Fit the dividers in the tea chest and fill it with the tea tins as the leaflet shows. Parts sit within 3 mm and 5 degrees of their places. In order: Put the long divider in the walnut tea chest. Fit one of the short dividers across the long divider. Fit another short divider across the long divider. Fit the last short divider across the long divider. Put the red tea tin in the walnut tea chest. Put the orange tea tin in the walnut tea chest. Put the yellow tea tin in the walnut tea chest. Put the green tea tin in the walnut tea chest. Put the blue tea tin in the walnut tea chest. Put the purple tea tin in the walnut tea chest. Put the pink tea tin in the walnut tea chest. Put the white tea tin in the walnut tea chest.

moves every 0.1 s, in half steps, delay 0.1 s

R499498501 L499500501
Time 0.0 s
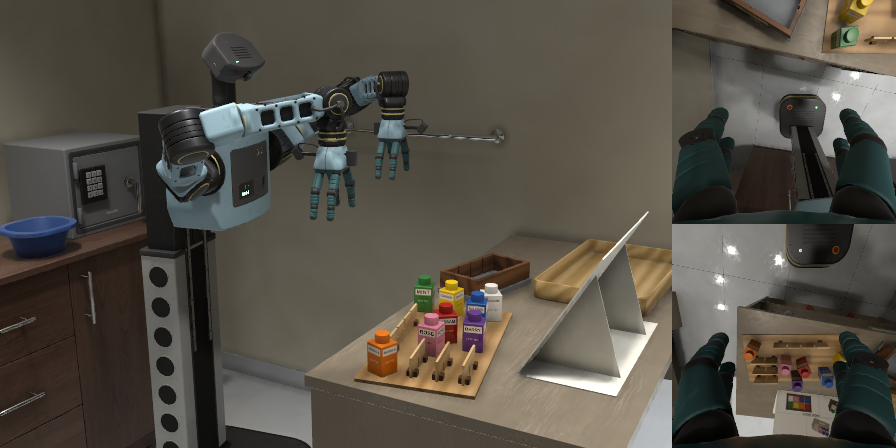C515 R497596653500600500536500593112t519434631i519566631m481566631r481434631e426553626 L536594750500600500464500407112t519566631i519434631m481434631r481566631e510552821

B502498496
B507493486
B515487471
B522480457
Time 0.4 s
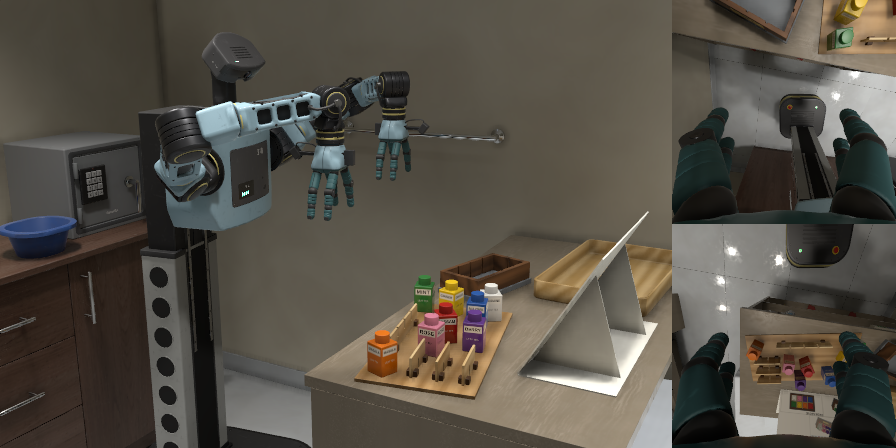C515 R496595650500600499538501592112t519434631i519566631m481566631r481434631e425553625 L537594745500600499462499408112t519566631i519434631m481434631r481566631e512552818

B528474445
B532469436
R494500497 B535466430
L493496502 B537464426
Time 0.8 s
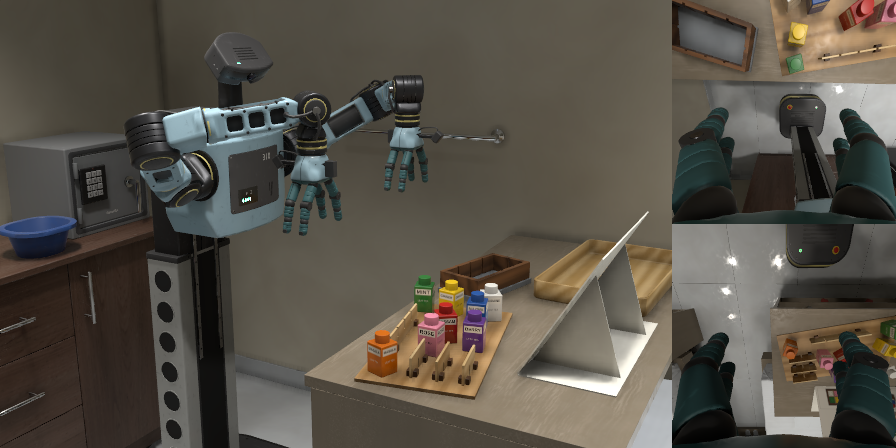C515 R485596621500600500553500585112t519434631i519566631m481566631r481434631e413553611 L542594708499600500447500416112t519566631i519434631m481434631r481566631e528552788

B537464425
B535465428
B532468434
B529472443
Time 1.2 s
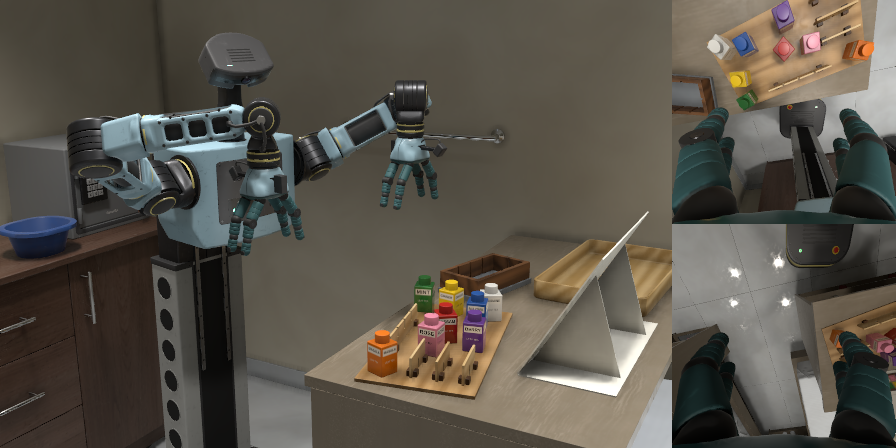C515 R464596589500600500570500571112t519434631i519566631m481566631r481434631e391553595 L538594662500600500430500429112t519566631i519434631m481434631r481566631e543552743

B524478453
B517484466
B509491481
hold
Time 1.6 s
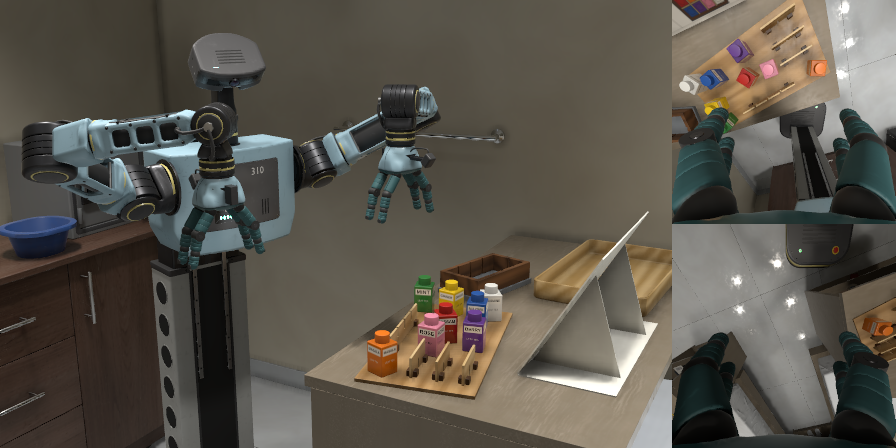C515 R449596573500600500579500562112t519434631i519566631m481566631r481434631e375553588 L531594636500600501421500438112t519566631i519434631m481434631r481566631e547552712

hold
hold
hold
hold
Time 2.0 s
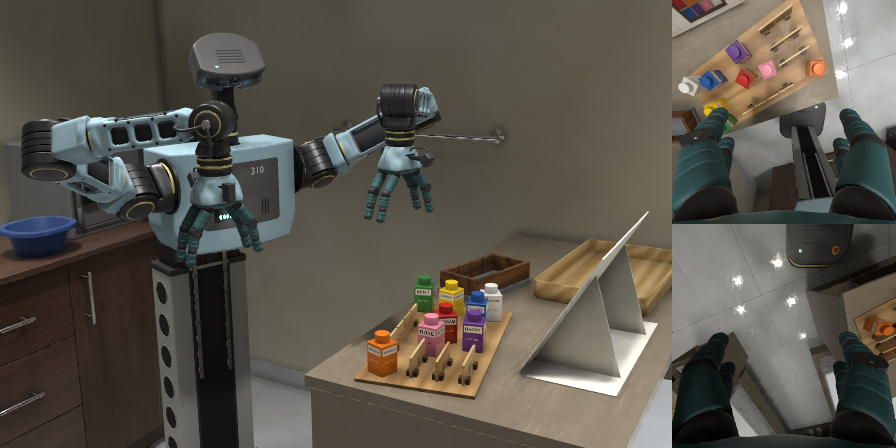C515 R448595574500600500579500561112t519434631i519566631m481566631r481434631e374553587 L531594637500600500421500439112t519566631i519434631m481434631r481566631e547552710

hold
hold
hold
hold
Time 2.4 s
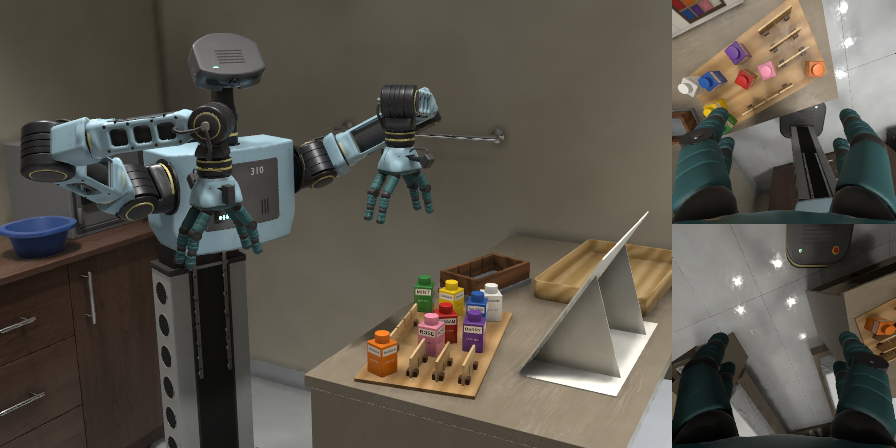C515 R448596573500600500579500561112t519434631i519566631m481566631r481434631e374553587 L531594636500600500421500439112t519566631i519434631m481434631r481566631e546552710

hold
hold
L500512506500490500500t500489500i500511500m500511500r500489500
L500524511500478500500t500488500i500512500m500512500r500488500
L502536516500466500500t500489500i500511500m500511500r500489500
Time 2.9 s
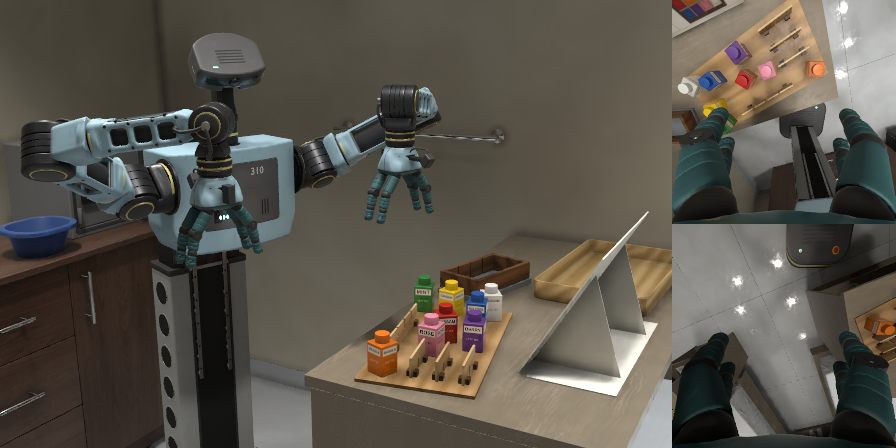C515 R448596573500600500579500561112t519434631i519566631m481566631r481434631e374553587 L531594636500600500422500438112t519564631i519436631m481436631r481564631e547552710

L503540517500458500500t500489499i500510499m500510499r500489499
L504540518500454500500t500489500i500511500m500511500r500489500
L504538518500454500500t500488500i500511500m500511500r500489500
L503534520500454500500t500488500i500512500m500512500r500488500
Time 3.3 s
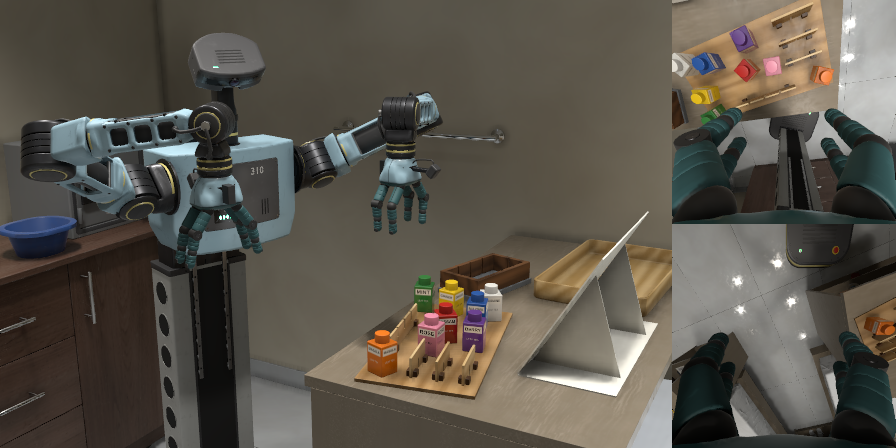C515 R448596573500600500579500561112t519434631i519566631m481566631r481434631e374553587 L532601638500600500438500422082t519548631i519450631m481450631r481550631e548555713

L503532520500454500500t500488500i500511500m500511500r500488500
L503530520500454500500t500488500i500511500m500511500r500488500
L503530520500454500500t500488500i500512500m500512500r500488500e503506517
L502530518500454500500t500488500i500512500m500512500r500488500e502502516
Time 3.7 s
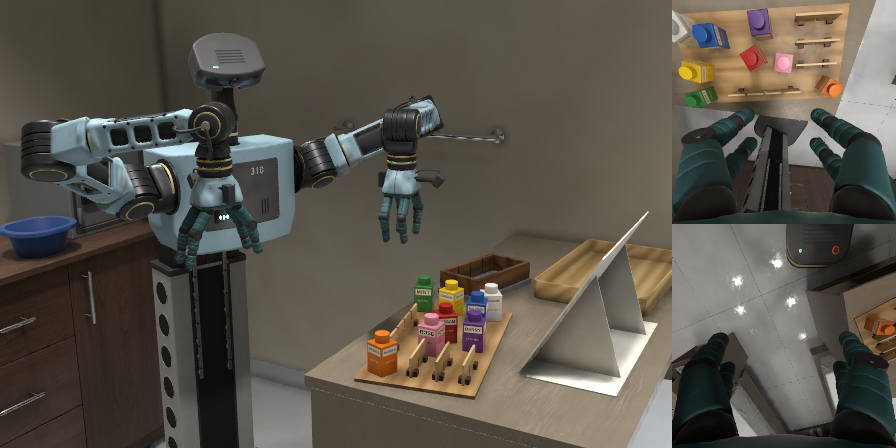C515 R448596573500600500579500561112t519434631i519566631m481566631r481434631e374553587 L533607641500600500462500408055t519534631i519463631m481463631r481537631e549557716

L502528518500454500500t500488500i500512500m500512500r500488500
L500528517500454500500t500495500i500512500m500512500r500487500
L502528516500452500500t500495500i500511500m500511500r500494500
L503528517500452500500t500496500i500506500m500506500r500494500
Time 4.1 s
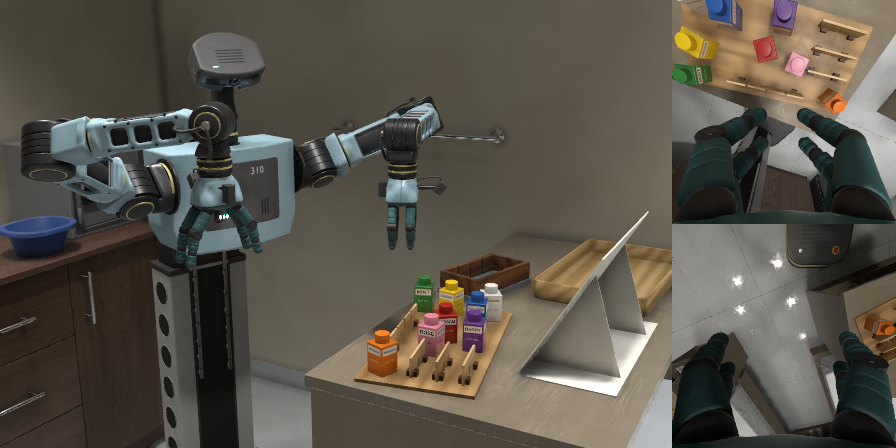C515 R448596573500600500579500561112t519434631i519566631m481566631r481434631e374553587 L533612644500600500489500401028t519520631i519476631m481476631r481523631e550558719

L503528517500454500500t500497499i500504499m500504499r500495499
L503528517500454500500t500489496i500515494m500515494r500483494
L502528516500454500500t500499500i500502500m500502500r500498500
L502528516500454500500i500499501m500499501
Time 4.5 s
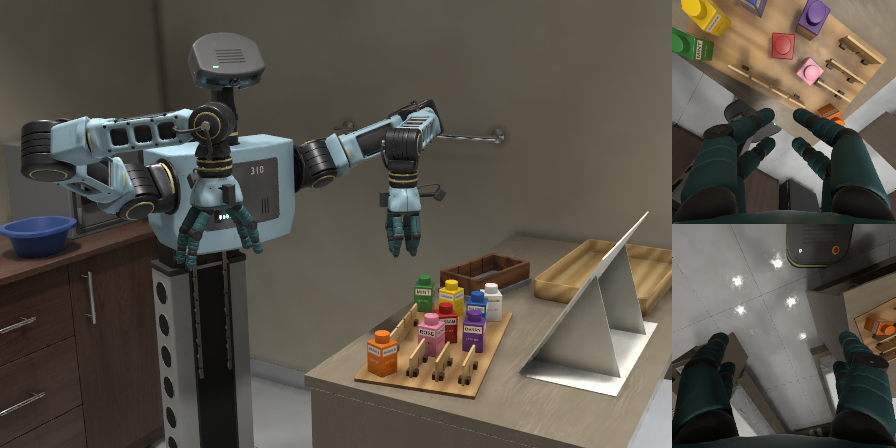C515 R448596573500600500579500561112t519434631i519566631m481566631r481434631e374553587 L534617647500600500517500401015t519515630i519485630m481485630r481515630e550560722

L500528517500454500500
L502528518500454500500e499504510
L500528517501454499500
L502530516500452500500r500501500
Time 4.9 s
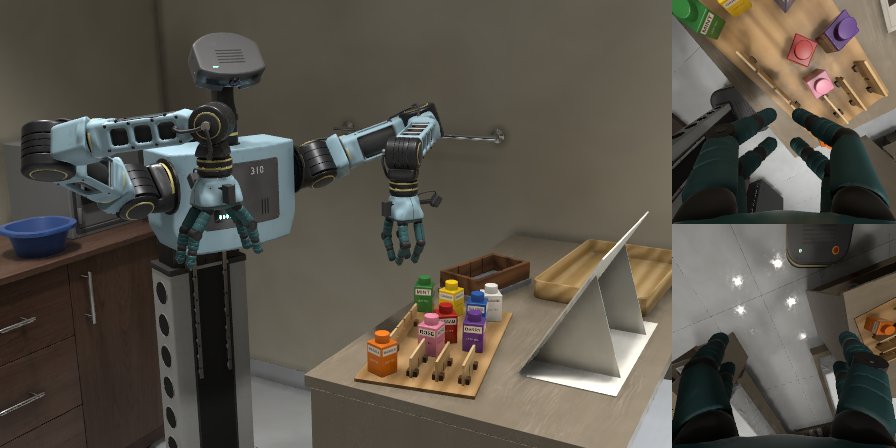C515 R448596573500600500579500561112t519434631i519566631m481566631r481434631e374553587 L534622649500600500544500410016t519516631i519484631m481484631r481515631e551561724

L502532516500452500500
L502532516500454500500
L500534514500454500500
L500536514500454500500e506522506
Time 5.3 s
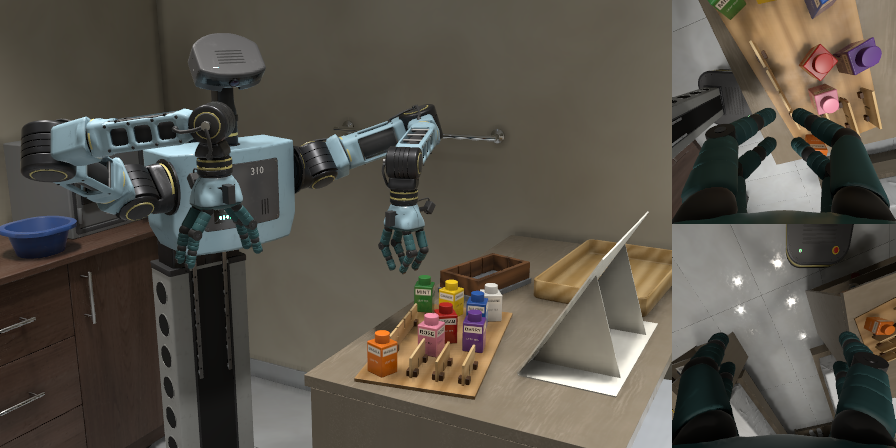C515 R448595573500600500579500561112t519434631i519566631m481566631r481434631e374553587 L535628652500600500567500426016t519516631i519484631m481484631r481516631e551563726

L500538514500454500500e506524503
L502542513500454500500e506524503
L500544511500456500500
L500544511500464500500
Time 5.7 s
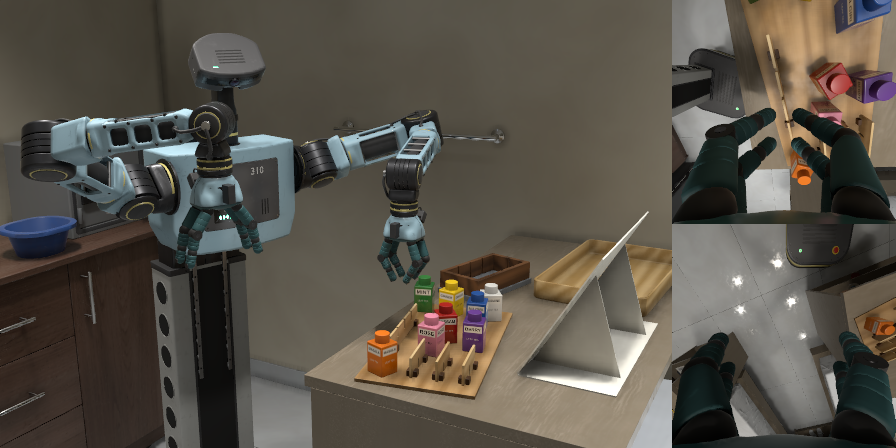C515 R448595573500600500579500561112t519434631i519566631m481566631r481434631e374553587 L535635654500600500585500447016t519516631i519484631m481484631r481516631e552566728

L499540510500474500500
L499526507500484500500
L499512504
hold
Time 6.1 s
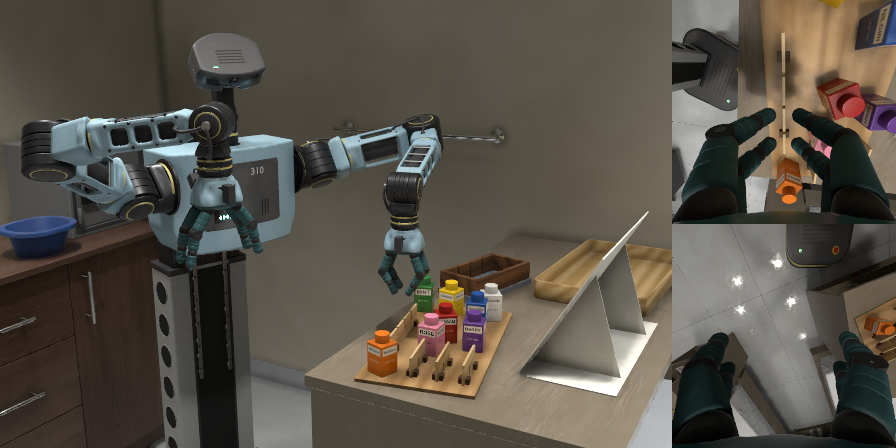C515 R448596573500600500579500561112t519434631i519566631m481566631r481434631e374553587 L535642655500600500593500463016t519516631i519484631m481484631r481516631e552569728

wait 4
L499498501
hold
hold
L497512503
L497530503
L496558501500502500500e507532484
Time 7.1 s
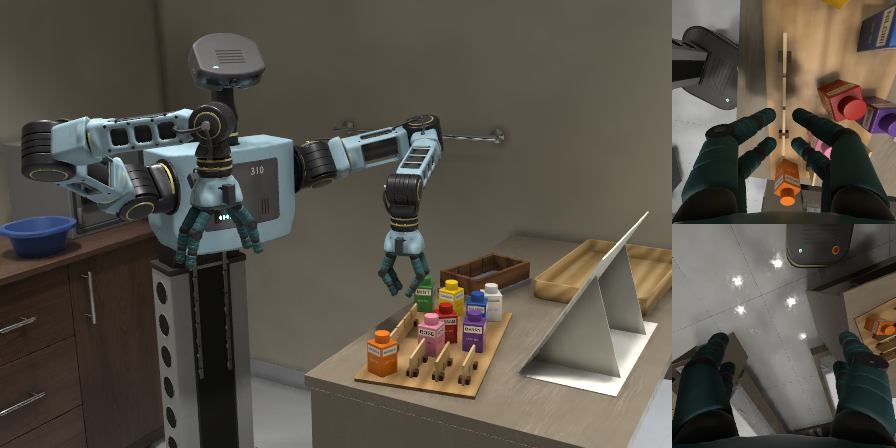C515 R448596573500600500579500561112t519434631i519566631m481566631r481434631e374553587 L535642655500600500594500465016t519516631i519484631m481484631r481516631e552569728

L497576500e510542484
L499582501e508538483
L499574501499500499500t500495500i500505500m500505500r500495500
L499556501
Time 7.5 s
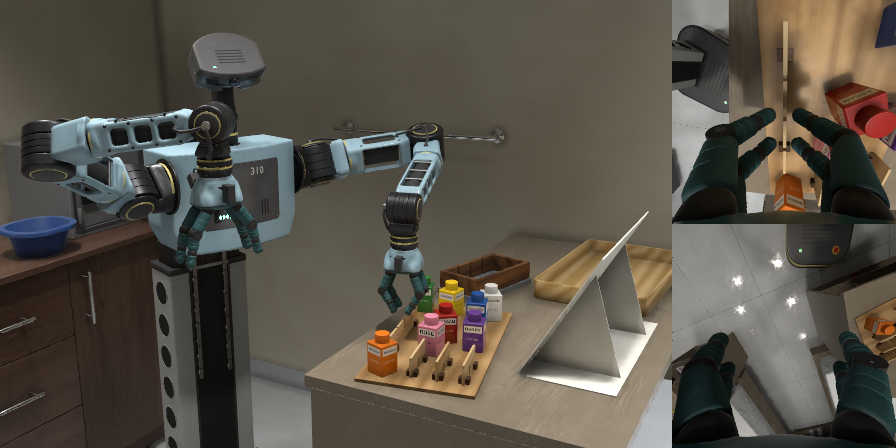C515 R448595573500600500579500561112t519434631i519566631m481566631r481434631e374553587 L535654655499600501593501464016t519516631i519484631m481484631r481516631e554575725

L499540501t500495500i500505500m500505500r500495500
L499522501t500495500i500506500m500506500r500495500e501518496
Lt500495500i500505500m500505500r500495500e501512501
Lt500495500i500505500m500505500r500495500
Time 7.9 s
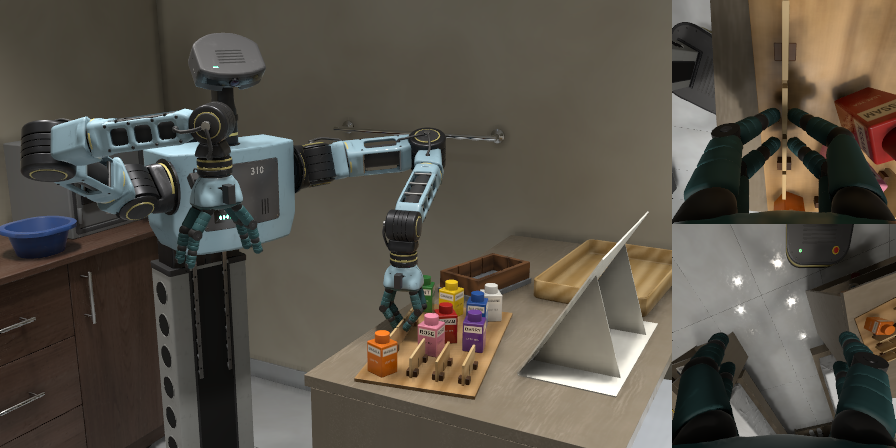C515 R448596573500600500579500561112t519434631i519566631m481566631r481434631e374553587 L535662655500600500593500464005t519510631i519489631m481489631r481511631e554578723

Lt500499499i500502499m500502499r500499499
Lt500495497i500509496m500509496r500492496
Lt500490495i500516492m500516492r500485493
L499492501t500487493i500520489m500520489r500481490
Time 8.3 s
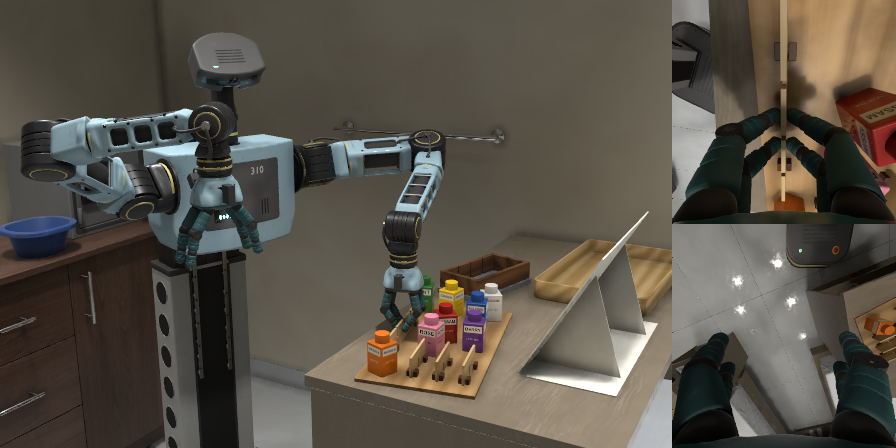C515 R448596573500600500579500561112t519434631i519566631m481566631r481434631e374553587 L535663655500600500593500464002t519509631i519491632m481491631r481509631e554579724

L499478501t500488494m500519490
L500462503i500519490
L501446504500502500500
L510430518500504500500
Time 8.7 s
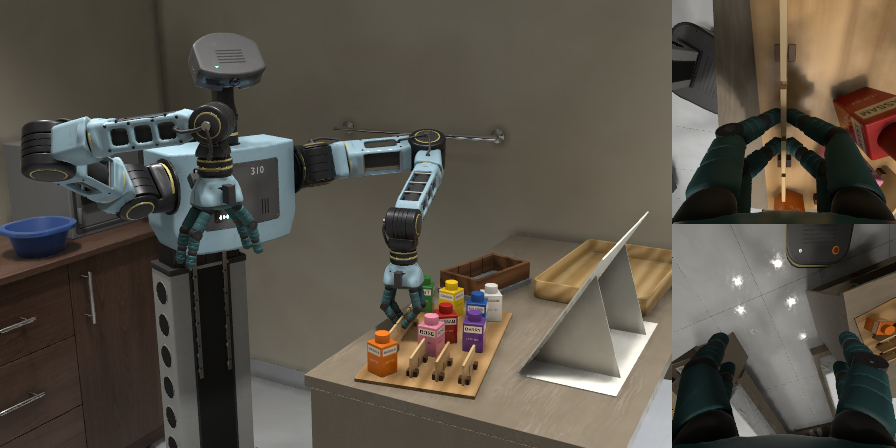C515 R448596573500600500579500561112t519434631i519566631m481566631r481434631e374553587 L535660655500600500593500464000t519508630i519492631m481492631r481508631e554578725

L524416535500508500500
L540414559501510501500
L555424581503514500500
L565440597503514500500
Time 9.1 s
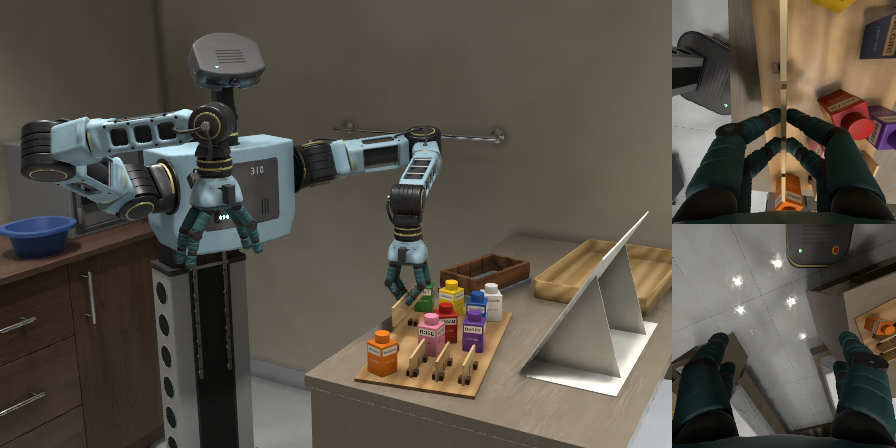C515 R448596573500600500579500561112t519434631i519566631m481566631r481434631e374553587 L539647660500600499592500460000t519508630i519492631m481492631r481508631e552577735

L571456605503516500500
L575470609503516500500
L578478612503518500500
L579486614503518500500e442554574
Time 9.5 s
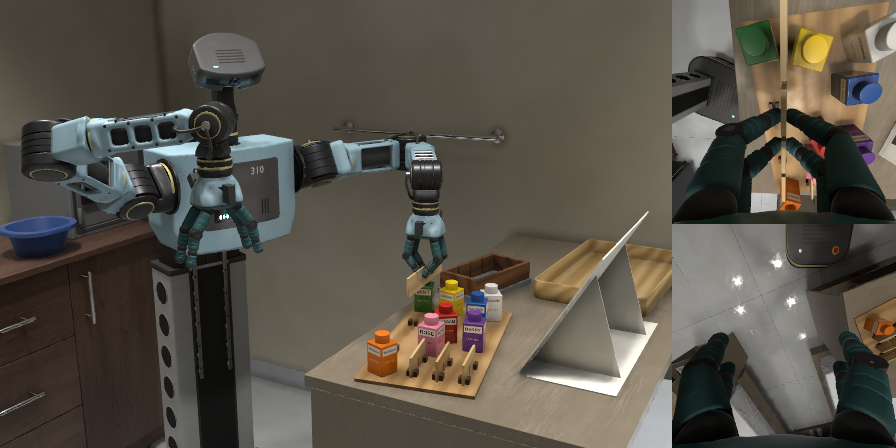C515 R448595573500600500579500561112t519434631i519566631m481566631r481434631e374553587 L550638677500600499588500452000t519508630i519492631m481492631r481508631e545583754

L579490614503518500500
L576496614503518500500
L576500614503518500500
L578502615503518500500e458526534
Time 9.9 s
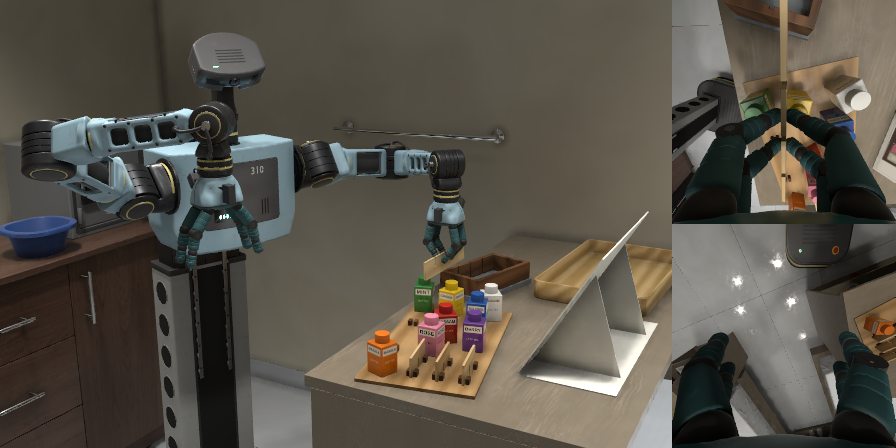C515 R449595573500600500579500561112t519434631i519566631m481566631r481434631e374553587 L564636696499600499582501443000t519508630i519492631m481492631r481508631e534592766

L578504615503516500500e466524523
L578506615504516499500e475506520
L578506615503516497500
L578510615503516497500
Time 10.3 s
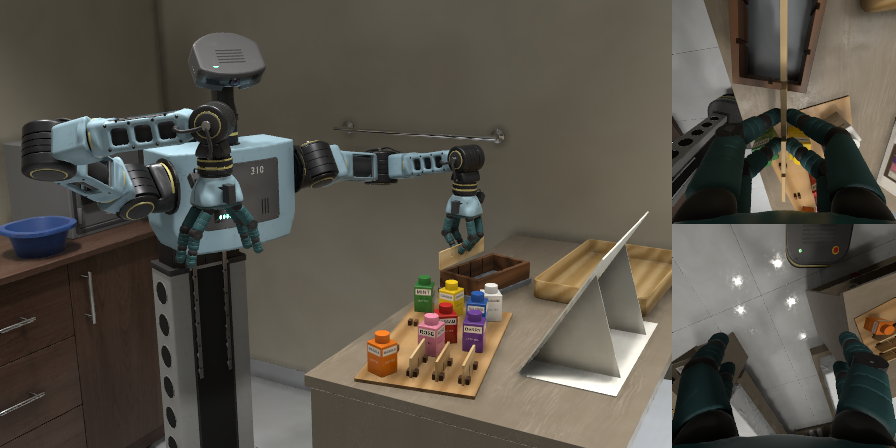C515 R449595573500600500579500561112t519434631i519566631m481566631r481434631e374553587 L578636716498600500576501435000t519508630i519492631m481492631r481508631e528596771

L576514611501514499500
L568522600501512499500
L556528583503510497500
L540532559
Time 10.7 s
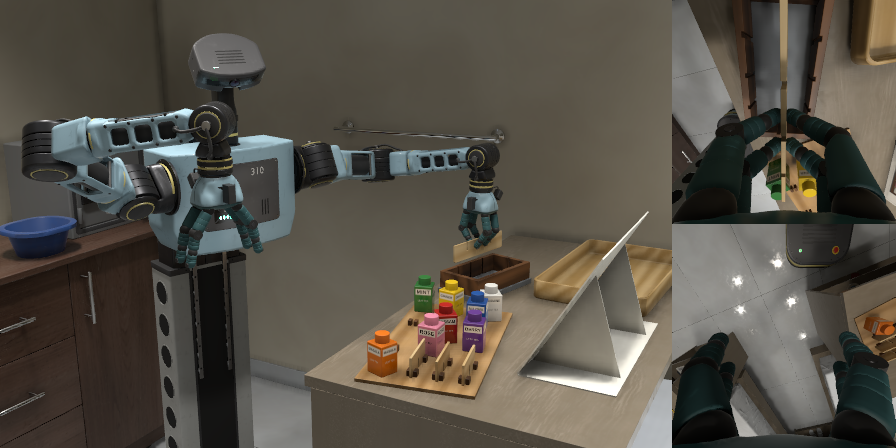C515 R449595573500600500579500561112t519434631i519566631m481566631r481434631e374553587 L591639734498600500570501429000t519508630i519492631m481492631r481508631e526594773

L522534535503504497500e503504497
L507528515
hold
hold
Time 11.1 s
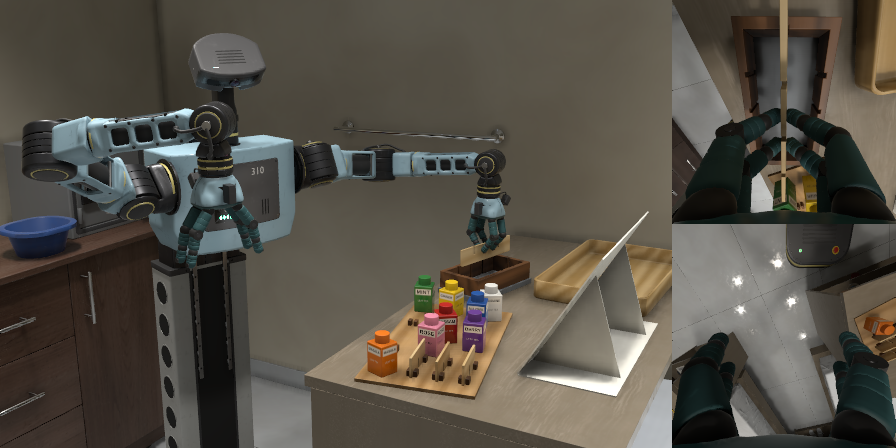C515 R449595573500600500579500561112t519434631i519566631m481566631r481434631e374553587 L596645742498600501568501427000t519508630i519492631m481492631r481508631e527594772

hold
hold
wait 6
L499506499501500501500
L499514499504502504500
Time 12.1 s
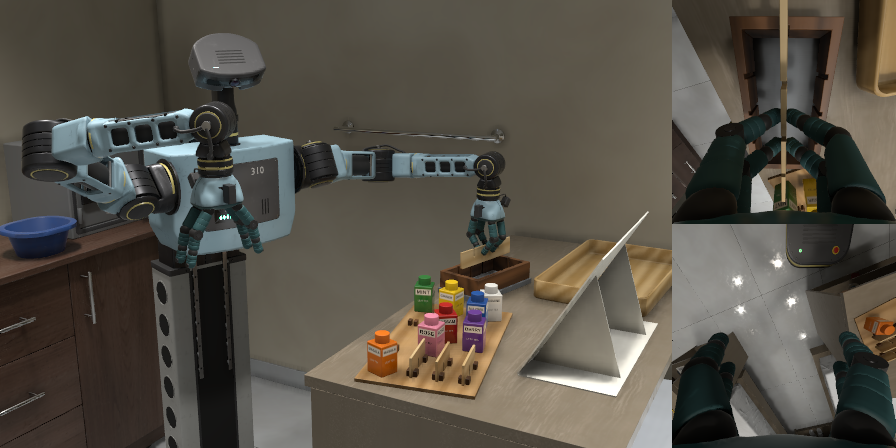C515 R449595573500600500579500561112t519434631i519566631m481566631r481434631e374553587 L596646742499600501568501427000t519508630i519492631m481492631r481508631e527595772

L499518499
L500516500
L499514501
L497512500
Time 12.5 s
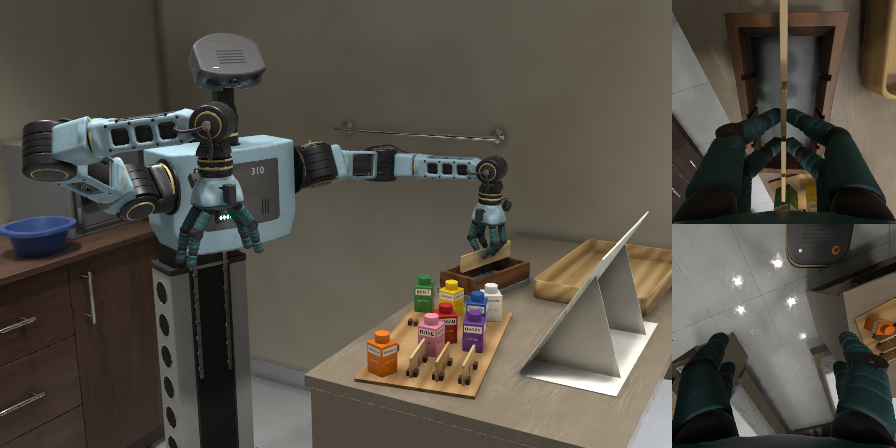C515 R449595573500600500579500561112t519434631i519566631m481566631r481434631e374553587 L597648742497600503567504426000t519508630i519492631m481492631r481508631e528594771

L497512500
L497512500
L497510500
hold
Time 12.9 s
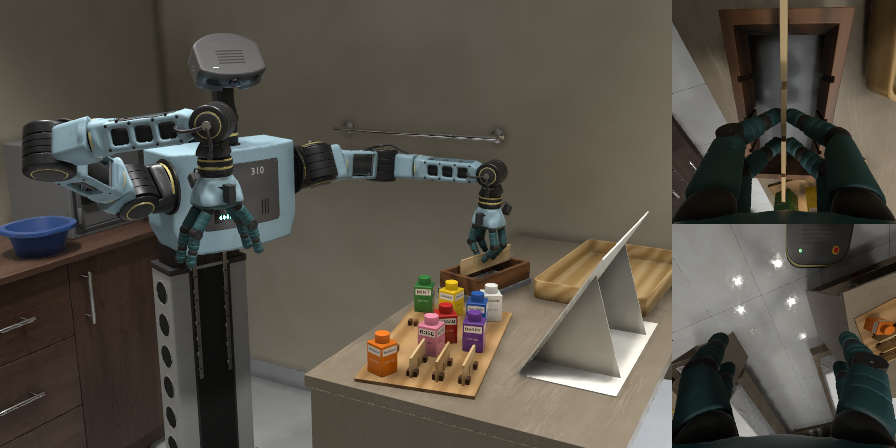C515 R449595573500600500579500561112t519434631i519566631m481566631r481434631e374553587 L597651742497600503567504426000t519508630i519492631m481492631r481508631e528594771

L497500500
hold
Lt500489496m500519490
hold
hold
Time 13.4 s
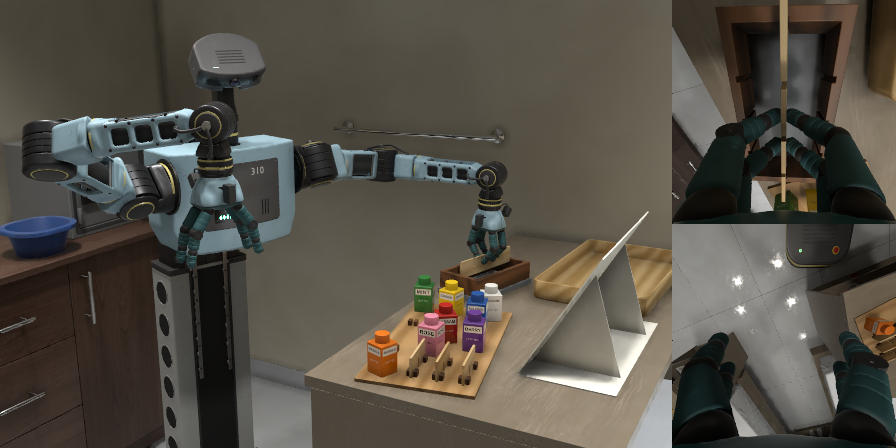C515 R449595573500600500579500561112t519434631i519566631m481566631r481434631e374553587 L597652742497600503567504426000t519508631i519492631m481492631r481508631e528594771

hold
L497496500
L496496499
hold
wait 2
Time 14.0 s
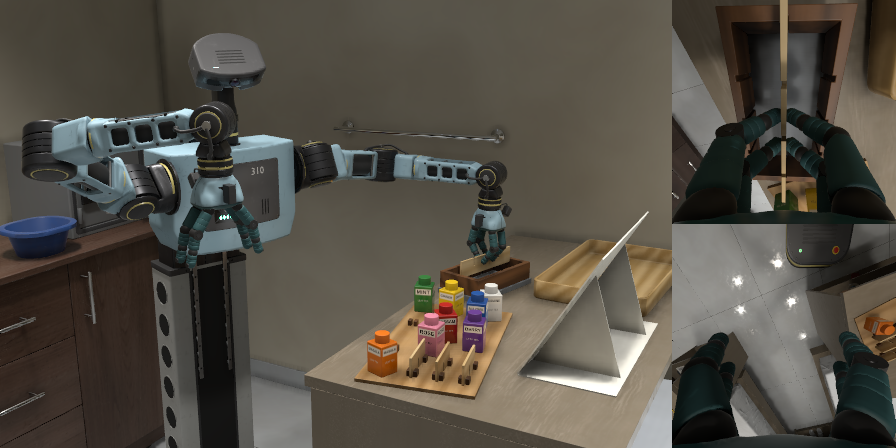C515 R449595573500600500579500561112t519434631i519566631m481566631r481434631e374553587 L596652742497600503567504426000t519508631i519492631m481492631r481508631e528594771

L497510500
L497520500499500499500
L497532500
L497536500e499510499
L494536500e499508499
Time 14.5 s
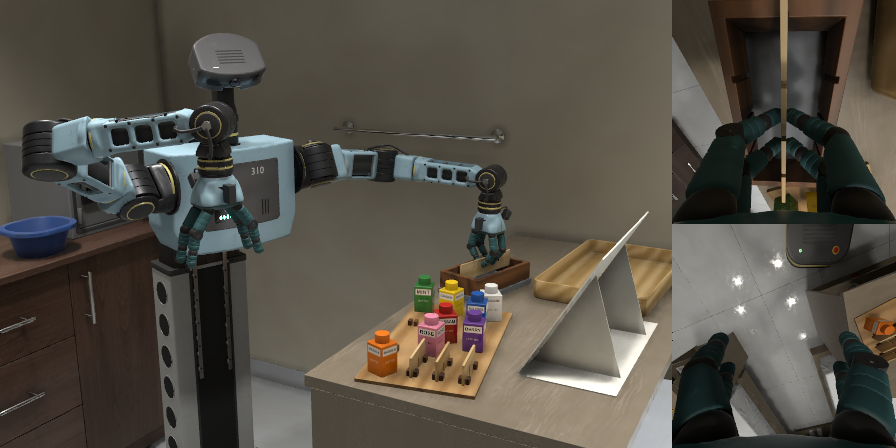C515 R449595573500600500579500561112t519434631i519566631m481566631r481434631e374553587 L596655742497600502567504426000t519508631i519492631m481492631r481508631e528594771

L496528499t500492496i500515493m500515493r500486494
L497518500t500497499i500505498m500505498r500495498
Lt500501500i500499500m500499500r500501500
L497502500t500503500i500497500m500497500r500503500
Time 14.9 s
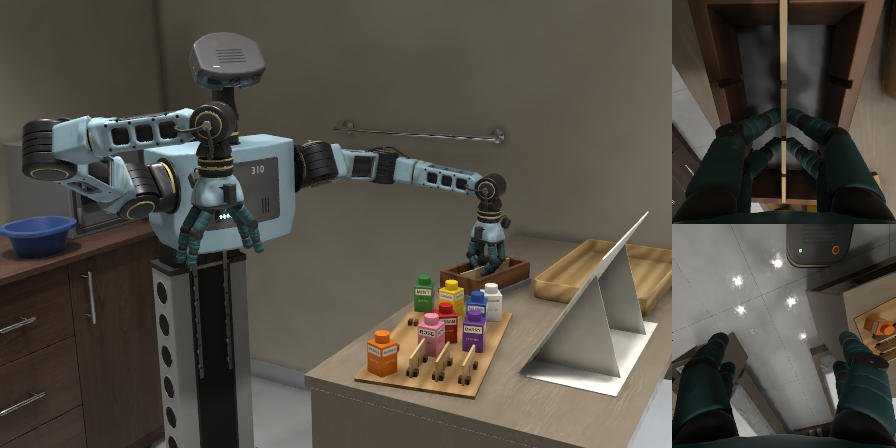C515 R449595573500600500579500561112t519434631i519566631m481566631r481434631e374553587 L596660742497600502567503426000t519508631i519492631m481492631r481508631e528595771

Lt500505500i500495500m500495500r500505500
Lt500507500i500494500m500493500r500507500
Lt500505500m500495500r500505500
L497498500
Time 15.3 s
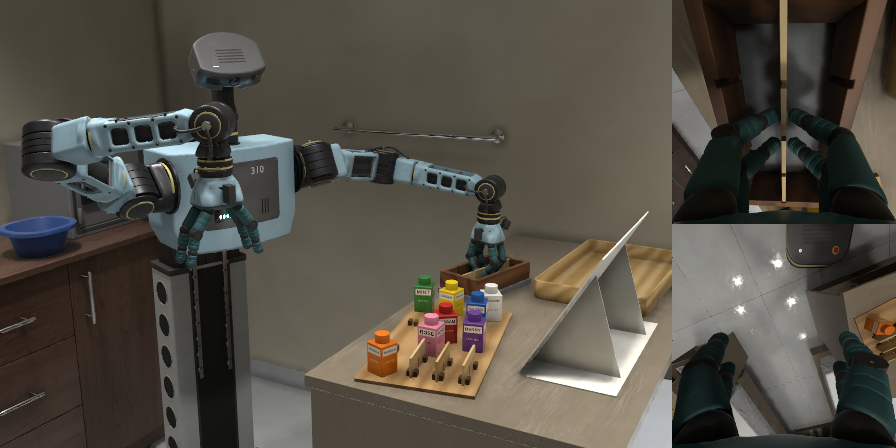C515 R449595573500600500579500561112t519434631i519566631m481566631r481434631e374553587 L596661742498600502567503426010t519513631i519487631m481487631r481513631e528595771

hold
hold
hold
L497486500t500503500i500497500m500497500r500503500
L496470499t500499500i500502500m500501500r500499500
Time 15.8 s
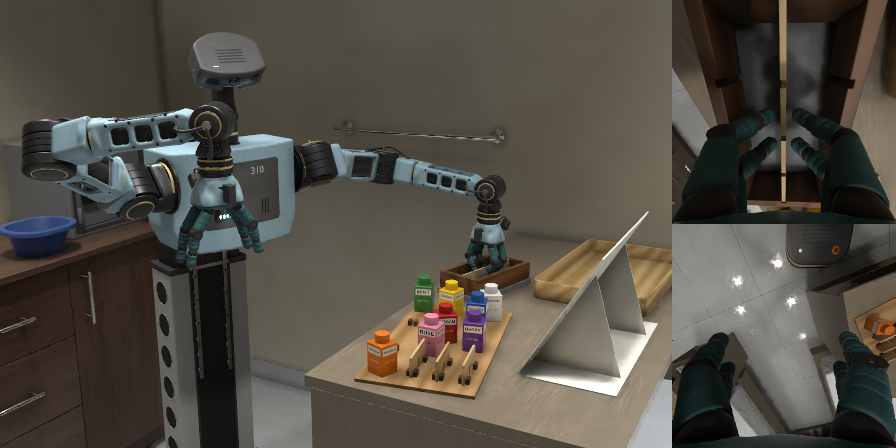C515 R449595573500600500579500561112t519434631i519566631m481566631r481434631e374553587 L596661741498600502567503426015t519516631i519484631m481484631r481516631e528595771

L494450492501498499500i500502500
L487434479501496499500
L477426452500494500500e500500500
L464426425500492500500e508498494
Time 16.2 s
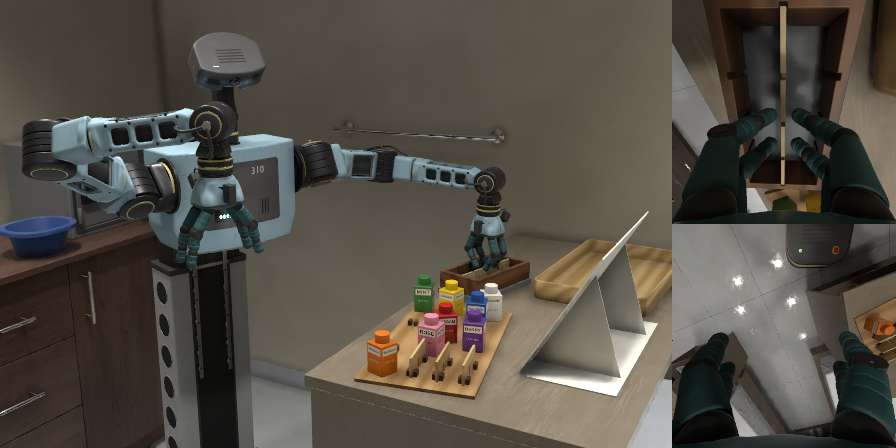C515 R449595573500600500579500561112t519434631i519566631m481566631r481434631e374553587 L596654740498600503568503427014t519515631i519485631m481485631r481515631e527594772

L455438403500490500500e513500490
L448450390500488500500
L443462383499488501500
L442472382499488501500
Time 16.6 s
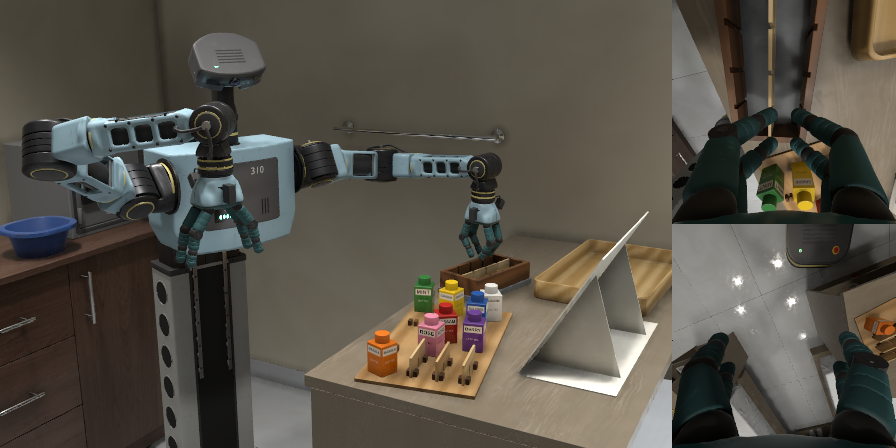C515 R449595573500600500579500561112t519434631i519566631m481566631r481434631e374553587 L589643725499600503572503431013t519515631i519486631m481485631r481515631e529594771

L441478381497488500500
L440484378497486500500
L440488378497486500500
L440490378499486501500
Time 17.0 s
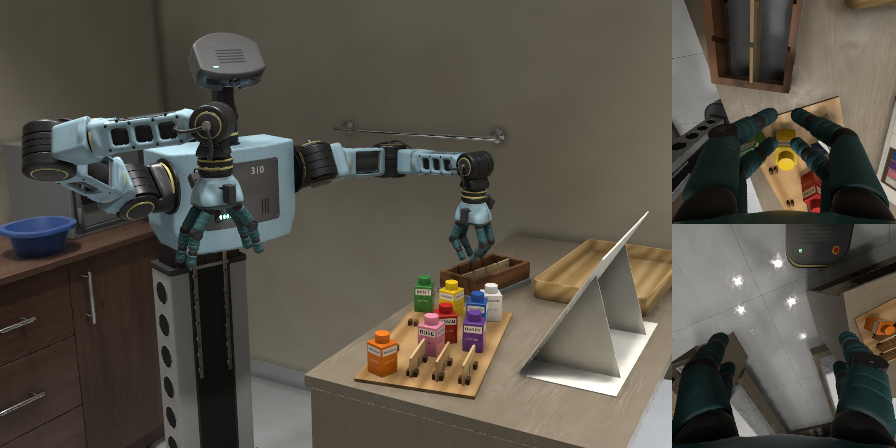C515 R449595573500600500579500561112t519434631i519566631m481566631r481434631e374553587 L580639705499600502577502436013t519515631i519486631m481485631r481515631e535590766

L440494378499486501500
L440496378497486500500
L440498378497484500500
L439498379497484500500e544458406
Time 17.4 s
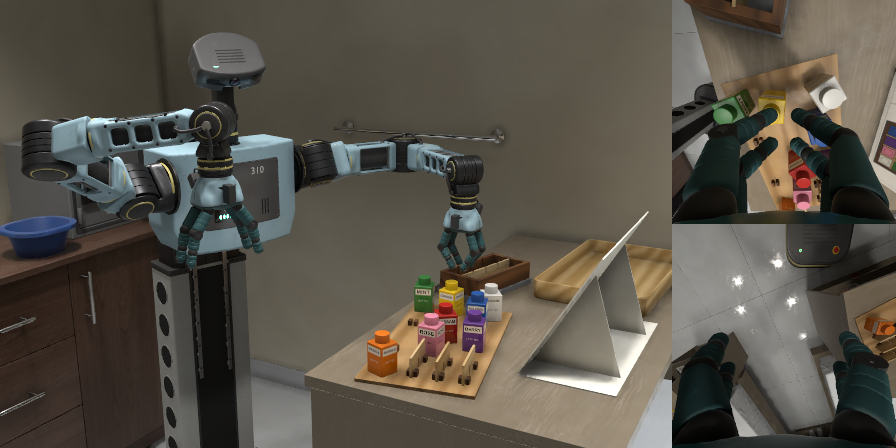C515 R449596573500600500579500561112t519434631i519566631m481566631r481434631e374553587 L570638684499600503582502443013t519515631i519486631m481485631r481515631e544584755

L439498379497486500500
L440498378497486500500
L440500378497486500500
L440502378497486500500
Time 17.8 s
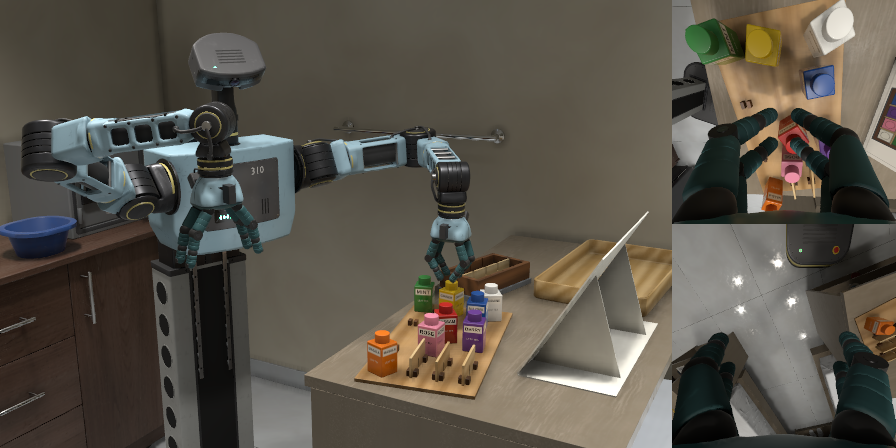C515 R449595573500600500579500561112t519434631i519566631m481566631r481434631e374553587 L560638663500600502587502450013t519515631i519486631m481485631r481515631e551577738

L440502378497486500500e508472377
L440502378497488500500e500478377
L440504378496488499500e490480376
L441506381496490499500
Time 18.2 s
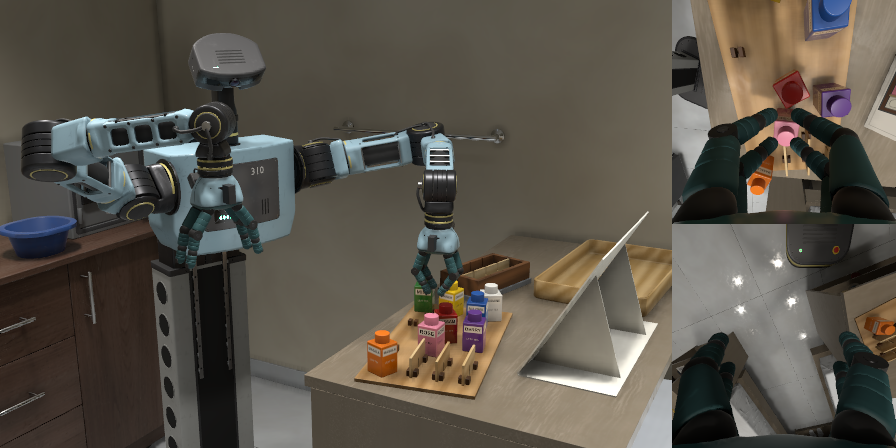C515 R448596573500600500579500561112t519434631i519566631m481566631r481434631e374553587 L551638642500600502590501457013t519515631i519486631m481485631r481515631e554572717

L446508389496490499500
L454512404497492500500
L465514430
L477516455
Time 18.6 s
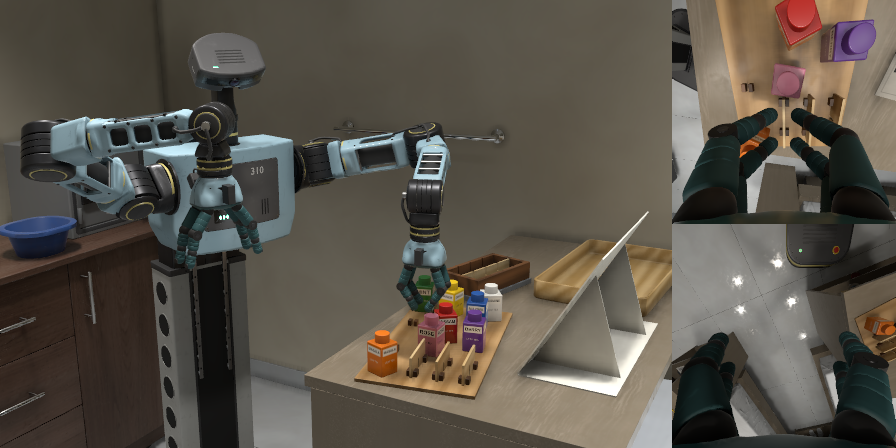C515 R448596573500600500579500561112t519434631i519566631m481566631r481434631e374553587 L542639623500600502593501463013t519515631i519486631m481485631r481515631e550571697

L488512478497498500500
hold
hold
L499500501
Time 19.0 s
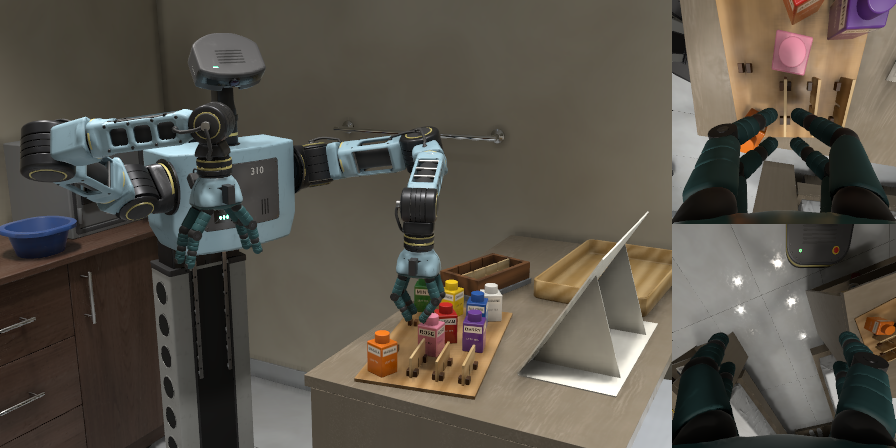C515 R448596573500600500579500561112t519434631i519566631m481566631r481434631e374553587 L539642617500600501593501464013t519515631i519486631m481485631r481515631e548572691

hold
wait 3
L501498504
hold
hold
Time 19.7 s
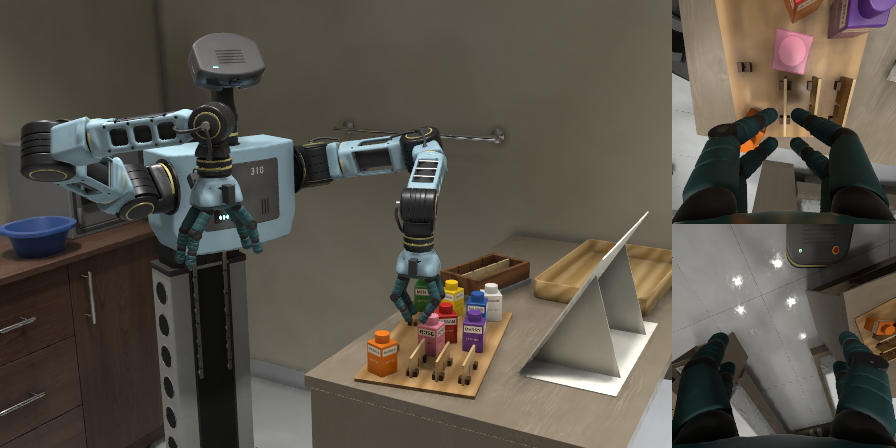C515 R448596573500600500579500561112t519434631i519566631m481566631r481434631e374553587 L539642617500600500593501464013t519515631i519486631m481485631r481515631e548572691

L500500503
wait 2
L501512501t500502500i500498500m500498500r500502500
L501528501
L500554503499500499500
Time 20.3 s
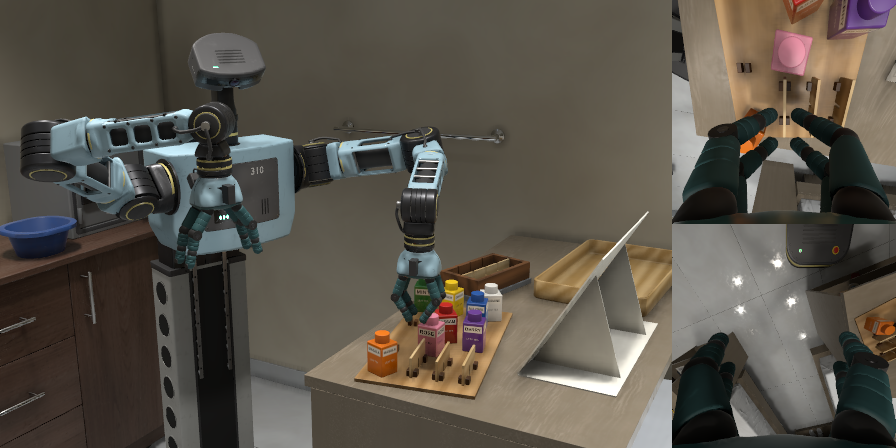C515 R448596573500600500579500561112t519434631i519566631m481566631r481434631e374553587 L539642617500600500593501464013t519515631i519485631m481485631r481515631e548572691

L500572503
L499576501
L499570501t500495500i500506500m500505500r500495500
L497554503
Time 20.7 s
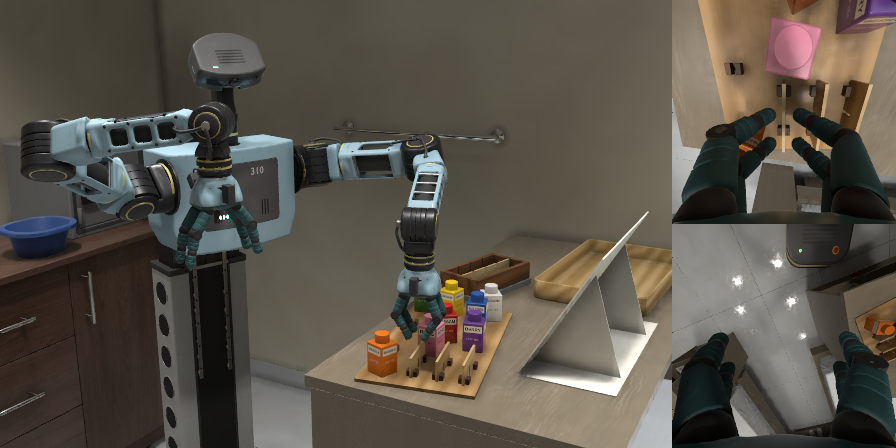C515 R448596573500600500579500561112t519434631i519566631m481566631r481434631e374553587 L539653617500600500593500464017t519517631i519484631m481484631r481517631e548577690

L500538503t500495500i500506500m500505500
L500522503t500495500i500506500m500505500r500495500
Lt500495500i500506500m500505500r500495500
Lt500495500i500506500m500505500r500495500
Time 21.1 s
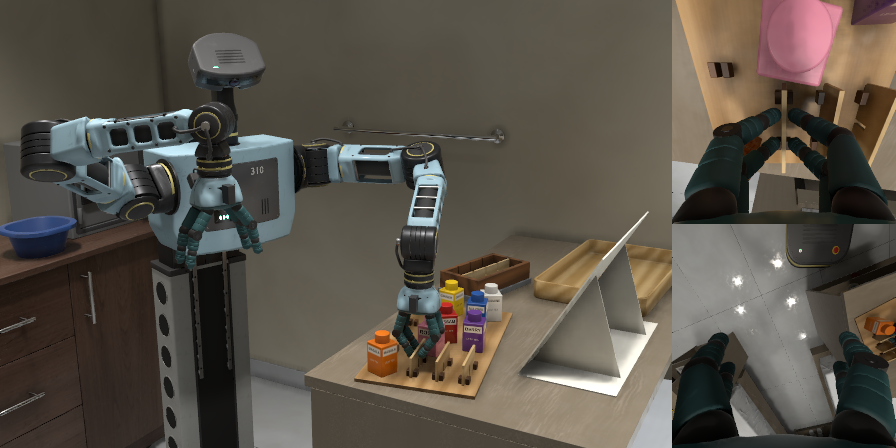C515 R448596573500600500579500561112t519434631i519566631m481566631r481434631e374553587 L539661617500600500593500464005t519511631i519490632m481489631r481512631e548580689

Lt500500499i500501499m500506500r500498500
Lt500495498i500509496m500507497r500494497
Lt500490495i500516491m500514492r500486493
L499492501t500486493i500521488m500519489r500480489
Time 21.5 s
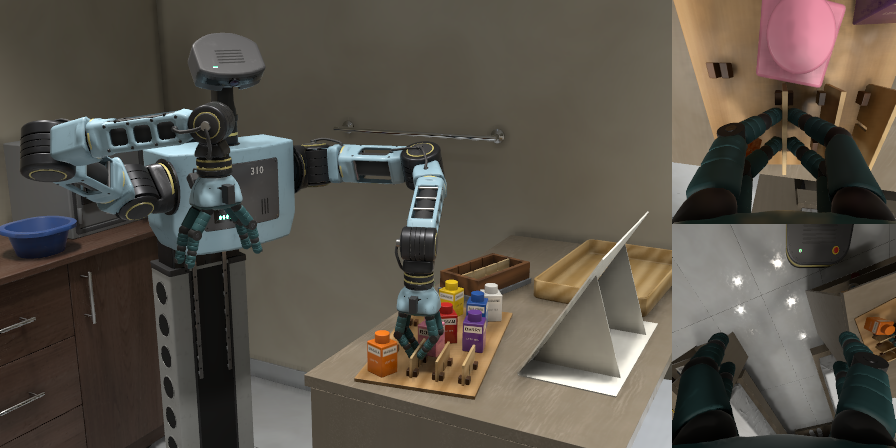C515 R448596573500600500579500561112t519434631i519566631m481566631r481434631e374553587 L539661617500600500593500464002t519510631i519492632m481492632r481510632e548581689

L499480501m500518490r500481490
L499460501i500520489
L500444503500498500500
L501422504500496500500t500488495e500462508
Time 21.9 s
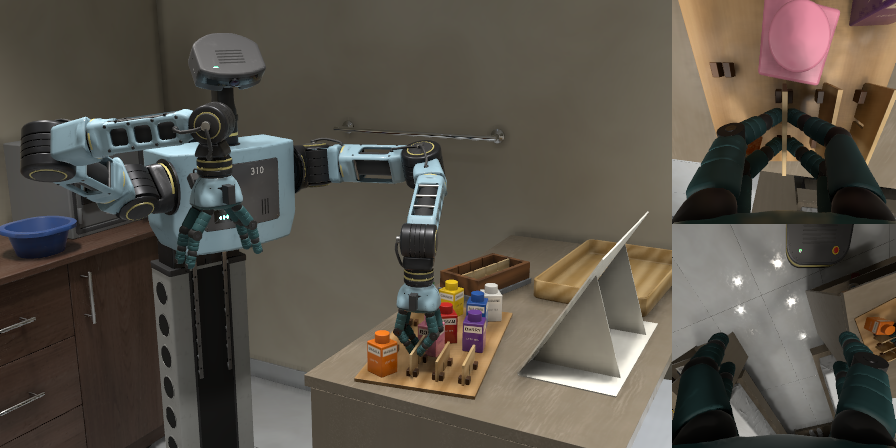C515 R448596573500600500579500561112t519434631i519566631m481566631r481434631e374553587 L539659617500600500593500464000t519508630i519493631m481493631r481508631e548579689

L503402508500490500500
L507386518500486500500
L513378535500482500500
L526392559501480501500
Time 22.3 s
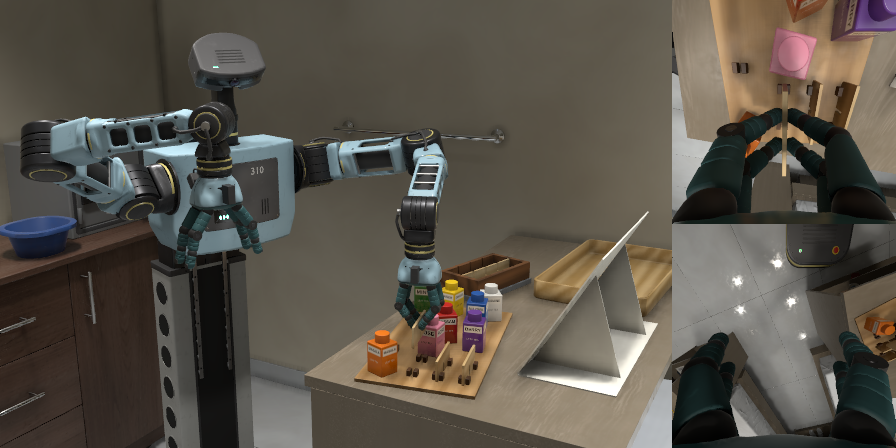C515 R448596573500600500579500561112t519434631i519566631m481566631r481434631e374553587 L540643618501600499595499468000t519508631i519493631m481493631r481508631e549572693

L541418584501478501500
L551450605501476501500
L557476620501474501500
L560492625501474501500
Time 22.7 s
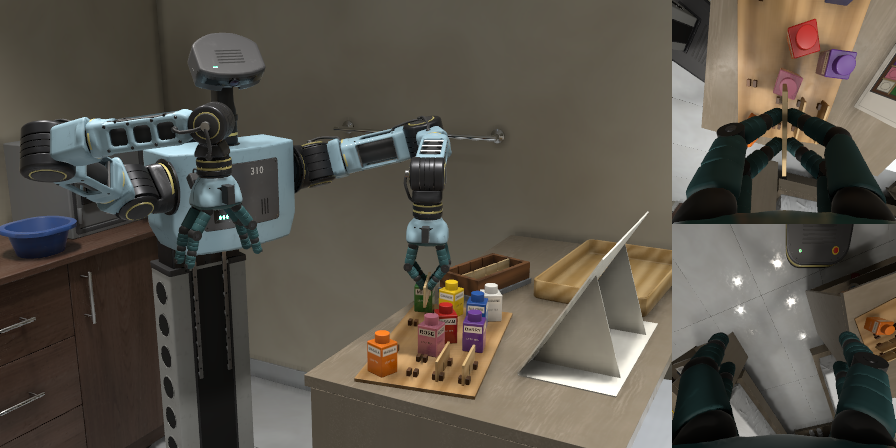C515 R448596573500600500579500561112t519434631i519566631m481566631r481434631e374553587 L546628630500600499598499481000t519508631i519493631m481493631r481508631e552567707

L558498627501472501500
L558500627501472501500
L558500627503472500500
L560500625503470500500
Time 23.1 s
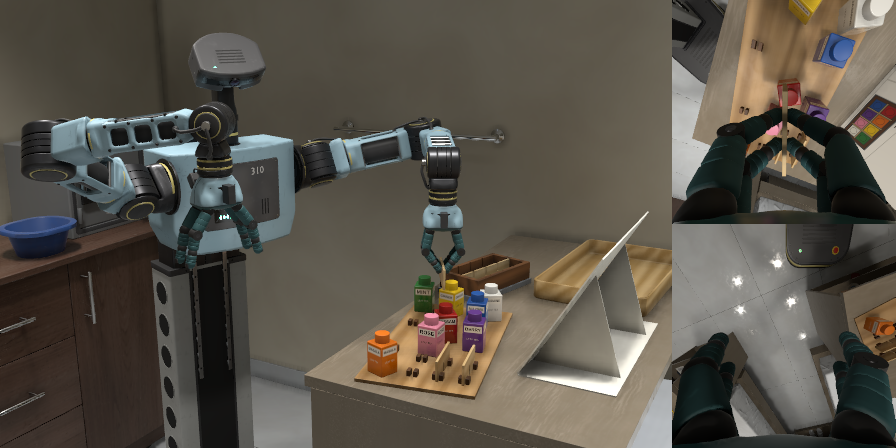C515 R448596573500600500579500561112t519434631i519566631m481566631r481434631e374553587 L556627651500600498600500497000t519508631i519493631m481493631r481508631e553571729

L560500625503470500500
L560500625503470500500
L558500627501470501500
L558502627501470501500
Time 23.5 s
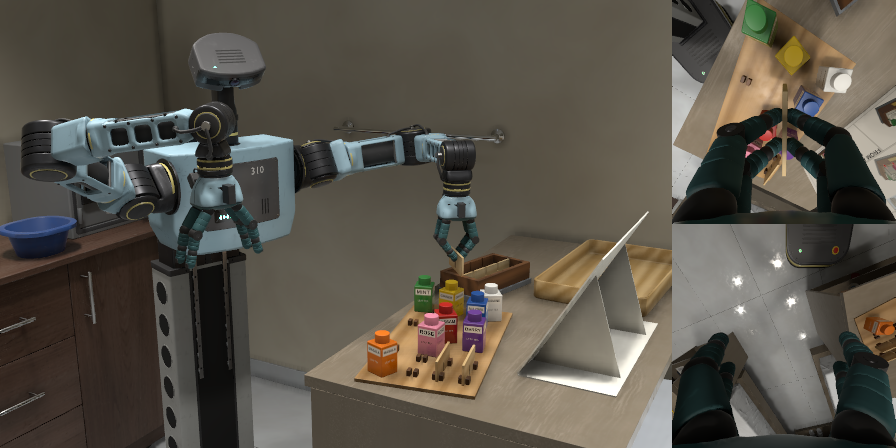C515 R449595573500600500579500561112t519434631i519566631m481566631r481434631e374553587 L566627672500600498599500514000t519508631i519493631m481493631r481508631e548579747

L558502627503470500500
L558502627503470500500e455544557
L558504627503470500500e460544547
L560504625503470500500e464542537
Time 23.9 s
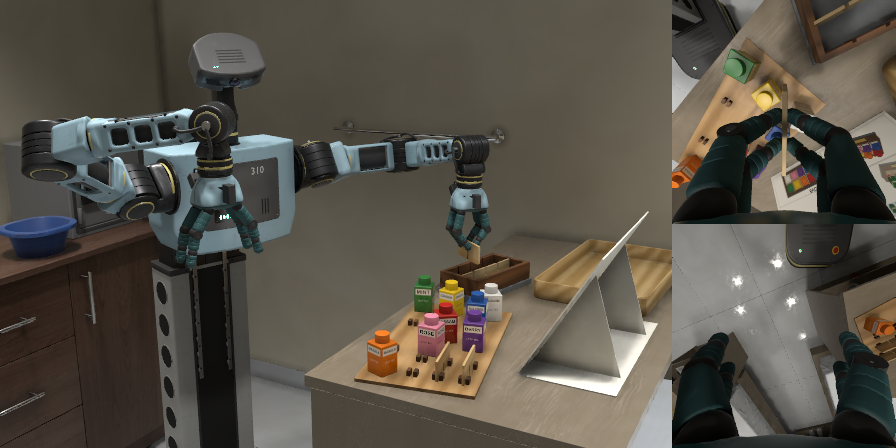C515 R449595573500600500579500561112t519434631i519566631m481566631r481434631e374553587 L577627694499600498595501531000t519508631i519493631m481493631r481508631e540586760

L560506625503472500500
L558510627503472500500
L557512625503474500500
L557516625503474500500
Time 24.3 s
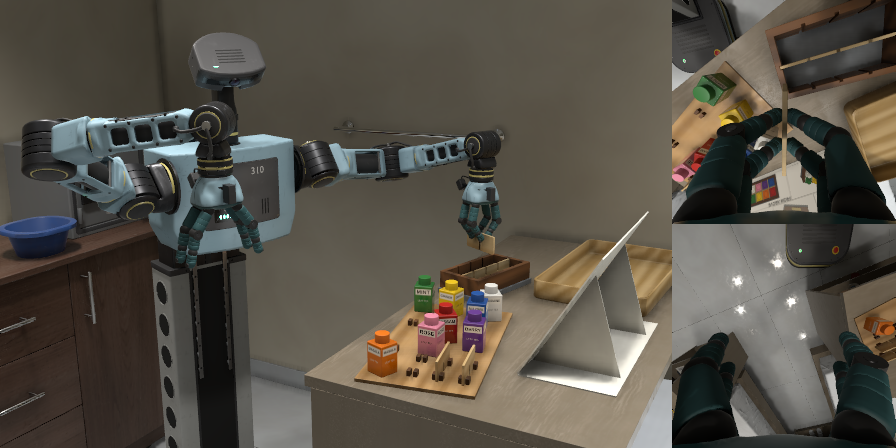C515 R449595573500600500579500561112t519434631i519566631m481566631r481434631e374553587 L587628715499600498588502547000t519508631i519493631m481493631r481508631e534593766

L557518625503474500500
L557526622501476499500e492510506
L554534620503478497500
L547544604503482497500
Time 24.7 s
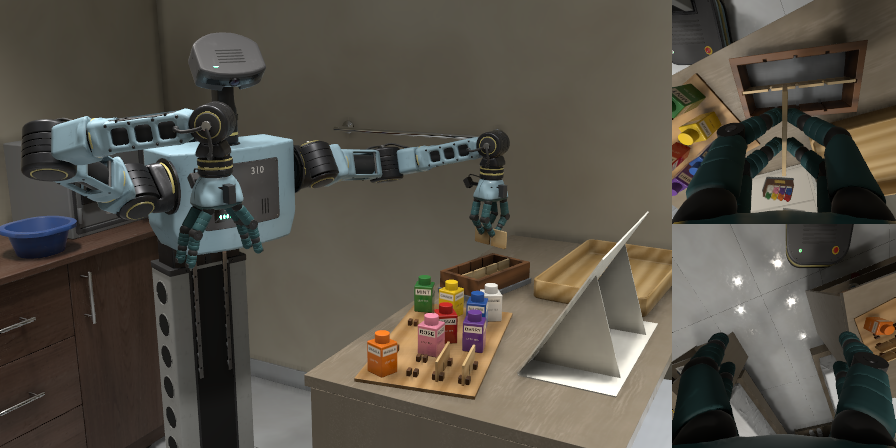C515 R449595573500600500579500561112t519434631i519566631m481566631r481434631e374553587 L597631736498600498580503560000t519508631i519493631m481493631r481508631e531594769

L534552580504486499500
L522552552504490499500
L510546530503494497500
L503532514
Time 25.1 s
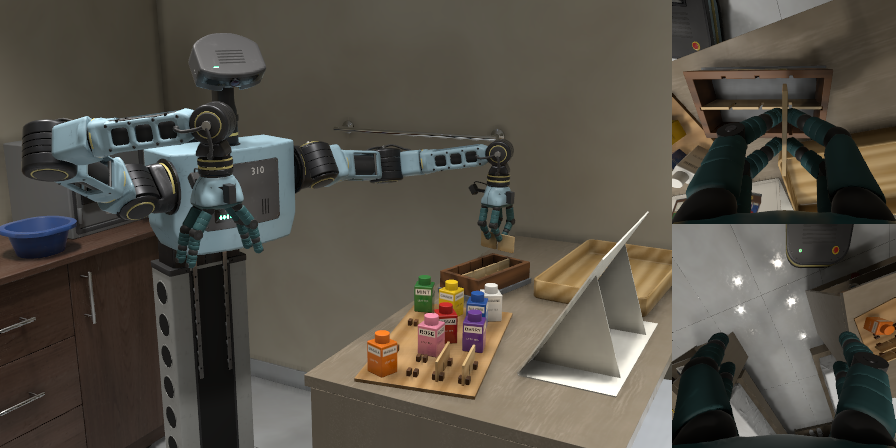C515 R449595573500600500579500561112t519434631i519566631m481566631r481434631e374553587 L604640750498600498575503567000t519508631i519493631m481493631r481508631e531594769

L499518504501498499500
hold
hold
hold
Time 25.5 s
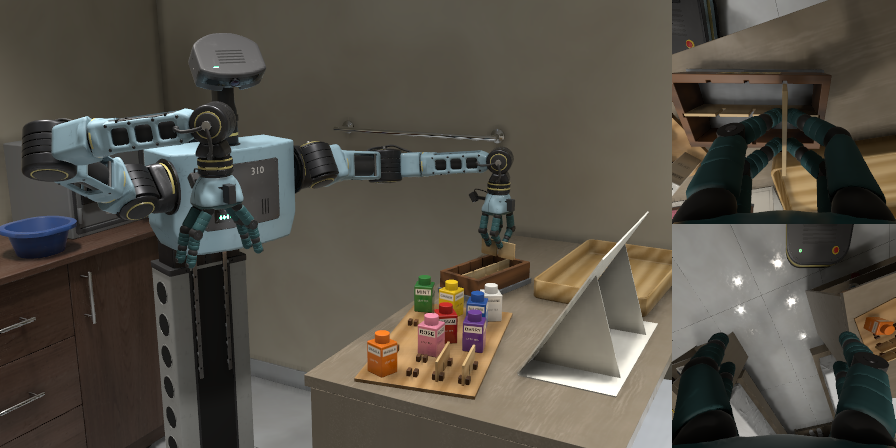C515 R449595573500600500579500561112t519434631i519566631m481566631r481434631e374553587 L605644752498600499573502568000t519508631i519493631m481493631r481508631e531594769

hold
hold
L497496500
L496496499
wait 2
Lt500488494i500519490m500518490
hold
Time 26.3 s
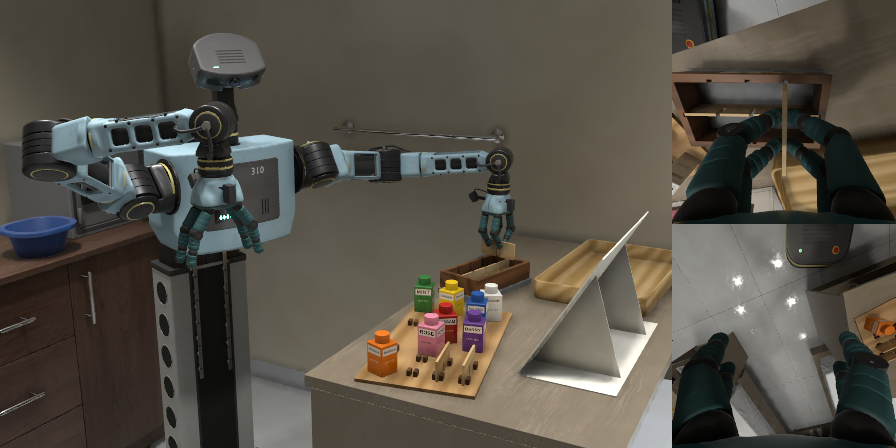C515 R449595573500600500579500561112t519434631i519566631m481566631r481434631e374553587 L605644752499600499573502568000t519508631i519493631m481493631r481508631e531594769

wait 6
L496506501500500497500
L497514503
L497518503
L499516501
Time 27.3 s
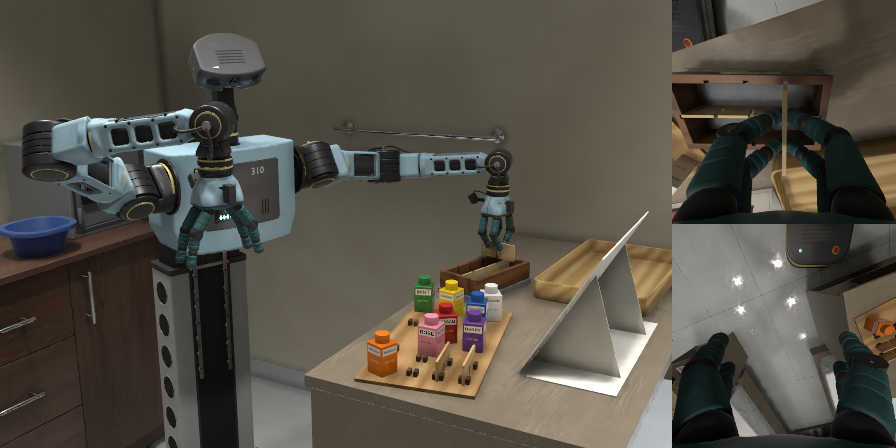C515 R449595573500600500579500561112t519434631i519566631m481566631r481434631e374553587 L605646752499600499573501568000t519508630i519493631m481493631r481508631e530595769

L497514500
L497514500
L497514500e499508499
L497514500
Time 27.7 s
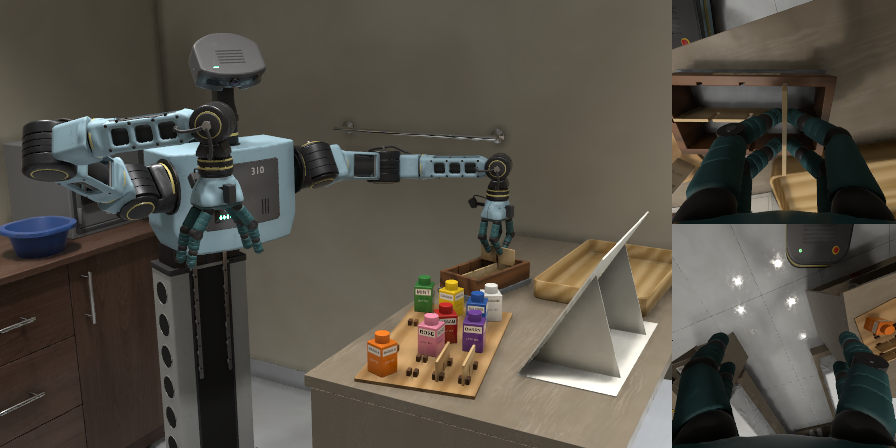C515 R449595573500600500579500561112t519434631i519566631m481566631r481434631e374553587 L605649752500600499573501568000t519508630i519493631m481493631r481508631e530595769

hold
L497504500
hold
hold
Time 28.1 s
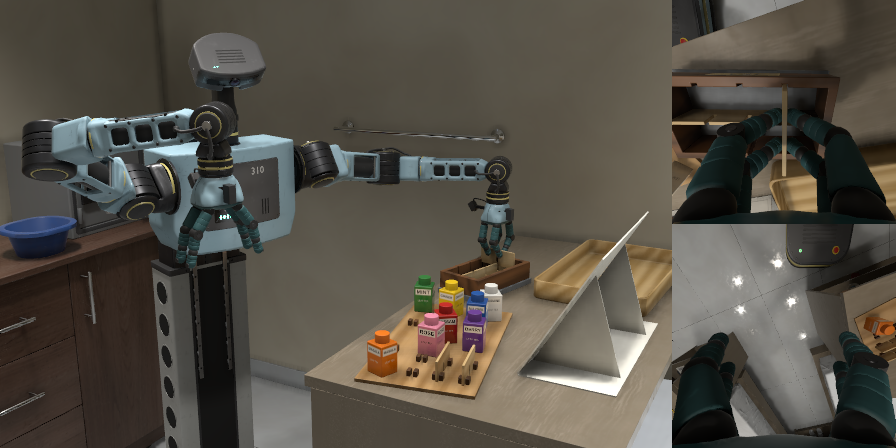C515 R449595573500600500579500561112t519434631i519566631m481566631r481434631e374553587 L605651752500600499573501568000t519508630i519493631m481493631r481508631e530596769

hold
L497506500
L497516500
L497520500
L497518500
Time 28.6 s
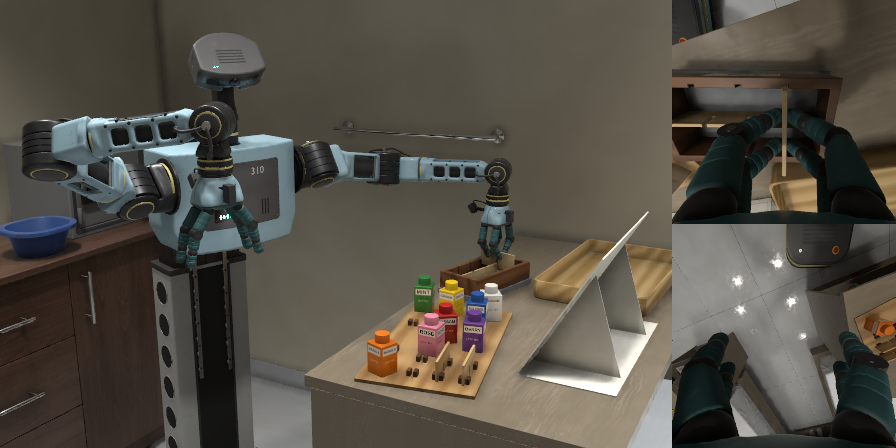C515 R449595573500600500579500561112t519434631i519566631m481566631r481434631e374553587 L605652752500600499573501568000t519508630i519493631m481493631r481508631e530596769

L497520500
L497522500
L497526500
L496526501t500491496i500515493m500514493r500486493
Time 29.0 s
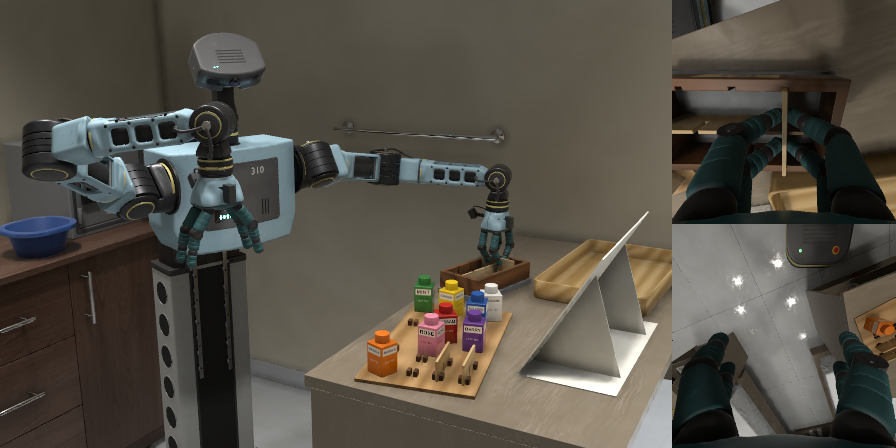C515 R449595573500600500579500561112t519434631i519566631m481566631r481434631e374553587 L605656752499600499573501568000t519508631i519493631m481493631r481508631e530596769

L497518500t500497499i500505498m500505498r500495498
Lt500501500i500499500m500499500r500501500
Lt500503500i500497500m500497500r500503500
Lt500505500i500495500m500495500r500505500
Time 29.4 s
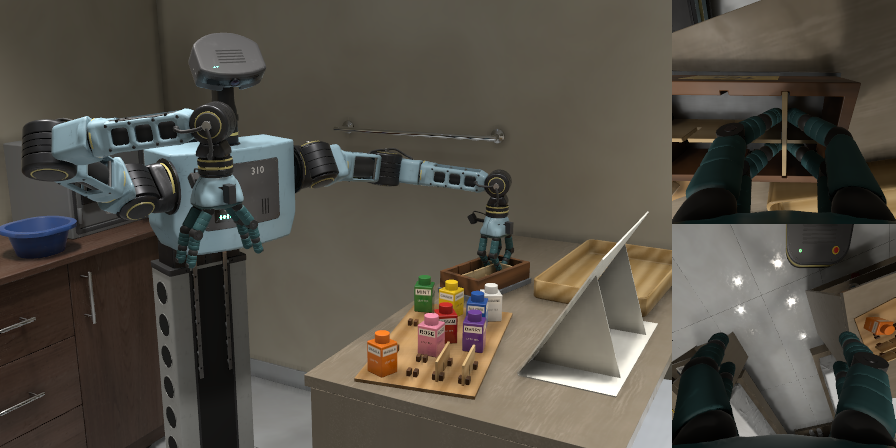C515 R449595573500600500579500561112t519434631i519566631m481566631r481434631e374553587 L605659752500600499573501568002t519510631i519491632m481491631r481510631e530596769

L497500500t500506500i500492500m500493500r500506500
Li500494500
Lt500502500m500497500r500502500
Lm500499500
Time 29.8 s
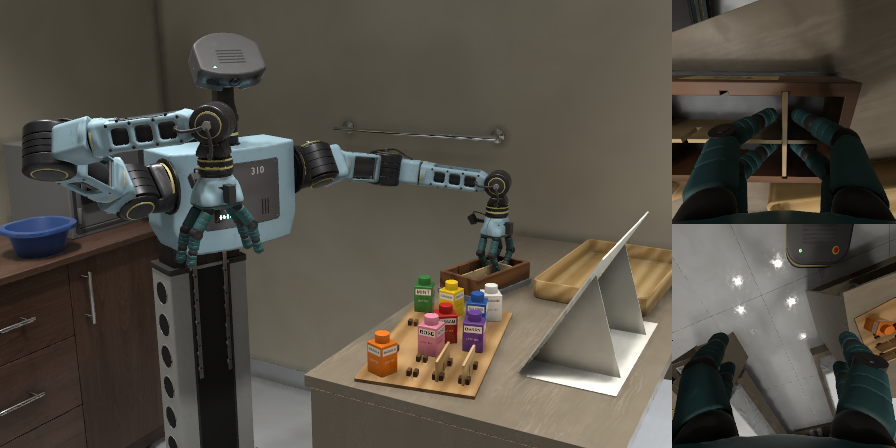C515 R449595573500600500579500561112t519434631i519566631m481566631r481434631e374553587 L605660752500600499573501568015t519516631i519485632m481485631r481515631e530596769

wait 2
L497484500t500503500i500497500m500496500r500503500
L496470499500502500500t500501500i500499500m500499500r500501500
L493450490500504500500e499502501
L488436475500508500500e499500501
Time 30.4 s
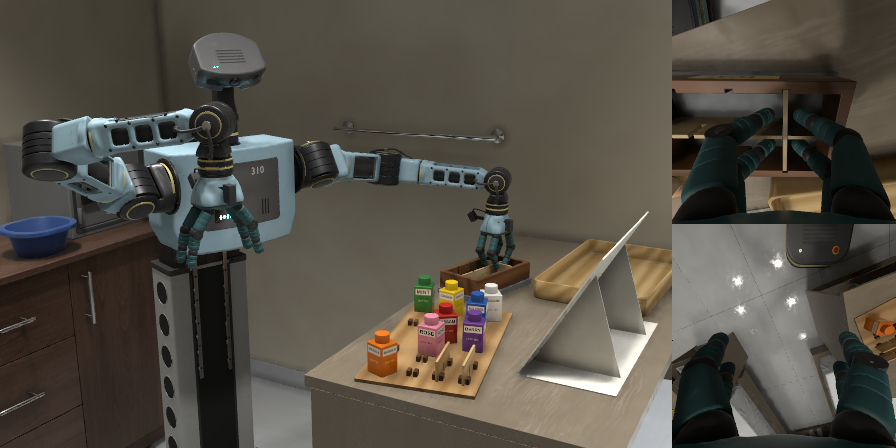C515 R449595573500600500579500561112t519434631i519566631m481566631r481434631e374553587 L604657752500600499574501567019t519517631i519483632m481483631r481517631e530596769

L478430445500514500500e496504501
L466434417500518500500
L456444396500522500500
L453454385500524500500
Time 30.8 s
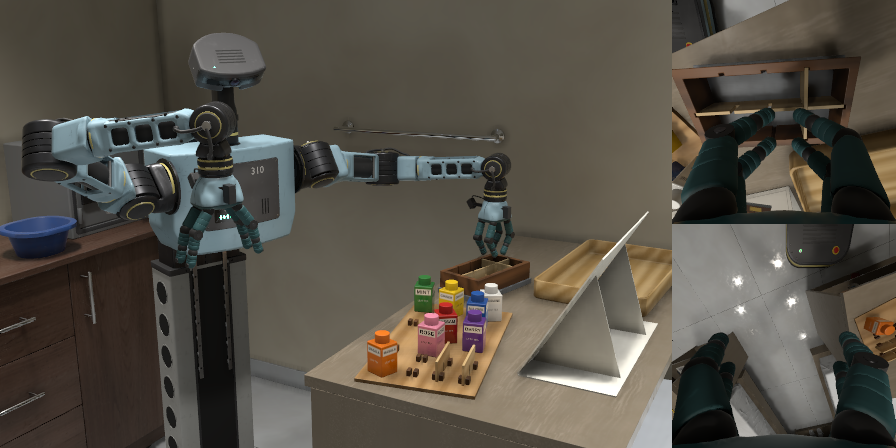C515 R449595573500600500579500561112t519434631i519566631m481566631r481434631e374553587 L601646742500600499579500561018t519517631i519483632m481484631r481517631e529596770

L450466379500526500500
L450474376499528501500
L448480373499528501500e532482473
L448484373499530501500e536478468
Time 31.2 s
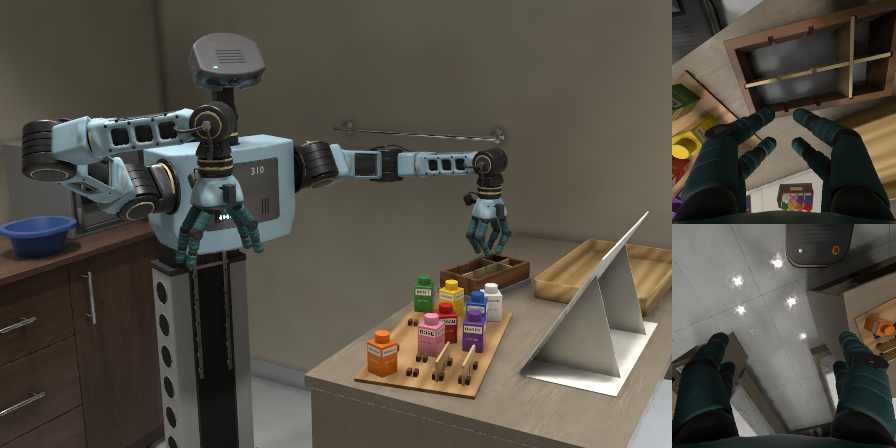C515 R449595573500600500579500561112t519434631i519566631m481566631r481434631e374553587 L593640721501600500587499549018t519517631i519483632m481484631r481517631e532594768

L448488373499530501500e541470461
L448492373499532501500e543466453
L448494373499532501500
L449494375499532501500
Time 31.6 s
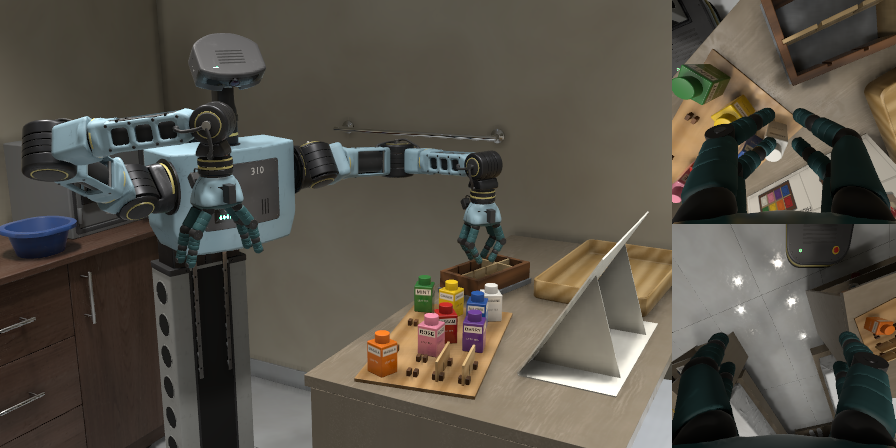C515 R449595573500600500579500561112t519434631i519566631m481566631r481434631e374553587 L585638699501600501595499532018t519517631i519483632m481484631r481517631e539589762

L448496373497532503500
L448498373497534503500
L448500373497534500500
L448500373497532500500
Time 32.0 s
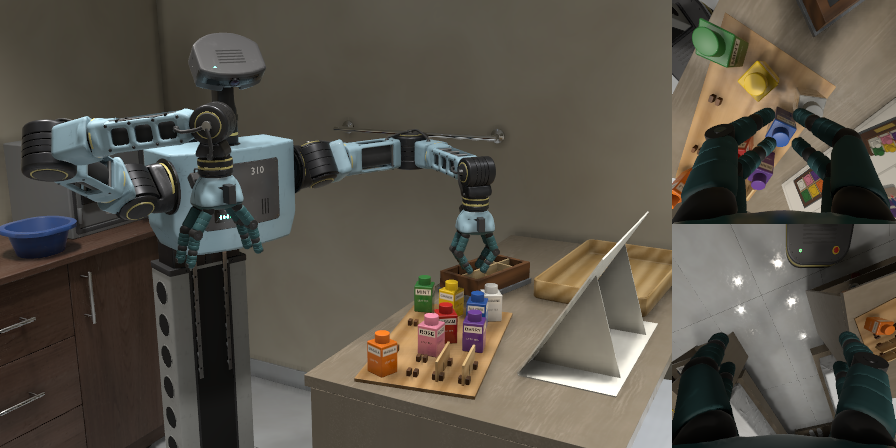C515 R449595573500600500579500561112t519434631i519566631m481566631r481434631e374553587 L577638678500600501599500513018t519517631i519483632m481484631r481517631e547581750

L448500373497532500500
L448500373499532501500e523456388
L449500372497530500500
L449502372497530500500
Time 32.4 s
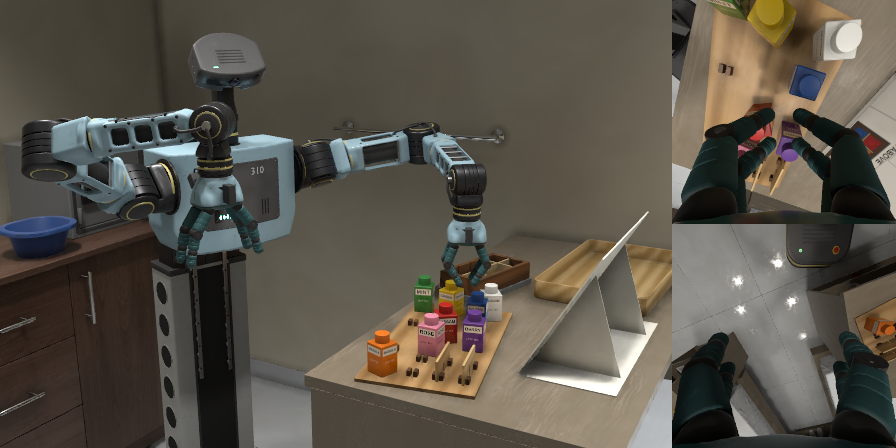C515 R449596573500600500579500561112t519434631i519566631m481566631r481434631e374553587 L568638656500600501600500494018t519517631i519483632m481484631r481517631e552574733

L448502373497528500500
L448504373497528500500
L448506373497526500500
L449506375497524500500
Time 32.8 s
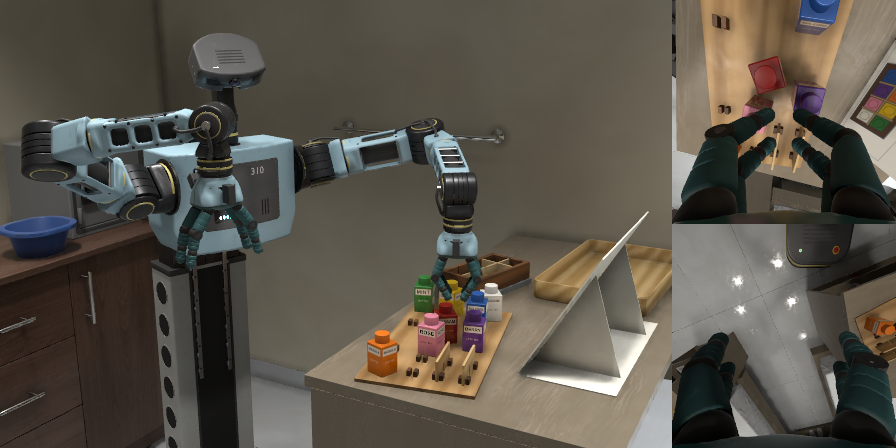C515 R448596573500600500579500561112t519434631i519566631m481566631r481434631e374553587 L560638634500600501597500478018t519517631i519483632m481484631r481517631e553570712

L453508385497520500500
L459510402497516500500
L469514428497512500500
L480516452
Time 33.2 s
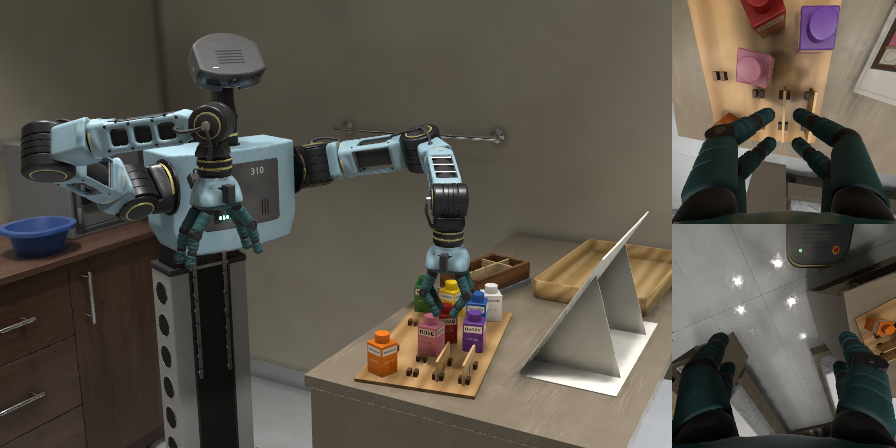C515 R448596573500600500579500561112t519434631i519566631m481566631r481434631e374553587 L552640615500600501594501467018t519517631i519483632m481484631r481517631e548571692

L490514476
hold
L497502500
hold
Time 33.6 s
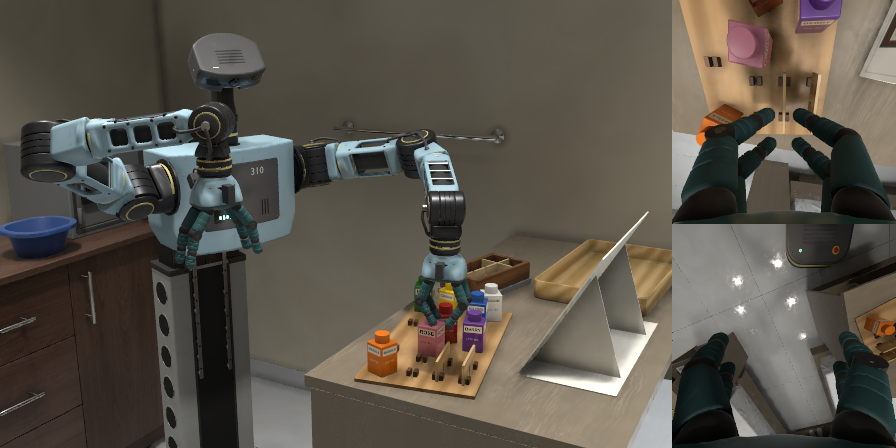C515 R448596573500600500579500561112t519434631i519566631m481566631r481434631e374553587 L551642610500600500594500465018t519517631i519483632m481484631r481517631e546573686

hold
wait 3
L501500504
hold
hold
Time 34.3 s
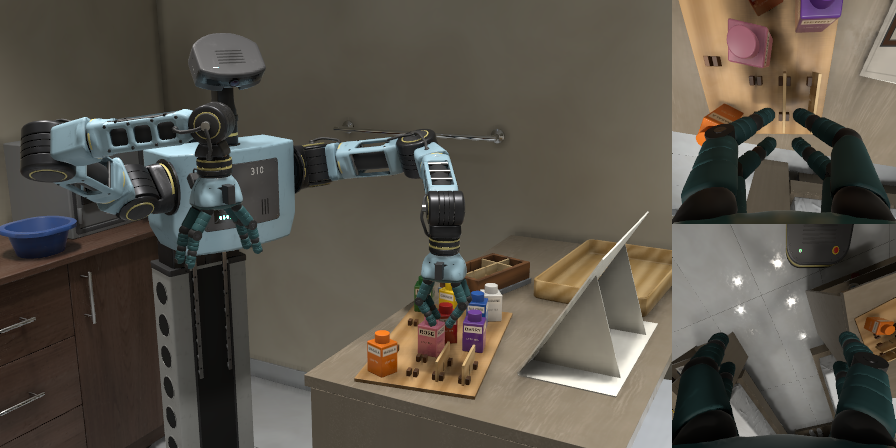C515 R448596573500600500579500561112t519434631i519566631m481566631r481434631e374553587 L551642610500600500594500465018t519517631i519483632m481484631r481517631e546573686

hold
hold
L500512503
L500530503500502500500
L500558503e496518487
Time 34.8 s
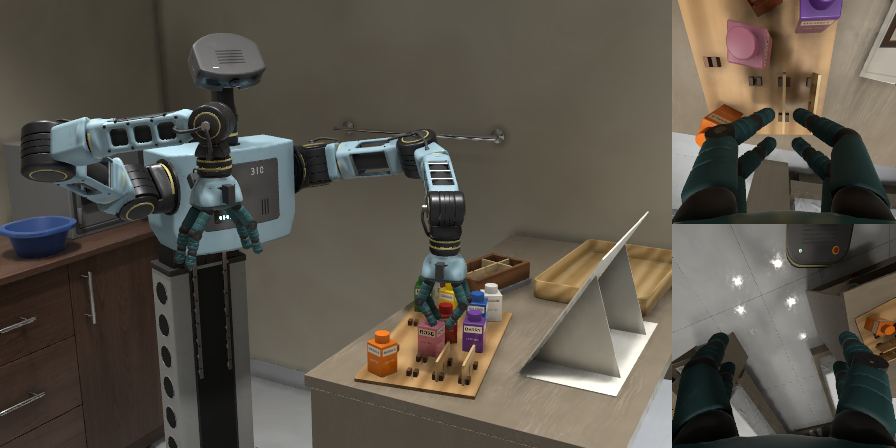C515 R448596573500600500579500561112t519434631i519566631m481566631r481434631e374553587 L551643610500600500594500465018t519517631i519483632m481484631r481517631e546573686

L500576503501502499500e494528486
L499582504
L500574503t500496500i500506500m500505500r500495500
L499558501
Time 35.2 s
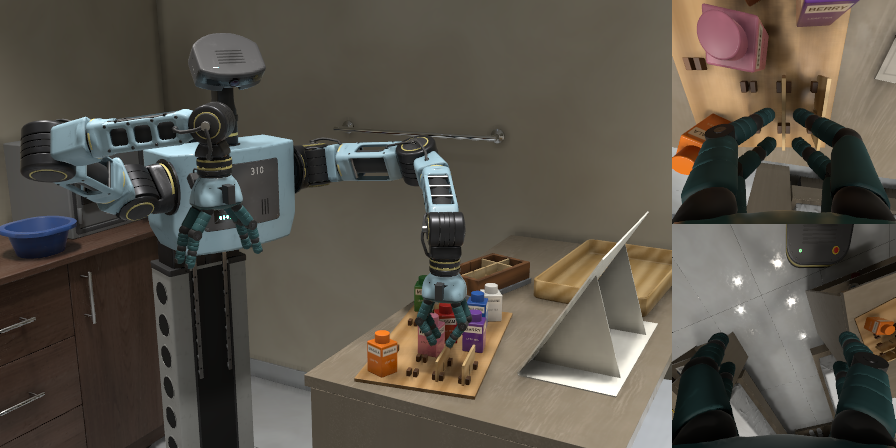C515 R448596573500600500579500561112t519434631i519566631m481566631r481434631e374553587 L551654611500600501593500464018t519517631i519483632m481484631r481517631e545577684

L497540503t500495500i500506500m500505500
L500522503t500495500i500506499m500505500r500495500
Lt500495500i500506499m500505500r500495500
L500502503t500495500i500506500m500505500r500495500
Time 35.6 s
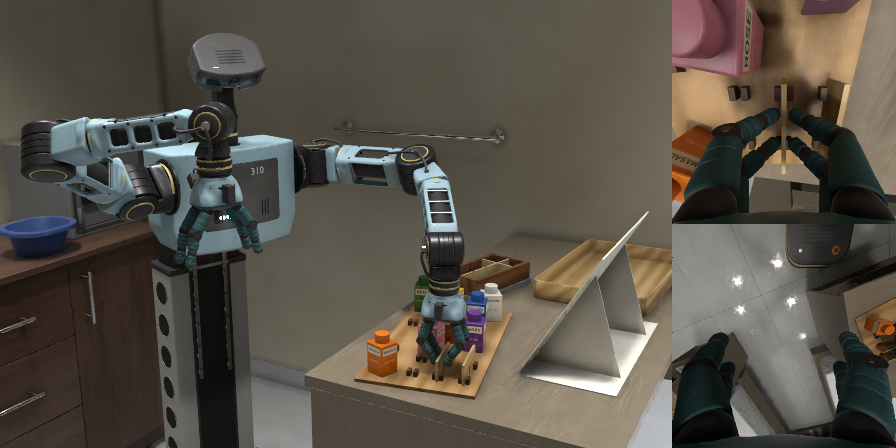C515 R448596573500600500579500561112t519434631i519566631m481566631r481434631e374553587 L551663611500600501593500464006t519512631i519489631m481489631r481512631e545581682

Lt500501500i500501500m500505500r500498500
Lt500496498i500507497m500507497r500494497
Lt500491495i500514492m500514492r500486493
L500492503t500487493i500519489m500519489r500480489
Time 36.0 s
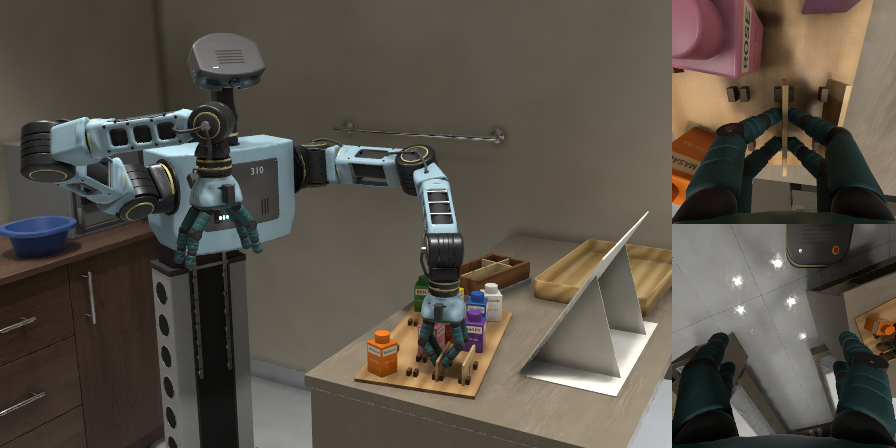C515 R448596573500600500579500561112t519434631i519566631m481566631r481434631e374553587 L551663611500600501593500464002t519510631i519491632m481492632r481510632e545582682

L499478501t500488494i500518490m500518490r500481490
L500460503
L500444506499496499500
L506430520500492500500
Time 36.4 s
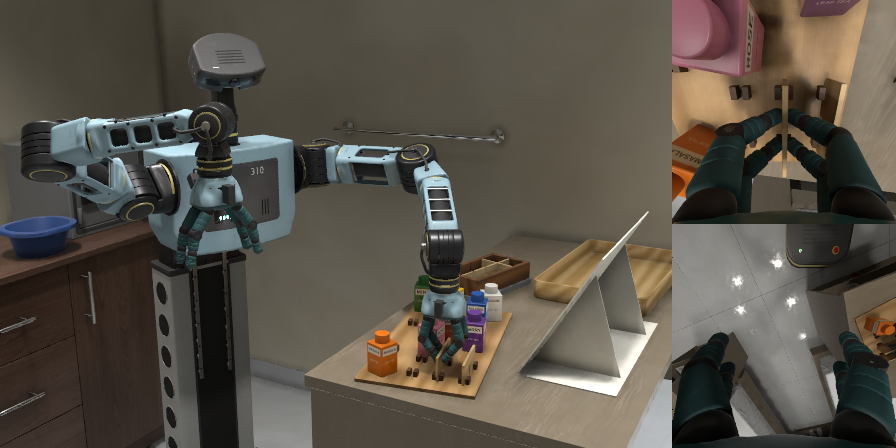C515 R448596573500600500579500561112t519434631i519566631m481566631r481434631e374553587 L551660611500600500593500464000t519508630i519493630m481493631r481508631e545580683

L512414539500486500500
L522410566499482501500
L529416590499478501500
L537432608501476501500
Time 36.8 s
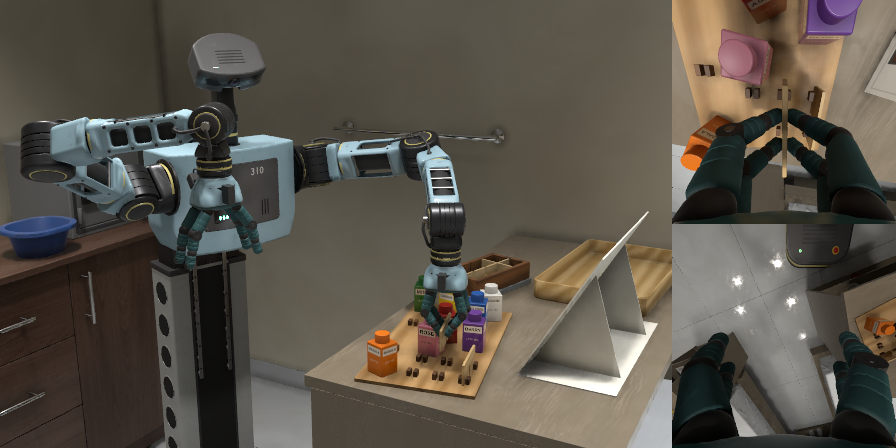C515 R448596573500600500579500561112t519434631i519566631m481566631r481434631e374553587 L553647616501600500595499470000t519508630i519493630m481493631r481508631e548573691

L540448620501472501500
L543460625501470501500
L543468628503470503500e509498620
L543476631503468503500e500506617
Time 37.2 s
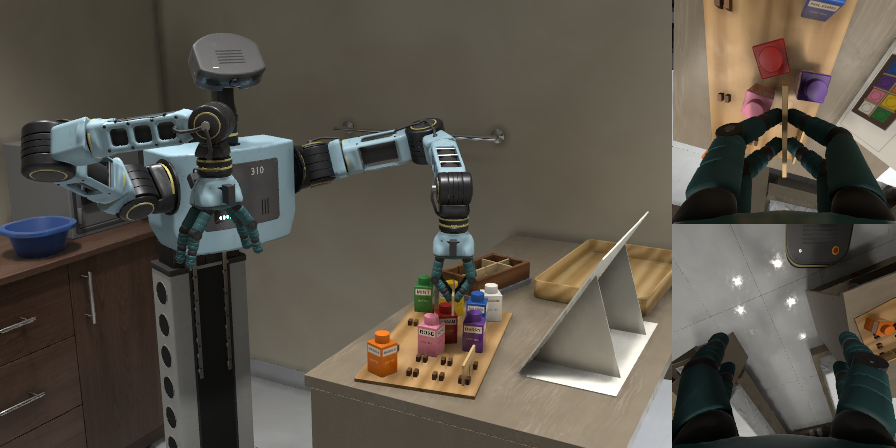C515 R448596573500600500579500561112t519434631i519566631m481566631r481434631e374553587 L560637635501600498599499486000t519508630i519493630m481493631r481508631e553569711

L543482631503468503500
L544488632501466501500
L543492631501466501500
L544496632501466501500
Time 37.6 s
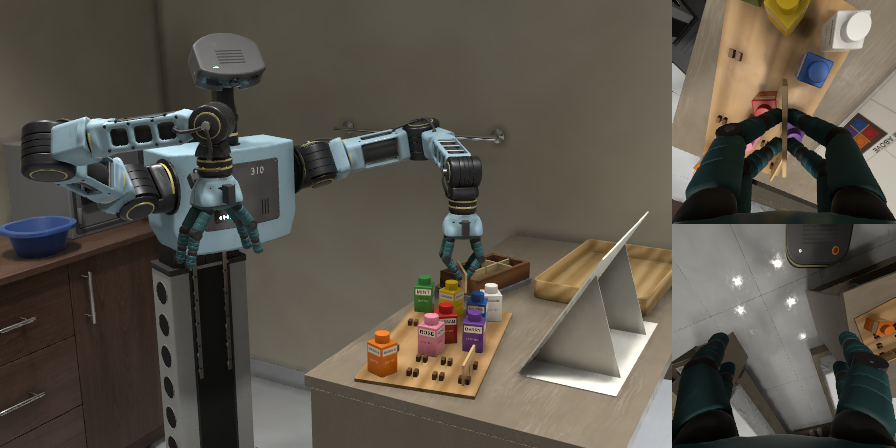C515 R448596573500600500579500561112t519434631i519566631m481566631r481434631e374553587 L567633657500600498600500504000t519508630i519493630m481493631r481508630e552572733

L544498632504466501500
L544500632504466501500
L543502631504466501500
L541502632503466500500
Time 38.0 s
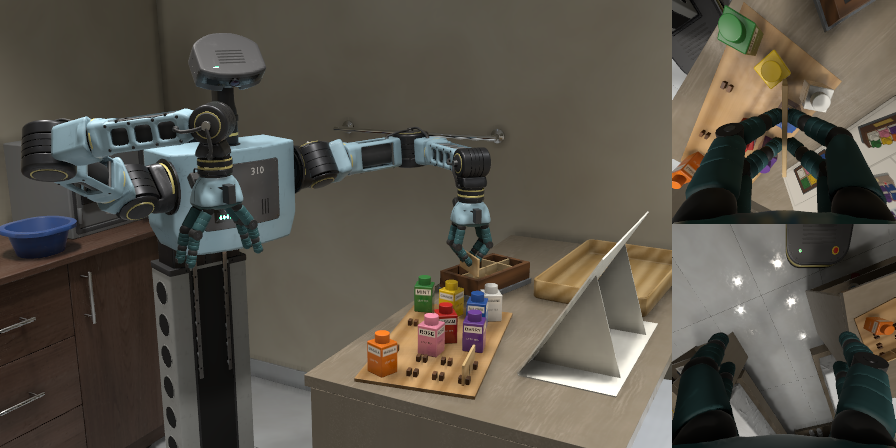C515 R449595573500600500579500561112t519434631i519566631m481566631r481434631e374553587 L575632679500600498597501524000t519508630i519493630m481493631r481508630e546581751

L541504632503466500500
L543506634503468500500e453552552
L544508632501468501500e455546543
L543512631501470501500e458544534
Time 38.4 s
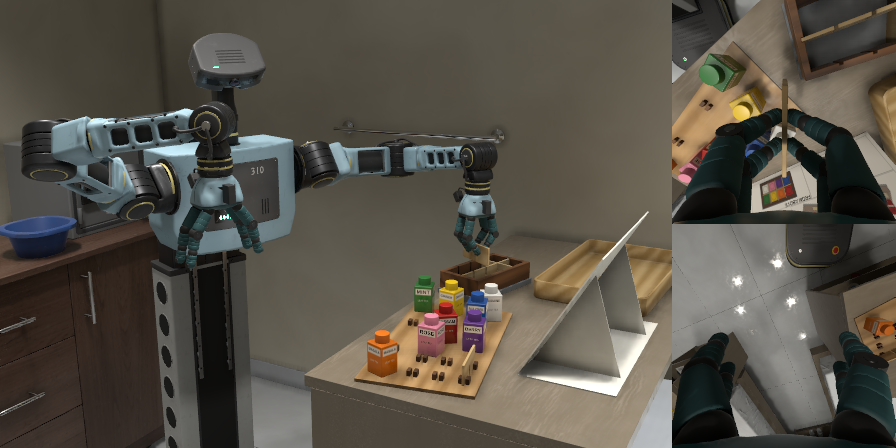C515 R449595573500600500579500561112t519434631i519566631m481566631r481434631e374553587 L583633702499600498590501543000t519508630i519493631m481493631r481508630e537590763

L543514631503472500500e462530530
L541518630503474500500t500490496e468510527
L541524627503476500500e472504523
L535532613503478500500
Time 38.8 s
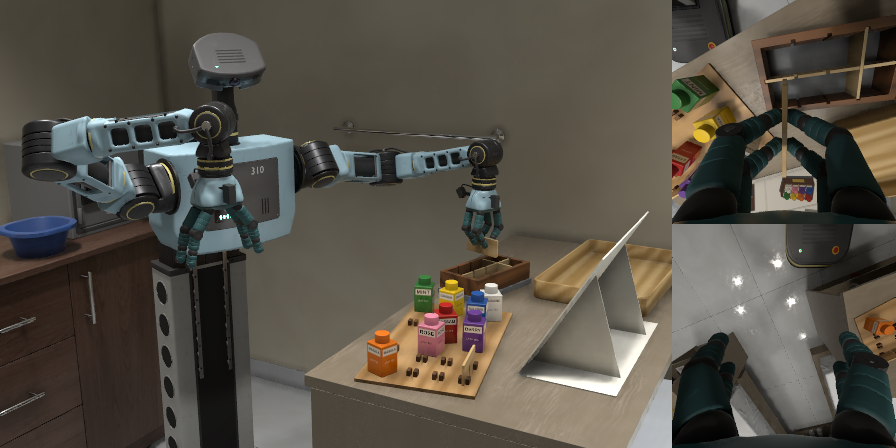C515 R449595573500600500579500561112t519434631i519566631m481566631r481434631e374553587 L590635724499600498582502557000t519508630i519493630m481493631r481508630e530596769

L528540592503482500500
L519544563503486500500
L508540535
L502530516
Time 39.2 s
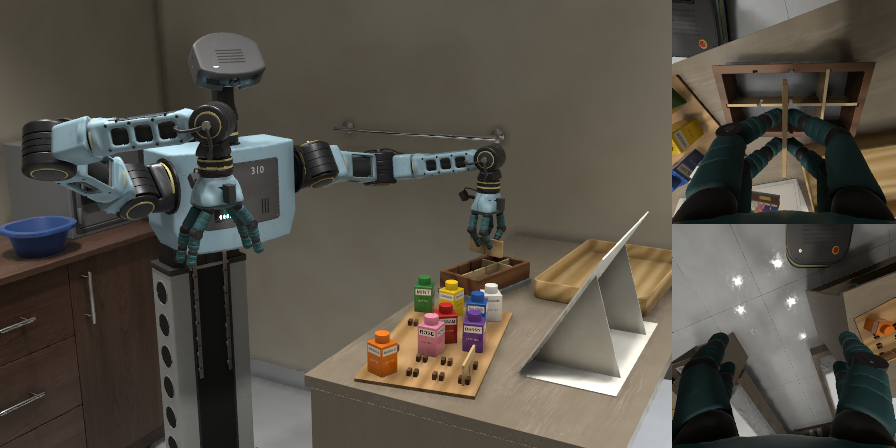C515 R449595573500600500579500561112t519434631i519566631m481566631r481434631e374553587 L596642740498600498575503566000t519508630i519493630m481493631r481508630e527597771

hold
hold
hold
hold
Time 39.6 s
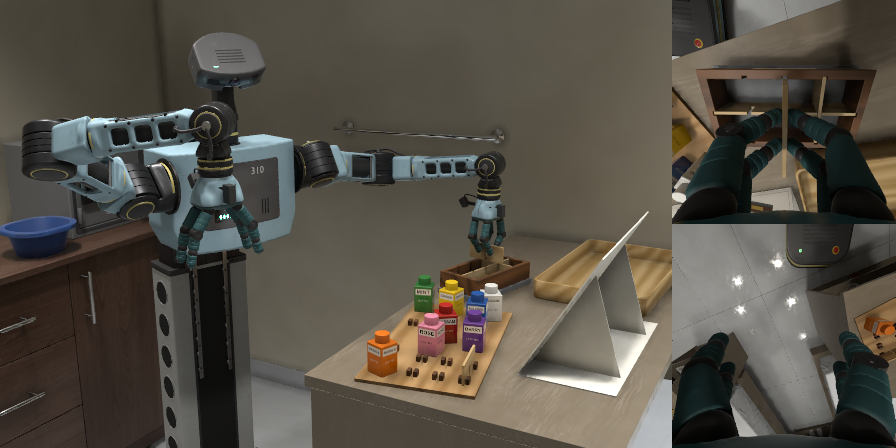C515 R449595573500600500579500561112t519434631i519566631m481566631r481434631e374553587 L596646742498600499574502567000t519508630i519493630m481493631r481508630e527597772

hold
hold
L496498499
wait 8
L497506500503498497500
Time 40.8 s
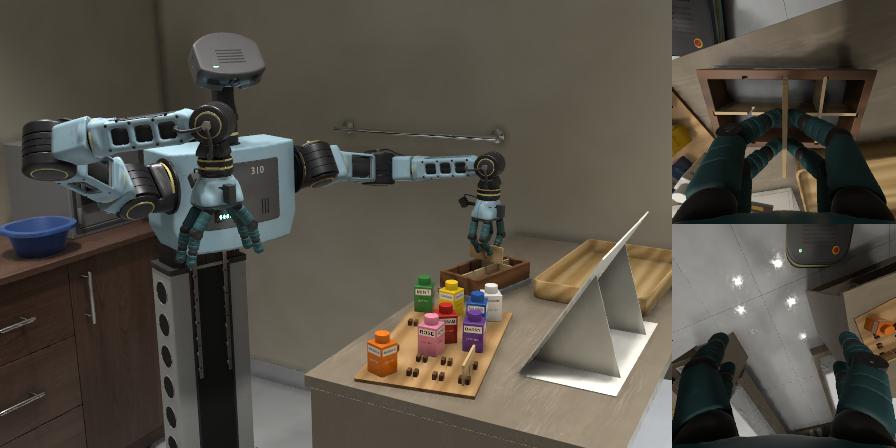C515 R449595573500600500579500561112t519434631i519566631m481566631r481434631e374553587 L596646742498600499574502567000t519508630i519493630m481493631r481508630e527597772

L497514500504498496500
L497518500
L497518500
L497516500
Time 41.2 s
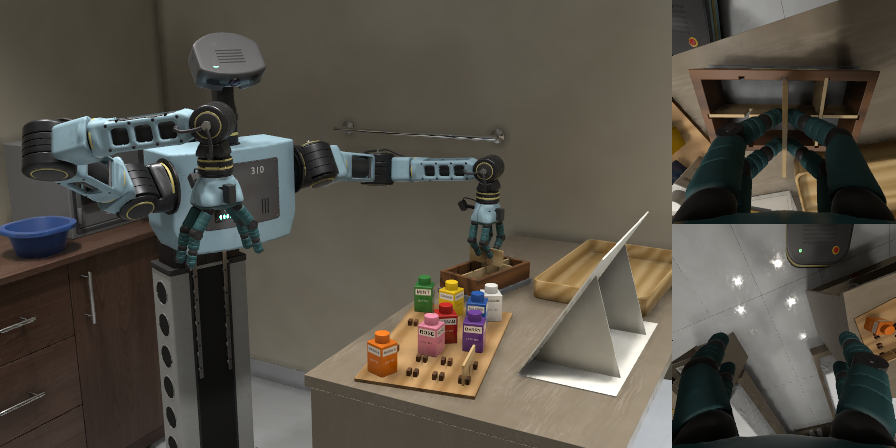C515 R449595573500600500579500561112t519434631i519566631m481566631r481434631e374553587 L596648742500600501573500568000t519508630i519493630m481493631r481508630e526597772

L497514500e499508499
L497514500
L497512500
L497508500
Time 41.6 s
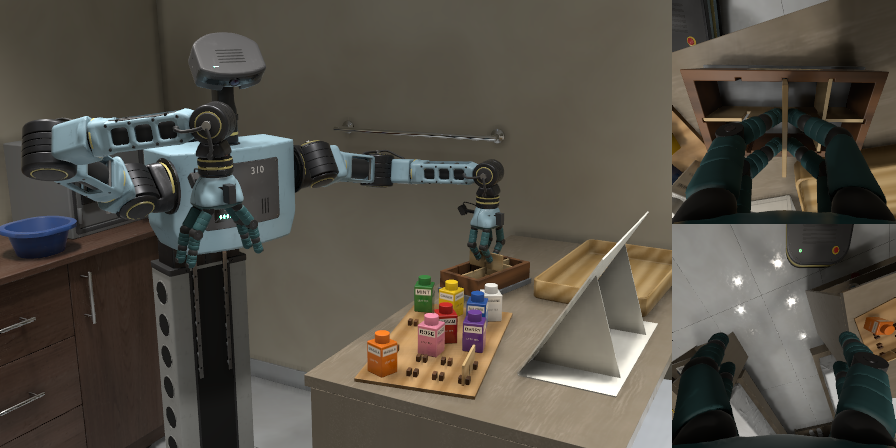C515 R449595573500600500579500561112t519434631i519566631m481566631r481434631e374553587 L596651742500600501573500568000t519508630i519493630m481493631r481508630e526598772

L497504500
hold
hold
hold
L497506500
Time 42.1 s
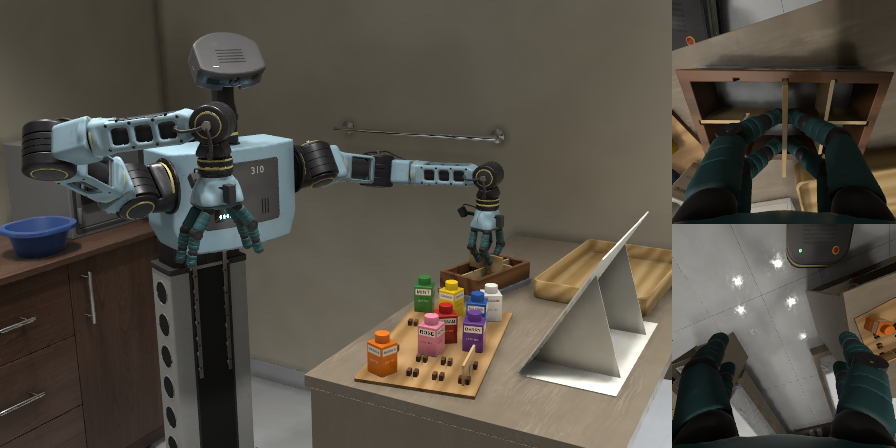C515 R449595573500600500579500561112t519434631i519566631m481566631r481434631e374553587 L596652742500600501573500568000t519508630i519493630m481493631r481508630e526598772

L497516500
L497520500
L497518500
L497520500
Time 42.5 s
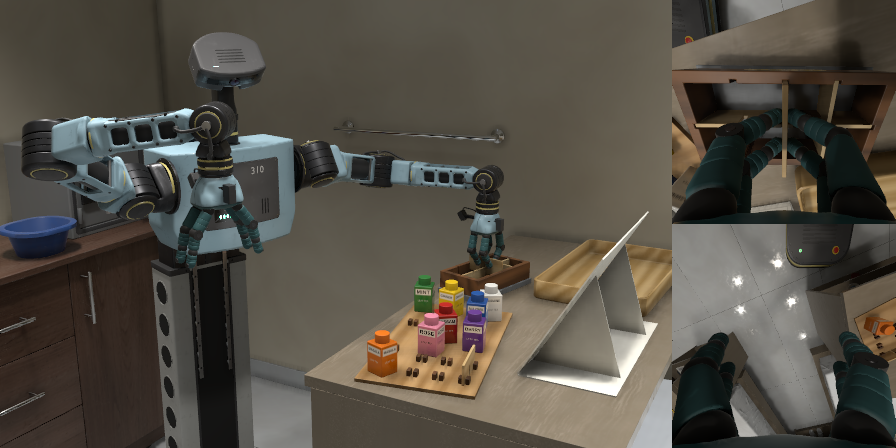C515 R449595573500600500579500561112t519434631i519566631m481566631r481434631e374553587 L596655742500600501573499568000t519508630i519493630m481493631r481508630e526598772

L496522501
L497526500
L497526500t500492497i500513493m500514493r500486493
L497518500t500497499i500505498m500505498r500495498
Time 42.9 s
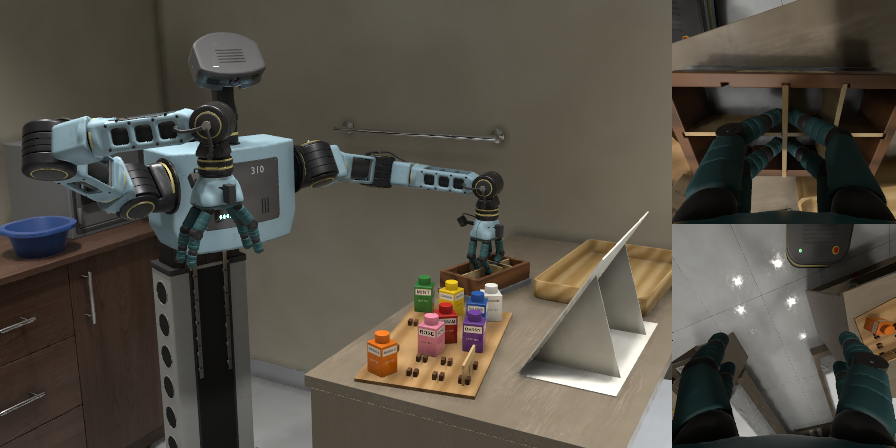C515 R449595573500600500579500561112t519434631i519566631m481566631r481434631e374553587 L596659742500600501573500568000t519509630i519493630m481493631r481508630e526598772

Lt500501500i500499500m500499500r500501500
Lt500503500i500497500m500497500r500503500
Lt500505500i500495500m500495500r500505500
hold
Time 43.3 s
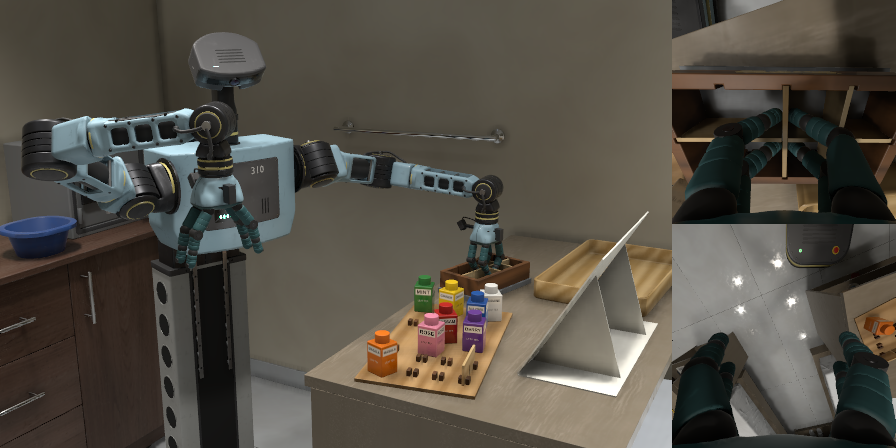C515 R449595573500600500579500561112t519434631i519566631m481566631r481434631e374553587 L596661742500600501573499568004t519511631i519491631m481491631r481511631e526598772

Lt500502500i500496500m500495500
Lt500501500i500497500r500502500
Lt500501500i500497500
hold
Lm500499500
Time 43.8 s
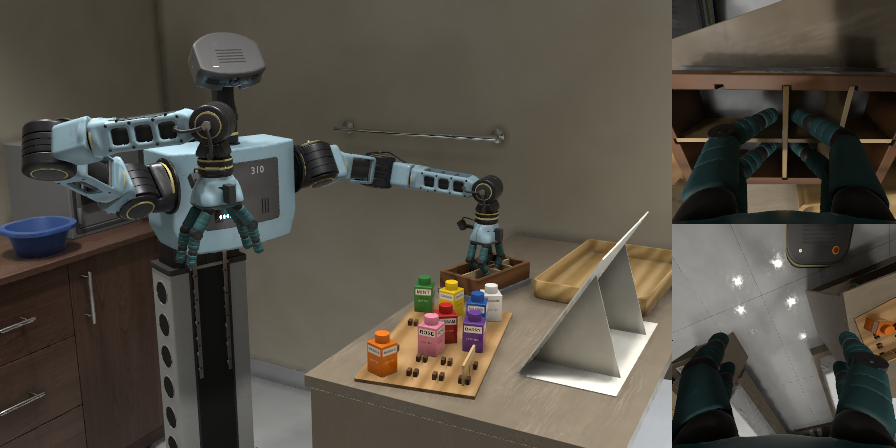C515 R449595573500600500579500561112t519434631i519566631m481566631r481434631e374553587 L596661742500600501573499568013t519515631i519485631m481485631r481515631e526598772

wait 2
L497486500t500504500i500496500m500496500r500504500
L499470499500502500500t500502500i500499500m500499500r500501500e501504499
L497446492500506500500r500501500e500502500
L493428479500510500500e506498497
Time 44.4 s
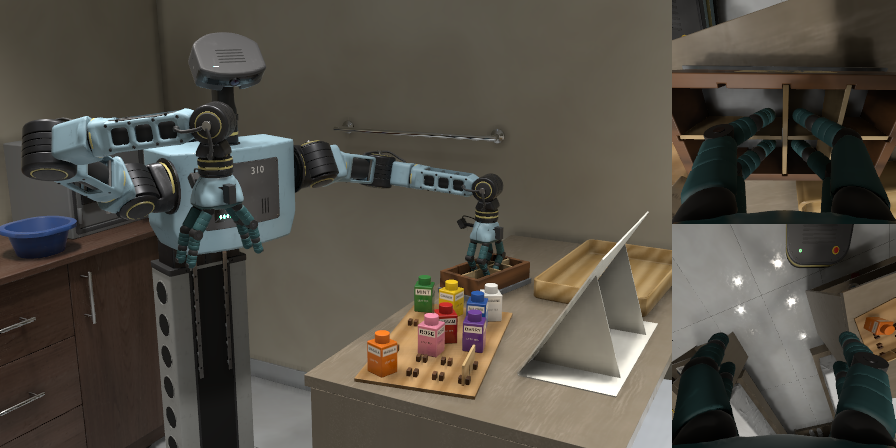C515 R449595573500600500579500561112t519434631i519566631m481566631r481434631e374553587 L596659742500600501573499568018t519517631i519483631m481483631r481517631e526598772

L485416452500514500500e511490494
L478414425500518500500e521486487
L472426400501524501500
L469438383501526501500
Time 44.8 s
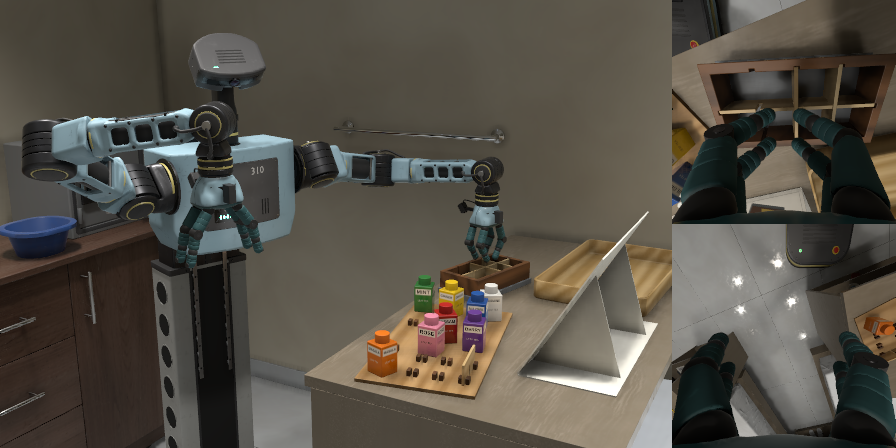C515 R449595573500600500579500561112t519434631i519566631m481566631r481434631e374553587 L595646735501600500578499563017t519517631i519483631m481484631r481517631e527597771

L467454373500528500500
L466464369499530501500
L463474366499532501500
L463478366499534501500
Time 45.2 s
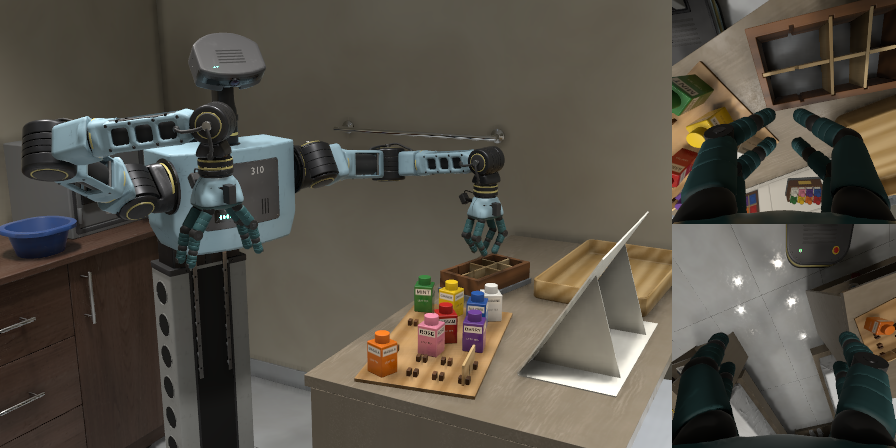C515 R449596573500600500579500561112t519434631i519566631m481566631r481434631e374553587 L590637714501600501587499549017t519517631i519484631m481484631r481517631e534592766

L462484365499534501500
L462488365499534501500
L462492365499536501500
L464494365497536500500e546448408
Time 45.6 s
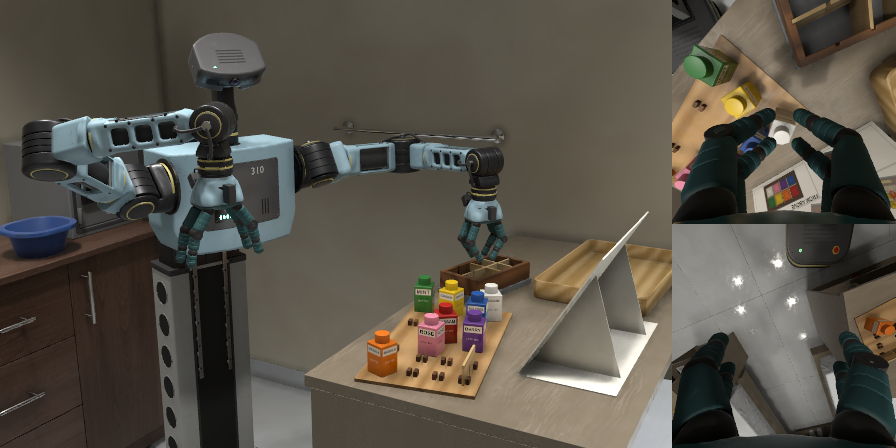C515 R449595573500600500579500561112t519434631i519566631m481566631r481434631e374553587 L584635691500600502595499531017t519517631i519484631m481484631r481517631e544584756

L464498365497536500500e540450402
L464498365497534500500e534450391
L462500365497534500500e527456384
L462500365497534500500
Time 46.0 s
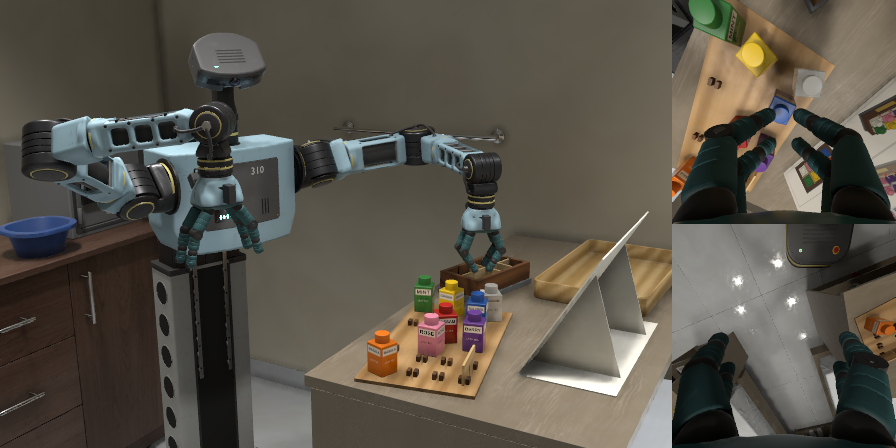C515 R449596573500600500579500561112t519434631i519566631m481566631r481434631e374553587 L578634668501600501599499511017t519517631i519484631m481484631r481517631e551575739

L462502365497534500500
L464504365497534500500
L463506363497532500500
L464508365497530500500
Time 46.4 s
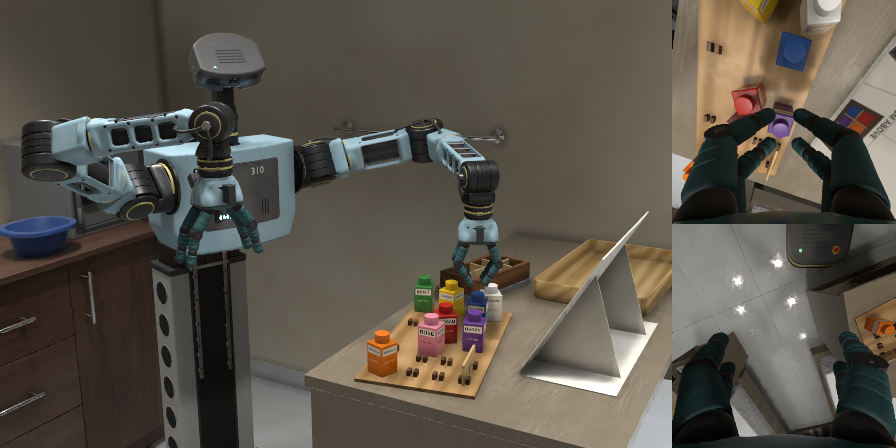C515 R449595573500600500579500561112t519434631i519566631m481566631r481434631e374553587 L573634645500600501600500491017t519517631i519484631m481484631r481517631e553570718

L462510365497528500500
L464514367496526499500
L466520377496522499500
L472524394497518497500
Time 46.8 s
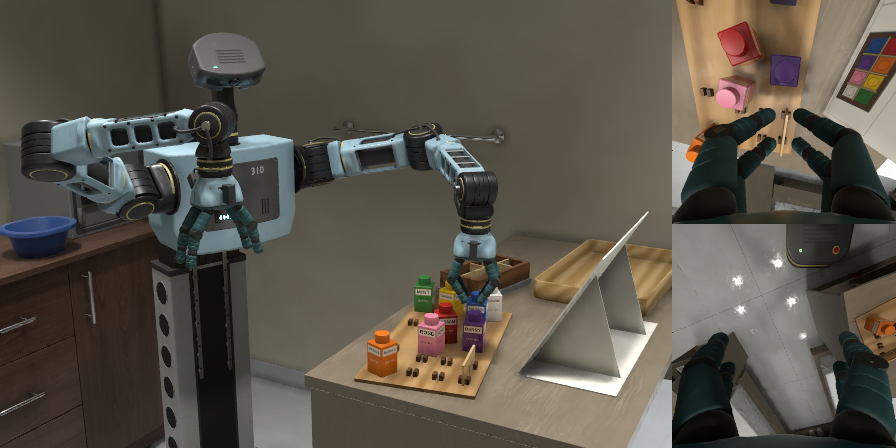C515 R448596573500600500579500561112t519434631i519566631m481566631r481434631e374553587 L567636622500600501597501474017t519517631i519484631m481484631r481517631e550571695

L478528425497514497500
L485528455
L493520479
L497510494497502500500
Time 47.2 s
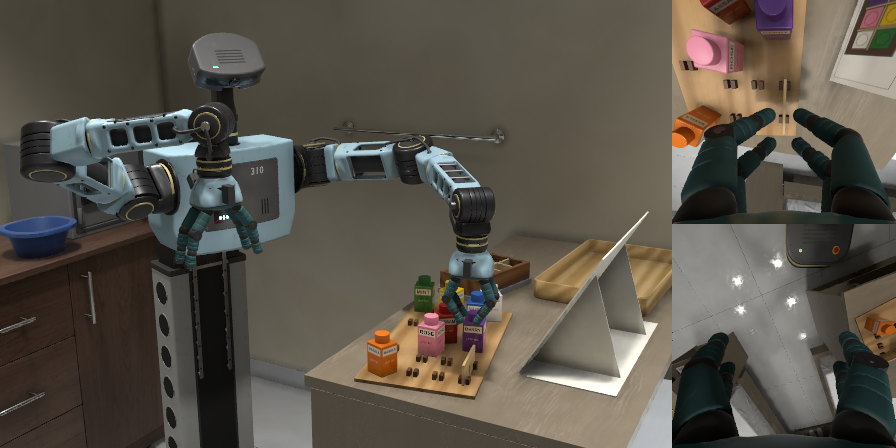C515 R448596573500600500579500561112t519434631i519566631m481566631r481434631e374553587 L563641607500600501594500465017t519517631i519484631m481484631r481517631e543575680

hold
L499500501
hold
hold
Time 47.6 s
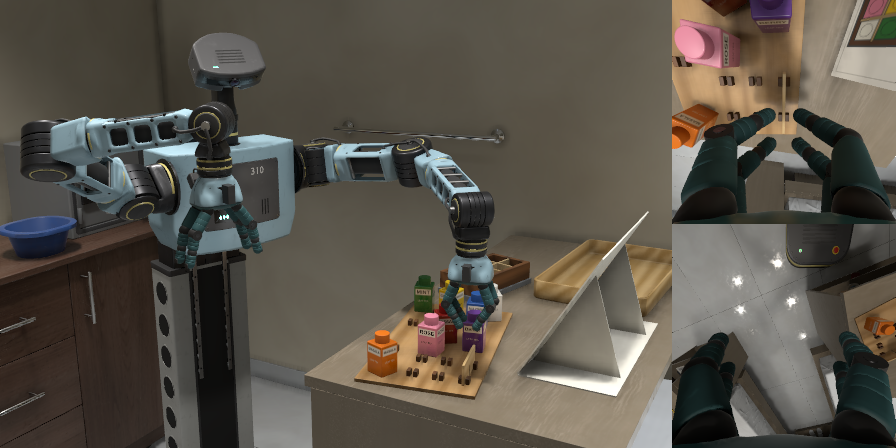C515 R448596573500600500579500561112t519434631i519566631m481566631r481434631e374553587 L563642606500600500594500465017t519517631i519484631m481484631r481517631e543576679

L497514503
L499530504
L499558504500502500500
L499578504
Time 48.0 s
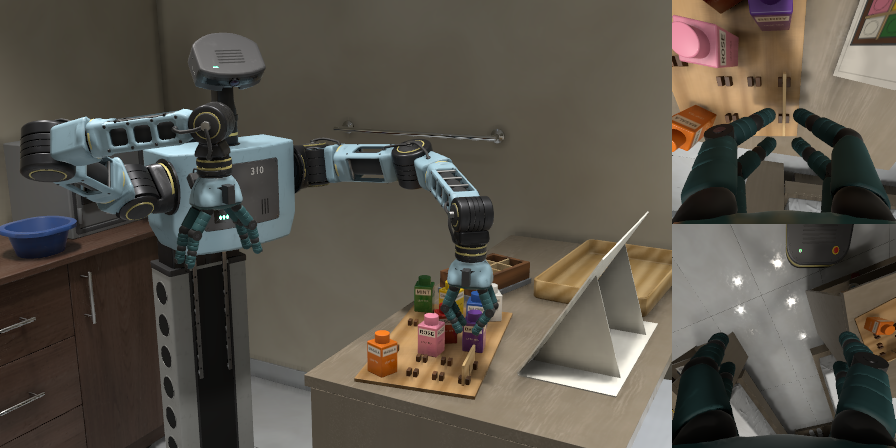C515 R448596573500600500579500561112t519434631i519566631m481566631r481434631e374553587 L563645606500600500593500465017t519517631i519484631m481484631r481517631e542577679

L499582504
L500576503t500496500i500504500m500505500r500496500
L500558503
L497540503t500496500i500504500m500505500r500496500
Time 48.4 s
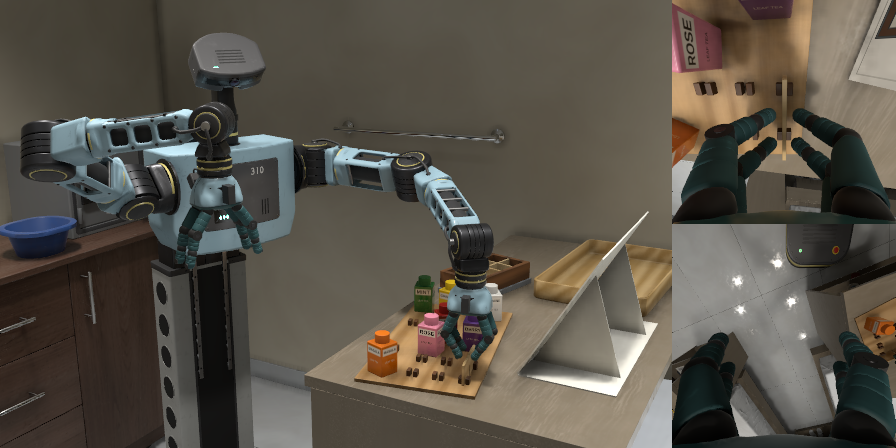C515 R448596573500600500579500561112t519434631i519566631m481566631r481434631e374553587 L563659606500600500593500464014t519515631i519485631m481485631r481515631e542584678

L497522503t500496500i500504500m500505500r500496500
Lt500496500i500504500m500505500r500496500
Lt500496500i500504500m500505500r500496500
Lt500496500i500504500m500505500r500496500
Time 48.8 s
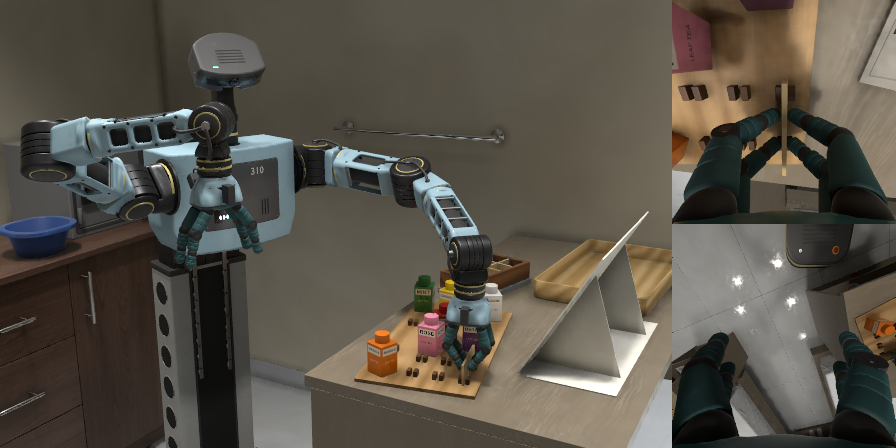C515 R448596573500600500579500561112t519434631i519566631m481566631r481434631e374553587 L563663606500600500593500464005t519510631i519489631m481491631r481511631e541587677

Lt500501500i500504500m500500499r500501500
Lt500499499i500502499m500504498r500497499
Lt500494497i500509496m500511495r500489495
L500498503t500488495i500515492m500518491r500482491
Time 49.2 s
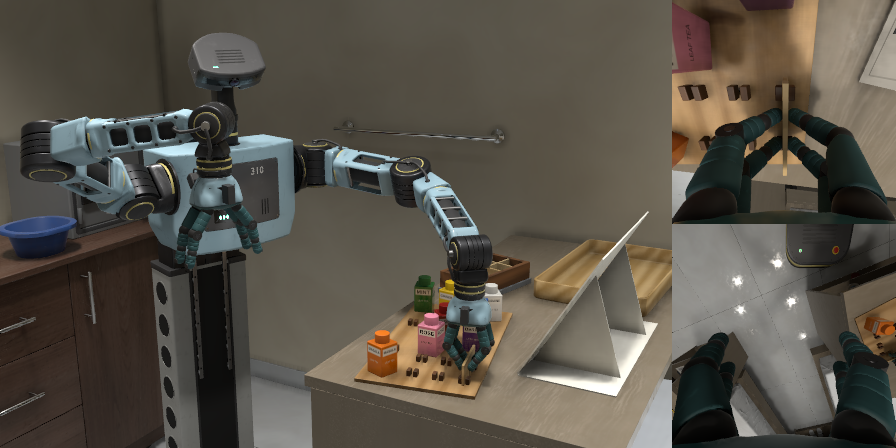C515 R448596573500600500579500561112t519434631i519566631m481566631r481434631e374553587 L563663606500600500593500464003t519510631i519492631m481492631r481511631e541587677

L501498504t500487494i500517491m500519490r500480490
hold
Lt500489495
Li500517491r500482491
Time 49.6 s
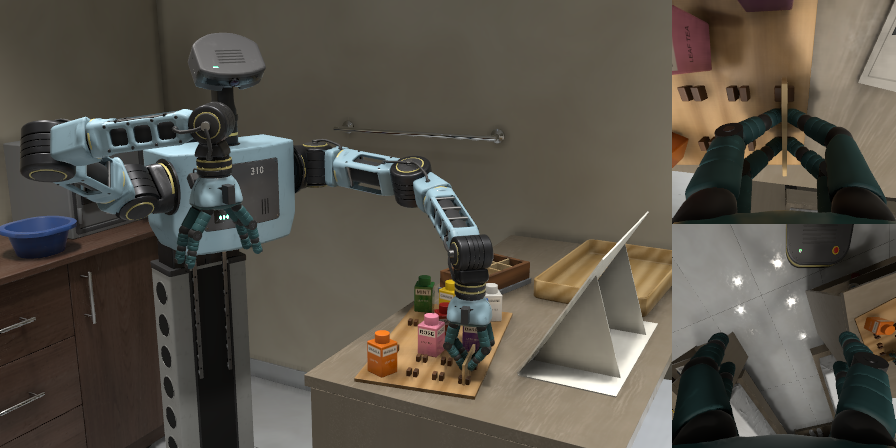C515 R448596573500600500579500561112t519434631i519566631m481566631r481434631e374553587 L563663606500600500593500464000t519508630i519492630m481493631r481509630e541587677

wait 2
L499486504
L499470504
L500448506500496500500
L499432510500494500500
L503412528500488500500e519446532
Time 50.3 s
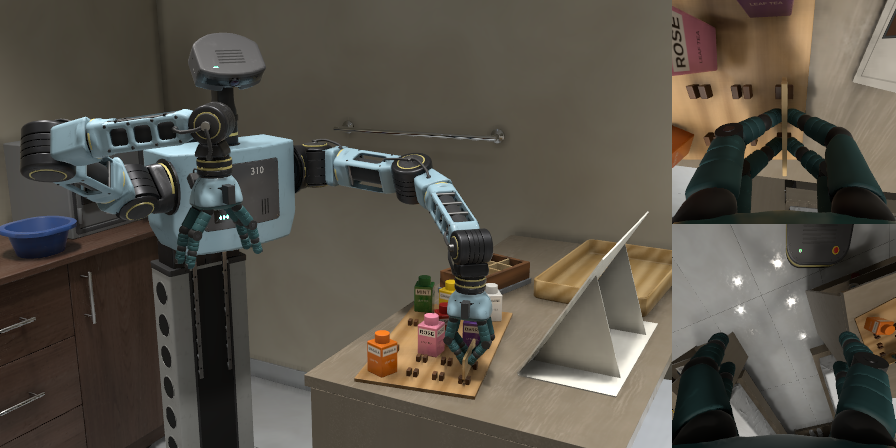C515 R448596573500600500579500561112t519434631i519566631m481566631r481434631e374553587 L563659606500600500593500464000t519508630i519492630m481493631r481509631e542585678

L506400551500482500500
L514400580501476501500
L518410602501474501500
L523428620501472501500
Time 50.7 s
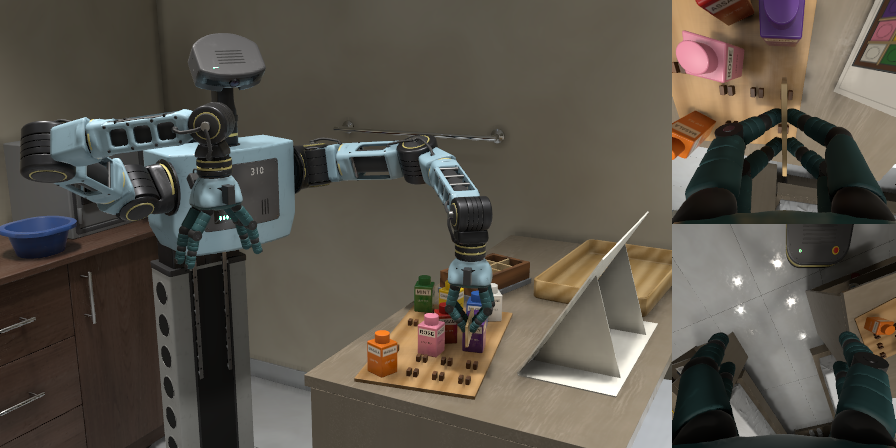C515 R448596573500600500579500561112t519434631i519566631m481566631r481434631e374553587 L564643613501600499596499473000t519508630i519492630m481493631r481509630e547574687

L524444630501470501500
L523458637503468503500
L523468640501466504500
L524476641503464503500
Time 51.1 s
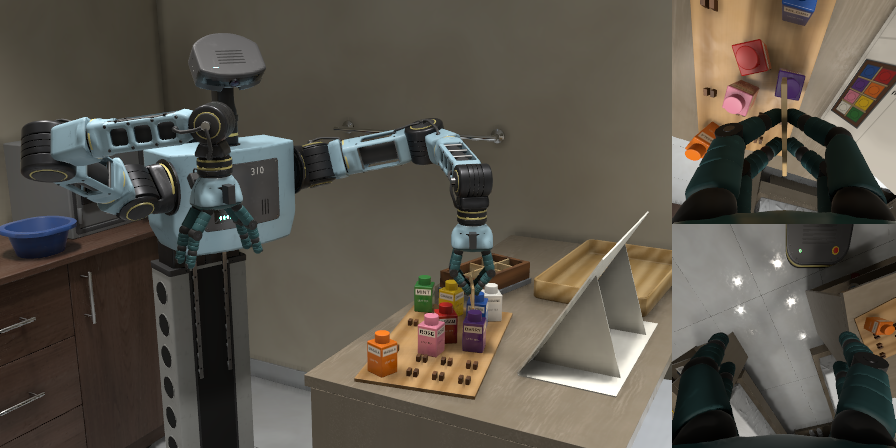C515 R448596573500600500579500561112t519434631i519566631m481566631r481434631e374553587 L568632634501600499600499490000t519508630i519492630m481493631r481509630e552569709

L526484643503464503500
L526490643503464503500
L526494643501464501500
L526498643501464501500
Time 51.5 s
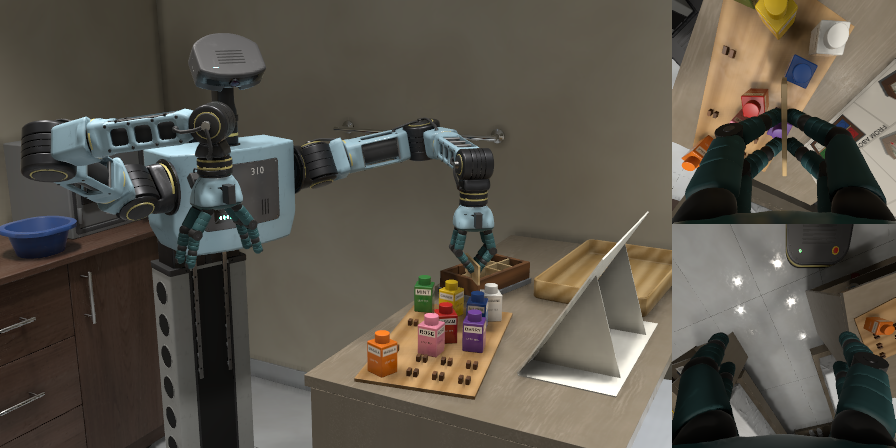C515 R448595573500600500579500561112t519434631i519566631m481566631r481434631e374553587 L573629658500600499599500511000t519508630i519492630m481493631r481509630e552572732

L524500641501462501500
L523502643503464503500
L523506643503464503500
L526508643503466503500
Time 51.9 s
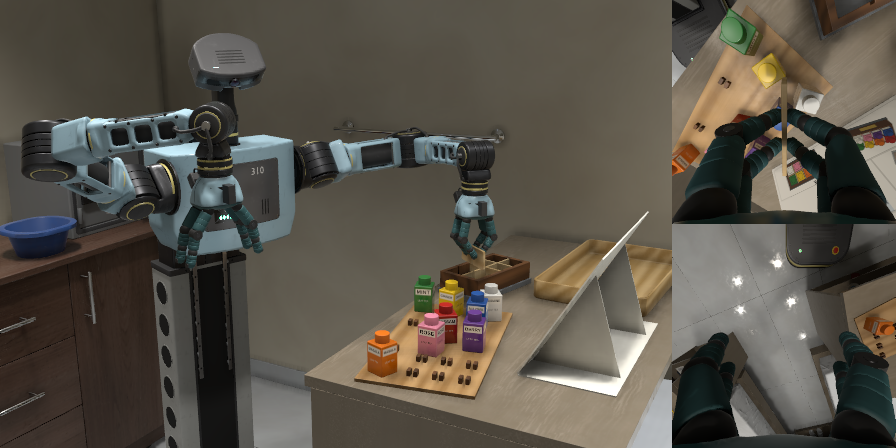C515 R449595573500600500579500561112t519434631i519566631m481566631r481434631e374553587 L577629682500600498595501533000t519508630i519492630m481493631r481509630e546582752

L526512643503466500500e441564566
L524516641504466501500e441560557
L523522640503468500500e441544552
L521534636504472501500e441526549
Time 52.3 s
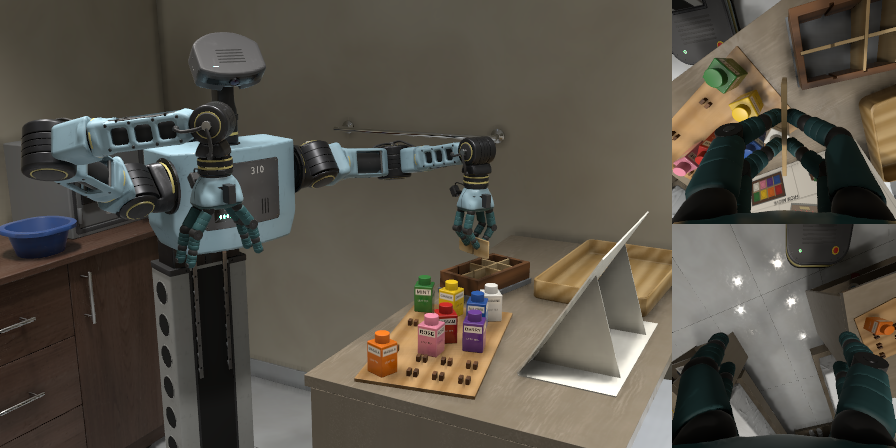C515 R449595573500600500579500561112t519434631i519566631m481566631r481434631e374553587 L582630706499600498586502551000t519508630i519492630m481493631r481509630e535593765

L521542630503474500500e447508543
L518550607503478500500e458504532
L512556579503482500500e468506522
L506554548
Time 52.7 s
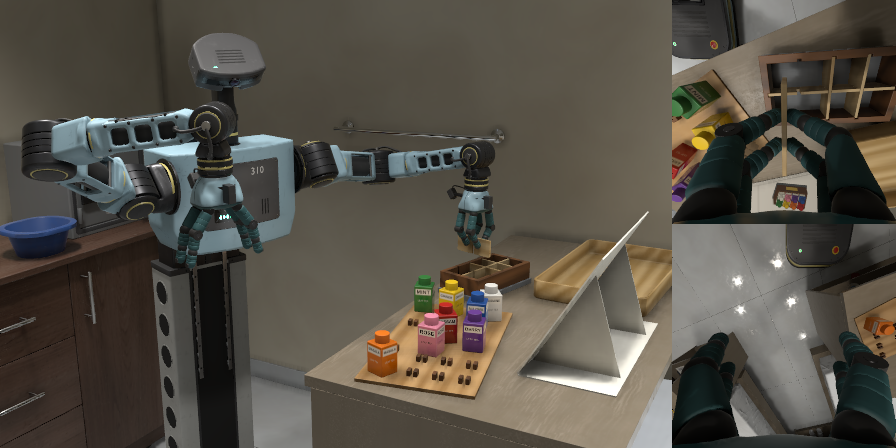C515 R449595573500600500579500561112t519434631i519566631m481566631r481434631e374553587 L586637727499600498577502564000t519508630i519492630m481493631r481509630e526596773

L500544523503494500500
L499526507
hold
hold
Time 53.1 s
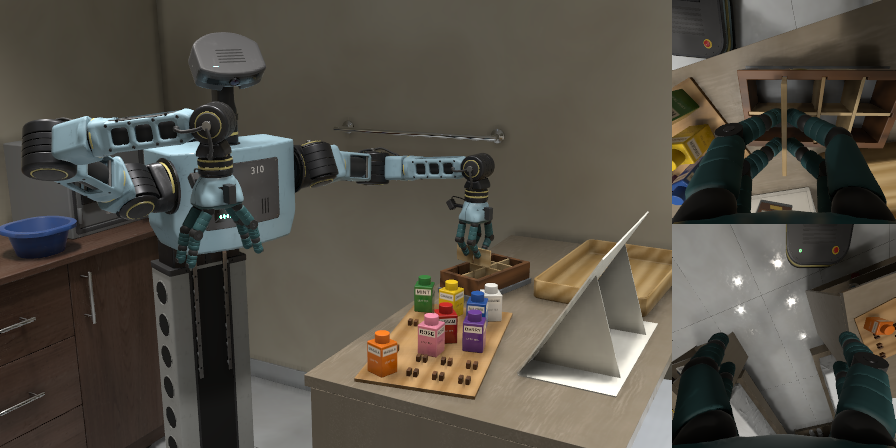C515 R449596573500600500579500561112t519434631i519566631m481566631r481434631e374553587 L587645733498600499574502568000t519508630i519492630m481493631r481509630e523597774

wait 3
L497498500
L496498499
hold
hold
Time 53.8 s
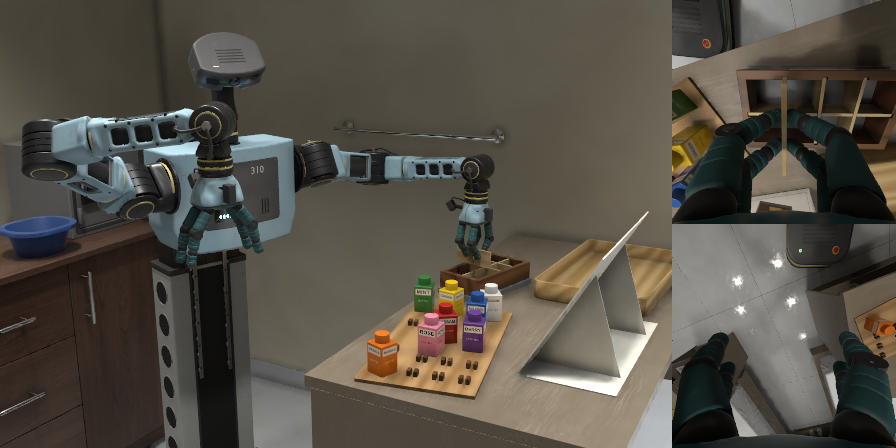C515 R449595573500600500579500561112t519434631i519566631m481566631r481434631e374553587 L587646733498600499574502568000t519508630i519492630m481493631r481509630e523597774

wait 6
L499506499499500499500
L500514497
L499518499499502499500
L500518500
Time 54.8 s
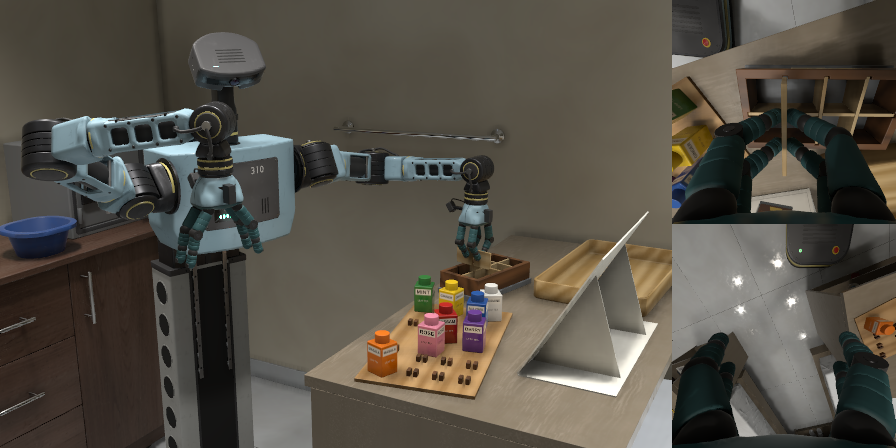C515 R449595573500600500579500561112t519434631i519566631m481566631r481434631e374553587 L587647733499600499574502568000t519508630i519492630m481493631r481509630e523597774

L499514501
L497514500
L497514500
L497514500
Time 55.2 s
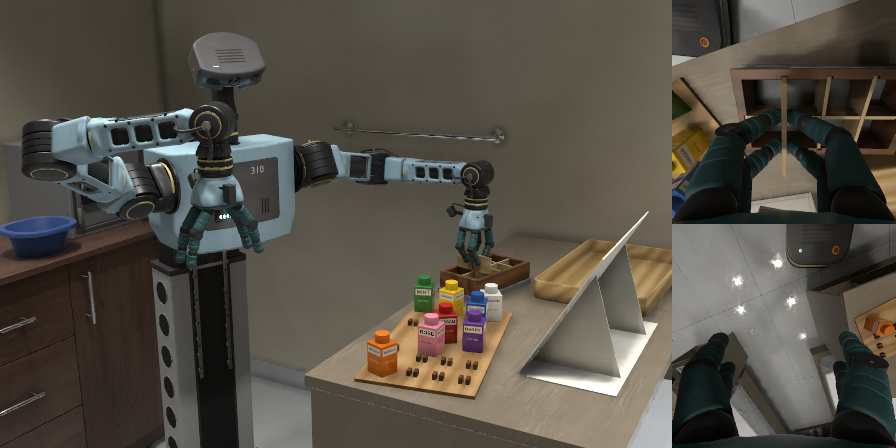C515 R449595573500600500579500561112t519434631i519566631m481566631r481434631e374553587 L587650733499600499574502567000t519508630i519492630m481493631r481509630e523597774

hold
hold
hold
hold
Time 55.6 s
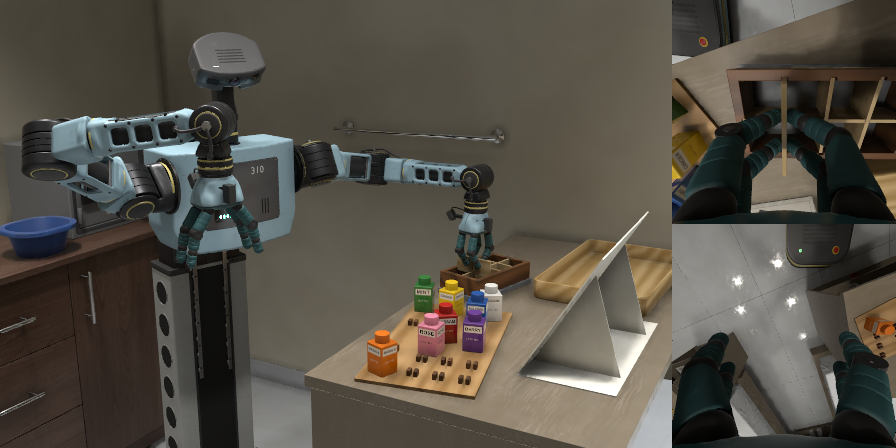C515 R449595573500600500579500561112t519434631i519566631m481566631r481434631e374553587 L587652733499600499574502567000t519508630i519492630m481493631r481509630e523597774

L497508500
L497518500e497510500
L497522500e497510500
L499520501e501504499
L499520501e501500499
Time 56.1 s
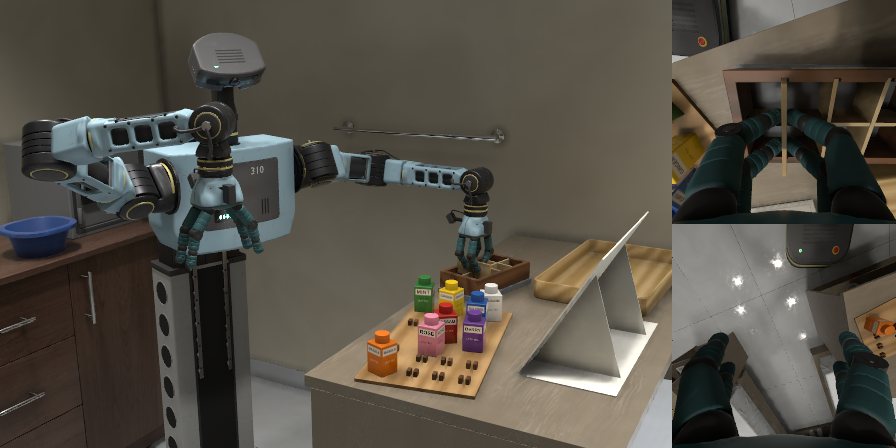C515 R449596573500600500579500561112t519434631i519566631m481566631r481434631e374553587 L587654733499600499574502567000t519508630i519492630m481493631r481509630e523598774

L497522500
L497524500
L497526500t500492497i500514493m500514493r500486493
L497518500t500497499i500505498m500505498r500495498
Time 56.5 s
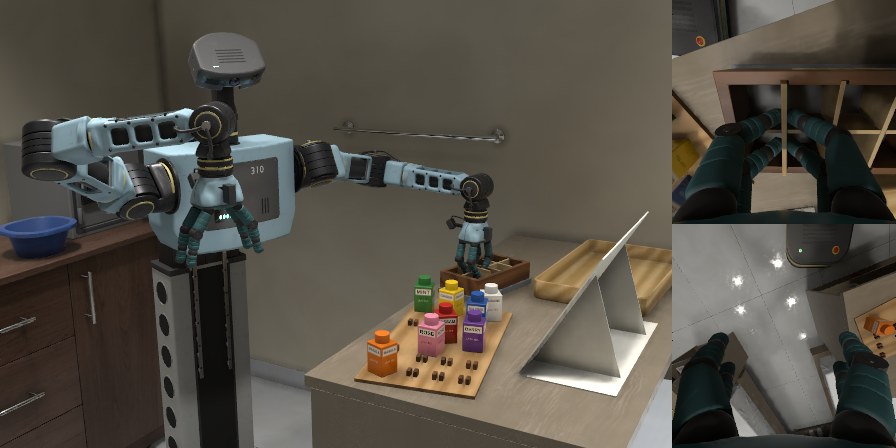C515 R449595573500600500579500561112t519434631i519566631m481566631r481434631e374553587 L587659733499600499574502567000t519508630i519492630m481493631r481509630e523598774

L497510500t500501500i500499500m500499500r500501500
Lt500503500i500497500m500497500r500503500
Lt500505500i500495500m500495500r500505500
hold
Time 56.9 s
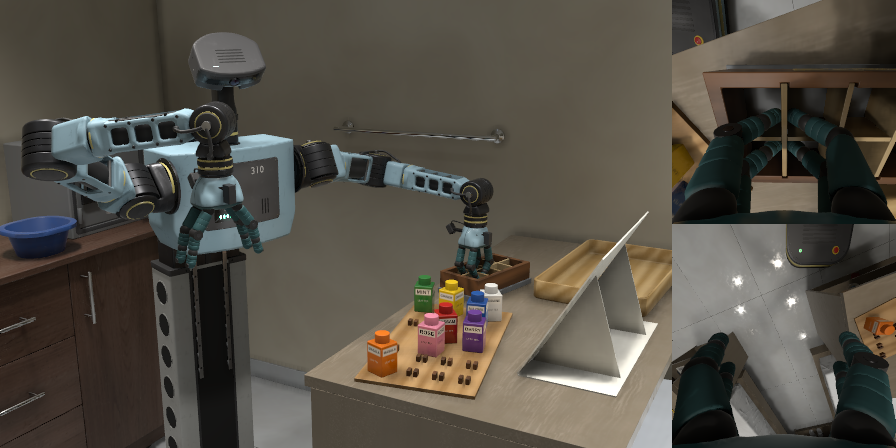C515 R449595573500600500579500561112t519434631i519566631m481566631r481434631e374553587 L587661733499600499574502567003t519510630i519491631m481491631r481511631e523598774

Lt500502500m500495500
Lt500501500i500497500
Lt500501500m500497500r500501500
hold
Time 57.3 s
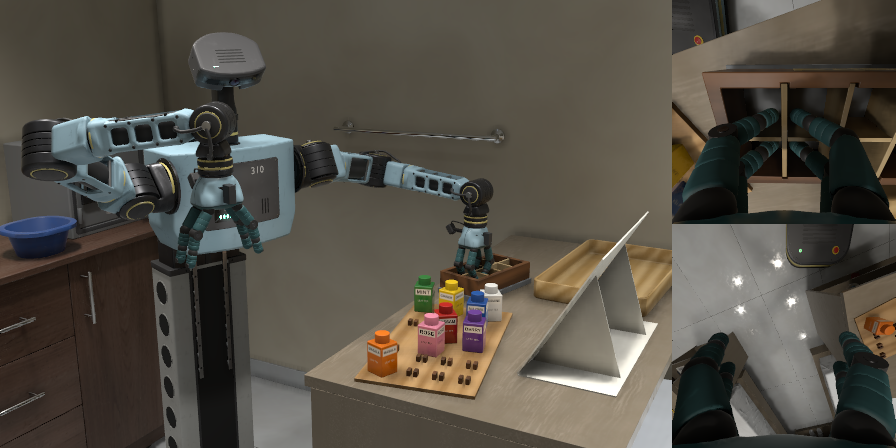C515 R449595573500600500579500561112t519434631i519566631m481566631r481434631e374553587 L587661733499600499574502567011t519514630i519486631m481486631r481514631e523598774

hold
Lt500501500
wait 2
L499486501t500504500i500496500m500496500r500504500
L497470500t500503500i500497500m500497500r500503500
L496448496500504500500
L493430487500508500500e500502500
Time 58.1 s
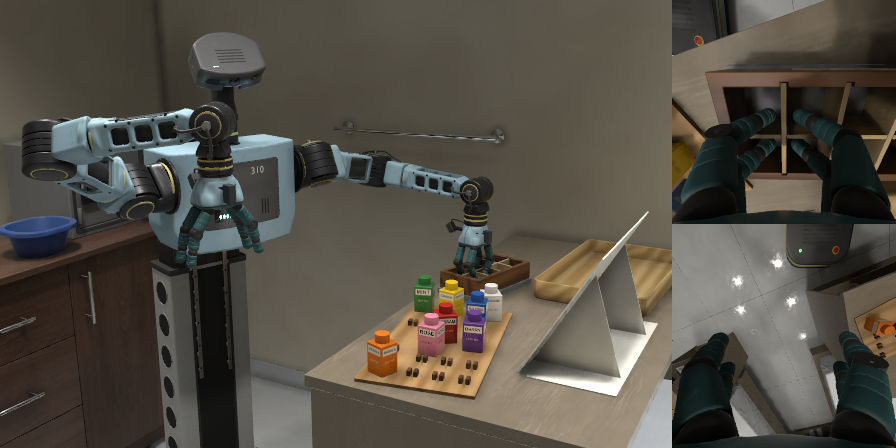C515 R449595573500600500579500561112t519434631i519566631m481566631r481434631e374553587 L587659733499600499574502567019t519518631i519483631m481482631r481517631e523597774

L484416465500514500500
L477410441500518500500
L468418416500522500500
L461434397500526500500
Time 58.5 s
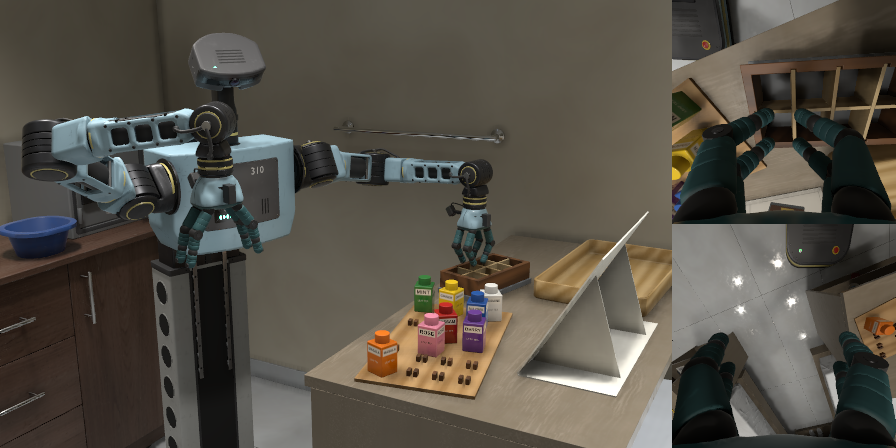C515 R449595573500600500579500561112t519434631i519566631m481566631r481434631e374553587 L585646728499600498579501562020t519518631i519482631m481482631r481518631e524597774

L456452385500528500500
L453466379500530500500
L452478375500530500500
L450488373499530501500
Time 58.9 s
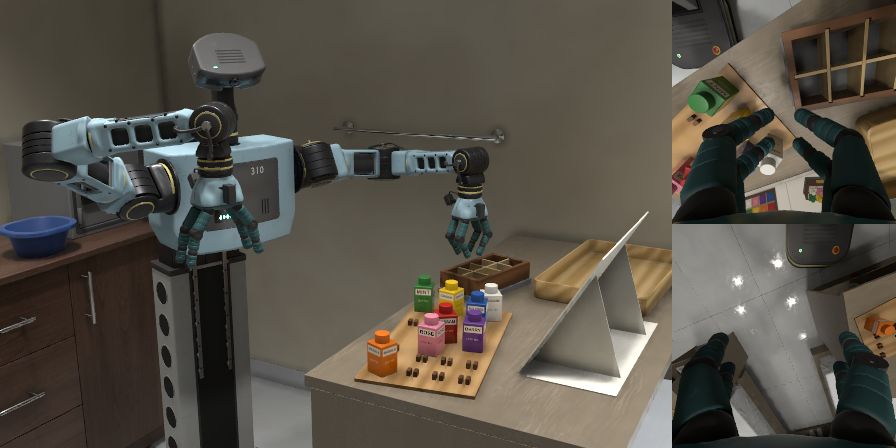C515 R449595573500600500579500561112t519434631i519566631m481566631r481434631e374553587 L579637709500600499587500549020t519518631i519482631m481482631r481518631e531592769

L450494373499530501500
L450498373499530501500
L450500373499530499500
L452500372499528499500e551452405
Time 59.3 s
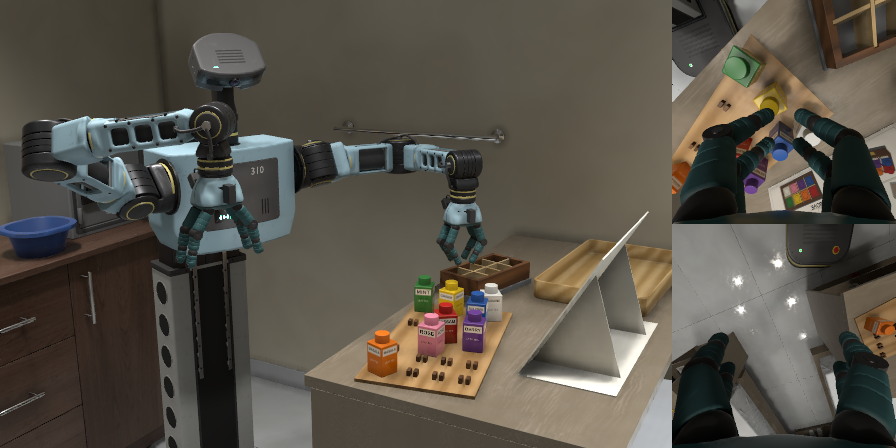C515 R449595573500600500579500561112t519434631i519566631m481566631r481434631e374553587 L571635687500600500595500532020t519518631i519482631m481482631r481518631e542585758

L450502373497526500500
L453504376497524500500
L456508387497522500500
L462512401499518499500
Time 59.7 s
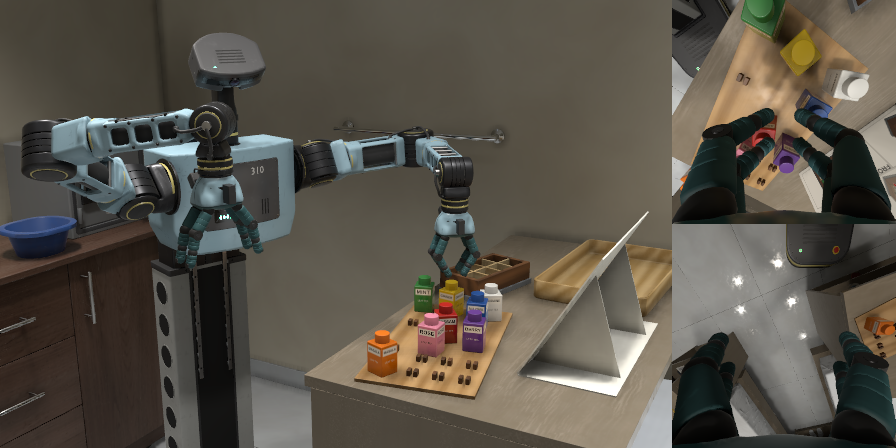C515 R449596573500600500579500561112t519434631i519566631m481566631r481434631e374553587 L563636666500600500599500517020t519518631i519482631m481482631r481518631e550577741

L469516428499512501500
L481518454497508500500
L488516478497504500500
hold
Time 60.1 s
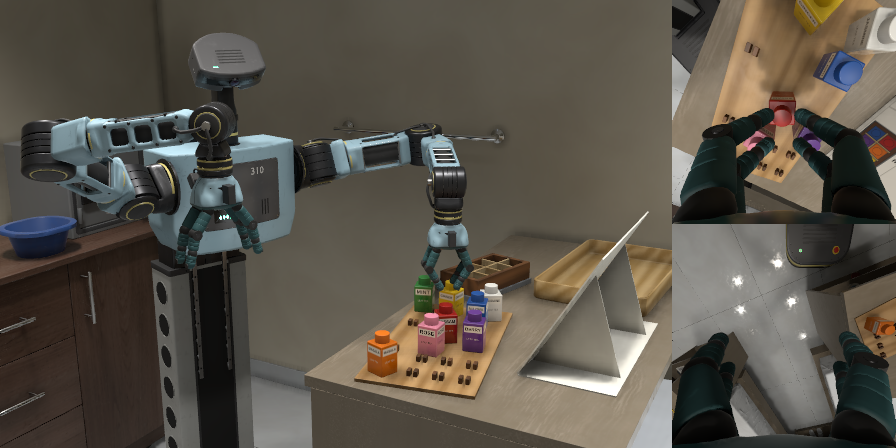C515 R448596573500600500579500561112t519434631i519566631m481566631r481434631e374553587 L558638651500600500600500508020t519518631i519482631m481482631r481518631e553574728

hold
hold
hold
hold
L500498500e503520497
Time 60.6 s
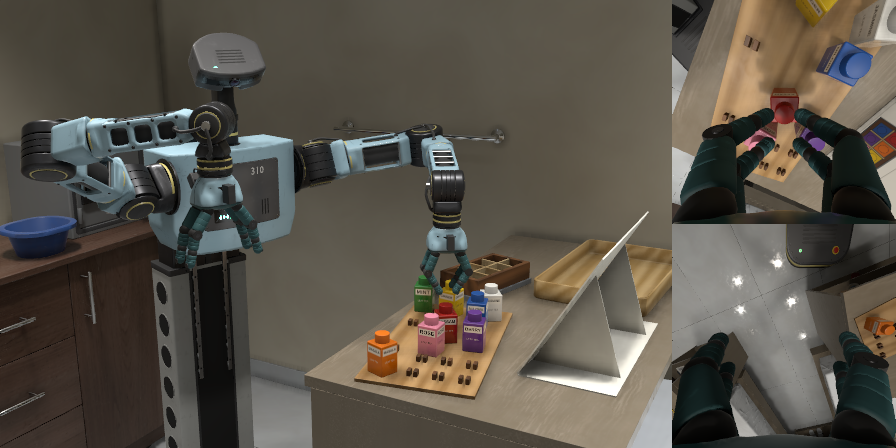C515 R448595573500600500579500561112t519434631i519566631m481566631r481434631e374553587 L557640650500600500600500507020t519518631i519482631m481482631r481518631e554574727

Le504534499
Le504544499
Le503540500
Le503540500
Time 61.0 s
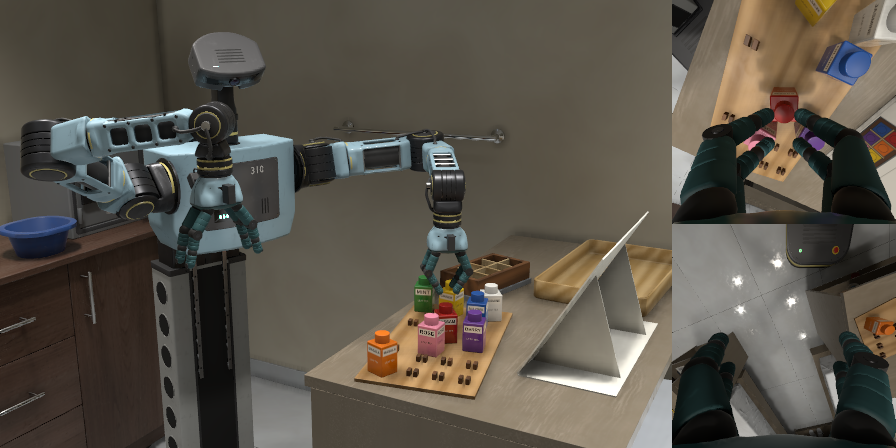C515 R448595573500600500579500561112t519434631i519566631m481566631r481434631e374553587 L558639650500600500600500507020t519518631i519482631m481482631r481518631e554579727

hold
hold
hold
hold
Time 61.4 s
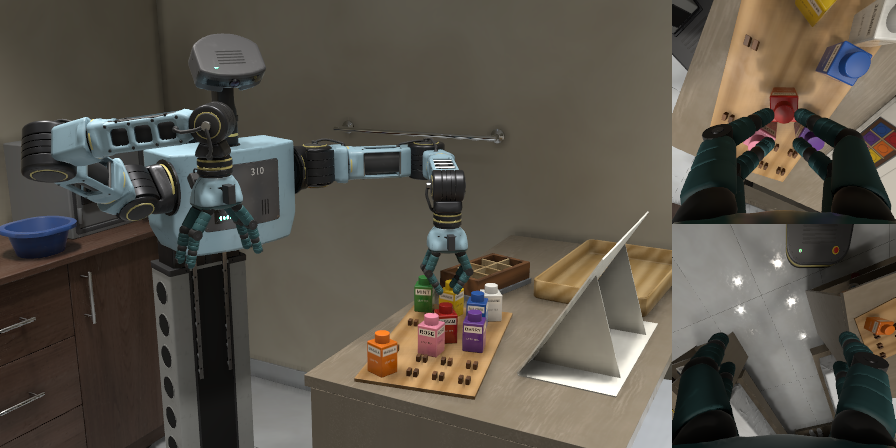C515 R448595573500600500579500561112t519434631i519566631m481566631r481434631e374553587 L558639650500600500600500507020t519518631i519482631m481482631r481518631e554584727

L497512503
L497528503
L497544503
L497552503t500496500i500504500m500505500r500495500
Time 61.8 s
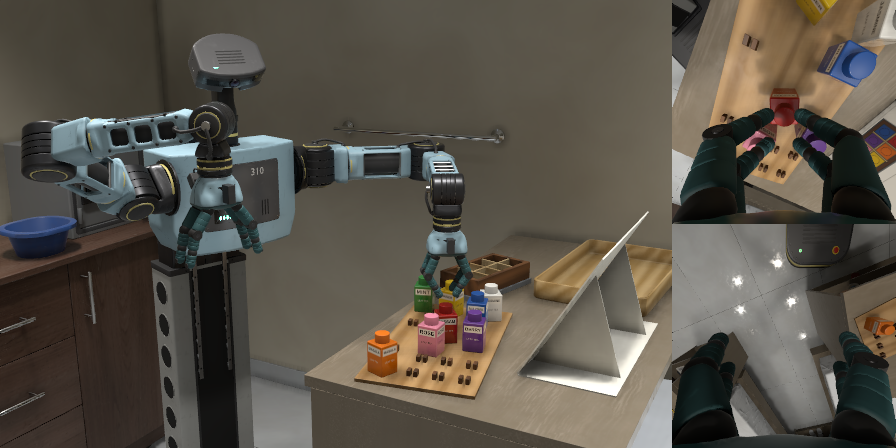C515 R448595573500600500579500561112t519434631i519566631m481566631r481434631e374553587 L557642650500600499600500507020t519518631i519482631m481482631r481518631e554584727

L499546501500500500500
L499536501m500505500
L499520501t500496500i500504500m500505500r500495500
Li500504500m500504500
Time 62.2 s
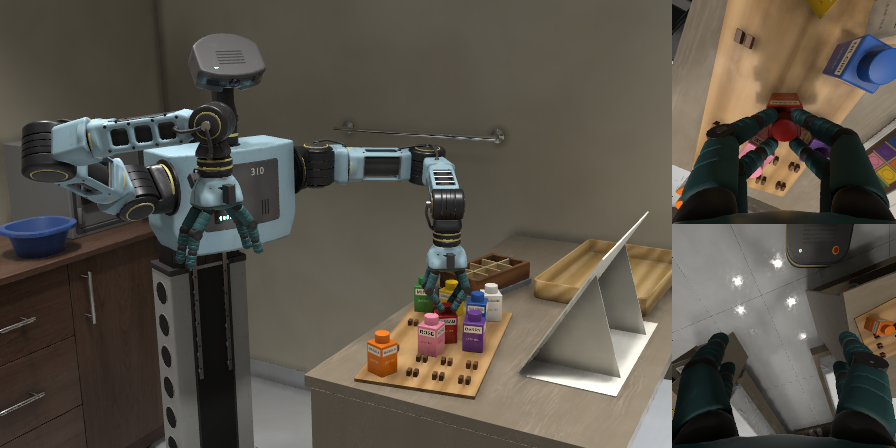C515 R448596573500600500579500561112t519434631i519566631m481566631r481434631e374553587 L558650650500600500600500507013t519514631i519486631m481486631r481513631e554586727

L497502503500500500500t500496500i500504500
Lt500499500i500503499m500504499r500497499
Lt500495498i500508497m500509496r500491496
Lt500492497i500512495m500514494r500486494
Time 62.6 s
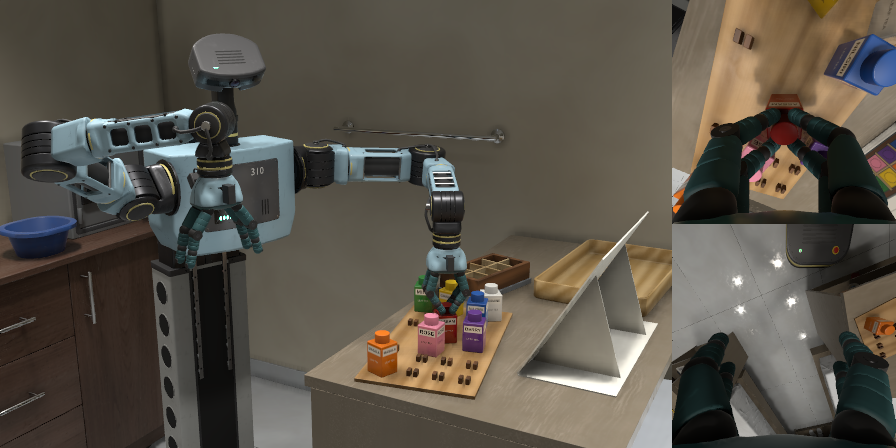C515 R448596573500600500579500561112t519434631i519566631m481566631r481434631e374553587 L557651651500600500600500507007t519512631i519489631m481489631r481511631e554587727

Li500512495
L499496501t500495498i500509496m500509496r500491496
L499484501i500507497m500506497r500493497
L500468503500498500500t499497499
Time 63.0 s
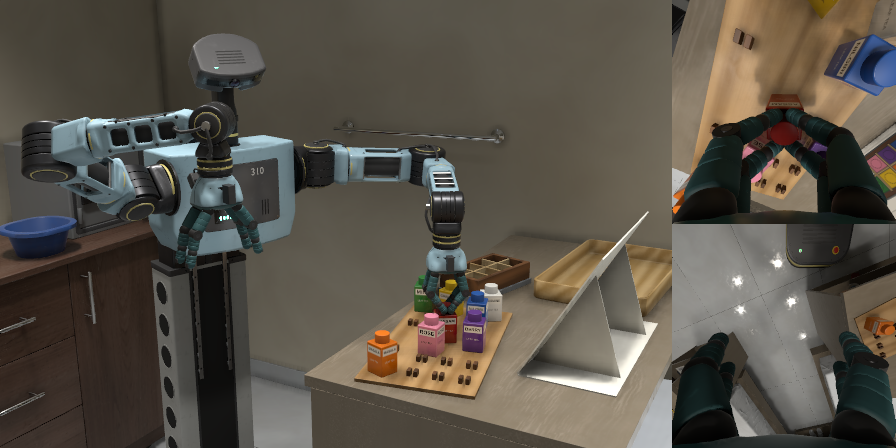C515 R448596573500600500579500561112t519434631i519566631m481566631r481434631e374553587 L557651651500600500600500507002t519509630i519491630m481493630r481508630e554587727

L503444508500496500500
L507422515500492500500
L519406535500488500500t500495498i500508497m500508497r500492497
L529400553500486500500i500510496m500509496r500490496
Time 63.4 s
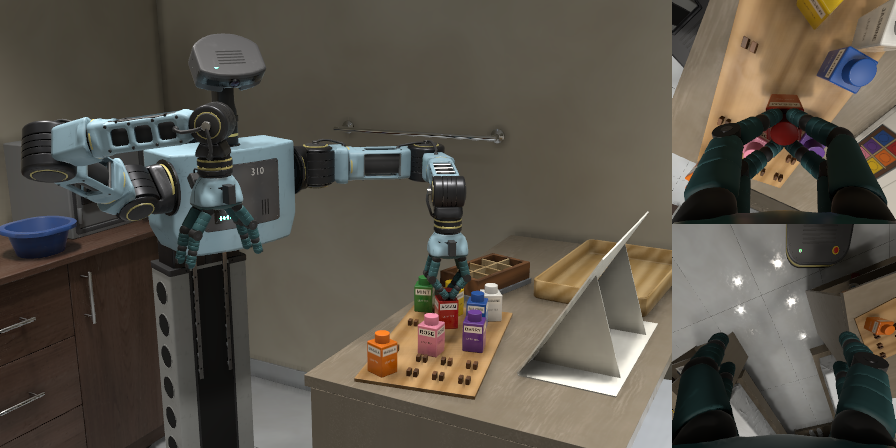C515 R448596573500600500579500561112t519434631i519566631m481566631r481434631e374553587 L558641652500600500599500510003t519510630i519491630m481493630r481508630e554585728

L542406577500484500500t500494497i500511495m500511495r500489495
L551418591501482499500
L558436604503480500500
L561452610503478500500t499494498
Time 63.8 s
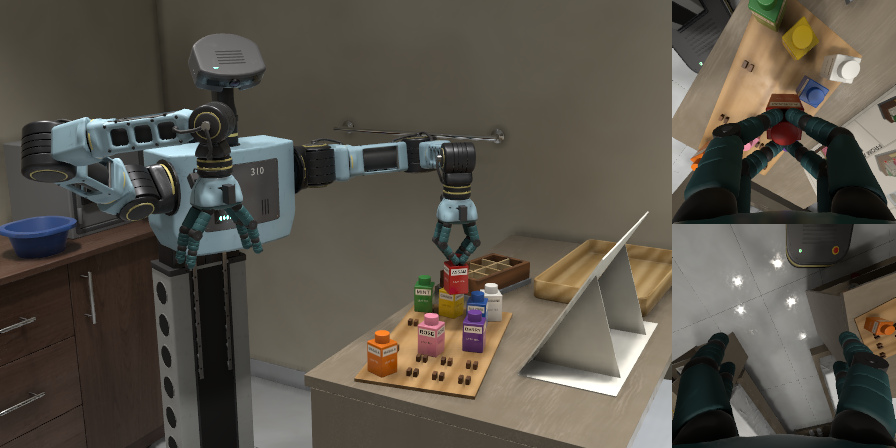C515 R448595573500600500579500561112t519434631i519566631m481566631r481434631e374553587 L566626665501600499598500520002t519509630i519491630m481493630r481508630e552582738

L564464615501478501500
L565474617501478501500
L567482618503476500500
L565488619501476499500
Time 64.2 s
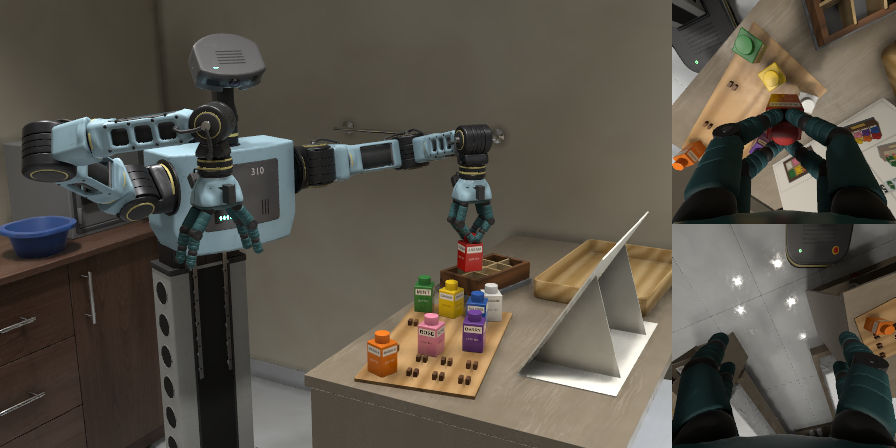C515 R449595573500600500579500561112t519434631i519566631m481566631r481434631e374553587 L577620684499600499595501532001t519509630i519491630m481493630r481508630e546582751

L565492619501476499500
L567496621501476499500
L567500621503476500500
L567502621501478499500
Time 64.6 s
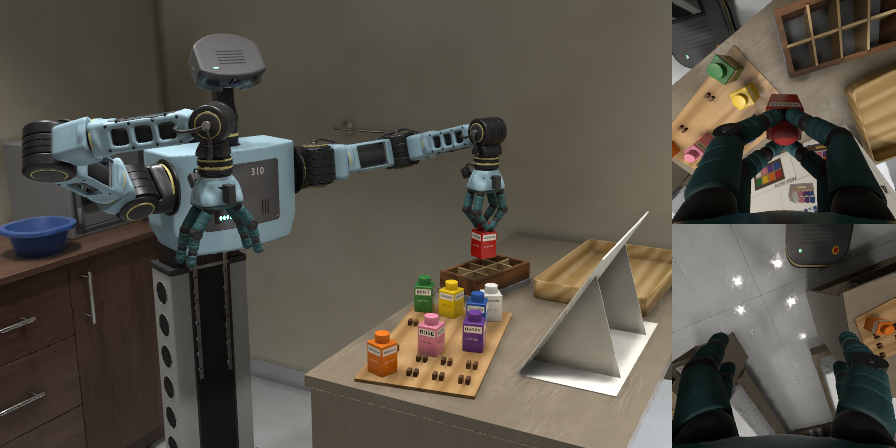C515 R449595573500600500579500561112t519434631i519566631m481566631r481434631e374553587 L589619704500600499589501545001t519509630i519491630m481493630r481508630e540583760

L565504619501478499500
L565506619501478499500
L565508619501478499500
L564514618503480497500
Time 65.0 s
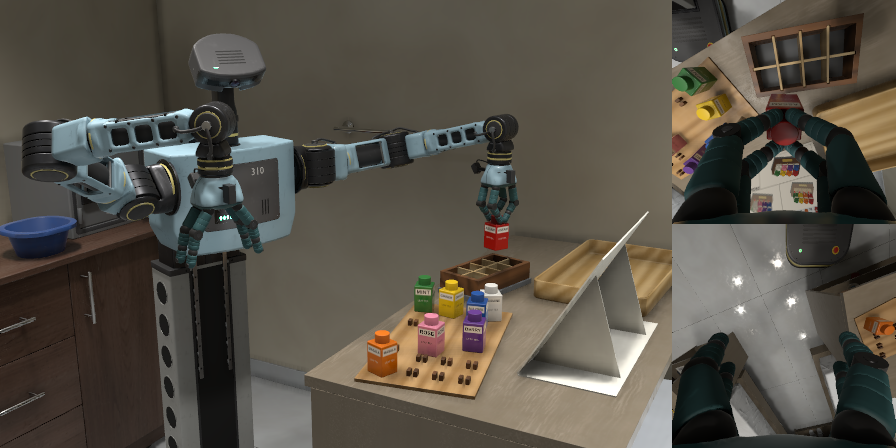C515 R449595573500600500579500561112t519434631i519566631m481566631r481434631e374553587 L600620724499600499582501556001t519509630i519491630m481493630r481508630e537583764

L564522615503482497500
L559528608503484497500
L549538590503486497500
L535544567503490497500
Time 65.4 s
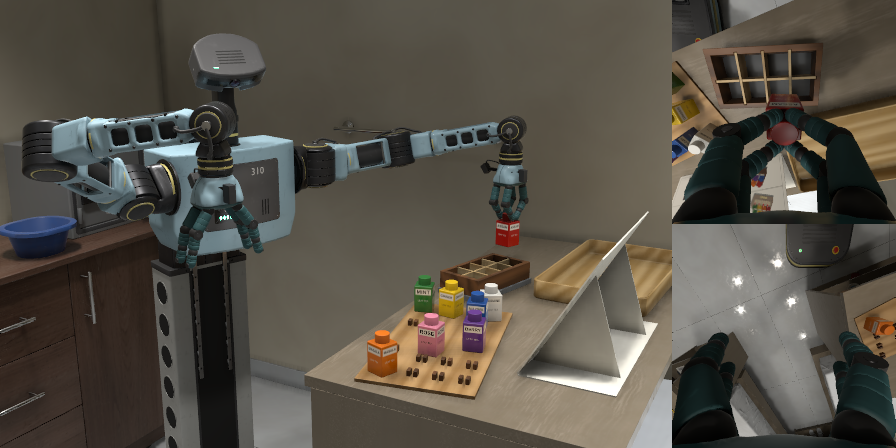C515 R449595573500600500579500561112t519434631i519566631m481566631r481434631e374553587 L611624744499600499576501565001t519509630i519491630m481493630r481508630e538583763

L519544541
L509536520503496497500
L502522507
L497508503501498499500
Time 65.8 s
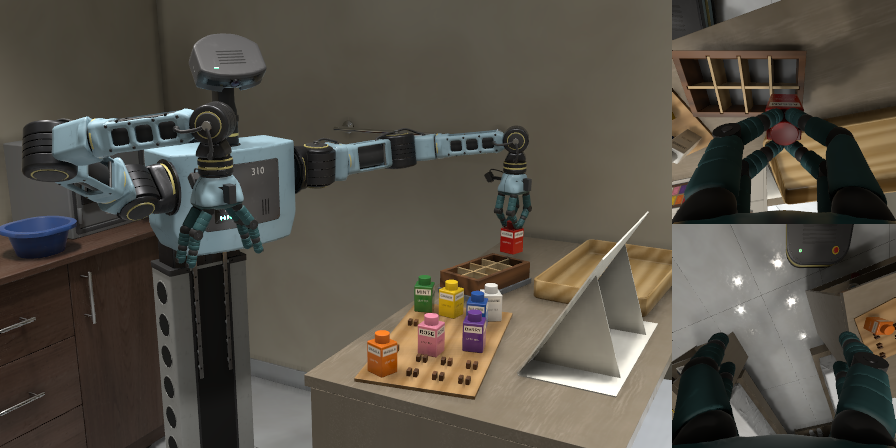C515 R449595573500600500579500561112t519434631i519566631m481566631r481434631e374553587 L615631750500600500574500568001t519509630i519491630m481493630r481508630e539583761

hold
L497498500
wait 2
L499508499500498500500
L497518497
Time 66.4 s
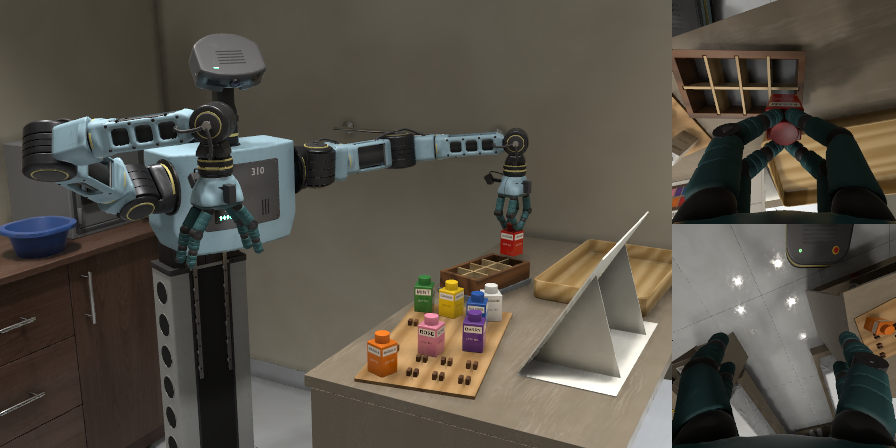C515 R449595573500600500579500561112t519434631i519566631m481566631r481434631e374553587 L615632750500600500573500568001t519509630i519491630m481493630r481508630e539583761

L497528497503498500500
L499534499
L499538499501498499500
L497540500
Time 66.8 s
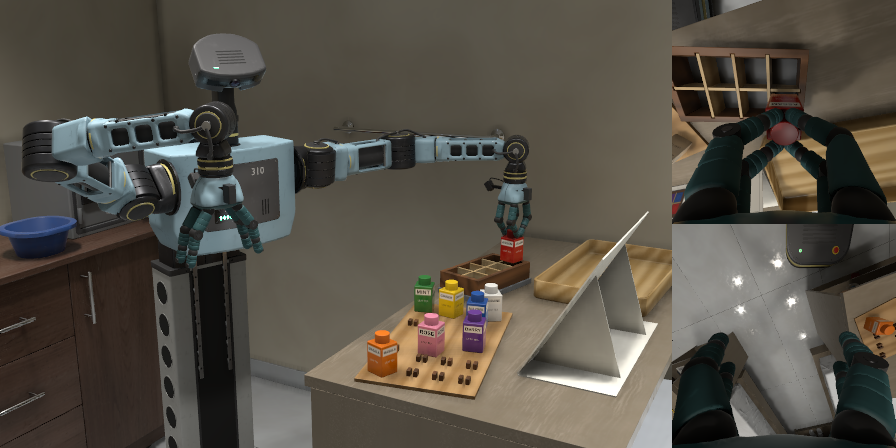C515 R449595573500600500579500561112t519434631i519566631m481566631r481434631e374553587 L615637750500600501572499569001t519509630i519491630m481493630r481508630e539583761

L497544500499500499500
L496546501
L497540500
L496532501m500510496
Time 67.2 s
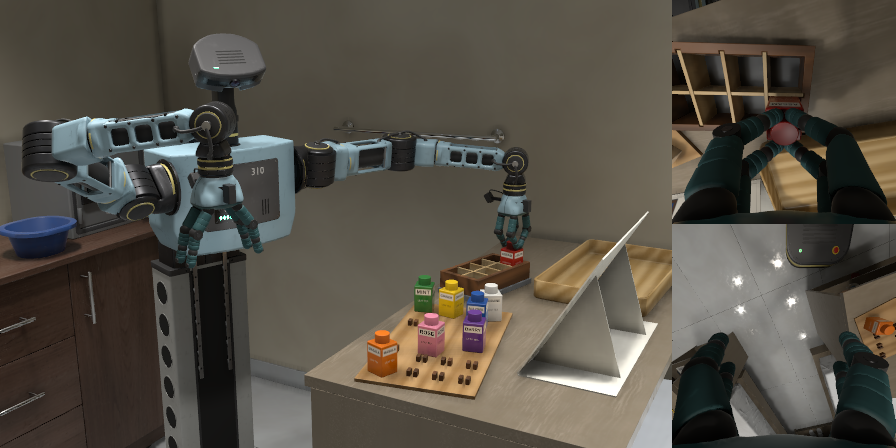C515 R449595573500600500579500561112t519434631i519566631m481566631r481434631e374553587 L615646750500600501572499569001t519509630i519491630m481493630r481508630e539584761

L497520500t499497498i500506497m500506497r500494497
Lt500503500i500499500m500497500r500502500
Lt500507501i500493501m500492501r500508501
Li500493501m500491501r500508501
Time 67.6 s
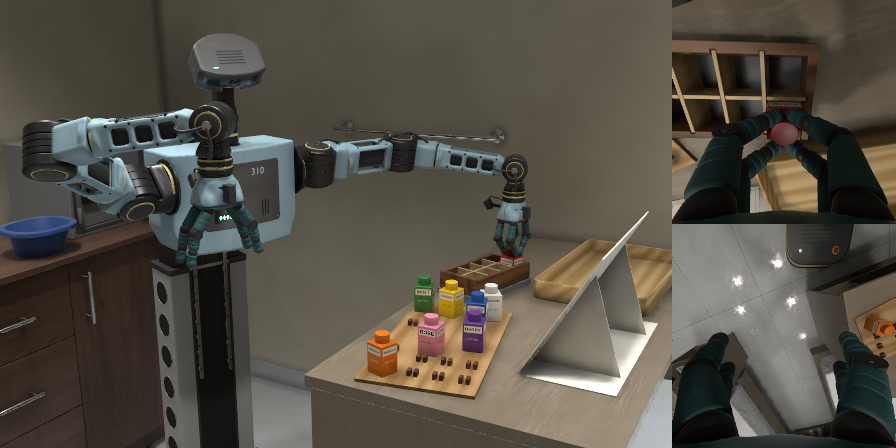C515 R449595573500600500579500561112t519434631i519566631m481566631r481434631e374553587 L615649750500600501572499569004t519511630i519490630m481492630r481509630e540584761

Lt499506501i500492501m500491501r500508501
Lt499503501i500496501m500495501
Lt500501501
Lt500499500r500501500
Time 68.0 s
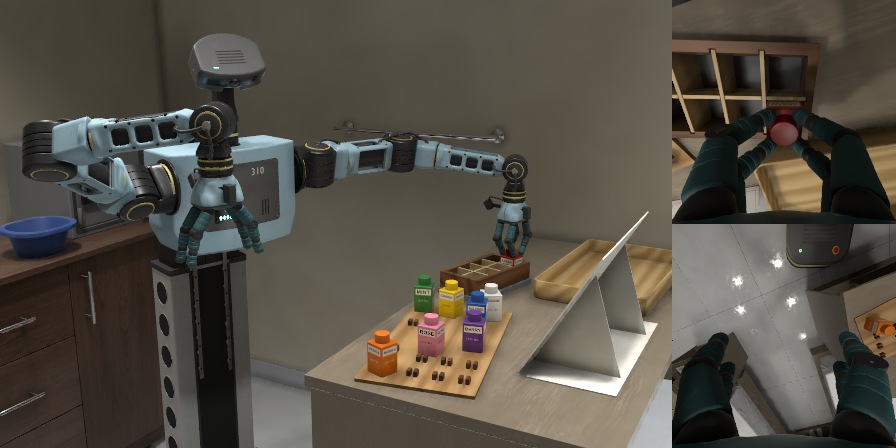C515 R449595573500600500579500561112t519434631i519566631m481566631r481434631e374553587 L615649750500600501572499569017t518517631i519484631m481484631r481517631e540584761

Lr500499500
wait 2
L497486500500502500500t500503500i500496500m500496500r500502500
L497470500t500502500m500497500r500502500
L494446497500506500500i500498500m500498500
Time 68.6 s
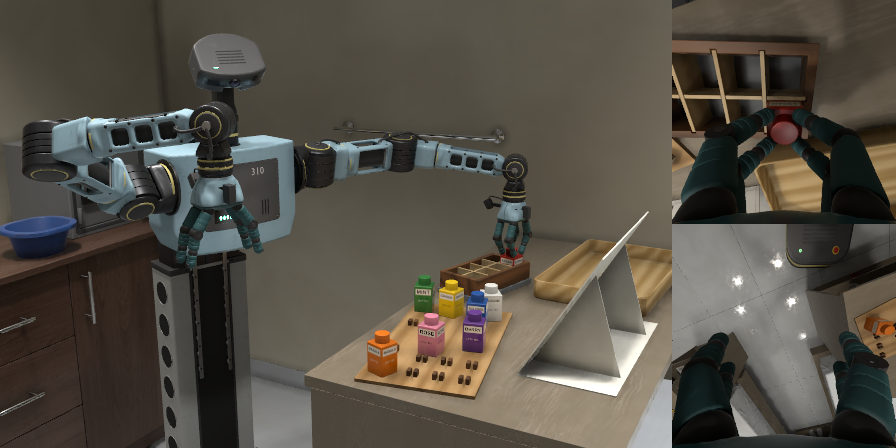C515 R449595573500600500579500561112t519434631i519566631m481566631r481434631e374553587 L615648750500600501573499569019t519517631i519482631m481482631r481517631e540584761

L487428487500510500500i500501500m500501500
L474414466500518500500
L460410444500522500500
L444422423501526501500
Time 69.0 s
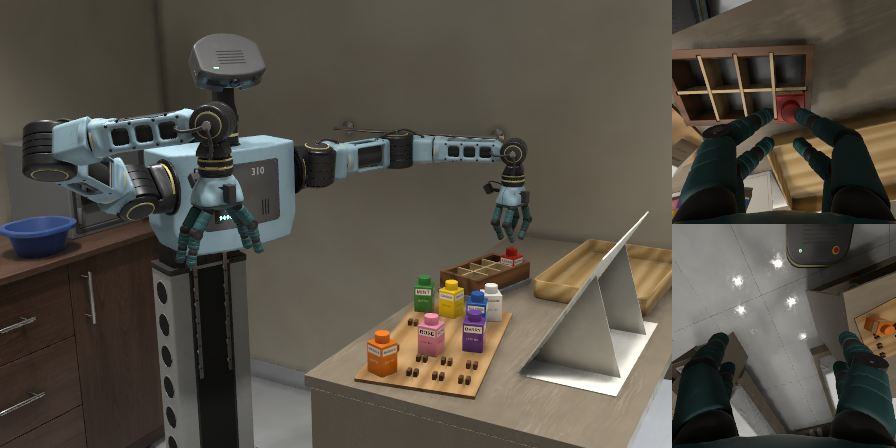C515 R449595573500600500579500561112t519434631i519566631m481566631r481434631e374553587 L613636747501600501577499563020t519518631i519482631m481482631r481518631e538583763

L434436407501530501500e487500516
L427454398501532501500e490504510
L422468391499534501500
L419482388497536503500
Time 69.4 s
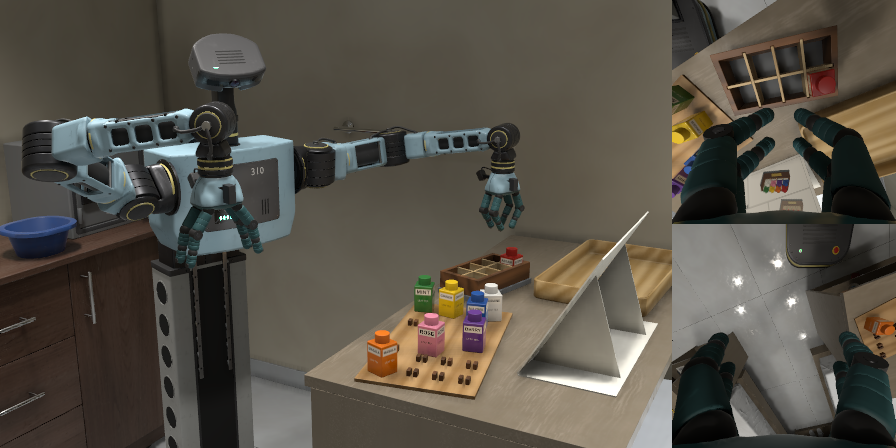C515 R449596573500600500579500561112t519434631i519566631m481566631r481434631e374553587 L602626731501600502587498549020t519518631i519482631m481482631r481518631e535582766

L419490388497538503500
L419494388500538503500
L419496385500540503500
L419498385499540501500
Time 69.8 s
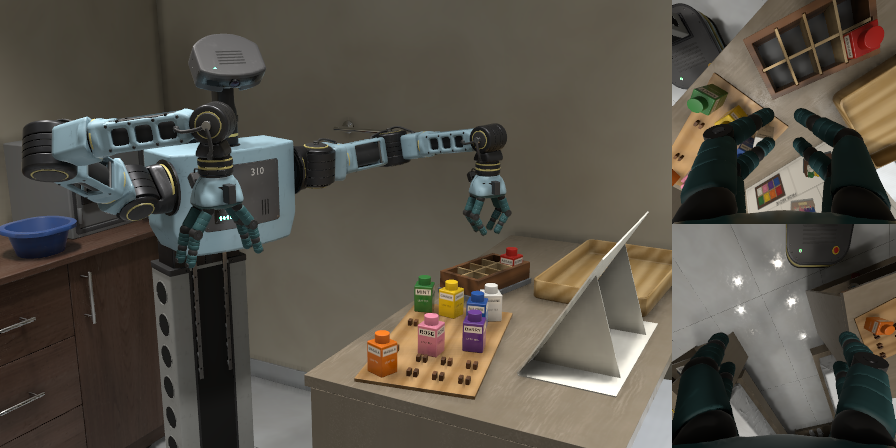C515 R449595573500600500579500561112t519434631i519566631m481566631r481434631e374553587 L589624712501600502596498529020t519518631i519482631m481482631r481518631e536582766

L418500386497542503500
L418500386497542503500
L418500386499544504500
L418500386499544501500
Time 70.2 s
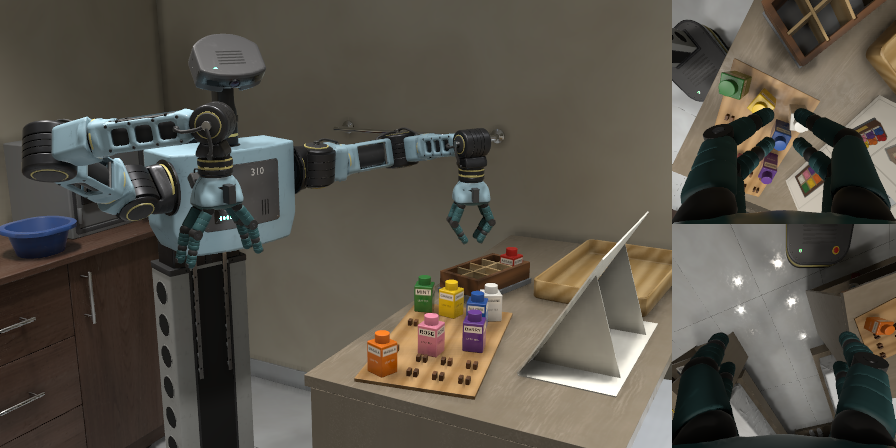C515 R449595573500600500579500561112t519434631i519566631m481566631r481434631e374553587 L576624692501600501600499505020t519518631i519482631m481482631r481518631e540582760

L419500388499542501500
Re501500499 L419500388499542501500e543502419
L419500388499542501500e541502409
L419502388499542501500e536500401
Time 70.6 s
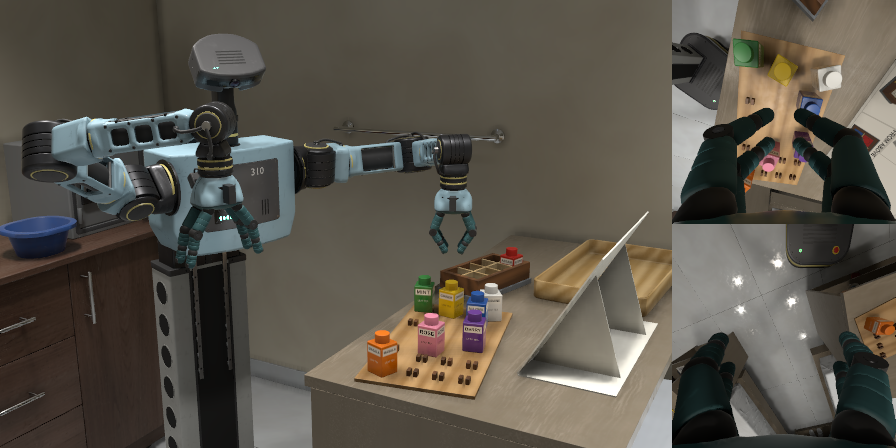C515 R449595573500600500579500561112t519434631i519566631m481566631r481434631e374553587 L563624673501600501598499480020t519518631i519482631m481482631r481518631e548583748

L419504388499542501500e530500392
L419506388499540501500
L419506388499540501500
L419508388499538501500
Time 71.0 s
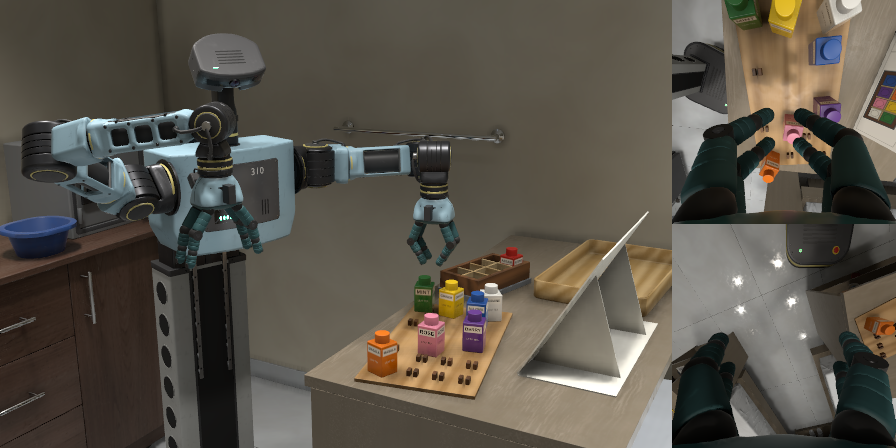C515 R449596573500600500579500561112t519434631i519566631m481566631r481434631e374553587 L550625653501600501590500457020t519518631i519482631m481482631r481518631e554583730

L421510389499536501500
L421514389496534501500
L421518389496534501500
L422524391497532500500
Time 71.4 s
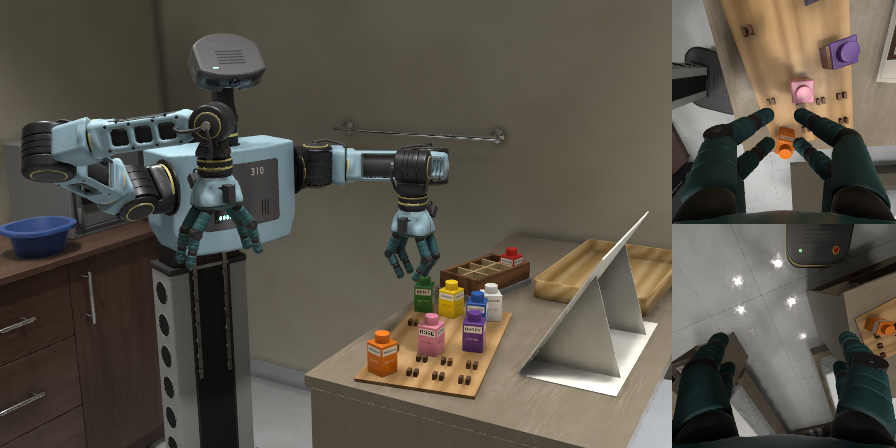C515 R448596573500600500579500561112t519434631i519566631m481566631r481434631e374553587 L536627634500600501579501438020t519518631i519482631m481482631r481518631e554584709

L424532395497530500500
L434542407497526500500
L445548424497522500500
L464548451497516500500
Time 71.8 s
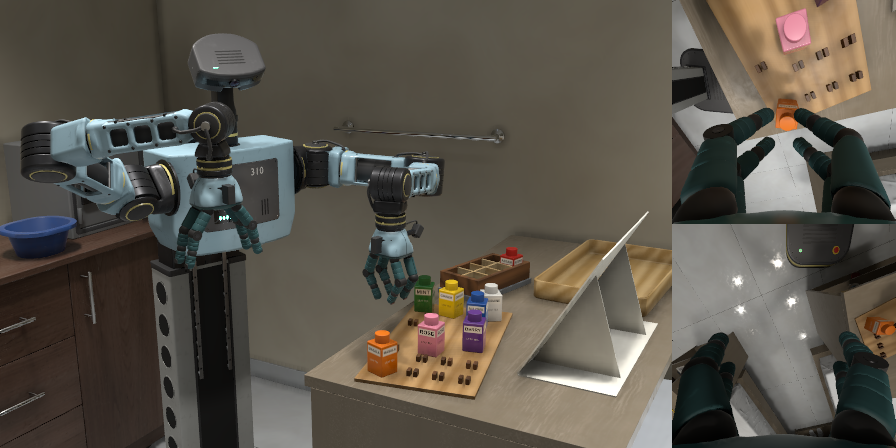C515 R448596573500600500579500561112t519434631i519566631m481566631r481434631e374553587 L524632616500600501567501426020t519518631i519482631m481482631r481518631e549586690

L480542475497510500500
L491528492
hold
hold
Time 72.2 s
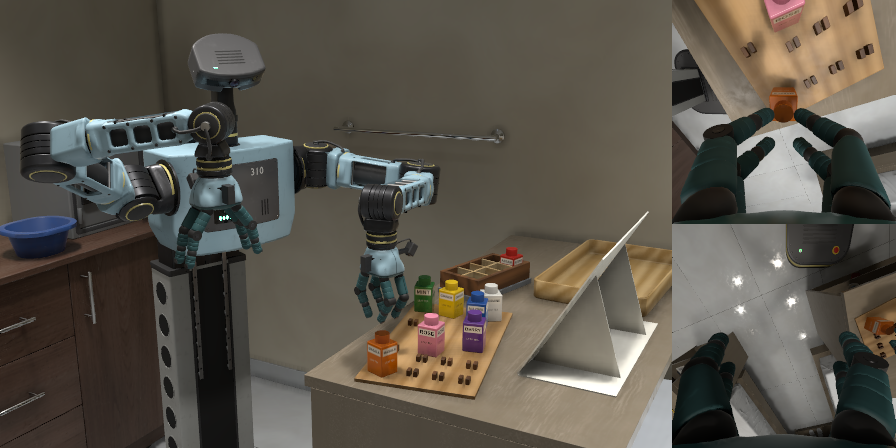C515 R448596573500600500579500561112t519434631i519566631m481566631r481434631e374553587 L521639611500600501563500422020t519518631i519482631m481482631r481518631e545589683

hold
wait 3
L501500504
hold
L501500504
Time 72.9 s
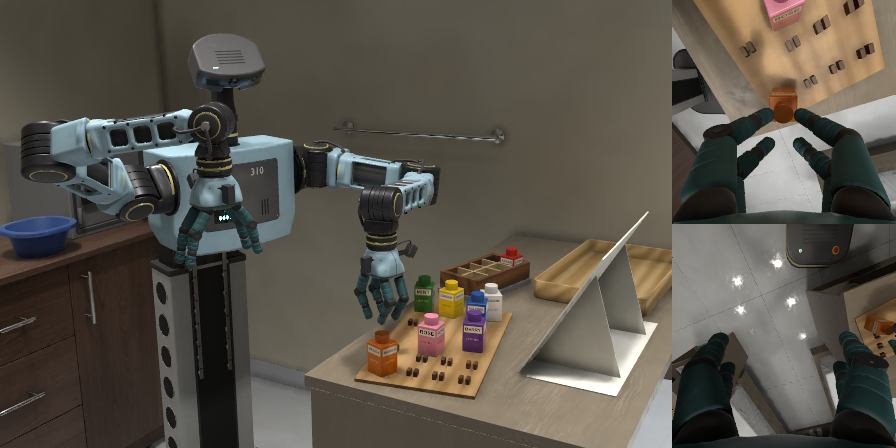C515 R448596573500600500579500561112t519434631i519566631m481566631r481434631e374553587 L521640611500600500563500422020t519518631i519482631m481482631r481518631e545589683

hold
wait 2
L499512504
L499526504
L499542504
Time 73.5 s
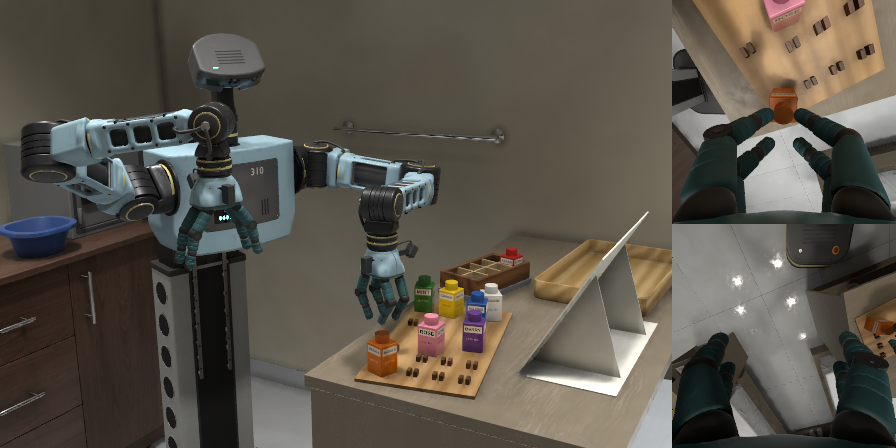C515 R448596573500600500579500561112t519434631i519566631m481566631r481434631e374553587 L521640611500600500563500422020t519518631i519482631m481482631r481518631e545590684

L500550503t500495500i500505500m500505500r500495500e499516501
L500548503e499514501
L500536503t500495500i500505500m500505500
L500520503t500495500i500505500m500505500r500495500
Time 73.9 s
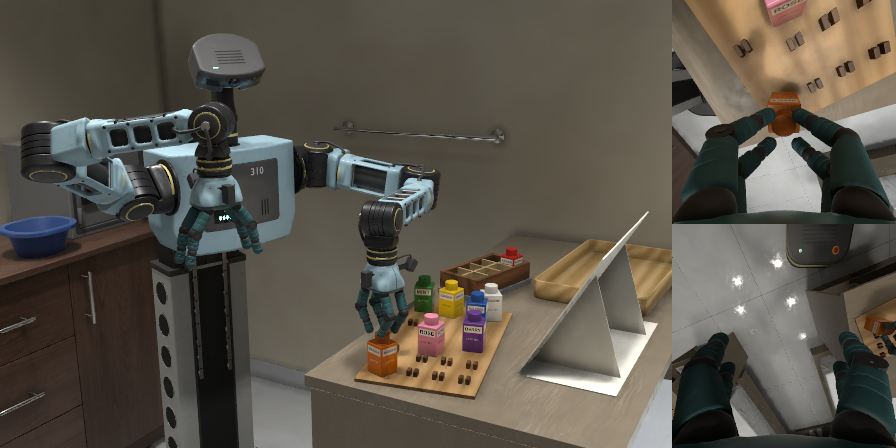C515 R448596573500600500579500561112t519434631i519566631m481566631r481434631e374553587 L521648612500600500563500422014t519515631i519485631m481485631r481515631e545592684

Lt500499499i500502499m500502499r500498499
Lt500496498i500507497m500507497r500493497
Lt500493497i500511495m500511495r500489495
Lt500492497i500513495m500513495r500488495
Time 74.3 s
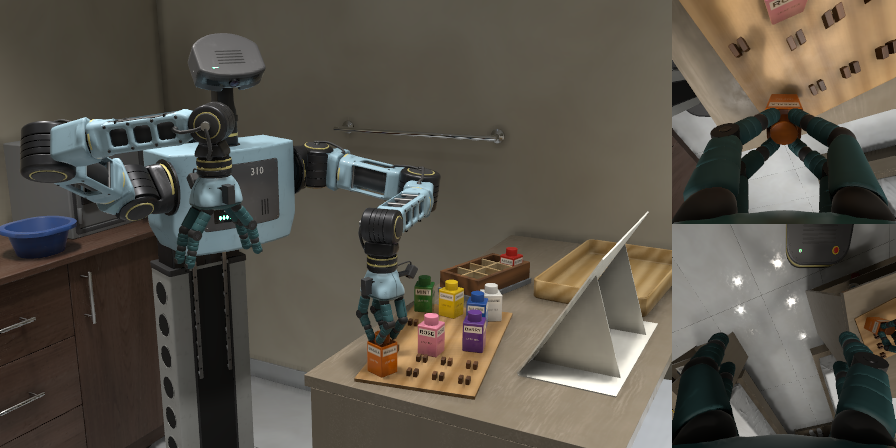C515 R448596573500600500579500561112t519434631i519566631m481566631r481434631e374553587 L521651612500600500563500422006t519511630i519489631m481488631r481512630e545593684

hold
L497492503t500497499i500506498m500506498r500494498
L499480504
L503458508
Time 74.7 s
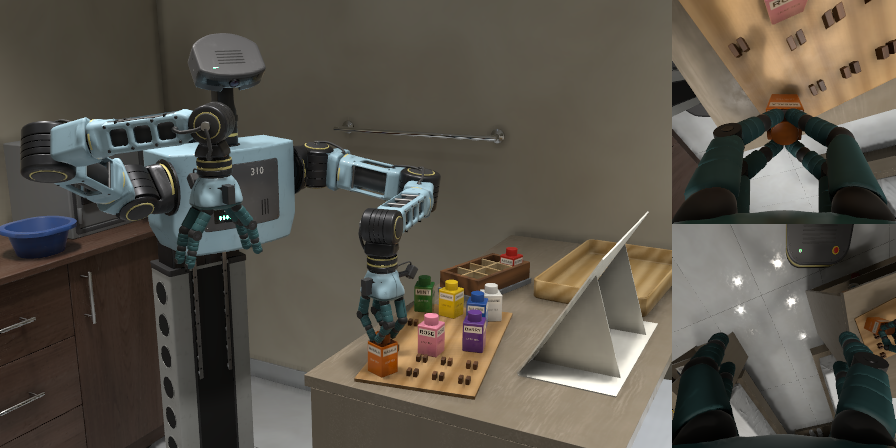C515 R448596573500600500579500561112t519434631i519566631m481566631r481434631e374553587 L521651612500600500563500422001t519509630i519492630m481492629r481509629e545593684

L510436515
L520418534
L533410555500498500500t499495498i500507497m500507497r500492497
L546414576i500509496m500508496r500491496
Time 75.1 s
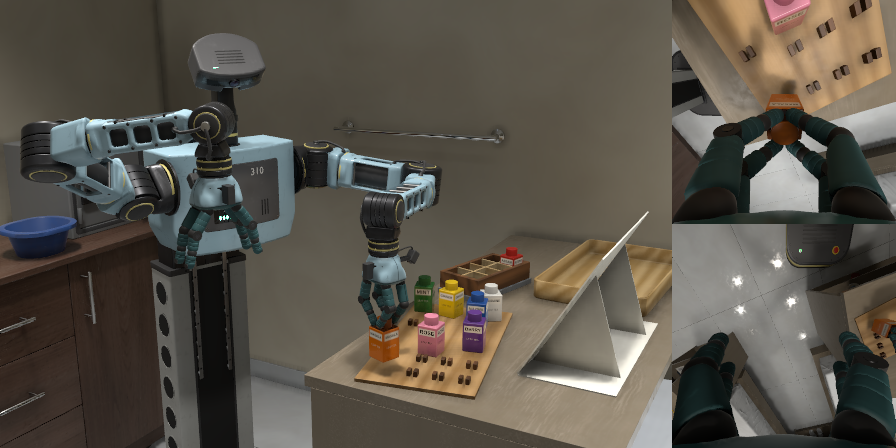C515 R448596573500600500579500561112t519434631i519566631m481566631r481434631e374553587 L522641614500600500563500422001t519509630i519492630m481492630r481510630e547589687

L559426591t499494498i500510496m500509496r500490496
L566440601
L571454608503498500500
L571464611t500494498m500510496r500490496
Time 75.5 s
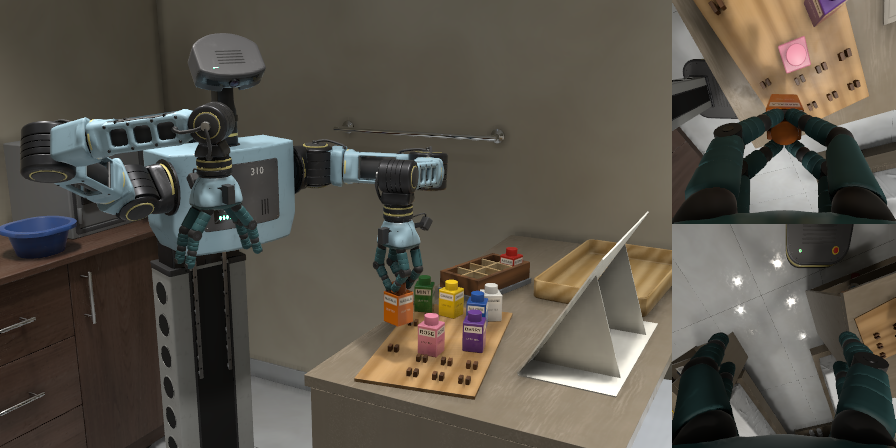C515 R448596573500600500579500561112t519434631i519566631m481566631r481434631e374553587 L531628628500600499563499423000t519509630i519492630m481492630r481509630e553585701

L571472614
L571478614501498501500
L572482615
L572486615503498500500
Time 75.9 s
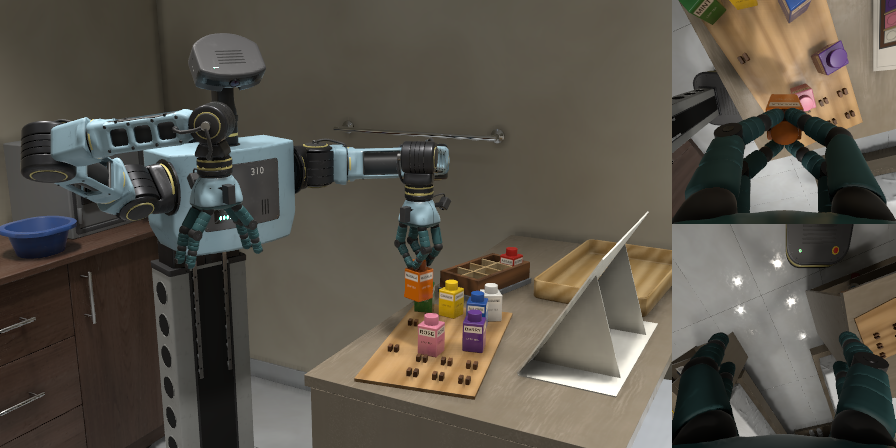C515 R448596573500600500579500561112t519434631i519566631m481566631r481434631e374553587 L544623646500600499564499423000t519508630i519492630m481493630r481509630e555583721

L572490615503498500500
L574492614i500509496m500508497r500491497
L572496615503498500500
L572496615t499495498i500508497r500492497
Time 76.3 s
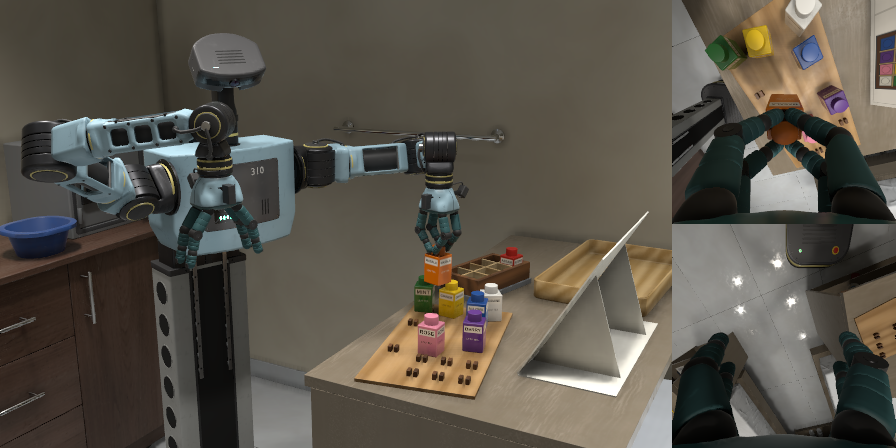C515 R448595573500600500579500561112t519434631i519566631m481566631r481434631e374553587 L556621666500600499565499424000t519508630i519492630m481493630r481509630e551583741

L572498615501498499500m500507497
L572498615501498499500t499496498i500507497m500506497r500493497
L572500615t499497499i500506498r500494498
L572500615501498499500m500505498e461500554
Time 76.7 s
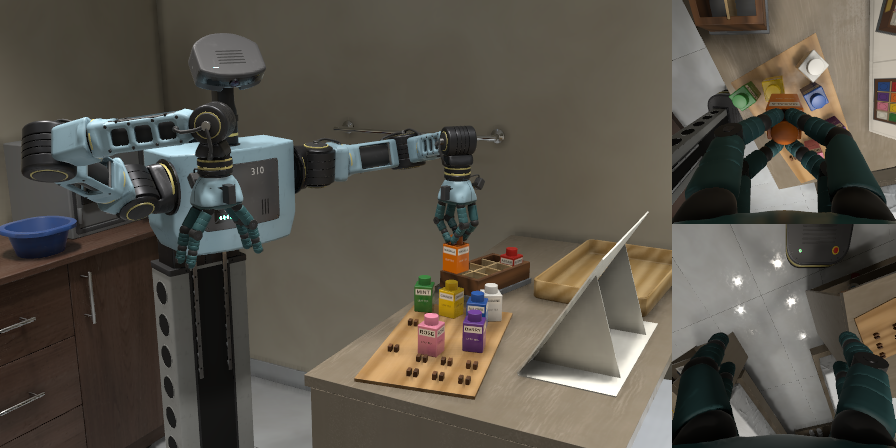C515 R449595573500600500579500561112t519434631i519566631m481566631r481434631e374553587 L569621685500600499566500425000t519508630i519492630m481492630r481509630e543582756

L572500615r500495498e465504544
L572500615501498499500i500505498
L572500615501498499500t500497499m500504498
L571502614501496499500i500504498r500496498
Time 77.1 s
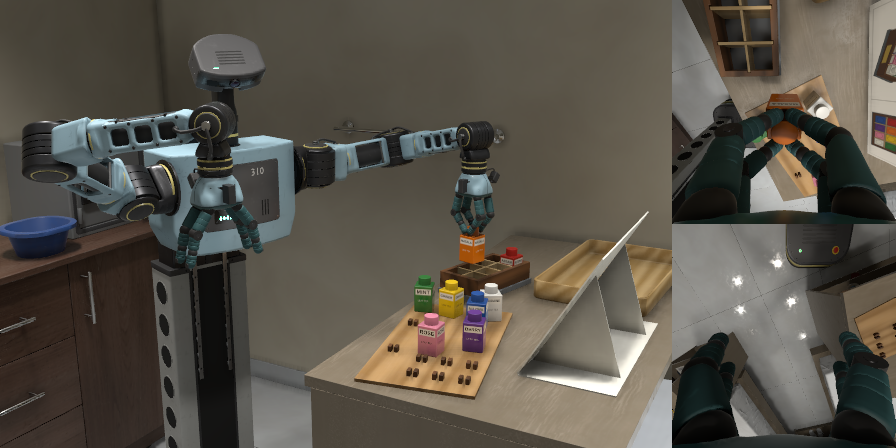C515 R449595573500600500579500561112t519434631i519566631m481566631r481434631e374554587 L582621705500600499566500425001t519509630i519492631m481492630r481509630e536582765

L571502614t500498500m500503499r500497499
L571504614i500503499
L571506611
L563508601t499499499i500502499m500502499r500497499
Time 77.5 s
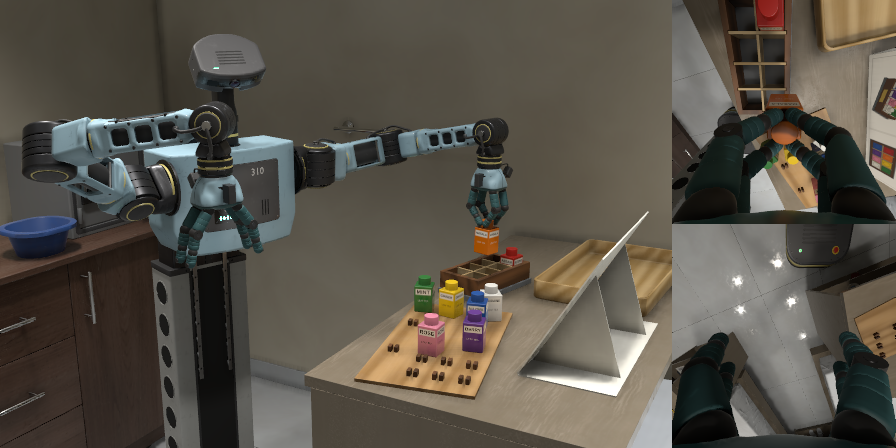C515 R449595573500600500579500561112t519434631i519566631m481566631r481434631e374554587 L594622724499600499568500426001t519509631i519491631m481492630r481509631e533582768

L553510586i500502499r500498499
L538514562m500501500
L522520538i500501500r500499500
L509520517i500503499m500503499r500497499
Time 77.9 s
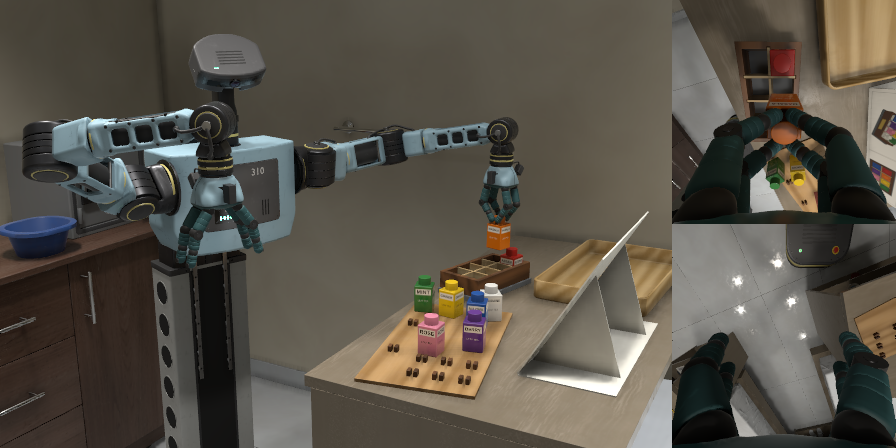C515 R449595573500600500579500561112t519434631i519566631m481566631r481434631e374554587 L604624739499600499568500426002t519509631i519491631m481491630r481510631e534581767

L502512507501498499500t500497499i500505498m500505498r500495498
hold
Lt500498499i500504498m500504498
L497498500m500503499r500496499
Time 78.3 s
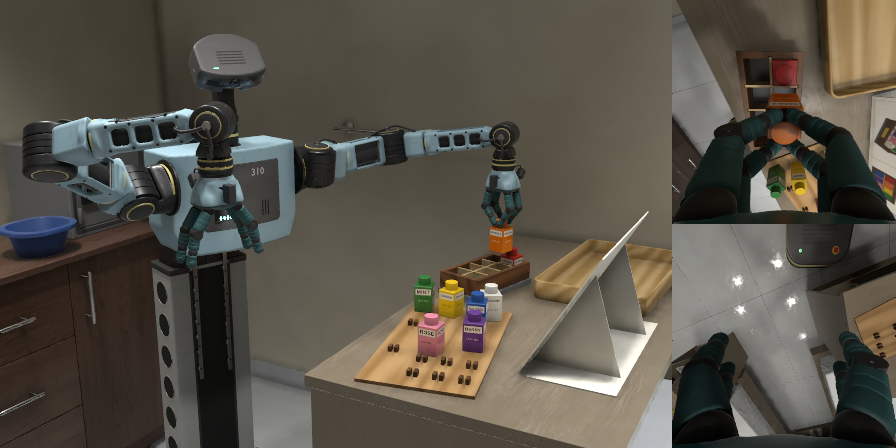C515 R449595573500600500579500561112t519434631i519566631m481566631r481434631e374554587 L606626742500600500568500427001t519509630i519491631m481492631r481509631e534581767

Li500503499r500497499
Li500504499r500496499
Lt499497499i500505498m500505498r500495498
L496498499
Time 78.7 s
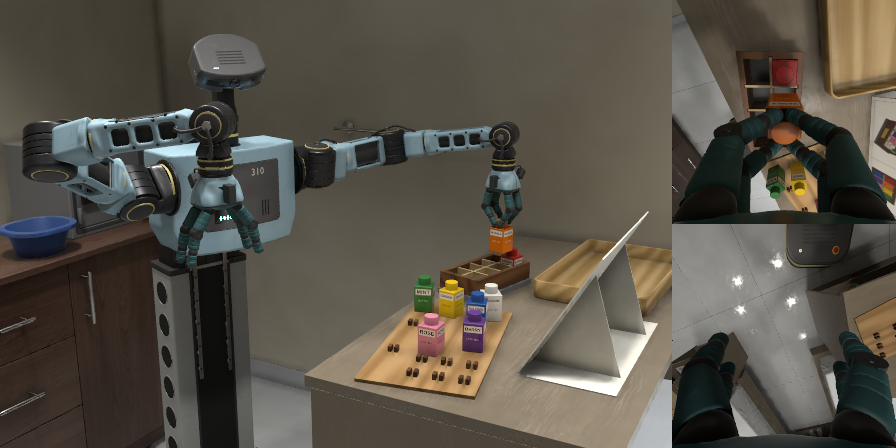C515 R449595573500600500579500561112t519434631i519566631m481566631r481434631e374554587 L606627742500600500568500427001t519509630i519491631m481491631r481509631e534581767

L494496497e503506500
Li500504498m500504498e500508500
Lt500498500r500496499
Li500503499m500503499
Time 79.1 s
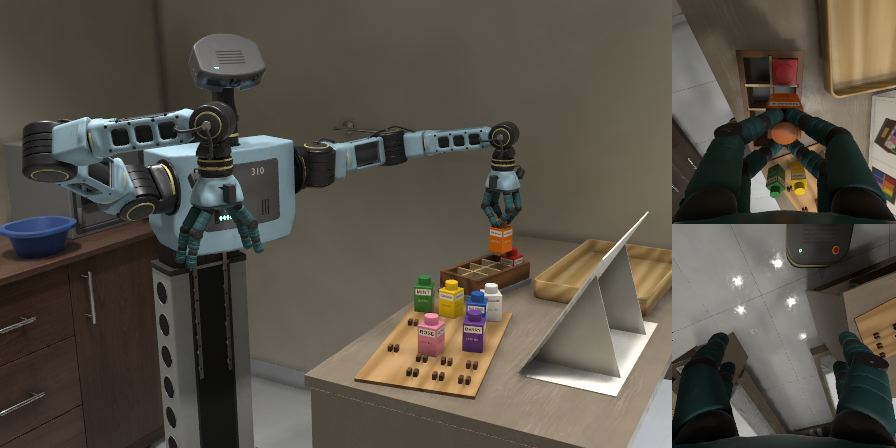C515 R449595573500600500579500561112t519434631i519566631m481566631r481434631e374553587 L605626741500600500568500427001t519509630i519492631m481492631r481509631e534582767

hold
Lt499499499i500502499m500502499r500497499
L497500500i500502499m500501499r500498499
L497508500t499500500i500501500m500501500
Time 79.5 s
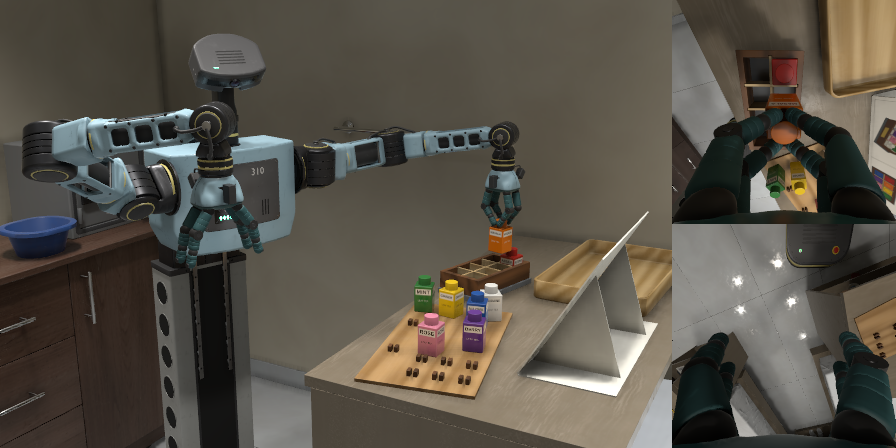C515 R449595573500600500579500561112t519434631i519566631m481566631r481434631e374553587 L605626741500600500568500427002t519509631i519491631m481491631r481509631e534582767

L497520500r500499499
L499534501499500499500t500499500i500503499m500503499r500498499
L497544503i500503499
L499544501i500502499m500502499
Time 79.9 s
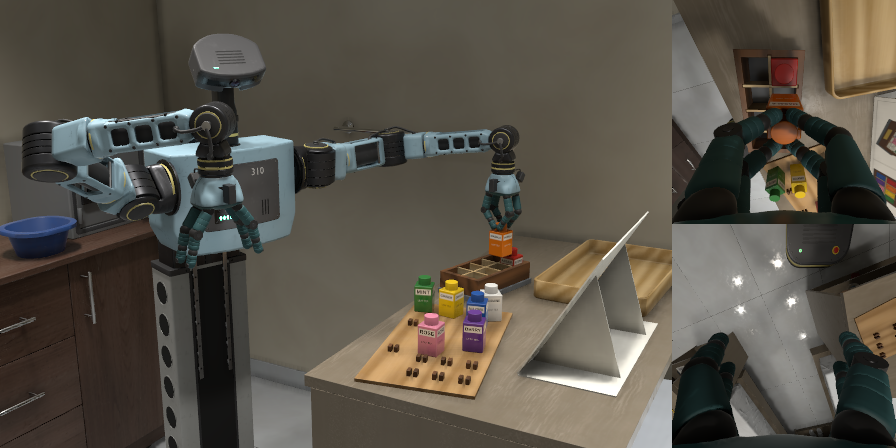C515 R449595573500600500579500561112t519434631i519566631m481566631r481434631e374553587 L605630741500600500568500427002t519509631i519491631m481491631r481510631e534582767

L497542500499500499500m500501500r500499500
L497540500i500501500
L497540500t499500500
L497544500
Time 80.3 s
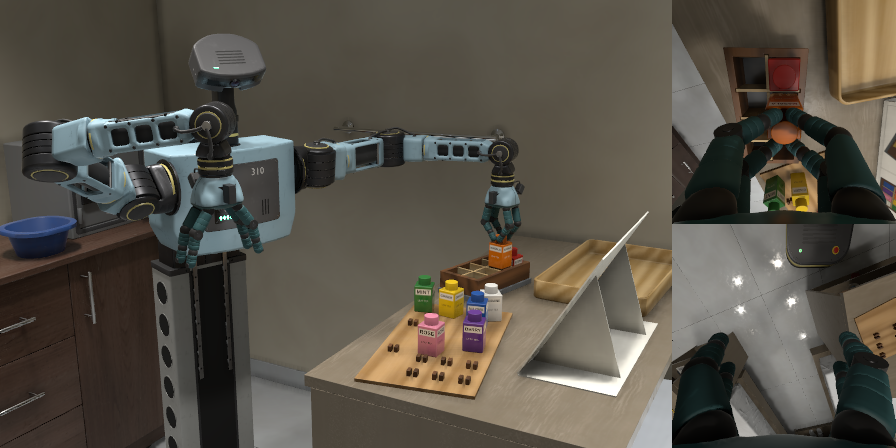C515 R449595573500600500579500561112t519434631i519566631m481566631r481434631e374553587 L606638741500600499568499427002t519509631i519491631m481491631r481510631e533582768

L497546500
L496542501
L497532500m500500499
L497520500499502499500t500501500i500499500m500499500r500501500
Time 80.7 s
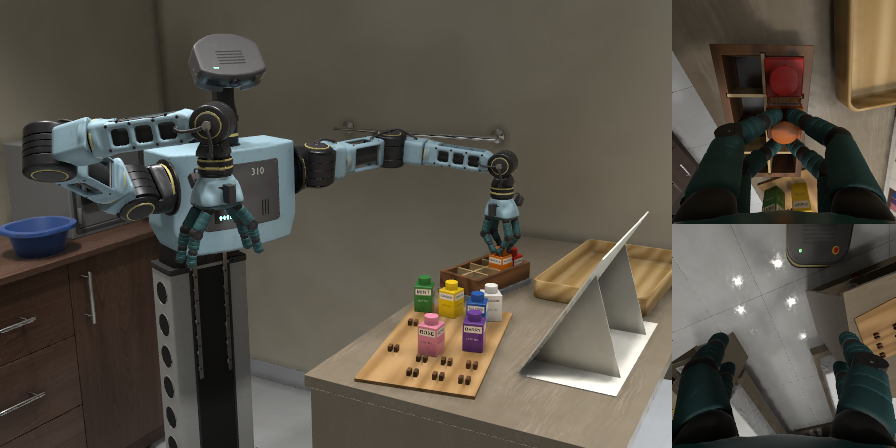C515 R449595573500600500579500561112t519434631i519566631m481566631r481434631e374553587 L606646741500600499568499427003t519509631i519491631m481491631r481510631e533583768

Lt500504500i500496500m500496500r500504500
Lt500506500i500494500m500494500r500506500
L497500500500500500500t499506500i500493500m500493500r500506500
Lt499505500r500505500
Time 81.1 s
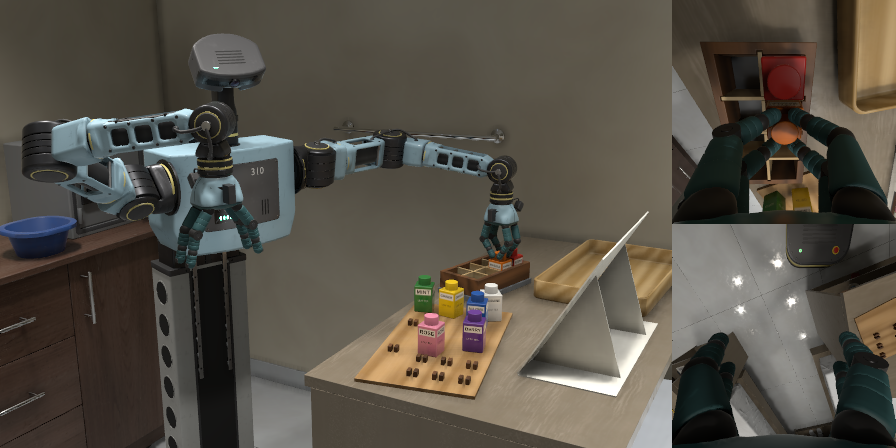C515 R448595573500600500579500561112t519434631i519566631m481566631r481434631e374553587 L606649741501600498568498426008t519513631i519488631m481488631r481512631e533583768

L497498500t500502500m500498500r500502500
Li500499500
Lt500499500
hold
hold
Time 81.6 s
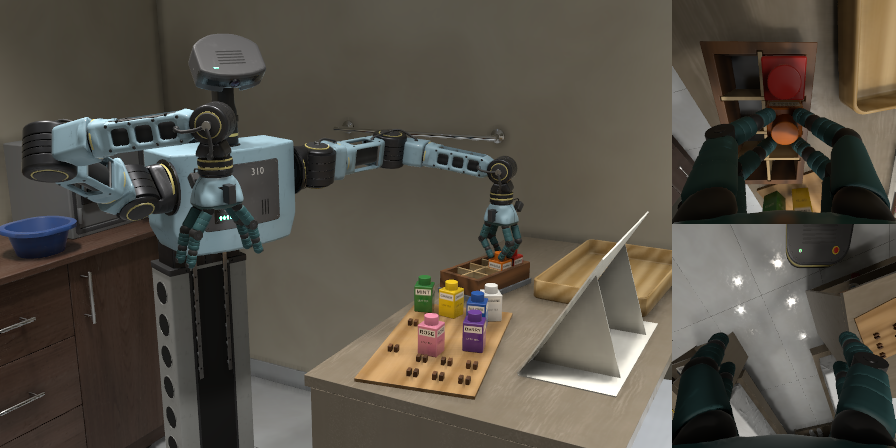C515 R449595573500600500579500561112t519434631i519566631m481566631r481434631e374553587 L605649741501600499568498426017t518516631i519484631m481484631r481516631e534583768

L497486500t500503500i500498500m500497500r500502500
L497472500
L493454496i500498500r500502500
L486442483500498500500t501500500m500499500
L466444458t500499500m500501500e490502510
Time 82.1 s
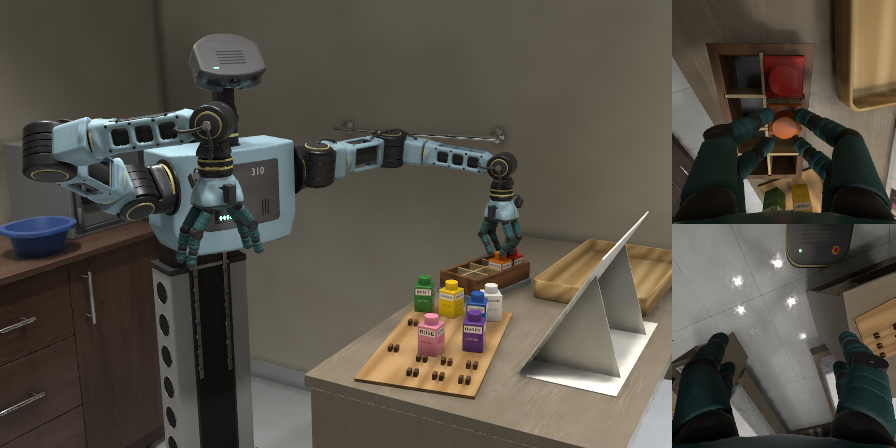C515 R449595573500600500579500561112t519434631i519566631m481566631r481434631e374553587 L605645741501600499568498426021t518519631i519482631m481481631r481518631e533582768

L445454433501496501500m500501500e490506510
L431468413501494501500
L424478403501492501500
L421488398499492501500
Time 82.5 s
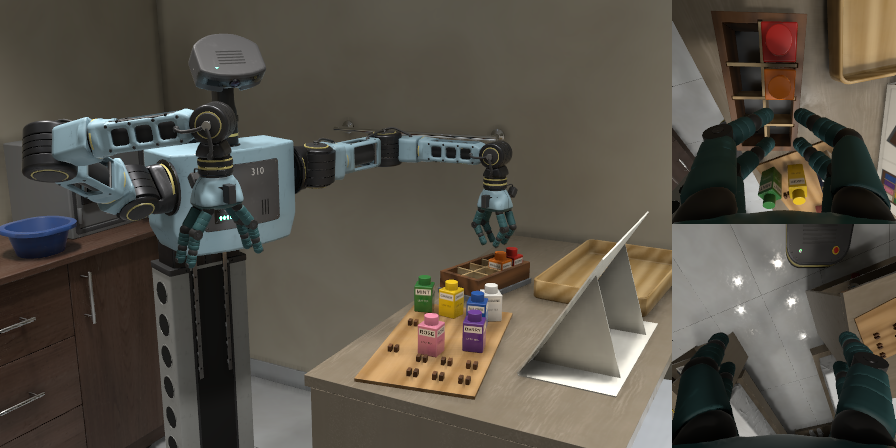C515 R449595573500600500579500561112t519434631i519566631m481566631r481434631e374553587 L598637731501600499569499428020t519518631i519481631m481482631r481519631e531583770

L420494396499492501500
L420498396499492501500
L418500398500492503500
L420502399500492503500
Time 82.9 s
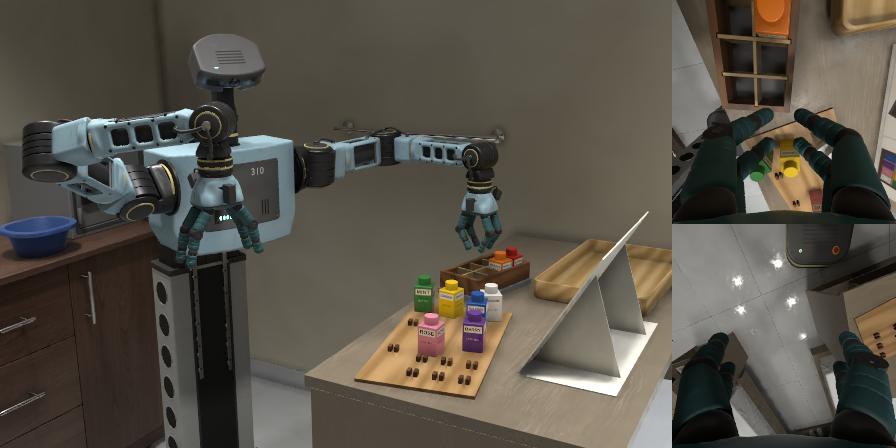C515 R449595573500600500579500561112t519434631i519566631m481566631r481434631e374553587 L585635714501600500573499431020t518518631i519481631m481482631r481519631e531582770

L422506399500494503500
L428510408499494501500
L437514422499496501500
L454516444499496501500
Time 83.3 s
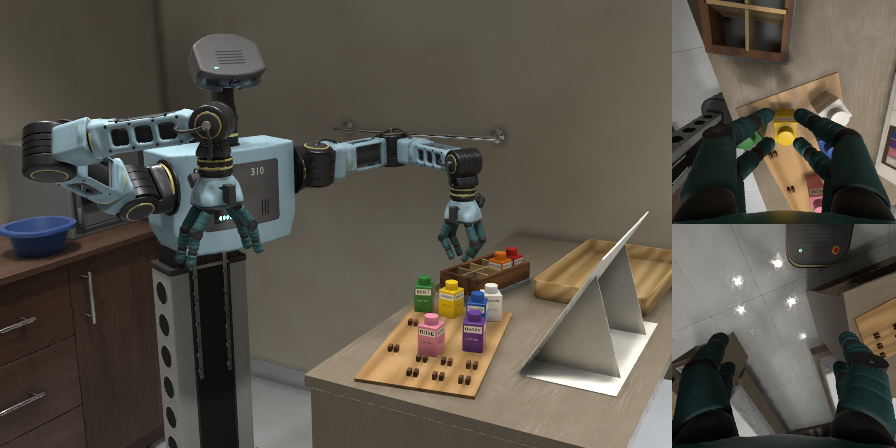C515 R449596573500600500579500561112t519434631i519566631m481566631r481434631e374553587 L572636697501600501575500434020t518518631i519481631m481482631r481519631e536582765

L470518465
L484514485
L491508494
hold
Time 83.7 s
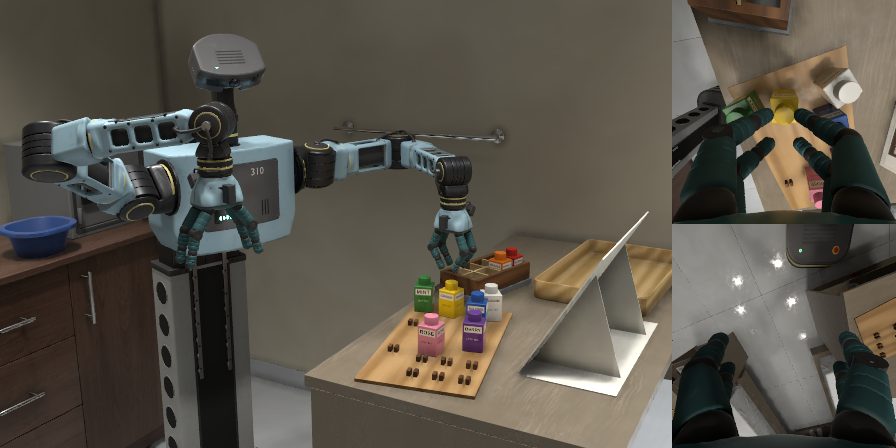C515 R449596573500600500579500561112t519434631i519566631m481566631r481434631e374553587 L566639689500600501577500436020t518518631i519481631m481482631r481519631e540583761

hold
hold
L500512500
L500526500
L499542501
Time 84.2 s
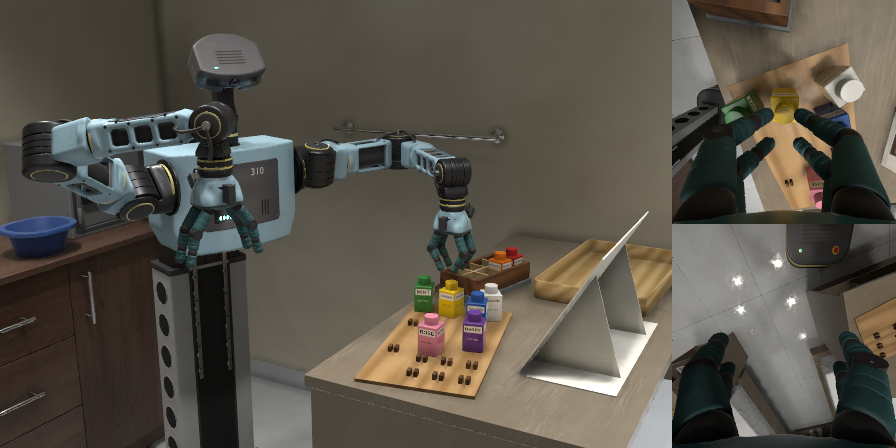C515 R448595573500600500579500561112t519434631i519566631m481566631r481434631e374553587 L566640689500600500577500436020t518518631i519481631m481482631r481519631e540583761

L497550503t500495500i500505500m500505500r500495500
L497546503
L499536501t500495500i500505500m500505500r500495500
L499520501t500495500i500505500m500505500r500495500
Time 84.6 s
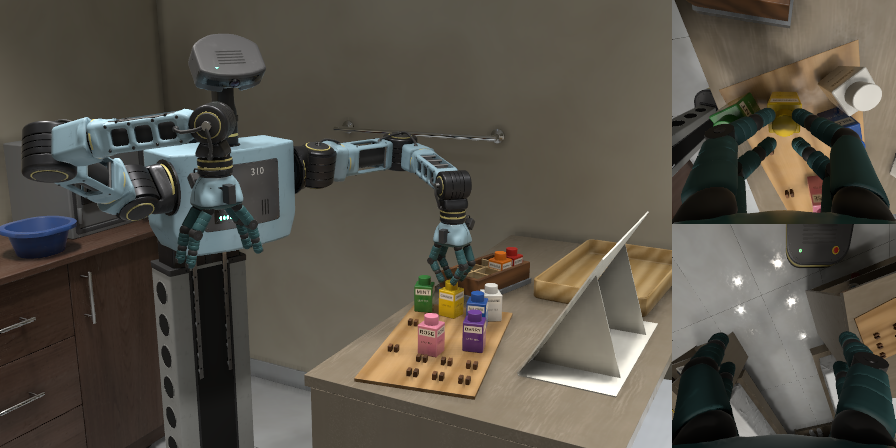C515 R449595573500600500579500561112t519434631i519566631m481566631r481434631e374553587 L566648689500600500577500436014t518515631i519484631m481485631r481516631e540583760

Lt500498499i500504499m500503499r500496499
Lt500495498i500509497m500508497r500491497
Lt500492497i500512495m500512495r500488495
hold
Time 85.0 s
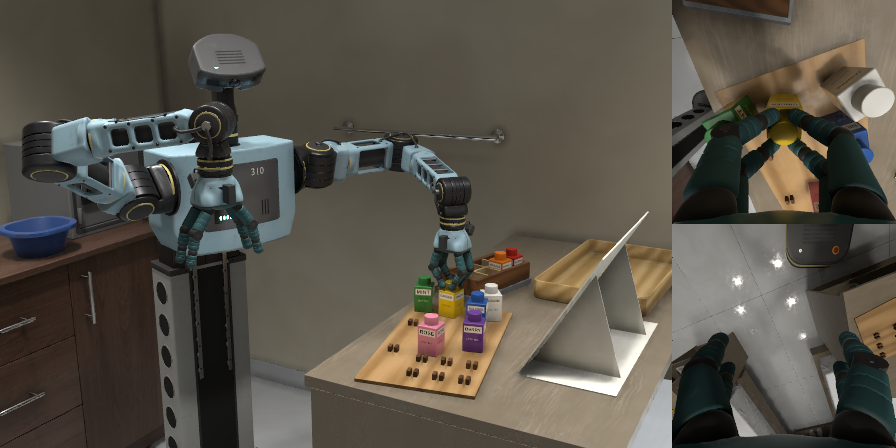C515 R449595573500600500579500561112t519434631i519566631m481566631r481434631e374553587 L566651689500600500577500436006t519511630i519489631m481489631r481511631e540584760

hold
L499484501i500509496r500491496
L499466501
L503438506
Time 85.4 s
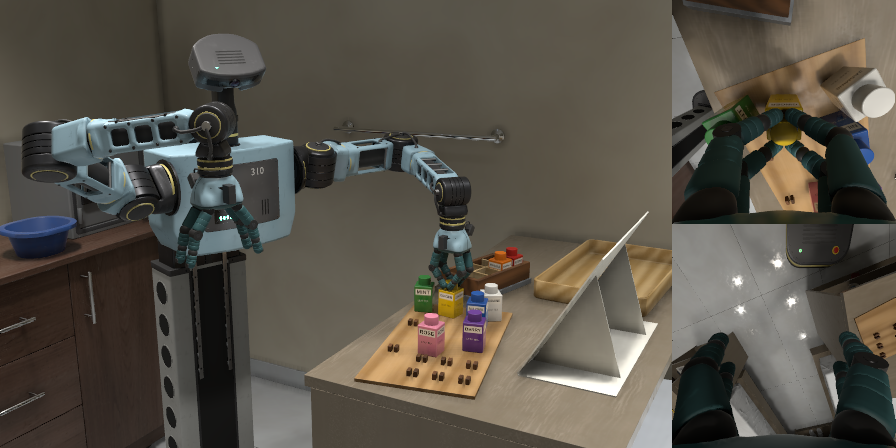C515 R449595573500600500579500561112t519434631i519566631m481566631r481434631e374553587 L566650689500600500577500436001t519508630i519491630m481492630r481509630e540583760

L507414513500502500500
L520396531499506501500t500494498i500511496m500510496r500490496e487498516
L533392552500508500500t500494497i500511495e483500523
L550408577500508500500r500489495e476502527
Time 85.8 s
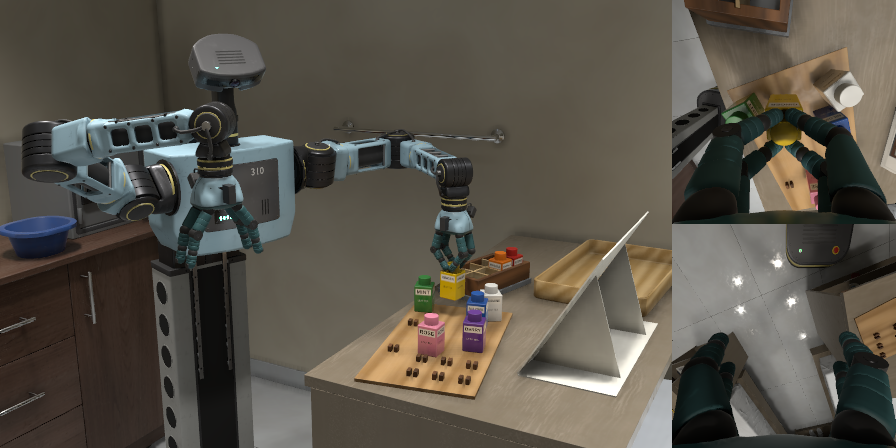C515 R449596573500600500579500561112t519434631i519566631m481566631r481434631e374554587 L568638691500600500576500435001t519508630i519491630m481492630r481509630e539582762

L563430595500508500500e473500527
L571458608501510501500e473500527
L575478615501510501500e475498523
L578492618503508500500e480502520
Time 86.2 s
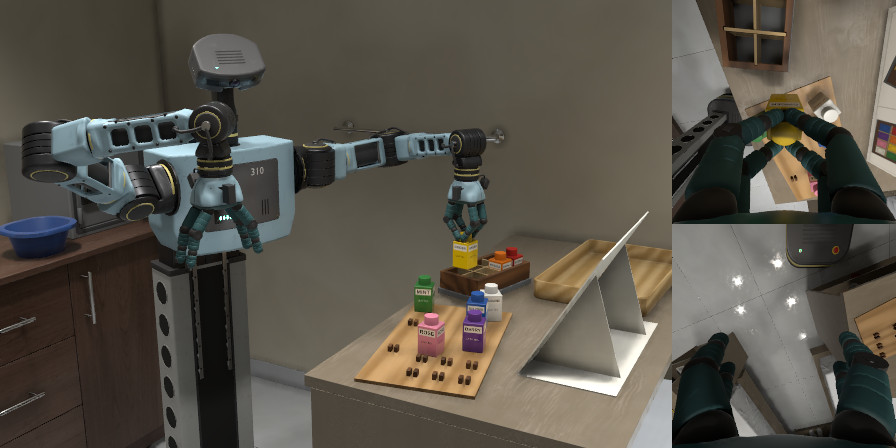C515 R448595573500600500579500561112t519434631i519566631m481566631r481434631e374553587 L578624706500600499572499431000t519507629i519492630m481492630r481509630e534583767

L575498615501508499500
L568500602
L555504587501504499500
L536510558
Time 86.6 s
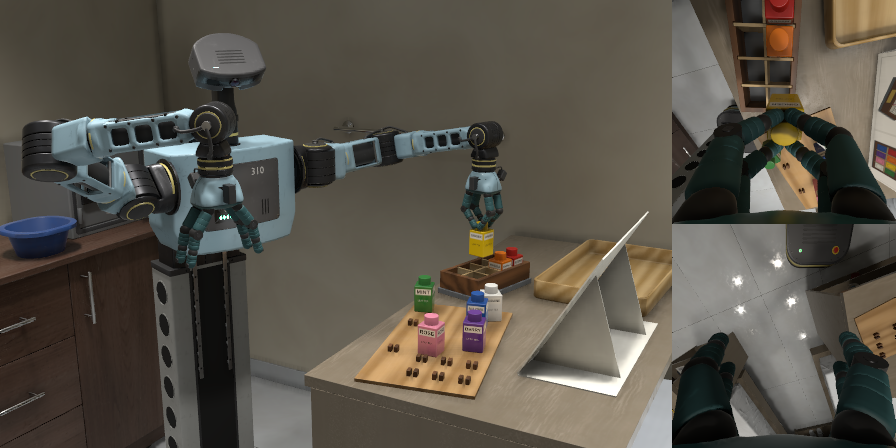C515 R449595573500600500579500561112t519434631i519566631m481566631r481434631e374553587 L591624725499600499569500428000t519507629i519492630m481492630r481509630e531583770

L519516532503502497500
L506514514
hold
hold
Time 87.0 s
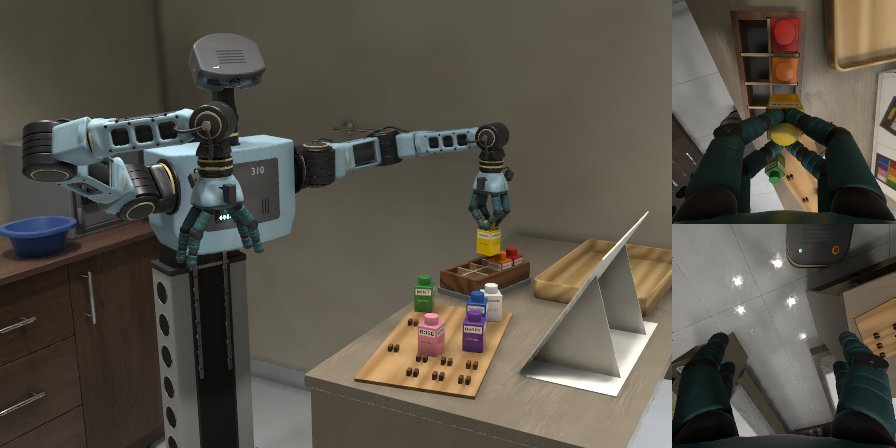C515 R449595573500600500579500561112t519434631i519566631m481566631r481434631e374553587 L596626732499600500568500427000t520507629i519492630m481492630r481509630e530582770

L499498501
hold
hold
L497510500
L497522500
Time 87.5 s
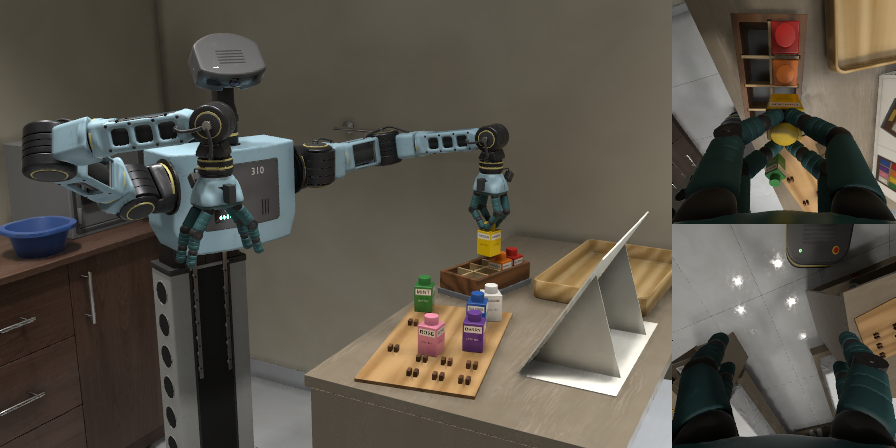C515 R449595573500600500579500561112t519434631i519566631m481566631r481434631e374553587 L596627733500600500568500427000t520507629i519492630m481492630r481509630e530582770

L497536500497500500500
L497544500497498500500
L497546500
L496542501
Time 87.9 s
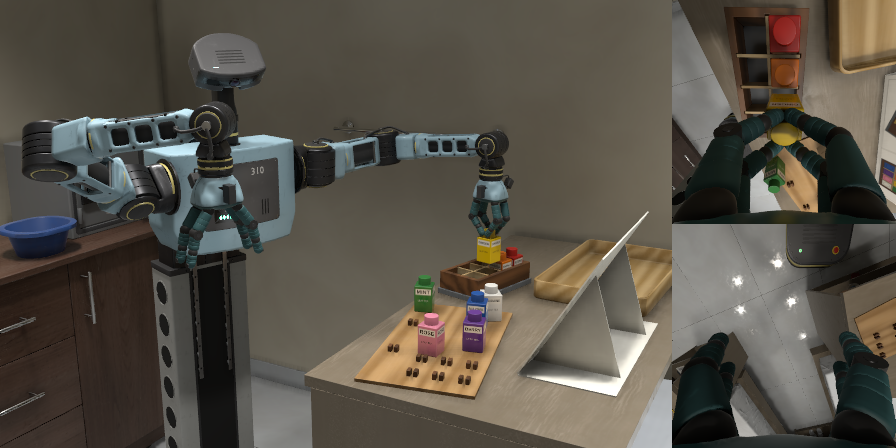C515 R449595573500600500579500561112t519434631i519566631m481566631r481434631e374553587 L596632732500600499568500427000t520507629i519492630m481492630r481509630e530582771

L496540501
L497540500
L497544500500502500500
L497546500
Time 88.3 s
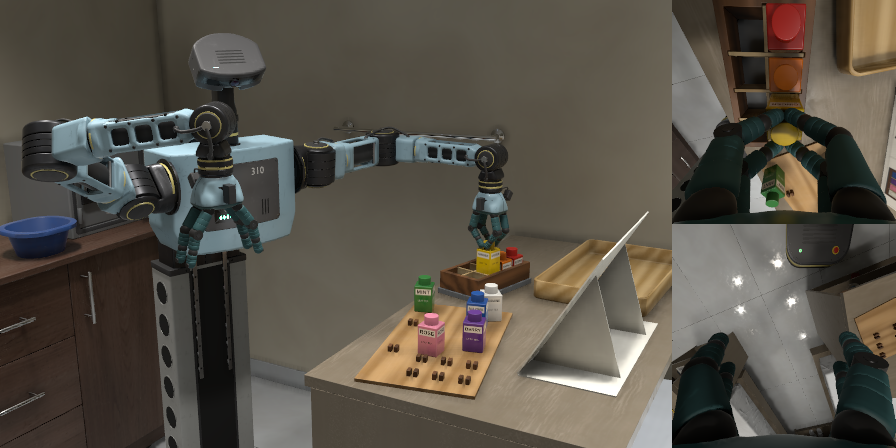C515 R449595573500600500579500561112t519434631i519566631m481566631r481434631e374553587 L596640733500600499569499427000t520507629i519492630m481492630r481509630e530582771

L499542501e506508497
L499534501i500510496
L497520500t499498499i500506497m500506497r500493497
Lt499504501i500498500m500498500r500501500
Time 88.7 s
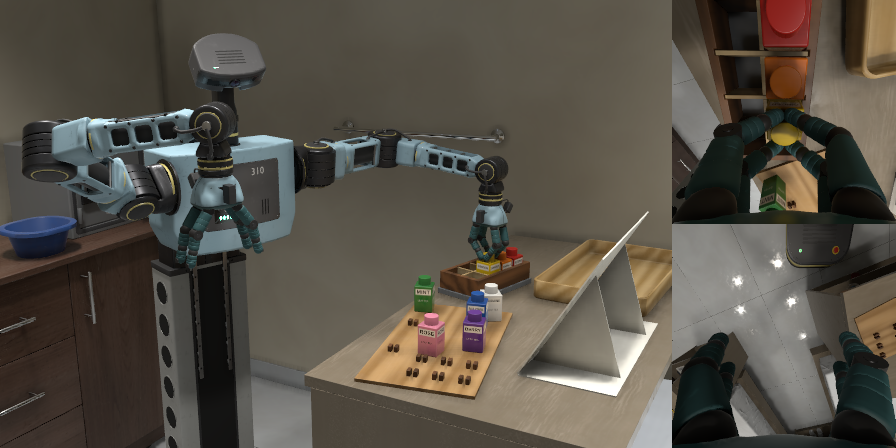C515 R449596573500600500579500561112t519434631i519566631m481566631r481434631e374553587 L596648733499600499568500427000t520507629i519492630m481492630r481509630e530583771

L497500500t499508502i500492501m500492501r500507501
Lt499508501i500492501m500492501r500507501
Lt499507501i500492501m500492501r500507501
Lm500496501
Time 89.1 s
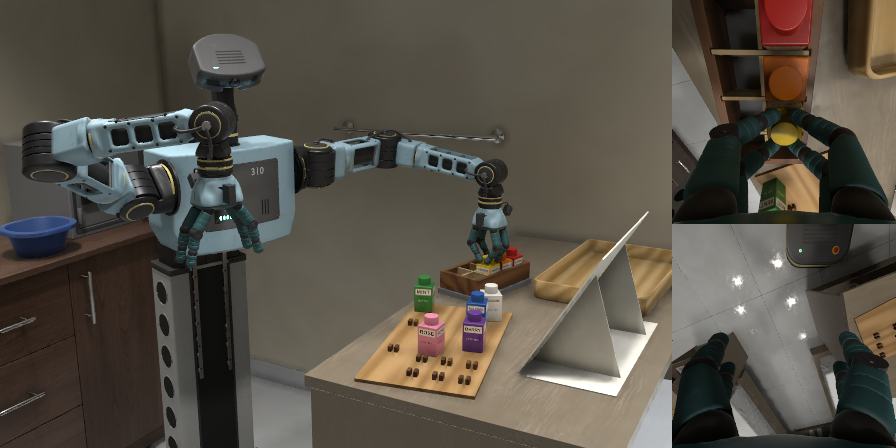C515 R449595573500600500579500561112t519434631i519566631m481566631r481434631e374553587 L596649733499600499568500427011t519514631i519487630m481487630r481513631e530583771

Lt500501500i500499500m500499500r500501500
Lt500499500
Li500501500
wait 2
L497486500t500503500i500497500m500497500r500503500
L497472500t500502500i500498500m500498500r500502500
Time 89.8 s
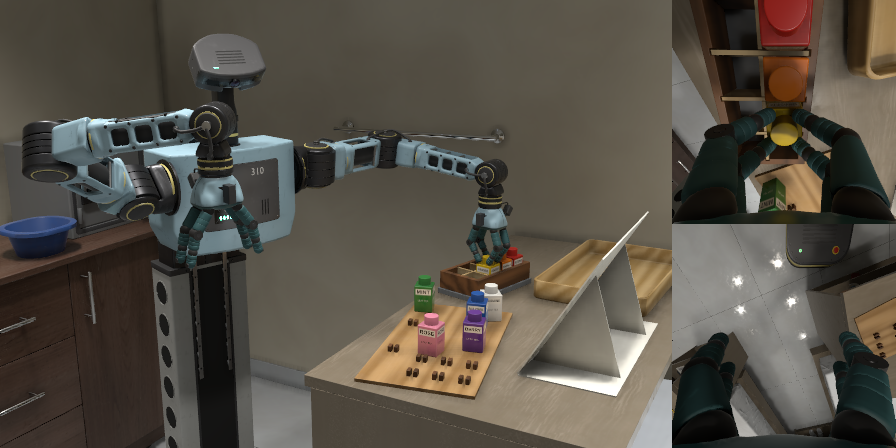C515 R449595573500600500579500561112t519434631i519566631m481566631r481434631e374553587 L596649733499600499568500427016t518516631i519484631m481484631r481516631e530583771

L491450497500498500500
L483436492500492500500
L457436469500484500500
L430448449500476500500
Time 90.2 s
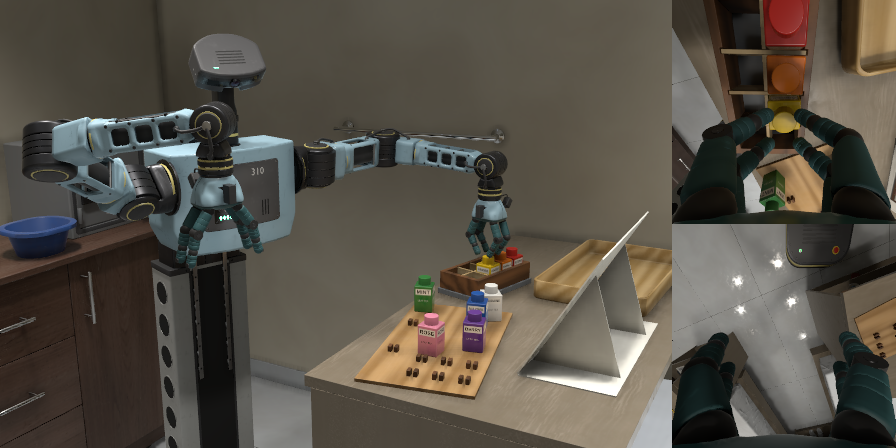C515 R449595573500600500579500561112t519434631i519566631m481566631r481434631e374553587 L595642732500600499569499428020t518518631i519482631m481482631r481518631e529583771

L407468432501468501500e478500517
L396484426501462501500e480502514
L392494422500460503500e487506510
L390498421499458501500e496502501
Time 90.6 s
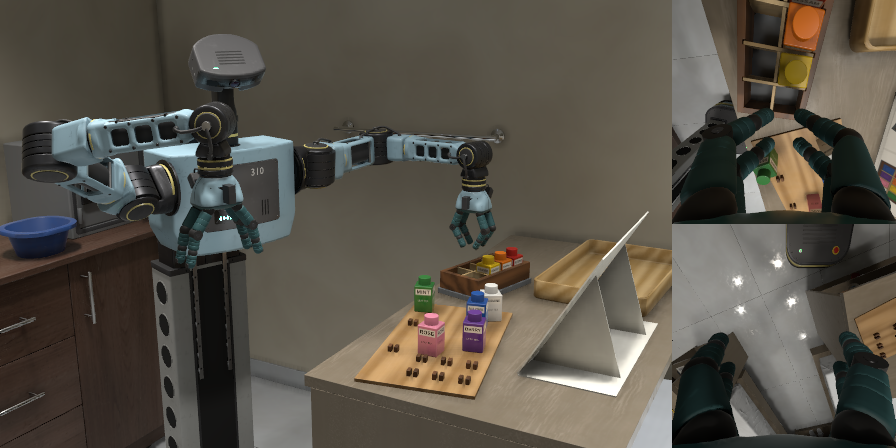C515 R449596573500600500579500561112t519434631i519566631m481566631r481434631e374554587 L582635722501600500580499441020t518518631i519482631m481482631r481518631e525582774

L392502419499460501500e504500496
L392506422500460503500e511500494
L400510428500466503500e520500486
L413512437500474503500e524502484
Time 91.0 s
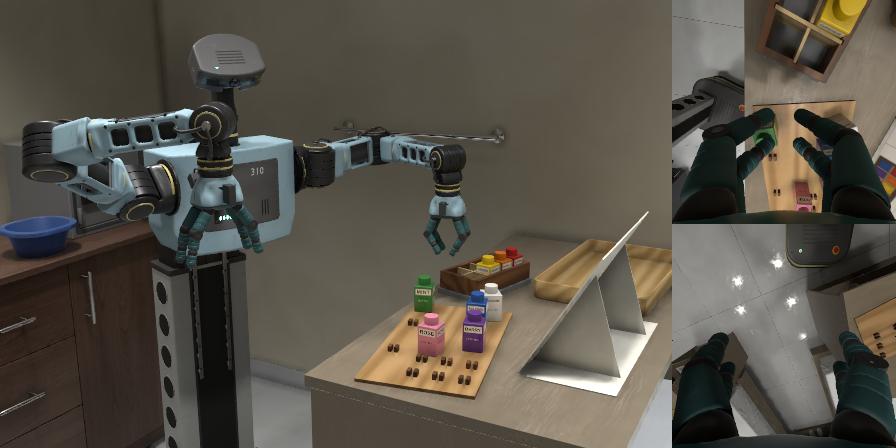C515 R449596573500600500579500561112t519434631i519566631m481566631r481434631e374553587 L564636708501600500592499461020t518518631i519482631m481482631r481518631e525582774

L437518456499482501500
L459520471499488501500
L479516488
hold
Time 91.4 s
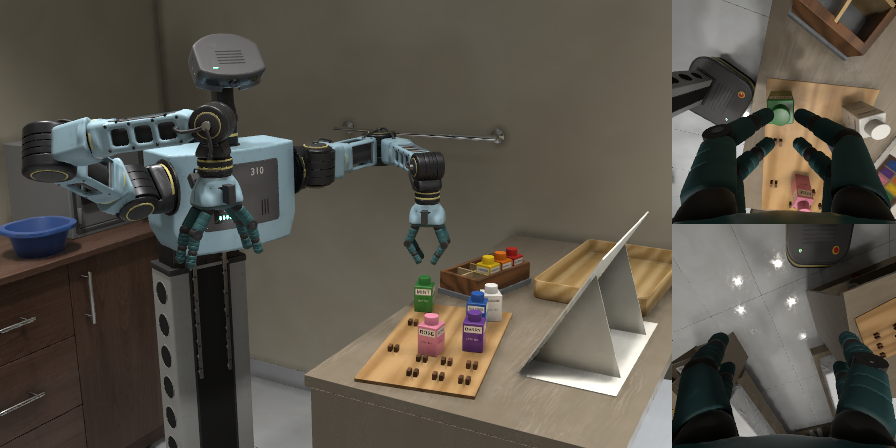C515 R449596573500600500579500561112t519434631i519566631m481566631r481434631e374553587 L552638699501600501597499474020t518518631i519482631m481482631r481518631e528583772

hold
L497500500499500501500
hold
hold
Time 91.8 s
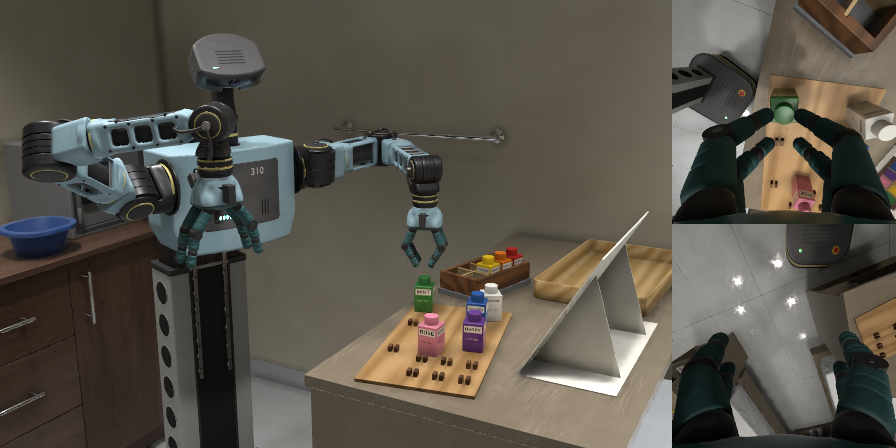C515 R449595573500600500579500561112t519434631i519566631m481566631r481434631e374553587 L551639699500600500597500475020t518518631i519482631m481482631r481518631e529582772

L499512501
L499528501
L499544501
L499550501t500495500i500505500m500504500r500495500
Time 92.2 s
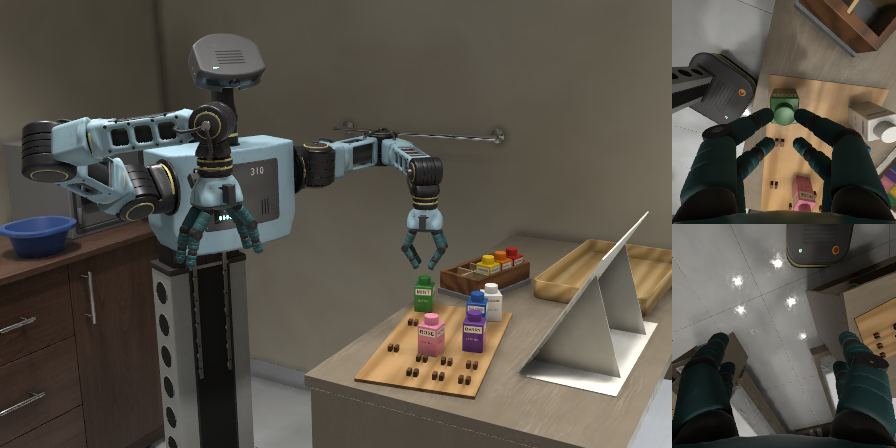C515 R448595573500600500579500561112t519434631i519566631m481566631r481434631e374553587 L551641699500600500597500475020t518518631i519482631m481482631r481518631e529582772

L499546501
L499536501t500495500m500504500r500495500
L497520500t500495500i500505500m500504500r500495500
Li500504500m500504500r500496500
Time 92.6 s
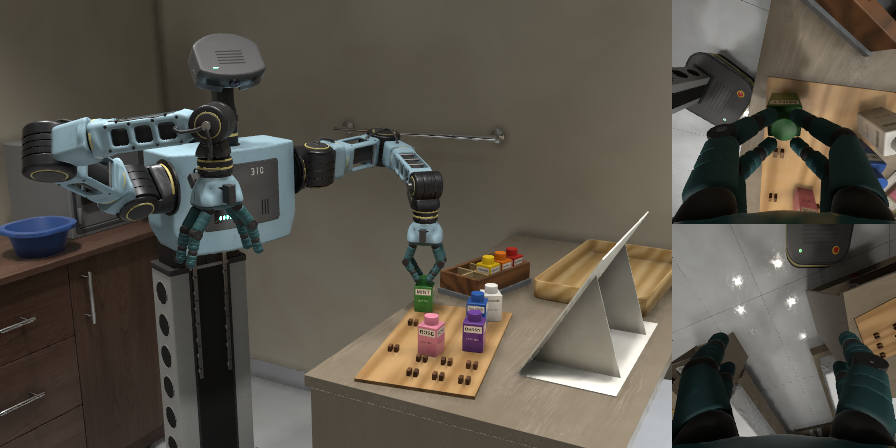C515 R449596573500600500579500561112t519434631i519566631m481566631r481434631e374553587 L551650699500600500597500475011t518513631i519486631m481485631r481514631e530582771

L497502500t500499500i500501500m500502500r500499500
Lt500498499i500504498m500504498r500495498
L499500501t500495497i500508496m500508496r500491496
Lt500493497i500510496m500509496r500490496
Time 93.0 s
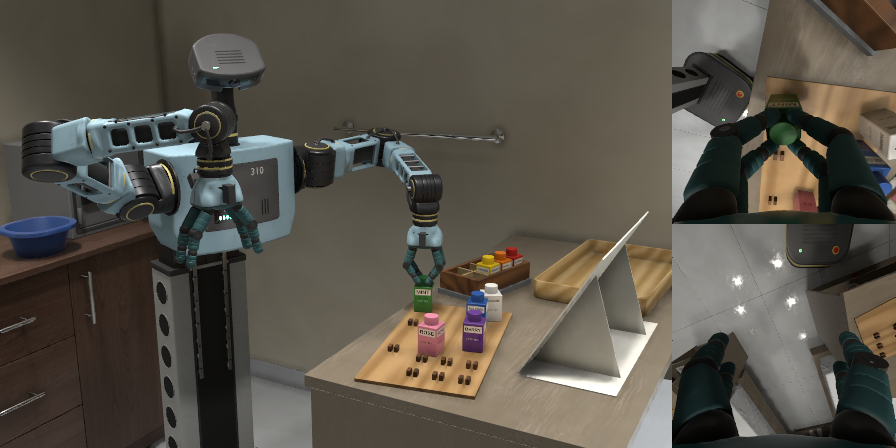C515 R448595573500600500579500561112t519434631i519566631m481566631r481434631e374553587 L551651699500600500597500475006t518511631i519489631m481488630r481511631e530582771

Li500508497m500508497
Lt500496499
L499498501
Lm500506498
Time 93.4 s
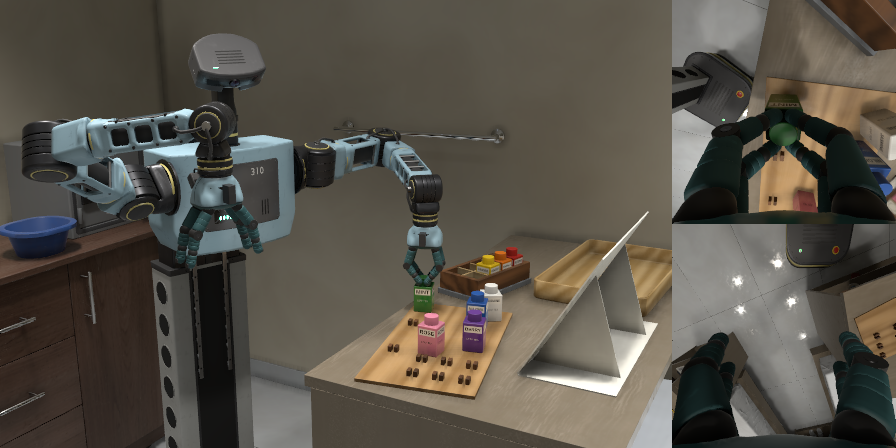C515 R449595573500600500579500561112t519434631i519566631m481566631r481434631e374553587 L551651699500600500597500475002t519508630i519491630m481490630r481509630e530582771

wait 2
L499486501
L500470503500502500500
L501446504500508500500
L506426506500516500500
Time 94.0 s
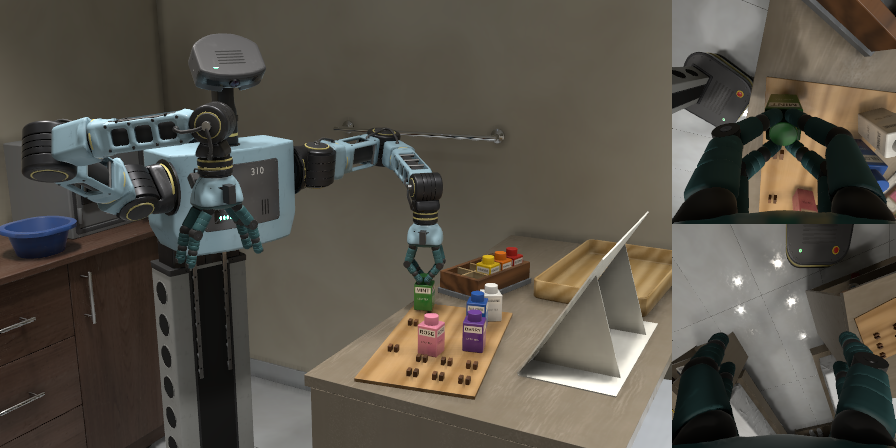C515 R449596573500600500579500561112t519434631i519566631m481566631r481434631e374553587 L552649699500600500597500475002t519509630i519491630m481490630r481509630e529582771

L517408514500524500500e493506504
L531398522500530500500t500495498i500509497m500508497r500491496e493512507
L553404538500536500500t500494498i500510496m500510496r500490496
L571420553500540500500t500494497i500511495r500489495
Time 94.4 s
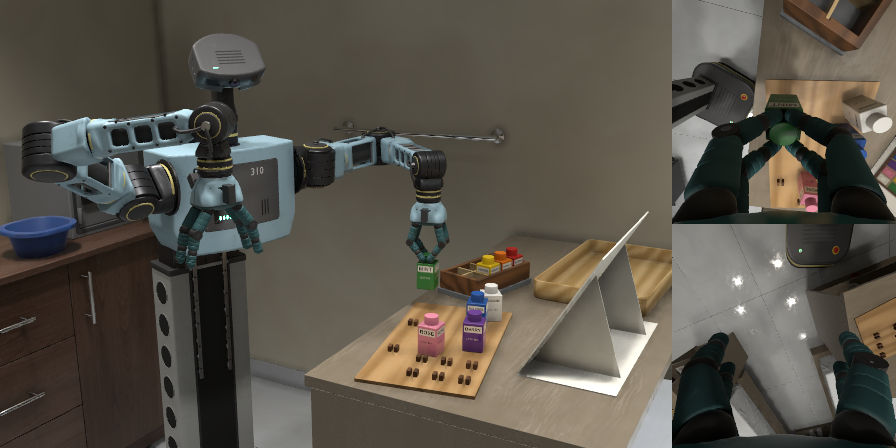C515 R448596573500600500579500561112t519434631i519566631m481566631r481434631e374553587 L554635701500600500593500463001t519508630i519491630m481490630r481509630e527582773

L587446565501540501500t500494497m500510496
L597470572501540501500
L601488574501538499500
L598496571501536499500
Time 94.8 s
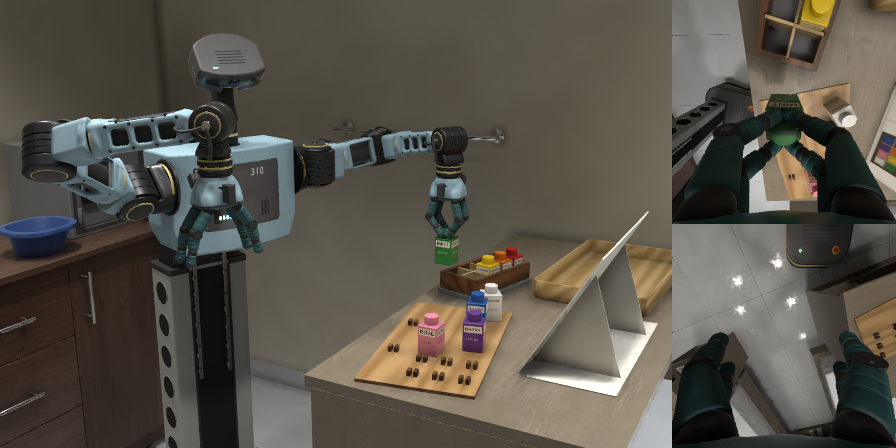C515 R448595573500600500579500561112t519434631i519566631m481566631r481434631e374553587 L568624711499600499582500443000t519507629i519492630m481491629r481508630e526583773

L584500563500528497500e513506493
L567504551501520499500e511508491
L543512533501512496500e510506493
L523518520503508497500e503500497
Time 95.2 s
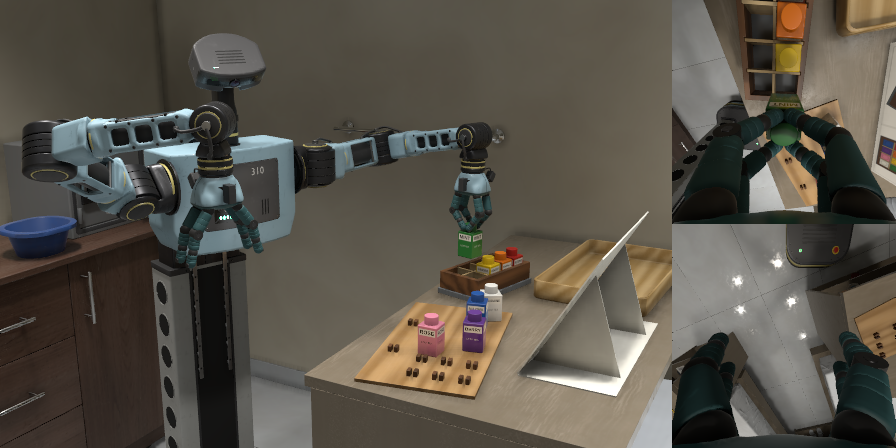C515 R449595573500600500579500561112t519434631i519566631m481566631r481434631e374553587 L583624721499600499570500429000t519507629i519492629m481492630r481508630e528583772

L507514507
hold
hold
hold
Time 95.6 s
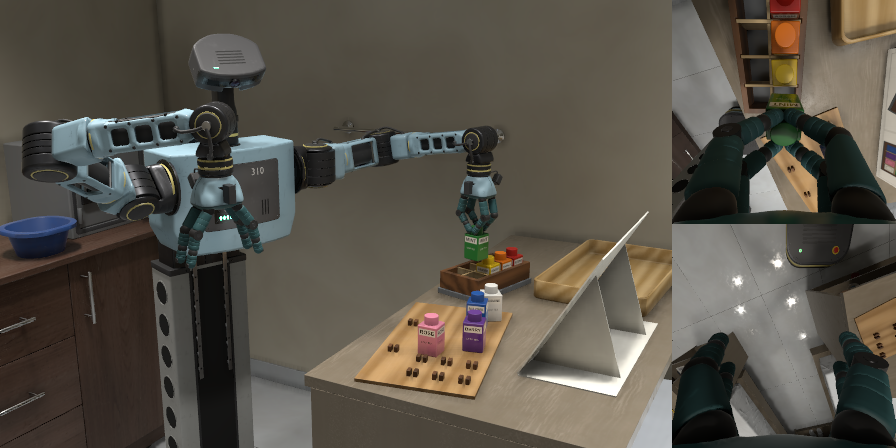C515 R449595573500600500579500561112t519434631i519566631m481566631r481434631e374553587 L587627724499600500568500427000t519507629i519492629m481492629r481508630e528583772

L499510501499498499500
L499522501
L496536501497496500500
L496544501497494500500
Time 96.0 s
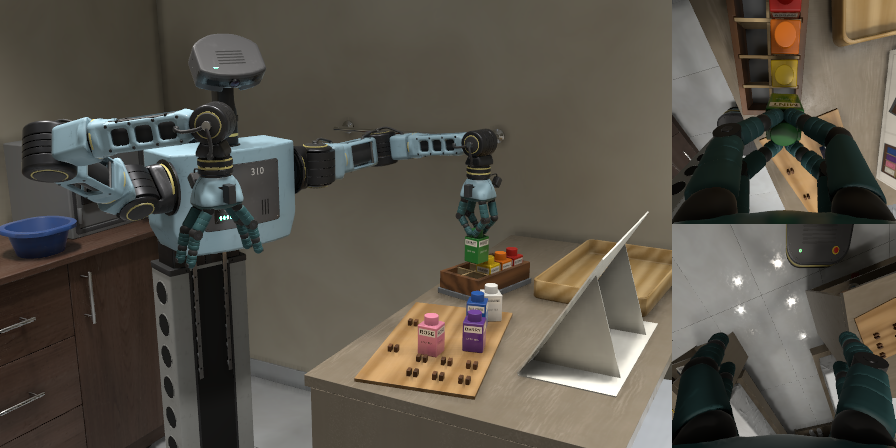C515 R449595573500600500579500561112t519434631i519566631m481566631r481434631e374553587 L587629724500600500569500427000t519507629i519492629m481492629r481508630e528583772

L496546501
L499544501
L497542500
L497542500
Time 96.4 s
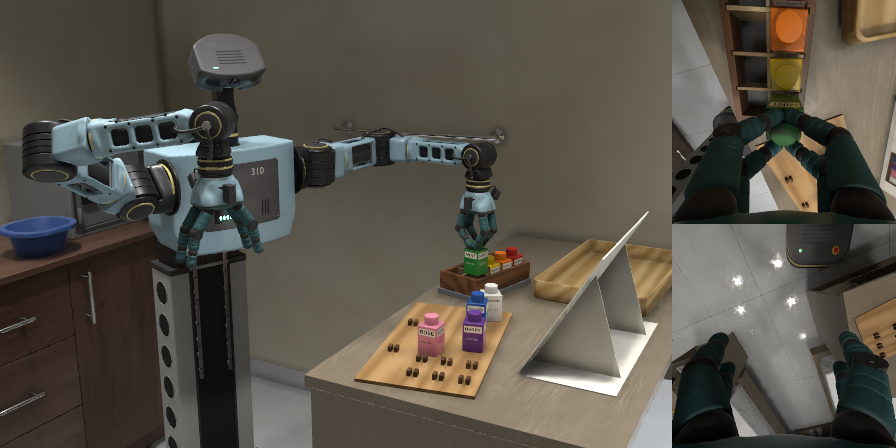C515 R449595573500600500579500561112t519434631i519566631m481566631r481434631e374553587 L587637724500600498570499429000t520507629i519492629m481492629r481508630e527583773

L497544500500502500500
L499546501500504500500
L499542501
L496534501t499495498i500510496
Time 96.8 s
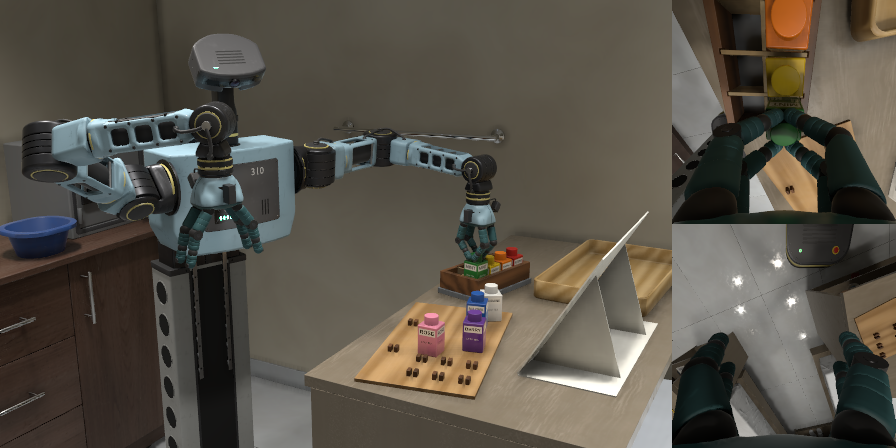C515 R449595573500600500579500561112t519434631i519566631m481566631r481434631e374553587 L587645724499600499569500428000t520507629i519492629m481492629r481508630e528583773

L497520500499502499500t499498499i500506498m500505498r500494497
Lt499504501i500498500m500498500r500502500
Lt499509502i500493501m500493501r500507501
Lt499509502i500492502m500492502r500507501
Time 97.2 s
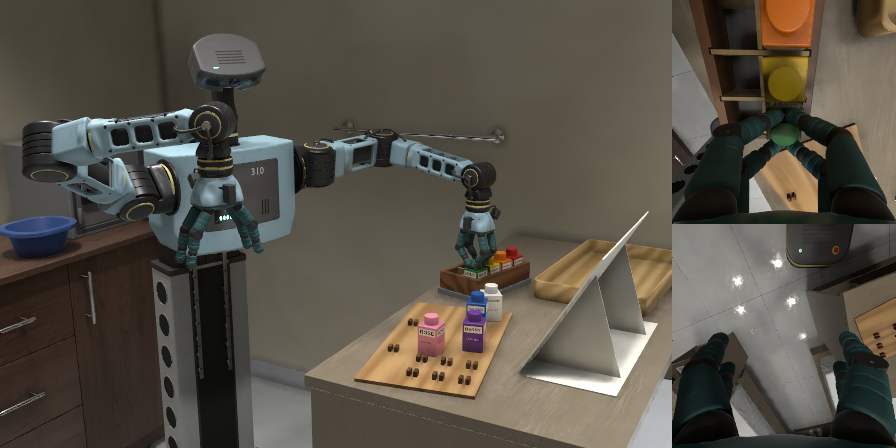C515 R449595573500600500579500561112t519434631i519566631m481566631r481434631e374553587 L587649724499600498569499427001t519509630i519491630m481491630r481510630e528583772

Lt499508502i500491502m500492502r500507501
Lt500504501m500496501r500505501
Lm500499500r500502500
Lr500499500
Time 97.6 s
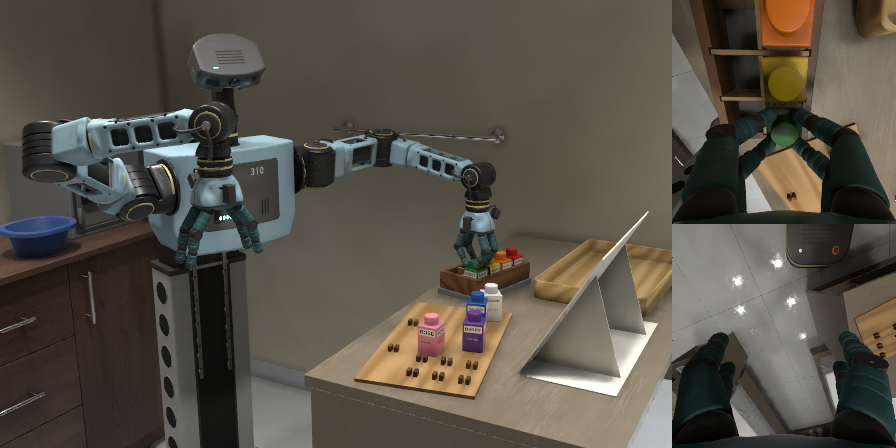C515 R448596573500600500579500561112t519434631i519566631m481566631r481434631e374553587 L587649724500600498569499427017t518517631i519484631m481483631r481517631e528583772

Lt500501500r500499500
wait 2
L497488500t500503500i500495500m500498500r500503500
L497474500r500502500
L497452497t500501500i500498500e497504503
L497440489500496500500t500499500i500501500e501504499
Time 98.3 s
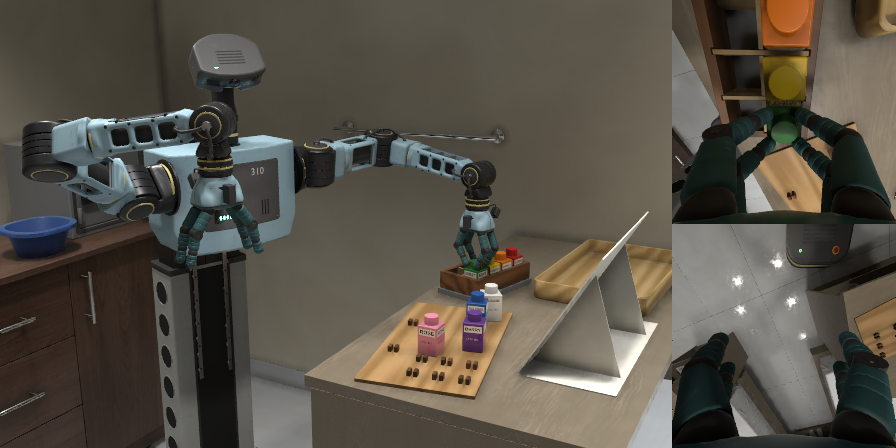C515 R449596573500600500579500561112t519434631i519566631m481566631r481434631e374553587 L587648724500600498569499427023t519519631i519480631m481482631r481518631e528582773

L491446455500490500500i500503500e520506486
L485464415503482500500i500502500
L480484386503474500500
L479494373500466500500
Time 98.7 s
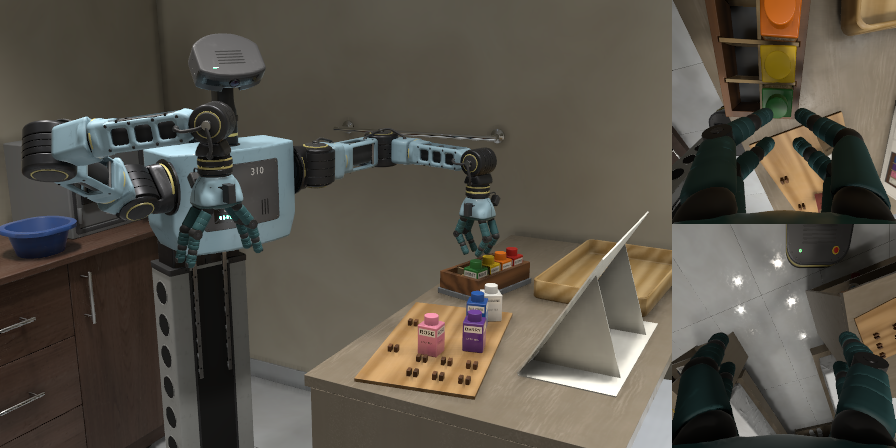C515 R448595573500600500579500561112t519434631i519566631m481566631r481434631e374553587 L586639717500600498572499431021t519519631i519481631m481482631r481518631e530583771

L477498372500462500500
L476498373500462500500
L476498373500462500500
L477498374500464500500
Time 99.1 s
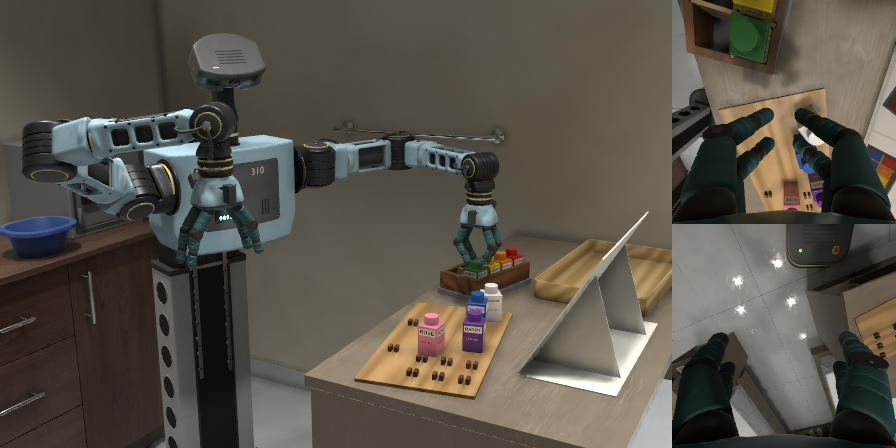C515 R449596573500600500579500561112t519434631i519566631m481566631r481434631e374553587 L582638695500600500585500447021t519519631i519482631m481482631r481518631e541584760

L479500384499470499500
L480502400499476499500
L485506427499484499500
L488506452499490499500
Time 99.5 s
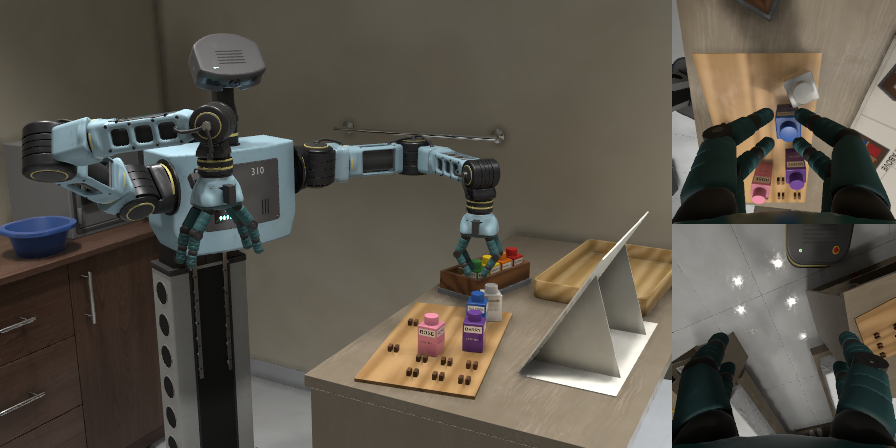C515 R449596573500600500579500561112t519434631i519566631m481566631r481434631e374553587 L579639675500600500593500464021t519519631i519482631m481482631r481518631e549585746

L493506476499494499500
L496502490
hold
hold
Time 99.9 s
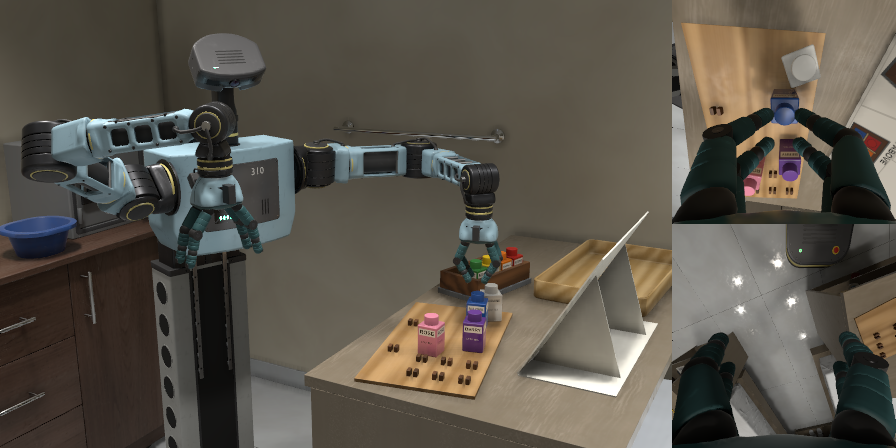C515 R448595573500600500579500561112t519434631i519566631m481566631r481434631e374553587 L578640669501600500595499469021t519519631i519482631m481482631r481518631e551585741

hold
L499512501
L500526500
L500542500500500503500
L499550501t500494500i500505500m500505500r500495500
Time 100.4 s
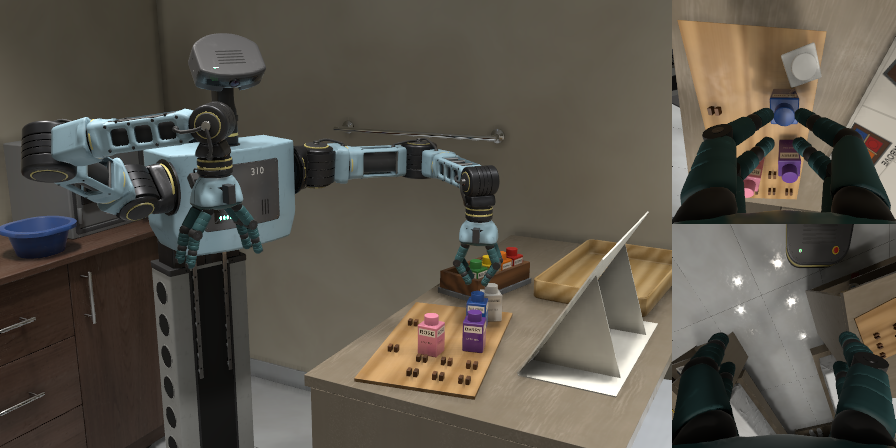C515 R448595573500600500579500561112t519434631i519566631m481566631r481434631e374553587 L578642668501600500595499469021t519519631i519482631m481482631r481518631e551586740

L499546501
L499534501t500494500i500505500m500505500r500495500
L499520501t500495500i500505500m500505500r500495500
Lt500497499i500504499m500504499r500496499
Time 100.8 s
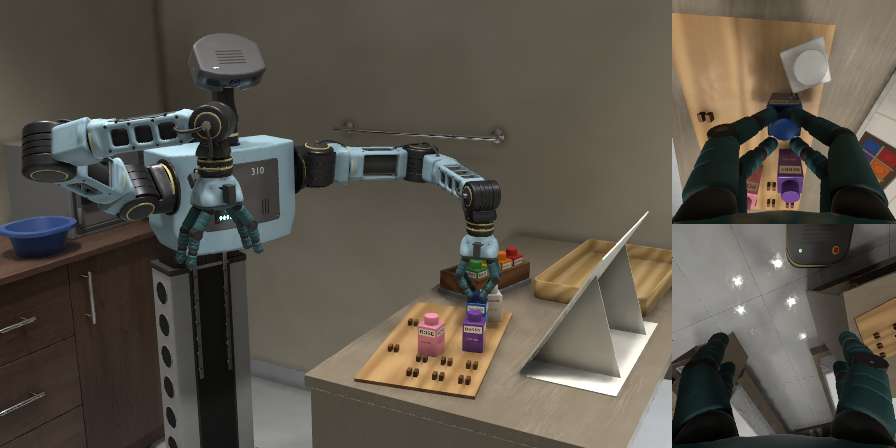C515 R449596573500600500579500561112t519434631i519566631m481566631r481434631e374553587 L578650668499600500595501469011t519513631i519486631m481486631r481514631e551587740

Lt500494498i500509497m500509497r500491497
Lt500493497i500510496m500510496r500490496
hold
hold
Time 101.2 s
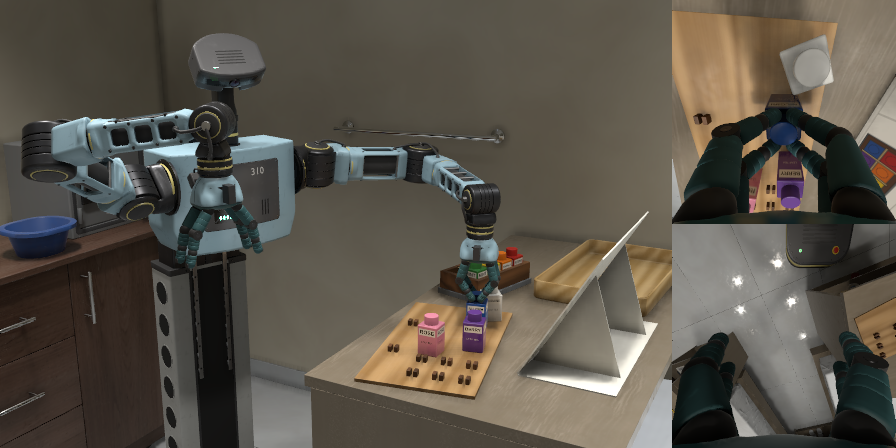C515 R449595573500600500579500561112t519434631i519566631m481566631r481434631e374553587 L578651668499600500595501469003t519509631i519490630m481490630r481509630e551588740

L497484503i500507497
L497468503i500506498m500506498r500494498
L497442503499502499500t500496499
L499420504499506499500
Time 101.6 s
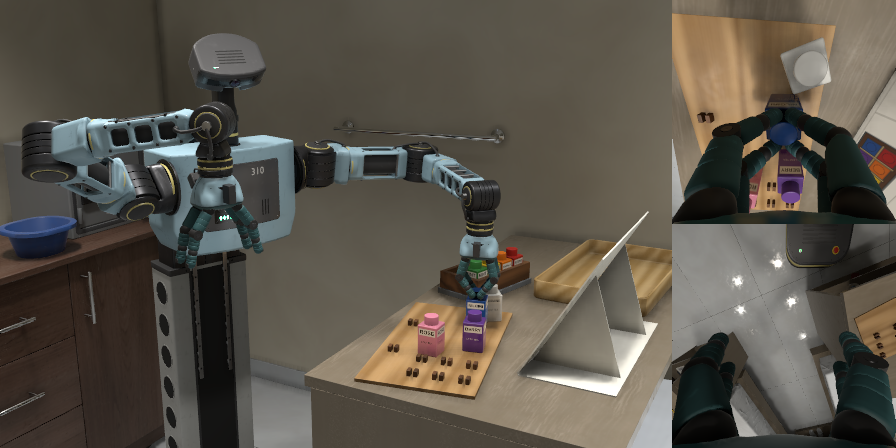C515 R449596573500600500579500561112t519434631i519566631m481566631r481434631e374553587 L578648668499600500595501469002t519508630i519491630m481491630r481509630e551587740

L503400514500510500500
L507386527501512501500t499497499
L515386548501514501500i500505498m500505498r500495498
L519396569500514500500t499498499m500504498r500496498
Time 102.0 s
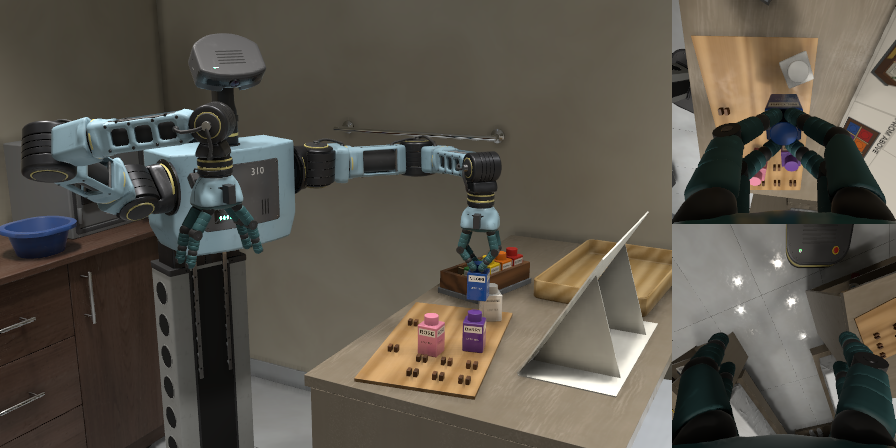C515 R449596573500600500579500561112t519434631i519566631m481566631r481434631e374553587 L579631671500600499593500464001t519508631i519491630m481491630r481509631e550585742

L527420593501516499500t500499499i500503499m500503499r500497499
L531444611501518499500i500502499m500502499r500498499
L534468623501520501500t500499500
L536486627501520501500t499498499i500504498m500504498r500496498
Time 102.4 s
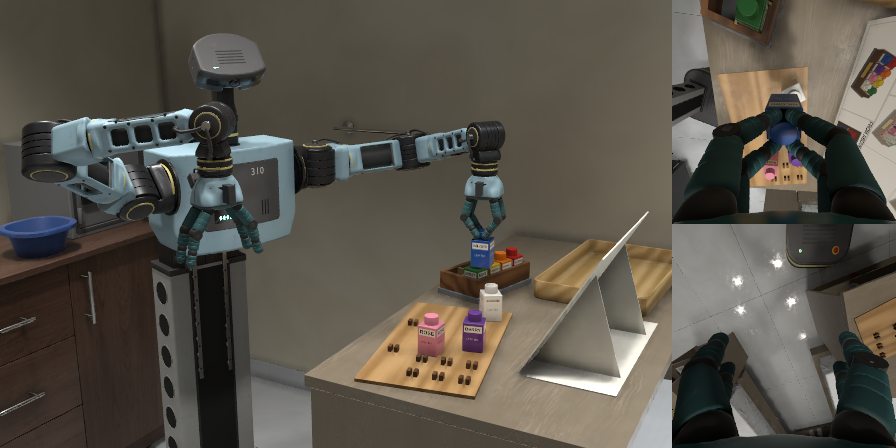C515 R448595573500600500579500561112t519434631i519566631m481566631r481434631e374553587 L584618687500600499589499455002t519509630i519490631m481490630r481509631e547582750

L537494628501520501500t499496499i500507498m500507498r500493498
Re503500500 L537498628501520499500m500506498e461508551
L537498628501518499500m500506498e464510546
L537500628501518499500t500497499i500505498m500505498r500495498e468510539
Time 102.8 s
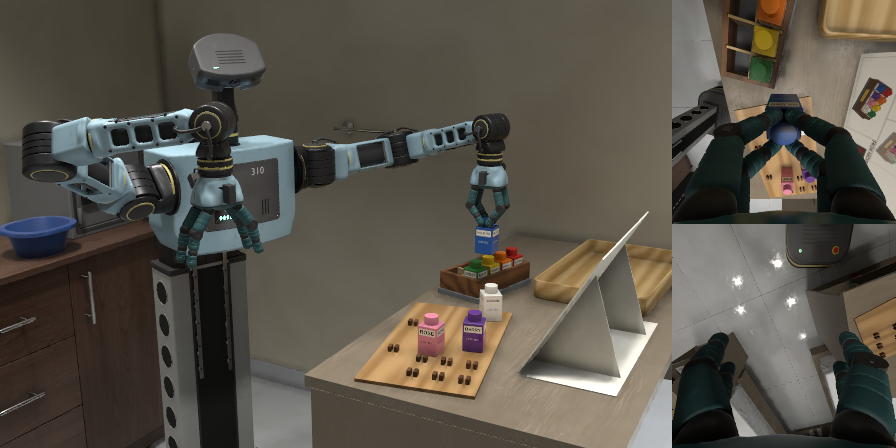C515 R449595573500600500579500561112t519434631i519566631m481566631r481434631e374553587 L591617709500600499583500445001t519508631i519491631m481491631r481509631e540582761

L537502628503518500500t500498499i500504498m500504498r500496498e472508531
L537502628503520500500t500499499i500503499m500503499r500497499
L537504628501518499500i500502499m500502499r500498499
L537506628501518499500
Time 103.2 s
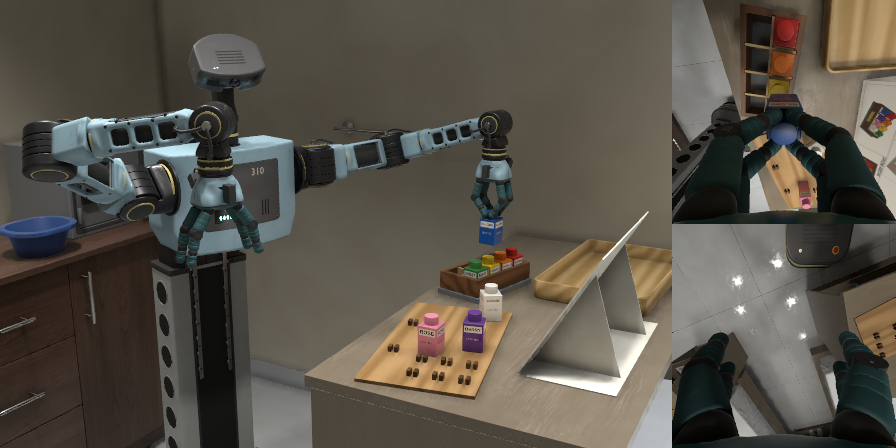C515 R449595573500600500579500561112t519434631i519566631m481566631r481434631e374553587 L597617731499600499576500436002t519509631i519491631m481491631r481509631e534584767

L536512627501516499500t499499500i500501500m500501500
L534518620501514499500i500503499m500503499r500497499
L528526600501510499500t500498500i500504499m500504499r500496499
L521532576503508497500i500503499m500504499
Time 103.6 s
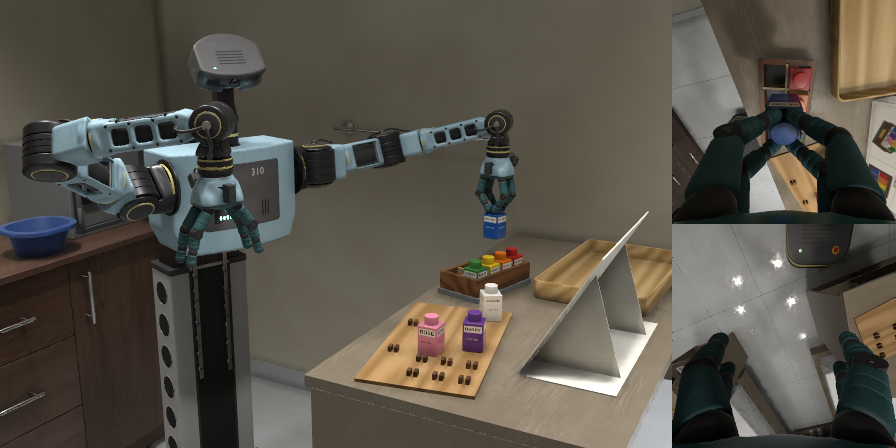C515 R449595573500600500579500561112t519434631i519566631m481566631r481434631e374553587 L604620752499600499570500429003t519509631i519490631m481490631r481509631e532584769

L510532547t500499499i500502499m500502499r500497499
L503530523501504499500r500498499
L500520508
Lt499500500i500501499
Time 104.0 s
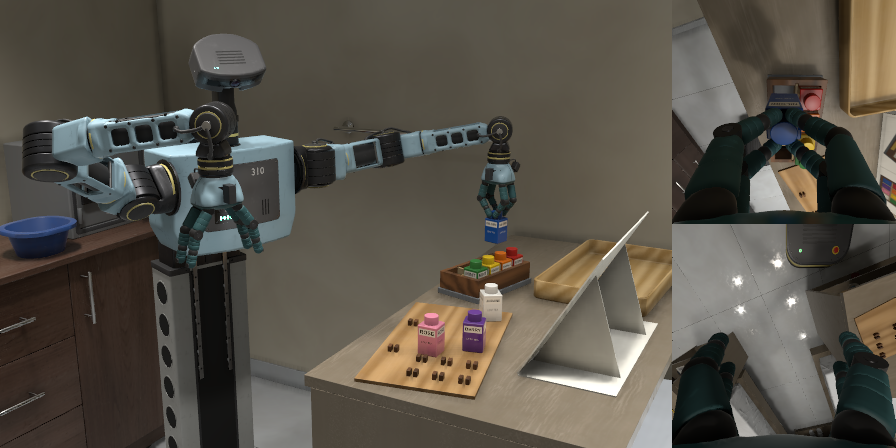C515 R449595573500600500579500561112t519434631i519566631m481566631r481434631e374553587 L606626760499600499568500427003t519509631i519490631m481490631r481510631e532583769

L497500500501500499500t499499500i500502499
Lt499498499i500504498m500504498r500496498
Lt500497499i500505498m500505498r500495498
hold
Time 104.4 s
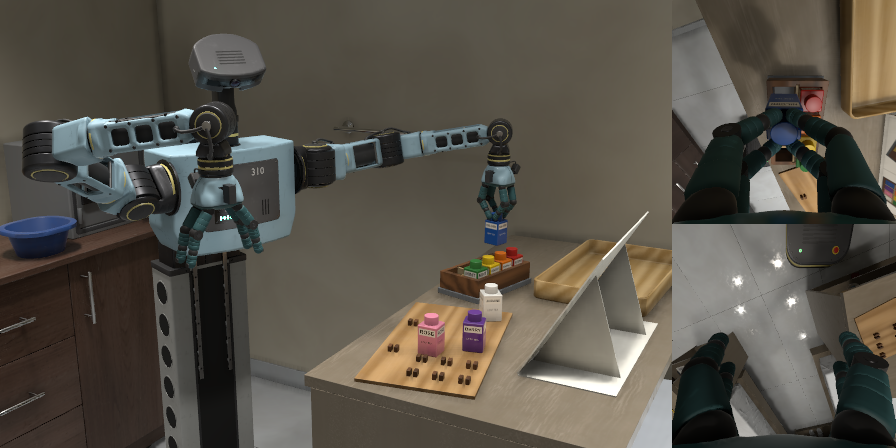C515 R449595573500600500579500561112t519434631i519566631m481566631r481434631e374553587 L606627760499600500568500426002t519509631i519491630m481490631r481509631e531583770

L499504501t500497499i500505498m500506498r500494498
L499514501i500506498
Re501500499 L499528501499498499500i500505498e499510501
L497540500m500505498r500495498
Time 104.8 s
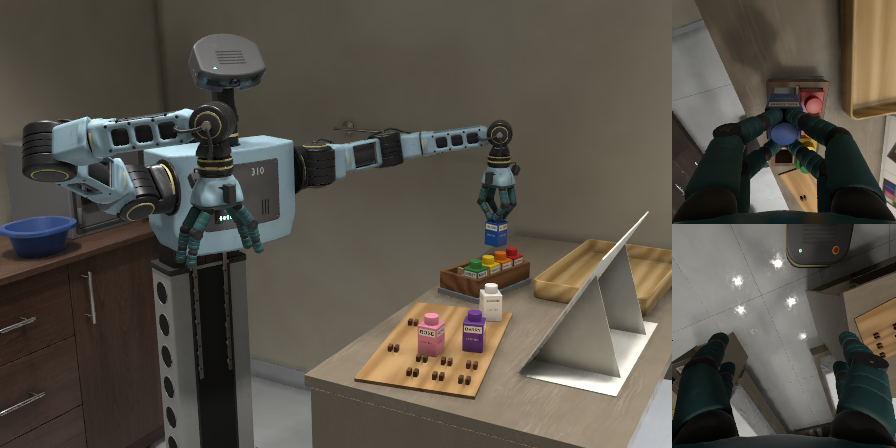C515 R449595573500600500579500561112t519434631i519566631m481566631r481434631e374553587 L606628760499600500568500426002t519509631i519491630m481491630r481509631e531584770

L497544500i500504499m500504499r500496498
L497542500t499498499i500503499m500503499
L497540500
L497540500t500499500i500503499m500503499r500497499
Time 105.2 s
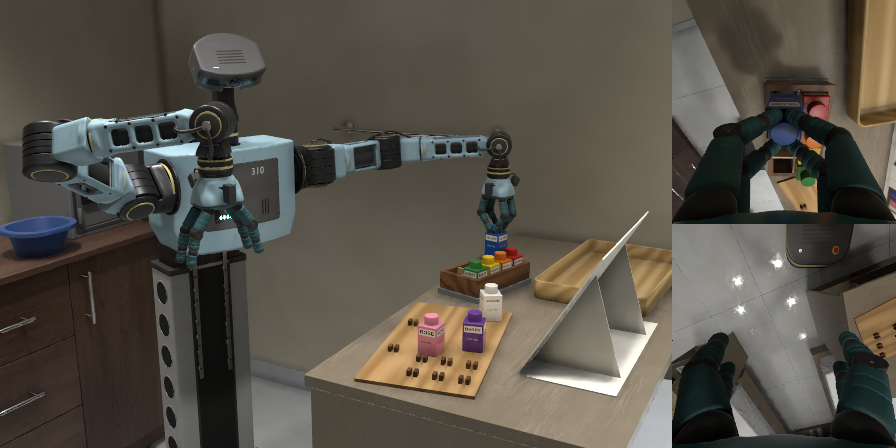C515 R449595573500600500579500561112t519434631i519566631m481566631r481434631e374553587 L606636760500600499568500427002t519509630i519491631m481491631r481509631e531585770

L497542500t500499500
L497544500499502499500
L497544500
L497538500i500502499m500502499r500498499
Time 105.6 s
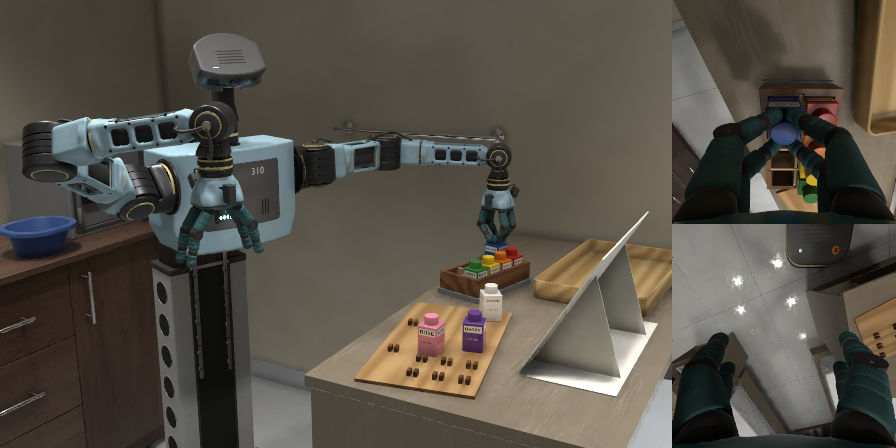C515 R449595573500600500579500561112t519434631i519566631m481566631r481434631e374553587 L607644760500600499568500427002t519509631i519491631m481491631r481510631e531585770

L497526500t499500499i500501499m500501499
L497514500500500500500t499503500i500498500m500498500r500501500
Lt500506500i500495500m500495500r500505500
Lt500506500i500494500m500494500r500506500
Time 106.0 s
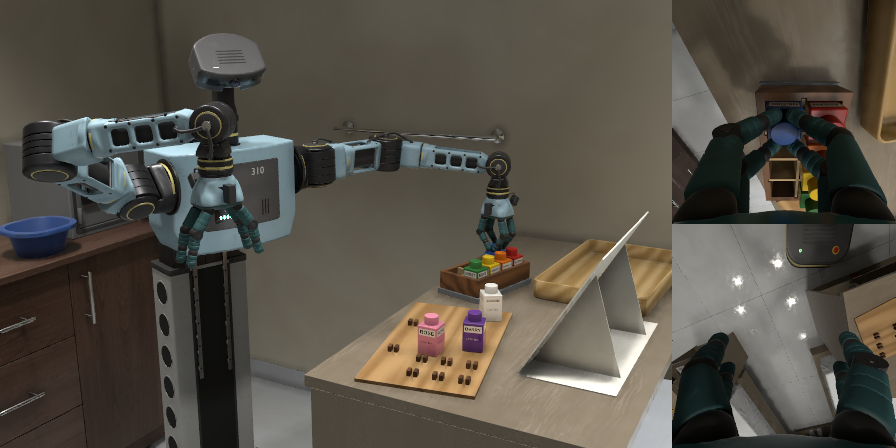C515 R449595573500600500579500561112t519434631i519566631m481566631r481434631e374553587 L606649760500600499568499426005t519511631i519490630m481490631r481510631e531586770

Lt500505500i500494500m500494500r500506500
hold
Lt500501500m500499500
hold
hold
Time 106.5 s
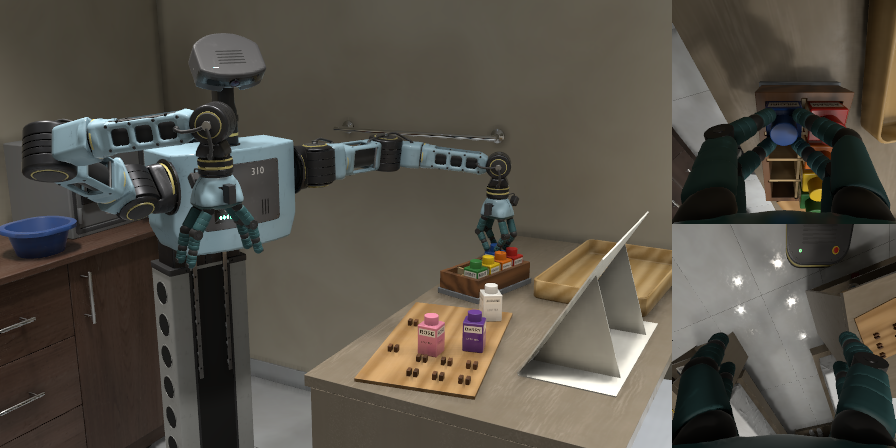C515 R449595573500600500579500561112t519434631i519566631m481566631r481434631e374553587 L606649760500600499568499426017t519516631i519483631m481484631r481516631e531586770

L497484500t500503500i500498500m500497500r500503500
L497470500t500502500m500498500r500502500
L496448496r500501500
L491432483500498500500e499500501
L482428452500494500500e497502503
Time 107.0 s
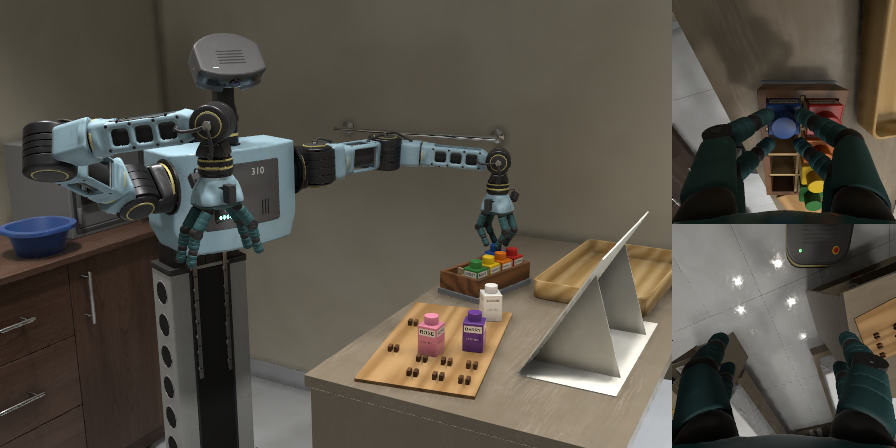C515 R449595573500600500579500561112t519434631i519566631m481566631r481434631e374553587 L606645760500600499568499426020t519518631i519482631m481482631r481518631e530585770

L475434420500492500500
L468452393500488500500
L462468379500486503500
L459482370500486503500
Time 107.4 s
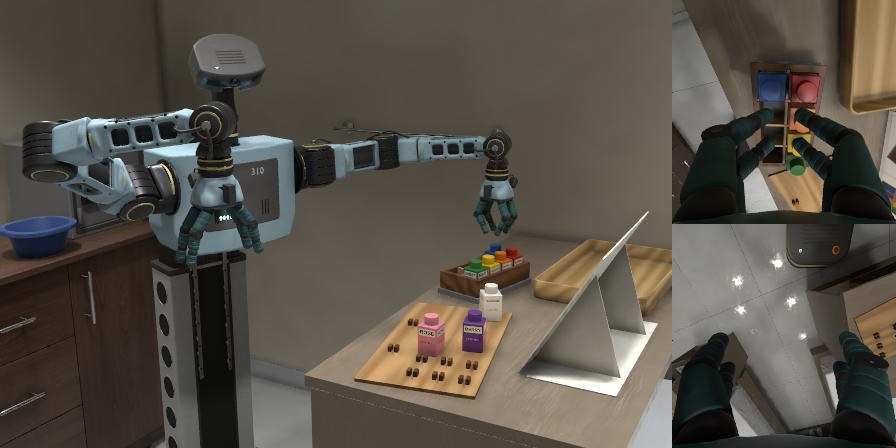C515 R449595573500600500579500561112t519434631i519566631m481566631r481434631e374554587 L603634748501600499571499429021t519518631i519482631m481482631r481518631e530585771

L457490369499486501500
L459496368499484501500
L457498369499482501500
L457498369499482501500
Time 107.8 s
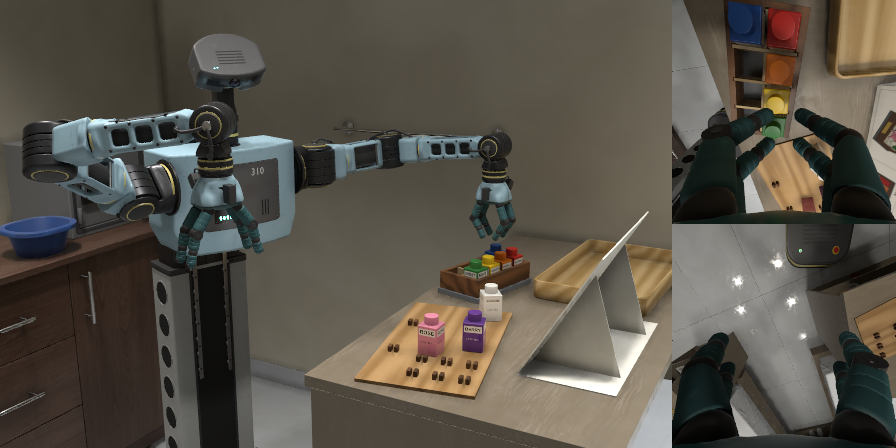C515 R449595573500600500579500561112t519434631i519566631m481566631r481434631e374554587 L597632726501600500577499436021t519518631i519482631m481482631r481518631e533584768

L459498368499482501500
L459498368499482501500
L457500369500482500500
L457500369500482500500
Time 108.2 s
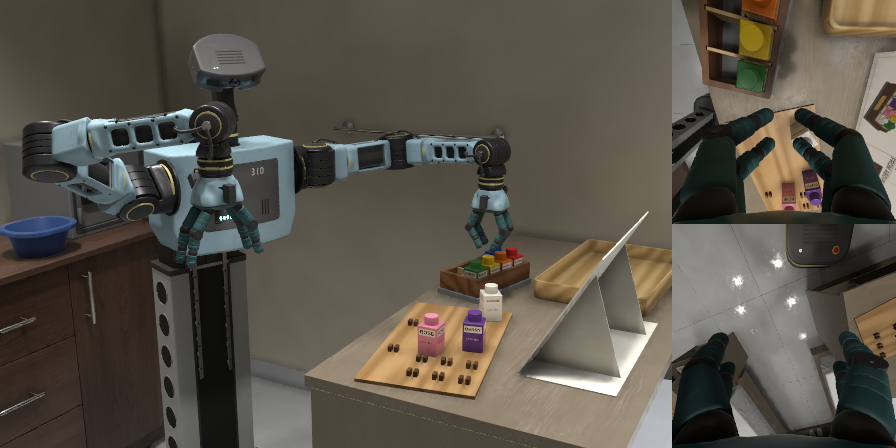C515 R449595573500600500579500561112t519434631i519566631m481566631r481434631e374554587 L590631704500600500583500445021t519518631i519482631m481482631r481518631e540584761

L459500370499484499500
Re500500500 L459500370497484500500e544494417
L459502370497484500500
L460502372500484500500
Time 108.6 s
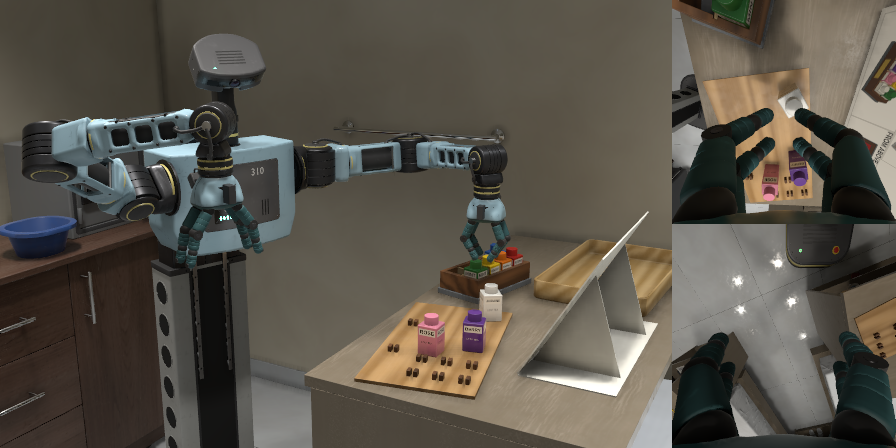C515 R449595573500600500579500561112t519434631i519566631m481566631r481434631e374554587 L584632681500600500589500454021t519518631i519482631m481482631r481518631e548584748

L460506372500484500500
L460510372500486500500
L460514375499486499500
L463518386499488499500
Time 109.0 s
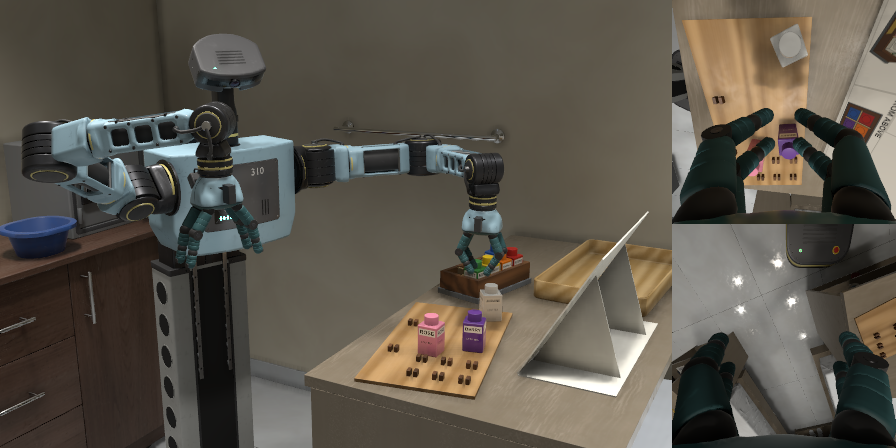C515 R449595573500600500579500561112t519434631i519566631m481566631r481434631e374553587 L577633659500600501593501463021t519518631i519482631m481482631r481518631e553582731

L469522403499490499500
L477528432
L487528459497496500500
L493520482
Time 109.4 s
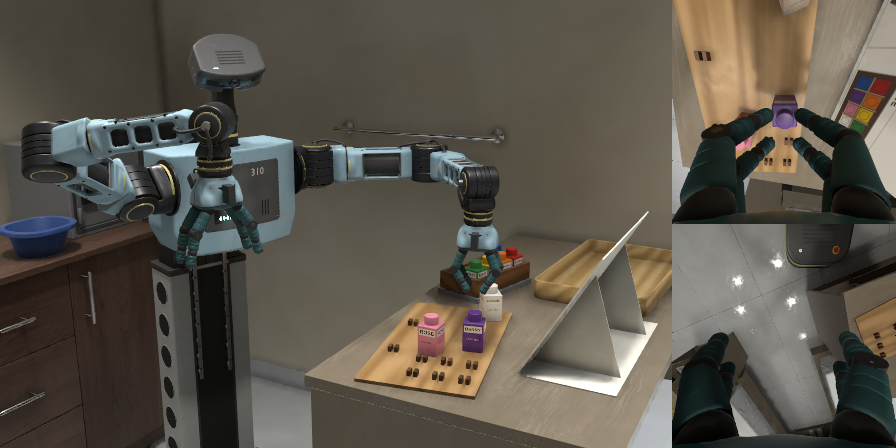C515 R448596573500600500579500561112t519434631i519566631m481566631r481434631e374553587 L572637641500600502595501468021t519518631i519482631m481482631r481518631e555583715

hold
hold
L499500501499500499500
hold
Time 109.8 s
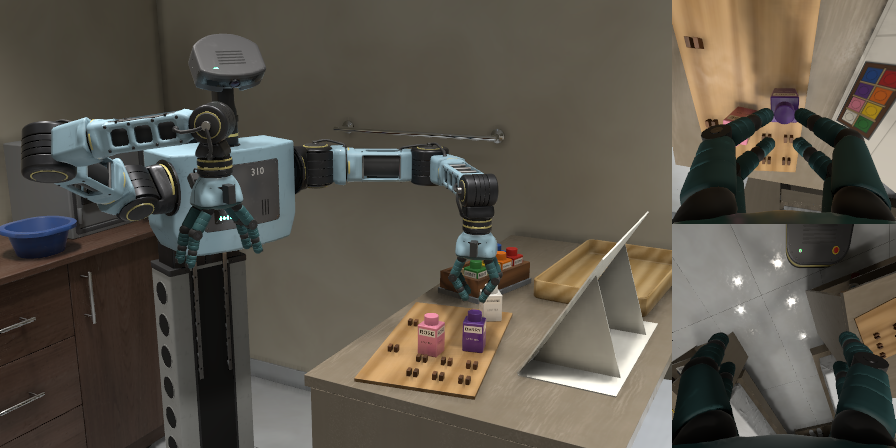C515 R448595573500600500579500561112t519434631i519566631m481566631r481434631e374554587 L571640638500600501595500469021t519518631i519482631m481482631r481518631e555584713

hold
L500512503
L500526503
L500542503500502500500
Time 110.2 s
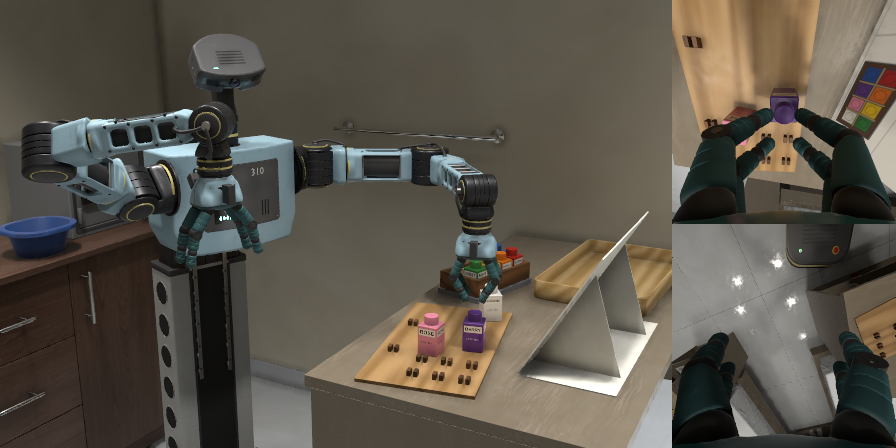C515 R448596573500600500579500561112t519434631i519566631m481566631r481434631e374554587 L571640638500600500595500469021t519518631i519482631m481482631r481518631e555585713

L500550503t500496500i500504500m500504500r500495500e500510494
L497546503
L497536503t500496500m500504500r500495500
L497520503t500496500i500504500m500504500r500495500
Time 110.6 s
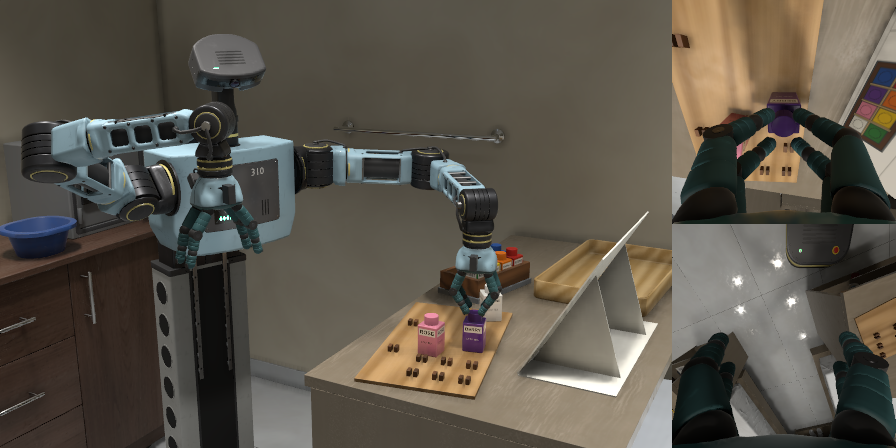C515 R448596573500600500579500561112t519434631i519566631m481566631r481434631e374554587 L571648638500600501595500469016t519516631i519484631m481484631r481515631e555586713

Lt500496500i500504500m500504500r500496500
L499502501t500496500m500504500
Lt500499500i500501500m500501500
Lt500496499i500506498m500507498r500492497
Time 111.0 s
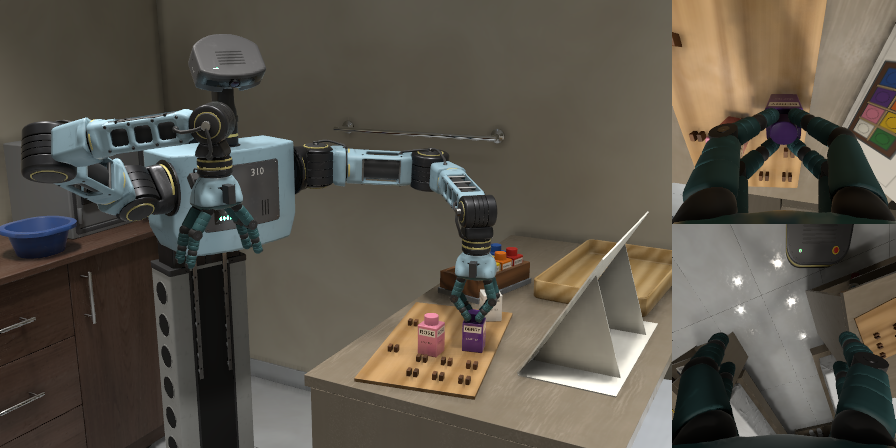C515 R448595573500600500579500561112t519434631i519566631m481566631r481434631e374554587 L571651639500600500595500469007t519511631i519488631m481488631r481511631e554587713

Lt500494498i500509497m500509496r500489496
L499492501r500490496
L499478501i500508497m500508497
L500454508499502499500i500508497
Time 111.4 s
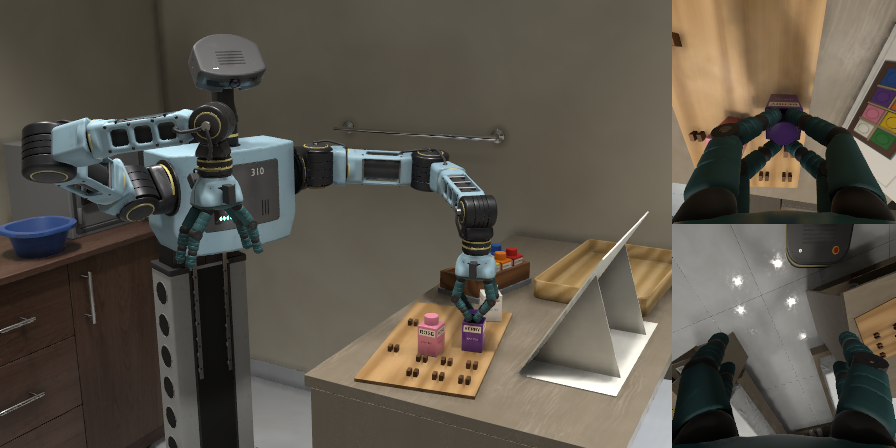C515 R449596573500600500579500561112t519434631i519566631m481566631r481434631e374554587 L571650638500600500595500469003t519509630i519490630m481491630r481508630e555587713

L503430520499506499500
L508412541500508500500t500495498
L514408569500510500500i500509497m500508497r500492497
L520414595500512500500i500509496m500509496r500491496
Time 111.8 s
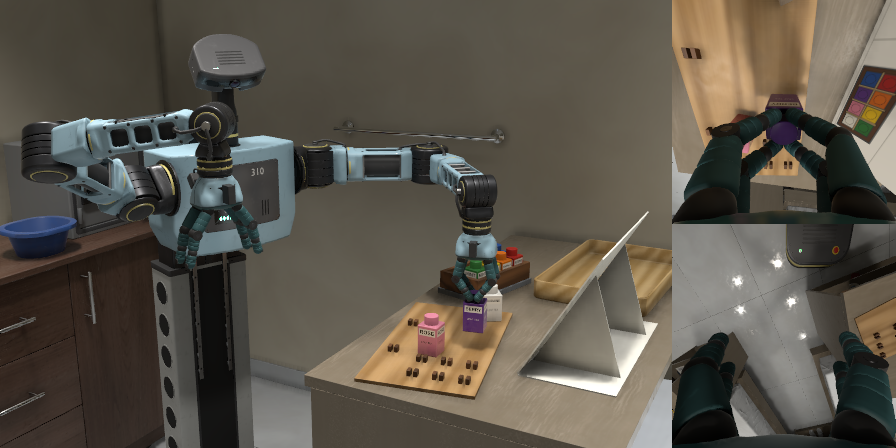C515 R448596573500600500579500561112t519434631i519566631m481566631r481434631e374554587 L572639643501600500594499466003t519509630i519490630m481492630r481508630e555584717

L525428614500516500500t499495498
L528446626501516501500i500508497m500508497
L528460631501518501500m500507497r500493497
L529472634501518501500t499496498i500507497m500506497
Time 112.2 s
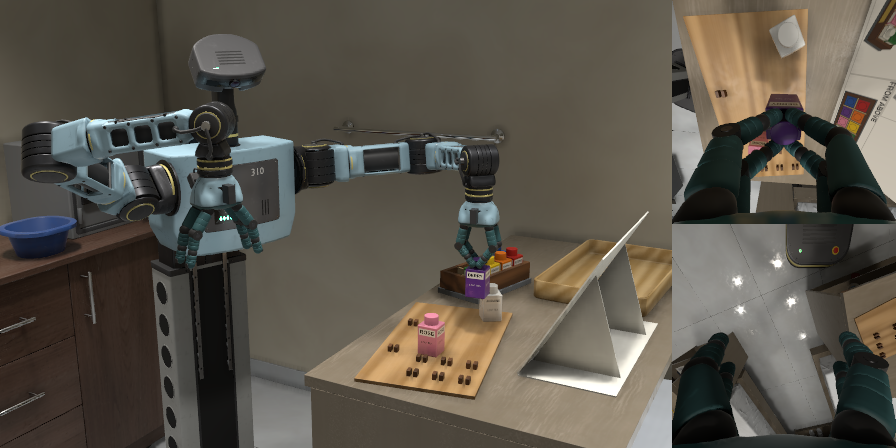C515 R448595573500600500579500561112t519434631i519566631m481566631r481434631e374554587 L577627662501600499590499457002t519509630i519491630m481492630r481508630e553581732

L529480637501518501500
L529486640503518500500i500506498m500506498r500494498
L529490640503520500500i500507497r500493497
L529494640503520500500t500495498i500509496m500508496r500492496
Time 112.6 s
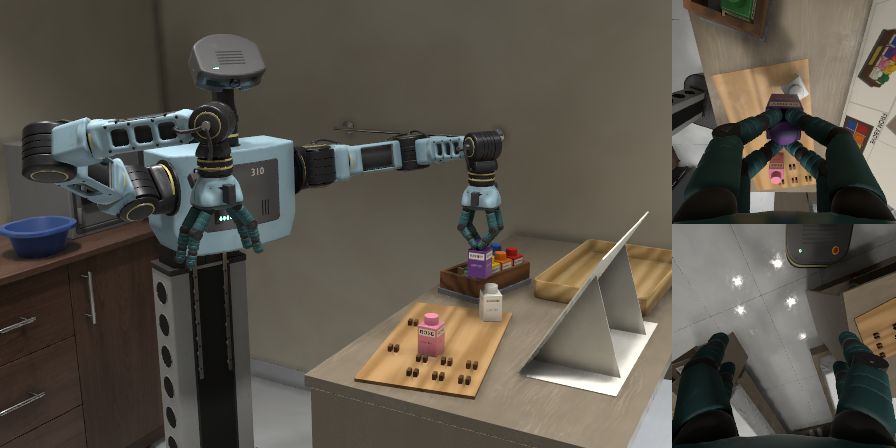C515 R449595573500600500579500561112t519434631i519566631m481566631r481434631e374554587 L582624685501600499585499448002t519509630i519490630m481492630r481508630e547583750

L530498638501520501500m500508496r500491496
L530500638501518501500r500492496
Re501500499 L529500637503518500500e451512556
L527498638503516500500r500491496e454514547
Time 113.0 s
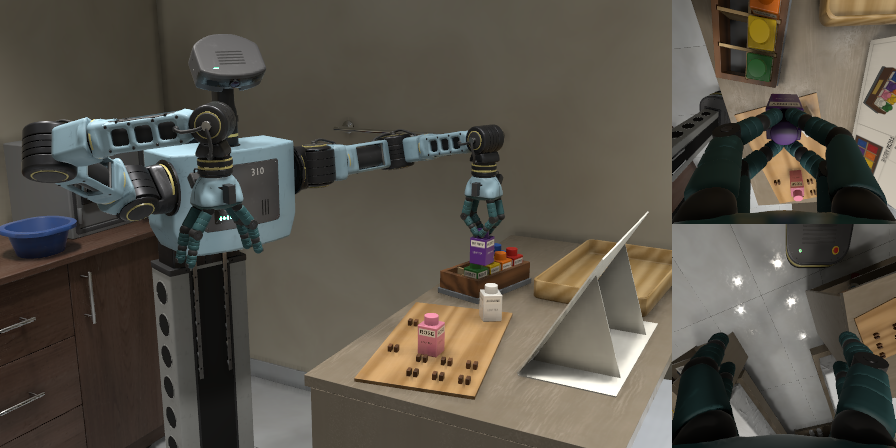C515 R449595573500600500579500561112t519434631i519566631m481566631r481434631e374554587 L587624708500600499579499438002t519509630i519491630m481492630r481508630e538584763

L527498638501516499500
L527500638501516499500
L527500635501514499500t499494498i500509496m500509496
L526502626503512500500
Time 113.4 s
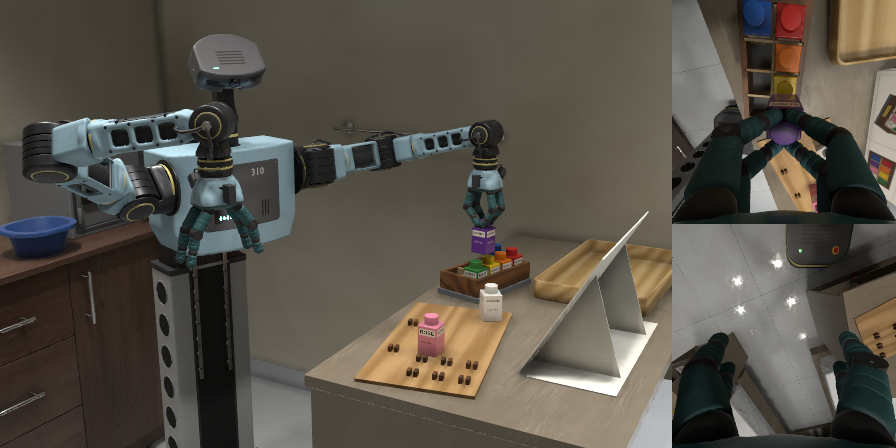C515 R449595573500600500579500561112t519434631i519566631m481566631r481434631e374554587 L592624732500600499572499431002t519509630i519491630m481492630r481508630e530586771

L523502609503510500500
L517506580e489508506
L508512549501504499500t499496498i500508497m500507497r500492497e492506506
L502514524i500507497m500506497r500493497e493504504
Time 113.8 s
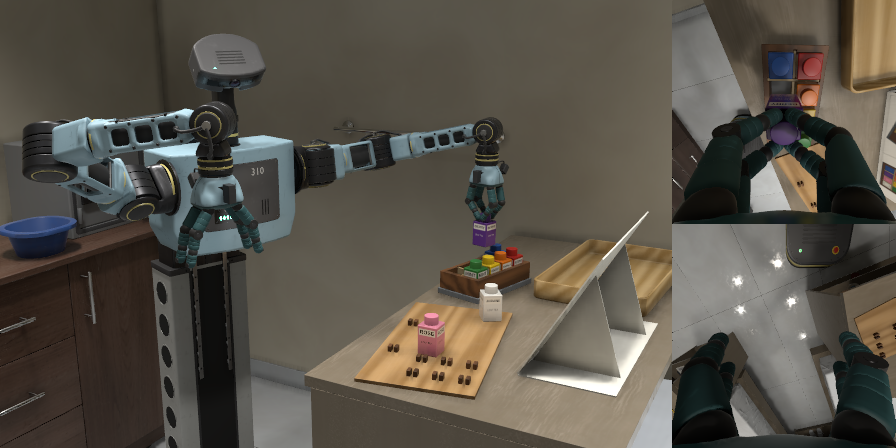C515 R449595573500600500579500561112t519434631i519566631m481566631r481434631e374554587 L596625749500600499568500427001t519508630i519491630m481492630r481508630e526586774

L499510510i500506498m500506498r500494498e499502501
Lt500497499m500505498
Lt500496498i500507497m500507497r500493497
hold
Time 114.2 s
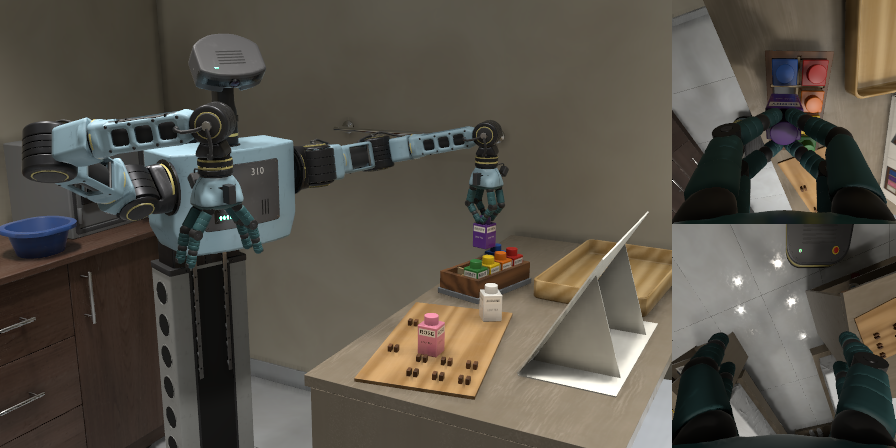C515 R449596573500600500579500561112t519434631i519566631m481566631r481434631e374554587 L597627751500600499568500427002t519509630i519490630m481492630r481508631e525587774

Li500507497m500506497
Lt499496499
Li500508497m500508497r500492497
Lt499495498i500509496m500509496r500491496
Lm500508497
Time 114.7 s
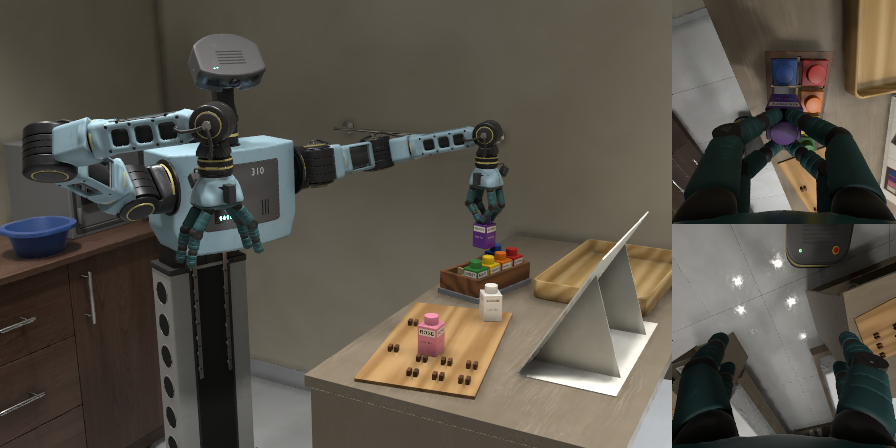C515 R449595573500600500579500561112t519434631i519566631m481566631r481434631e374554587 L597627751500600499568500427002t519509630i519491630m481492630r481508630e525587774

Lt499496498i500507497m500506497r500493497
Li500506498m500505498r500494498
Lt500497499
hold
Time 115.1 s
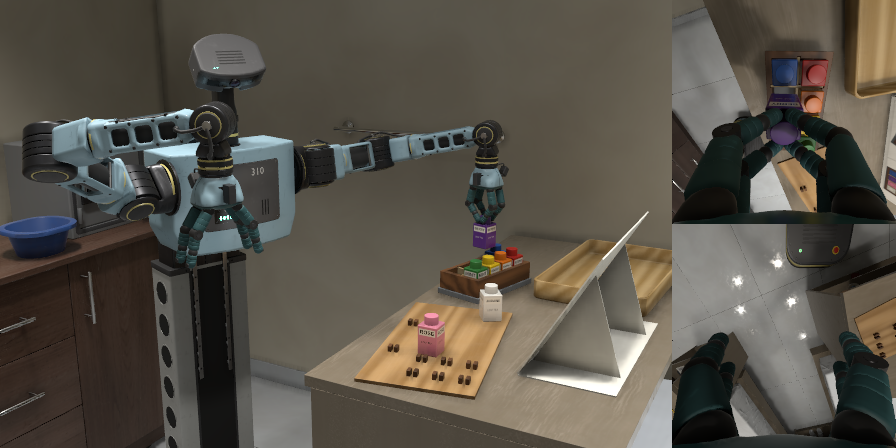C515 R449595573500600500579500561112t519434631i519566631m481566631r481434631e374554587 L597627751500600500568500427002t519509630i519491630m481492630r481508631e525587774

hold
L496508499i500505498m500505498r500495497
L496520499t499497499m500504498r500496498
L496536499500498500500t499498499i500504498
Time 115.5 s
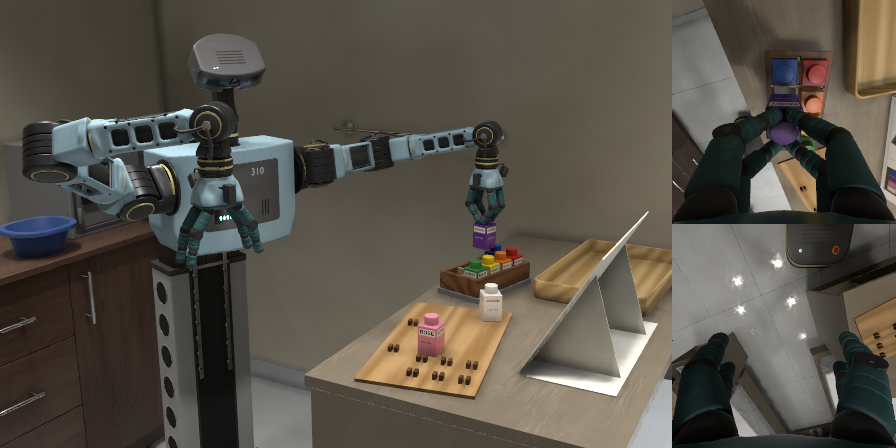C515 R449595573500600500579500561112t519434631i519566631m481566631r481434631e374554587 L597627751500600500568500427002t519509630i519490630m481492630r481508631e525587774

L497544500500496500500m500503499
L497546500
L497542500t499497499i500506498m500505498r500495498
L497540500t500496498i500507497m500507497r500493497
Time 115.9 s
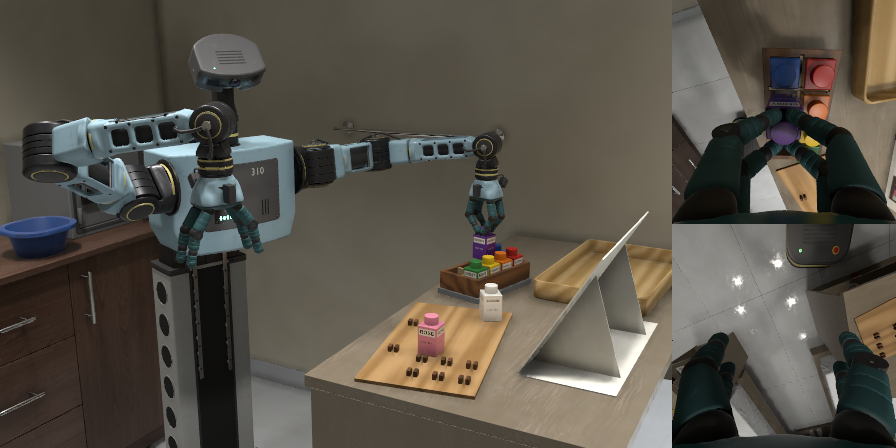C515 R449595573500600500579500561112t519434631i519566631m481566631r481434631e374554587 L597635751500600500569500428003t519509630i519490630m481492630r481508630e524587775

L497540500t500495498i500508497
L497544500501502499500i500507497
L497546500500504497500i500508497m500507497r500492497
L496542501e500510500
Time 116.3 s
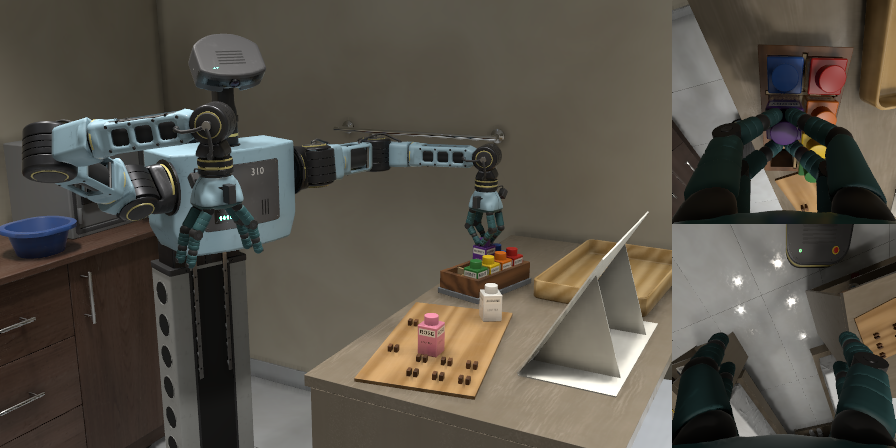C515 R449595573500600500579500561112t519434631i519566631m481566631r481434631e374554587 L597643751500600500569500428002t519508630i519491630m481492630r481508630e524587775

L496534501r500493497
L497520500500502500500t499499499i500504498m500503498r500496498
Lt499504501i500498500m500497500r500503500
Lt499507501i500494501m500492501r500508501
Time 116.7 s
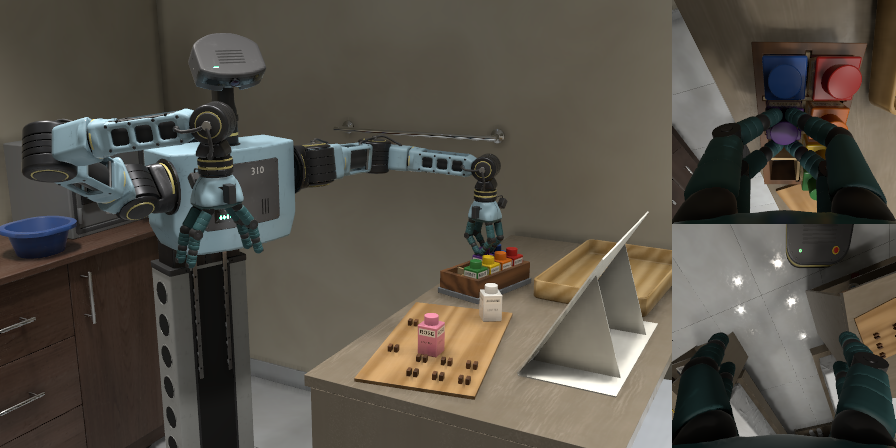C515 R449595573500600500579500561112t519434631i519566631m481566631r481434631e374553587 L597649751500600500568500427002t519509630i519490630m481492630r481508630e524588775

Lt499507501i500493501m500492501r500508501
Lt500506501i500493501m500492501r500508501
Lt500503500i500496500m500496500r500504500
Lt500501500i500499500m500499500r500501500
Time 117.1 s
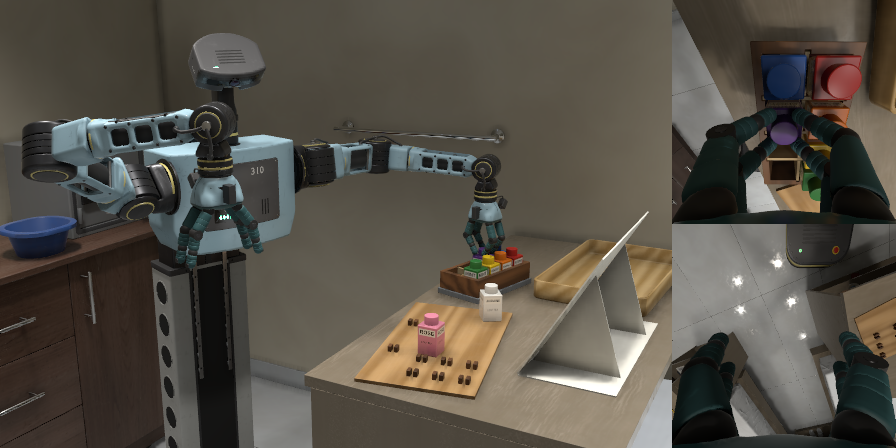C515 R449595573500600500579500561112t519434631i519566631m481566631r481434631e374553587 L597649751500600500568500426017t519516631i519484631m481484631r481516631e524588775

Lt500499500m500501500
Li500501500
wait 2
L497486500t500503500i500497500m500497500r500503500
L497472500t500502500i500498500m500498500r500502500
L493450493
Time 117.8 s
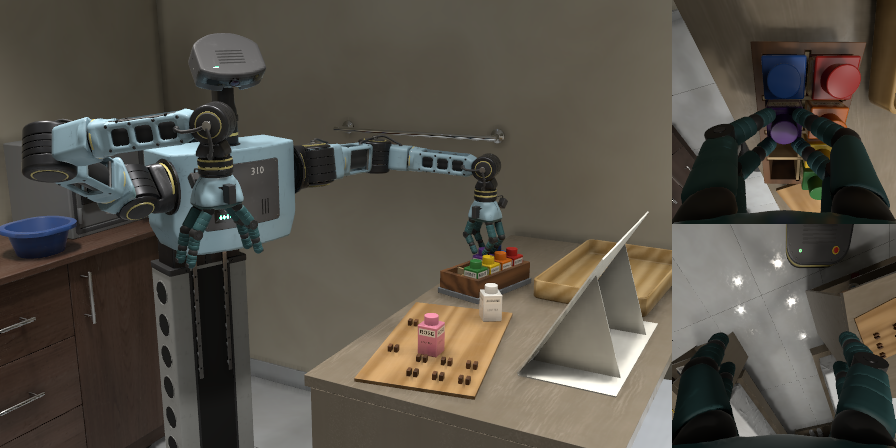C515 R449595573500600500579500561112t519434631i519566631m481566631r481434631e374553587 L597648751500600500568500426018t519517631i519483631m481483631r481517631e524588775

L488438480500498500500
L475436448500496500500
L464444417500494500500e507498496
L453458393500494500500e510504493
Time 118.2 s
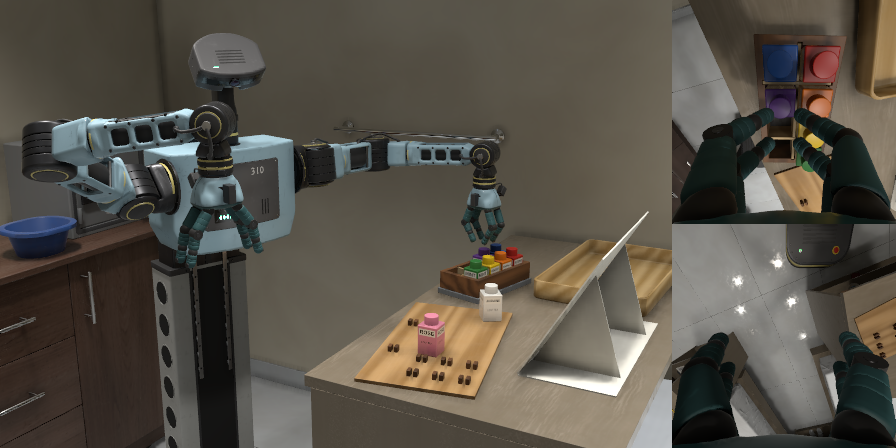C515 R449595573500600500579500561112t519434631i519566631m481566631r481434631e374553587 L594638746501600500569500427020t519518631i519482631m481482631r481518631e524587775

L449470383499494501500
L445478379499492501500
L445484376499492501500
L445488376499492501500
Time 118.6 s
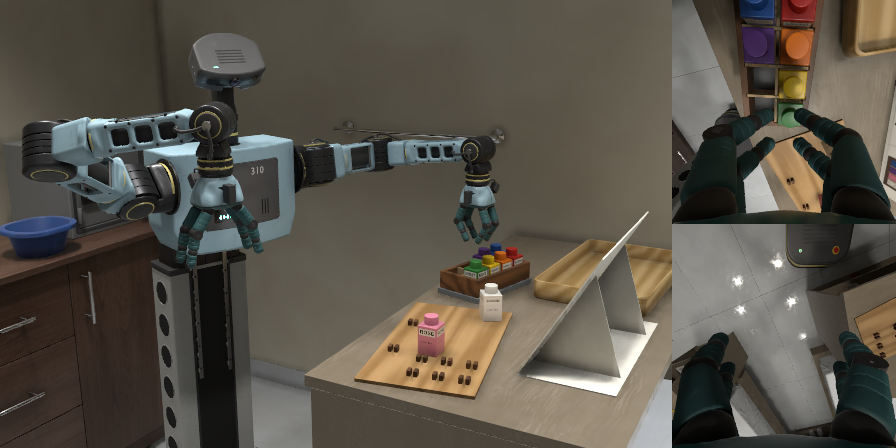C515 R449595573500600500579500561112t519434631i519566631m481566631r481434631e374553587 L586633726501600500572500430020t519518631i519482631m481482631r481518631e526587774

L443492375499492501500
L443494375499490501500
L443496375499490501500
L445498376499490501500
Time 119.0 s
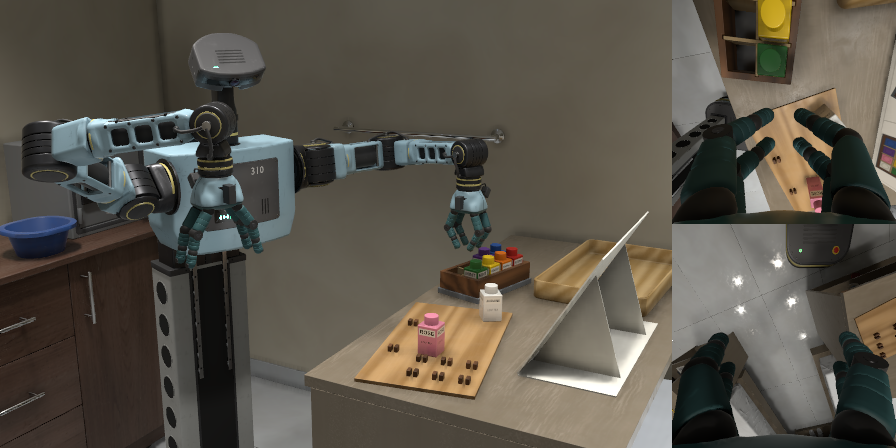C515 R449595573500600500579500561112t519434631i519566631m481566631r481434631e374553587 L577632704501600501575500434020t519518631i519482631m481482631r481518631e533585768

L446500375499490501500
L446500375499490501500
L443500375497490500500
L443500375497490500500
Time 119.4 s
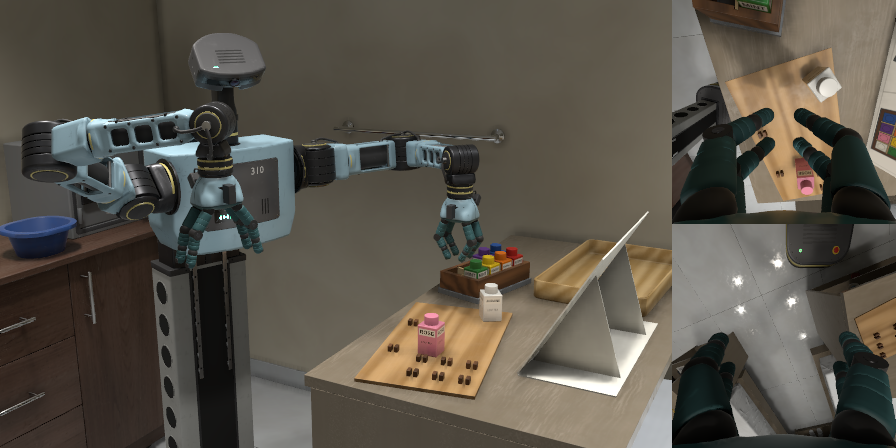C515 R449595573500600500579500561112t519434631i519566631m481566631r481434631e374553587 L568632683500600501579500439020t519518631i519482631m481482631r481518631e543583757

L442502376497490500500
L445506376499492501500e540488391
L445508376499492501500e533482386
L446510378497492500500e525488379
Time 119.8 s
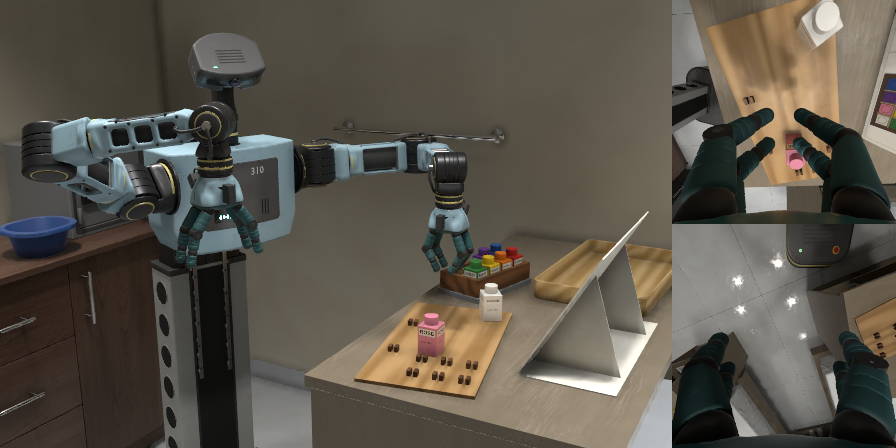C515 R449595573500600500579500561112t519434631i519566631m481566631r481434631e374553587 L559632662500600501582500443020t519518631i519482631m481482631r481518631e551582740

L446512380499492499500e515492381
L451518390
L458524406499496499500
L469528434497496500500
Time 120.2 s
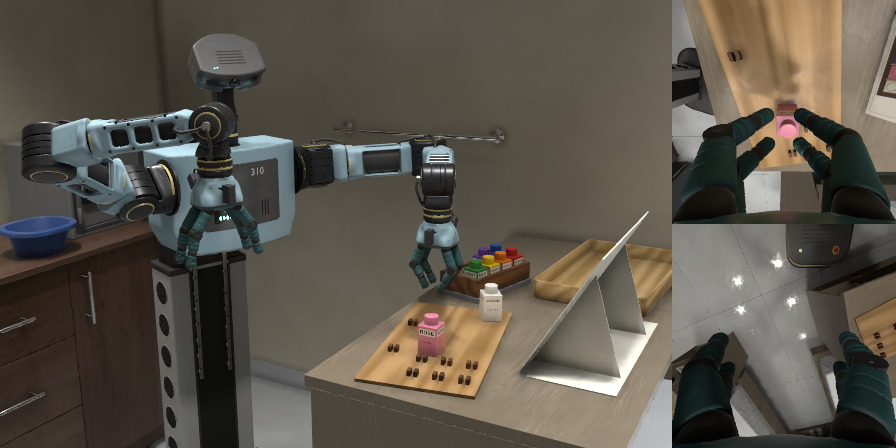C515 R448596573500600500579500561112t519434631i519566631m481566631r481434631e374554587 L551635641500600501585501447020t519518631i519482631m481482631r481518631e555580720

L481528459
L491520483
hold
hold
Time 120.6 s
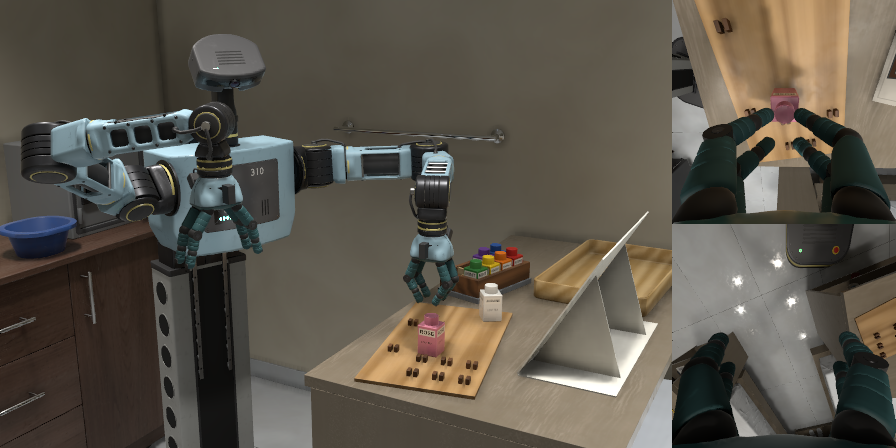C515 R448596573500600500579500561112t519434631i519566631m481566631r481434631e374554587 L548639634500600501585500448020t519518631i519482631m481482631r481518631e554582710

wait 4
L500500503
hold
L500500503
hold
hold
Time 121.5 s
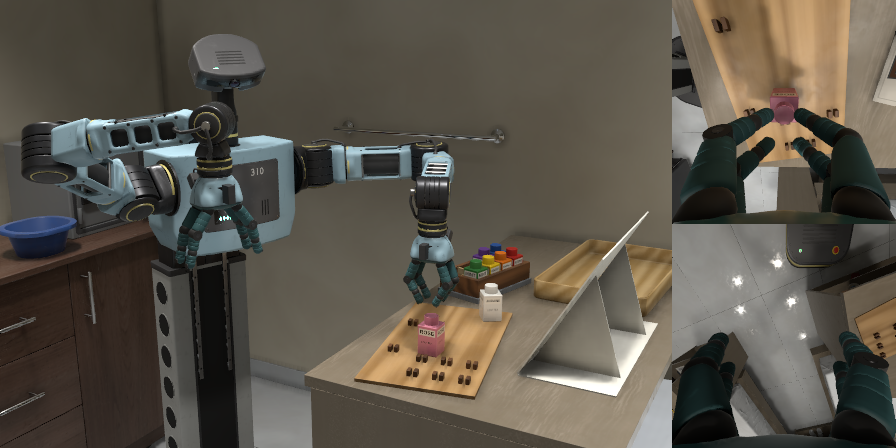C515 R448596573500600500579500561112t519434631i519566631m481566631r481434631e374554587 L548640634500600500585500448020t519518631i519482631m481482631r481518631e554582711

L499512501
L500526503
L500544503
L500550503t500494500i500505500m500505500r500494500
L497548503
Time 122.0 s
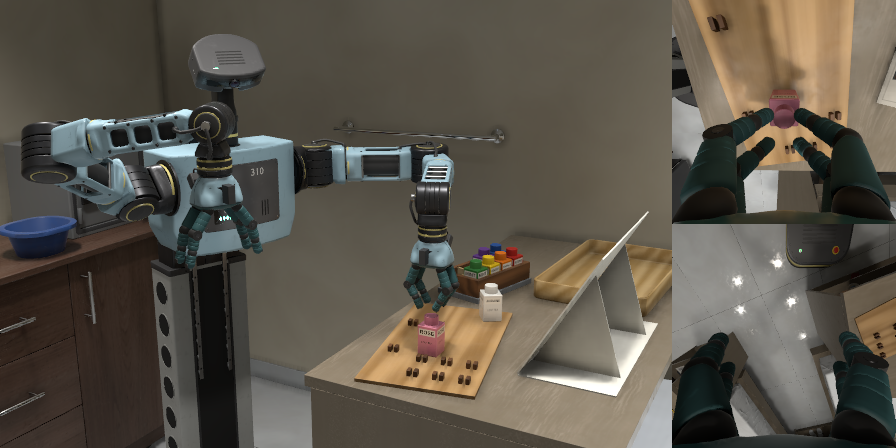C515 R448596573500600500579500561112t519434631i519566631m481566631r481434631e374554587 L548643634500600500585500448020t519518631i519482631m481482631r481518631e554583711

L499536501i500505500m500505500r500494500
L499520501t500496500i500505500m500505500r500495500
L499508501t500497499i500503499m500503499r500496499
Lt500495498i500507497m500507497r500492497
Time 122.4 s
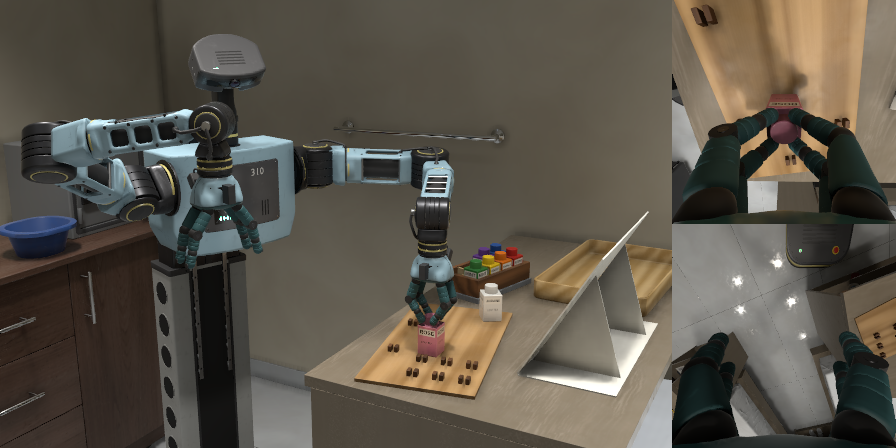C515 R448596573500600500579500561112t519434631i519566631m481566631r481434631e374554587 L548651634500600500585500448009t519512631i519487631m481487631r481512631e554586710

Lt500491496i500512495m500512495r500487494
Lr500488495
hold
L500490503
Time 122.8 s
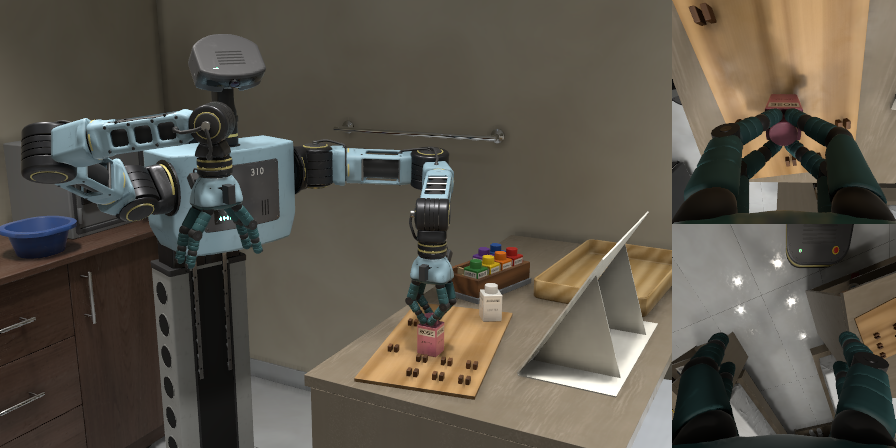C515 R448596573500600500579500561112t519434631i519566631m481566631r481434631e374554587 L548651635500600500585500448001t519508630i519491630m481491630r481508630e554586710

L500478503
L502456507
L504432518500502500500
L512414539500504500500
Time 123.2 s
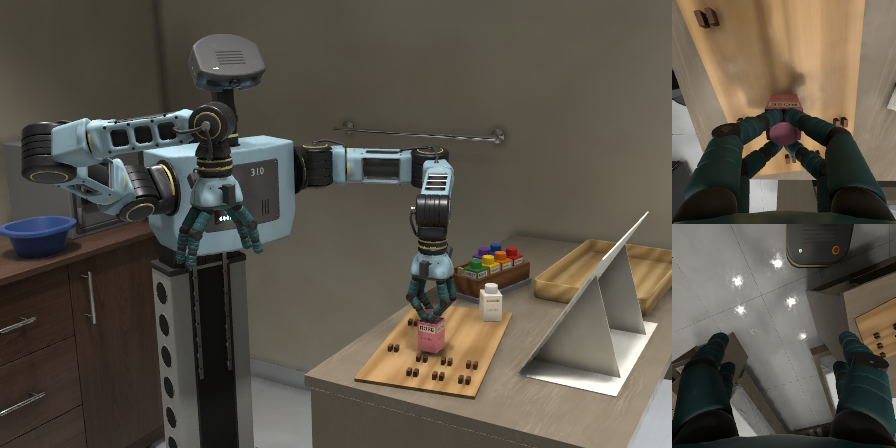C515 R448596573500600500579500561112t519434631i519566631m481566631r481434631e374554587 L548648635500600500586500448001t519508630i519491630m481491630r481508630e554585711

L521408565500506500500m500509496
L531414589500508500500i500510496m500510496r500490496
L538428610500508500500
L542446620503510500500r500490495
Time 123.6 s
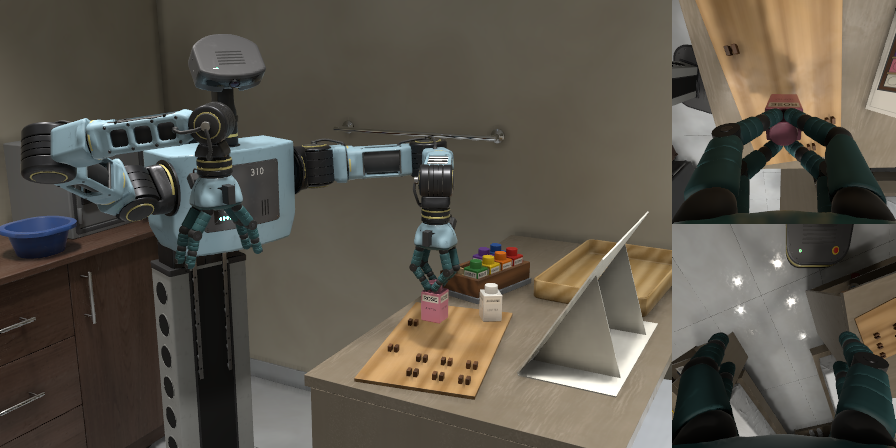C515 R448596573500600500579500561112t519434631i519566631m481566631r481434631e374554587 L551633644500600499584499446001t519508630i519491630m481491630r481508630e555581721

L544460627503510500500
L545472628503510500500
L545480631501510501500
L546486634501510501500
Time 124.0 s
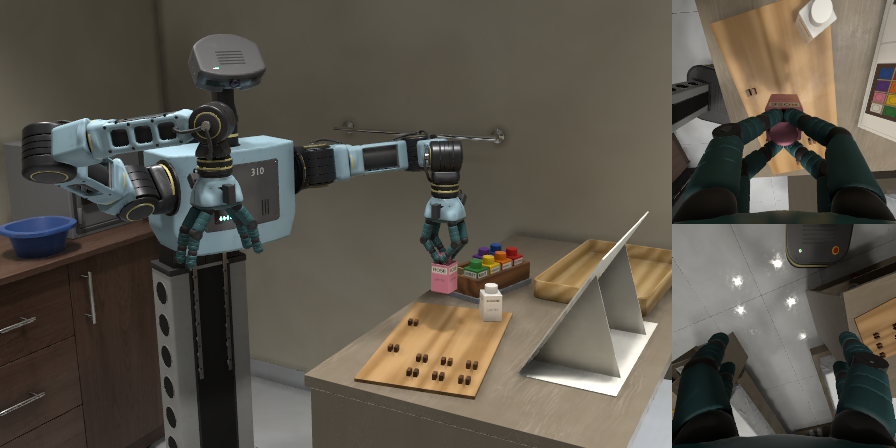C515 R448596573500600500579500561112t519434631i519566631m481566631r481434631e374554587 L559625665501600499581499441000t519508630i519491630m481492630r481508630e551581741

L546490634503510500500
L546494634503510500500
L547498632503512500500
Re501500499 L547498632503512500500e440522570
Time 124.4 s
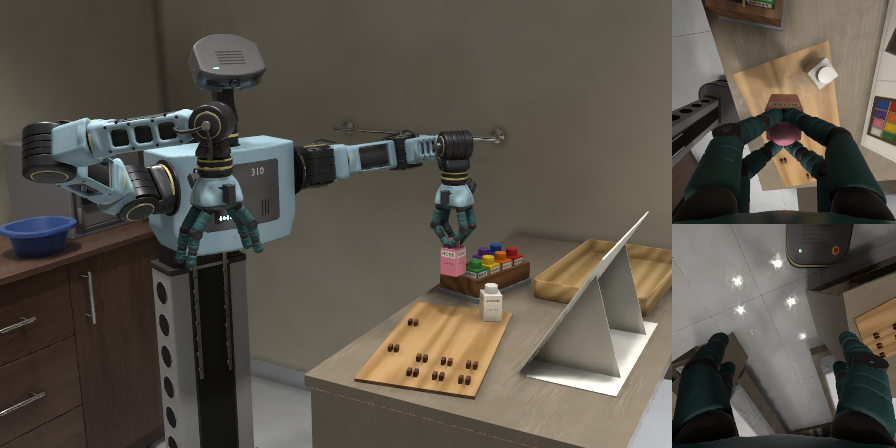C515 R449595573500600500579500561112t519434631i519566631m481566631r481434631e374554587 L567623687500600499577499436000t519508630i519491630m481492630r481508630e542583758

L546500634501510499500
L546500634501510499500
L546502634503508500500
L547500632503508500500
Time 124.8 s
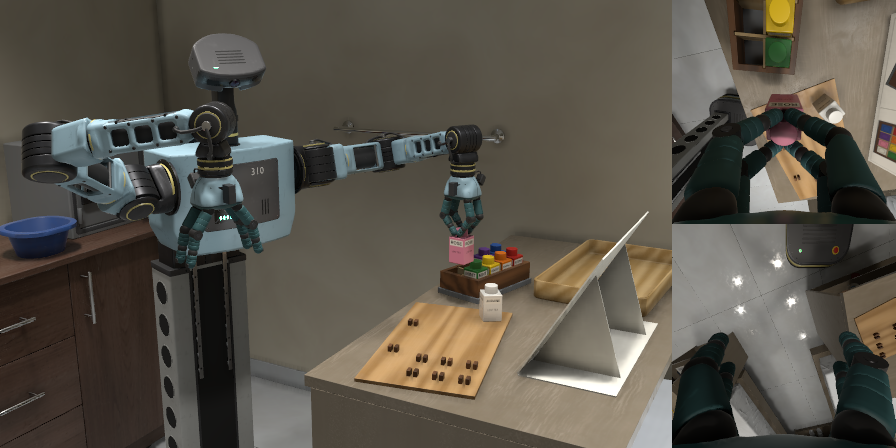C515 R449595573500600500579500561112t519434631i519566631m481566631r481434631e374554587 L575623710500600499573499431000t519508630i519491630m481492630r481508630e531587770

L545500631503508500500e457486533
L541502621501508499500e462480527
L534502606
L526506579
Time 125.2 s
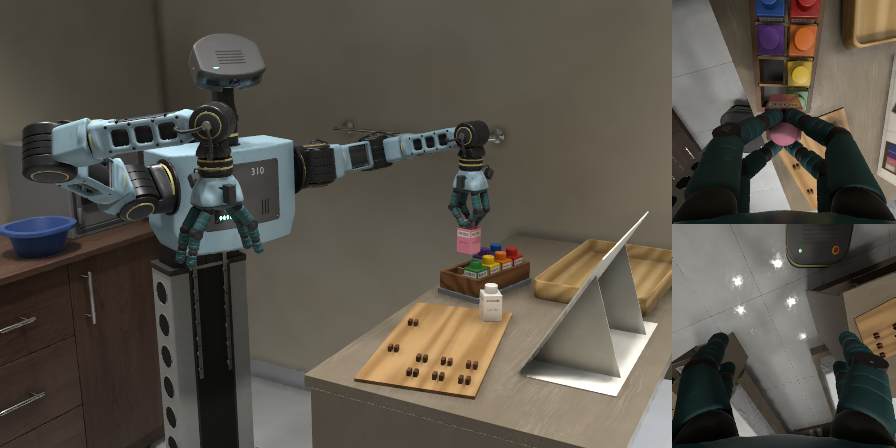C515 R449596573500600500579500561112t519434631i519566631m481566631r481434631e374554587 L583624732499600499569500428000t519508630i519491630m481492630r481508630e523586776

L516512549501502499500
L506514525
hold
L497502503
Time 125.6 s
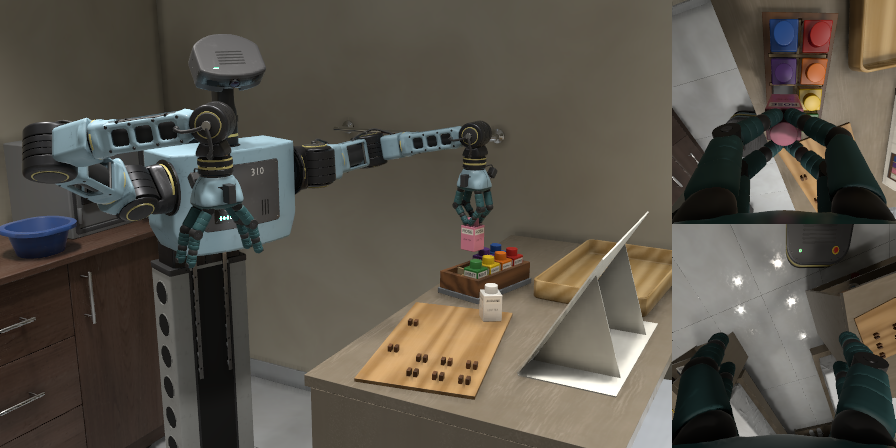C515 R449595573500600500579500561112t519434631i519566631m481566631r481434631e374554587 L587626742500600499568500427000t519508630i519491630m481492630r481508630e521585777

L497500500501500499500
hold
hold
hold
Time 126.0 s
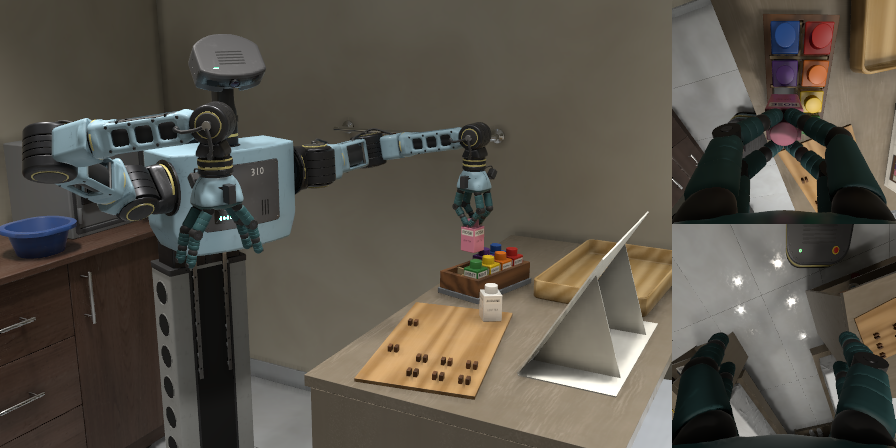C515 R449595573500600500579500561112t519434631i519566631m481566631r481434631e374554587 L587627742500600500568500427000t519508630i519491630m481492630r481508630e520585777

hold
hold
L496496499
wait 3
L497508500
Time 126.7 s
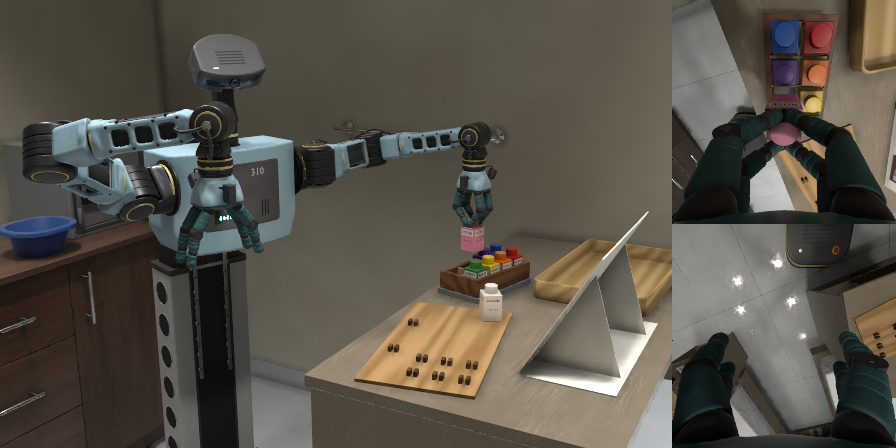C515 R449595573500600500579500561112t519434631i519566631m481566631r481434631e374554587 L587627742500600500568500427000t519508630i519491630m481492630r481508630e520585777

L497522500
L497536500501500501500
L497546500
L497546500
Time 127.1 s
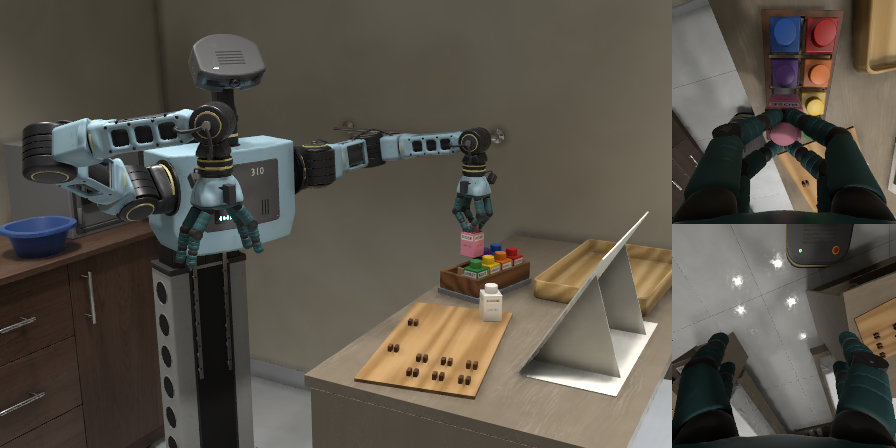C515 R449595573500600500579500561112t519434631i519566631m481566631r481434631e374554587 L587631742500600500568500427000t519508630i519491630m481492630r481508630e520585778

L497542500
L496540501e497506500
L496540501e496508501
L497544500500502497500e501510499
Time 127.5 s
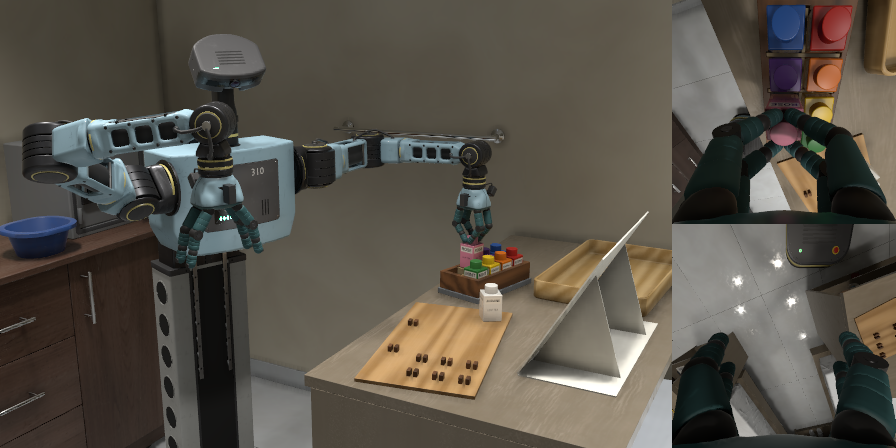C515 R449595573500600500579500561112t519434631i519566631m481566631r481434631e374554587 L587639742499600501568501427000t519508630i519491630m481492630r481508630e520585778

L499546501
L497542500500504500500
L497534500m500509496
L497520500t499497499i500506498m500505498r500494498
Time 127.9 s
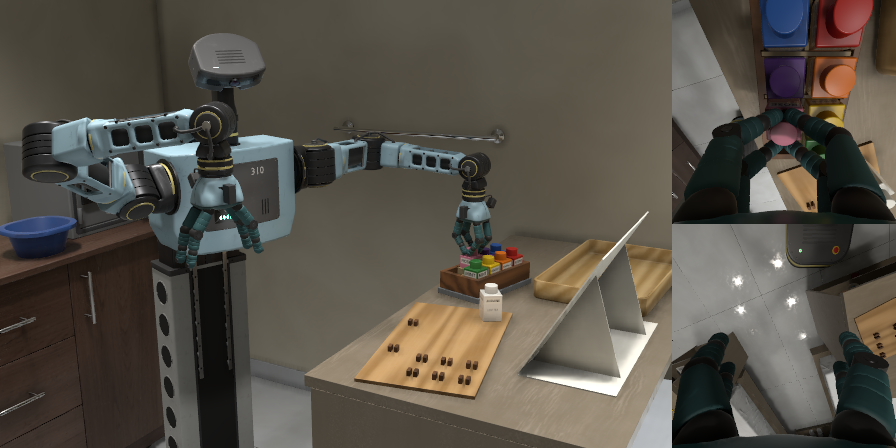C515 R449595573500600500579500561112t519434631i519566631m481566631r481434631e374554587 L587647742499600501567501426000t519508630i519491630m481492630r481508630e520586778

L497510500t500503500i500499500m500498500r500502500
Lt500508501i500494501m500493501r500508501
Lt500508501i500493501m500492501r500508501
Lt499507501i500493501m500492501r500508501
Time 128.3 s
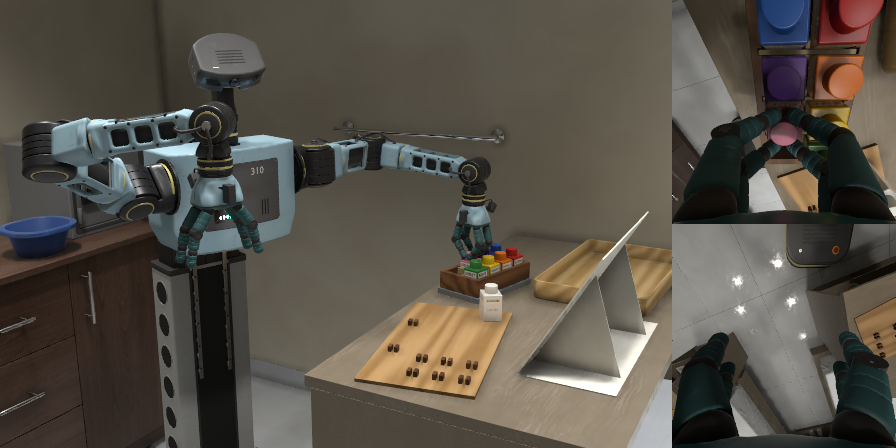C515 R449595573500600500579500561112t519434631i519566631m481566631r481434631e374554587 L587649742499600501567501425008t519512630i519488630m481488630r481511630e520586778

Lt499503501i500495501m500496501
Li500498500m500499500r500502500
Lt500499500i500501500
Li500501500m500501500
Lr500499500
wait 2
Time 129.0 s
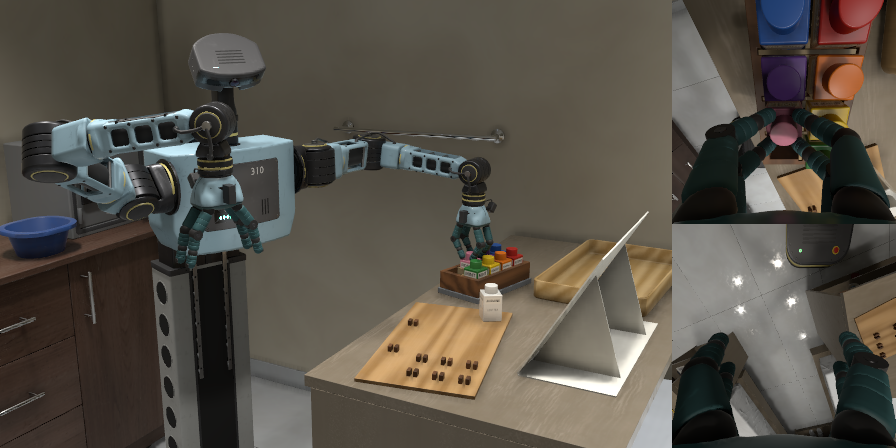C515 R449595573500600500579500561112t519434631i519566631m481566631r481434631e374554587 L587649742499600501567501425016t518516631i519484631m481484631r481516631e520586778

L499486501t500503500i500497500m500497500r500503500
L499472501t500504500
L497452497500502500500t500503500
L497438489500506500500t501500500i500499500m500499500r500501500
L497432460500516500500t500499500m500501500r500499500
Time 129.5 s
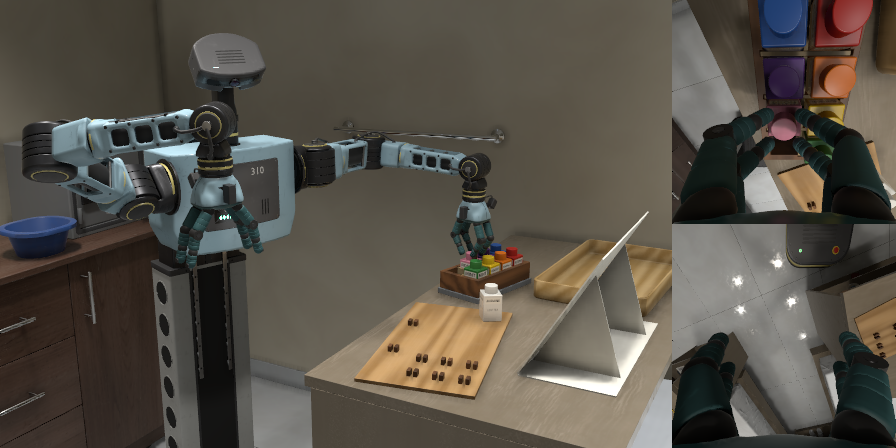C515 R449595573500600500579500561112t519434631i519566631m481566631r481434631e374554587 L587645742500600501567501425022t518519631i519482631m481481631r481519631e520586778

L499434429500524500500i500501500m500501500r500499500
L500448402500532500500e549498467
L500462385500538500500e557502458
L500478377499540499500
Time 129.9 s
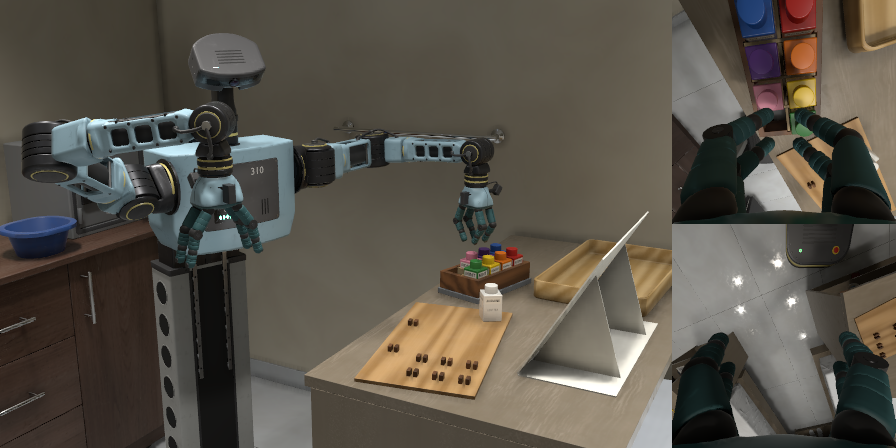C515 R449595573500600500579500561112t519434631i519566631m481566631r481434631e374554587 L587634732500600501557501418020t519518631i519482631m481482631r481518631e525584775

L498488376497542500500
L498494376497542500500
L498500376497542500500
L498506376499542499500
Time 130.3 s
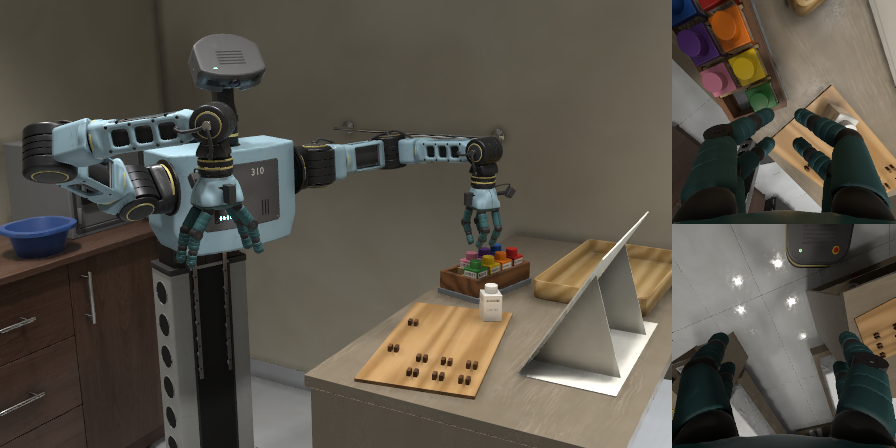C515 R449595573500600500579500561112t519434631i519566631m481566631r481434631e374554587 L588632711500600501535501406020t518518631i519482631m481482631r481518631e535584766

L498512378499538499500
L499520393499532499500
L499528412499526499500
L498534442499518499500
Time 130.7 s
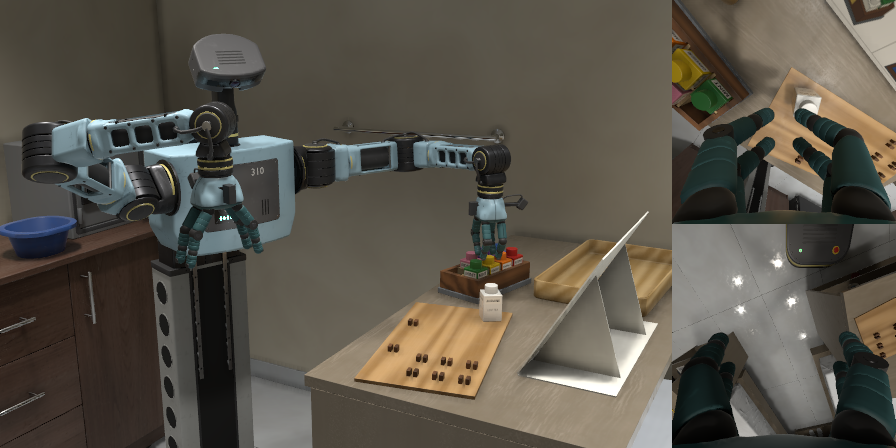C515 R449596573500600500579500561112t519434631i519566631m481566631r481434631e374554587 L588634690500600501513501401020t518518631i519482631m481482631r481518631e545584753

L497532469499512499500
L497522489
hold
hold
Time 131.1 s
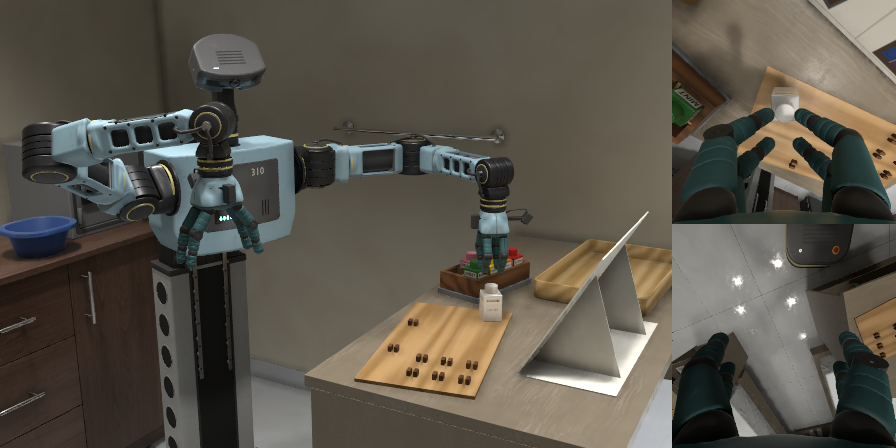C515 R449596573500600500579500561112t519434631i519566631m481566631r481434631e374554587 L588639682500600500504500400020t518518631i519482631m481482631r481518631e548585747

hold
L501512501
L501526501499500501500
L501544501
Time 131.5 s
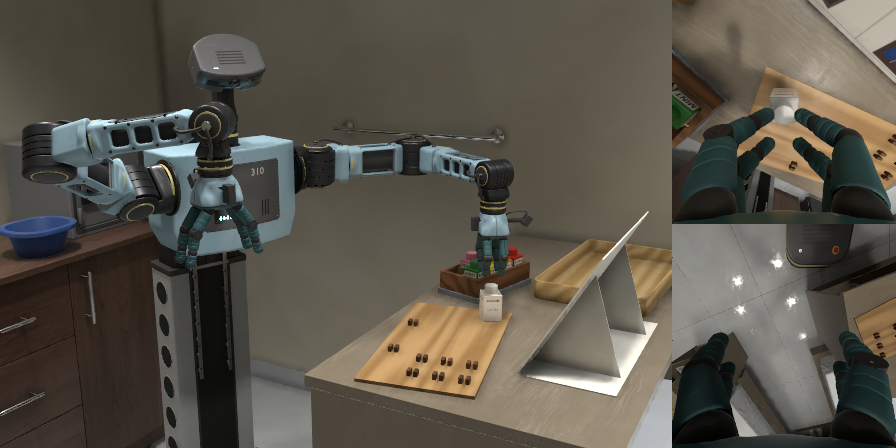C515 R448595573500600500579500561112t519434631i519566631m481566631r481434631e374554587 L588641682500600500504500400020t518518631i519482631m481482631r481518631e548585748

L499550501t500495500i500505500m500505500r500495500
L499546501
L497536503t500495500i500505500m500505500
L499520501t500495500i500505500m500505500r500495500
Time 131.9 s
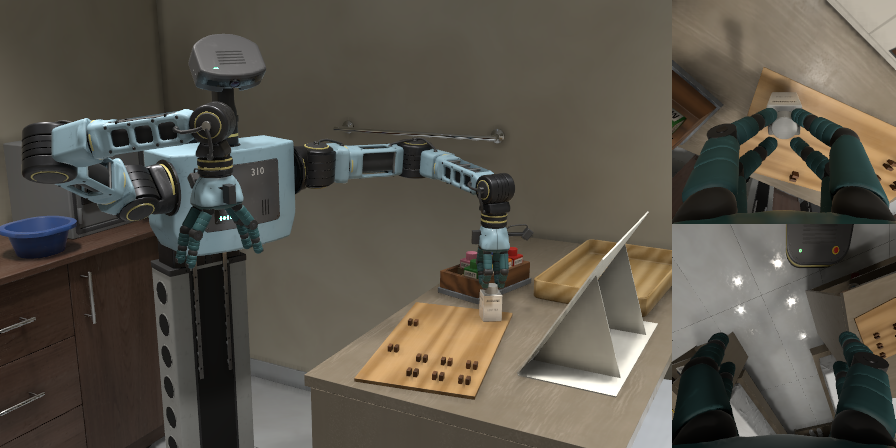C515 R449595573500600500579500561112t519434631i519566631m481566631r481434631e374554587 L588649682499600500504500400012t518514631i519486631m481486631r481514631e548586747

Lt500498499i500504499m500504499r500497499
L497502500t500495498i500508497m500508497r500492497
Lt500492497i500512495m500512495r500488495
hold
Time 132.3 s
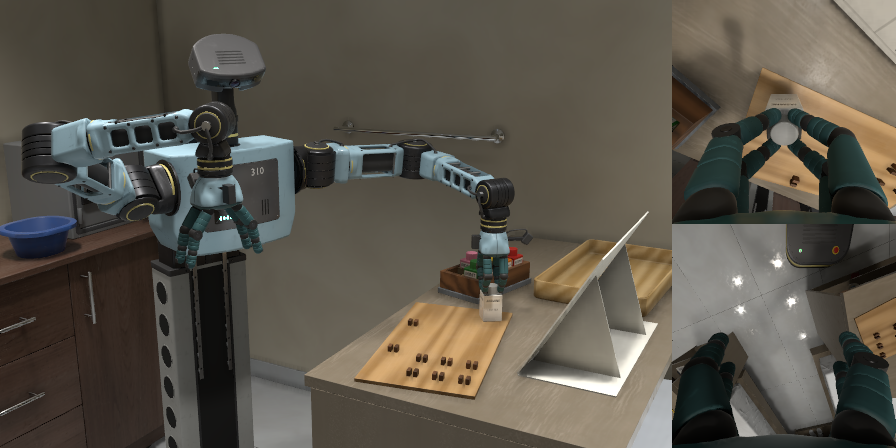C515 R449595573500600500579500561112t519434631i519566631m481566631r481434631e374554587 L588651682500600500504500400004t519511630i519490630m481490630r481511630e548586747

Lt500495498i500507497m500507497r500493497
L499490501
L499476501500498500500
L497450503500492500500
L496424510500484500500
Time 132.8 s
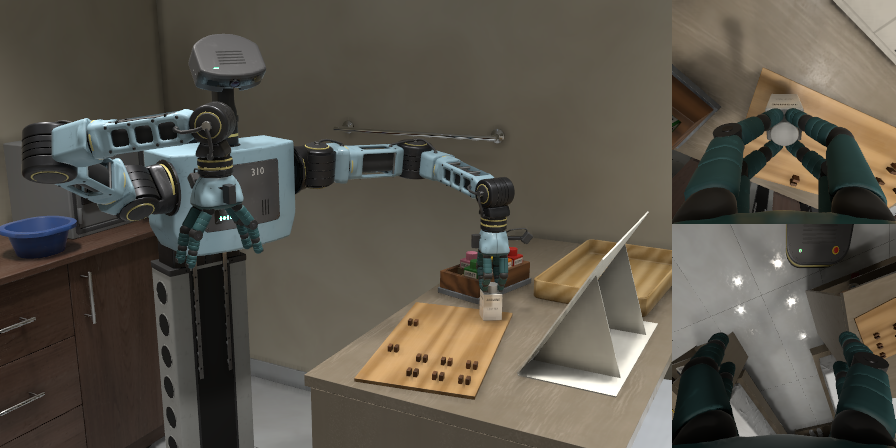C515 R449596573500600500579500561112t519434631i519566631m481566631r481434631e374554587 L588650682500600500504500400001t519509630i519491630m481492630r481509630e548586747

L492404528500474500500
L488392550500466500500i500508497m500508497r500492497
L481398577500458500500t500495498i500510496m500509496r500490496
L476418602501454501500t500494498i500511496m500510496r500489496
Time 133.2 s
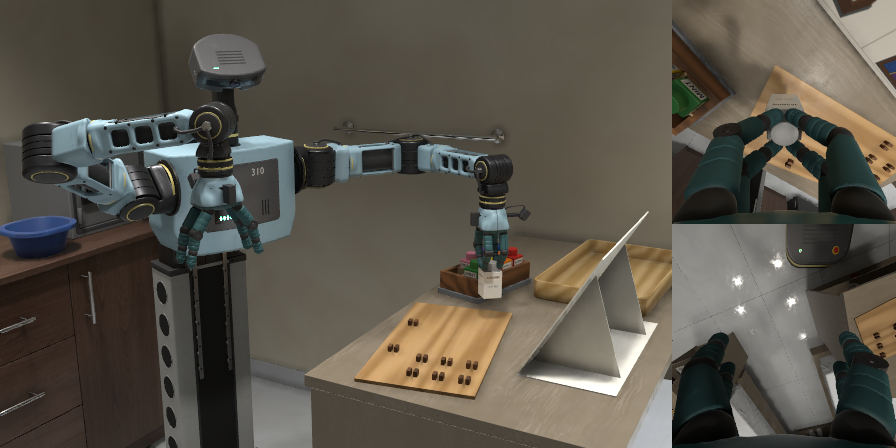C515 R449596573500600500579500561112t519434631i519566631m481566631r481434631e374554587 L588635686500600499517499401001t519509630i519492630m481492630r481509630e546584751

Re503498500 L473444619501452501500e444504577
L471468630501452501500
L469486635501454501500t499494498i500511495m500510496
L469496638503454503500
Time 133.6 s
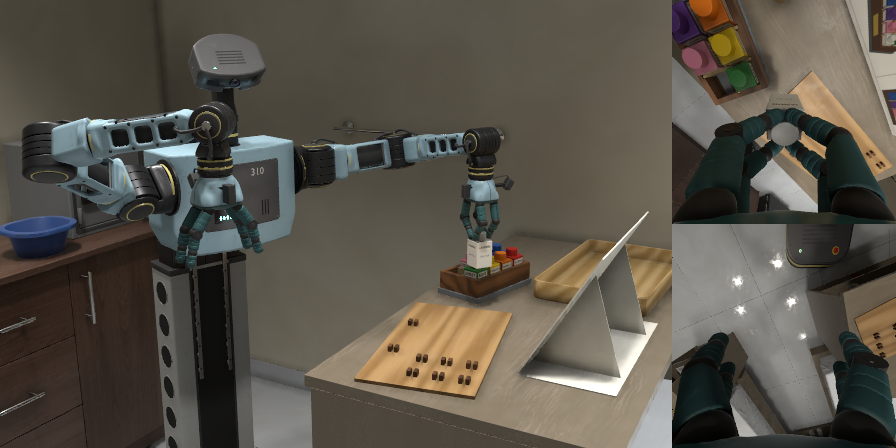C515 R449595573500600500579500561112t519434631i519566631m481566631r481434631e374554587 L584624704501600499543498410000t519508630i519492630m481492630r481509630e537584764

L471500630503460503500t499495498i500509496m500509496r500490496
L473504613501468501500i500508496m500508496r500491496
L478508585501478501500t499497499i500507497m500506497r500493497
L485514553501486501500i500506498m500505498r500494498
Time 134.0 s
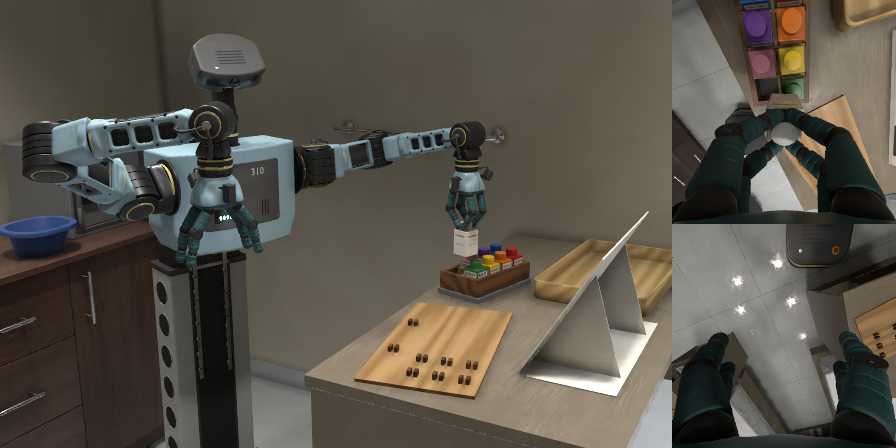C515 R449595573500600500579500561112t519434631i519566631m481566631r481434631e374554587 L579624727500600499563499423000t519508630i519492630m481492630r481509630e523585776

L492516526t499498499i500505498
Lm500505498r500495498
Li500504498m500504498
Lt500498500m500504499r500496499
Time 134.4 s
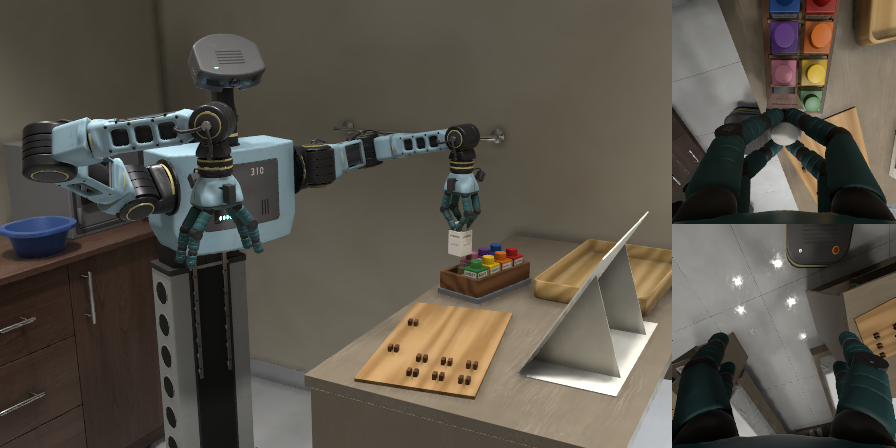C515 R449596573500600500579500561112t519434631i519566631m481566631r481434631e374554587 L578626733500600499568500427000t519509630i519492631m481492630r481509631e518586779

Lr500495498
Lt500497499i500505498m500505498
L499500501t499498499i500504498m500504498r500496498
L499510501t499499499i500502499m500502499r500497499
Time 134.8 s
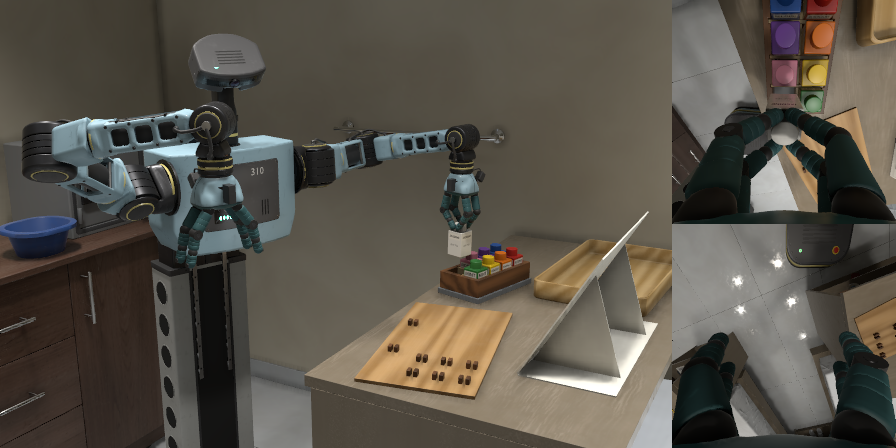C515 R449595573500600500579500561112t519434631i519566631m481566631r481434631e374554587 L578627733500600500568500427001t519508631i519492631m481492631r481509631e518585779

L497522500499498499500
L496536501499496499500t499500500i500501500m500501500r500498500
L496544501t499498500i500503499m500503499r500496499
L496544501i500505498m500505498r500495498
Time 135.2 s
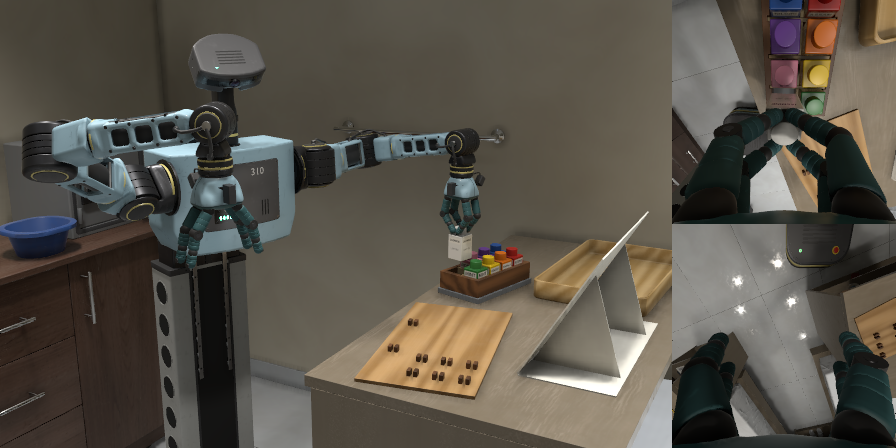C515 R449595573500600500579500561112t519434631i519566631m481566631r481434631e374554587 L578630733500600499569500427001t519509630i519491631m481491631r481510631e517585779

L497542500i500504498m500504498
L497540500i500503499m500503499r500496499
L497542500t500499499i500502499m500502499r500497499
L497544500r500498499
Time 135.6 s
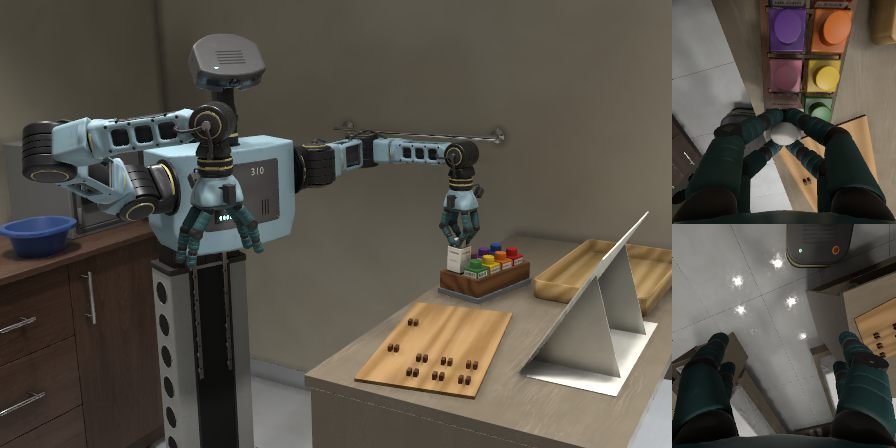C515 R449595573500600500579500561112t519434631i519566631m481566631r481434631e374554587 L578638733500600499569500428001t519508631i519491631m481491631r481509631e516585780

L499546501499502499500t499500500i500501500m500501500
L499542501500504500500t499500500r500499499
L497534503
L497520500t500502500i500499500m500499500r500501500
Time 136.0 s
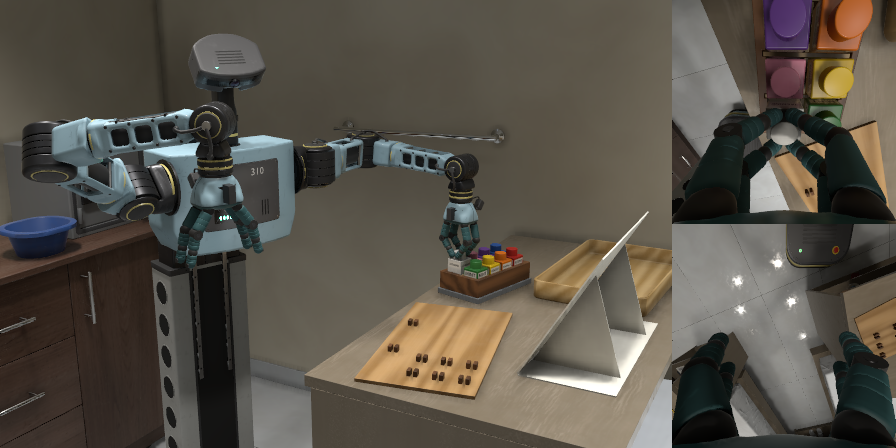C515 R449595573500600500579500561112t519434631i519566631m481566631r481434631e374554587 L578646733500600499569500427002t519509631i519491631m481491631r481509631e516585780

Lt500505500i500496500m500496500r500504500
Lt500507500i500494500m500494500r500506500
Li500493500m500493500r500506500
Li500494500r500505500
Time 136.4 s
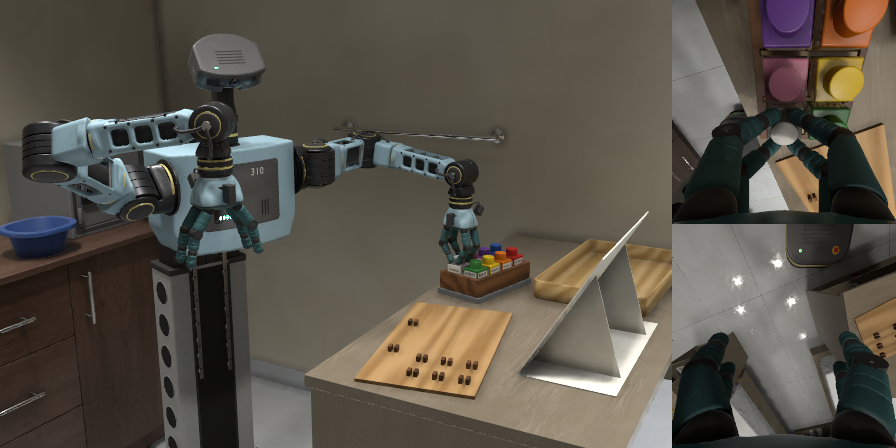C515 R449595573500600500579500561112t519434631i519566631m481566631r481434631e374554587 L578649733500600499568500427009t519513631i519488631m481488631r481512631e517585779

Li500497500m500498500r500502500
Li500499500
Li500501500
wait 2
L499488501
L499472501t500503500i500497500m500497500r500503500
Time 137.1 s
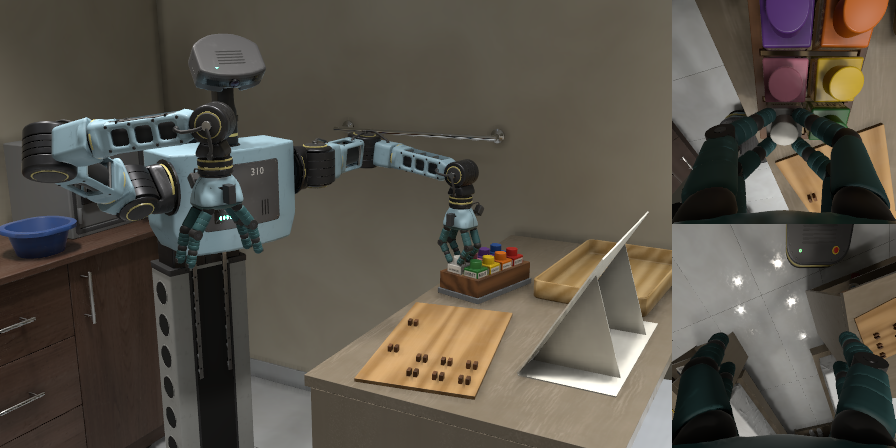C515 R449595573500600500579500561112t519434631i519566631m481566631r481434631e374554587 L578649733500600499568500427016t519516631i519484631m481484631r481516631e517585779

L497450500e494504503
L494430500t500506500i500493500m500494500r500506500e493506504
L486406497t500509500i500490500m500490500r500509500e493504504
L475392497500500500500t500506500i500494500m500494500r500506500e493498504
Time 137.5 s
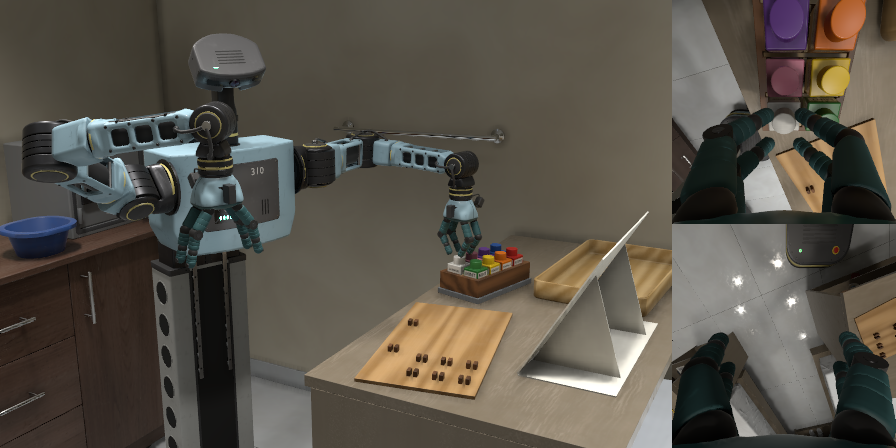C515 R449595573500600500579500561112t519434631i519566631m481566631r481434631e374554587 L578642733500600499568499427022t519519631i519481631m481481631r481519631e516585780

Re500502500 L453388494t500514500i500486500m500486500r500514500e483486509
Re500502500 L433394491t500505500i500494500m500494500r500506500e472468512
L422414488t500515500i500484500m500484500r500516500e459454516
L419436488t500504500i500495500m500495500r500505500e456450513
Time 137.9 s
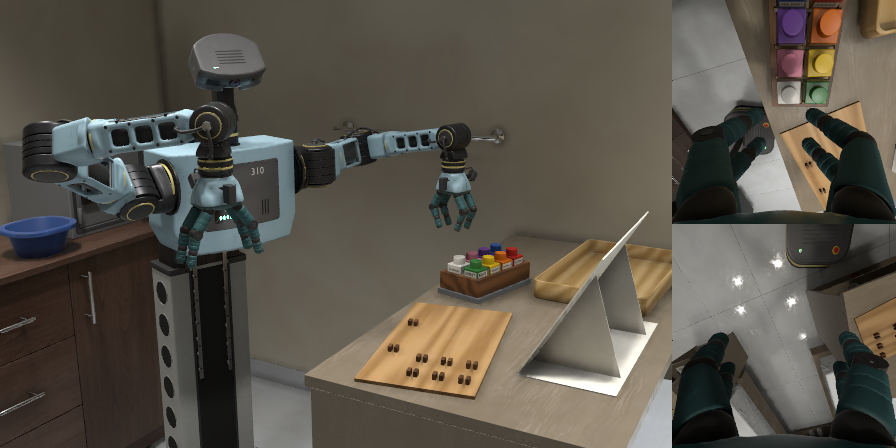C515 R449596573500600500579500561112t519434631i519566631m481566631r481434631e374554587 L571624732501600499568498427046t519532631i519469631m481470631r481530631e513583781

L432458490t500510500i500489500m500489500r500511500e462462510
L448474491
L469486495
hold
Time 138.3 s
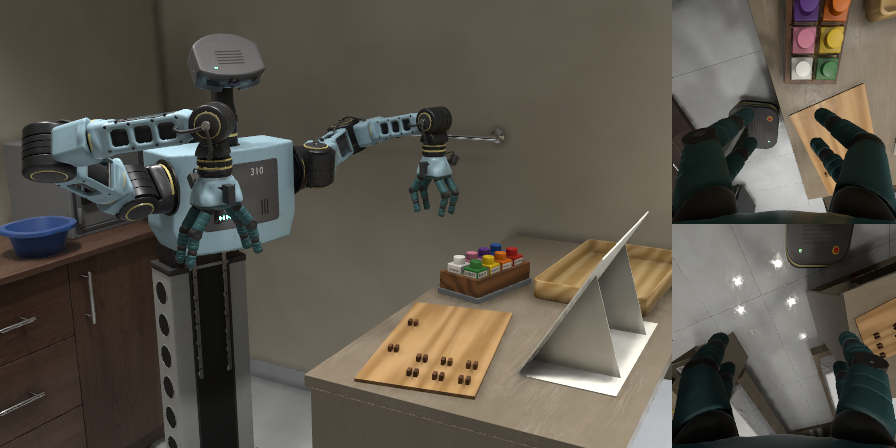C515 R448596573500600500579500561112t519434631i519566631m481566631r481434631e375554587 L560614730501600499568499427065t519541631i519460631m481460631r481540631e506577783

hold
hold
hold
hold
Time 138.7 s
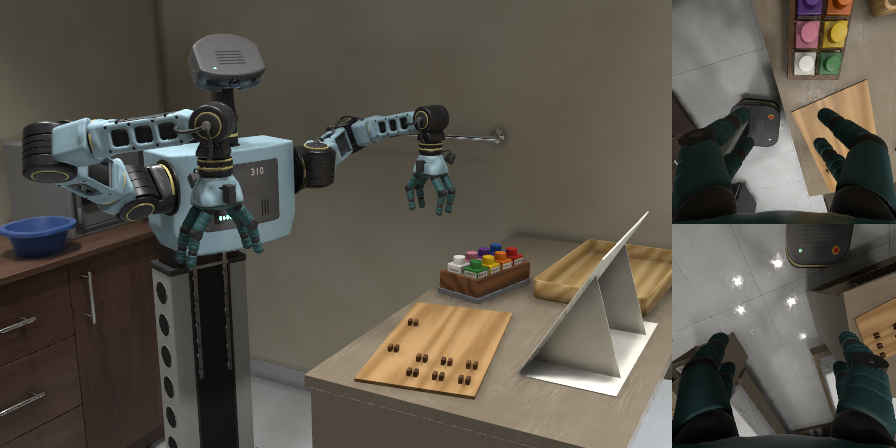C515 R449596573500600500579500561112t519434631i519566631m481566631r481434631e375554587 L558614730500600499568499427070t519543631i519457631m481457631r481543631e505576783

hold
hold
hold
hold
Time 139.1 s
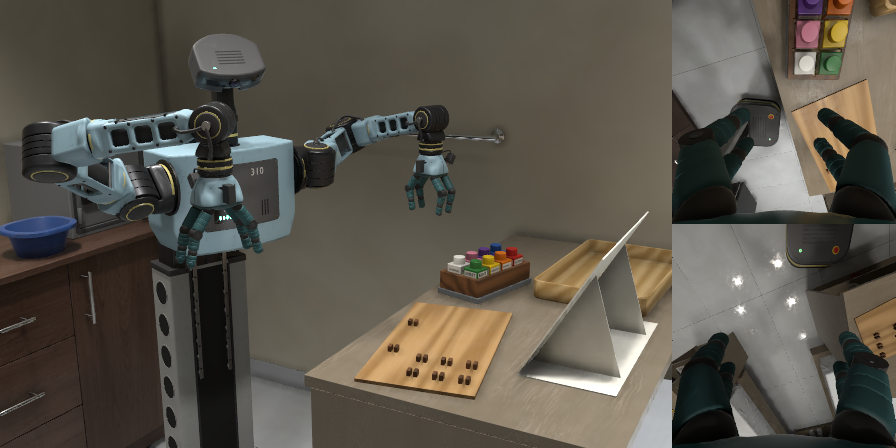C515 R449595573500600500579500561112t519434631i519566631m481566631r481434631e374554587 L558614730500600499568499427070t519543631i519457631m481457631r481543631e505576783

hold
hold
hold
hold
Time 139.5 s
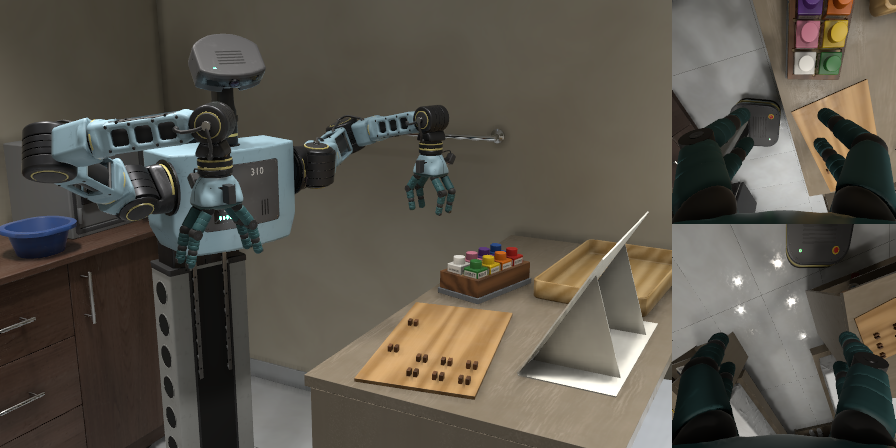C515 R449596573500600500579500561112t519434631i519566631m481566631r481434631e375554587 L558614730500600499568499427070t519543631i519457631m481457631r481543631e505576783

done
